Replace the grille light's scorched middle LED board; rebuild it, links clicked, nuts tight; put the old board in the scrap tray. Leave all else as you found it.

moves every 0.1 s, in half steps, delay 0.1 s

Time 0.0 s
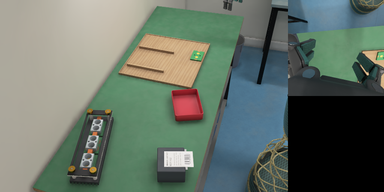C542 R619746716500600500434500425112e732669682

hold
B500500502
B500500507
B500500514
R498500498 B500500521
B500500527
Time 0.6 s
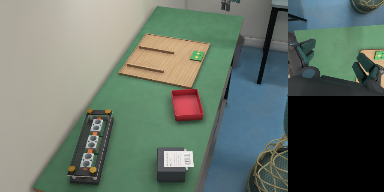C542 R614746714500600500436500423112e729669682

R498498498 B500500534
R498498498 B500500540
B500500546
R498500498 B500500551
B500500557
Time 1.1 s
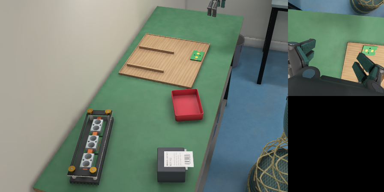C542 R589746698500600500448500414112e709669684

R498500496 B500500562
B500500566
B500500570
B500500574
B500500577
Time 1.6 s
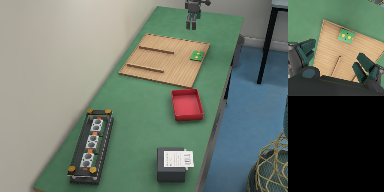C542 R552746664500600500471500404112e673669680

R499500498 B500500579
B500500582
B500500584
B500500583
B500500583
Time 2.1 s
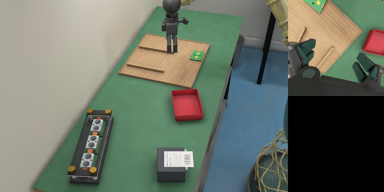C542 R520746610500600500501500400112e631669663

B500500584
B500500583
R501498498 B500500582
B500500581
B500500577
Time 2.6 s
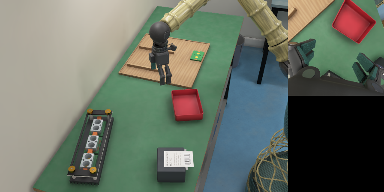C542 R507746549500600500533500405112e595669633

B500500574
B500500570
R501498502 B500500567
B500500562
B500500557
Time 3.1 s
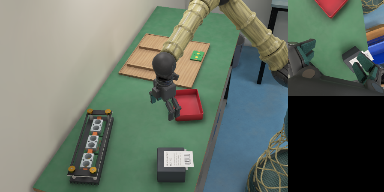C542 R511746495500600500557500418112e573669599

B500500552
R501500502 B500500547
B500500541
B500500534
B500500527
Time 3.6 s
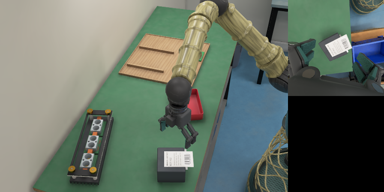C542 R520746463500600500570500428112e563669573

R500498502 B500500520
B500500513
R499500504 B500500507
hold
hold
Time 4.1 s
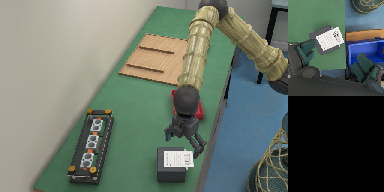C542 R525746451500600500574500433112e561669564

hold
hold
B504500500
B513500500
B526500500
B538500500
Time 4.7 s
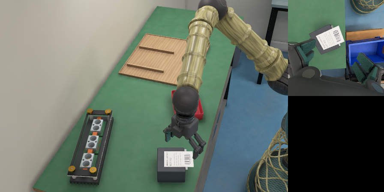C542 R524745450500600500574500433112e559669562

B548500500
B556500499
B561500499
B563500500
B561500500
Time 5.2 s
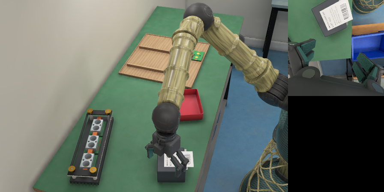C542 R508746432500600500574500433112e542669542

B558500500
B550500500
B540500500
B528500500
B516500500
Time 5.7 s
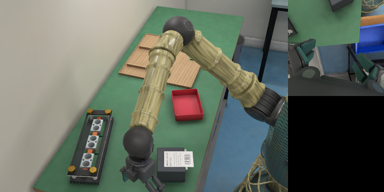C542 R487746408500600500574500433112e523669520

B505500497
B500500490
B499500479
R498500502 B500500468
B500500458
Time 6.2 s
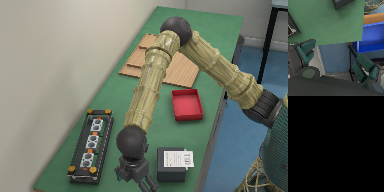C542 R482746411500600500572500431112e521669522

B500500449
R501498502 B499500440
R501498502 B499500433
B500500428
B500500425
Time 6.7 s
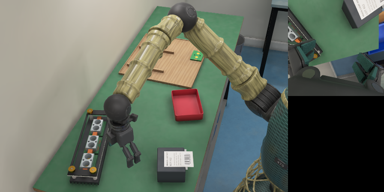C542 R469746450500600500557500418112e530669551

R500500500 B500500422
B500500421
B500500423
B500500425
B500500428
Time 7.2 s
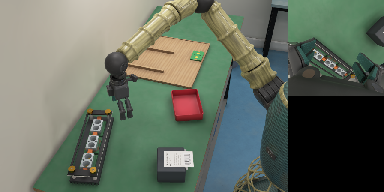C542 R466746509500600500531500405112e554669588

B500500435
B500500442
R501500496 B500500450
B500500459
B500500469
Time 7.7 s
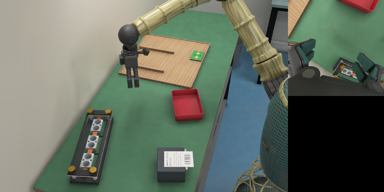C542 R476746555500600500507500400112e580669611

R499498497 B500500481
R499498494 B500500492
hold
hold
R500500500
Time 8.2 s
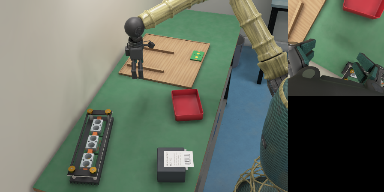C542 R481746566500600500501500400112e588669616

hold
hold
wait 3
R501496498
R501490498e500490500
R500482500e500482500
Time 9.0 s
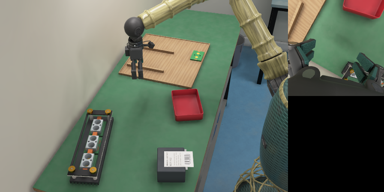C542 R481745566500600500501500400112e588669616

R500474500e500474500
R501468498e500468500
R501462498e500462500
R501456498e500460500
R500450500e501458498
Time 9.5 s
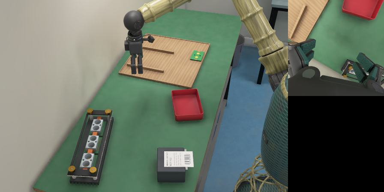C542 R481738566500600500501500400112e588662616

R500452500e501458498
R501456498e501458498
R501460498e500460500
R501460498e500460500
R500460500e500460500
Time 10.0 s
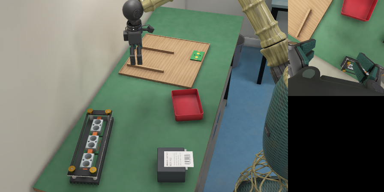C542 R481724566500600500501500400112e588650615

R500462500e500460500
R501460498e500460500
R499460497e500460500
R499458497e500460500
R500458500e500460500
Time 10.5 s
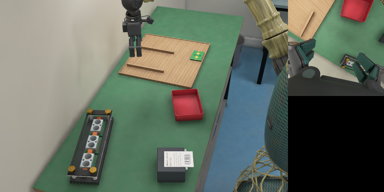C542 R481715566500600500501500400112e588639615

R500460500e500460500
R501462498e499462502
R501462498e499460502
R501458498e500458500
R501456498e500458500
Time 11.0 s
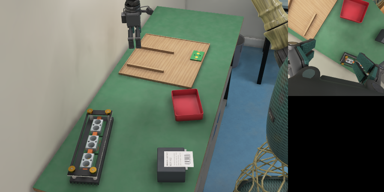C542 R481704566500600500501500400112e588628615

R500454500e501458498
R500458500e500460500
R501462498e500460500
R501460498e500458500
R501458498e500458500
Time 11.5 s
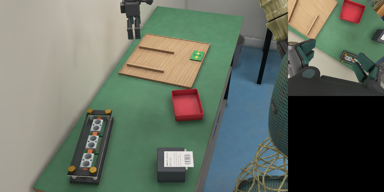C542 R481692566500600500501500400112e588617615

R501458498e500458500
R500458500e500460500
R498456499e500460500
R501458498e500460500
R501462498e500460500
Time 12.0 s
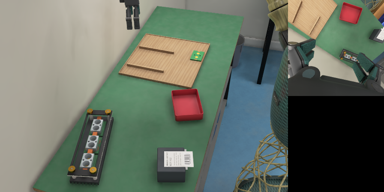C542 R480680566500600500501500400112e588606615

R501462498e500460500
R500462500e500460500
R500458500e500460500
R501460498e500460500
R501458498e500460500
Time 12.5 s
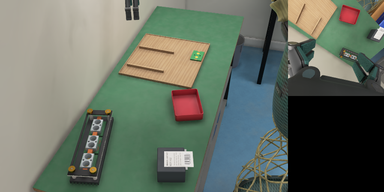C542 R481669566500600500501500400112e588595615

R501458498e500460500
R501464498e499462502
R501472498e496464502
R498478499e497472501
R498486499e498482499
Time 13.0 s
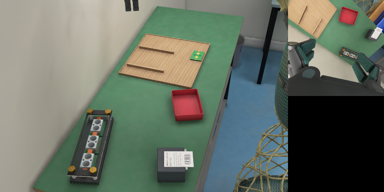C542 R481660566500600500501500400112e588584616

R500492500
hold
hold
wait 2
E495501
E474502
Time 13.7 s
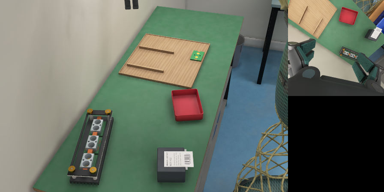C542 R481659566500600500501500400112e588582616

E443505
E409509
E386511
E378512
E387511
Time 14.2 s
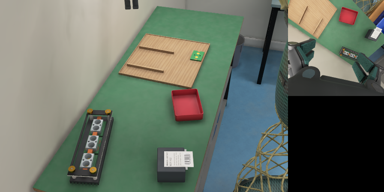C542 R481658566500600500501500400112e588582616

E414508
E449505
hold
hold
hold
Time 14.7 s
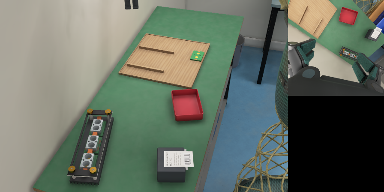C542 R481658566500600500501500400112e588582616

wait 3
R500500498
R499502496
R496508493500502498500
R493518487500506498500
R488528482499508496500e480494476
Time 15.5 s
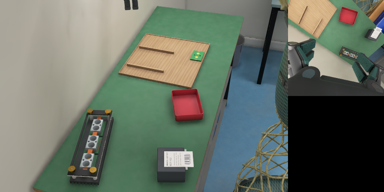C542 R480659566500600500501500400112e587582615

R483536479497510495500e474492465
R480542474497512495500e468494460
R477548470499514494500e461496454
R474556469499518494500e457498446
R471564464499520494500e454500441
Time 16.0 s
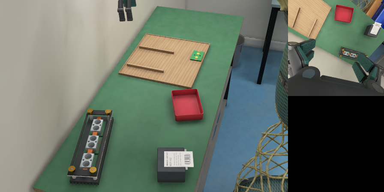C542 R475670560505600498490498401112e578581605

R471570462499520496500e450504435
R469572462499522496500e449506432
R469576462499524496500e446510426
R466582461502524498500e443514423
R464582461502526500500e445518420
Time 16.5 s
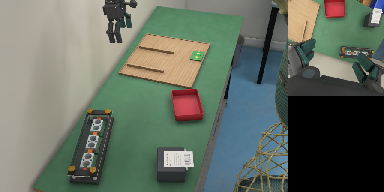C542 R467689550510599495469498405112e564582587

R467582462502526500500e448522417
R467582462502524502500e450526417
R467582462505524503500e454530416
R469578464505524503500e458532417
R470574468503522505500e463532420
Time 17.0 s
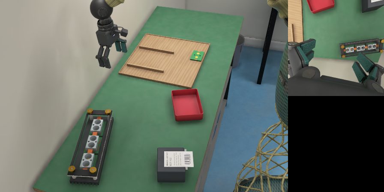C542 R457712540510599495448501415112e549589564

R472570467504520507500e466532424
R474562469506518507500e472532431
R477558470503518505500e475534436
R480552474503516505500e478532441
R483544477504512507500e484526448
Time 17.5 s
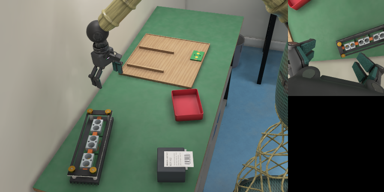C542 R449731531505600498432502427112e540599544

R487538480504510507500e488522456
R490530484501508504500e490520465
R491522488501506504500e492516475
R494514491
R499506496500502502500
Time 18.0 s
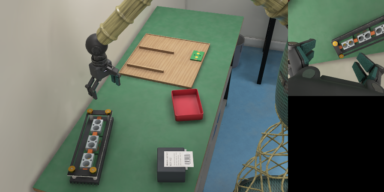C542 R445740526501600500426500433112e536606533

hold
hold
hold
hold
R500512500500528500460
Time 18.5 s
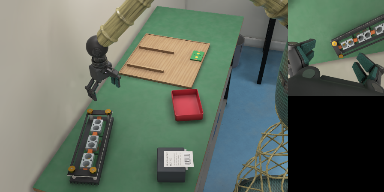C542 R445741526500600500425500434112e536606533

R498524502500558500460
R498534502500574500460
R498536502500580500460
R501538504500584500464
R501534504500584500500
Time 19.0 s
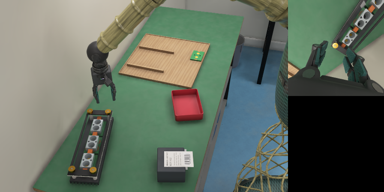C542 R445749527500600500401500488046e535611524

R501536504500584500500
R499538504502584500500e493534461
R499538504502584500500e491530479
R501536504500582502500e489524496
R501532504500574502500e491522498
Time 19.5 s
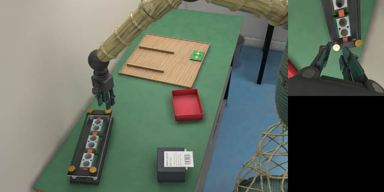C542 R445759528501600500422500563033e532620514

R500528502500564500500
R500514500500536500500
R500504500500512502500
hold
hold
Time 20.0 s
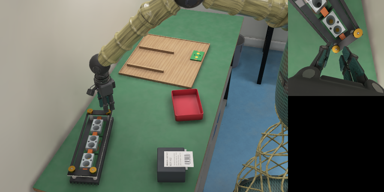C542 R444764528500600500451500587033e531625512

hold
R500500498
R500510498
R500528500
R500540500
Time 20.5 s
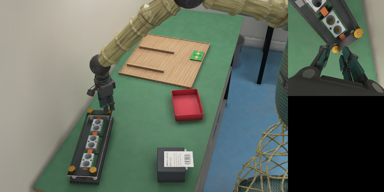C542 R445765528500600500451500587033e531625512

R500538500
R502524500
R502508500
hold
R500500500500500500467
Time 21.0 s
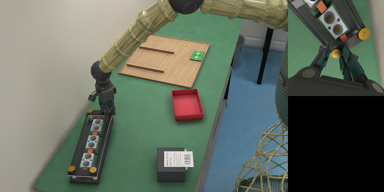C542 R445772528500600500451500587033e528630512

hold
hold
hold
hold
hold
R515498513500502500500
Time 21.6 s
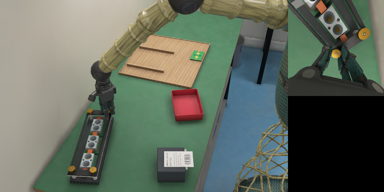C542 R444772528500600500451500587024e528631512

R532498525500506500500
R546498541500508498500
R555498553502510498500
R554498557502510498500
R551498552502508498500
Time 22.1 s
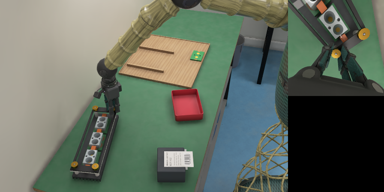C542 R450773532499600499455500589024e530626515

R550498546502508498500
R551498544502508498500
R551498546502508498500
R552498548502508498500
R552496548502508498500
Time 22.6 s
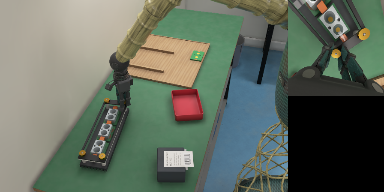C542 R463773544499600499462500593024e531619521

R552496548502508498500
R552496548502506498500
R550496546502506498500
R547496543502506498500
R539496538502506498500
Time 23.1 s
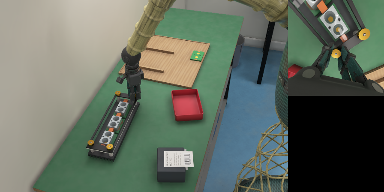C542 R475773555499600499468500595024e533613529

R526496525e503490520
hold
hold
hold
R505496503
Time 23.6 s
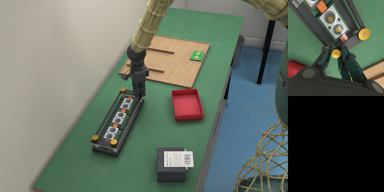C542 R480773559499600500470500596024e533611533

R502496500500498498510
hold
hold
hold
R501494504502506500500
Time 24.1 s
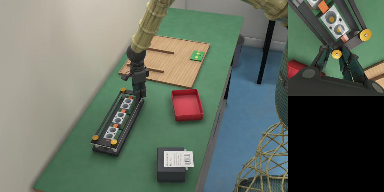C542 R480773558500600499469501595033e533611533

R501496504502534502500
R501496504502566502500
R503494505500580500500
R502498500500582500500
R500500500500582500500
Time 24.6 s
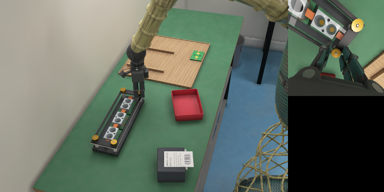C542 R480772559500600500509500600034e533613525

R498500498500580500500
R500500500502566500500e502534430
R502500500502546500500e504552403
R500500498500522500500e505542425
R499500496500506502500
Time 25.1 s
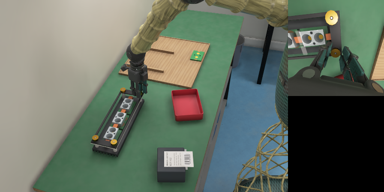C542 R480772559501600500566500576034e534622506

hold
R501498504500500500500
hold
R500500498
hold
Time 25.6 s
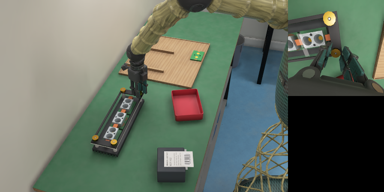C542 R480772559500600500570500571034e534624502

hold
hold
R502498500
hold
hold
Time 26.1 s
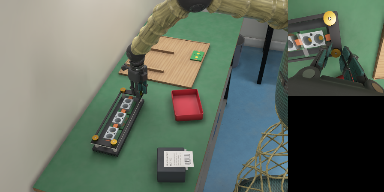C542 R480772559500600500570500571034e534624502

hold
R500500500
R498502500500500500466
hold
R500500500
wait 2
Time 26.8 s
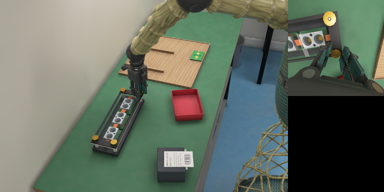C542 R480773559500600500570500571034e534624503

hold
hold
hold
hold
hold
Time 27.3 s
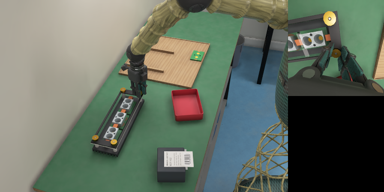C542 R480772559500600500570500571024e534624503

R500500500500486500500
R500500500500472500500
R500500500500468500500
R500500500500466500500
R500502500500456500500
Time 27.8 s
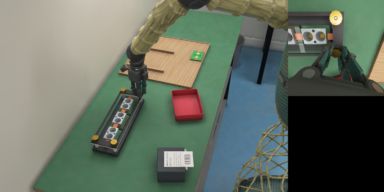C542 R480772559500600500556500583024e534622505

R500502500500442500500
R500502500500420500500
R500502500500400498500
R500502502502392498500
R500502502502392500500
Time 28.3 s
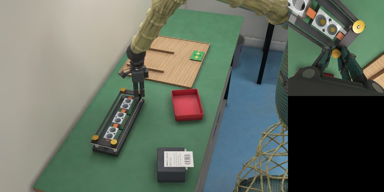C542 R480772559500600500487500599024e533617516

R500500500500392500500
R500500500500392498500
R500500500500392498500
R500500500500392500500
R500500500500392498500
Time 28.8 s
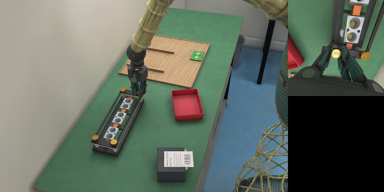C542 R480772559500600500408500540024e533610534

R500500500500392498500
R500500500500392498500
R500500500502392498500
R500500500502392498500
R500500500502392498500
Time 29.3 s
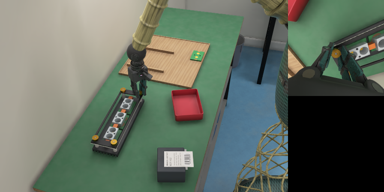C542 R480772559500600500418499442024e534608552

R500500500502392500500
R500500500502394500500
R500500498502392500500e506510562
R500500498502392500500
R500500498502392500500
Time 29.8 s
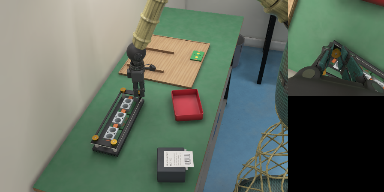C542 R480772559500600499507499400024e536609569

R500500498502392500500
R502500498500392500500
R502500498500392500500
R502502498500394500500
R502502498500392500500
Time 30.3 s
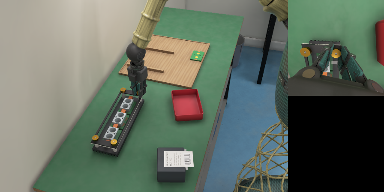C542 R480772559500600500589500455024e539614587

R502502498498392500500e514534571
R502502498498392500500
R502502498498392500500
R502502498498394500500e514540560
R502502498498412500500
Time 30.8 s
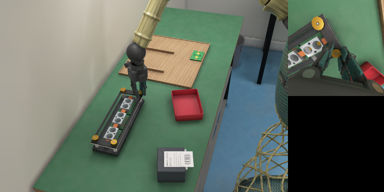C542 R480772559500600501590500544024e542622603

R502502498498436500510
R502502498498464498500
hold
R503498497500500500500
hold
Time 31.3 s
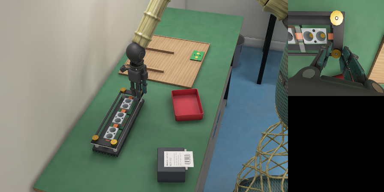C542 R480772559500600500557500582034e544628610

R502500498500500500500
hold
R500500500
hold
hold
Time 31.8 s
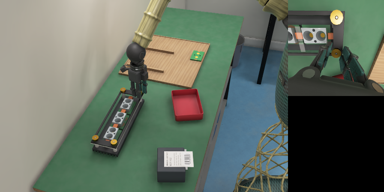C542 R480772559500600500557500582034e544627610

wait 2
R502498498
hold
R500500498
R500500498
hold
R500498500500524500500
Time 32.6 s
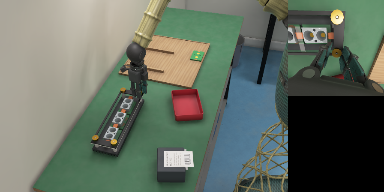C542 R480772559500600500557500582034e544627610

R500498500500568500500e495482477
R500498498500600500500
R502498498500610500500
R500496498500610500500e488464445
R500498498502610500500
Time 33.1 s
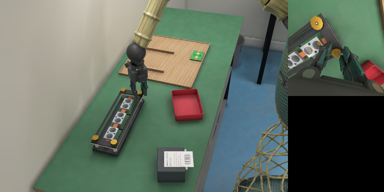C542 R480772559500600499595500531034e542621602

R500498500502608500500
R500500500500610500500e490472437
R500500500500610500500
R500498500500608500500
R500498498500608500500
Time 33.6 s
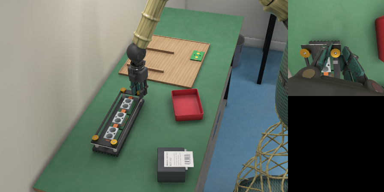C542 R480772559500600500581500441034e538613585

R500500498502608500500
R500500500502608500500e492486436
R500498500500608500500
R500500502500608500500
R500500500500610500500
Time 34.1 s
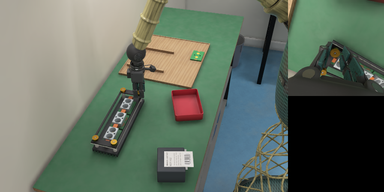C542 R480772559500600500481500402034e536609567

R502498498500610500500
R502498500500608500500
R500500502500608500500
R500500500500608500500
R500500498500608500500
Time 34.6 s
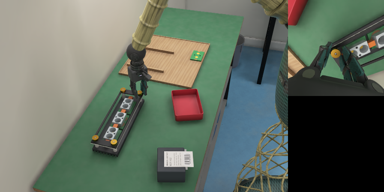C542 R480772559500600500406500467034e534608549

R502500498500610500500
R502500500500608502500
R500498500500608502500e499512434
R500498500500608500500
R500500500500610500500
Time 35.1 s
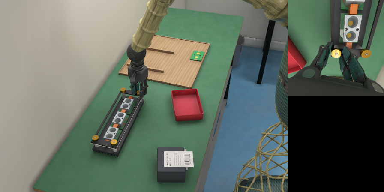C542 R480772559500600500423500564034e534611531

R500500498500608500500
R502500498500608500500
R502500500500608500500e503530432
R502500500500608500500
R500500500502598500500
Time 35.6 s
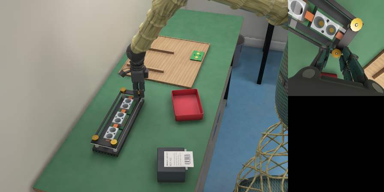C542 R480772559500600499516501599034e534618512

R500500500502578500500
R500500500500550502500
R500500500500522502500
hold
hold
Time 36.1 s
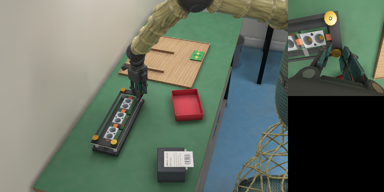C542 R480772559500600500570500571034e534624502

hold
R500498500500500500466
hold
hold
hold
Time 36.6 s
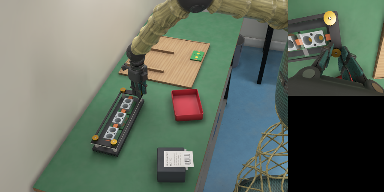C542 R480772559500600500570500571025e535624502

R500500498500486500500
R500500500500462500500
R500500500500436500500
R498500500500412500500
R498500500500398498500
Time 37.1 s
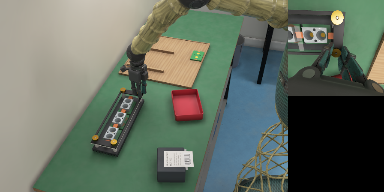C542 R480772559500600500556500583024e534621506

R498500500500394498500
R498500500500394500500
R498500500500392500500
R498500500502392500500
R498500498502394500500
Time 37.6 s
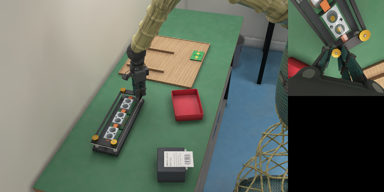C542 R480772559500600500465500594024e533613524

R498500498500394500500
R498500498500392500500
R500500498500392500500
R500500498500394500500
R500500498500394500500
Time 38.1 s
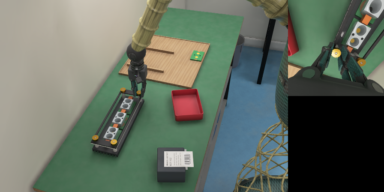C542 R480772559500600500401500510024e534609541

R500500498500394498500
R499500496500394498500
R499500496500394498500
R502500498500394498500
R502500498500394498500
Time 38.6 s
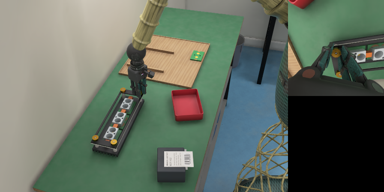C542 R480772559499600500438500422024e535608557

R502500498502394498500
R502500498502394498500
R502500498502394500500e507514568
R502500498502394500500
R502500498502396500500
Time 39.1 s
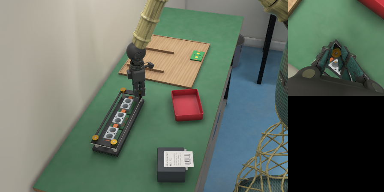C542 R480772559500600500524500403024e537610575

R502500498502396500500
R502500498500396500500
R502500498500394500500
R502500498500394500500
R502498498500396500500
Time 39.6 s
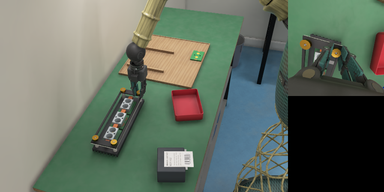C542 R480772559500600500597500477024e540616593

R502498498500396500500
R502498498500394500500e516536560
R502498498498406500500
R502496498498424500500
R500496498498452500500
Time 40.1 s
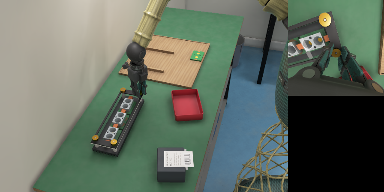C542 R480772559500600500574500567024e543625608

R500496498498478500500
hold
hold
R500498498
R500500498500500500510
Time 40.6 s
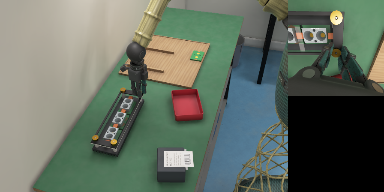C542 R480772559500600500557500582024e544627610

hold
hold
hold
R502500500498508500500
R502500498498546500500
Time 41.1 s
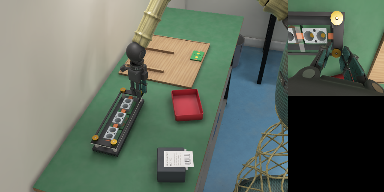C542 R480772559500600500558500582034e544627610

R502498498500588500500e490474465
R500498498502606500500
R500498498500610500500
R500498500500610500500
R500498500500610500500e489470441
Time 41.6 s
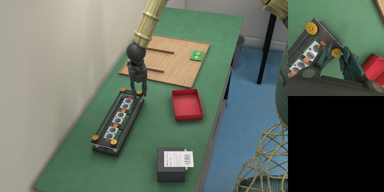C542 R480772559500600500598500520034e541620600

R500498500500610500500
R502500500500608500500
R500498500500610500500
R500498498500608498500
R500498498500608498500
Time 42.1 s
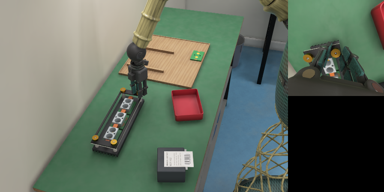C542 R480772559500600500559500419034e538612582

R500500500502608500500
R500500500502610500500
R500500500500610500500
R500498500500610500500e493494444
R500498500500608500500
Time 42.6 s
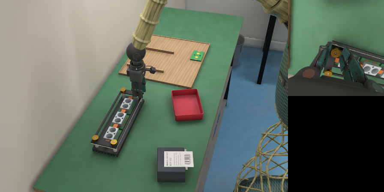C542 R480772559500600500470500405034e536608564

R500500500500608500500
R502500498500608500500
R502500498500608500500
R500500500502608500500
R500500502502608500500
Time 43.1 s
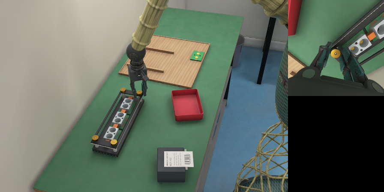C542 R480772559500600500401500488034e534608547

R500500500500608502500
R502498500500608502500e499510443
R502498500500608500500
R500500500500608500500
R500500498500608500500
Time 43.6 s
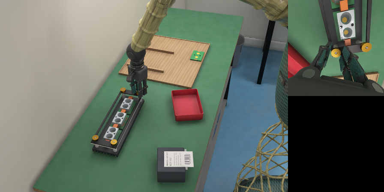C542 R480772559500600500439500579034e534611529

R500500498500608502500
R500498500500608502500
R502500500500608500500
R502500500500606500500
R500500498500588500500
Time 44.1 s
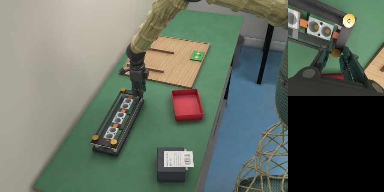C542 R480772559500600499536500593034e534619510

R500500500500564500500
R500500502502534500500
R500500502502510500500
hold
hold
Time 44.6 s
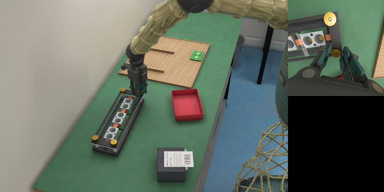C542 R480772559500600500570500571034e534624502

hold
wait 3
R500500500500500500466
hold
hold
hold
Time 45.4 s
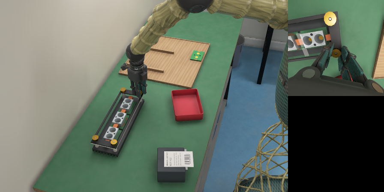C542 R480772559500600500570500572025e534624502

hold
hold
R500500500500488500500
R500500500500464500500
R500500500500436500500
R500500502500412500500
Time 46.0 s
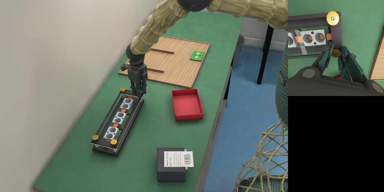C542 R480772559500600500561500580024e534623504

R500500502500400500500
R500500502500396500500
R500500502500394500500
R500498500500394498500
R500498500500396498500
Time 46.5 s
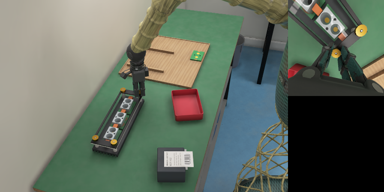C542 R480772559500600500482500598024e534614520

R500498500500394498500
R500498502500394498500
R500498502500396498500
R500498500500394498500
R500498500502394498500
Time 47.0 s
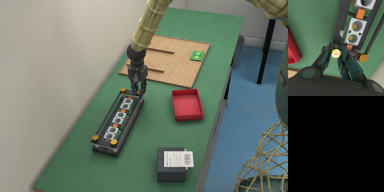C542 R480772559500600500404500529024e534609538

R500498500502396500500
R500498500500396498500
R500498500502394498500
R500498500502394500500
R500498500502394500500
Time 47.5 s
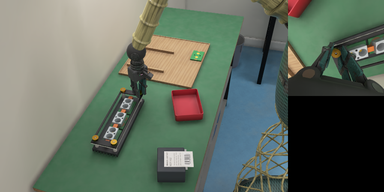C542 R480772559500600500424499435024e535608554

R500498500502394500500e506506564
R500498500502394500500
R500498500502396500500
R500498498502396500500
R500498498502396500500
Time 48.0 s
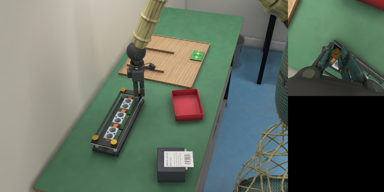C542 R480772559500600499514499401024e537609572

R502498498502394500500
R502498498500394500500
R502500498500394500500
R502500498500396502500
R502498498500396502500
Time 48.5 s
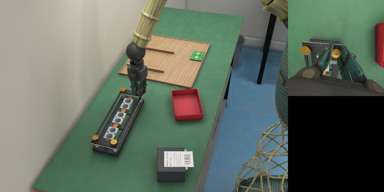C542 R480771559501600500591500459024e539615589

R502498498500394500500e515534566
R502498498500394500500
R502498498498394500500
R502496498498406500500
R502496498498426500500
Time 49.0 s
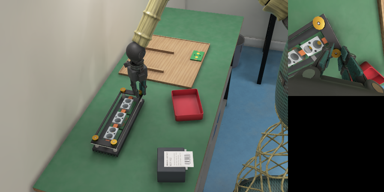C542 R480771559500600500584500554024e543623606

R502494498498450500500
hold
R502494498498496500500
hold
hold
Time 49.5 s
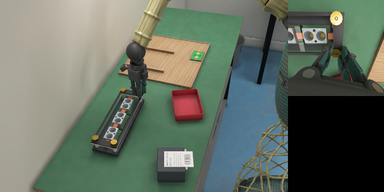C542 R480771559500600500557500582024e544626610

R502496498
R502498498500500500510
hold
R502500498498500500500
hold
R502502502500508500500e501504506
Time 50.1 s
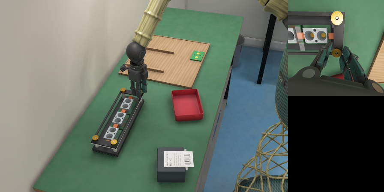C542 R480771559500600500557500582034e544626610

R502500500500546500500
R502500498500588500500
R500498498500606500500
R500498498500608500500e488468449
R500500500500610500500
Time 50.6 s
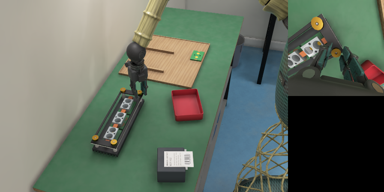C542 R480772559500600500595500531034e542622604

R500500502500610500500
R500498500502608500500
R500498498502610498500
R500496498500608500500e490478439
R500498500500608500500
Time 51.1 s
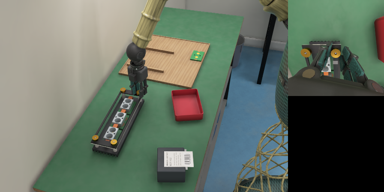C542 R480772559500600500575500433034e539613586

R500500502500608500500
R500500498500610500500
R500498498500610500500
R500498500500608500500
R500500500500608500500
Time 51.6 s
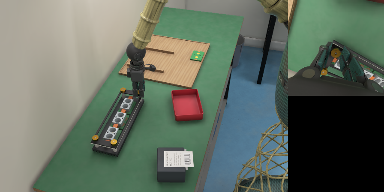C542 R480771559500600500481500402034e536609568

R500500500500608500500
R500500500502608500500e494498440
R502498500500608500500
R502498500500610500500
R500500500500608500500
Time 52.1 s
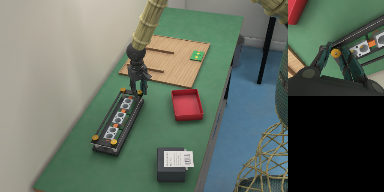C542 R480771559500600500406500466034e535608552

R500500498500608500500
R502500500500610500500
R502500500500608500500
R500500500500608500500
R500498500500608502500
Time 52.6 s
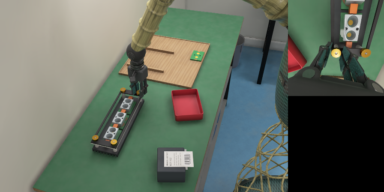C542 R480772559500600500417501556034e534610533

R500500498502608502500
R502500500500608500500
R500500498500608500500e501528434
R500500500500610500500
R502500500500606500500
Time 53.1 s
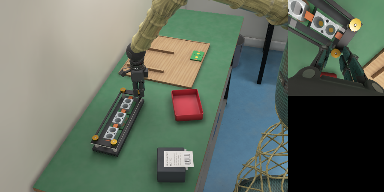C542 R480771559500600500506500600034e534617514

R502500500500588502500
R500500500502566502500
R500500500502536500500
hold
hold
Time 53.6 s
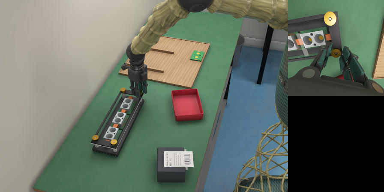C542 R480772559500600500570500571034e535623502

hold
R500500500500500500466
hold
hold
hold
hold
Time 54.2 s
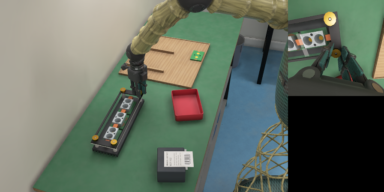C542 R480772559500600500570500571025e535624502

hold
R500498500500486500500
R500498500500464500500
R500498502500436500500
R500498502500412500500
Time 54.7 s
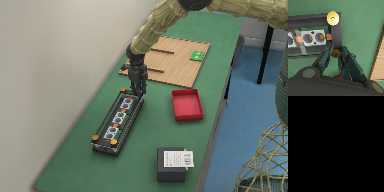C542 R480772559500600500560500580024e534622504

R500498502500400498500
R500498502500396498500
R500498502500394498500
R500498502500394498500
R500498502500394498500
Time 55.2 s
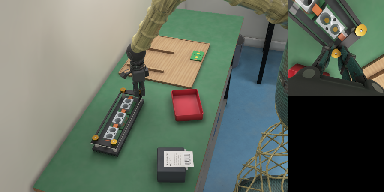C542 R480772559500600500483500599024e534614520

R500498502500394498500
R500498502502394498500
R500498502502396498500
R500498502502394498500
R500498500500394500500
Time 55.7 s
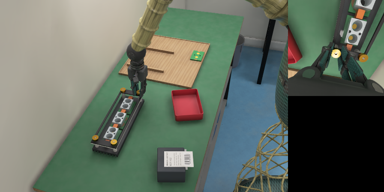C542 R480772559500600500404500529024e534609538

R500498500500394500500
R500500502500394500500
R500500500500396500500
R500500500500396500500
R500498500500394500500
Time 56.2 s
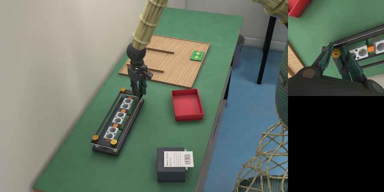C542 R480771559500600500418500443024e535607555

R500498500500394500500
R500498500502394500500
R500500500500396500500e506510564
R500500498500396500500
R502500500500396500500e510516572
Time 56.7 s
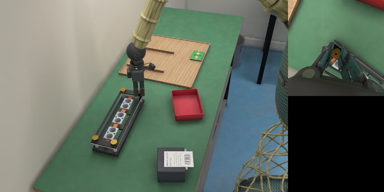C542 R480771559500600500514500401024e537609571

R502500500500396500500
R502500500500394500500
R500498498500396500500
R500498498500396500500
R502498498500396500500
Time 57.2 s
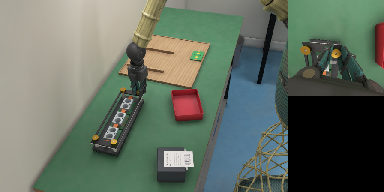C542 R480771559500600500591500458024e539614589

R502500498498394500500
R502500498498394500500e516538568
R502498498500394500500
R502496498500406500500
R502496498500426500500
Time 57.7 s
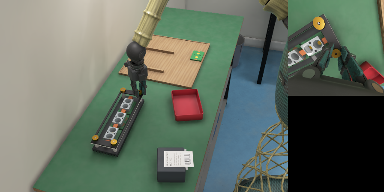C542 R480771559500600500584500554024e543623606

R502496498500450500500e508520527
hold
R502500500498496498500
hold
R502498498500500500500
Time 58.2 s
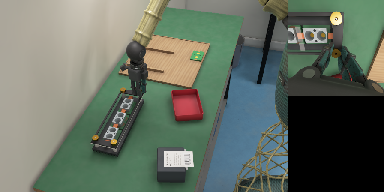C542 R480771559500600500557500582024e545627611

R502490498
R502474498
R508466498500518500500
R520466497500548500500
R530476495500574500500
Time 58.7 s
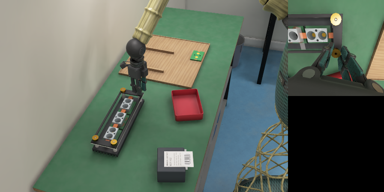C542 R481766559500600500561500579024e547624612

R534488494500588500500
R536498494502594498500e498454453
R536502496502594498500e496458448
R536504496500596500500e494458438
R538502495500596500500
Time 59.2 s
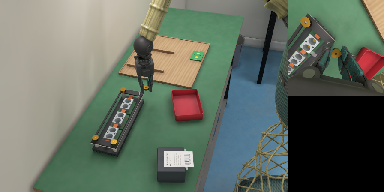C542 R490764558500600500599500511024e547610600

R536510496500590498500
R532528497500582500500
R522550497502560500500
R510570500502526500500
R502578500500506500500
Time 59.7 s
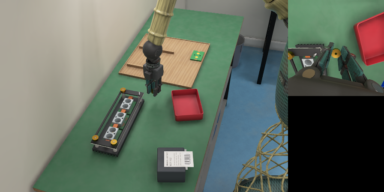C542 R498770557500600500579500438024e543604581

R500570500
R500552500
R502536500
R502520498
hold
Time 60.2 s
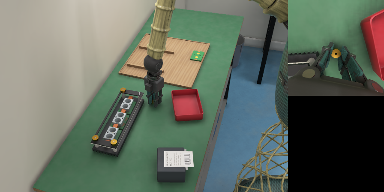C542 R499787557500600500577500436024e534617575

R500502500500500500510
hold
hold
hold
hold
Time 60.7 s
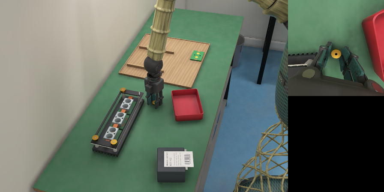C542 R498788557500600500577500436034e533618575

hold
R500478500
R500454500
R502438500
R502434500500502500500
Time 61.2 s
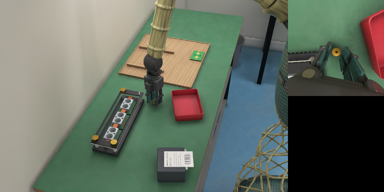C542 R498784558500600500577500436034e535614576

R494432499500514500500e537452526
R488436501500530500500e533458517
R479452505500556498500e519468492
R469472507500582498500e504482470
R463488507500594500500e493494459
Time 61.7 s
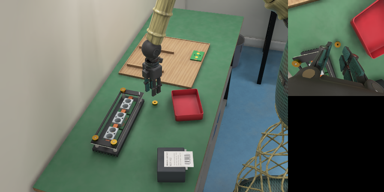C542 R496767558500600500559500420034e543602579

R463496507500596500500e487500454
R465498508500596500500e487502452
R465498510500594500500e487504452
R465498508500594500500e486506450
R464498506502594500500e486508450
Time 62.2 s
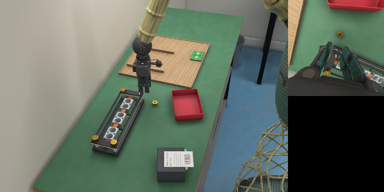C542 R486765560500600499473500404034e541601567

R465500508502594502500e484510448
R467500508500594502500e486512446
R467498508500594500500e486514446
R465498508500594500500
R465500508500594502500
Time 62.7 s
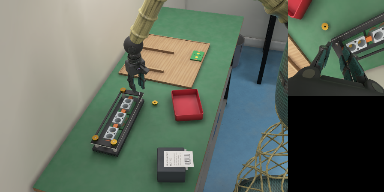C542 R478765562500600500412500453034e537604553

R467500508500594502500
R464498506500594502500
R465500508500594500500
R467500508500594500500
R467498508500594500500
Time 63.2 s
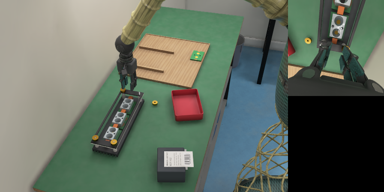C542 R467765565500600499412500548034e533611537

R468498505502586502500
R474500504502572502500
R484500502500544500500
hold
hold
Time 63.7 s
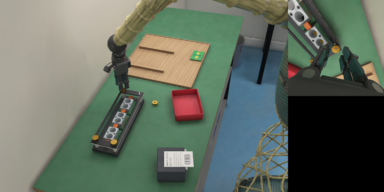C542 R460765566500600500462500593034e530620524

hold
R503510497
R503520497
R502526500
R500522500
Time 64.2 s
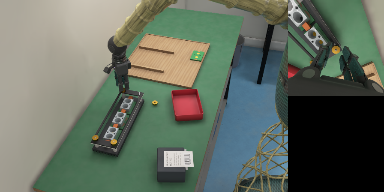C542 R460767566500600500465500593034e529621524

R502522500
R502518500
R502512500
hold
hold
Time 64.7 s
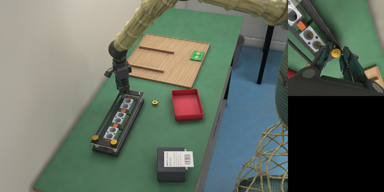C542 R460772566500600500464500593034e528625525

R500498498500500500466
hold
hold
hold
hold
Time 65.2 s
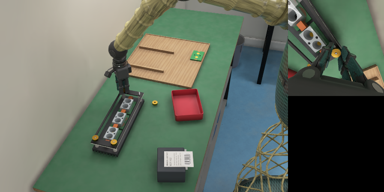C542 R460772566500600500464500593025e528625525

hold
R500500500500486502500
R500500500500474500500
R500500500500468500500
R500500500500466500500
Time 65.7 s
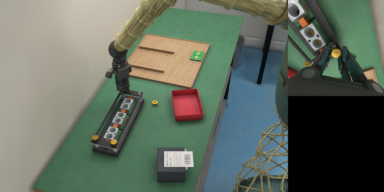C542 R460772566500600500453500588024e528624526

R500500500500456500500
R500500500500442500500e502486543
R500500500500420500500
R500500500500402500500
R502500500500394500500
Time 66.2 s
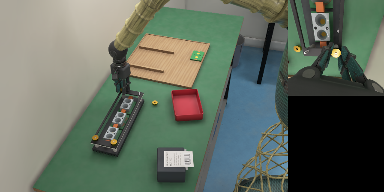C542 R460772566500600500412500548024e528621536

R502500500500392500500
R502500500500392498500
R502500500500392498500
R502500500500392498500
R502500500500392498500
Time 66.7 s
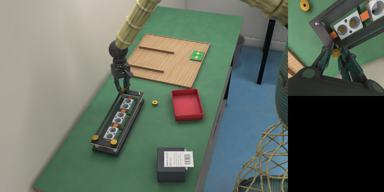C542 R460772566499600501413500450024e529618553

R504500499500392498500
R504500499500392498500
R504500499502392498500e508512572
R504502499502392498500
R504502499502392498500
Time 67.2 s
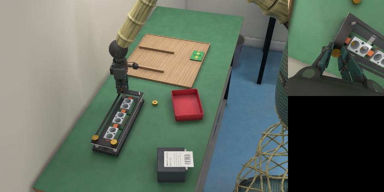C542 R460772566499600500498500400024e532619572

R504502499502392498500
R504502499502392498500
R504502499502392500500
R504502501500392500500
R504502501500392500500
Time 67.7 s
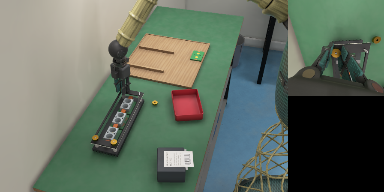C542 R460772566500600500584500446024e535624589

R504502501500390500500
R502502500500392500500
R502502500500392500500e514534554
R502502500500392500500
R502502500500392500500
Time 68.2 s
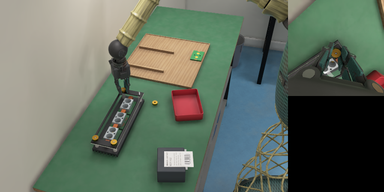C542 R460772566500600500594500535024e538632603

R502502500500392500500
R502502500500392500500e511536539
R502502500500390500500
R502502500500394500500
R502502498500398500500
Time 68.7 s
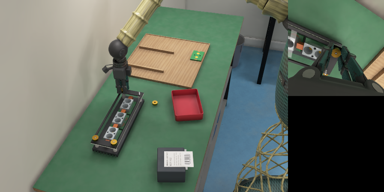C542 R460772566500600500508500600024e541640613

R502502498500414500500
R502502498500434500510e507530523
R502502498500460500500
hold
R502498498
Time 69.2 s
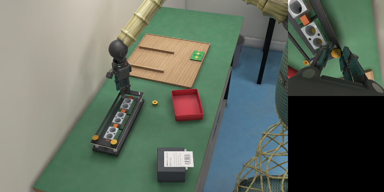C542 R460772566500600500449500586034e543647619

hold
hold
hold
R500500500500544500500e499494496
R500498498500588500500
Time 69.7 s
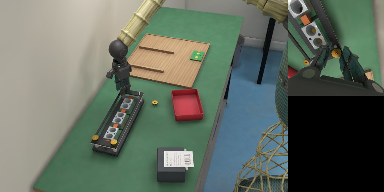C542 R460772566500600500453500588034e543646619

R502496498500604500500
R502496498500604500500e493474479
R500500500500604500500
R500500500500604500500e492476475
R500500500500606500500
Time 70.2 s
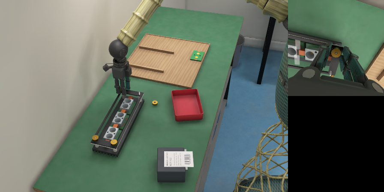C542 R460772566500600500546500589034e541640614

R500498498500608500500
R500496498500610500500e490470465
R502498498500610498500
R500498500500610500500
R500500500502610500500e487468452
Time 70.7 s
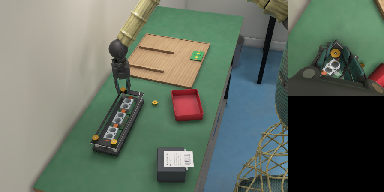C542 R460772566500600499600500505034e538633605

R502500498502608500500
R500498498500608500500
R500498500500610500500
R500498500500610500500
R500498500500610500500
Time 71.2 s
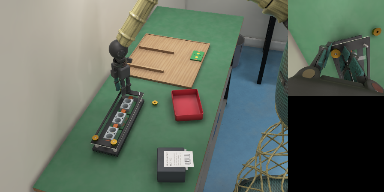C542 R460772566500600500555500417034e535624590

R500498500500608500500e489482443
R502500500500608500500
R502500500500610500500
R500498498500608500500
R500498498500608500500
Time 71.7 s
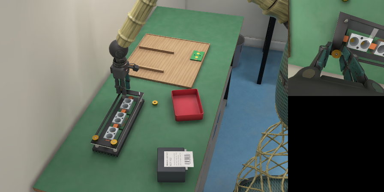C542 R460772566500600500456500410034e532619573

R500498500500608500500
R500500500500608500500e492498438
R500500500500608500500
R500500500500610500500
R500498498500608500500
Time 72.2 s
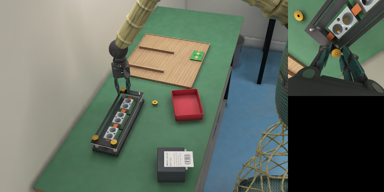C542 R460772566500600500402500482034e530618555

R502498498500608500500
R502500500500608500500e495512435
R502502500500608500500
R500500500500594500500
R500498500500574500500
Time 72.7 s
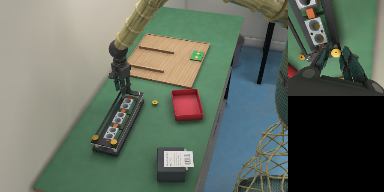C542 R460772566500600499441500581034e528620537

R500498500502544500500
hold
R500500500500502500500
hold
R502500500500500500466
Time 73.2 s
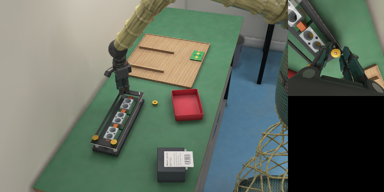C542 R460772566500600500466500594035e528622530

hold
hold
hold
hold
R500500500500482500500
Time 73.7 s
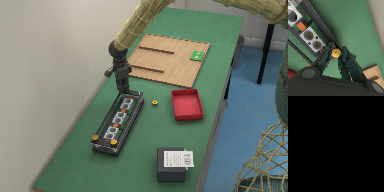C542 R460772566500600500466500594024e528622530

R500500500500458500500
R500500500500432500500e502486547
R500502500500408500500
R500502500500398500500
R500502498500394500500
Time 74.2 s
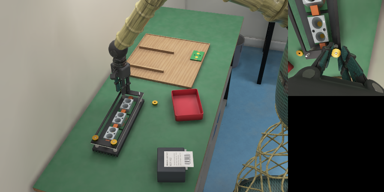C542 R460772566500600500419500559024e528620539

R500502498500396500500
R502502498500394500500
R502502498500394500500
R502502498500394498500e506500572
R502502498500396498500
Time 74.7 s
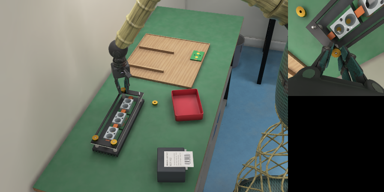C542 R460772566500600500404500473024e530618555

R502502498500396498500
R503502497500394498500
R503502497500394498500
R503502497500394498500
R503502497502394498500
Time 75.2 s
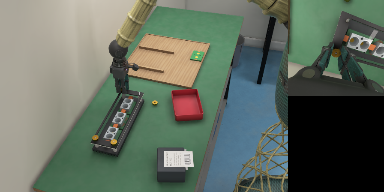C542 R460772566499600500480500402024e532619574

R503502497502394498500e510524563
R503502497502394498500
R504502499502394500500
R504502499500394500500
R504502499500394500500
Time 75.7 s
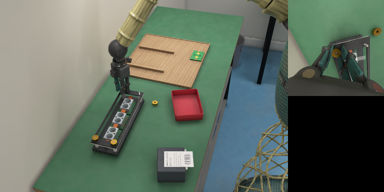C542 R460772566500600500572500431024e535624590

R504502499500394500500
R504502499500394500500e512534553
R502502500500394500500
R502502500500396500500
R502502500500394500500
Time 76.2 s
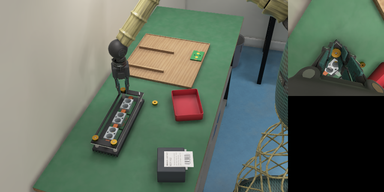C542 R460772566500600500597500523024e538632604

R502502500500394500500e511534540
R502502500500394500500
R502502498500396500500
R502502498500396500500e509532529
R502502498500394500500
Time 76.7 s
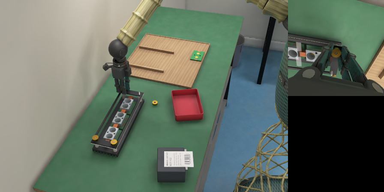C542 R460772566500600500542500591024e541640613

R502502498500394500500
R502502498500408500500
R502504498500428500510e506520515
R501504496500456500500
R501502496500484500500
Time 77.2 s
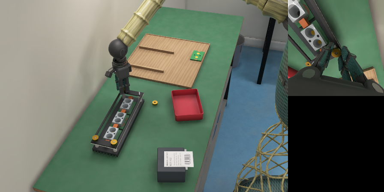C542 R460772566500600500453500589032e543646619

hold
hold
R502500500
hold
hold
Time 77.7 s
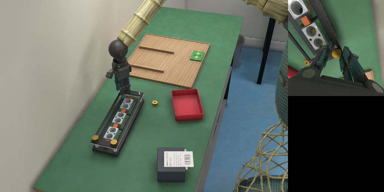C542 R460772566500600500451500587034e543647619

hold
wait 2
R500498500500544500500
R500498500500588500500
R502496498500602500500e494478483
R501498496500604500500
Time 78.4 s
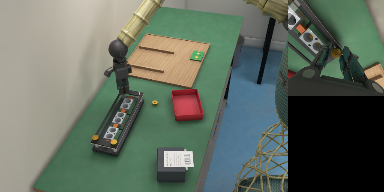C542 R460772566500600500481500598034e542644617

R502500500500604500500
R500498500500604500500e490478476
R500498500500606500500
R500498500500608500500
R500498498500608500500e490468463
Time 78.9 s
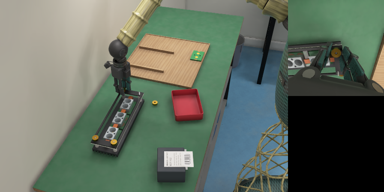C542 R460772566500600500564500576034e540638611

R500498498500610500500
R500498500500610500500
R500498500500608498500e488472456
R502500498500610498500
R500498498502610500500e488472447
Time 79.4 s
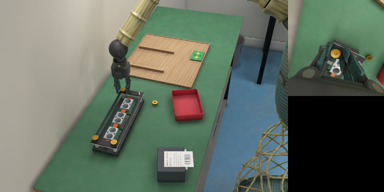C542 R460772566500600499597500474034e537629600

R500498498502608500500
R502498500500610500500
R500498500500610500500
R500500500500608500500
R500500500500608500500
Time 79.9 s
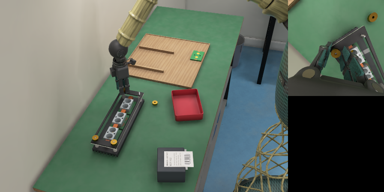C542 R460772566500600500526500403034e534622584

R500498500500610500500e490484437
R500498498502610500500
R500498498500608500500
R500498498500608500500
R502500502500608500500e492496440
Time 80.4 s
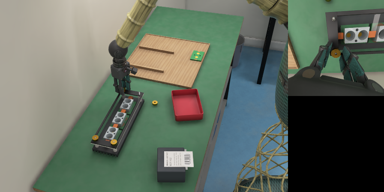C542 R460772566500600500430500429034e531618566

R502500500500610500500
R500500500500608500500
R500500500500610500500
R500500500500610500500
R502498500500608500500e495510435
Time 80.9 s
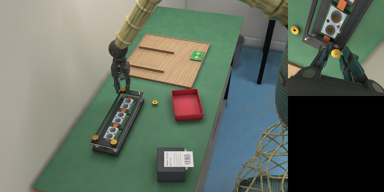C542 R460772566500600500403500524034e529618549

R502500500500606500500
R500500500502594500500
R500500498502574500500
R500498498500544500500
R502500500500518500500
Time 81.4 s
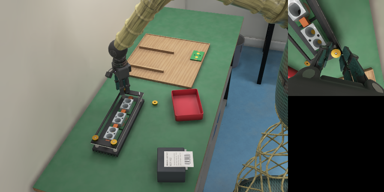C542 R460772566500600500454500589034e528622532

hold
hold
R500498500500498500466
hold
hold
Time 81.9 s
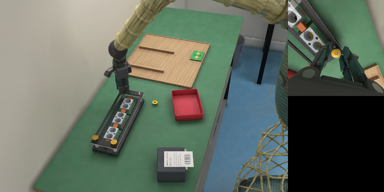C542 R460772566500600500467500594034e528622531

hold
hold
R500500500500482500500
R500500500500458500500e501490533
R500502500500432500500
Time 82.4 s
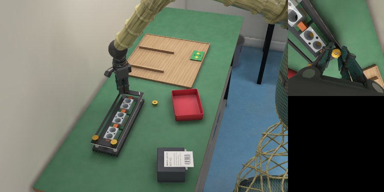C542 R460772566500600500461500592024e528622532

R500502500500410500500
R500502500500396500500
R500502500500394500500
R500502500500394500500
R500502500500394500500
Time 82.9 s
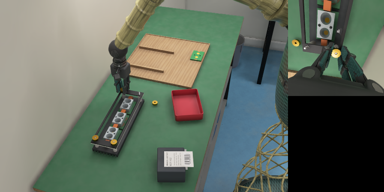C542 R460772566500600500406500534024e529618547

R500502500500394500500e505498569
R500502498500396500500
R500502498500394500500
R502502498500394500500
R502502498502394500500e509510566
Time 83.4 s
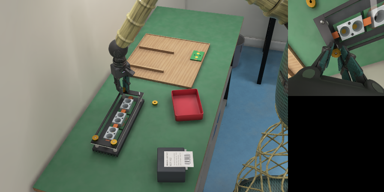C542 R460772566500600500415500447024e531618564

R502502498502396500500
R502502498500394500500
R502502498500394500500
R502502498502394500500
R502502498502396500500
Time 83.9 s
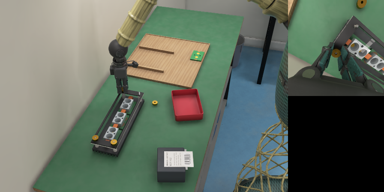C542 R460772566500600500499500400024e534621582

R502502498500396500500
R502502498500394500500
R502502498500394500500e511532557
R502502498500394500500
R502502498500394500500
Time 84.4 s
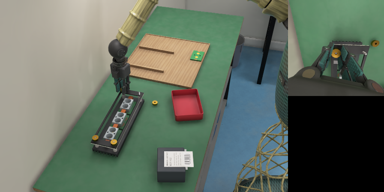C542 R460771566500600500584500445024e537628597

R502502498500394500500e513534546
R502502498500394500500
R502502498500394500500
R502502498500394500500e510532535
R502502498500394500500
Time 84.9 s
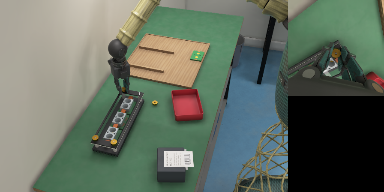C542 R460771566500600500587500550024e540636609

R502502498500394500500
R502502498500394500500e511526528
R502502498498394500500
R502502498498396500500
R502502498498408500500e506524519
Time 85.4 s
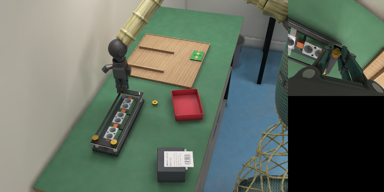C542 R460771566500600500505500600024e542644617

R502502498498428500510
R502502498498456500500
hold
R502500498500498500500
hold
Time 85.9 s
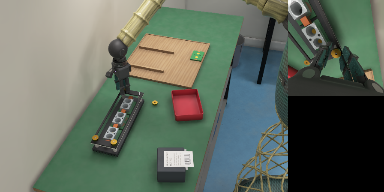C542 R460772566500600500451500587034e543647620

hold
R502498498500544500500e499494496
R500498498500588500500
R500498498500602500500
R500498498500604500500e494476481
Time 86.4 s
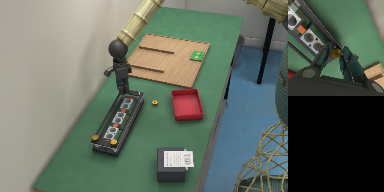C542 R460772566500600500482500598034e543645618

R502498500500604500500
R502498500500604500500e493476477
R500498500500606500500
R500500500500608500500
R500498498502608500500e488472464
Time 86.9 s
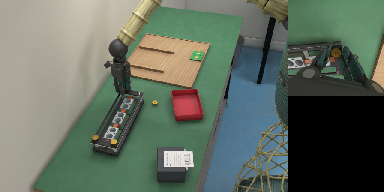C542 R460772566500600500573501569034e541638612

R502498498502610498500
R502498500500610500500
R500498500500610500500
R500500500500610500500e487472454
R500498498500610500500
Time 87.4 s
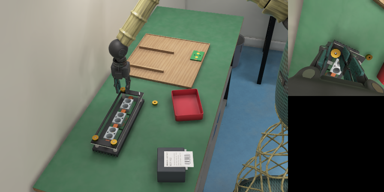C542 R460772566500600500599500483034e537630601

R500498500500610500500
R500500500500608500500
R500498498500608500500e489476441
R500498498500610500500
R502500500500610500500
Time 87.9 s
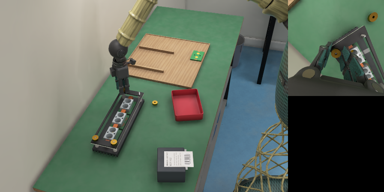C542 R460772566500600500526500403034e534622586

R500500500500610500500
R500498500500610498500e490488437
R500498500500608498500
R500498500502608500500e492492436
R500498498502608500500
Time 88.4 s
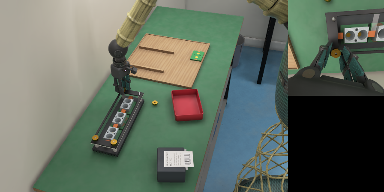C542 R460772566500600499429500429034e531618568

R502498498500610500500
R502500500500610500500
R500500500500608500500
R500500500500610500500
R500500500500608500500
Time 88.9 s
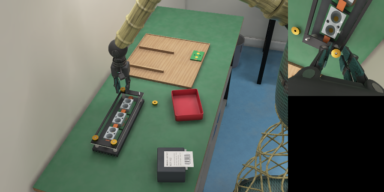C542 R460771566500600500401500515034e529618550

R502500498502606502500e495512435
R502500498502594502500
R502500500500574500500
R500500500500546500500
hold
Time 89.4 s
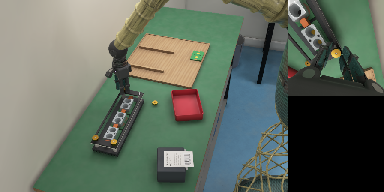C542 R460771566500600500460500592034e528621534

R500498500
hold
R500500500500500500466
R500500500
hold
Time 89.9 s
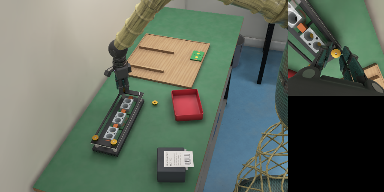C542 R460771566500600500468500595028e528621533

hold
R500500500500498500500
R500500500500482500500
R502498500500460500500
R502498500500434500500
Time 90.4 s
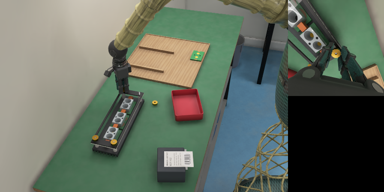C542 R460771566500600500466500594024e528621534

R502498500500412500500
R502498500500402498500
R502498500500400498500
R502498500500398500500
R500498500500398500500
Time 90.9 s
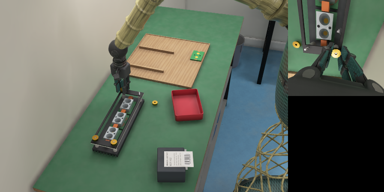C542 R460771566500600500407500538024e529618547

R500498500500398498500
R500498500502400500500e507500566
R500498500502400500500
R500498500500398498500
R500498500500400498500
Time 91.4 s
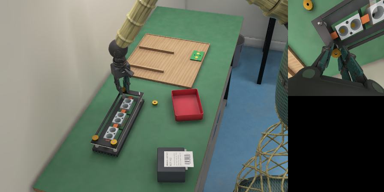C542 R460771566500600500416500445024e531617565

R502498500500400500500
R502498500500400500500
R502500500500398500500
R500500500502398500500
R500498498500400500500
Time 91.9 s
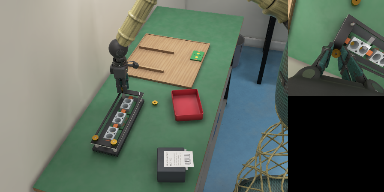C542 R460771566500600500487500401024e533620581

R502496498500414500500e511520555
R502496500500432500500
R502498500500460500500
R500498498500484500500
hold
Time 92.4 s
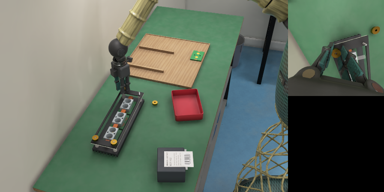C542 R460771566500600500563500422024e536624593

hold
R502482500
R503466503
R514464527500504500500
R527476557500510500500
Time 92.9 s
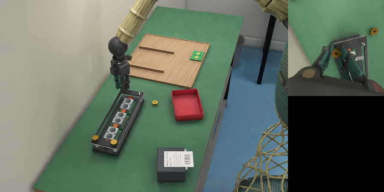C542 R460767566500600500564500423024e537622593

R534498578500512500500
R535526580500512498500e522510550
R522560552500508498500e499536531
R510582518e476554503
R502582500e471552488
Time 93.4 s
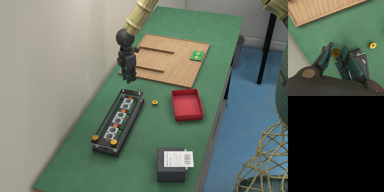C542 R468771583500600499557499418024e542622604

R499570496e473548488
R502550500e482534492
R502530500e491520496
R502514500e495510497
R500504498500500502510e500502500
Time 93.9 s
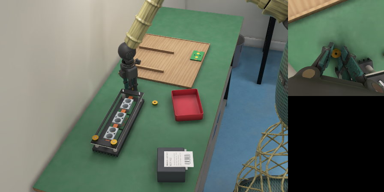C542 R468788584501600500556500417024e536634602

hold
hold
hold
hold
hold
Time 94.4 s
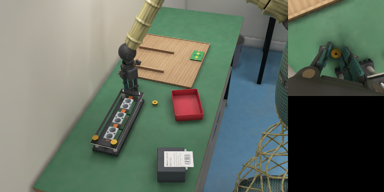C542 R468788583500600500556500417034e536634602

R500476500
R500454500
R500436498
R502430498500502500500
R498428490500508498500
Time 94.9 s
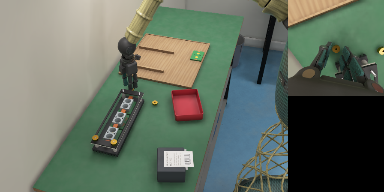C542 R468780584499600500557500418034e539628602

R491434477500520498500
R482454447500548500500
R471474418502574500500e471472408
R465490401502588498500e460486388
R464496397500594500500
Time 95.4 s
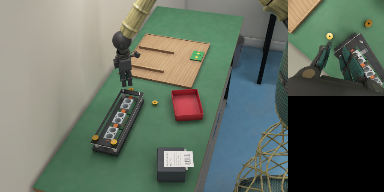C542 R464766573500600500525500403034e539617591

R465498399500596500500
R465498399500596500500
R464500395500596500500
R464500397500596502500
R462498398500596502500e489518379
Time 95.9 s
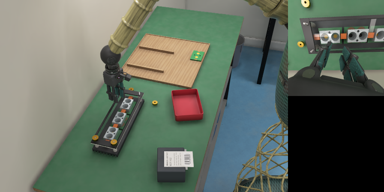C542 R454765546501600500439501421034e530616556

R462498398498596502500
R465500399498596500500
R464500397500596500500
R464498397500596500500
R466498397500596502500
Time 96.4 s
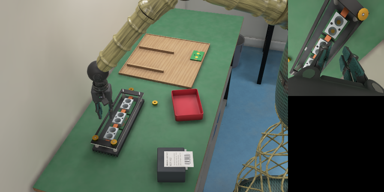C542 R443765515501600500400501509034e529623523

R465500401500596502500
R466500403500590502500e508552420
R474500422498572500500e503536460
R482500449498550500500e497522488
R491500477500526502500e497508503
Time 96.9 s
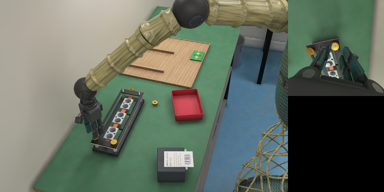C542 R434765490501600500436500577034e531636499

R499500494e499500504
R500498500498502500500e500498502
Re500498502
hold
hold
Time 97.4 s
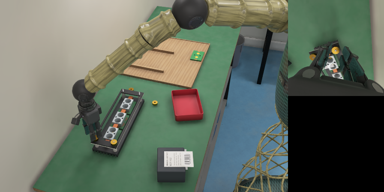C542 R434765489500600500442500581034e530637499

hold
R504516501
R507530503
R505536503
R500528502
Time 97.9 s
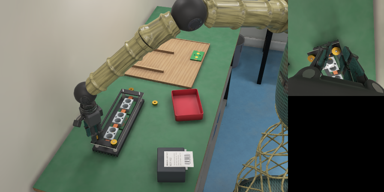C542 R434769489500600500442501581034e530639499

R500518500
hold
hold
R502498500500500500466
hold
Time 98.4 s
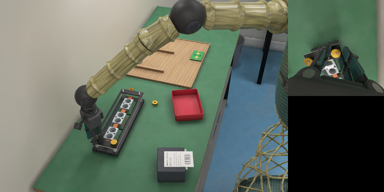C542 R434772489500600500442500581034e529642499

hold
hold
hold
hold
R500500500500486500500e494496518
R500500500500472500500e491492533
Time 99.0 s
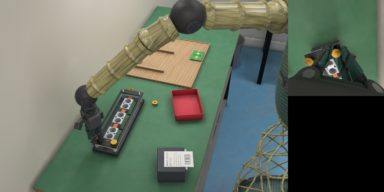C542 R434772489500600499442501581024e529642499

R500500500500468502500
R500500500500466502500
R500500500500458500500e492498527
R500500500500446500500e486496548
R500500500500424502500
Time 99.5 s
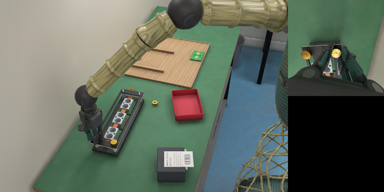C542 R434772489500600500420501560024e527641506

R500500500500406500500e488500546
R500500500500400500500
R502500500500398502500
R502500500500398500500e488506548
R502500500500398500500
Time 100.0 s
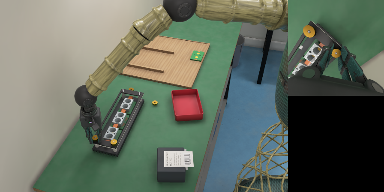C542 R434772489500600500402500479024e524641519

R502500500498404500500
R502500500498408500500
R502500500498406500500
R504500499498400500500
R504500499498398500500
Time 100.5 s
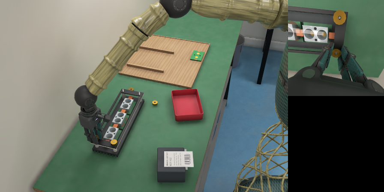C542 R434772489500600501458501409024e521643529

R504500501500398500500
R504500501500398500500
R504500501500396500500
R504500501500396500500
R504500501500396500500
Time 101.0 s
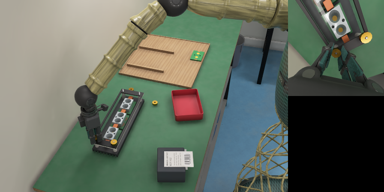C542 R434772489500600500551501414024e519647539

R504500501500396500500
R504500501500398500500e496522538
R502500502500398500500
R503500503500398500500
R502500502500396500500
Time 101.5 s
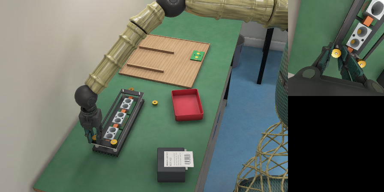C542 R434772489500600500600500494024e518652547

R502500502500396500500e499524531
R502500502500398500500
R502500502500398500500
R502500502500398500500
R502500502500398500500e499522521
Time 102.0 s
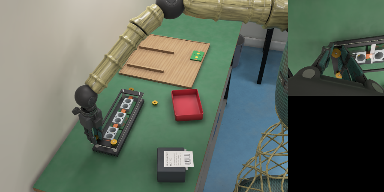C542 R434772489500600500561500579024e518658554

R500500502500410500500
R500500502500430500510
R500500502500458500500
R500500500500484500500
hold
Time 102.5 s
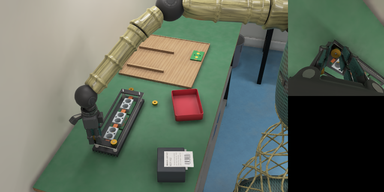C542 R434772489500600500496500600034e517662557

R502500498
hold
hold
R502498500500544500500
R502498500500588500500e500486490
R500498500500602500500
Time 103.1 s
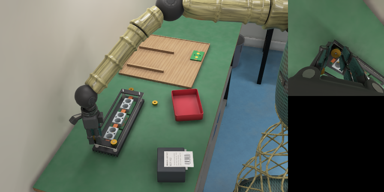C542 R434772489500600500506500600034e517661556

R500500500500604500500
R500498500500604500500e502478483
R500498500500604500500
R500498500500606500500
R502500500500604500500e501482479
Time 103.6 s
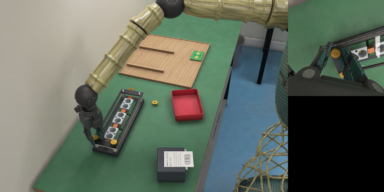C542 R434772489500600500586500551034e518655552

R500498500500604500500
R500498498500604498500
R500498498500604498500
R502500500500606500500
R500498500502606500500e505480470
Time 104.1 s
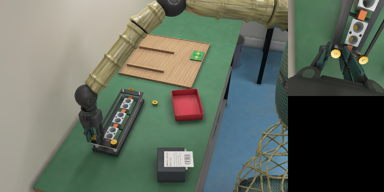C542 R434772489500600499590500456034e519650545

R500498500502604500500
R500500500500604500500
R500500500500604500500
R502498498500604500500
R502498500500604500500e507486466
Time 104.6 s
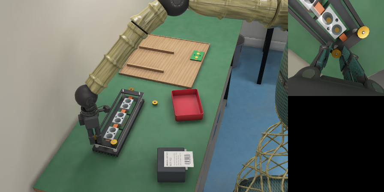C542 R434772489500600500522500403034e520644535

R500498500500604500500
R500500500500604500500
R500500500500604500500
R500500500500604500500
R500498500500604500500e508494461
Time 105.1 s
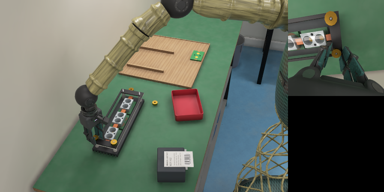C542 R434772489500600500424500435034e522641524

R500498500500604500500
R500498500500604500500
R500500498500604500500
R502500498500602500500
R502500500500600500500
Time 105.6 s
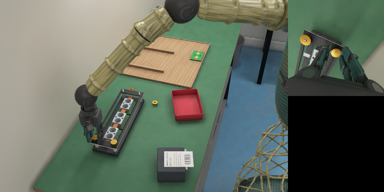C542 R434772489500600500404500528034e525640512

R500498502500584500500
R500500500500562500500e506504480
R500500500500534500500
hold
hold
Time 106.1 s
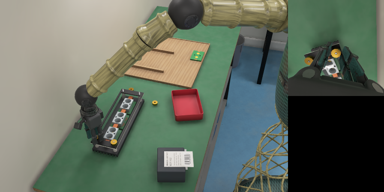C542 R434772489500600500442500582034e528640504

R502500498500500500500
hold
R500500500500500500466
hold
hold
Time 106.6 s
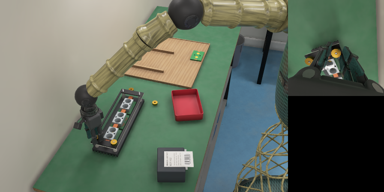C542 R434772489500600500443500582033e528640504

hold
R500500500500496500500
R500500500500474500500
R500500500500450500500
R500500500500424500500
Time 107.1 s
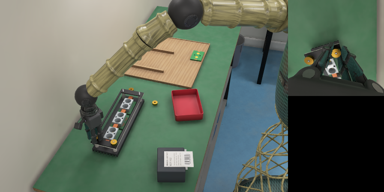C542 R434772489500600500436500577024e527640505

R502502500500402500500
R502502500500394500500
R502502498500392502500e486500548
R502502498500392502500
R502502498500394500500
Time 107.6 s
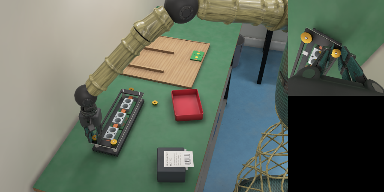C542 R434772489500600500400500500024e524640516

R502502500500394500500
R502502500500392500500
R504502499500392500500e490510547
R504502499500394500500
R504502499498394500500
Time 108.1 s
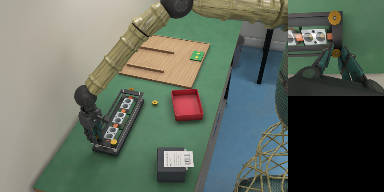C542 R434772489500600500448500415024e522642527

R504502499498392500500
R504502499500392500500
R504502499500392500500e492522545
R504502499500392500500
R504502499500392500500
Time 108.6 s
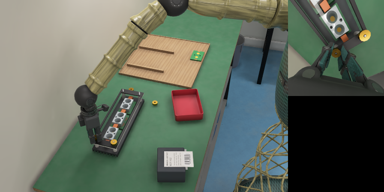C542 R434772489500600500544500410024e520646538

R504502499500392500500
R504502499500392500500
R504502499500394500500e493528534
R504502499500394500500
R502502500500394500500
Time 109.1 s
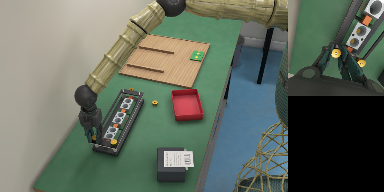C542 R434772489500600500600500491024e518652548

R502502500500392500500
R502502500500394500500
R502502500500392500500e500524527
R502502500500392500500
R502502500500396500500
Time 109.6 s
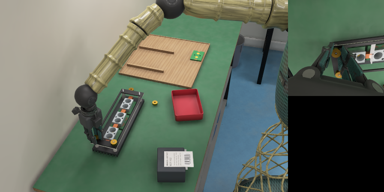C542 R434771489500600500560500580024e518658554

R502502500500414500500
R502502500500436500510e499518515
R502502500500464500500
hold
R502500498
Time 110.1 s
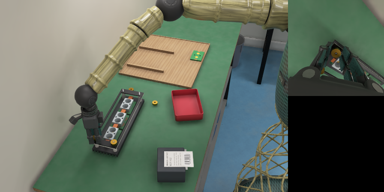C542 R434772489500600500494500600034e517662558

hold
hold
hold
R500498500500544500500
R500498500500588500500
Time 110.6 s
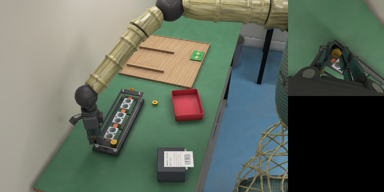C542 R434772489500600500498500600034e517662558

R500496498500604500500
R502498498500604500500e500482484
R500500500500604500500
R500500502500604500500
R500496500500604500500e501478479
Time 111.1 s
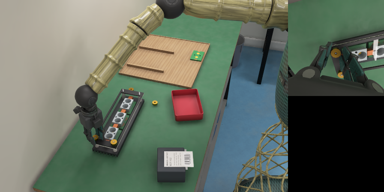C542 R434772489500600500582500558034e518657553

R502498498500604500500
R500500500500604500500
R500498500500604500500
R500498500500604498500e502484475
R500498498500604498500
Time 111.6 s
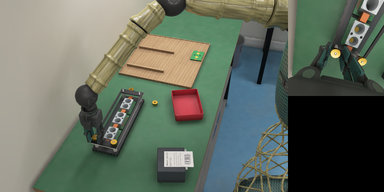C542 R434772489500600500593500464034e518650546

R500500500500604500500
R500500500502604500500e507480468
R502498498500604500500
R500498500500604500500
R500498500500604500500
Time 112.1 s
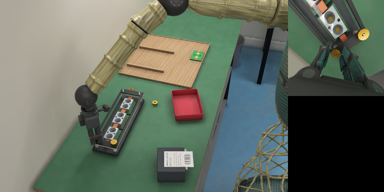C542 R434772489500600500531500405034e520646538

R502500500500604500500e507486466
R500500500500604500500
R500500500500604498500
R500498500500606498500
R500498500500604500500
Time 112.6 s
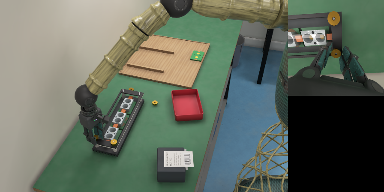C542 R434772489500600499430500429034e522642527

R500500500502604500500
R500500500502604500500e511496458
R500498498500602500500
R500498500500604500500
R502500500500604500500
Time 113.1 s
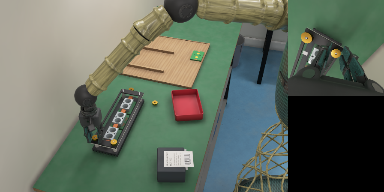C542 R434772489500600500402500519034e524640515

R502500498500602500500
R500500500500584500500
R500500500500562500500
R500500500502534500500
R500500502502512500500
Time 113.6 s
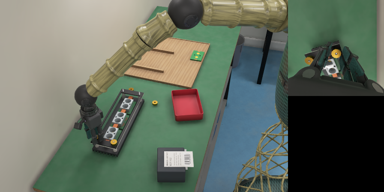C542 R434772489500600499440501580034e527640505

hold
hold
R502498500500498502466
hold
R500500498500500500500
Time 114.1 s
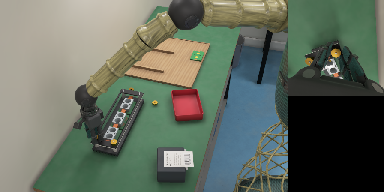C542 R434772489500600500444500583033e528640504

hold
R500500498500496500500
R500500500500474500500e492498520
R500502500500448500500
R500502500500422500500
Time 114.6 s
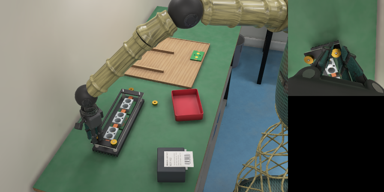C542 R434771489500600500434500575024e527640505

R500502500500402500500
R500502500500394500500
R502502500500394500500
R502502498500392500500
R502502498500392500500e487508550
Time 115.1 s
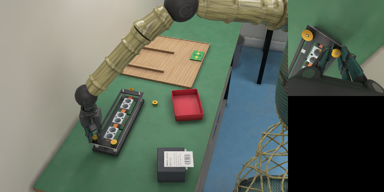C542 R434771489500600500400500492024e525639515

R502502498500392500500
R502502500500392500500
R502502500500392500500
R504502499500390500500
R504502499500394500500e490516547
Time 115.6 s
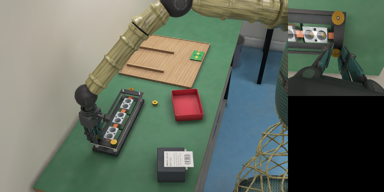C542 R434771489500600500446500416024e522642528

R504502499500392500500
R504502499500392500500
R504502499500392500500
R504502499500392500500e492524539
R504502499500392500500
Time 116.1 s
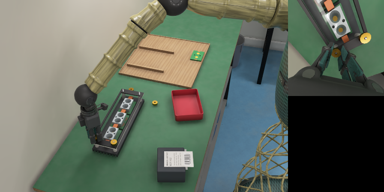C542 R434771489500600500552500415024e519646539

R504502499500392500500
R504502499500392502500
R504502501500392502500e495522534
R502502502500392502500
R502502502500392502500
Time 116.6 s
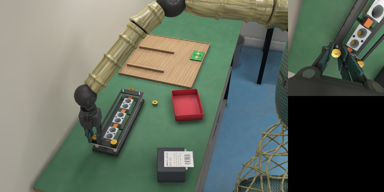C542 R434771489500600500600500500024e518652548

R502502500498392500500e498524527
R502502500498392500500
R502502500498392500500e500522527
R502502500498392500500
R502502500498396500500e500524525
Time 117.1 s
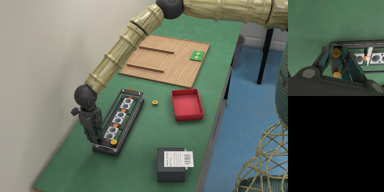C542 R434771489500600501553499585024e518658554

R502502500498412500500
R502502500498436500510
R502502500498464500500
hold
hold
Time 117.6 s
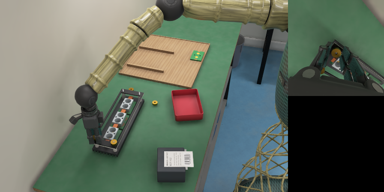C542 R434771489500600501496499600035e518662557

hold
R500500500500500500500
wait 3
R500498500500544500500
R500498500500588500500e499486488
R502496498500604500500
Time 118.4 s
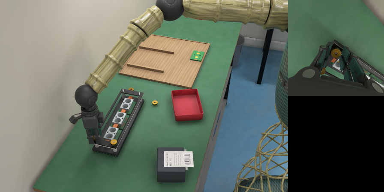C542 R434772489500600500499500600034e518661557

R502498498500604500500
R500500500500604500500e500484484
R500500502500604498500
R500498500500604498500
R500498500500604500500
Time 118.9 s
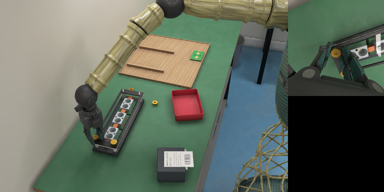C542 R434771489500600500587500549034e518656553

R502500500502606500500e502480475
R500498500502604500500
R500500500500604500500
R500498500500604500500
R502498498500606500500e504482470
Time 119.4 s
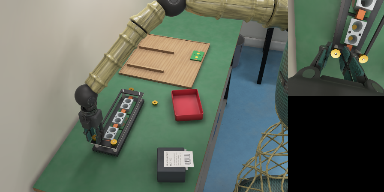C542 R434771489500600500589500454034e519650545

R500498500500604500500
R500500500500604500500
R500498500500604500500
R502500498500604500500
R500500500500604498500e507488466
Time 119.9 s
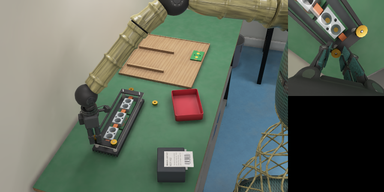C542 R434771489500600500510500400034e520644536

R500498500500604498500
R500498502500604500500
R500500500500606500500e510488461
R502500498502604500500
R500500500502604500500
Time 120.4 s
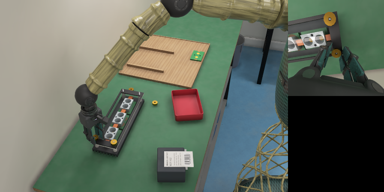C542 R434771489500600499422500437034e522641525

R500498500500604500500
R500498500500604500500e510496463
R500498500500604500500
R500500500500604500500
R500500498500602500500
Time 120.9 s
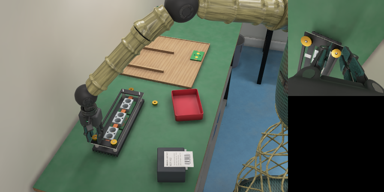C542 R434771489500600500405500531034e525639513

R502500498500584500500
R502500500500562500500
R500500502500534500500
hold
hold
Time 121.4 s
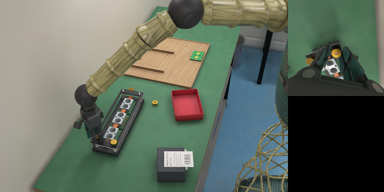C542 R434771489500600499446501584034e528640505

hold
R500500500500500500466
hold
hold
hold
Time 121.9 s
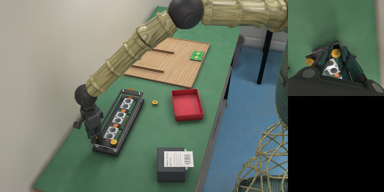C542 R434771489500600499446501584025e527640505

hold
hold
R500498500500486502500
R500498500500462502500
R500498498500436500500e493496530
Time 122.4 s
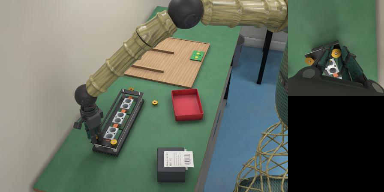C542 R434771489500600500439500580024e527640505

R500498500500412502500
R500498500500398502500
R502498500500394502500
R502498500500394502500e489498550
R502498498500394500500
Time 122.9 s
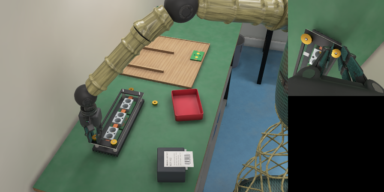C542 R434771489500600500400500504024e525640515

R502498500500394500500
R502498500498392500500
R502498500498394500500
R502498500500394500500e490512547
R502498500500392500500
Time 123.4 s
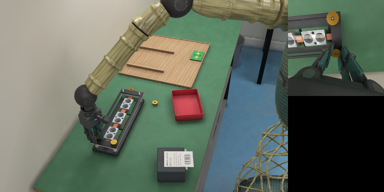C542 R434771489500600501444501417024e522641526

R502498500498394500500
R502498500500394500500
R502498500500394500500
R502498500498392500500e491520543
R502498500500394500500
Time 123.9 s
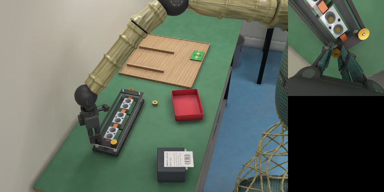C542 R434771489500600500540500408024e520645537

R502498500500394500500
R502498500500392500500e494526538
R502498500500394500500
R502498500498394500500
R502498500500392500500
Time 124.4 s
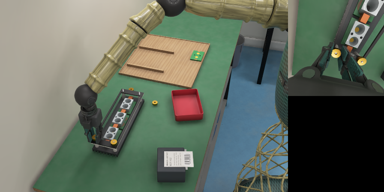C542 R434771489500600500599500485024e518651547

R502498500500392500500
R502500500500394500500e498524527
R502500500500394500500
R502500500500394500500
R502498498500394500500e499524521
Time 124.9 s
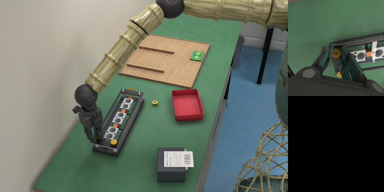C542 R434771489500600500565500576024e518657554

R502496500500404500500
R502498500500424500500
R502498498500450500500
R502498498500478498500
hold
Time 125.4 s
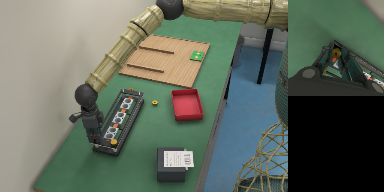C542 R434771489500600500501500600024e518661557

hold
R500482500
R502464498500506500500
R503458487500532500500
R509466475500560500500e503472487
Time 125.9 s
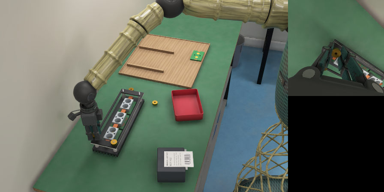C542 R434766489500600500506500600024e518659558

R510480465500580500500e500476471
R510494463502592500500e501478461
R510502461502596500500e502482456
R510504461500596500500
R511504460500598500500
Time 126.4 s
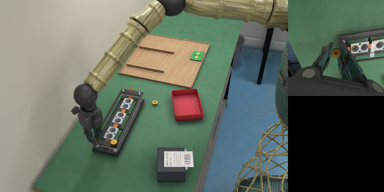C542 R437763479500600500576500565024e518652550

R511504460500596500500
R511504458500598500500e506484454
R510506461500596500500e506488454
R510520463500592500500e503500450
R511536467500584500500
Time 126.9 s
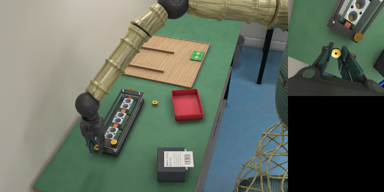C542 R439764469500600500599500488024e519648536

R508560480500554500500
R502576491500522500500
R500578498
R500566500
R502546500
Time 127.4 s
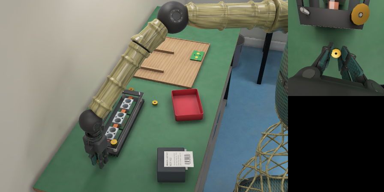C542 R441781464501600500586500449024e519657527

R502528500
R502514500
R500504500500502500510
hold
R500504500500500500500
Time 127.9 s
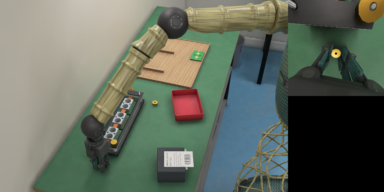C542 R441788464500600500585500448031e518663525

hold
hold
hold
R500478500e500486510
R500456500e501470514
R500436500e505452513
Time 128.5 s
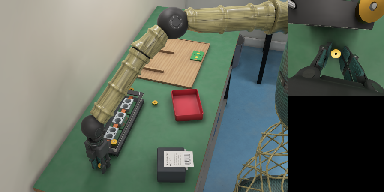C542 R441788464500600500586500448034e518662526

R502432500500502500500e507448511
R500430502500512500500e507448511
R503438505500528498500
R509454512500558498500
R512474516500584500500
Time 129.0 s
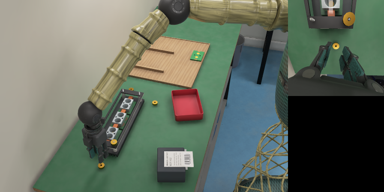C542 R441771465500600500582500443034e520648529

R514488515500594500500
R514494515500596498500e513464485
R514498517500596498500e512468483
R513498520502594500500e515468476
R514498517502596500500e516470470
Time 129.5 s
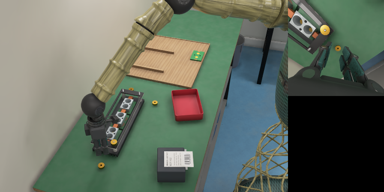C542 R445765469500600499507499400034e524636524

R514496515500596498500e517470467
R514498517500596498500e516474463
R513498520500594500500e519472465
R514500517500594500500e518476463
R514498515500594500500e520478461
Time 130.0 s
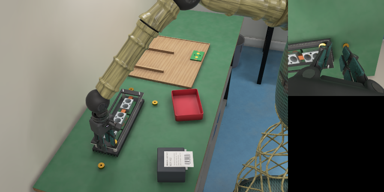C542 R449765474500600500425500434034e528628516

R514498517502596500500e519482459
R512498518502596500500
R514498517500596500500
R514500517500594500500e519488465
R514498515500588500500e508490490
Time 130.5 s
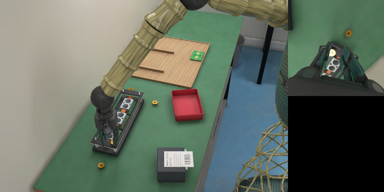C542 R452765479500600500402500518034e534623504

R511498514500578500500e502490508
R507500511500546500500e500494508
hold
hold
R502500498500500500500
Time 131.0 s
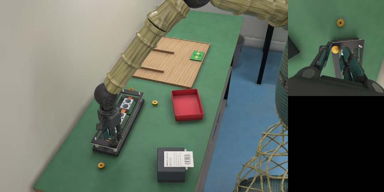C542 R454765482500600500426500567034e535621504

hold
R500502500
R500514500
R502528502
R502534502
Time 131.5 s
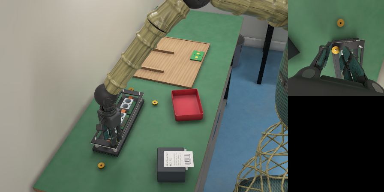C542 R455766482500600500426500567034e535622504

R500530500
R500516500500500500500
R502506500
hold
R502500500500500500466
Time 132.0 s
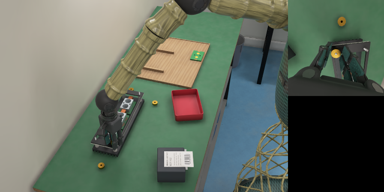C542 R455772482500600500426500567034e533626503

R500498500
hold
hold
hold
hold
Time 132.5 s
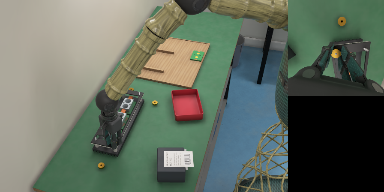C542 R455772482500600500426500567024e533626503

R500498500500486500500
R500500500500472500500
R500500500500468500500
R500500500500466500500
R500500500500458500500
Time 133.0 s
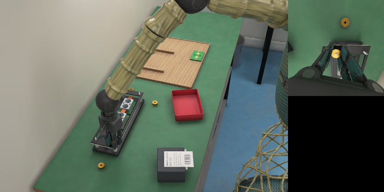C542 R455772482500600500416500554024e532626506

R500500500500446500500e489502533
R500500500500426500500
R500500500500406500500
R500500500500400500500e482508555
R500500498500398500500
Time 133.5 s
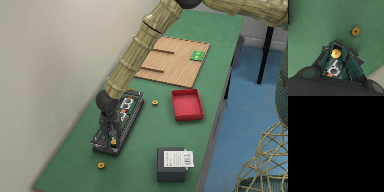C542 R455772482500600500400500495024e529627515

R500500498500396500500
R502500498500398500500e483518559
R502500498500400500500
R502500500500398500500
R502500498500398500500
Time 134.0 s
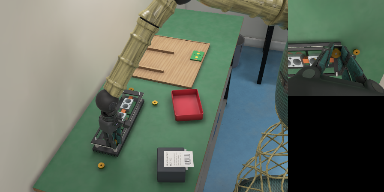C542 R455772482500600500439500420024e525630531

R502500498500398500500e487526552
R502500498500398500500
R502500498500398500500
R502500498500398500500e491528543
R502500498500396500500
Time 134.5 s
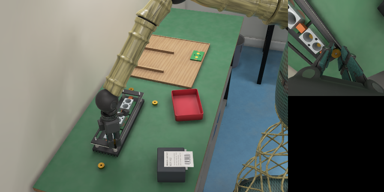C542 R455772482500600500540500408024e522637543

R502500498500398500500
R502500498500398500500e494532538
R502500498500398500500
R502500498498396500500
R502500498498396500500e497528531
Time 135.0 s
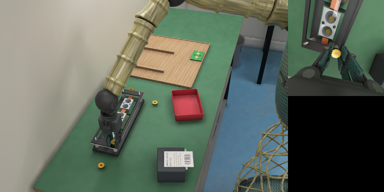C542 R455772482500600501598500482024e520645554

R502500498498398500500
R503500497498398500500e498526529
R503500497498398500500
R503500497498398500500e498528525
R503500497498396500500
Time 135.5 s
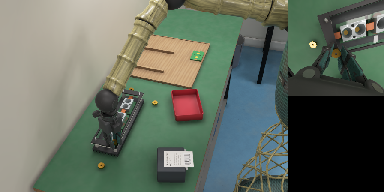C542 R455772482500600501571499571024e519652560

R503500497498398500500e499526523
R503500497498400500500
R503500497498416498500
R503500497498438498510e501514512
R503500497498466498500
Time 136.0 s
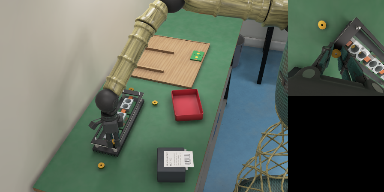C542 R454772482500600501487499599024e519657565

hold
hold
hold
R500500500500500500500
R500500500
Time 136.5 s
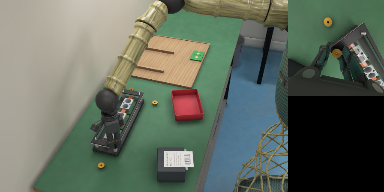C542 R455772482500600500472500596034e519658566

hold
hold
R500500500500544500500e499496494
R500500500500588500500
R500498500500604500500e501478485
R500496500500604500500
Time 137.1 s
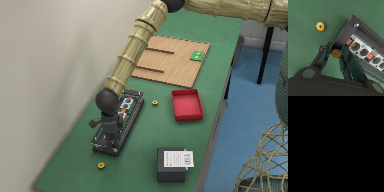C542 R455772482500600500513500599034e519657565

R500498500500604500500e500478482
R502498498500604498500
R500500500502606498500e501478477
R500498500502604500500
R502500500500604500500e502474475
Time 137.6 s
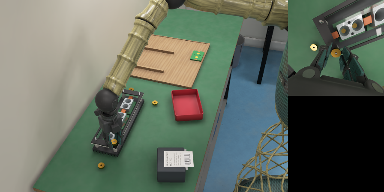C542 R455772482500600500590500543034e519650560

R500498500500604500500
R500500500500604500500e504474470
R500498498500604500500
R502500500500606498500e505474466
R500498500502606498500
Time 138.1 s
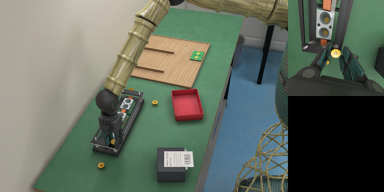C542 R455772482500600500586500449034e520643552

R498498500502604500500e506474462
R500498498500604500500
R502498500500602500500
R502500500500604500500
R500500498500604500500e509480451
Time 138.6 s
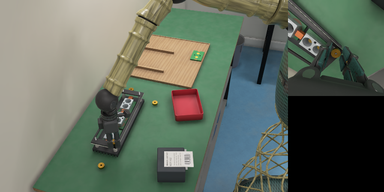C542 R455772482500600500505500400034e522635541

R500498500500604500500
R500500502500604500500
R500498500500604500500e513482448
R500498498502604498500
R500500500500604500500
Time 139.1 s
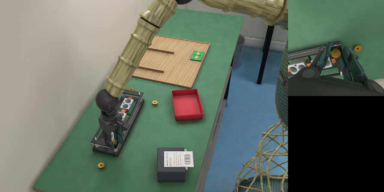C542 R455772482500600500419500442034e526629527

R500500500500604500500e517486447
R502498500500602500500
R500498500500602500500
R500500500500602500500e516498445
R500500500502586500500
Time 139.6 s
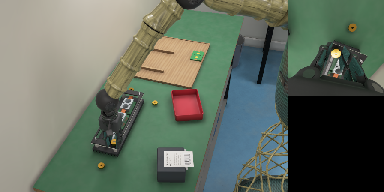C542 R455772482500600499406500535034e530626512

R500500500502562500500
R500498500500534500500
hold
hold
hold
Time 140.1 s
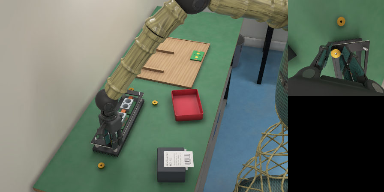C542 R455772482500600500427500568034e533626504

R502500500500500500466
hold
R500500500
hold
R500500500500494500500
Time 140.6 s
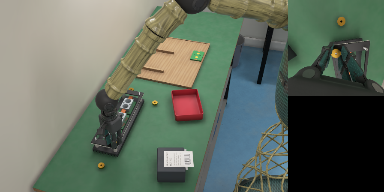C542 R455772482500600500427500568024e533626504

R500500500500474500500
R500500500500450500500e489500531
R500502500500422500500
R502502500500402500500
R502502500500394500500e481508560
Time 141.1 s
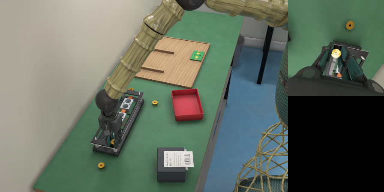C542 R455772482500600500404500529024e531626510

R502502500500392500500
R502504500500394500500
R502504500500394500500e481518562
R502504500500392500500
R502504500500390500500
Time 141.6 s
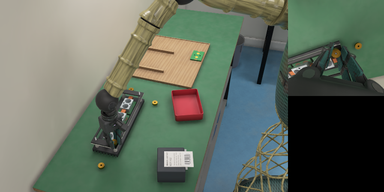C542 R455772482500600500425500434024e526629525

R502504500500392500500
R502504500500392500500e487528558
R502504500500394500500
R502504500500394500500
R502504498500392500500
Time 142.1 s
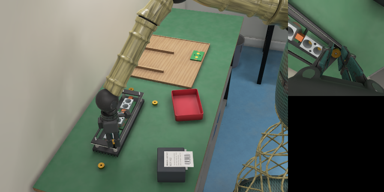C542 R455772482500600500517500401024e523635540

R502504498500392500500e490534547
R502504498500392500500
R502504500500392500500
R503504497500392500500e494534536
R503504497500392500500
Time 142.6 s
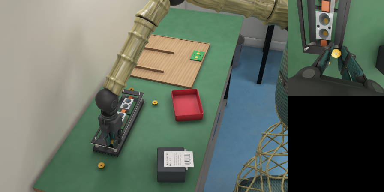C542 R455772482500600500589500454024e520642552

R503504497500392500500
R503504497500394500500e496532530
R503504497500394500500
R503502497498392500500
R503502497498394500500e498530525
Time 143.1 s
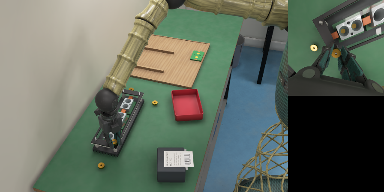C542 R455771482500600500580500560024e519650560

R503502497498398500500
R503502497498396500500
R503502497498398500500e498528519
R503504497498412500500
R503504497498432500510
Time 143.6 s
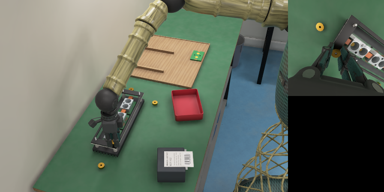C542 R455771482500600501497499600024e519657565

R504504499498458500500
hold
R502500500
R502498498500500500500
hold
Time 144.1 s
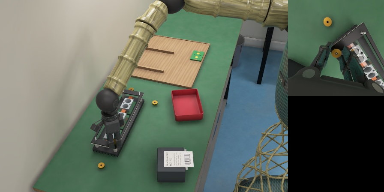C542 R455772482500600500472500596034e519659566

hold
R500500500
hold
R500500500500504500500
R500500500500536500500e500500500
R500498500500576498500
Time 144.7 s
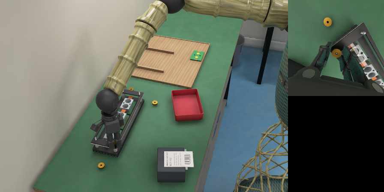C542 R455772482500600500473500596034e519658566

R500498500500598498500
R500498500500604500500e500476484
R502498498502606500500
R502500500502604500500e502476481
R500498500500604500500
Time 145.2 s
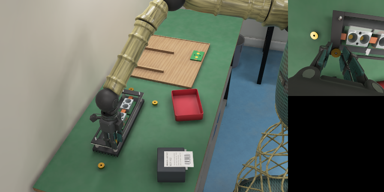C542 R455772482500600500556500583034e519653562

R500498500500606500500e502478483
R500498500500604500500
R500500500500602500500
R500498500500604500500e504470470
R500500498502604498500
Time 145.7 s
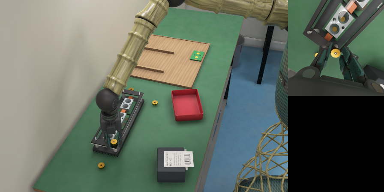C542 R455772482500600500600500509034e520646557

R500498500502604498500e505474466
R500500500500606500500
R500500500500606500500e506472464
R500498500500604500500
R500498500502604500500e507476459
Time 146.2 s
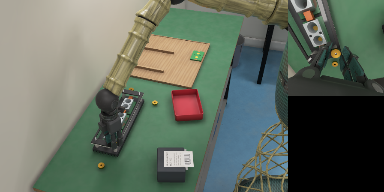C542 R455772482500600500562500421034e521639547

R500498500502602500500
R502500500500604500500
R500498500500604500500
R500500500500604500500e511480450
R500500500500604500500
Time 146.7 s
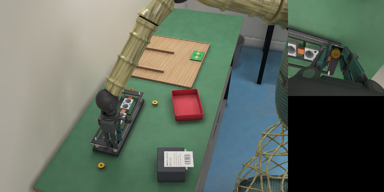C542 R455772482500600500459500409034e524632534

R500500500500606500500
R502498500500604500500e514484445
R500498498500604500500
R500498500500604500500
R500500500500604500500e516494443
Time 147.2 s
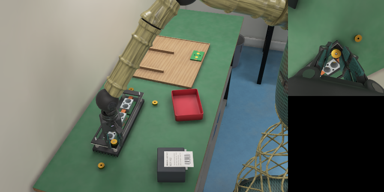C542 R455772482500600500403500474034e528627520

R500500500500602500500
R500498500500588500500
R500498500500568500500
R502500500500540500500
hold
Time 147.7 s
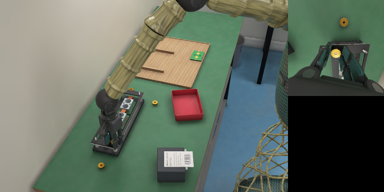C542 R455772482500600500423500564034e532626506

R500500500502502500500
hold
hold
R502500500500498500466
hold
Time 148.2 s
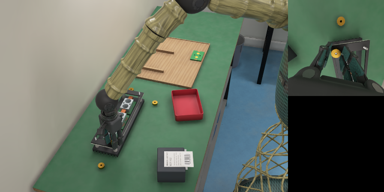C542 R455772482500600500428500569034e533626504

hold
hold
hold
R500500500500480500500e492500520
R500500500500456500500
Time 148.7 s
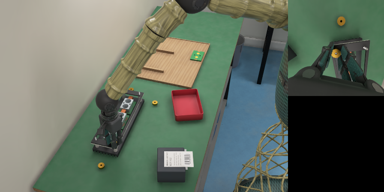C542 R455772482500600500427500569024e533626504

R500500500500428500500
R502502500500406500500
R502502500500396500500
R502502500500392500500e480512566
R502502500500392498500
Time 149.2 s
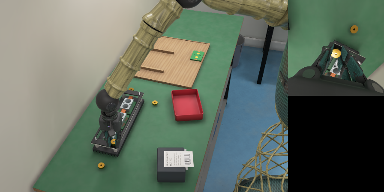C542 R455772482500600500400500505024e529626515

R502502500500392498500
R502502500500394500500
R502502498500394500500e483522559
R502502498500392500500
R502502500500392498500
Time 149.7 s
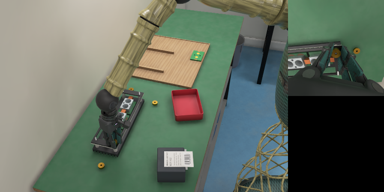C542 R455772482499600500443500418024e525630532

R502502500500392498500
R502502500500392500500e490530554
R502502498500394500500
R502502498500394500500e492532545
R502502498500392500500
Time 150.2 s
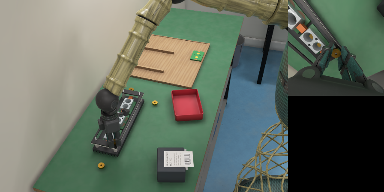C542 R455772482500600500540500408024e522637545

R502502500500392500500e493534541
R504502499500394500500
R504502499500392500500
R503502497500392500500e497530531
R503502497500392500500
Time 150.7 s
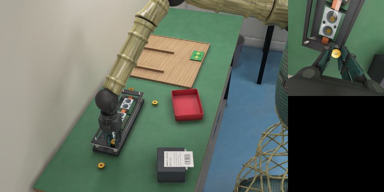C542 R455771482500600500599500485024e520645555

R503502497500392500500e498530529
R503502497498392500500
R504502499498394500500
R503502497498396500500e499526523
R503502497498398500500
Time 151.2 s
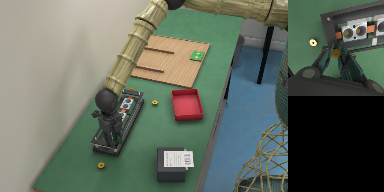C542 R455771482500600501565499576023e519653562

R503502497498398500500e501524522
R503502497498408500500
R503502497498426500510
R503502497498454500500e501514514
R502500498498480500500
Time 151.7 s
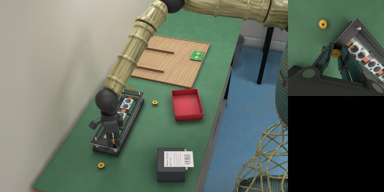C542 R455771482500600501490499599024e519658566

R500500502
hold
hold
R502498498500508500500
R502498500500544498500
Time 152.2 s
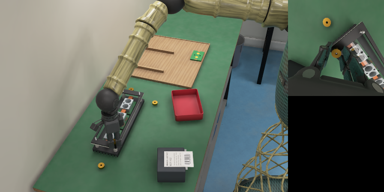C542 R455772482500600500475500597034e519659567

R500498500500584498500e499484486
R500498500500602500500
R500498498500604500500e500478484
R500498498500604500500
R500500500502604500500e502478481
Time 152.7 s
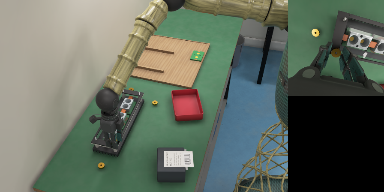C542 R455771482500600500545500589034e519655564

R500498500502606500500
R502500500500604498500
R502500500500604500500e501478477
R500498500500604500500
R500498500500604500500
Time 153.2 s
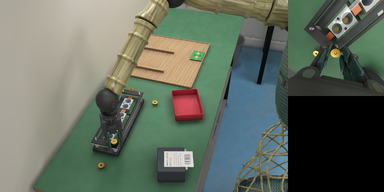C542 R455772482500600500599500511034e520648558

R500500500500604500500e503474469
R500498500502604500500
R500500500500604498500
R500498500500604500500e506472464
R500500500500606500500
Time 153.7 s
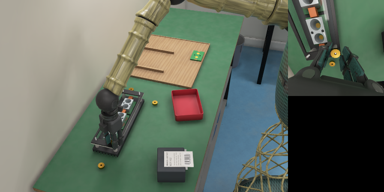C542 R455772482500600500571500430034e521640549

R500498500500604500500
R500498498500604500500e508474455
R500500500500604498500
R500498502500604498500
R500500500502604500500e512480446
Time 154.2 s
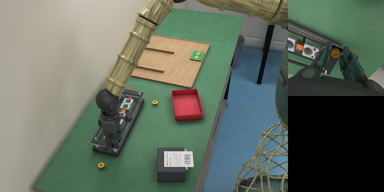C542 R455771482500600500471500404034e523633538

R502498498502604500500
R500498498500604500500
R500500502500604500500
R500500500500606500500e516486445
R500498500500606500500
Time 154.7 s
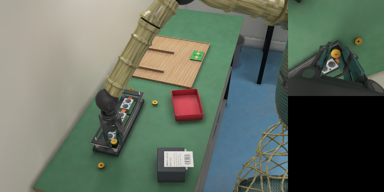C542 R455772482500600500404500472034e527628523

R500500500500602500500
R502500500500600500500e516496445
R500498500502584500500
R500498500502562500500
R500500500500534500500
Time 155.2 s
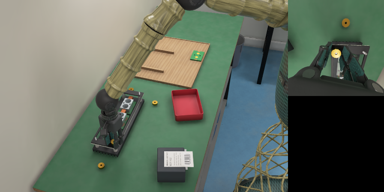C542 R455772482500600500416500555034e531626508

hold
hold
hold
R502500498500500500466
hold
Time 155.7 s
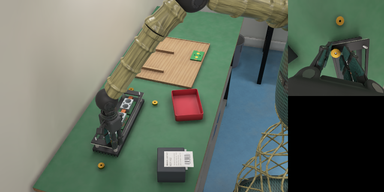C542 R455771482500600500430500572034e532626506

hold
hold
R500498500500496500500
R502498500500474500500e494498520
R502498500500450500500
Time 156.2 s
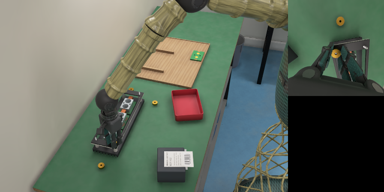C542 R455771482500600500429500571024e532626506

R502498500500422500500
R502498500500402500500e482504555
R502498500500394500500
R502498500500392500500
R502498500500392500500e483514561
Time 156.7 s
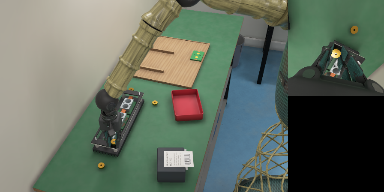C542 R455771482500600500400500504024e528626518

R502498500500392500500
R502498500500394500500
R502498500500392500500e485520559
R502498500498392500500
R502498500498394500500
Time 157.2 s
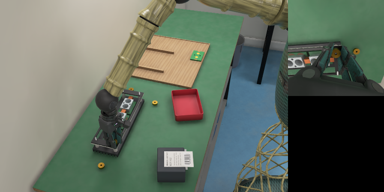C542 R455771482500600501445500416024e524631533

R502498500500394500500e489528552
R502498500500392500500
R502498500498394500500
R502498500498394498500e492530547
R502498498500392500500e492534545
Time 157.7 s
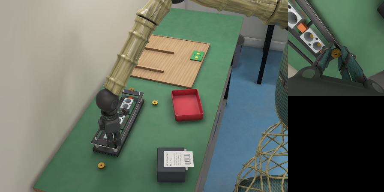C542 R455771482500600500542500409024e521638546

R502498498500392500500
R502498498498394498500
R502498498500392500500e496532536
R502498498500392500500
R502498498498394498500
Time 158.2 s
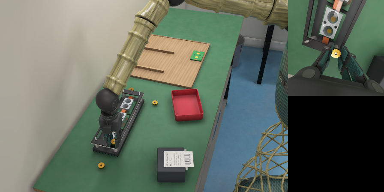C542 R455771482500600501599501488024e520646557

R503498497498394500500e498528529
R503498497500392500500
R502500498500394498500e500530525
R503500497500396498500
R503500497498398500500
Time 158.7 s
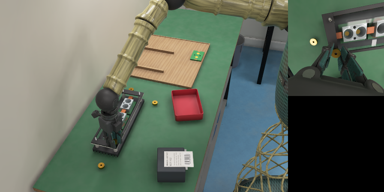C542 R455771482500600501563500578024e519654563

R503500497498400500500e500522518
R504498499500412500500
R504498499500432498500
R503498497500460498500e500512508
R503498497500484500500
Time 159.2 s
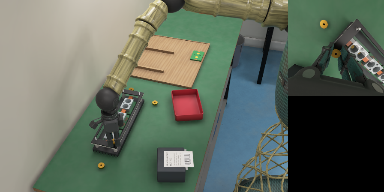C542 R455771482499600500488500599024e519658567

hold
hold
R502484500
R505468497500508498500
R516464490500534498500
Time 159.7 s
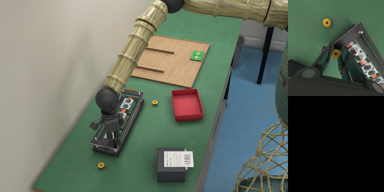C542 R455769482500600500476500597024e519658568

R527472482500564500500e505466495
R533486476500584500500e503468485
R535498475502592498500e503468477
R537502473502594498500e502470473
R537506473500594500500e502470471
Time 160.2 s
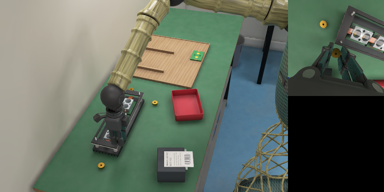C542 R462764477500600500534500594024e520649565

R533520476500586500500e501478467
R530538481500574498500e498492466
R518560488500546500500e493518471
R505574497500516500500e489542480
R502576500e489552486
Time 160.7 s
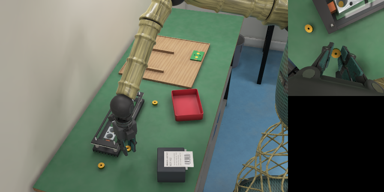C542 R470772472500600500587500549024e520646556

R500562500
R500544500
R502528500
R502514500
R500502500500500500510
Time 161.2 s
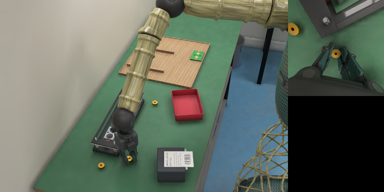C542 R470788472500600500587500548024e518656553

R500502500500500500500
hold
hold
hold
hold
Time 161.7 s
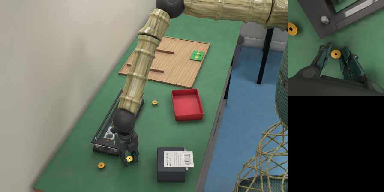C542 R470788472500600500587500548034e518657553

R500476500
R500452500e505472513
R500430500e508458517
R500422500e510452516
R500428500e509456514
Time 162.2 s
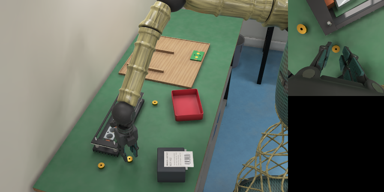C542 R470777472500600500587500549034e519651555

R502446500e509466510
R500472500e505482505
Re502494502
R500500500
hold
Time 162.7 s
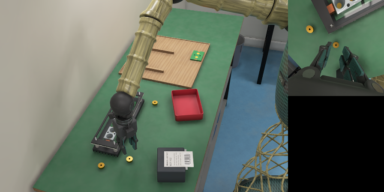C542 R470767472500600500587500549034e521643557

hold
hold
B496500497
B486500488
B473501476
R507494502 B460501465
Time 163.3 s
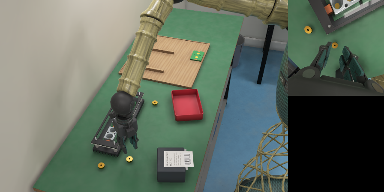C542 R471768475501600500588499547034e524643559

R509492504 B450502457
B444503451
R503498501 B440503449
B442502453
B448502457
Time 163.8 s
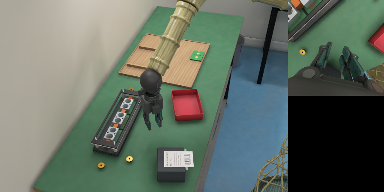C542 R500767506500600500595500532034e565643580

R498500496 B458502463
B469501474
R495504498 B483500487
R494504494
hold
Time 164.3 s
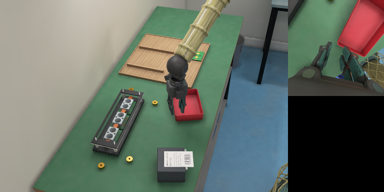C542 R523767524500600500598501521034e596643590

hold
hold
hold
hold
R497498499
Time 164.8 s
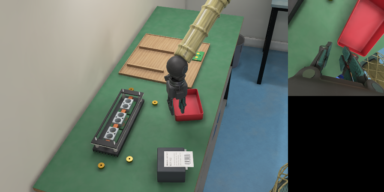C542 R523767524500600500598500520034e596643590

R500476500
R499454498496498505500
R482448492481496511500
R461456485464494518490
R449474483454494524500e532556590
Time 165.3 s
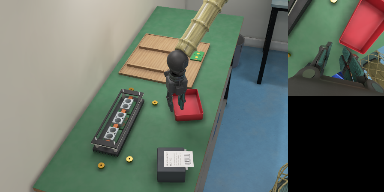C542 R522761523498600497598503522034e599639594

R449488483452494528500
R448496482452496533500
R447498480454498536500
R450500481455502538500
R450500485457504541500
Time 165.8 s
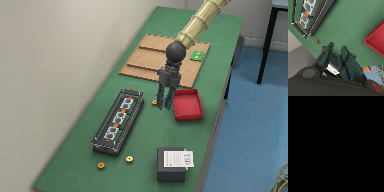C542 R507756518473584454590539518024e606658615

R452502489461508544500
R455506487463512544500
R459508485467516547500
R461510488471520547500
R466508490478524545500e480510473
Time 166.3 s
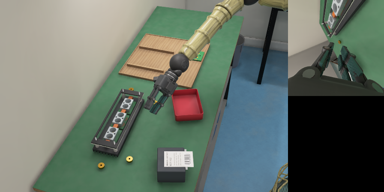C542 R494757514442547434568573492024e612685624

R470510492483526542500e466498457
R470512492489532541500e464508449
R471516494496542541500e464526442
R470520496506554538500e458536427
R472522495516564532500e453542411
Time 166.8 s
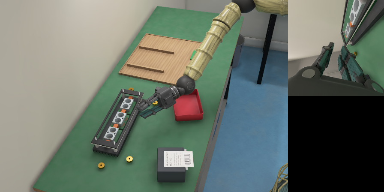C542 R485759511414510449529590469024e605689613

R476522495523564524500e461546412
R486518496519550512500e470532427
R493514500515536505500e481522447
R494510501515530503500e482518453
R492508498514530501500e484518452
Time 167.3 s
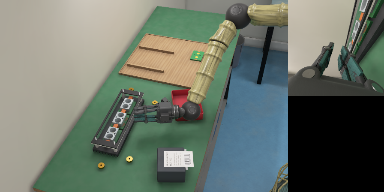C542 R480763511400497491499597476024e596698594

R491510496516530500500e483520447
R491522496519534496500e483528436
R492548498522540490500e483542419
R494562497521536488500e489548421
R498558497
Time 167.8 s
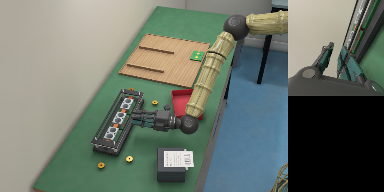C542 R477769511403498523497600495024e592704578

R502542499
R503520501500502500500
hold
hold
R499500498
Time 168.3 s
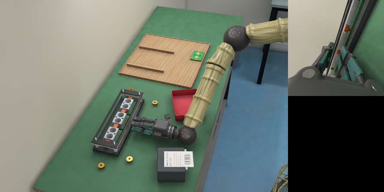C542 R477779511405499531500600500024e591711571

R495498503
R482498508499498498500
R472498512499496498500
R468500512
R469500511e499508491
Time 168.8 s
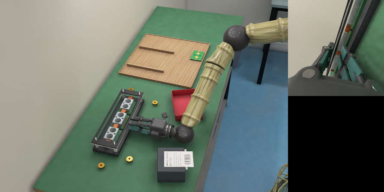C542 R474778512405500530500600500024e591710570

R470500508e501510490
R478500506
R489498502
hold
R502498499500500500483
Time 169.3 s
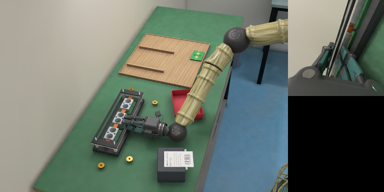C542 R467779514405500530500600500024e591711568

hold
R500500500
hold
R500500500
R500490500501500502500
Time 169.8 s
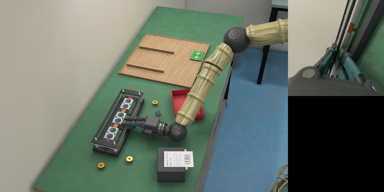C542 R467778514405501530501600499008e591711568

R500478500
R497468499
R500466500
R500468500
R500472500
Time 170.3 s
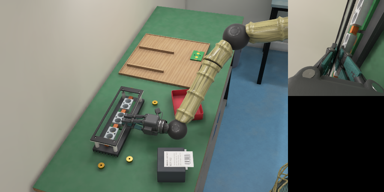C542 R466774514405501530501600499008e590707570

R500482500
hold
hold
hold
R510480506e501492518
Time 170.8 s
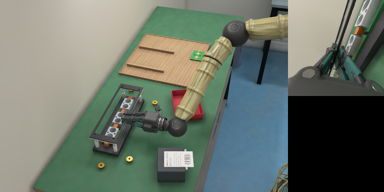C542 R466770514405501530501600499008e590705571

R522466515e506480538
R542472533e510476557
R562488543e515478565
R572498548e520482570
R573494550e525486571
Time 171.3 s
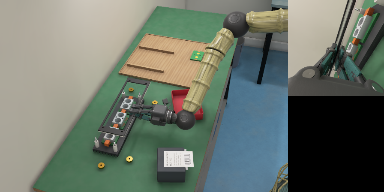C542 R475766520405501530501600499008e592700582

R573498550501502502500e526492566
R573498550e524486562
R572498548e526486561
R572498548e532492563
R573498550
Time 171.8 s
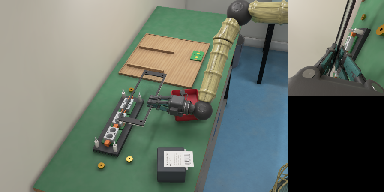C542 R496765534405501530501600499008e599696601

R573498550
R573498550e535492556
R573498550501502502500e537494555
R574500552e537496552
R573498550e535490549
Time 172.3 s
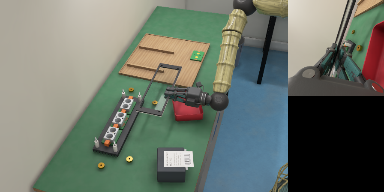C542 R517765548405501531501600499008e608693617

R574498547e541494550
R572496548e542494549
R573498550503502501500e543496547
R573498550
R575498549
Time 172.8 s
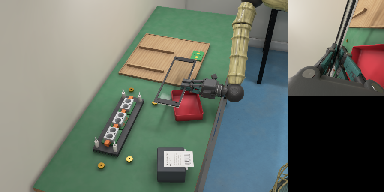C542 R535765560405501531501600499008e620691631

R575498549e549494545
R576498551e555498547
R574500552501502502500e554494545
R573498550e554494541
R572498548e556492541
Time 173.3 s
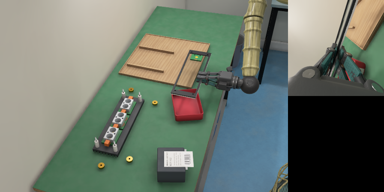C542 R556765574405501532501600499008e634688644

R574498547e561494541
R575498549e565494541
R573498550e566492538
R573498550501502502500e567492535
R572498548e567492533
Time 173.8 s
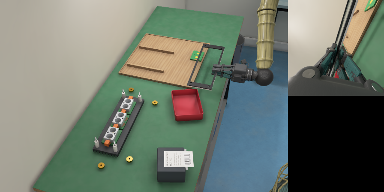C542 R578765589405501532501600499008e651685656

R572498548e572490532
R572496548e575488530
R573500550e579490528
R567510544501502502500e574500524
R560524539e555510515
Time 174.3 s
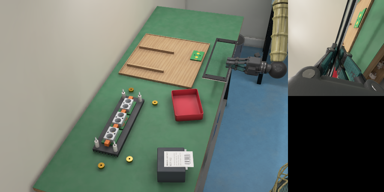C542 R595766601405501532501600499008e672682665

R537548525e512528500
R515568510e471546487
R502576499503502501500e454556480
R498574497e457558478
R501558497
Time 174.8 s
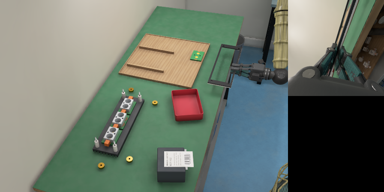C542 R604780607406501534500600499008e674690665

R503542498
R501528497
R499520498
R499508498
R500500500501500502514
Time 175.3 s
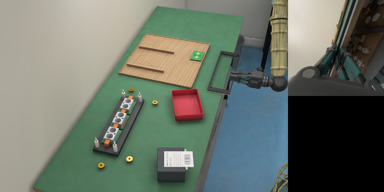C542 R604792607406501534501600499008e668698662

hold
hold
hold
hold
R501500497
R501500497
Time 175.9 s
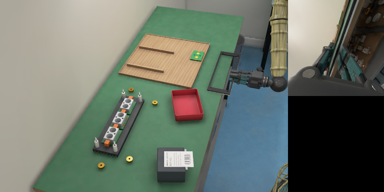C542 R604792607406500534500600499022e668698661

hold
hold
R519500493
R538498485
R546490483e520506507
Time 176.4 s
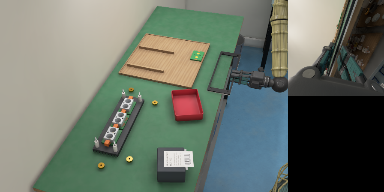C542 R607792606406500534500600500022e668699661

R539476484e547506514
R519448489495502507500e566496522
R493424492488500516500e550478519
R458424487479490515500e528456516
R427438478469478511536e514448513
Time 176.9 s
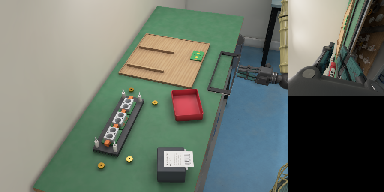C542 R611780602406496534493600493022e679698665

R410450471465470507500e506444510
R401456469464464502500e505442509
R399458469466464497500
R399460469467464491500
R399460469469464486500
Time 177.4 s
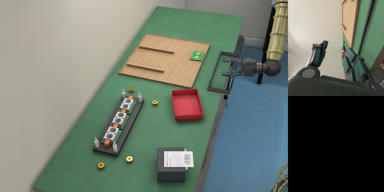C542 R586766595400501506498592460058e681683668

R400462468472464479500e489436497
R403466468474464471500e488434495
R406472469477466465500e479432491
R412478472482470457500
R419486475486472448500
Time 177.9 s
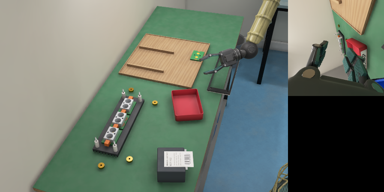C542 R562758587405519475530577444058e676666666

R424488477493476440500
R432494479501482437500
R445498481505488441500
R456500484510494446500
R462500487512496449500
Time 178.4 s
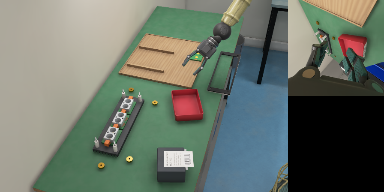C542 R543756581436564457576543451058e657642655

R471500489511498459500
R479502491510500469500
R484502496511502475500
R484504496513502474500
R482502492513504474500
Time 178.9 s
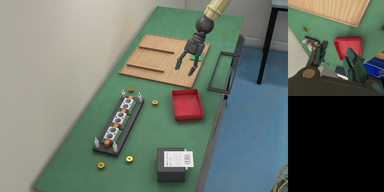C542 R536757579461585464586520454058e636623634

R480500493514504476500
R483502494516506477500
R483504494516508477500
R482504492516508477500
R483504494519508477500
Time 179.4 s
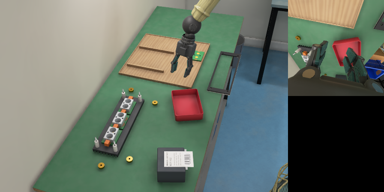C542 R531757578478595476587508451058e621614612

R484504496520510479500
R483506494521510481500
R484522496519510482500
R486538496517510486500
R494530497511506491500
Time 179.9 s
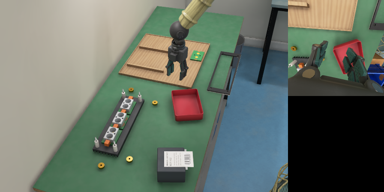C542 R526761577498600496582500443058e607613588

hold
hold
hold
hold
R497502499 B506500506
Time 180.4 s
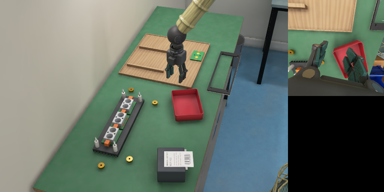C542 R526763577500600499581500442058e604615581

B517500515
B528501526
R493506499 B538501537
R494504494 B546502543
B551503547
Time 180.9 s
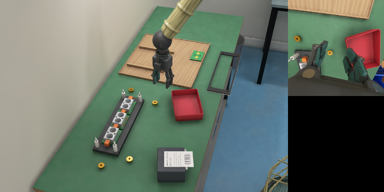C542 R505764565500600499586500449058e586616577

B554503548
B553503545
B550502543
B542502536
B534502530
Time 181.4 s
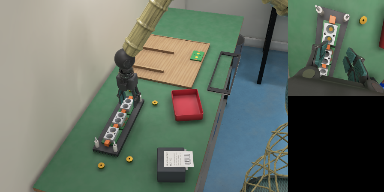C542 R467764533501600500593499464058e545616559

B523501519
R504496501 B511501507
R506496507
hold
hold
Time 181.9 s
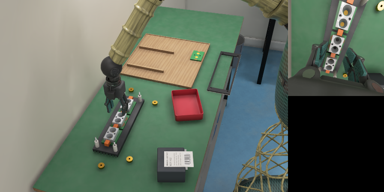C542 R457764523501600500595499469058e530616550

hold
hold
hold
R503512503
R503528503
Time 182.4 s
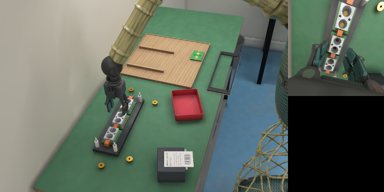C542 R457764523500600499595500469058e530616551

R501540504
R500544502
R502546502
R502542500
R500534500
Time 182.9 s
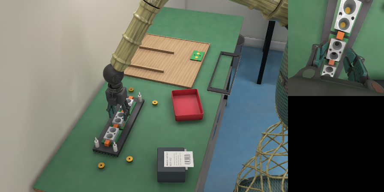C542 R458775524500600499595499469058e527623550

R500526500
R500512500
hold
hold
R502500500500500500482
hold
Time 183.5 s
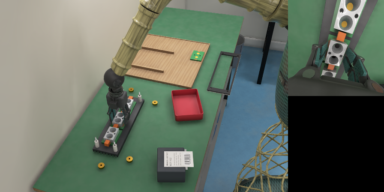C542 R458780524500600499595500469058e525627550

hold
hold
hold
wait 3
R502486498
R502472498
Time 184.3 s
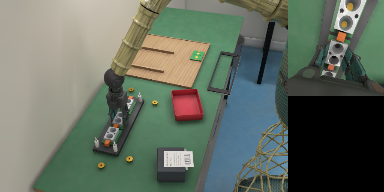C542 R458780524500600499595500469044e525627550

R502462500
R504460499
R519460494
R544466484
R568480474
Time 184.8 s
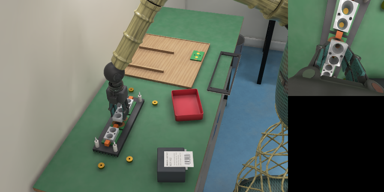C542 R459772524500600499595500469044e529619550

R585498468
R591510469
R587516470
R568536476
R545558484
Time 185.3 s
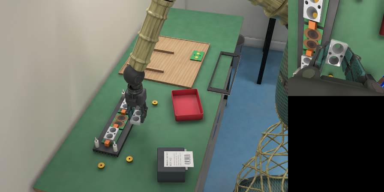C542 R479770517500600500595500469044e534609541

R521564491
R505556497
R500540500
R502526502
R500512500
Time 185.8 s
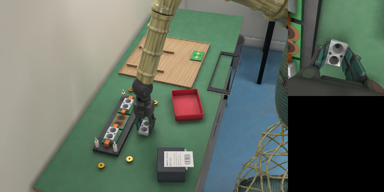C542 R487785514501600500595499469044e530618535

R500504500500500500511
hold
hold
hold
hold
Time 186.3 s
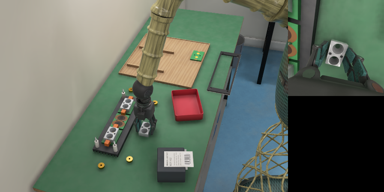C542 R487787514501600499595499469055e529619535

hold
hold
hold
R498500498
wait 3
R502476500
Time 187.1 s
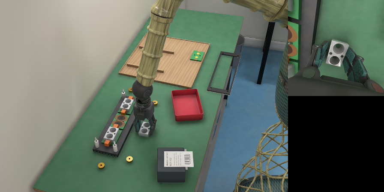C542 R487787514500600499595499469056e529620535

R498452500
R488438501
R474438502500500500470
R442456507
R412476512
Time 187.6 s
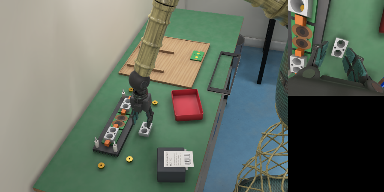C542 R483774514500600499595500469049e533611538

R399492515
R397498515
R417500513
R440498507
R470498503
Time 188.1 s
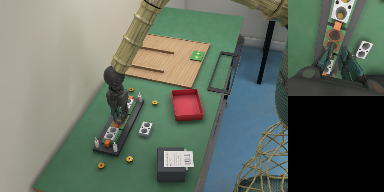C542 R460772518501600499595499469025e528621547

hold
R500500500
hold
R500502500
R502516500
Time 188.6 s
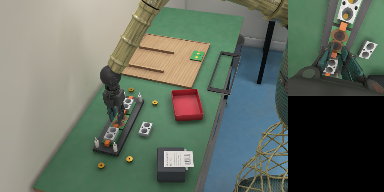C542 R456772518500600499595499469025e527623547

R502528500
R500530500
R498526500
R502522500
R502516500
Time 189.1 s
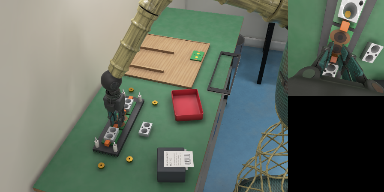C542 R455778518501600499595499469025e525627546

R500508498
hold
hold
R500506498500500500490
R500506498498500500490
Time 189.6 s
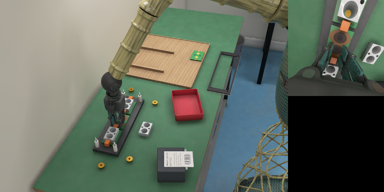C542 R456780519501600500595499468026e525629546

R500504498498500500490
R502506500498500500491
R502506500500500500491
R502506498500500500491
hold
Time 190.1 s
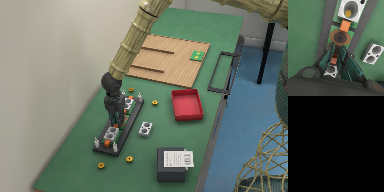C542 R456780518500600500595500469018e525629545

hold
R502504500494500501500
R500502500490500502500
R500502502490500502500
R500502502489500505500
R502502500489500505500
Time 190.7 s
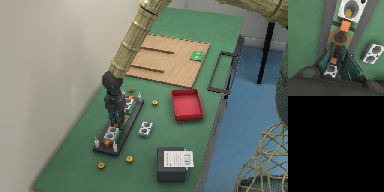C542 R456779519499600496595500469018e525628549

R500502500488500503500
R500502500490500502500
R500502500491500504500
R502504500
hold
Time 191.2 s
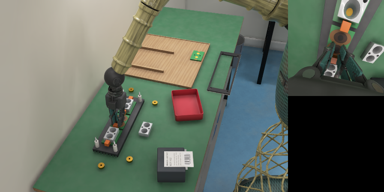C542 R456779519496599488595500469018e525629558

R500504500498500500500
hold
hold
R500492498
R500478498
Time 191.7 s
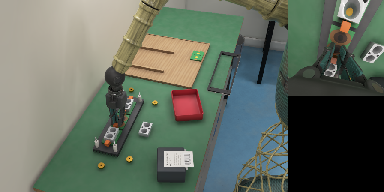C542 R456779519496599486595500469018e525629559

R500462500
R505458497502500500500
R520462479505500497500
R538470459509500496500
R555486442511500495500
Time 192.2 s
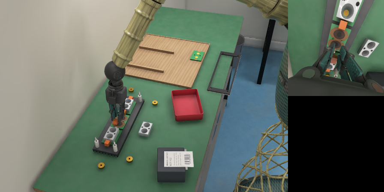C542 R457770518496599487595500469018e528621558

R565500432513500495500
R570510429513500495500
R568516429511500495500
R553536445
R535556463
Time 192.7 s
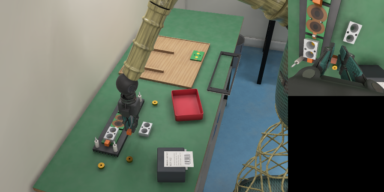C542 R474771500500600499595500469018e532613532

R519564483
R505558495500500500500
R500542498
R502528498
R502512500
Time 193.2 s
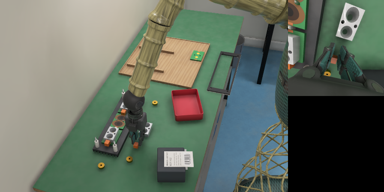C542 R479785495501600500595499468018e529623524

R500504500500500500510
R500500502
hold
R500502500
hold
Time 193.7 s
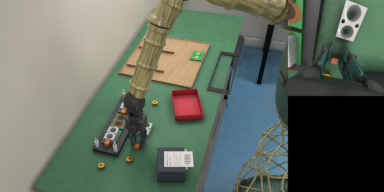C542 R479787495500600500595499469028e528624524

hold
R500478500
R500456502
R496440509
R490440519500500500497
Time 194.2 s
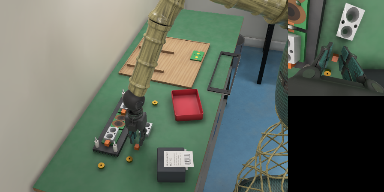C542 R479782495500600500595499468028e530621525

R473456543
R460474569
R452488585500500500500
R449496592
R451500589
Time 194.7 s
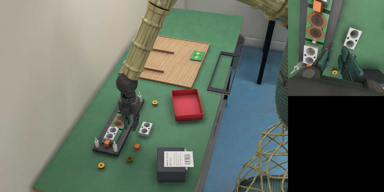C542 R471772509500600500595500468025e531615538

R453498582
R462498566
R474500549
R487500525
hold
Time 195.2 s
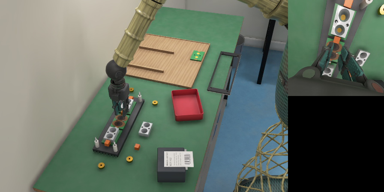C542 R460772529500600499595499469025e529620554

R500498498
hold
hold
hold
R502514498
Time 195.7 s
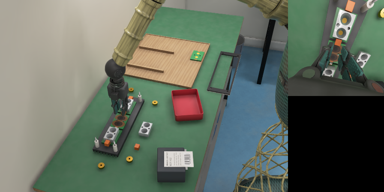C542 R459772530500600500595500469025e529620555

R502530498
R500534500500498500500
R498528500
R502522500
R502516498
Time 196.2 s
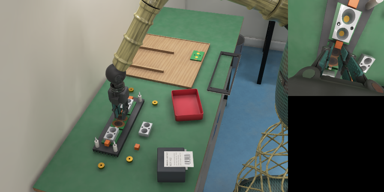C542 R459779530500600499595500469025e526625554

hold
hold
R500506498500500500490
R501506496500500500490
R502506498502500500478
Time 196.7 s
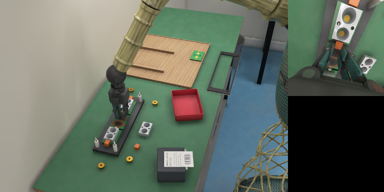C542 R459780530500600499595500469022e526626554

hold
hold
hold
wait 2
R500506498504502499500
R500504498508502498500
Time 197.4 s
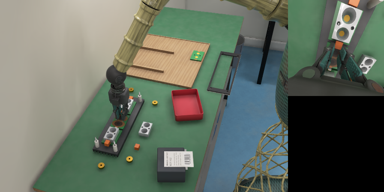C542 R459780530500600499595500470018e526626554

R499504496512500497500
R499504496512500497500
R499504496511502495500
R499504496511502495500
R501504496510500498500
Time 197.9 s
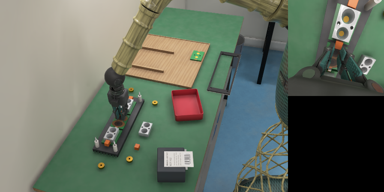C542 R459779530503600507595500469018e526626546

R501504496510500498500
hold
hold
hold
R500494500
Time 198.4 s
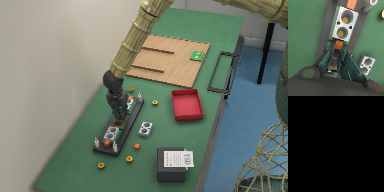C542 R459779529504599513595500469018e526626541

R500480500
R502464500
R506458501
R525462502496500501500
R548468505490500502500
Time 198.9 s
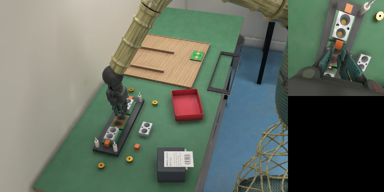C542 R460773529504599513595500469018e528621541

R574484508488500503500
R591498510488500503500
R599508510488500503500
R597514511488500503500
R576536509
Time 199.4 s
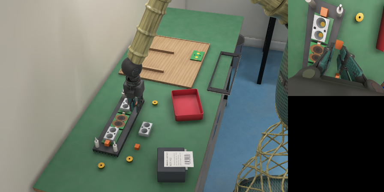C542 R480770531500600503595501469018e535608549

R551556507498500498500
R523564501
R506558499
R500540500
R502526502
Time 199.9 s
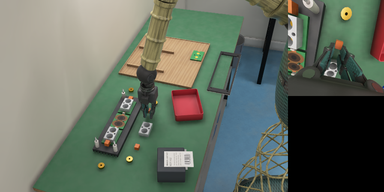C542 R492783533501600500595499469018e531614549

R502512500
R500504498500500502510
hold
hold
hold
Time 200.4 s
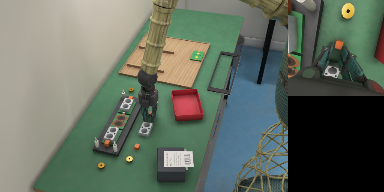C542 R492787533500600500595500469028e530617547

hold
R500500500
hold
hold
R500478500
R500456500
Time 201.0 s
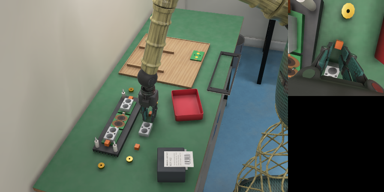C542 R492787533500600500595500469028e530617547

R493442497
R480440494500500500540
R450452487500500498540
R424468480500500498540
R409482478500500500533
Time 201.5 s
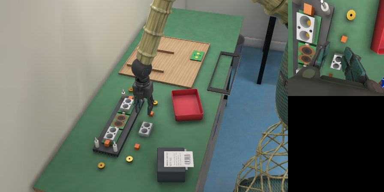C542 R486773531500600500595500469044e535608551

R404488473
R404494473
R413504477
R441522485
R472534492
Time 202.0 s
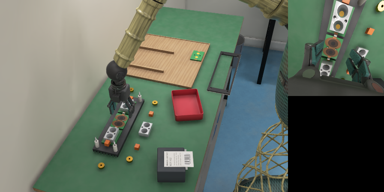C542 R461770525500600500595500469077e529618551

R491524496
hold
hold
R502500500500500500500
hold
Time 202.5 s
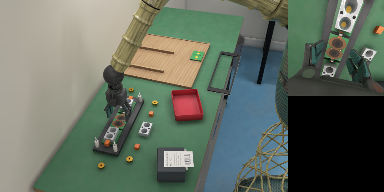C542 R458775524500600500595500469077e527624550

R500502500
R500510500
R500522500
R500528500
R500528500
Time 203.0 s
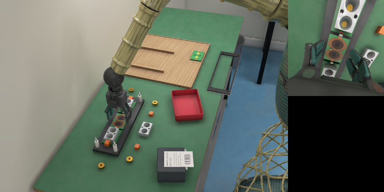C542 R458778524500600500595500469077e526626550

R502526500
R502520500
R500510500
R500504500
hold
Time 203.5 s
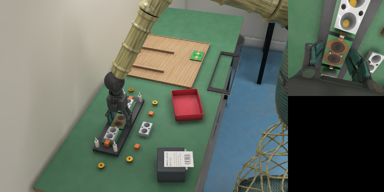C542 R457784524500600500595500469077e524630549

R502500500500502500482
hold
R500500498500500500500
hold
R500500500
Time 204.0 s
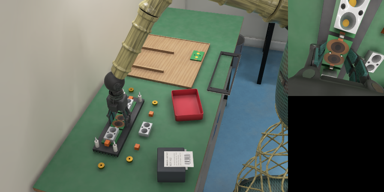C542 R457784524500600500595500468064e524630549

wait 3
R500484500
R500470500
R500460500
R504458499
R515454503500506500500
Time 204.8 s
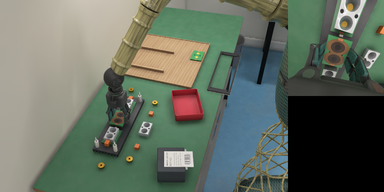C542 R457778524500600500595500468064e526626550

R531452509500514500500
R562464521500526500500
R591484529500538500500
R604496532500544498500
R606500533500546498500
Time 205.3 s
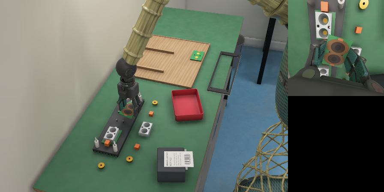C542 R473770529499600499585501448064e532612549

R608500535502548498500
R608500535502546498500
R608500533500546498500
R606500533500546500500
R608502535502546500500
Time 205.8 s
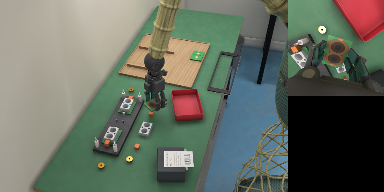C542 R503770538499600499554500416064e540600545

R608502535502546498500
R608500535500546498500
R604500532500544498500
R584500526500536498500
R559500517500526500500
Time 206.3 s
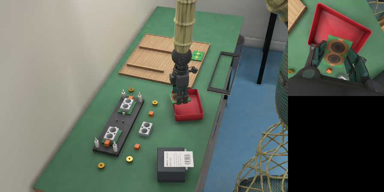C542 R531771547500600500515500401064e544594546

R528500508502512500500
R509500502
hold
R500498500500500500500
R500500500
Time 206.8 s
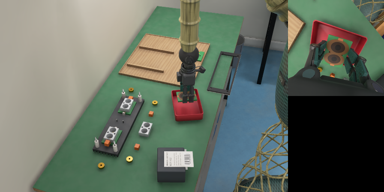C542 R537771549500600500506500400064e544594548

R500512500
R500528498
R500540498
R500546500
R500546500
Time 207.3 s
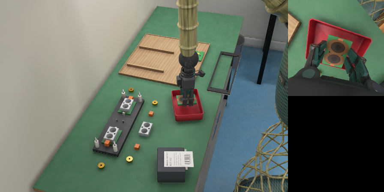C542 R537777549500600500506500400064e540599548

R502544500
R500534498
R500524498
R502512500
R502504500500500500510
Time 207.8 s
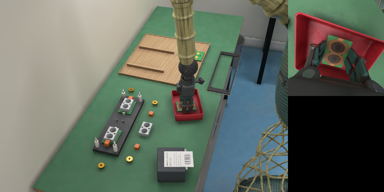C542 R537788549500600500506500400064e533610548

R500500500500500500509
hold
hold
hold
hold
R500478500
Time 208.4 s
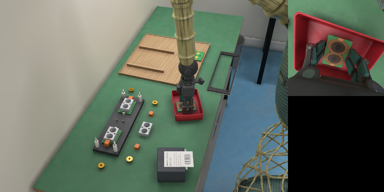C542 R537788549500600500506500400073e533611548

R500454500
R502438502
R505434511500496500500
R509446539500486500500
R514466571500478500504
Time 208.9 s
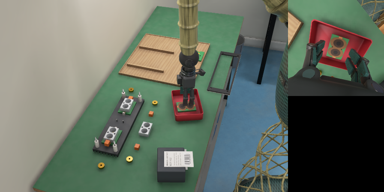C542 R537774551499600500509500400073e540599549

R519484592500472498500
R523494601500466498500
R524498603500464500500
R524500603502466500500
R524500605502466500500
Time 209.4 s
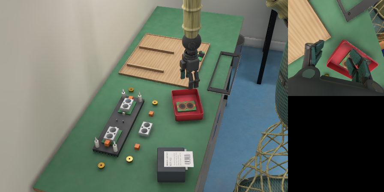C542 R542771574500600499535499406077e548594573

R524500603502466500500
R524500603502466500500
R522498604502466500500
R524498603502466500500
R524498603502466500500
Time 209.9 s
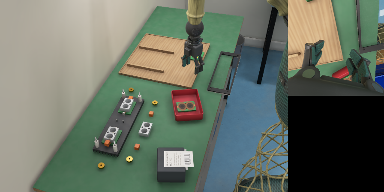C542 R549771602500600499563499422077e559594599

R524500603502466500500
R522500606502466500500
R524498605502466500500
R524498603500466502500
R523502601502468502500
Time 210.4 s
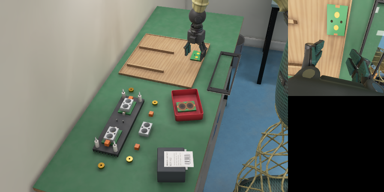C542 R556772634500600499586499450077e580596626

R521510594502470500500e573528569
R512524561502480500500e535532545
R504534528502490500500e497534521
R502524508e480520502
Re487504497
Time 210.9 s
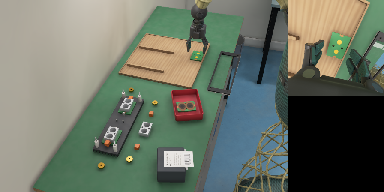C542 R560777651500600499595500468077e596605643

hold
hold
hold
hold
R496500501
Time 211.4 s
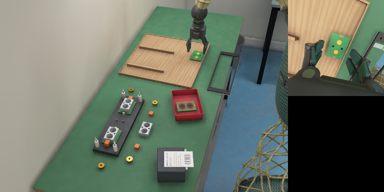C542 R560778651500600500595500467077e595605643

R498500500
hold
hold
R500498498
hold
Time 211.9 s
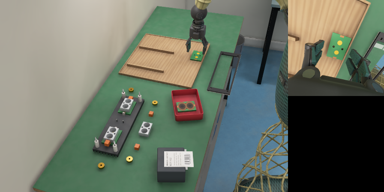C542 R559778651500600500595500467077e595606643

R502506500
R506516501
R509524502
R509528502500502500500
R506528501
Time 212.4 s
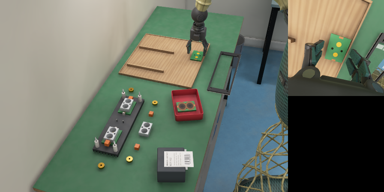C542 R560781652500600500595500467077e593608644

R504524499
R502516498
hold
hold
R500498500500500500482
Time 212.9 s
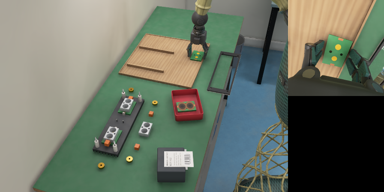C542 R561787652500600500594500466077e589612644

hold
hold
hold
hold
hold
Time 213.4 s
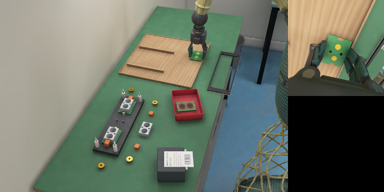C542 R561786652501600499594499467064e590612645

R500480498
R500456500
R502436500
R501428494
R493428485
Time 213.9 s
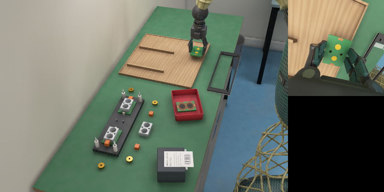C542 R561777652500600499594500466064e595606644

R479436472
R460460450
R443480431
R435494420
R432498417
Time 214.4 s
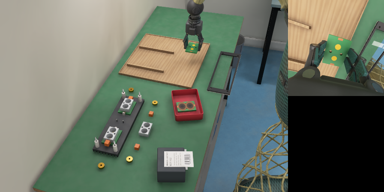C542 R551765640500600500594500467064e594595635

R431498413
R433498413
R431498413498498502500
R429498414
R431498415
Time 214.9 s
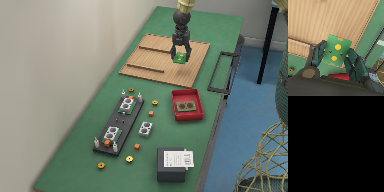C542 R533765617500600500594500467064e574594619

R433498415
R434498417
R432498417
R434500417
R434500417
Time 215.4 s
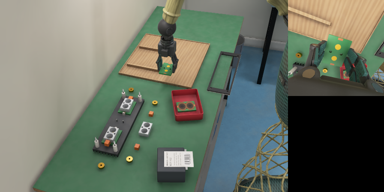C542 R514765594500600500594500467064e559596602

R434498417
R432498417
R432498417498498500500
R434498417
R434498417
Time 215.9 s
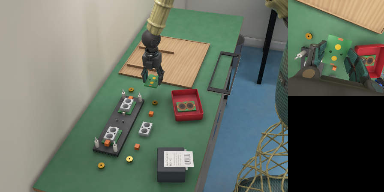C542 R497765574500600500595500468064e548600588

R433498415
R433500415
R431500415
R434498419
R434498417
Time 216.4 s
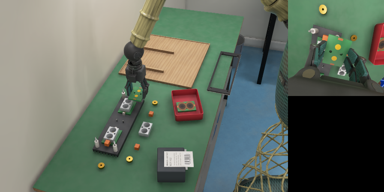C542 R477765548501600500595499468064e539607573

R434498417
R434502417
R440514425
R451528437
R472538465
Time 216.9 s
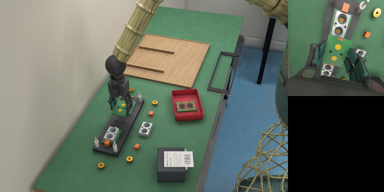C542 R460767527501600500595499468064e531617558

R491540488
R500526500
hold
R500498500500498500500
hold
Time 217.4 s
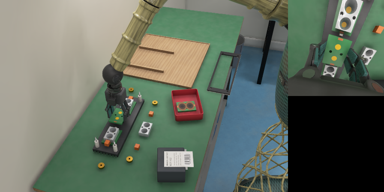C542 R457774524500600499595500468064e527624554

hold
hold
hold
R504496499
hold
hold
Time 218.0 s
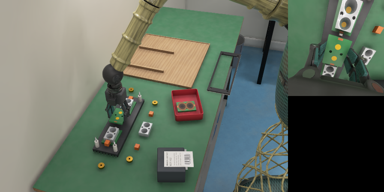C542 R457774524500600499595500469064e527624555

hold
R502516500
R502532502
R500536502
R500528500
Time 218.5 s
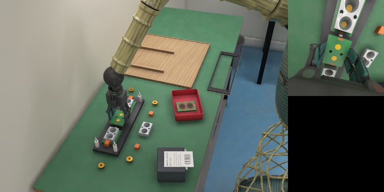C542 R458778524500600500595499469064e526627554

R502520498
R502516500
R502508500
hold
hold
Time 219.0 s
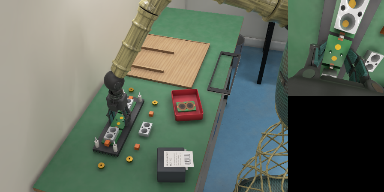C542 R457783524500600500595499469064e524631553

hold
R500502500500502500511
hold
hold
hold
R500494500
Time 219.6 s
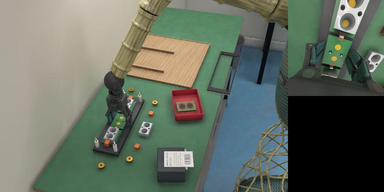C542 R457783524501600500595499468075e524631553

R500476498
R501456496e513468511
R509442488
R517440476500498500460
R534462451500498500460
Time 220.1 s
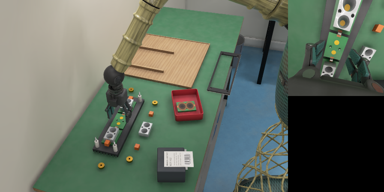C542 R459774523500600499595500468075e527625554

R551486427500500500460
R558502413500500500465
R560508411
R559514415
R552520423
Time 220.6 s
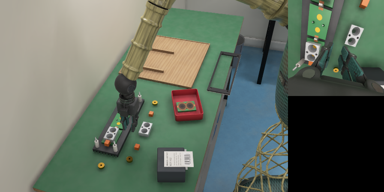C542 R473772502500600500595500469027e530616540

R536532449
R519540475
R505528495
R502508498
R502498498
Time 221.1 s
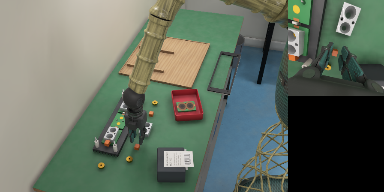C542 R479779493500600500595500469027e530619528

hold
R500504500
R500518502
R502530500
R502532498500498500500
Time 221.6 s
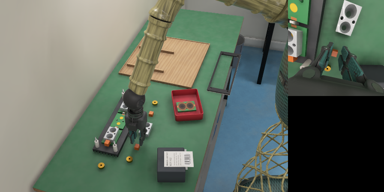C542 R479781492500600499595500469027e529620528

R500528498
R500518500
hold
hold
R502498500500500500473
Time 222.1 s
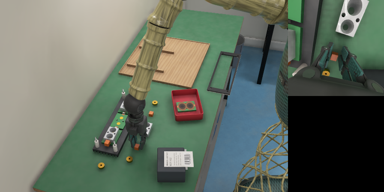C542 R479787492500600499595500469027e528625526

hold
hold
hold
hold
hold
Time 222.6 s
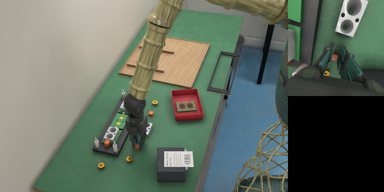C542 R480786492500600499595500469018e528625526

R500478500
R500456500
R497440503
R490436510
R470448529
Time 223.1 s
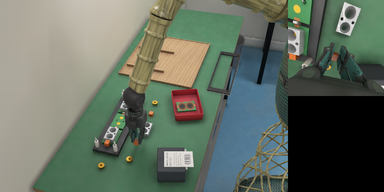C542 R479776493500600499595500469018e530619528

R448464551
R433480565
R428490572500502500500
R428498570
R435504564
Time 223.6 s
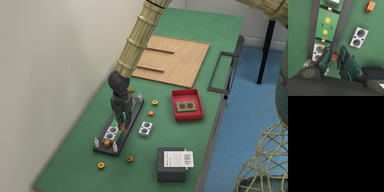C542 R463769508501600499595499469018e529618543

R454522543
R478534521
R495524505
R500506498
hold
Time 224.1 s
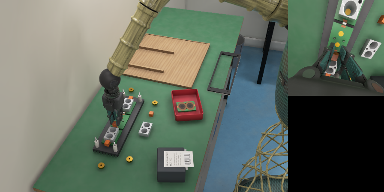C542 R455774516500600499595499469018e526626550

hold
hold
hold
hold
R500500498
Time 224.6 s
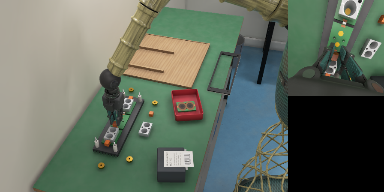C542 R455774516500600499595500469018e526626550

hold
hold
hold
hold
R502508498
R502516498500502500500
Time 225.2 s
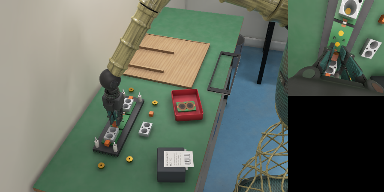C542 R455774516500600499595500469018e525626549

R502518500
R500514500
R502512500
R502514498
R502518498
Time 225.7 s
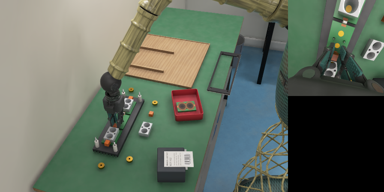C542 R455778516500600499595500468018e524629549

R502520498
R501520496
R501526496
hold
R501528496
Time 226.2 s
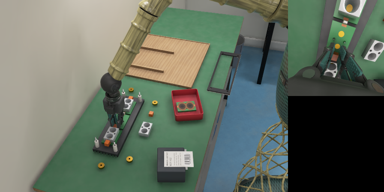C542 R455779516500600499595500468018e524631549

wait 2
R501518496
R501510496
R502504498
R501500496
R501496496
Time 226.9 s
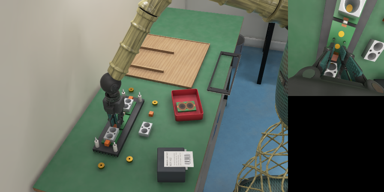C542 R455779516500600499595499468018e524630549

R501494496
hold
hold
R502496498
R502498498500500500510
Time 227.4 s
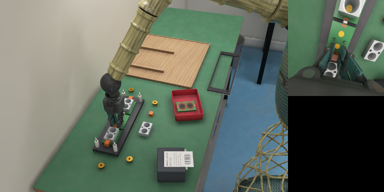C542 R455779516500600500595500468018e524630548

hold
hold
hold
R500498500
R502480500
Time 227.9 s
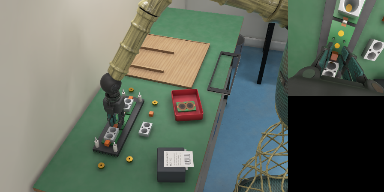C542 R455779516500600500595500468028e524629548

R507460503
R530454514
R555464526
R574482538
R586498544
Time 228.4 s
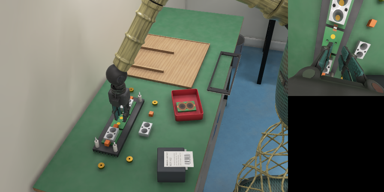C542 R463770520500600500595500468028e529619550

R591506547
R593508547
R588514544
R579522540
R551534527
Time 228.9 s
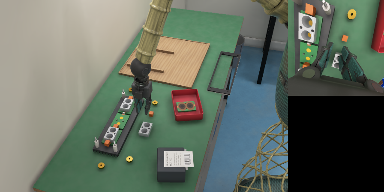C542 R487773532500600500595500468028e535608555

R525538511
R509526502
hold
hold
hold
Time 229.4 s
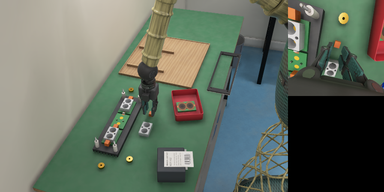C542 R493779535500600500595500468028e533611554

R498518500500498500500
R498534500
R500536500
R500528500
R502516500
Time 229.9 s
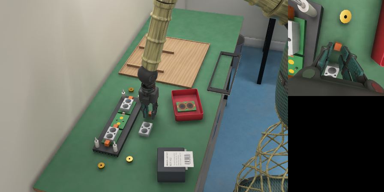C542 R492785535500600500595500469028e531615553

hold
hold
R500498500500500500472
hold
hold
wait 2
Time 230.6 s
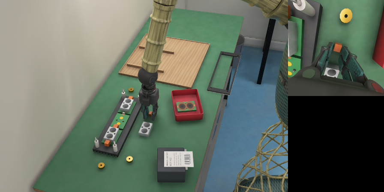C542 R493786535500600500595500469027e530617552

hold
hold
hold
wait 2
R500480500
R500458498
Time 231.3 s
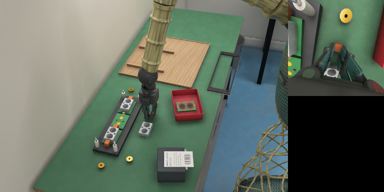C542 R493786535500600500595500469018e530617552

R498442498
R489436498
R462446496e517476529
R433462495e503502532
R410478494
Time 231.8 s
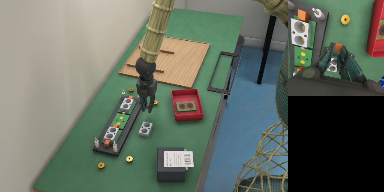C542 R489772534500600500595500469018e535607557

R402490492
R401498490
R411506489
R441522493
R473534498
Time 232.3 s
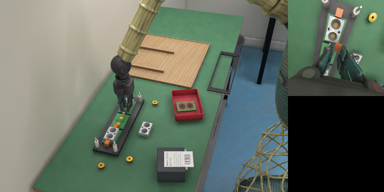C542 R464770532501600500595499469018e530618561

R491524498
hold
hold
R502500500
hold
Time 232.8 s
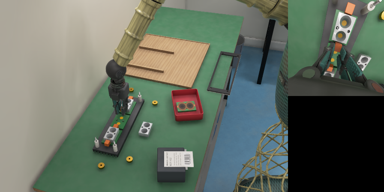C542 R460774532500600500595500469018e528623560

hold
R502500500
R502500502
hold
R500500500
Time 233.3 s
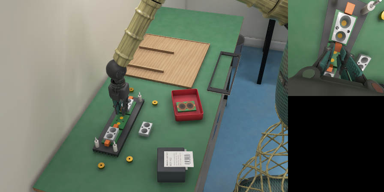C542 R460774532500600500595500469018e528623560

hold
hold
R502508498
R502516498
R500518498
R500516498
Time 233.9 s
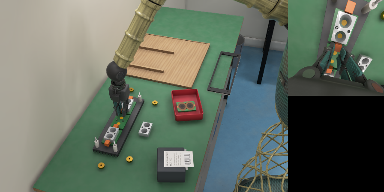C542 R460777532500600500595500469018e527624560

R500514500
R500514500
R500518498
R500520498
R502522498
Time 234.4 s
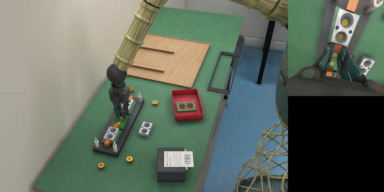C542 R460779532500600500595500469018e526627559

R502528498
hold
hold
R502520498
R502512498
R502506498
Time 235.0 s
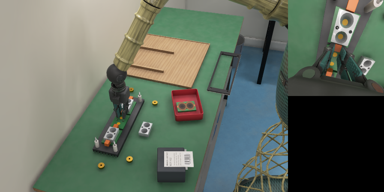C542 R460779532500600501595500469018e526627559

R500500498
R500498498
R500496498
R500494498
hold
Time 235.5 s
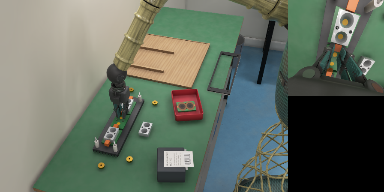C542 R460779532500600500595500469018e526626559

hold
R500496498
R500498498500500500510
hold
hold
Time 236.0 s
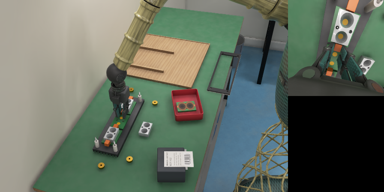C542 R460779532500600500595500469028e526626560

hold
R502498500
R502478500
R507458496
R530454481
R557464462500500500530
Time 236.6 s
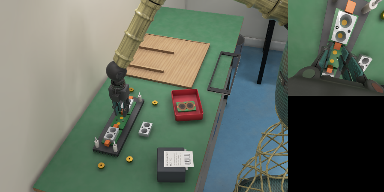C542 R460775532500600500595500469028e528622560

R572480449
R581496443
R585508442
R578516447
R553528463
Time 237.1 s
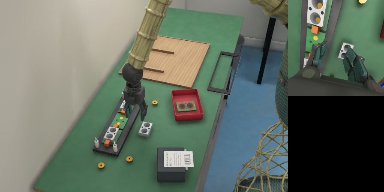C542 R480770518500600500595500469058e533610548

R527536482
R509528494
hold
hold
hold
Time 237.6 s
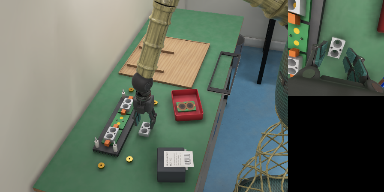C542 R487777513500600500595500469058e532612540

R500500498
hold
R498500500
hold
hold
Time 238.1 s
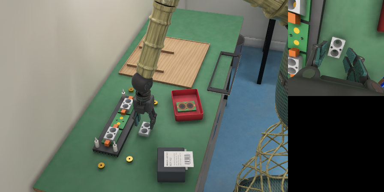C542 R487777513500600500595500469058e532612540

hold
R500516500
R502530500
R502534500
R500532500
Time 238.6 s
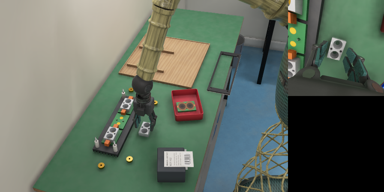C542 R487781513500600500595500469058e531615540

R502530502
R500524502
R500514500
hold
hold
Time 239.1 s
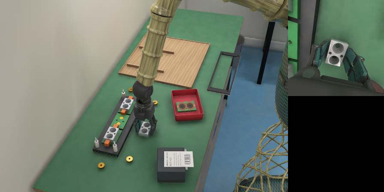C542 R487787513500600500595500469058e528620538

R500498500500500500482
R500500500
hold
hold
hold
hold
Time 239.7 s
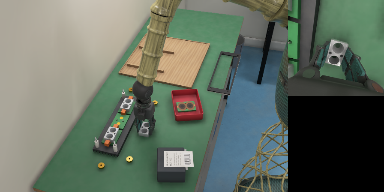C542 R487787513500600500595500469044e528620538

hold
R500480500
R500458500
R496440501
R491436504
R466444512
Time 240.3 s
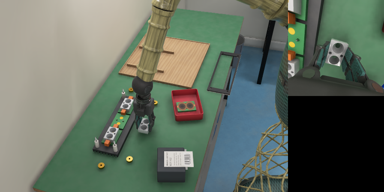C542 R487779513500600500595500469044e531614540

R439458520
R418474529
R409484533
R409492531
R416500527
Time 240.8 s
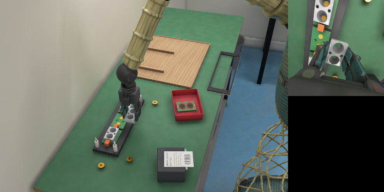C542 R473769519501600500595499469044e531614551

R445518519
R474532510
R492524502
hold
hold
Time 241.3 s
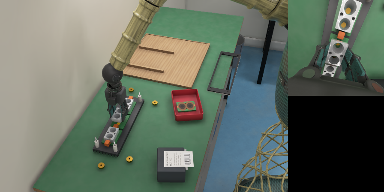C542 R457774524501600500595499469044e527624555

hold
hold
hold
hold
hold
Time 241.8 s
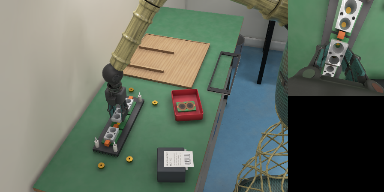C542 R457773524500600500595500469044e527624555

hold
R502512500
R504524499
R502524500
R500518500
R502516500
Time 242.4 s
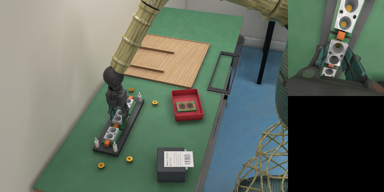C542 R457777524500600500595499469044e526626554

R502514500
R500508498
hold
hold
hold
R500502500500500500511
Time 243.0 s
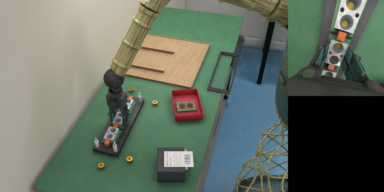C542 R457780524500600500595500469044e525629554

hold
hold
hold
R502488500
R502470500
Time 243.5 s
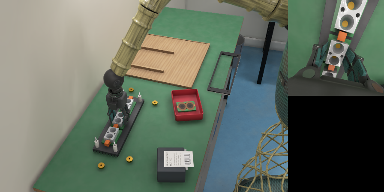C542 R457781524500600500595499469055e525629554

R500452500e515466511
R500438498e519458512
R500436500e519458510
R500448500e516464509
R500468500e510480506
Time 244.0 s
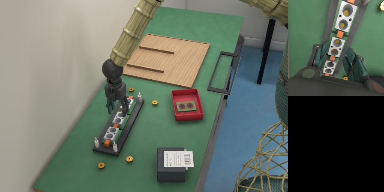C542 R458766524500600500595500469055e529620556

R500488500e505492503
Re502498500
hold
hold
B497500497
B487500489
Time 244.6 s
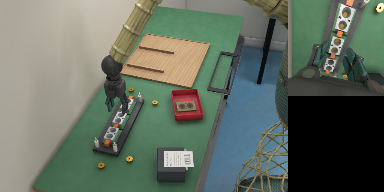C542 R458763524500600500595500469055e530617557

B473500479
R510492506 B461501473
B451501466
B444501461
B441501457
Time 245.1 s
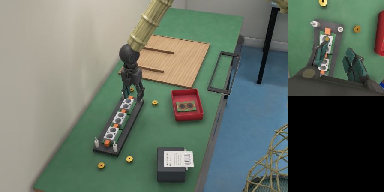C542 R479764547501600499591499458055e555616571

B443501456
R494506502 B448501459
B457500466
B469499476
R494502494 B483499487
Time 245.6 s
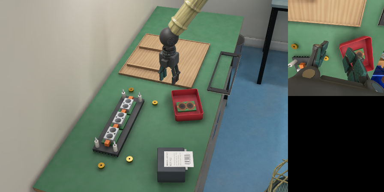C542 R520763575500600499583500444055e599617586

hold
hold
R500502500
R503496498
hold
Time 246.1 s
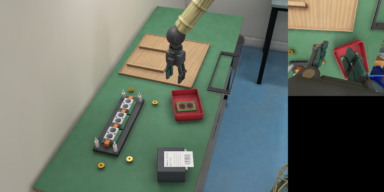C542 R525764576500600499582499442055e605617586

hold
hold
hold
hold
hold
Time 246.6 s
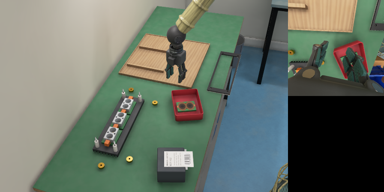C542 R526764577500600499581499442055e605617587

R500476500 B500500500
R504452502498496504500
R524444505488484516500
R545454511479472528469
R551474517477470536500
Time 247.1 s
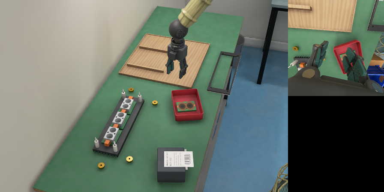C542 R528756577495600496584502446055e611610592

R550492515476472539500e590502628
R547498510479476540500
R544498509482482541500
R545498511482484541500
R546502512483488542500
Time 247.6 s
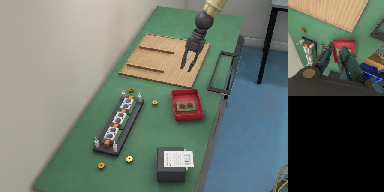C542 R540752580464589473590526465024e634610624

R546506515484494544500
R549508513484498544500
R558510513486504547500e604598600
R566514518487508554500e606610591
R575522522491516556500e595616577
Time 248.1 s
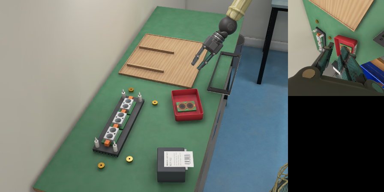C542 R552753584437566460577553465024e660629652

R583528524496524558500e585620564
R588534525503528554500
R588536525508530546500
R588538525515532538500
R587542526520534530500
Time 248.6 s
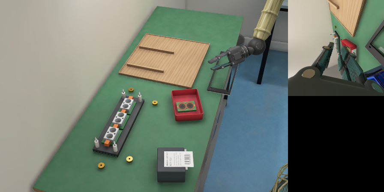C542 R576760591405522477530583453024e679658667

R586544525523536524500
R587546523527536519500
R589546522531538514500e488590495
R593550525538542510500
R591552526540542505500e477596483
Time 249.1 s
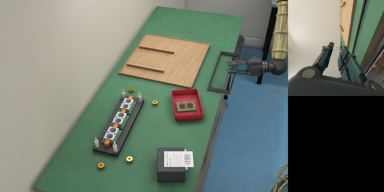C542 R597770597400503509500594467024e679681667

R574564520535530496500e502590487
R550572510526518489500e508574491
R526568506516506488500e494548490
R506556499509500488500
R498532497
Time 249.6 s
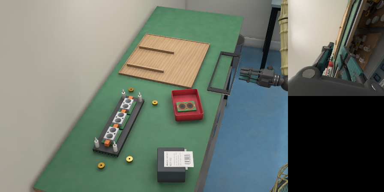C542 R616786603406497535496600498024e678701664

hold
hold
hold
R483502507
R469502514
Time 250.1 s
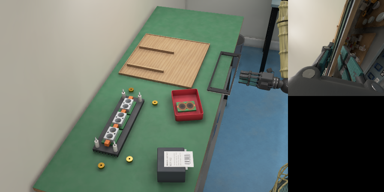C542 R616792603406500534500600500024e676703663

R463500512
R463500512
R465500511e497490502
R469498511
R482500506
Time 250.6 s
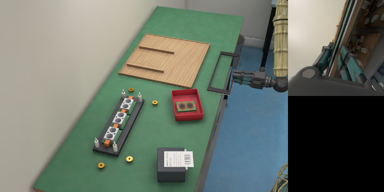C542 R606792607406500534500600500024e673700663

R494500501
hold
R502498499500500500483
hold
hold
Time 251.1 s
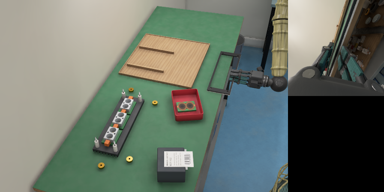C542 R604792607406500534500600500021e673700663

hold
R499496498500500500500
R499488498
R499478498
R500474500
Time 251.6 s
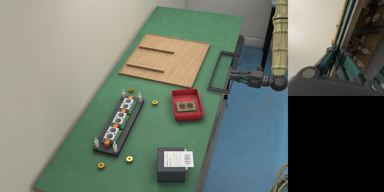C542 R604792607406501534501600499008e673699663

R500476500
R499484498
hold
R501498497
hold
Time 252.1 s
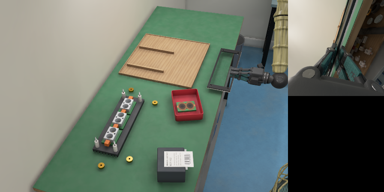C542 R604787607406501534501600499008e675696664

hold
hold
R499474498
R500450500e529470514
R500434500e541460518
R499428498e542458517
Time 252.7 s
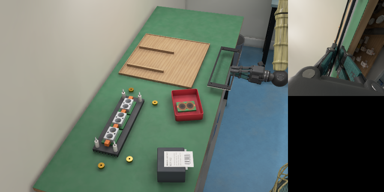C542 R604784607406501534501600499008e678693666

R485430490e528464512
R469440479
R450460464
R435476455
R424488449501498502500
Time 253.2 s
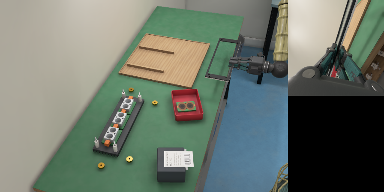C542 R598767603406501534501600499008e680685667

R423494447e419514471
R426498448
R428498447
R426498448
R426498448e430512462
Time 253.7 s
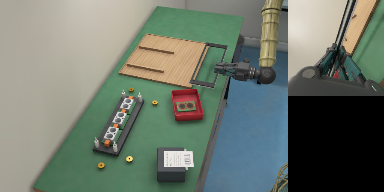C542 R580765591406501534501600499008e657688658

R428496447501498502500e436514461
R426498448e435510459
R426498448e436508456
R425498446503498501500e439510454
R426496448e441506453
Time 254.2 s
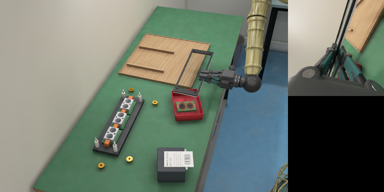C542 R557765576406501533501600499008e638691647

R429498449501498502500e444504454
R426498448e447510452
R426498448501498502500e449508451
R426496448e450506450
R427496450e452506449
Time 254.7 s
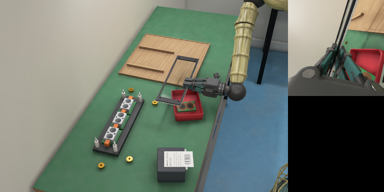C542 R536766562405501532501600499008e622693634

R428498451e458510451
R427498450501498502500e458510448
R427498450e460510447
R426498448
R426498448503498501500
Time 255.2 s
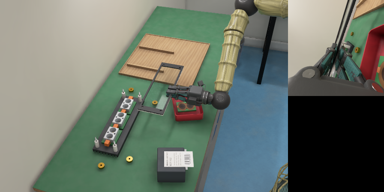C542 R516765548405501531501600499008e610696619

R427496450e465510444
R427496450
R427498450
R426496448501498502500e468510436
R426498448e472516435
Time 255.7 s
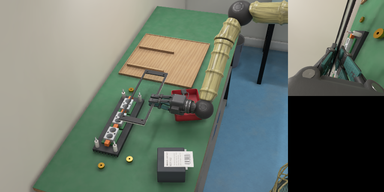C542 R497765535405501531501600499008e600698602

R428498451e474516434
R428496451e473512430
R427498450e477512428
R430500450e481516428
R450514464501498502500e487520441
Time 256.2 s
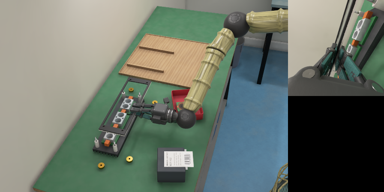C542 R474765520405501530501600499008e593703583

R472524479e491522457
R490518494e498516480
R498504501
hold
hold
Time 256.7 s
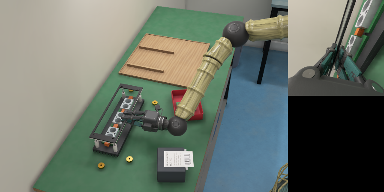C542 R466769515404501530501600499008e591707573

hold
R501506502
R504514502
R503514501
R502510499
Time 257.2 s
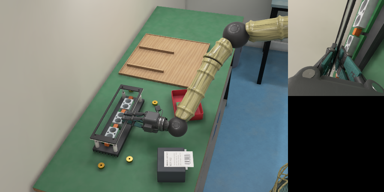C542 R467772515404501529501600499008e591708573

R502508499
R502510499
hold
hold
hold
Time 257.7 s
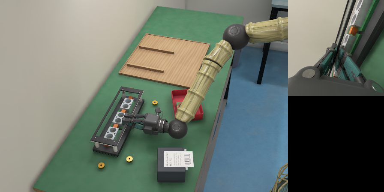C542 R467774515404501529501600499008e591709572

hold
R500504500
R500510500
R502508499
R502502499
R500500500501502502500
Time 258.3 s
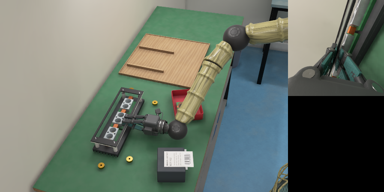C542 R467776515404501530501600499008e591710571

hold
hold
R501498502
R503498501
hold
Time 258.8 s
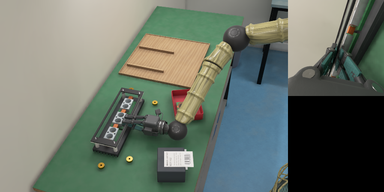C542 R467777515405501530501600499008e591711571

R502500499
R500500500
R500504500
R500506500
R502506499503500501500
R500504500
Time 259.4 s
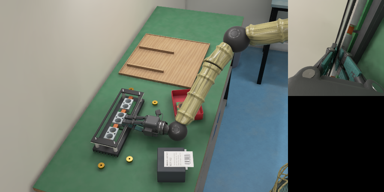C542 R467777515405501530500600498008e591712570

Re503508501
hold
hold
R500498500
R500490500
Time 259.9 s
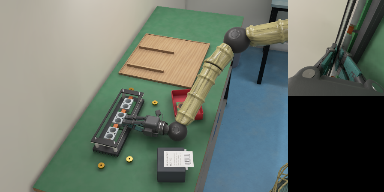C542 R467778515405501530500600498008e592713570

R500484500
R500480500
R502486499
hold
hold
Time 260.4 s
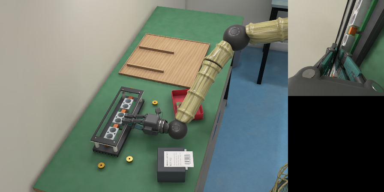C542 R467775515405501530501600499008e591710571

R500496500
hold
hold
R502502499
R501504497
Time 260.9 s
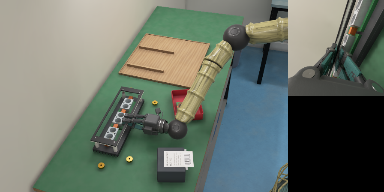C542 R467775515405501530501600499008e591710571

R501504497
hold
R500498500
R499498503
hold
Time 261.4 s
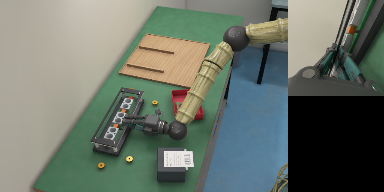C542 R467776515405501530501600499008e591711570

R503500501
R503498498501500502500
hold
R500498500
R500502500
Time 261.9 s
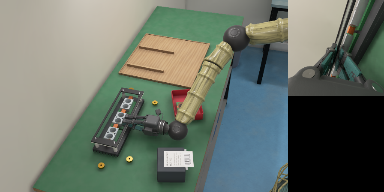C542 R467776515405501530501600499008e591711571

R500506500
R500506500
R500502500
hold
R502498499
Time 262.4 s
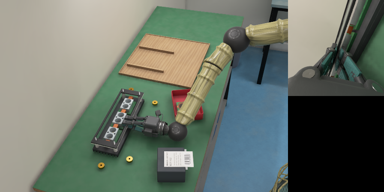C542 R467778515405501530501600499008e591712570

hold
hold
R500496500501500502514
hold
hold
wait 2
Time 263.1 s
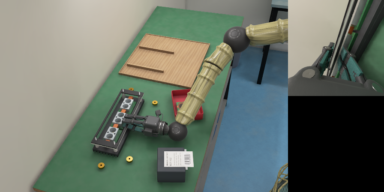C542 R467778515405501530500600499022e591712570

R513502495
R532500491503500501500e505502516
R541494488e506498522
R546488487500500500500e504492523
R538464490495494503500e502474536
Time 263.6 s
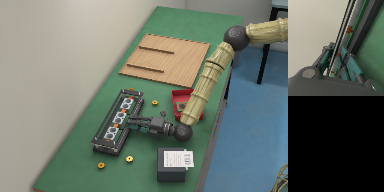C542 R474777513405500530500600500022e592712573

R526440497491486508512e504458555
R525438507482470508500e514448584
R536454510473452502500e532448615
R545470511471442494500
R549480509471438486500
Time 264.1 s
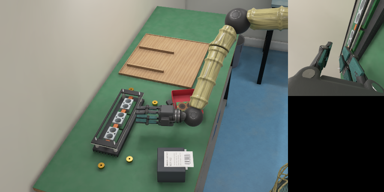C542 R483765513400501504500599484034e596701591

R549484509477438481500e553446612
R549486509484440477500e556454601
R549488509492444474500e555460588
R546488508499446470500e553466576
R545492506509450467500e549472564
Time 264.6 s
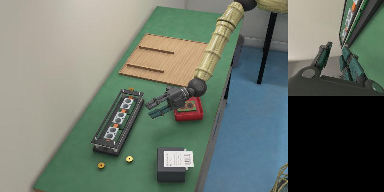C542 R497761515414517452531592477034e609688619

R544494509517454465500
R543496510523458464500
R539496512530460464500
R536498510535464464500
R535502508537466465500
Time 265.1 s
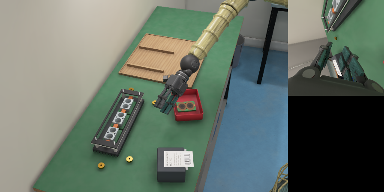C542 R508760518448552432562578512034e618681631

R534502506542468464500
R532504507548470463500
R530504508552476463500
R528504509558480464500
R529506511563488468500e440402380
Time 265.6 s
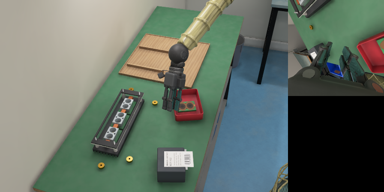C542 R517761520487587453573540555034e609660619

R528512512570498473500e443404362
R520522511560510484500
R511532507542522497500
R506530506522520501500
R502512503508510502500
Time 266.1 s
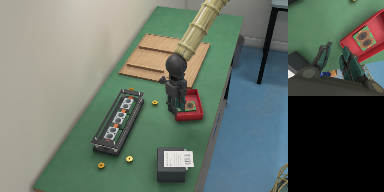C542 R523766523501600498581501558034e596640589

R501502502503502501500
hold
hold
hold
hold
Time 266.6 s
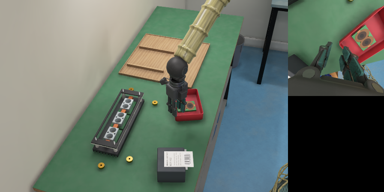C542 R523767523500600500583500556034e595638586

hold
hold
R502500499 B501500501
B508500507
B519500517
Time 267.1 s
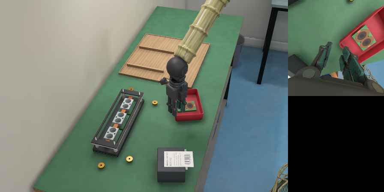C542 R523767523500600500582500557034e595638585

B531501527
R494506497 B541501535
B548502540
B552502545
B554502546
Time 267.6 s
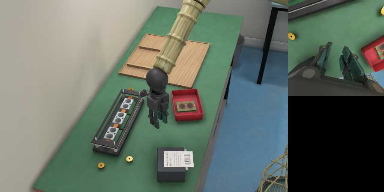C542 R499767503500600500575500566034e567638576

B553502545
R499500498 B548502542
B542502535
B532501526
B521501516
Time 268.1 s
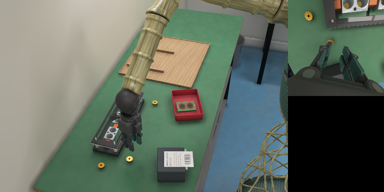C542 R475768476501600500564500576034e528638556

R503496505 B509500508
hold
hold
hold
hold
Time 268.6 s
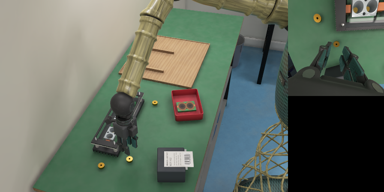C542 R470767471500600500562500578034e521638552

hold
hold
hold
hold
hold
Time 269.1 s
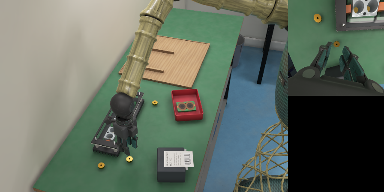C542 R470767471500600500562500578034e521638552

R500526502
R500552502
R500562502
R498554502
R500532502
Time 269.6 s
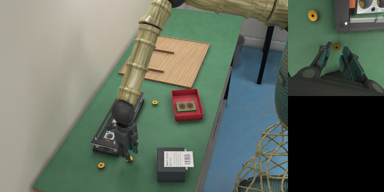C542 R470776471500600500562500578034e519644550

hold
R500498500
hold
R500502500
R500514500e497516503
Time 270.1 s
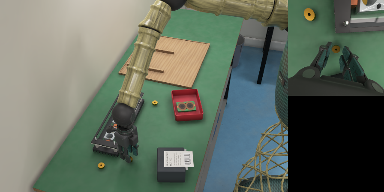C542 R470781472500600500562500578034e519646549

R500528500
R500534502
R500530500
R502516498
hold
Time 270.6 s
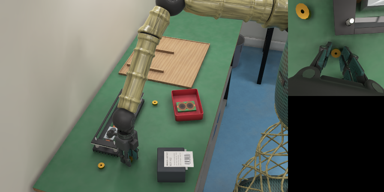C542 R470787472500600500562500578034e518651548

hold
R500500500500500500466
hold
hold
hold
hold
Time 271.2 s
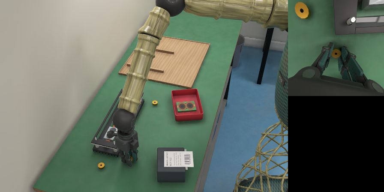C542 R470788472500600500562500578024e518652548

hold
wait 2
R500478500
R500456500
R500438500
R500432500e510458518
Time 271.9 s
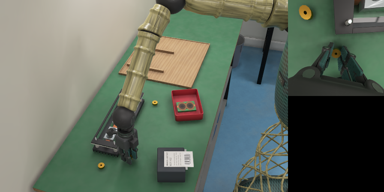C542 R470783472500600500562500578023e518648549

R498430502500494500500e509464523
R494434508500484500500
R483450516500454500500
R477470524500422500500
R472488529500408500500e496532546
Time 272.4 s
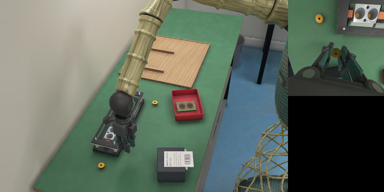C542 R468766473500600500548500588023e521639555

R468496530500406500500e496540544
R468498530500406500500e496538538
R472498529500406500500e500530535
R475496526500414502500e501524531
R478498521500430502500
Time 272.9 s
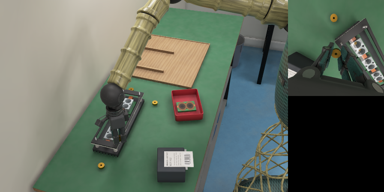C542 R460764482501600500462500593023e520648567

R486498511500458500500
hold
hold
hold
R495510495
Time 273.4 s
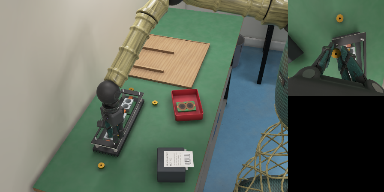C542 R457764484500600500434500575023e520651569

R490520490
R489526488
R492522490
R497516495
R500514500
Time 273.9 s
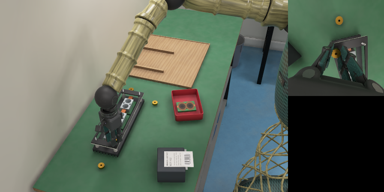C542 R455769482501600500434500575023e519655566

R500514500
R500514500
hold
hold
R500504500500524500500e500502502
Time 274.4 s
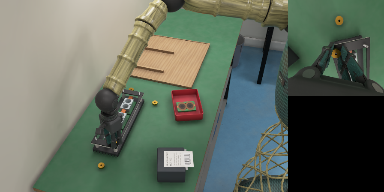C542 R455772482500600500434500575023e519656565

R500504500500550500500
R500504500500576500500
R500504500500596500500e501482485
R500504500500602500500
R500504500500604500500e501476479
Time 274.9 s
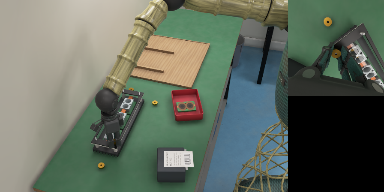C542 R455772482500600500481500598023e519653563

R500504500500604500500
R500504500500606500500e501478479
R500504500500606500500
R500504500500604500500
R500504500500604500500e504474470
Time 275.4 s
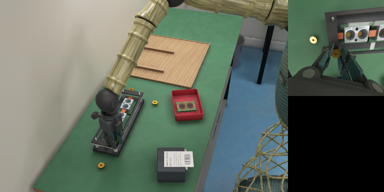C542 R455772482500600500571500571023e519646557

R500504500500606498500
R500504500500606498500
R500504500500606500500
R500504500500604500500e506476462
R500504500500604498500
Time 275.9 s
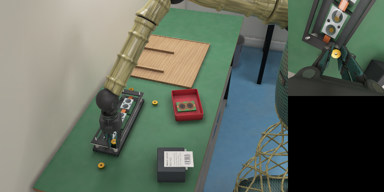C542 R455772482499600500598500480023e521638547

R500504502500604498500
R498504502500606500500
R498504500500606498500e510482453
R498504500500604498500
R498504502500604500500
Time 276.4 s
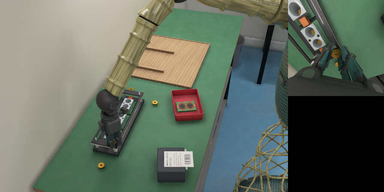C542 R455772482499600500538500408023e523631534

R498504502500604500500e511486450
R498504502500606500500
R498504502500606500500
R498504502500604500500
R498504502500602500500
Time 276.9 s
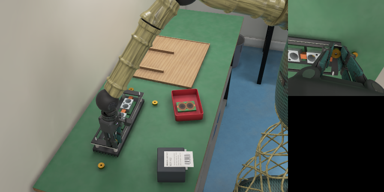C542 R455772482500600500444500417023e527627520

R498504502500604500500
R498504502500604500500e515500449
R498504502500604500500
R498504502500602500500
R498504502500586502500e505504478
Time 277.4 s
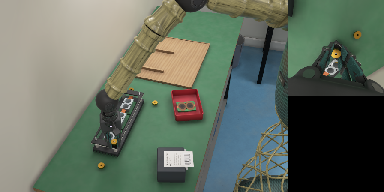C542 R455772482500600500401500490023e532626505

R498504502500564500511e495502513
R498504502500534500500
R498502502500512502500
hold
hold
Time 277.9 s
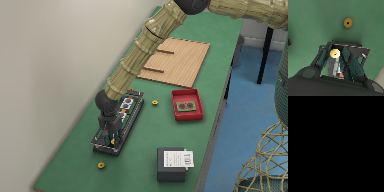C542 R455773483500600500412500547034e533626503

hold
hold
hold
R502500498500454500500e489500531
R502500500500410500500
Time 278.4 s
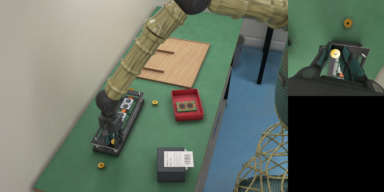C542 R455772482500600500412500547034e533626503

R498500502500394500500
R500498500500392500500
R502498498500392500500e480508566
R502498498500392500500
R498500502500394500500
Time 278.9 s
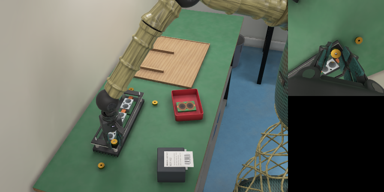C542 R455772482500600500406500465034e528627518

R500500500500392500500
R502500498500392500500e483520561
R502500498500394500500
R500500502500392500500
R500500502500394500500
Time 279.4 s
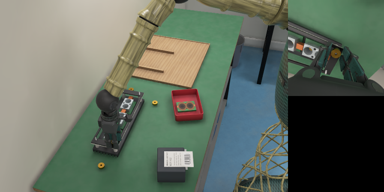C542 R455772482499600500491500400034e524631534

R500500500500392500500e488530556
R502502498500394500500
R500500500500394500500
R500500500500394500500e492534545
R500500500500392500500
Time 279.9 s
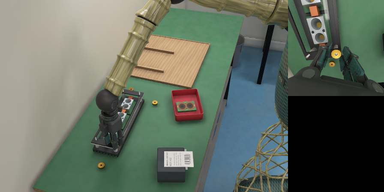C542 R455772482500600500580500440034e521638547

R502500500500392500500
R502500500498392500500
R502500498498394500500e495532534
R500500500500394500500
R500500500500392500500e496532528
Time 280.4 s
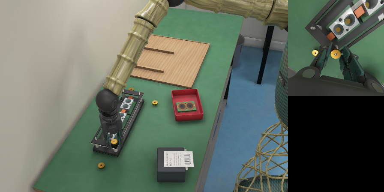C542 R455772482500600500593500536034e519647557

R502502500500392500500
R500500500500392502500e499526525
R500500500498394502500
R500500500498396500500
R502500498500398500500e499522515
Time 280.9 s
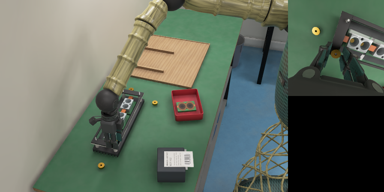C542 R455772483500600500518500598034e519654564

R502500498500398500500
R500500500500412500500e499522513
R500500500500432500500
R502500500500460500500
R500500500500484500500
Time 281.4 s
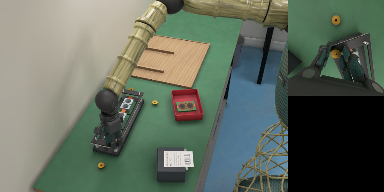C542 R455772482500600500438500579034e518660567

hold
hold
R502496498
R502492498500500500466
hold
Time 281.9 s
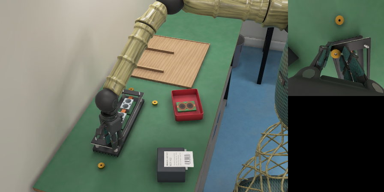C542 R455772482501600500433500574034e518660567

R500498500
hold
R500498500500504500500
R500500500500524500500
R500500500500550500500e501490496
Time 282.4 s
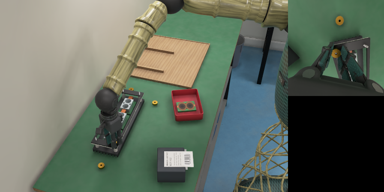C542 R455771482501600500434500575024e519659567

R500500500500576500500e500486492
R500500500502594500500e499486486
R500500500502602500500
R500500500502604500500e500480482
R500500500502604500500
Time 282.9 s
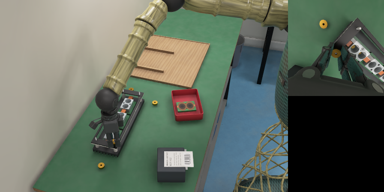C542 R455772482500600500500500600024e519655565

R500500500502604498500
R500500500502604498500e501478477
R500500500502604498500
R500500500502604498500
R500500500500604498500e502476473
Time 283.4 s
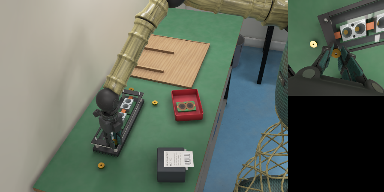C542 R455772482499600500583501556024e519648559

R500500500500606498500
R500500500500606498500e504476470
R500500500500604498500
R500500500500602498500
R500500500500604498500e507476466
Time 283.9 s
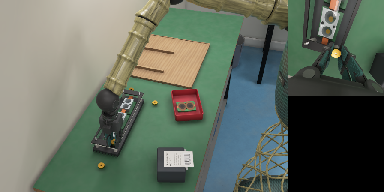C542 R455772482499600500592501461024e520640550

R500500500498604498500
R498500500498604498500
R498500500498604498500
R498500500498604498500e509480459
R498500500498604500500
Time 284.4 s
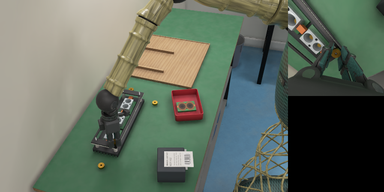C542 R455772482500600501519501402024e523633537

R498500500498604500500e511482457
R498500500498604500500
R498500500498604500500
R498500500498604502500
R498500500500604502500e515488447
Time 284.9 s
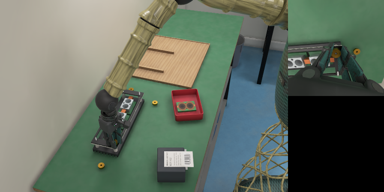C542 R455772482501600500429501430024e526628524

R498500500500602502500
R498500500500604502500
R498500500500602502500
R498500500500584502500
R498500500500562502510
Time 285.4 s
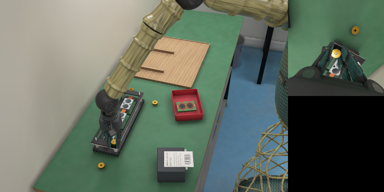C542 R455772482501600500402501520024e530626509

R498500500502534502500
hold
R502498500500500500500
R502500502
hold
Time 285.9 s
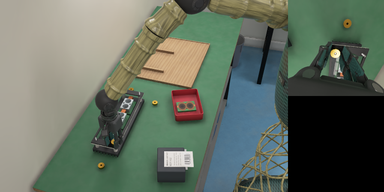C542 R455772482500600500412500548034e532626504

hold
hold
R500500500500454500500e491500531
R500500500500410500500
R500498502500392500500
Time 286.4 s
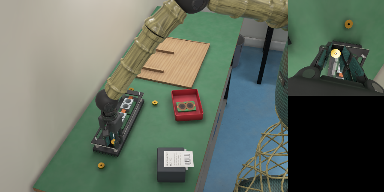C542 R455772482500600500410500544034e531626506

R500498500500392500500e482504564
R500498498500392500500
R500500498500392500500
R500500500500392500500
R502500500500392500500e483516563
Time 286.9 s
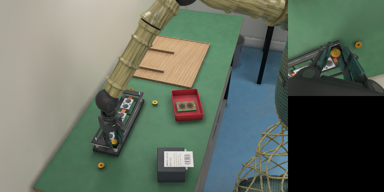C542 R455772482500600501421500439034e527627522

R502500500498392500500
R500500500498394500500
R500500500500394500500
R500500498500392500500e488528554
R502500500500390500500
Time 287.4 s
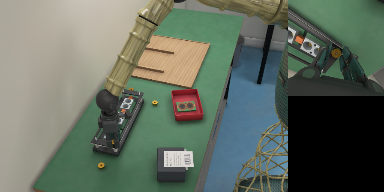C542 R455772482499600500510500401034e523632537

R502500500500392500500
R500500500500394500500e492532547
R502500500500392500500
R500500500500392500500
R500500498500392500500e496530538
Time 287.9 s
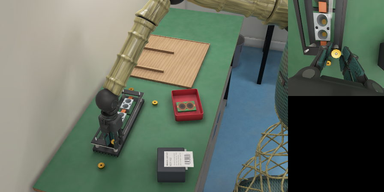C542 R455772482500600500590500457034e520641550

R500500500500392500500
R502500500498392500500
R502500500498392500500e497530531
R502500498500392500500
R500502500500394500500e497532525
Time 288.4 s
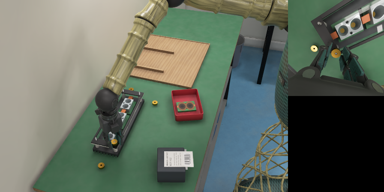C542 R455772482500600500583500555034e519649559

R500500498500394500500
R500500500498398500500
R500498500498396502500e501520522
R502500500500396502500
R502502500500398500500e499524515
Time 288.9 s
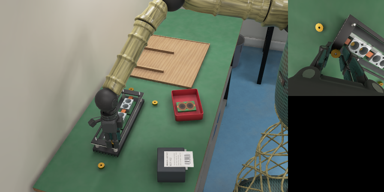C542 R455771482500600500499500600034e519656565

R500500498500412500500
R500500500500430500500
R502500500500456500500
R500500500500482500500
hold
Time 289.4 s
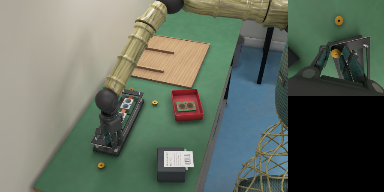C542 R455772482500600500433500574034e518659567

hold
R502500500500500500466
Re501504506
hold
hold
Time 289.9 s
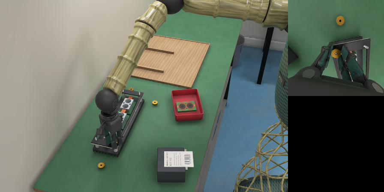C542 R455772482500600500431500573026e519660567

R500498500500502500500
R500498500500518500500
R500500500500540500500
R500500500500566500500e501488494
R500500500500590500500
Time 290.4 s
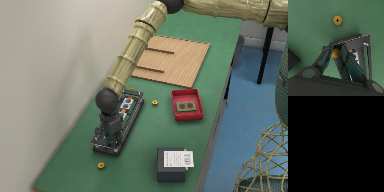C542 R455772482500600500439500579024e519659567

R500500500500600500500e500486490
R500500500500604498500
R500500500500604498500
R500500500500604500500e500478480
R500500500500602500500
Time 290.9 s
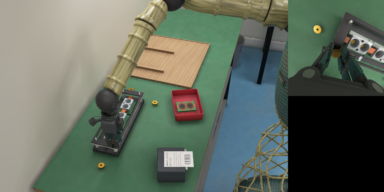C542 R455772482500600500521500598023e519654563

R500500500500602498500
R500500500500604498500e501478479
R500500500500602498500
R500500500500604498500e503476475
R500500500500602498500
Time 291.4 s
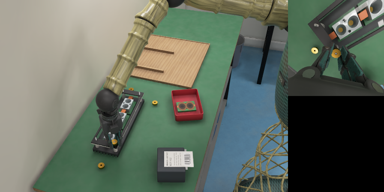C542 R455772482500600500596500528023e519647557

R500500500500604498500e504476470
R500500500500604498500
R500500500500602498500
R500500500500604498500e506474464
R500500500500604498500
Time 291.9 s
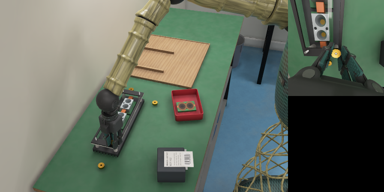C542 R455772482499600500577500437023e521639548

R500500500500604498500
R500500500500602498500e509478459
R500500500500602498500
R500500500500604498500
R500500500500604498500e510484455
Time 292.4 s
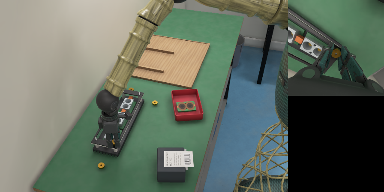C542 R455772482499600500491500400023e523632535

R500500500500604498500
R498500500500602500500
R498500500500602500500
R498500500500602500500e515490447
R498500500500602500500
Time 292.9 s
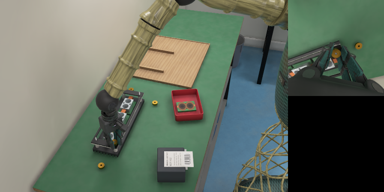C542 R455772482500600500412500452023e527627520

R498500500500602500500
R498500500500588500500e515496456
R498500500500568500510
R498500500500542500500
R498498500500516500500
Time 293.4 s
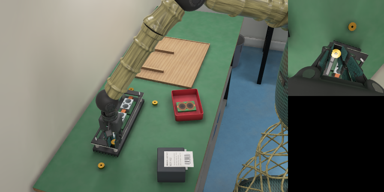C542 R455772482500600500406500535026e531626508

hold
hold
hold
R500500500500454500500
R502498500500410500500e485500553
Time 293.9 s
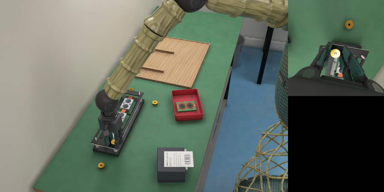C542 R455772482500600500407500537034e531626507

R500498502500394500500
R500500502500392500500
R500500500500392500500e481512560
R502500498500394500500
R500500500500392500500
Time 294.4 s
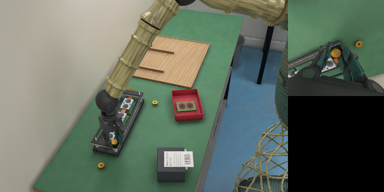C542 R455772482500600501419500442034e527627521

R500500500498392500500e483520563
R500498500498392500500
R502500500500394500500
R502500498500392500500e488528554
R500500498500394500500
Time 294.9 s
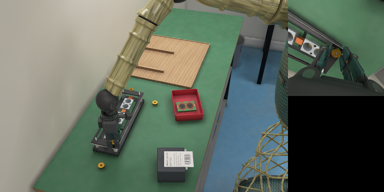C542 R455772482500600500507500400034e523632536

R500502500500392500500
R500500500500392500500e493530549
R502500500500392500500
R502500500498392500500
R502500500498394500500e495530540
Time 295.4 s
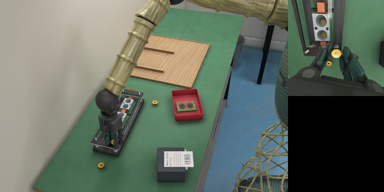C542 R455772482500600500589500454034e520640550

R500500500500394500500
R500500498500392500500e497530531
R502500498500392500500
R502500500500392502500e496532530
R500500500498394502500
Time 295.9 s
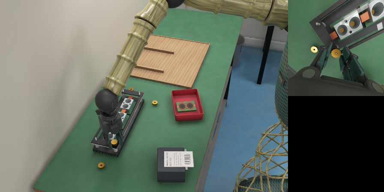C542 R455772482501600500591499542034e519648558

R500500500498394500500
R500500500500396500500e498526519
R500500500500398500500
R502500500500398500500
R502500500500398500500e499524515
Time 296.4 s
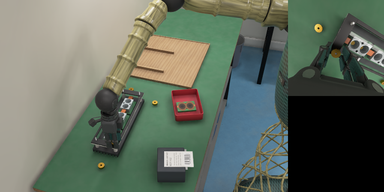C542 R455772482500600500514500599034e519656565

R500500498500398500500
R500500500498410500500
R502500500498428500500e500512510
R502500500500456502500
R500500500500484502500
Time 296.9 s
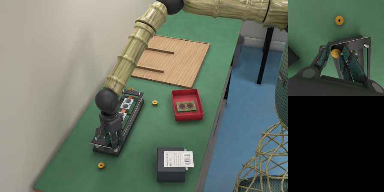C542 R455772482500600500431500572034e519660568

R500498498
hold
R500500500500500500466
R500500500
hold
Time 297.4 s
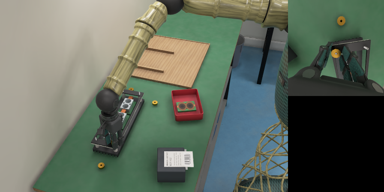C542 R455772482500600500429500570027e519660568

hold
hold
R500498498500518498500
R500500498500544498500e499498494
R500500498500570498500
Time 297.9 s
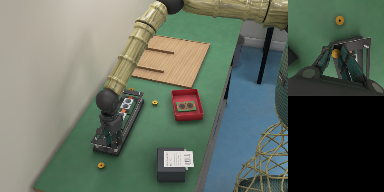C542 R455772482500600500436500577024e519660568

R500500498500590498500e500488490
R500500498500600498500
R500500498500604498500e499486486
R500500498500604498500
R500500500500606498500e501480485
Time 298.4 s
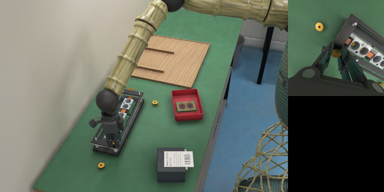C542 R455772482500600500508500600024e519656564

R500500500500606498500
R500500500500604498500e502478483
R500500500500604498500
R500500500500608498500e504476481
R500500500500608500500
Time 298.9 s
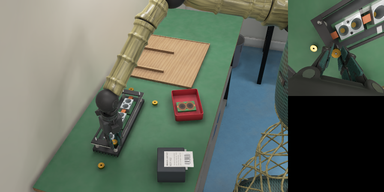C542 R455772482500600500592500539024e519649559

R500500500500608500500e502476473
R500500500500608500500
R500500500500610500500
R500500500500608500500e506470464
R500500500500608500500
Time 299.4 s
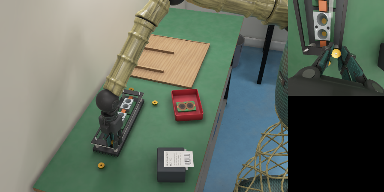C542 R455772482500600500581500441024e520641550

R500500500500610498500
R500500500500610498500e508474455
R500500500500610500500
R500500500500610498500
R500500500500608498500e512480452
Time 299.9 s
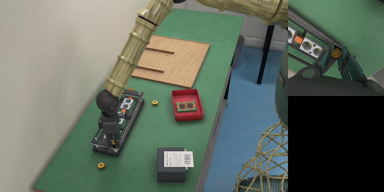C542 R455772482499600500491500400024e522633538

R500500500500612500500
R500500500500614500500e514480446
R500500500500614500500
R500500500500608500500
R500498500500592502500
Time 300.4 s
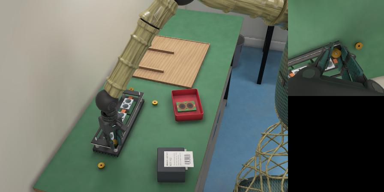C542 R455772482501600500412501453024e526628524

R500498498500566502500
R498498498502536500500
hold
hold
R498498500500504500510
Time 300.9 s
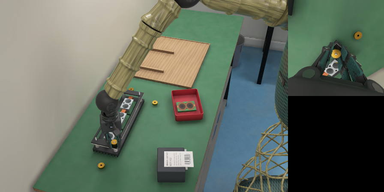C542 R455773482500600500401500488023e528627516

hold
hold
hold
R502490500e501494506
R500470498500498500500e508478508
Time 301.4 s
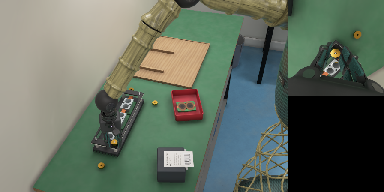C542 R455772482500600500401500489033e528627516

R494456493500480500500e507474515
R486460483500444500500e498490527
R479476472500414500500e487514534
R476492468500404500500e481530535
R474500467500402500500e479540533
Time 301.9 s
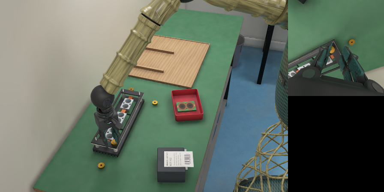C542 R452764479500600500412500453033e528625521

R476504466500402500500
R478506468498402500500
R476506468498402500500
R476508468500404502500e484550518
R476514468500402502500e482558512
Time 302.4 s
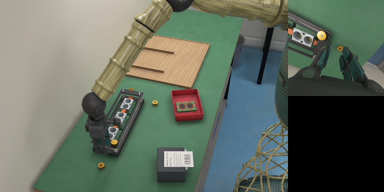C542 R445765469500600500493500400033e522637528

R481528471498416500500
R488550482498446500500
R496562491500476500500
R499558496500492502500
R500542498
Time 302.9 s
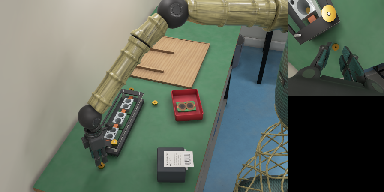C542 R441775464501600500545500411033e519653528

R500520502
R502504502
hold
hold
R500514500
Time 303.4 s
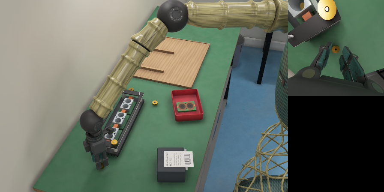C542 R441780464499600500545500411033e518656527

R500530500
R500536500
R498528500
R500514500
R502504500
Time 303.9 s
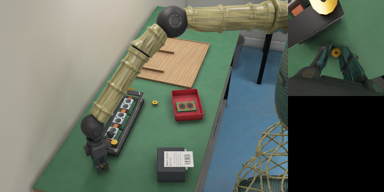C542 R441787464500600500545500411033e518661526

hold
R502500500500500500467
hold
hold
hold
hold
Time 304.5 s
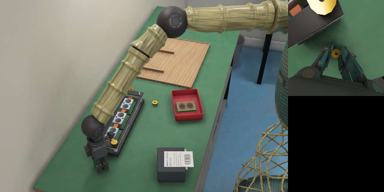C542 R441788464500600500545500411025e518662525

hold
R500478500e500488508
R500454500e501470514
R498438500
R500432502500498500500
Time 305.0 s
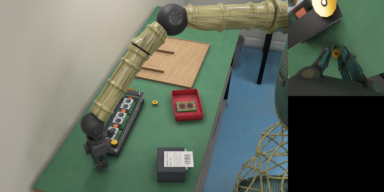C542 R441785464499600500545500411024e518658527

R501432504500486498500
R498436509500470498500
R498456517500442500500
R495472524500418500500e496500548
R497486525500408500500e495510552
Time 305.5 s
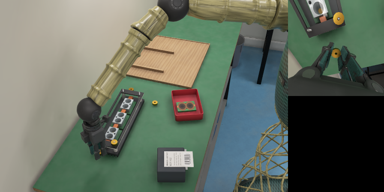C542 R440767466499600500566500425024e519647533

R498494527500406500500e494514544
R498498527500406500500e495516540
R496498526500406500500e497518540
R496498526500406500500e496520538
R497500525500408500500e499520541
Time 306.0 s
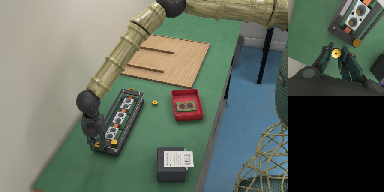C542 R440764474500600500600500503024e518651545

R498498527500406502500
R498498527500406500500
R497498525500406500500
R497500525500406500500e500520535
R496498526500406500500e502520538
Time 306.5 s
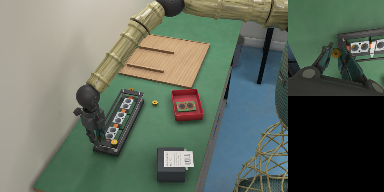C542 R439764481500600500560500580024e517655555

R496498528500406500500e502520534
R498498527500404500500
R499498525500408500500
R497498523498414500500
R498498519498426500500e501514524
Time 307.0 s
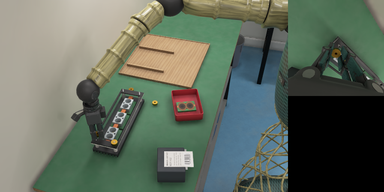C542 R438764488500600501476500597024e518660564

R499500513500454500500e502512516
hold
hold
R502498498
R502498500500498500500
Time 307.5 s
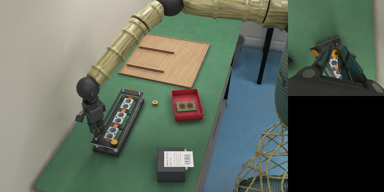C542 R437764491500600500444500583024e518662567

hold
R495504497
R490514490
R487520489
R488522490
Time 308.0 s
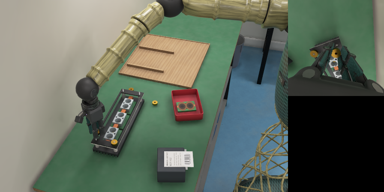C542 R436765490501600500443501582024e518663565

R493518495
R498516498
R500514500
R500514500
R502510500
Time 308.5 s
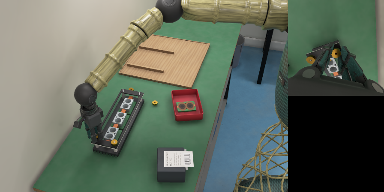C542 R434770489500600500443500582024e517667562

hold
hold
R500502500500524500500
R500502500500552500500e500498498
R500502500500576500500
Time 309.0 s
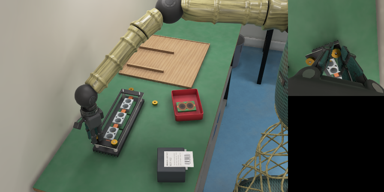C542 R434771489500600500449500586024e517667561

R500502500500594500500
R500502500500602500500e501488494
R500502500500602500500
R500502500500602500500
R500502500500602500500e498484484
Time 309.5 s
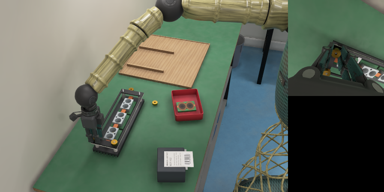C542 R435771489500600500531500595024e517664559

R500502500500602498500
R500502500500604498500
R500502500500604500500e501482485
R500502500500602500500
R500502500500604498500
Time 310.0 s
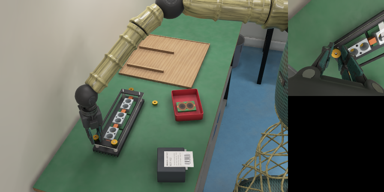C542 R435771489500600500596500528024e517658555

R500502502500604500500e502480483
R500502500500604500500
R500502502500604498500
R500502500500602500500
R500502500500602500500e503482475
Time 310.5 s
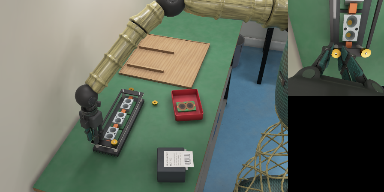C542 R435771489500600500576500435024e518652549

R500502500500604498500
R500502502500604500500
R500502502500602500500
R500502500500604500500e504486470
R500502500500604500500
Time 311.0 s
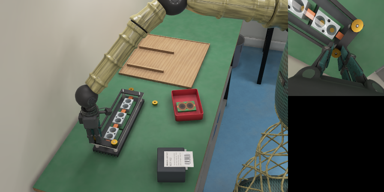C542 R435771489500600500490500401024e519646540

R500502502498604500500
R500502502500604500500
R500502500500604500500
R500502500498602500500e506488464
R500502500500602500500
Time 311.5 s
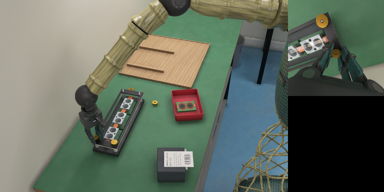C542 R435772489500600501412500453024e521642530

R500502502500602500500
R500502500500600500500e508494463
R500502500500584500500
R498502500500562500510
R498502502500534500500
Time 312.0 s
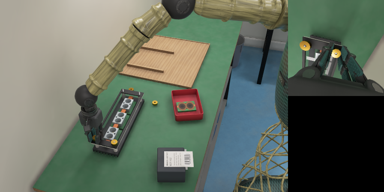C542 R435772489500600500409500541024e523640520

hold
R500500500
hold
hold
hold
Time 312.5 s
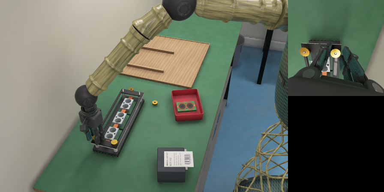C542 R435772489500600500416500554034e523640518

hold
hold
R500498500500456500500
R500498500500410500500
R500500502500394500500e488510546
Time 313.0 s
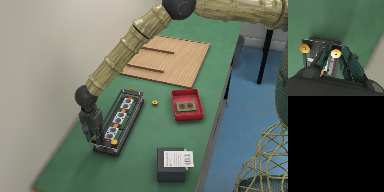C542 R435772489500600500406500534034e523640519

R500500500500394500500
R500498500500392500500e491512549
R502498498500392500500
R502500500500394500500
R500502500500394500500
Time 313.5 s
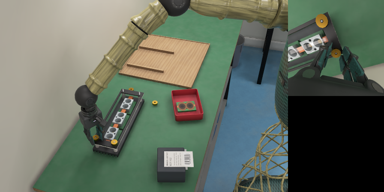C542 R435772489500600501422500437034e520643532

R500500500500394500500e494518544
R502500500500394500500
R500500500498392500500
R500500500498394500500e494522536
R500500500500392500500
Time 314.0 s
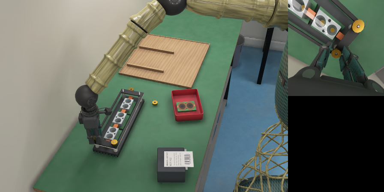C542 R435772489500600500501500400034e519647542

R502500500500392500500e495526534
R502500498500392500500
R500500500500394500500
R502500500500392500500e498524529
R500500498500394500500
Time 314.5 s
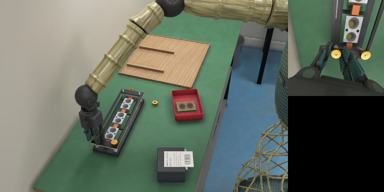C542 R435772489500600500591500458034e518654550

R500500500500394500500
R502500498498392500500e499522523
R500498500498392502500
R500500502500392502500e499524521
R502502500500396500500
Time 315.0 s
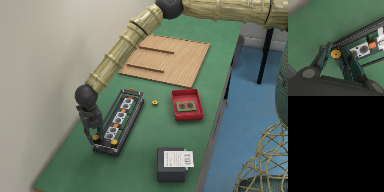C542 R434771489500600500584500555034e517659556

R500502500500398500500
R500498498500398500500
R502500500500398500500e502520516
R502500500500398500500
R500500500500396500500
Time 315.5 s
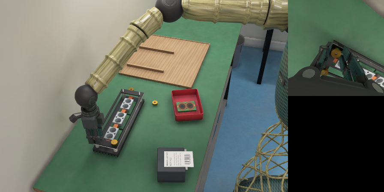C542 R435772489500600500502500600034e517665560

R500500500500410500500e500516508
R500500498498428500500
R500500500498456500500
R500498500500484500500
hold
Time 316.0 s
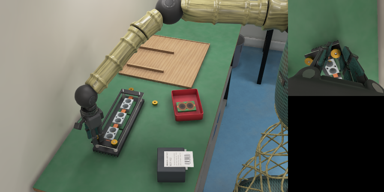C542 R434772489500600500442500581034e517668562

hold
R500498500500500500466
hold
R500500500
hold
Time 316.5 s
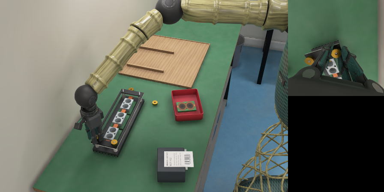C542 R435772489501600500441500581025e517668562

hold
R500500500500518500500
R500500500500544500500
R500498500500570500500e499492496
R500498500500590500500
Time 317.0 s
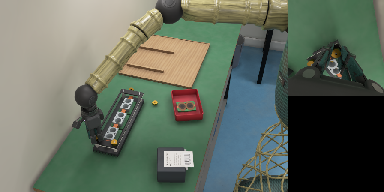C542 R435772489501600500461500592024e517667561

R500498500500600500500e501484494
R500498500500604500500
R500498500500604500500e499482488
R500498500500604500500
R500498500500604498500e498484484
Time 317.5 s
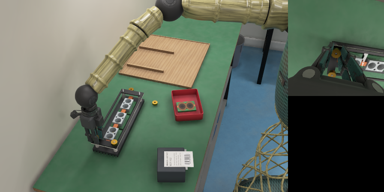C542 R435772489500600500552500585024e517663559

R500498500500604498500
R500498500500604498500e501482485
R500498500500604498500
R500498500500604498500e500484484
R500498500500606498500
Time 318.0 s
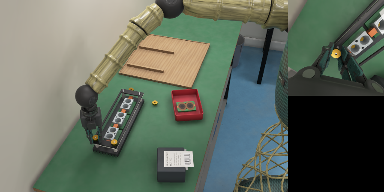C542 R434772489499600500600501504024e517658555

R500498502500608498500
R500498502500610498500e501480475
R500498500500610498500
R500498500500608498500e504480474
R500498500500608498500
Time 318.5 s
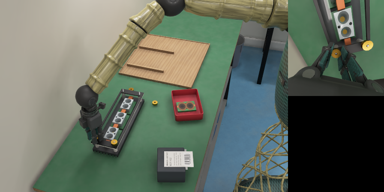C542 R434772489499600500555501417024e518651548

R500498502498608498500
R502498502498610498500e504480472
R502498502498610498500
R500498500498610498500e506484470
R500498500498610500500
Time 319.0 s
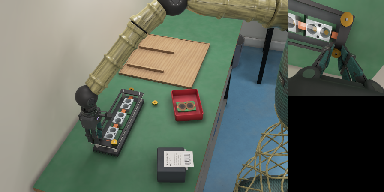C542 R434772489500600501467501406024e519646539

R500498500498610500500
R500498500498608500500e509482465
R500498502500608500500
R500498502500608500500
R500498500500602500500e510488463
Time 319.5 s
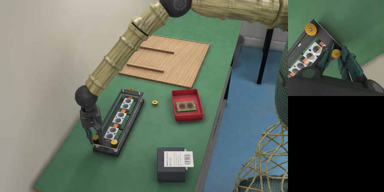C542 R435772489500600500400500490024e521642528

R500496500500584500500
R500496500500562500510
R500496502500530500500
R500496500500508500500
hold
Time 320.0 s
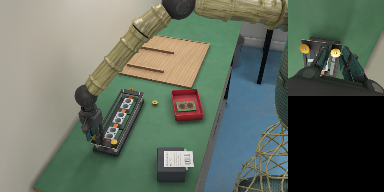C542 R434772489500600500411500546034e523640520

hold
hold
hold
R502500500500456500500
R502500500500410500500e490508539
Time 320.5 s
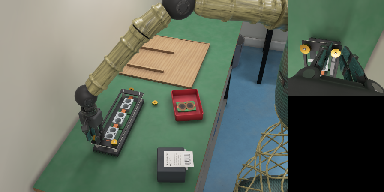C542 R435772489500600500409500542034e523640520

R500500502500396500500
R498498502500394500500
R500498500500394500500e492512547
R502500498500392500500
R500500500500394500500
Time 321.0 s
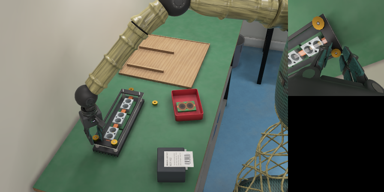C542 R435771489500600501415500447034e520642531

R500500502500394500500e494518544
R502500500498394500500
R502500500498394500500
R500500500500394500500
R500500498500394500500e495524534
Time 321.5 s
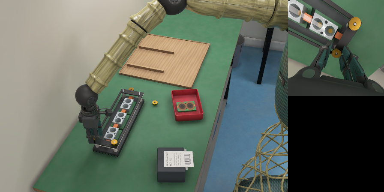C542 R435771489500600500500500400034e519647542

R500500498500396500500
R502500502500394500500
R502500500500392500500e497526531
R502500500500392500500
R500500500498394500500
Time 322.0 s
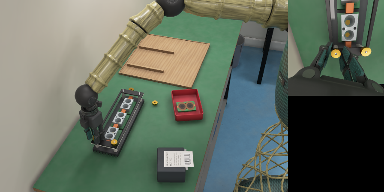C542 R435771489500600500578500438034e518653550

R500498500498394500500
R502502498500392502500e499524523
R500500498500394502500
R500500500500394500500
R500500500500394500500e499520515
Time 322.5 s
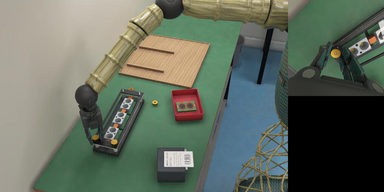C542 R434771489500600500591500542034e517659556

R502500500500392500500
R500500500500394500500e502522520
R500500500500396500500
R502502500500398500500
R500498498498398500500e501518514
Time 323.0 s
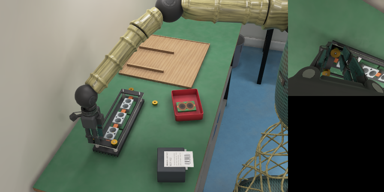C542 R435772489500600500513500599034e517665560

R502498498498400500500
R500500502500414500500
R500500500500432502500
R502500498500458500500e501508506
hold
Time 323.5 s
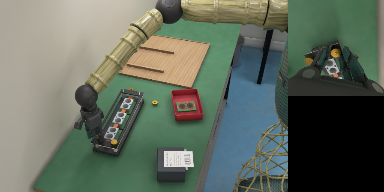C542 R435772489500600500439500580034e517668562

hold
hold
R500500500500500500466
hold
hold
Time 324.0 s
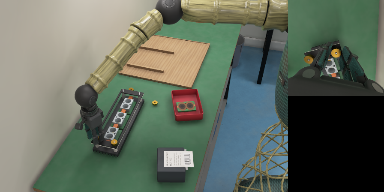C542 R435772489500600500437500578033e517669563

hold
R500500500500502500500
R500500500500522500500
R500500500500546500500
R498500500500572500500e499494494
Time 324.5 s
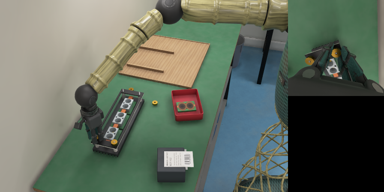C542 R435772489500600500446500584024e517668563

R498500500500592500500
R498500500500602500500e499466476
R498500500500606500500
R498500500502606500500
R498500500502606500500
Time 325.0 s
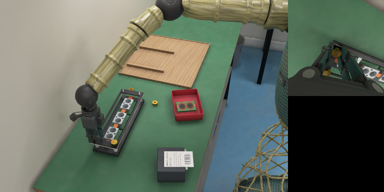C542 R435772489500600499532501595024e517662558

R498500502502604498500e500484482
R498500502502604498500
R498500502502606498500
R498500502502606498500e501482477
R498500502502608498500
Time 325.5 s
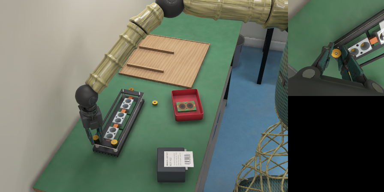C542 R435772489500600499597501526024e517656553

R499500504502608498500
R499500504502610498500
R501500504502610498500e502482471
R500500502500610498500
R501500504499610496500
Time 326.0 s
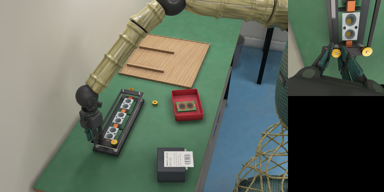C542 R434772489499600500572501431024e518650546

R500500502499610496500
R500500502500610498500e505486468
R500500502500610498500
R500500502498610498500
R500500502498610498500
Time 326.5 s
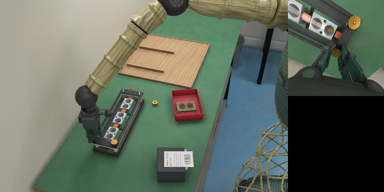C542 R434772489500600500477500403024e520645536

R500500502500610500500
R500500500500610500500e508488461
R500500500500610500500
R500500500500608500500
R500500500500608500500
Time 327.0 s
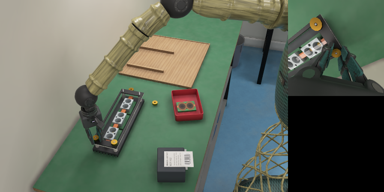C542 R435772489500600500404500471024e522641525

R498500500500602500500e510496461
R498500500500582500500e505500476
R498500500500556500510
R498500500502528500500
hold
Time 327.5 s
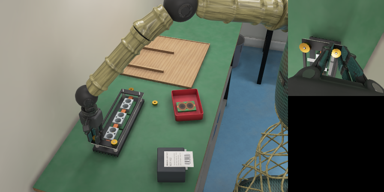C542 R435772489500600500410500544030e524639515

R500498500500500500500
hold
hold
hold
R500500500500456500500
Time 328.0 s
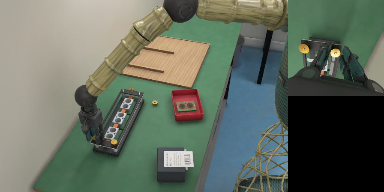C542 R434772489500600500411500545034e524640515

R502500500500410500500e491502541
R500500500500394500500
R500498500500394500500
R500498498500394500500e491508551
R502498498500394500500
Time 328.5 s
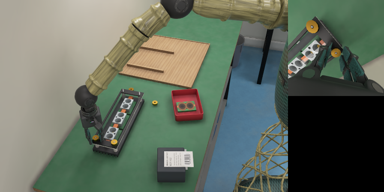C542 R434772489500600501407500464034e522641523

R500500502500392500500
R500502500500394500500
R502500498500396500500
R502498498500394500500e492520547
R502500500500394500500
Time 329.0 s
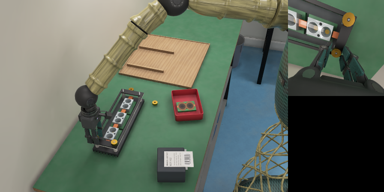C542 R434772489499600501481500402034e520644535

R500502502500394500500
R500500500500392500500
R500498498500392500500
R502500500500394500500e496524536
R502502502500394500500
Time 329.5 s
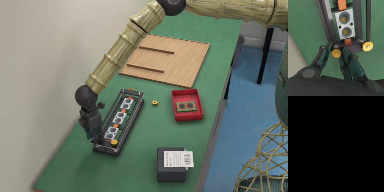C542 R434772489499600500566501425034e518649545

R500500500500396500500
R500500498500394500500
R502500498500392500500e498526529
R500500500500394500500
R500500502500394500500
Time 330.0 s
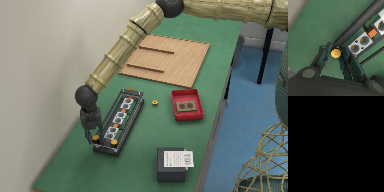C542 R434772489500600500597500525034e517656553

R500500500500394500500e500520520
R502498498500392500500
R502500498500394500500e500524520
R500500500500396500500
R500502502498394500500
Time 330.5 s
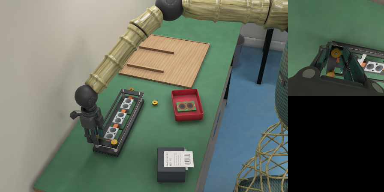C542 R434772489500600500530500595034e517662558

R502500500500396500500
R502498498500402500500e501518512
R500498498500428500500
R500502500500456500500
R500502500500470500500
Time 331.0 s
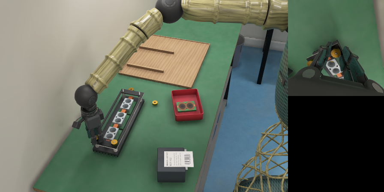C542 R434772489500600500454500589034e517666561

R502500498500472500500e500540520
R500498500500480500500e502560536
hold
hold
R502500498500500500500
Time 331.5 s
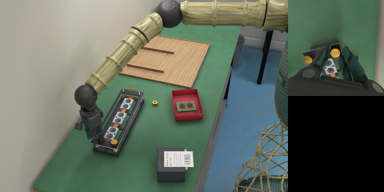C542 R434772490500600500436500577034e517674565

hold
hold
hold
hold
hold
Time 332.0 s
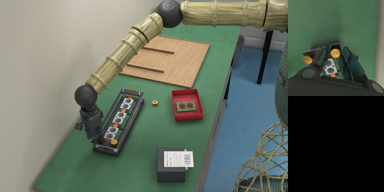C542 R434772489500600500436500577034e517674565

hold
hold
R500500500500500500466
hold
hold
hold
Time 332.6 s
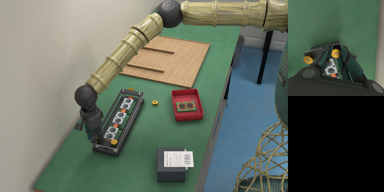C542 R434772489500600500436500577024e517674565

hold
hold
R500498502500504500500
R500500500500524500500e499502504
R500500500500550500500
R500500500500576500500
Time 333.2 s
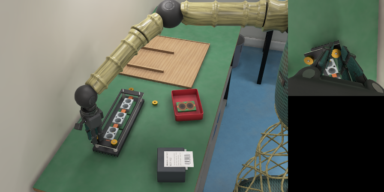C542 R434772489500600500439500579024e517675565

R500500500500594500500
R500500500500604500500
R500500502500604500500e496440464
R500500502500604500500
R500500502502604500500e500470480
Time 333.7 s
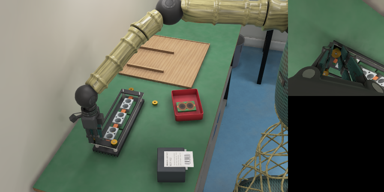C542 R434772489500600499524501597024e517667561

R500500502502604498500
R500500502502604498500
R500500502502604498500e502480483
R500500502502604498500
R500500502500604498500e500484484
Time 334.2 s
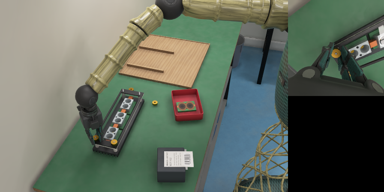C542 R434772489499600499594501534024e517659556

R500500502500604498500
R501500504500606498500
R501500504500606498500e501480479
R501500504500608498500
R501500504500608498500
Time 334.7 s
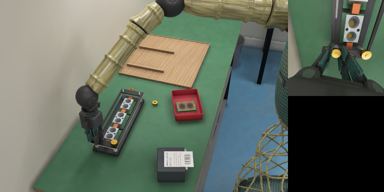C542 R434772489499600500580501440024e518653550

R501500504500610498500e504480474
R501500504498610498500
R501500504498610498500
R501500504498610498500e504482470
R501500504498610498500
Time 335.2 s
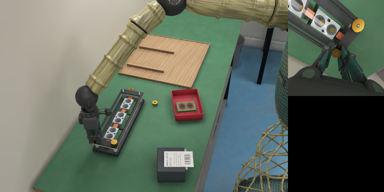C542 R434772489499600500500500400024e519647541

R501500504500610498500e507484468
R501500504500614498500
R501500504500616500500
R501498504502608500500e507484459
R501498504502590500500
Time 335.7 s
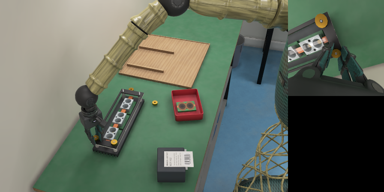C542 R435772489500600500411499455025e520643532

R501498504500562500500
R501498504500536500500
hold
hold
R501498504500512500510
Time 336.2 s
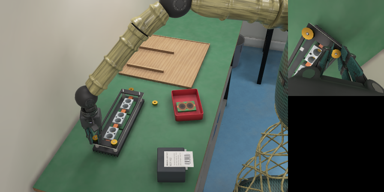C542 R434773489500600500400500494023e521642528

hold
hold
hold
R497494505
R497478505
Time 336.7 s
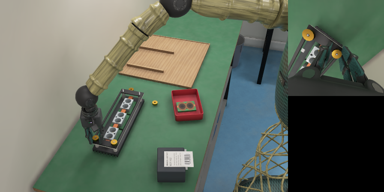C542 R435773489500600500400500498032e521642528

R498456511502500502500
R511448530500484502500
R523458554500468500500
R529478582500456500500
R532496595500450498500e507470593
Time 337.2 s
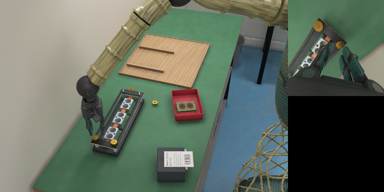C542 R437763496500600500401500487034e523632533

R535502601500446498500e507478603
R535502599500446500500e512480598
R535502599500446500500e515482595
R536504598500446498500e516490597
R535502599502446498500e520492598
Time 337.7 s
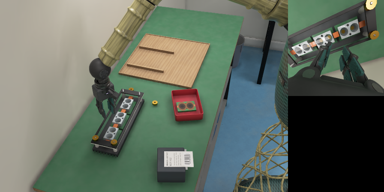C542 R446763522499600500419499441034e526625559

R535502599502446500500e524494597
R537502600500446500500e528496598
R537502600500446500500e530500598
R535504601502446500500e534504597
R535504599502446500500
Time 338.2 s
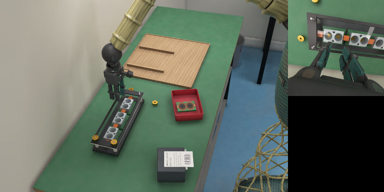C542 R456764550500600499459499409034e533623586

R536504598500446500500
R535502599500446500500
R533510593502450500500e542520585
R529522582502454500500
R520542553502470498500
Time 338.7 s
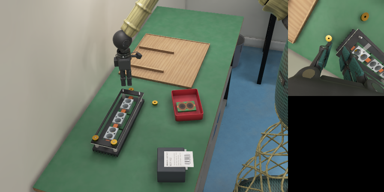C542 R465766576499600500508500400034e545626612

R509556521500488500500
R502558502
R502548498502500500500
R502526498e488520494
R500508500
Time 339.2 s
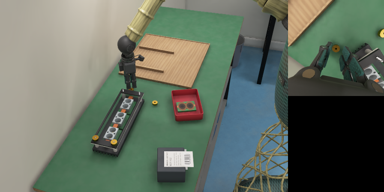C542 R468779584500600500522500403034e544635616

hold
hold
hold
hold
R502498498
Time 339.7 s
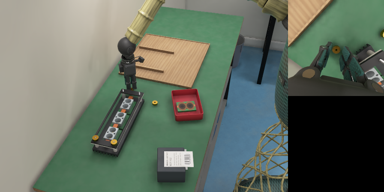C542 R468781584500600500522500403034e544636616

R501498496
hold
hold
hold
R500516500
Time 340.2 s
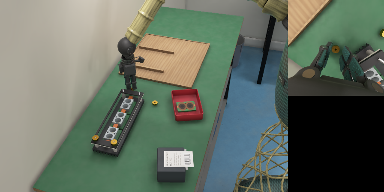C542 R468780583500600500522500403034e543636616

R500530502
R500534500
R500528500
R502516500
hold
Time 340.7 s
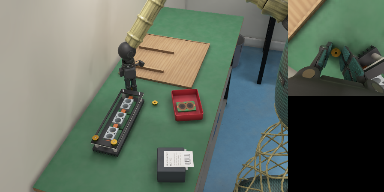C542 R468787584500600500522500403034e541640614

R500498498
R500500498500500500466
hold
hold
hold
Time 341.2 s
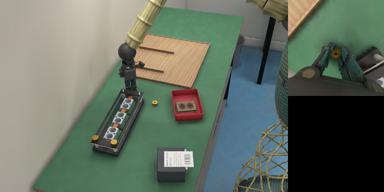C542 R468788584500600500522500402024e541641614

hold
hold
R500476500
R500450500
R500432498e524462515
R502428498500498500500e526462517
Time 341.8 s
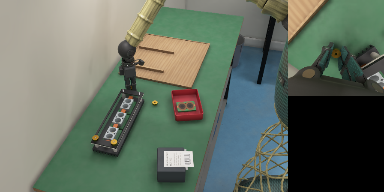C542 R468783584500600500522500402024e542637615

R500428498500488500500e526462515
R499434494500474500500e526468517
R497454488500444498500e519494522
R496476484500416498500e512518526
R495492485500402500500e507524523
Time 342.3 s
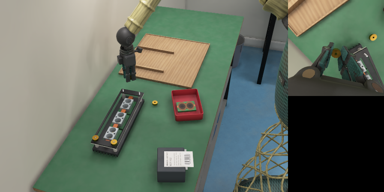C542 R468766582500600500544500410024e549629620

R496498484500400500500e504526520
R496498482500402500500e504526518
R496496482500402502500e504524516
R496498482498400502500e504524516
R496498482498400500500e501524512
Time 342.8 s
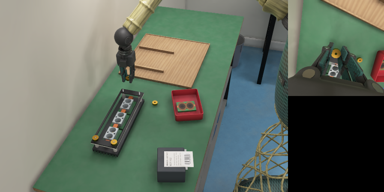C542 R466765579500600500596500472024e550636625

R496498482500400500500e500520508
R496500484500402500500e497522507
R496498482500400500500e500522508
R496498482500400500500e499520506
R498498482500400502500e499516504
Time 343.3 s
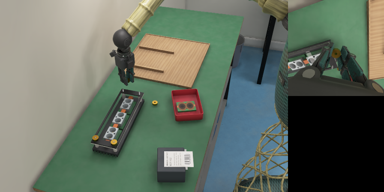C542 R465764575500600500579500561024e550642627

R496498482498402500500e499516504
R496498482500400500500e497518503
R496498484500400500500e497518503
R496498484500406500500e498514502
R499498486500418500500e498514502
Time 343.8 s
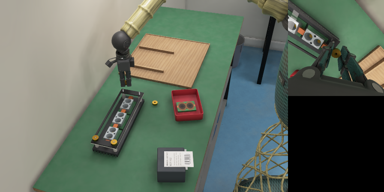C542 R464764570500600500496500600024e549647628

R500498490500450500500
hold
hold
hold
hold
R491508496
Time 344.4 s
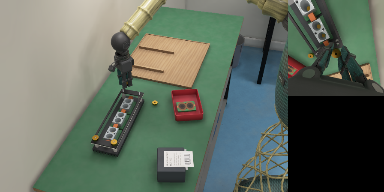C542 R464764568500600500450500587024e549649628

R482516492
R481522490
R486520491
R493516497500500502500
R498514500
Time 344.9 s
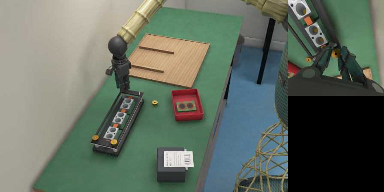C542 R460768566501600500450500587024e545651625

R502514500
R500514500
R500508498
hold
R500502500
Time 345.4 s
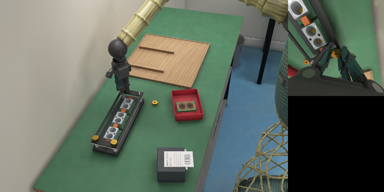C542 R460771566500600500450500587024e545653624

hold
R500502500500504500500
R500502500500524500500
R500502500500550500500e500496498
R500502500500576500500e495476485
R500502500500596500500e490458472
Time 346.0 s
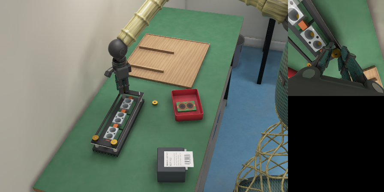C542 R460771566500600500467500594024e544652623

R500502500500606500500
R500502500500606500500
R500502500500606500500e493474479
R500502500500604500500
R500502500500604500500e491480477
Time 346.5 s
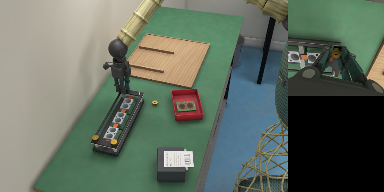C542 R460772566500600500558500581024e542643616

R500502500500604500500
R500502500500606500500
R500502500500608500500e489474468
R500502500500610500500
R500502502500610500500
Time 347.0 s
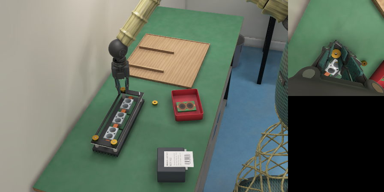C542 R460772566500600500600500495024e539636609

R500502502500610500500e488470458
R500502500500610500500
R500502502500610500500
R498502502500610500500e488472447
R498502502500610500500
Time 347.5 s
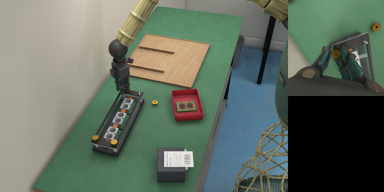C542 R460772566500600500547500412024e536627596

R498502502500608500500
R498502502500608500500
R498502502500610500500e489482443
R498502502500612500500
R499502504500610500500
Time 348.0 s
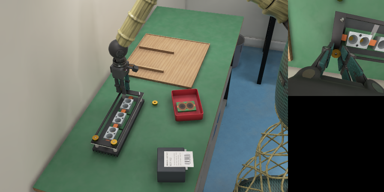C542 R460772566500600500448500415024e533620580

R499502504500608500500
R499502504500610500500
R499502504500610500500e492496438
R499502504500610502500
R499500504500598502500
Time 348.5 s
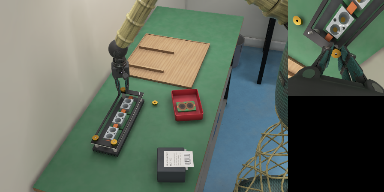C542 R460772566500600500400500502024e530618562

R499500504500576502510
R499502504500548502500
hold
R498498502500504500500
hold
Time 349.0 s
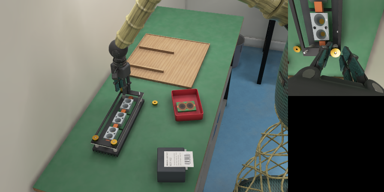C542 R460772567500600500419500558034e529618552

hold
R501498496502454500500e503498530
R502500498500408500500
R500500502500394500500
R500500502500394500500
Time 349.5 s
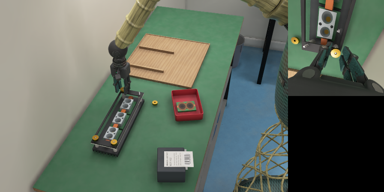C542 R460772566500600500407500538034e530617558

R501498496500394500500
R501498496500392500500
R502498500500392498500e510514570
R500500500500396498500
R500502500500396500500
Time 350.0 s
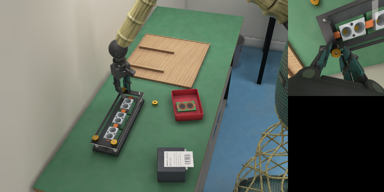C542 R460772566500600500419500441034e532619575

R500500498500394500500
R502498498500394500500e513524567
R502500500500394500500
R502502500498394500500
R500500498498394500500
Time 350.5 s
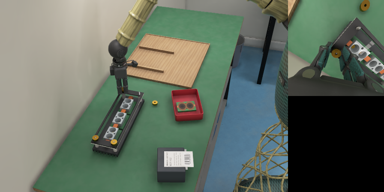C542 R460772566500600500517500401034e535625592

R500500498500394500500e512532555
R502500498500394500500
R502500500500394500500
R500500500500392500500e514532544
R500500498500392500500
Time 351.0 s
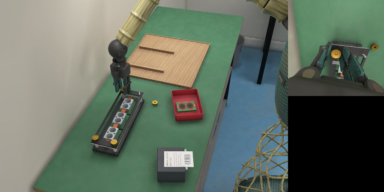C542 R460772566500600500592500462034e538633605

R500498498500392500500
R502500498500394500500e511528532
R502500500500394500500
R500500500498394500500
R500500500498394500500e510526526
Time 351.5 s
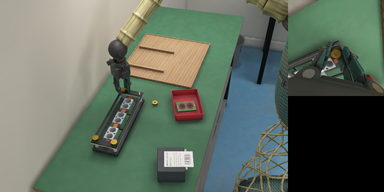C542 R460772566500600501587499550034e541641614

R502500498500394500500
R502500498500394500500e509524521
R499500496500396500500
R500498500500400500500e508522519
R500498500498420500500
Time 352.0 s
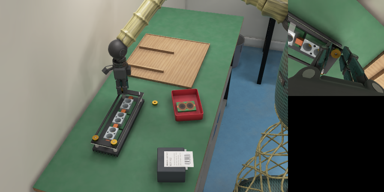C542 R460772566500600500495500600034e543648620

R502500500498444500500
R502500498500460502500e512538526
R502500498500478500500
Re505522511
hold
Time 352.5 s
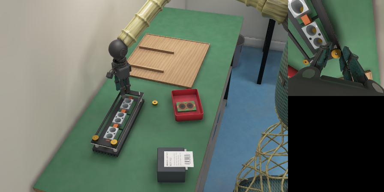C542 R460772566500600500447500585034e545655625

hold
R500498498500500502466
hold
hold
hold
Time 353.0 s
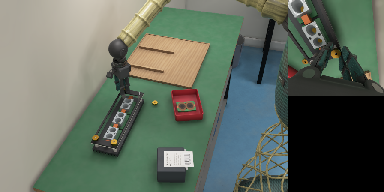C542 R460772566500600500446500584025e545656626

hold
hold
R500498500500506500500
R500498500500528500500
R502498500500554500500e497496497
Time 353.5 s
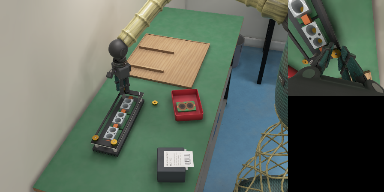C542 R460772566500600500447500585024e545655626

R502498498500580500500
R502498500500596498500e485460471
R500498500500604498500
R500498500500604498500
R500498500500604498500e494478483
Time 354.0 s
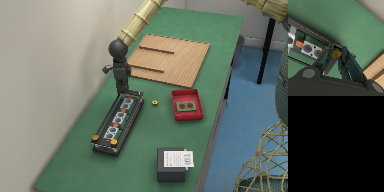C542 R460772566500600500510500599023e543648621

R500498500500604498500
R500498500500604498500e494480483
R500498500500604498500
R500498500500604498500e493476479
R500498500500608498500
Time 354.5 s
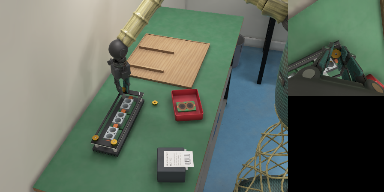C542 R460772566500600500593500538023e541642615

R500498500500610498500e492474473
R500498500500610498500
R500498500500610498500e491472467
R500498500500610498500
R500498500500608498500e489472461
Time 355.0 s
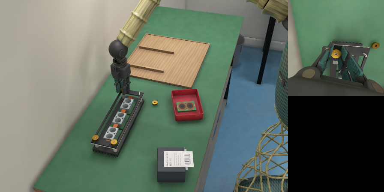C542 R460772566500600500580500440023e539634607

R500498502500610498500
R500498502500610498500e490472457
R500498502500610500500
R500498502498610500500
R500498502498610500500e490474447
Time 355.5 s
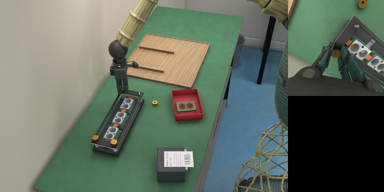C542 R460772566500600500490500400023e535626594

R500498502500608500500
R500498502500608500500e492478444
R500498502500610500500
R501498504500608500500
R501498504500608502500
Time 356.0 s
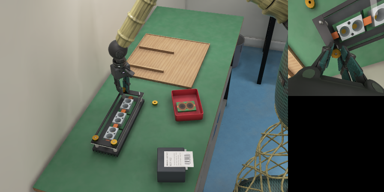C542 R460772566500600500409500458023e532620578

R501498504500608502500e492488438
R501498504500596502500
R501496504502574500510
R501496504502546500500
hold
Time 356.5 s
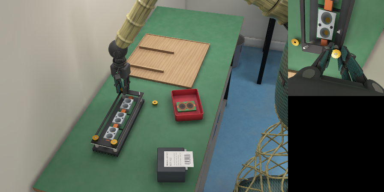C542 R460772566500600499408501540023e530618562

hold
hold
hold
R500500498
hold
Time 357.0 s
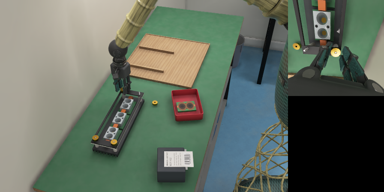C542 R460772567500600500415500552034e530617561

R500500500500468500500
R500500498500426500500e508502552
R500498500500400500500
R502498500500394500500
R502498500500396500500
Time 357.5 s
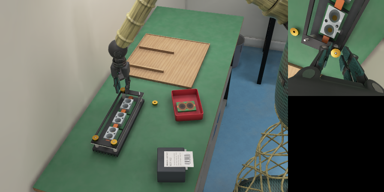C542 R460772566500600500400500508034e531618569

R500500498500394500500e511516569
R500500498500394500500
R502500500500396498500
R502500500500394498500
R500500498498394500500e513530567
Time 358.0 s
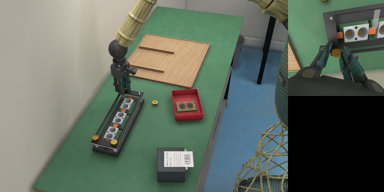C542 R460772566500600500439500421034e534622585

R500500498498394500500
R500500500500396500500
R502500500500396500500e513528550
R502500498500394500500
R502498498500394500500e513532546
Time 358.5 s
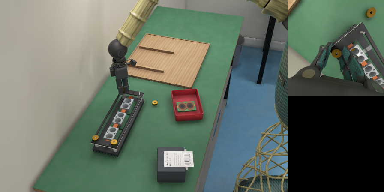C542 R460772566500600500525500403034e537630601

R502500498500394500500
R500502500500394500500
R500500500498394500500e510534537
R502498498498394500500
R502500500500396500500e511528530
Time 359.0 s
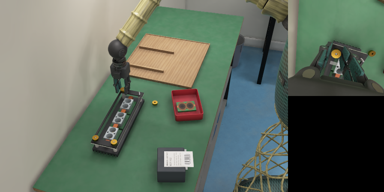C542 R460772566500600500598500479034e540638612

R500500498500394502500
R500500498500394500500
R500498498500394500500e509526523
R502500500500394500500
R502500500500394500500
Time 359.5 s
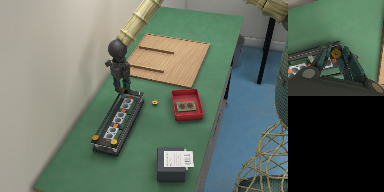C542 R459772566500600500577500563034e542645618

R500498498498394500500e508520519
R500500498498396500500
R502500500500398500500e505524515
R500498500500416502500
R500500500500446500500
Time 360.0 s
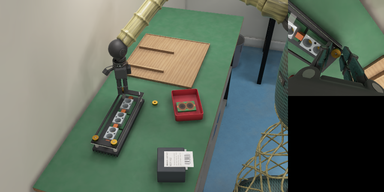C542 R460772566500600500490500599034e544651623

R502500498500466500500
R501500496500470500500e509542523
R502500498500480500500e518556535
R501502504500492500500
hold
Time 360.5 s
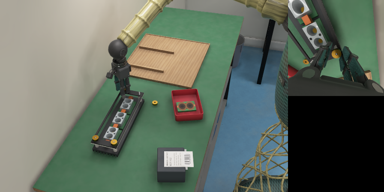C542 R460772566500600500447500585034e546659627

hold
R501496496
hold
hold
R500500500
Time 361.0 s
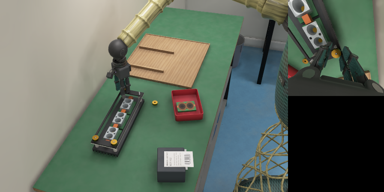C542 R460772566500600500446500584034e546659627

hold
R502498500
hold
hold
R500500498500500500466
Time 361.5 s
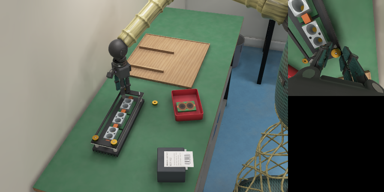C542 R460772567500600500446500584034e546659628

hold
hold
hold
hold
hold
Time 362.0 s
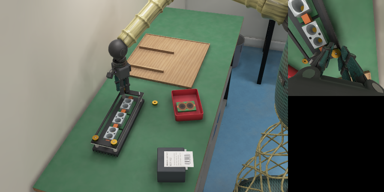C542 R460772566500600500446500584024e546659628

R502498500500508500500e503508505
R500498500500530500500
R500498500500556500500e493482489
R500498500500582500500e482442465
R500498500500598500500e476418448
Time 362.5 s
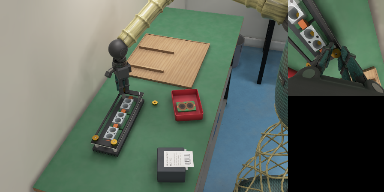C542 R460772566500600500466500594024e546658627

R500498500500604500500e481430453
R500498502500604500500
R500498502500606500500
R500498502500604500500e493472477
R500498502500606500500
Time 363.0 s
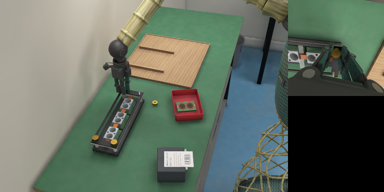C542 R460772566500600500557500582024e541643616

R500498502500608500500e492474475
R500498502500610498500
R500498502500610498500
R500498502500610498500e490470463
R500498502502610498500
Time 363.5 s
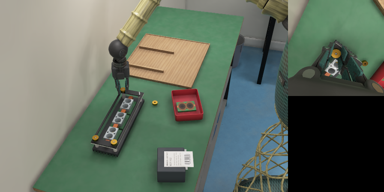C542 R460772566500600500600500494023e539635608

R500498502502610498500e489472459
R500498502500608498500
R501498504500608498500
R501498504500610498500
R501498504500610498500e488476445
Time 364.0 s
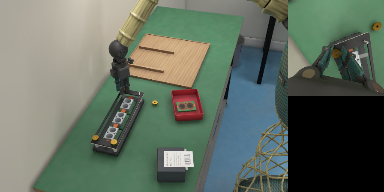C542 R460772566499600500546500411023e536627596

R501498504500610498500
R501498504500608498500
R501498504500608498500e489482443
R501498504500610500500
R501498504500610500500
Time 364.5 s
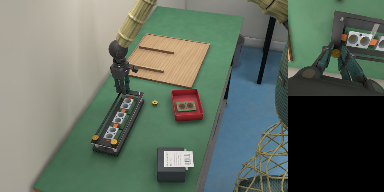C542 R460772566500600500447500415023e532620579

R501498504500610500500e491490441
R499498504500608500500
R499498504500610500500
R499498504500608500500
R499496504500590500500
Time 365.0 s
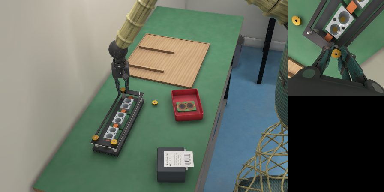C542 R460773566500600500400500492023e530618561

R499496506500568500510
R499496506500540500500
hold
hold
hold
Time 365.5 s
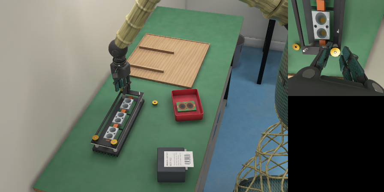C542 R460772567500600499416500554034e529618552

hold
hold
hold
R502502498
Re500502502
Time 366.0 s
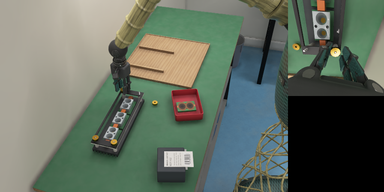C542 R460772567500600500415500553034e529618552

hold
hold
hold
R500498498500456500500
R500498498500410500500e506498554
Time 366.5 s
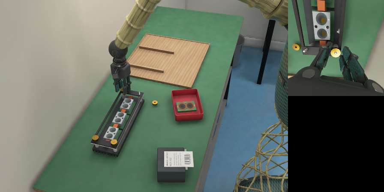C542 R460772567500600500415500553034e529618552

R500498502500396500500
R500500502500396500500e507504568
R500500498500394500500
R502498498500394500500
R502498498500394500500
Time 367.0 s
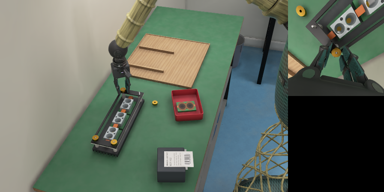C542 R460772567500600500407500463034e531618569

R500500498500394500500e511516567
R500500500500396500500
R502500500500394500500
R502500498500394500500
R502500498500394500500e512528563
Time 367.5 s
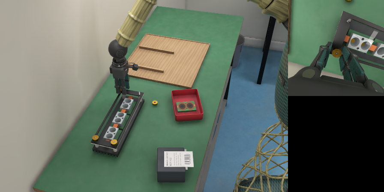C542 R460772566500600500482500402034e534622585

R500500500500394500500
R500500500500394500500
R500500500500396500500
R502500498500394500500e514534554
R502498498500394500500
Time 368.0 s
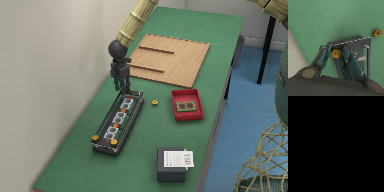C542 R460772567500600500573500432034e537630600

R502500500500394500500
R500500498500394500500
R500500498500394500500e510534537
R502500498500394500500
R502500500500394500500
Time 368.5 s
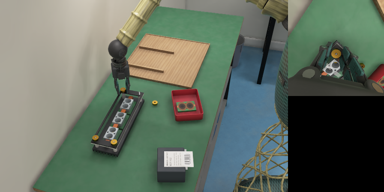C542 R459772566500600501597500526034e540638611

R500498500500394500500e510528528
R500500498500394500500
R500500498498392500500
R502500498498394500500e509524523
R502500500500396500500
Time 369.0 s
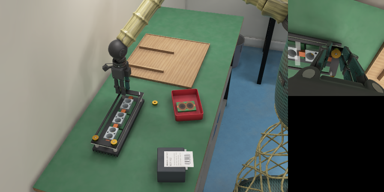C542 R459772566500600500539500592034e542645618

R500498500500402500500
R500500498500430500500e505516511
R502500498500464500500
R502498498500482500500
R500498500500484500500
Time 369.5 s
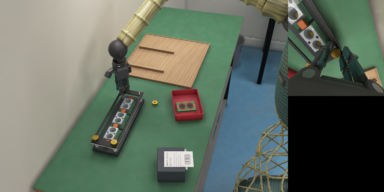C542 R460772566500600500458500591034e543650622

R500500500500484500500
R503502493500486500500e506536519
R503502493500488500500e523582548
R501500504e525578546
Re513538522
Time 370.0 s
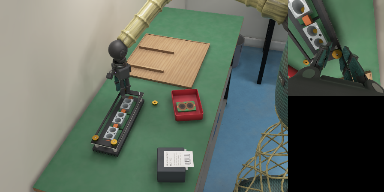C542 R460772565500600500446500584034e546658626

hold
hold
hold
hold
R500502502
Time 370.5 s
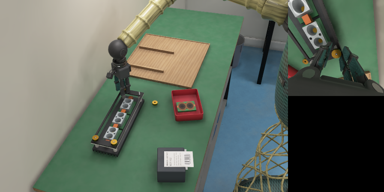C542 R460772566500600500446500584034e547663629

R500500502e503510505
R500498500e503510505
Re503504503
hold
hold
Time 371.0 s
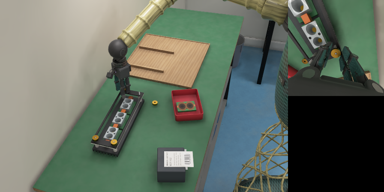C542 R460772567500600500446500584034e548664630

R500498500500498500466
hold
hold
R500500500
hold
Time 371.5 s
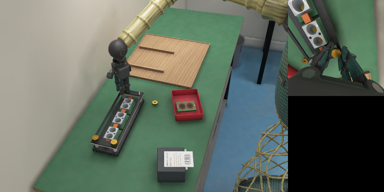C542 R460772566500600500445500583025e548664630

hold
R500500500500508502500
R500500500500532502500
R500500500502556500500e497498497
R500500500502580500500
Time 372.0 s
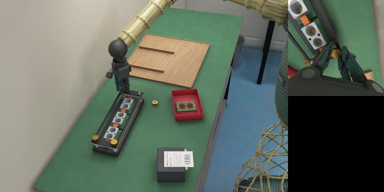C542 R460772566500600499450501586024e548664630

R500500500502596500500e491474486
R500500498502602500500e479430462
R500500500502606500500e474414448
R498500500502604500500
R498500502502604498500
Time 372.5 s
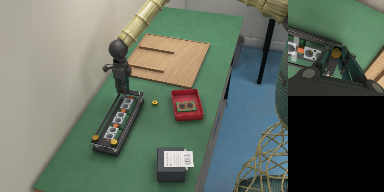C542 R460772566500600499539501592024e544652624

R498500502502604498500
R498500502502604498500e491478479
R500500502502604498500
R500500502502604498500e491480479
R500500502500604498500
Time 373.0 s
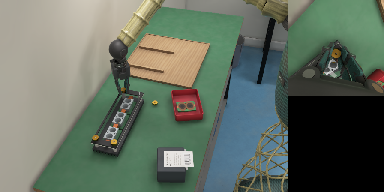C542 R460772566499600500598501519024e542644618

R500500502500606498500
R500500502500608498500e490476474
R500500502500608498500
R500500502500610498500e489476470
R500500502500608498500
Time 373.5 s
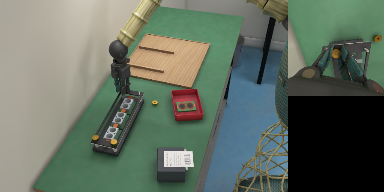C542 R460773566499600500568501427024e539637610

R500500502498610498500
R500500502498608498500e490476463
R500500502498608498500
R500500502498610498500e490474457
R500500502498610500500
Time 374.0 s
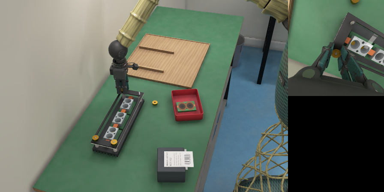C542 R460773566500600501484501401024e536629599

R498500502500612500500e488472445
R498500502500612500500
R498498502502614500500e487474435
R498498502502602500500
R498498502502582500500
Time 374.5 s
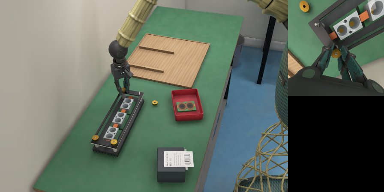C542 R460773566500600499408500460023e533623585

R498498502500556500500
R498498502500530500500
hold
hold
R498498502500512500510
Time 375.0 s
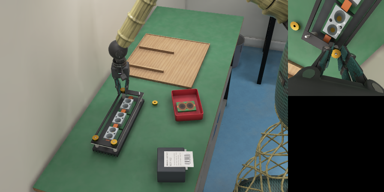C542 R460773566500600499400500504023e532621579

hold
hold
hold
R498490502
R498468502502506502500
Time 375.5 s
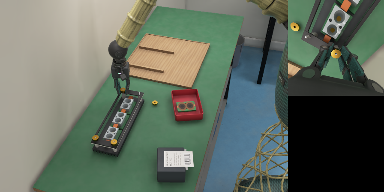C542 R460773566501600499400501506031e532621579

R506448501502492502500
R528442496500454502500e533454527
R549450491500420502500e538460551
R558470485500406502500e535472556
R560498484500402500500
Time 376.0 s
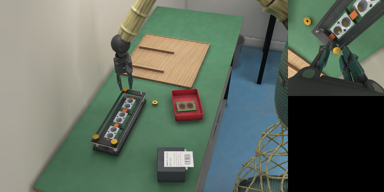C542 R464765566500600500401500484034e538613584

R556510483500400498500
R558506483500400498500e522504552
R560502486500400500500e523506554
R560502486500400500500e522508552
R558506485500400498500e521510549
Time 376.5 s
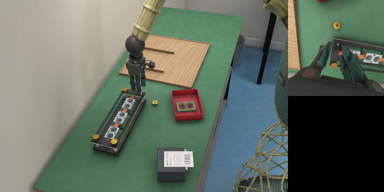C542 R481764561500600500463500407034e544612598

R558510483500402498500e518514545
R558514485500404500500e515516540
R553524488500414500500e504524528
R533548493500444498500e486534509
R515562495500474498500e474540494
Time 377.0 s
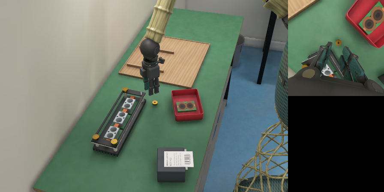C542 R497768558500600500551500414034e549615608

R503560497500492500500e472538486
R502546500
R502522500
hold
hold
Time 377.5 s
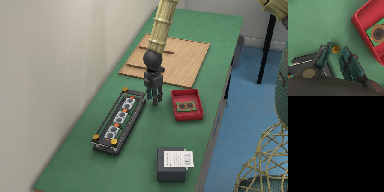C542 R498781557500600500561500421034e543623606

R500500500
hold
R500510500
R500526500
R500534500
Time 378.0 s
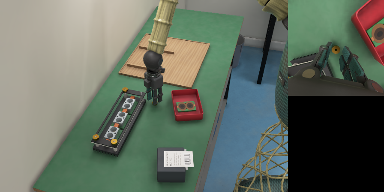C542 R498783557500600500560500420033e542624605

R498530500
R500520500
hold
hold
R502498498500500500467
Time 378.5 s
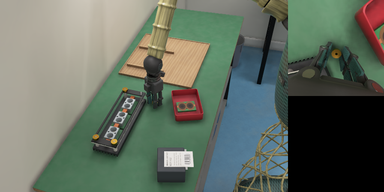C542 R498788558500600500560500420034e539628603

hold
hold
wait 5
R500498498
hold
R500498498
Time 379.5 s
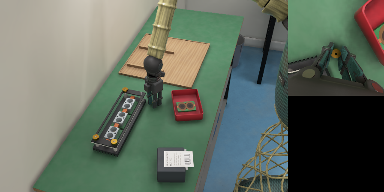C542 R498788557500600500560500420024e539628603

hold
hold
R500478500e511488514
R500454500e523474521
R502438500e530464522
R502434500e533460521
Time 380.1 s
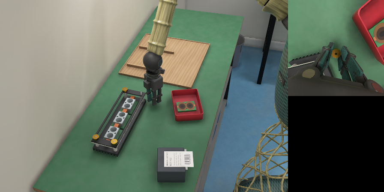C542 R498782557500600500560500420024e541625605

R498430498500496500500e533462519
R498434498500486500500e534468525
R492450502500456500500e528492535
R488470503500424498500e520516543
R485488505500408500500e513528540
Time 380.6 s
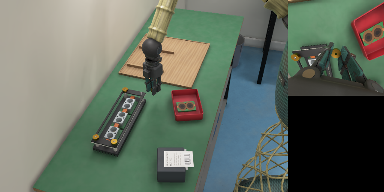C542 R497766557500600500577500437024e550616612

R482496504500404500500e508532535
R484498504500406500500e507532529
R486498503500406502500e506530525
R484498504500406502500e505528523
R484498504500406500500e503526522
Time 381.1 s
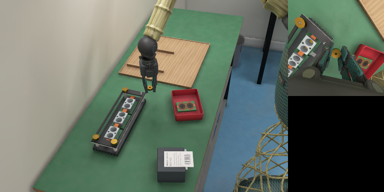C542 R493764559500600500598500521024e553625621

R484498504500406500500e502526520
R484498504498406500500e504524518
R486500503498406500500e504524516
R484498502500404502500e501524512
R484498504500404502500e501524512
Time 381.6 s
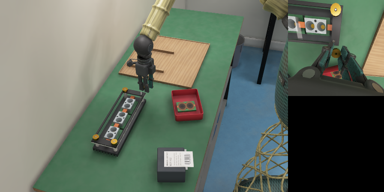C542 R488764560500600500544500590024e554632627

R486498503500406500500e503522514
R486498503500406500500e503520512
R484498504500408500500e500518508
R486498503500410500500e500518508
R486498501498422502500e502514508
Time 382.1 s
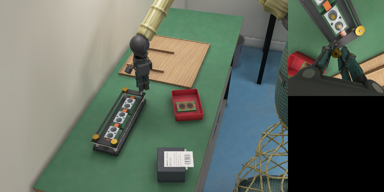C542 R484764561500600500459500591024e554637630

R492498502498452502500e501510504
Re500504502
R502498498
hold
hold
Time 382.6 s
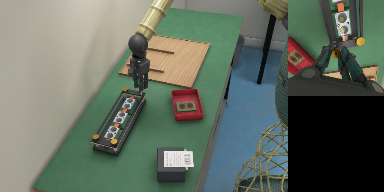C542 R483764562499600500434500575024e554639631

hold
R498514490
R496528484
R497528486
R499520494
R502518500500500500500
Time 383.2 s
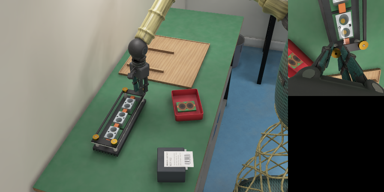C542 R482768559500600500434500575024e551641628

R502522500
hold
R502524502
hold
hold
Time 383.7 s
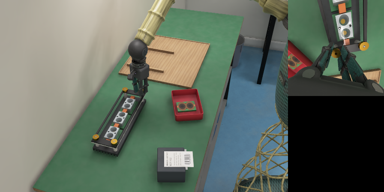C542 R482769559499600500434499575024e550641627

R507508505e506508509
R512492510e516498517
R513474511e520488518
R517462513e520482516
R511474504
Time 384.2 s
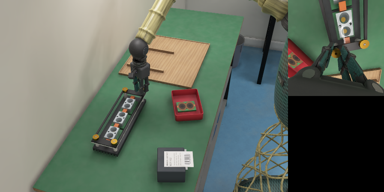C542 R483768560500600500434500575024e553641630

R502492500
hold
hold
R494506493
R487516487
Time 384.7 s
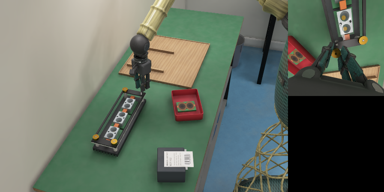C542 R485764562500600500434500575024e555639631

R485522487
R490522492
R497518497
R500514500
R500512498
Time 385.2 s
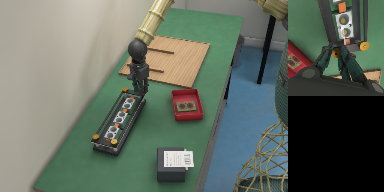C542 R482769559500600500434500575024e551642628

R500512498
hold
hold
hold
R498500498500524500500e500502500
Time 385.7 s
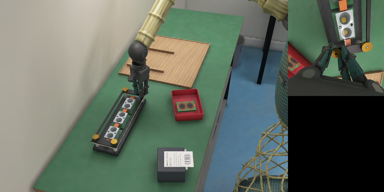C542 R482772559500600500434500575024e550642627

R498500498500552500500
R498500498500578500500e487462468
R498500498500596500500
R498500498500604500500
R498500500500606500500e492474475
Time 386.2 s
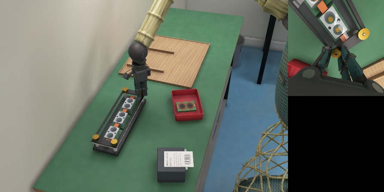C542 R482772559500600500482500598024e548637622

R498500500500606500500
R498500500500606500500e490476474
R498500498500606500500
R498500500500606500500e489474468
R498500500500608500500
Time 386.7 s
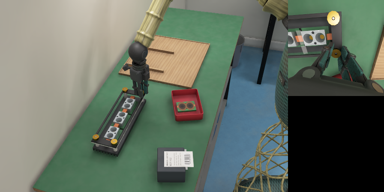C542 R482772559500600500572500569024e545629615

R498500500500608500500e489470459
R498500500500612500500
R498500500500612500500
R498500500500610500500e486470448
R498500500500610500500
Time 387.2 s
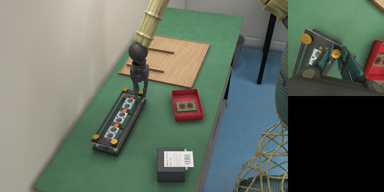C542 R482772559500600500597500474024e542620603

R498500500500610500500
R498500500500612500500
R496500501500612500500e487476435
R496500501500612500500
R496500501500610500500
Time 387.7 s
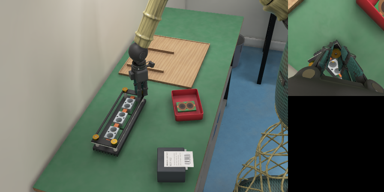C542 R482772559500600500527500404024e539612586

R496500501500612500500
R496500501500610500500
R496500501500610500500
R496500501500612500500e493492440
R496500501500610502500
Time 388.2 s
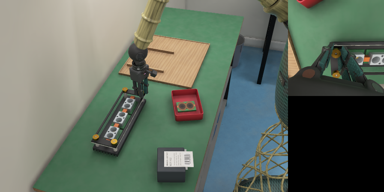C542 R482772559500600500439500421024e536608567

R497500503500610502500
R497500503500610502500
R497500503500598502500
R497500503500578502510e497502460
R497500503500550502500
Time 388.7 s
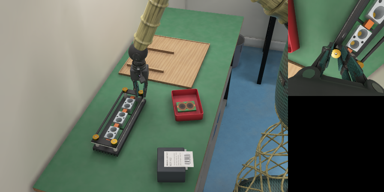C542 R482772559500600499402500518024e534607551

R497500503500522502500
hold
hold
hold
hold
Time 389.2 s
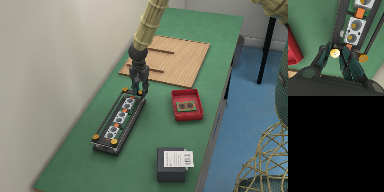C542 R482772559499600500409500541034e534607548

R500498500502454498500
R500498498502410498500
R500498500500396500500
R502500500498394500500e508500570
R502500500500394500500
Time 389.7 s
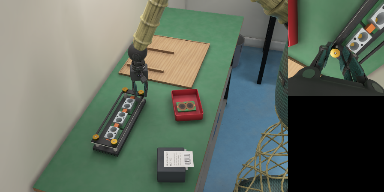C542 R482772559500600500400500498034e535607555

R500498500500392500500
R500498498500396500500e507508568
R500500498500394500500
R500500500500394500500
R500500500500394500500
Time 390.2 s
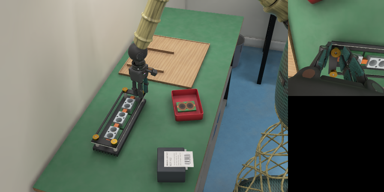C542 R482772559500600500457500409034e537609573

R502500500500396500500
R502500498500394500500e513526575
R502500500500396500500
R502500500500394500500
R502500500500394500500
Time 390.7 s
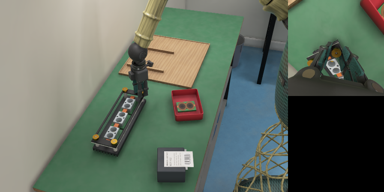C542 R482772559500600500554500416034e540615591

R500500498500394500500e514536564
R500500498500394500500
R500500500500394500500
R502500500500394500500e513534548
R502500498500394500500
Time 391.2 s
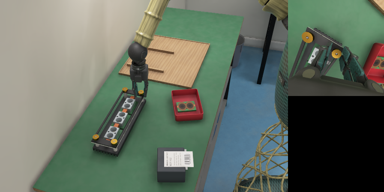C542 R482772560500600500600500500034e543623607

R502500498500394500500
R500498500500394500500e510532537
R500500498500394500500
R500500500498396500500
R502500500498396500500e510528528
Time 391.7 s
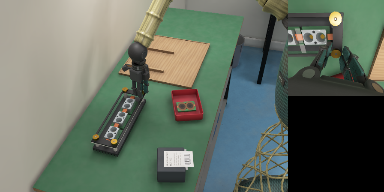C542 R482772559500600501553500585034e546632617

R502500498500396500500
R502500498500398500500e507524521
R500500498500400500500
R500500500500412500500e508518519
R500498500500432500500e509526523
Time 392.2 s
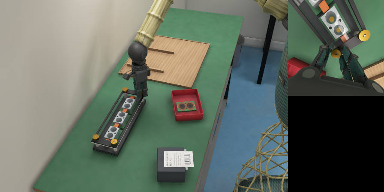C542 R482772559500600500460500592034e548638623

R502498500500460500500e509528523
hold
R500500498500498500500
hold
R502500498500500500466
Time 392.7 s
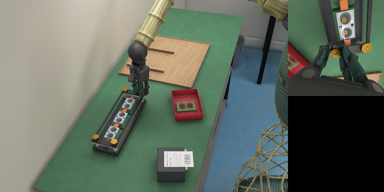C542 R482772560500600500432500573034e550643627

hold
hold
hold
R500498500500502500500
R500498500500520500500
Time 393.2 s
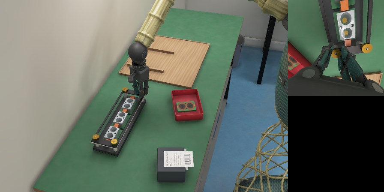C542 R482772559500600500432500573024e550643627

R500498498500542500500
R500498498500570500500e498486492
R502498498500592500500
R502498498500600500500e495484487
R502498498500602500500
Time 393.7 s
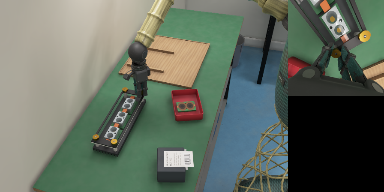C542 R482772559500600500476500597024e549640625

R502498498500602500500e495482485
R502498498500602500500
R500498498500604500500e494480481
R500498498500604500500
R500498498500604500500e493476477
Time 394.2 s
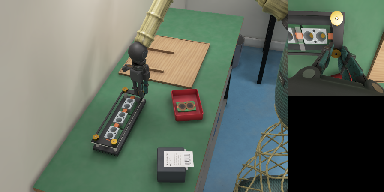C542 R482772560500600500558500581024e547635620

R500498498500604500500
R500498498500602500500e491474471
R500498498500602500500
R500498498500604500500e490472465
R500498498500604500500
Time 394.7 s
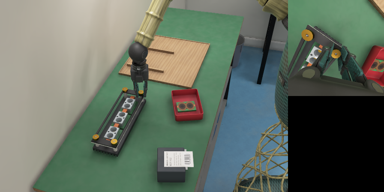C542 R482772559500600500599500488024e545627612

R500498498500602500500
R498498498500604498500e488470454
R498498498500604498500
R498498498500604500500e489472449
R498498498500604500500
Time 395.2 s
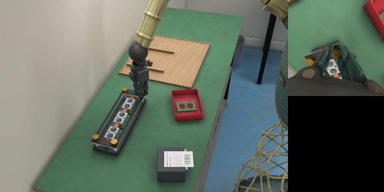C542 R482772559500600500545500411024e541619599

R498498498500604500500
R498498500500604500500
R498498500500602500500e491478441
R498498500500602500500
R498498500500604500500
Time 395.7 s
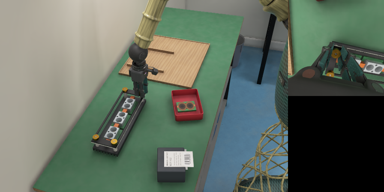C542 R482772559500600500460500408024e538612583

R498498500500602500500
R498498500500602500500e494488444
R498498500500604500500
R498498500500602500500
R498496500500586500500
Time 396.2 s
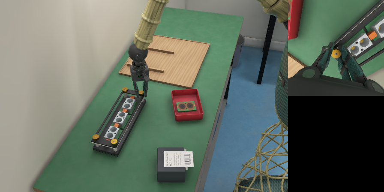C542 R482772559500600500402500482024e536608566

R498496500500566500510
R498496502500540500500e498498482
hold
R500500500500502500500
hold
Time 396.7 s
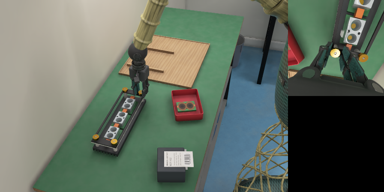C542 R482772559500600500409500542034e535607557

hold
hold
R502498500
hold
R502500500500496500500
R502500500500464500500
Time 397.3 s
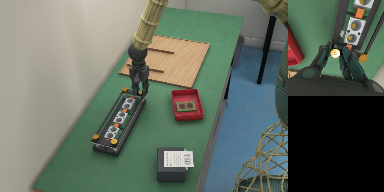C542 R482772559500600500409500542034e535607557

R500498500500422500500
R500498500500398500500e507504560
R500498498500392500500
R500500498500392500500e509510568
R502500498500394500500
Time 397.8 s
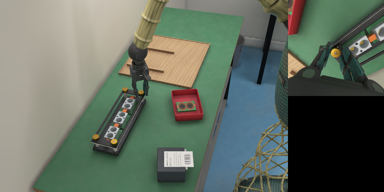C542 R482772559500600500407500464034e536608568

R502500500500394500500
R502500500500392500500e510520572
R500500500500394500500
R500500500500394500500
R502500498500394500500e514532571
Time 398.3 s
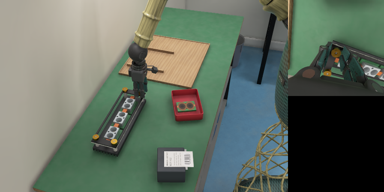C542 R482772559500600500481500402034e539613587

R502498498500392500500
R500500500500392500500
R500500500500394500500e514536560
R502500498500394500500
R502500498498392500500
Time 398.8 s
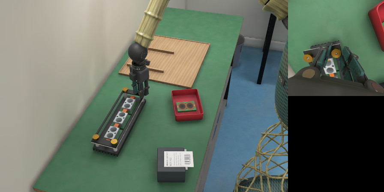C542 R482772559500600500573500432034e542622604

R502500498498392500500e512536546
R500500500500392500500
R500500500500392500500e510532535
R500500498500392500500
R500498498500394500500e511528530
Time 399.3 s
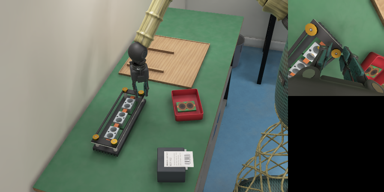C542 R482772559500600500596500527034e546630616

R502500500500398500500
R502500500498398500500
R500498498498398500500e509522523
R502500498500398502500
R502500498500398502500e506522519
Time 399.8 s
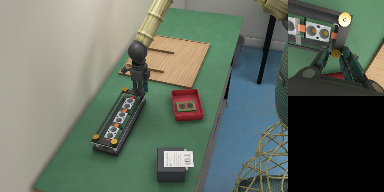C542 R482772559500600500532500595034e548637622

R500500500500398500500
R500500500500396500500e508520519
R500500500500412500500
R500498498500446500500
R500498498500470500500
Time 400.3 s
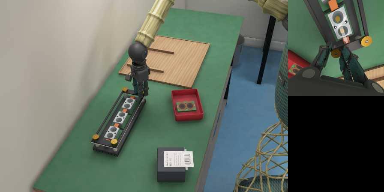C542 R482772559500600500451500587034e549642626

R502500498500478500500
R503500497500478500500e509530521
R502500498500480500500e524574550
R500500502e522566544
R499500504
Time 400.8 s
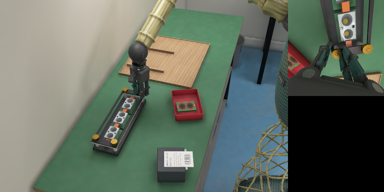C542 R482772559500600500431500573034e552650631

hold
R501498496500500500500
R502498498
R500500500500500500466
hold
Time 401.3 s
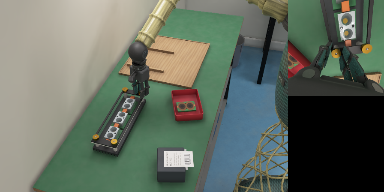C542 R482772559500600500431500572034e553653634

hold
hold
R502500498500504500500
R502500498500524500500
R502500498500550500500e500498500
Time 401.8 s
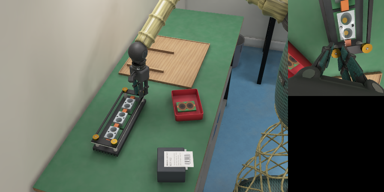C542 R482772560500600500432500573024e553653633

R502500498500574500500
R502500498500592500500e500496498
R502500498500600500500
R502500498500602500500e497494495
R502500498500600500500
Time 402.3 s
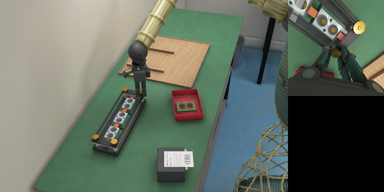C542 R482772560500600500496500600024e552651633

R502500498500600500500
R501500496500602500500e481444461
R501500496500602500500e470406429
R502500498500604500500
R502500498500606500500
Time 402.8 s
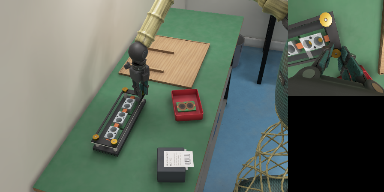C542 R482772559500600500584500554024e549639624

R502500498500606498500
R502500498500604498500
R500500498500606498500e489472470
R500500498500608498500e490478472
R500500498500608498500
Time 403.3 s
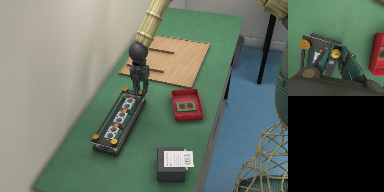C542 R482772559499600500591500458024e545629615

R500500498500610498500e489470459
R500500498500610498500
R500500498500612498500e488470454
R500500498500610498500
R500500498500610498500e488470445
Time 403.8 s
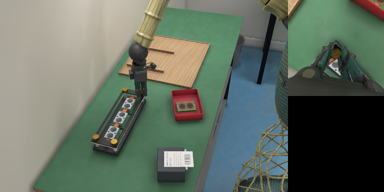C542 R482772559500600500510500400024e542621602

R500500498500610500500
R500500498500610500500e488474439
R500500498500610500500
R498500500500610500500
R498500500500610500500
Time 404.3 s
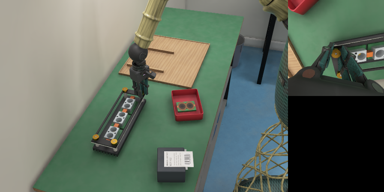C542 R482772559500600500419500441024e539613585

R498500500500610500500e490482437
R498498500500604500500
R498498500500588500500
R498498500500564502510
R498498500500532502500
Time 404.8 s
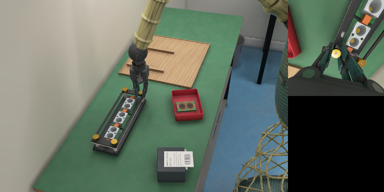C542 R482772559500600500403500523024e536608568

hold
R502498500500500500500
R502500500
hold
hold
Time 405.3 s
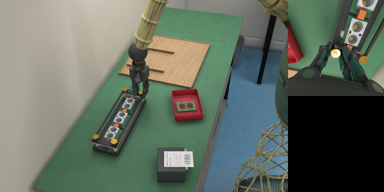C542 R482772559500600500407500537034e536608565

hold
R502500500500456500500e505504532
R502498498500410500500
R500498500500394500500e509512568
R500498500500394500500
R500500500500394500500
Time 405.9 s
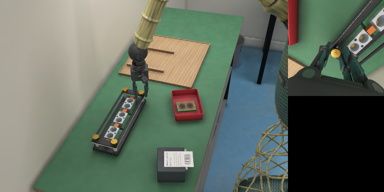C542 R482772559500600500400500495034e537609575

R502500498500394500500e512524573
R502500498500394500500
R502500500500394500500
R500500500500394500500e513534569
R500500498500396500500
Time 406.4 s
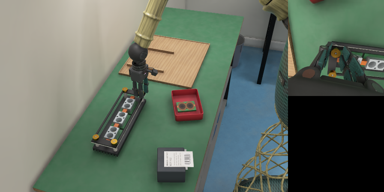C542 R482772559500600500451500413034e540615593

R500500500500394500500
R502500500500394500500e513538557
R502500498500396500500
R502500498500396500500
R500500498500394500500e512534542
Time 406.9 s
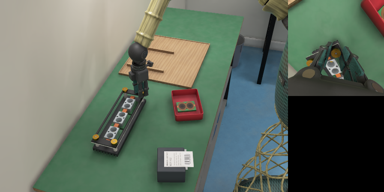C542 R482772559500600500556500417034e544625609

R500498498500394500500
R502500500498392500500
R500500500498394500500e511530532
R500500498500394500500
R502500500500394500500e507526523
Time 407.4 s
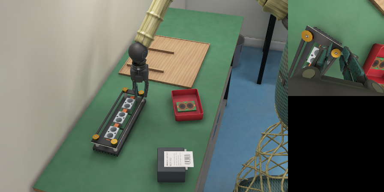C542 R482772559500600500600500503034e547633618

R502498498500396500500
R500500500500398500500e509522523
R500500498500400500500
R500500500500400500500e508520519
R502498498498398500500
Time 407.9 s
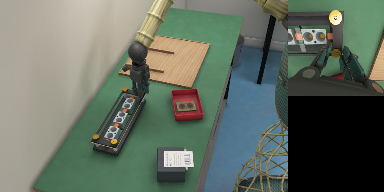C542 R482772559500600500553500585034e548639624

R502500500498398500500
R500500498500398502500e505516513
R500500498500400502500
R502500500500416500500
R500500500500444500500e504510507
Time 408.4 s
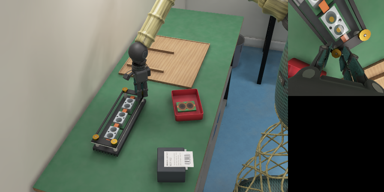C542 R482772559500600500470500595034e550643628

R502500498500462500500e505518511
R502500498500470500500e516550533
R500498500500482500500
Re507522513
hold
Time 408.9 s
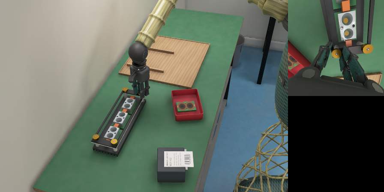C542 R482772559500600500430500572034e552651632

hold
hold
R500500500500500500466
R500500500
hold
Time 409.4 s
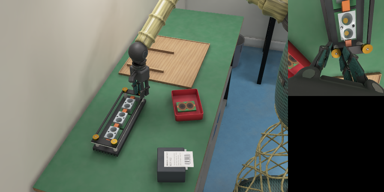C542 R482772559500600500430500572034e552652633

hold
hold
R502498498500516500500
R502500498500540500500
R502500498500568500500e500498500
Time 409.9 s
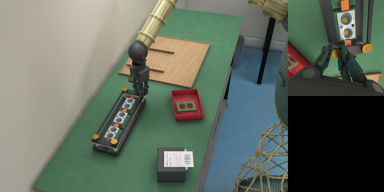C542 R482772560500600500431500573024e552651633

R502500500500590500500
R502500498500600500500e489466478
R502500498500606500500e472418441
R500500498500608500500e469408427
R500500500500606500500
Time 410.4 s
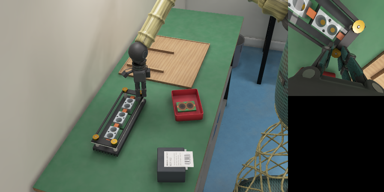C542 R482772559500600500510500600024e549642626

R500500500500604500500
R500500500500606498500
R500500500500604498500e490476472
R500500500500606498500e492478475
R500500500500608498500e491474469
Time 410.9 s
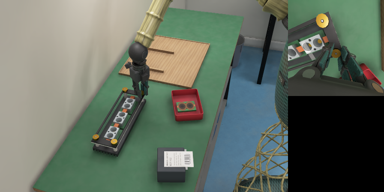C542 R482772559500600500589500546024e545630615

R500500500500608498500e490472463
R500500500500610498500e489470459
R500500500500610498500e488470456
R500500500500608498500
R500500500500608498500e486470446
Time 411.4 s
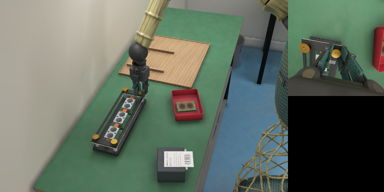C542 R482772559500600500585500447024e542622604

R498500500500610498500
R498500500500608498500e487474441
R498500500500608498500
R498500500500608498500e488478437
R498500500500608498500
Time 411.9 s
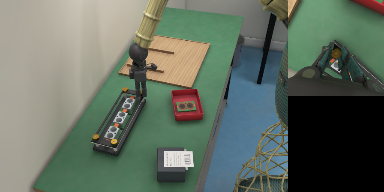C542 R482773559499600500498500400024e539613587

R498500502500610498500e490484439
R498500502500612500500
R498500502500614500500
R498500502502608500500e492490436
R498498502502590500500
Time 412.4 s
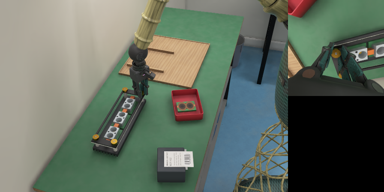C542 R482773559500600499415500447024e536609570

R498498502500566502500
R498498502500536500500
hold
hold
R483498489502508500500
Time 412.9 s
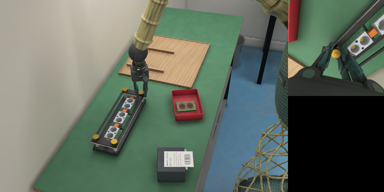C542 R482773559500600499401500488023e535608563

R470498476502506500500
R455498463500502502500
R451498458500500502500
R450498452500498500500
R452500451
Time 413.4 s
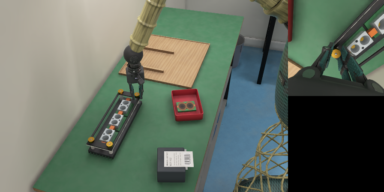C542 R477773556500600500401500489023e533610559

R455500455500496500500
R455500457
R455500455498496500500
R453500453498494500500
R455500453e489522486
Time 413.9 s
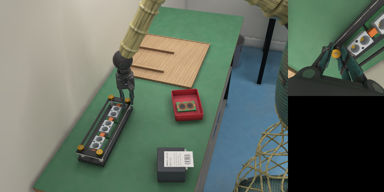C542 R465773546500600500401501486023e530615552

R455500455498494500500e489524486
R455500455e488524484
R455500453498494502500e488524482
R455500453498494502500
R455500455498494502500
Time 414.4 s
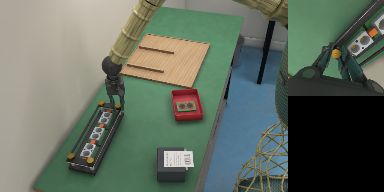C542 R456773537501600500401501483024e527621547

R457500456
R465500461498496502500
R477500472498500500500
hold
R496500493498506502500
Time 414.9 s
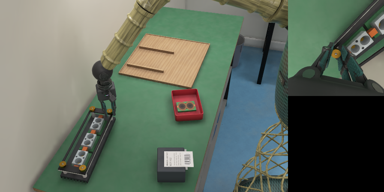C542 R446773529501600501402501480024e525626542

hold
R498500492498506500500
hold
hold
R499500494
R499500496498504500510
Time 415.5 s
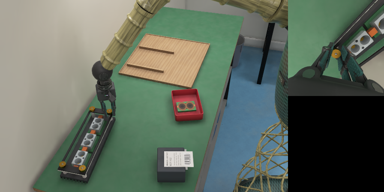C542 R446773529501600500402501481023e525626542

hold
hold
R502500500500500500500
R502498500
R500482500
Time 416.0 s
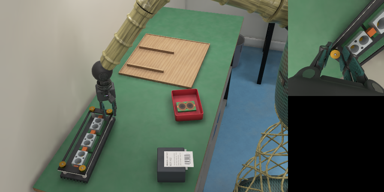C542 R446773528500600500402500482034e525626542

R500464500
R504446499500502500500
R510434498500502500540
R523428495500500500540e530438508
R536424494500500500540
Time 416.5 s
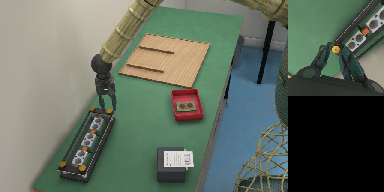C542 R447762528500600500401500483034e528618542

R542422495500500500540
R541424493500500500540
R533442493
R521462495
R512482497
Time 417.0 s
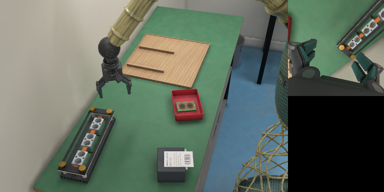C542 R457743526499600500402499483112e539600543

R504494499
hold
hold
hold
hold
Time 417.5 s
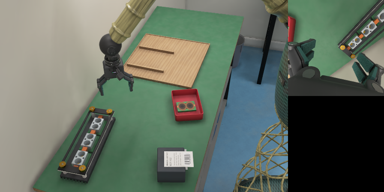C542 R458740526500600500402500483112e541597543

hold
hold
hold
hold
hold
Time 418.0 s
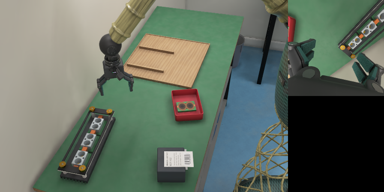C542 R458740526500600500402500483112e541597543

done
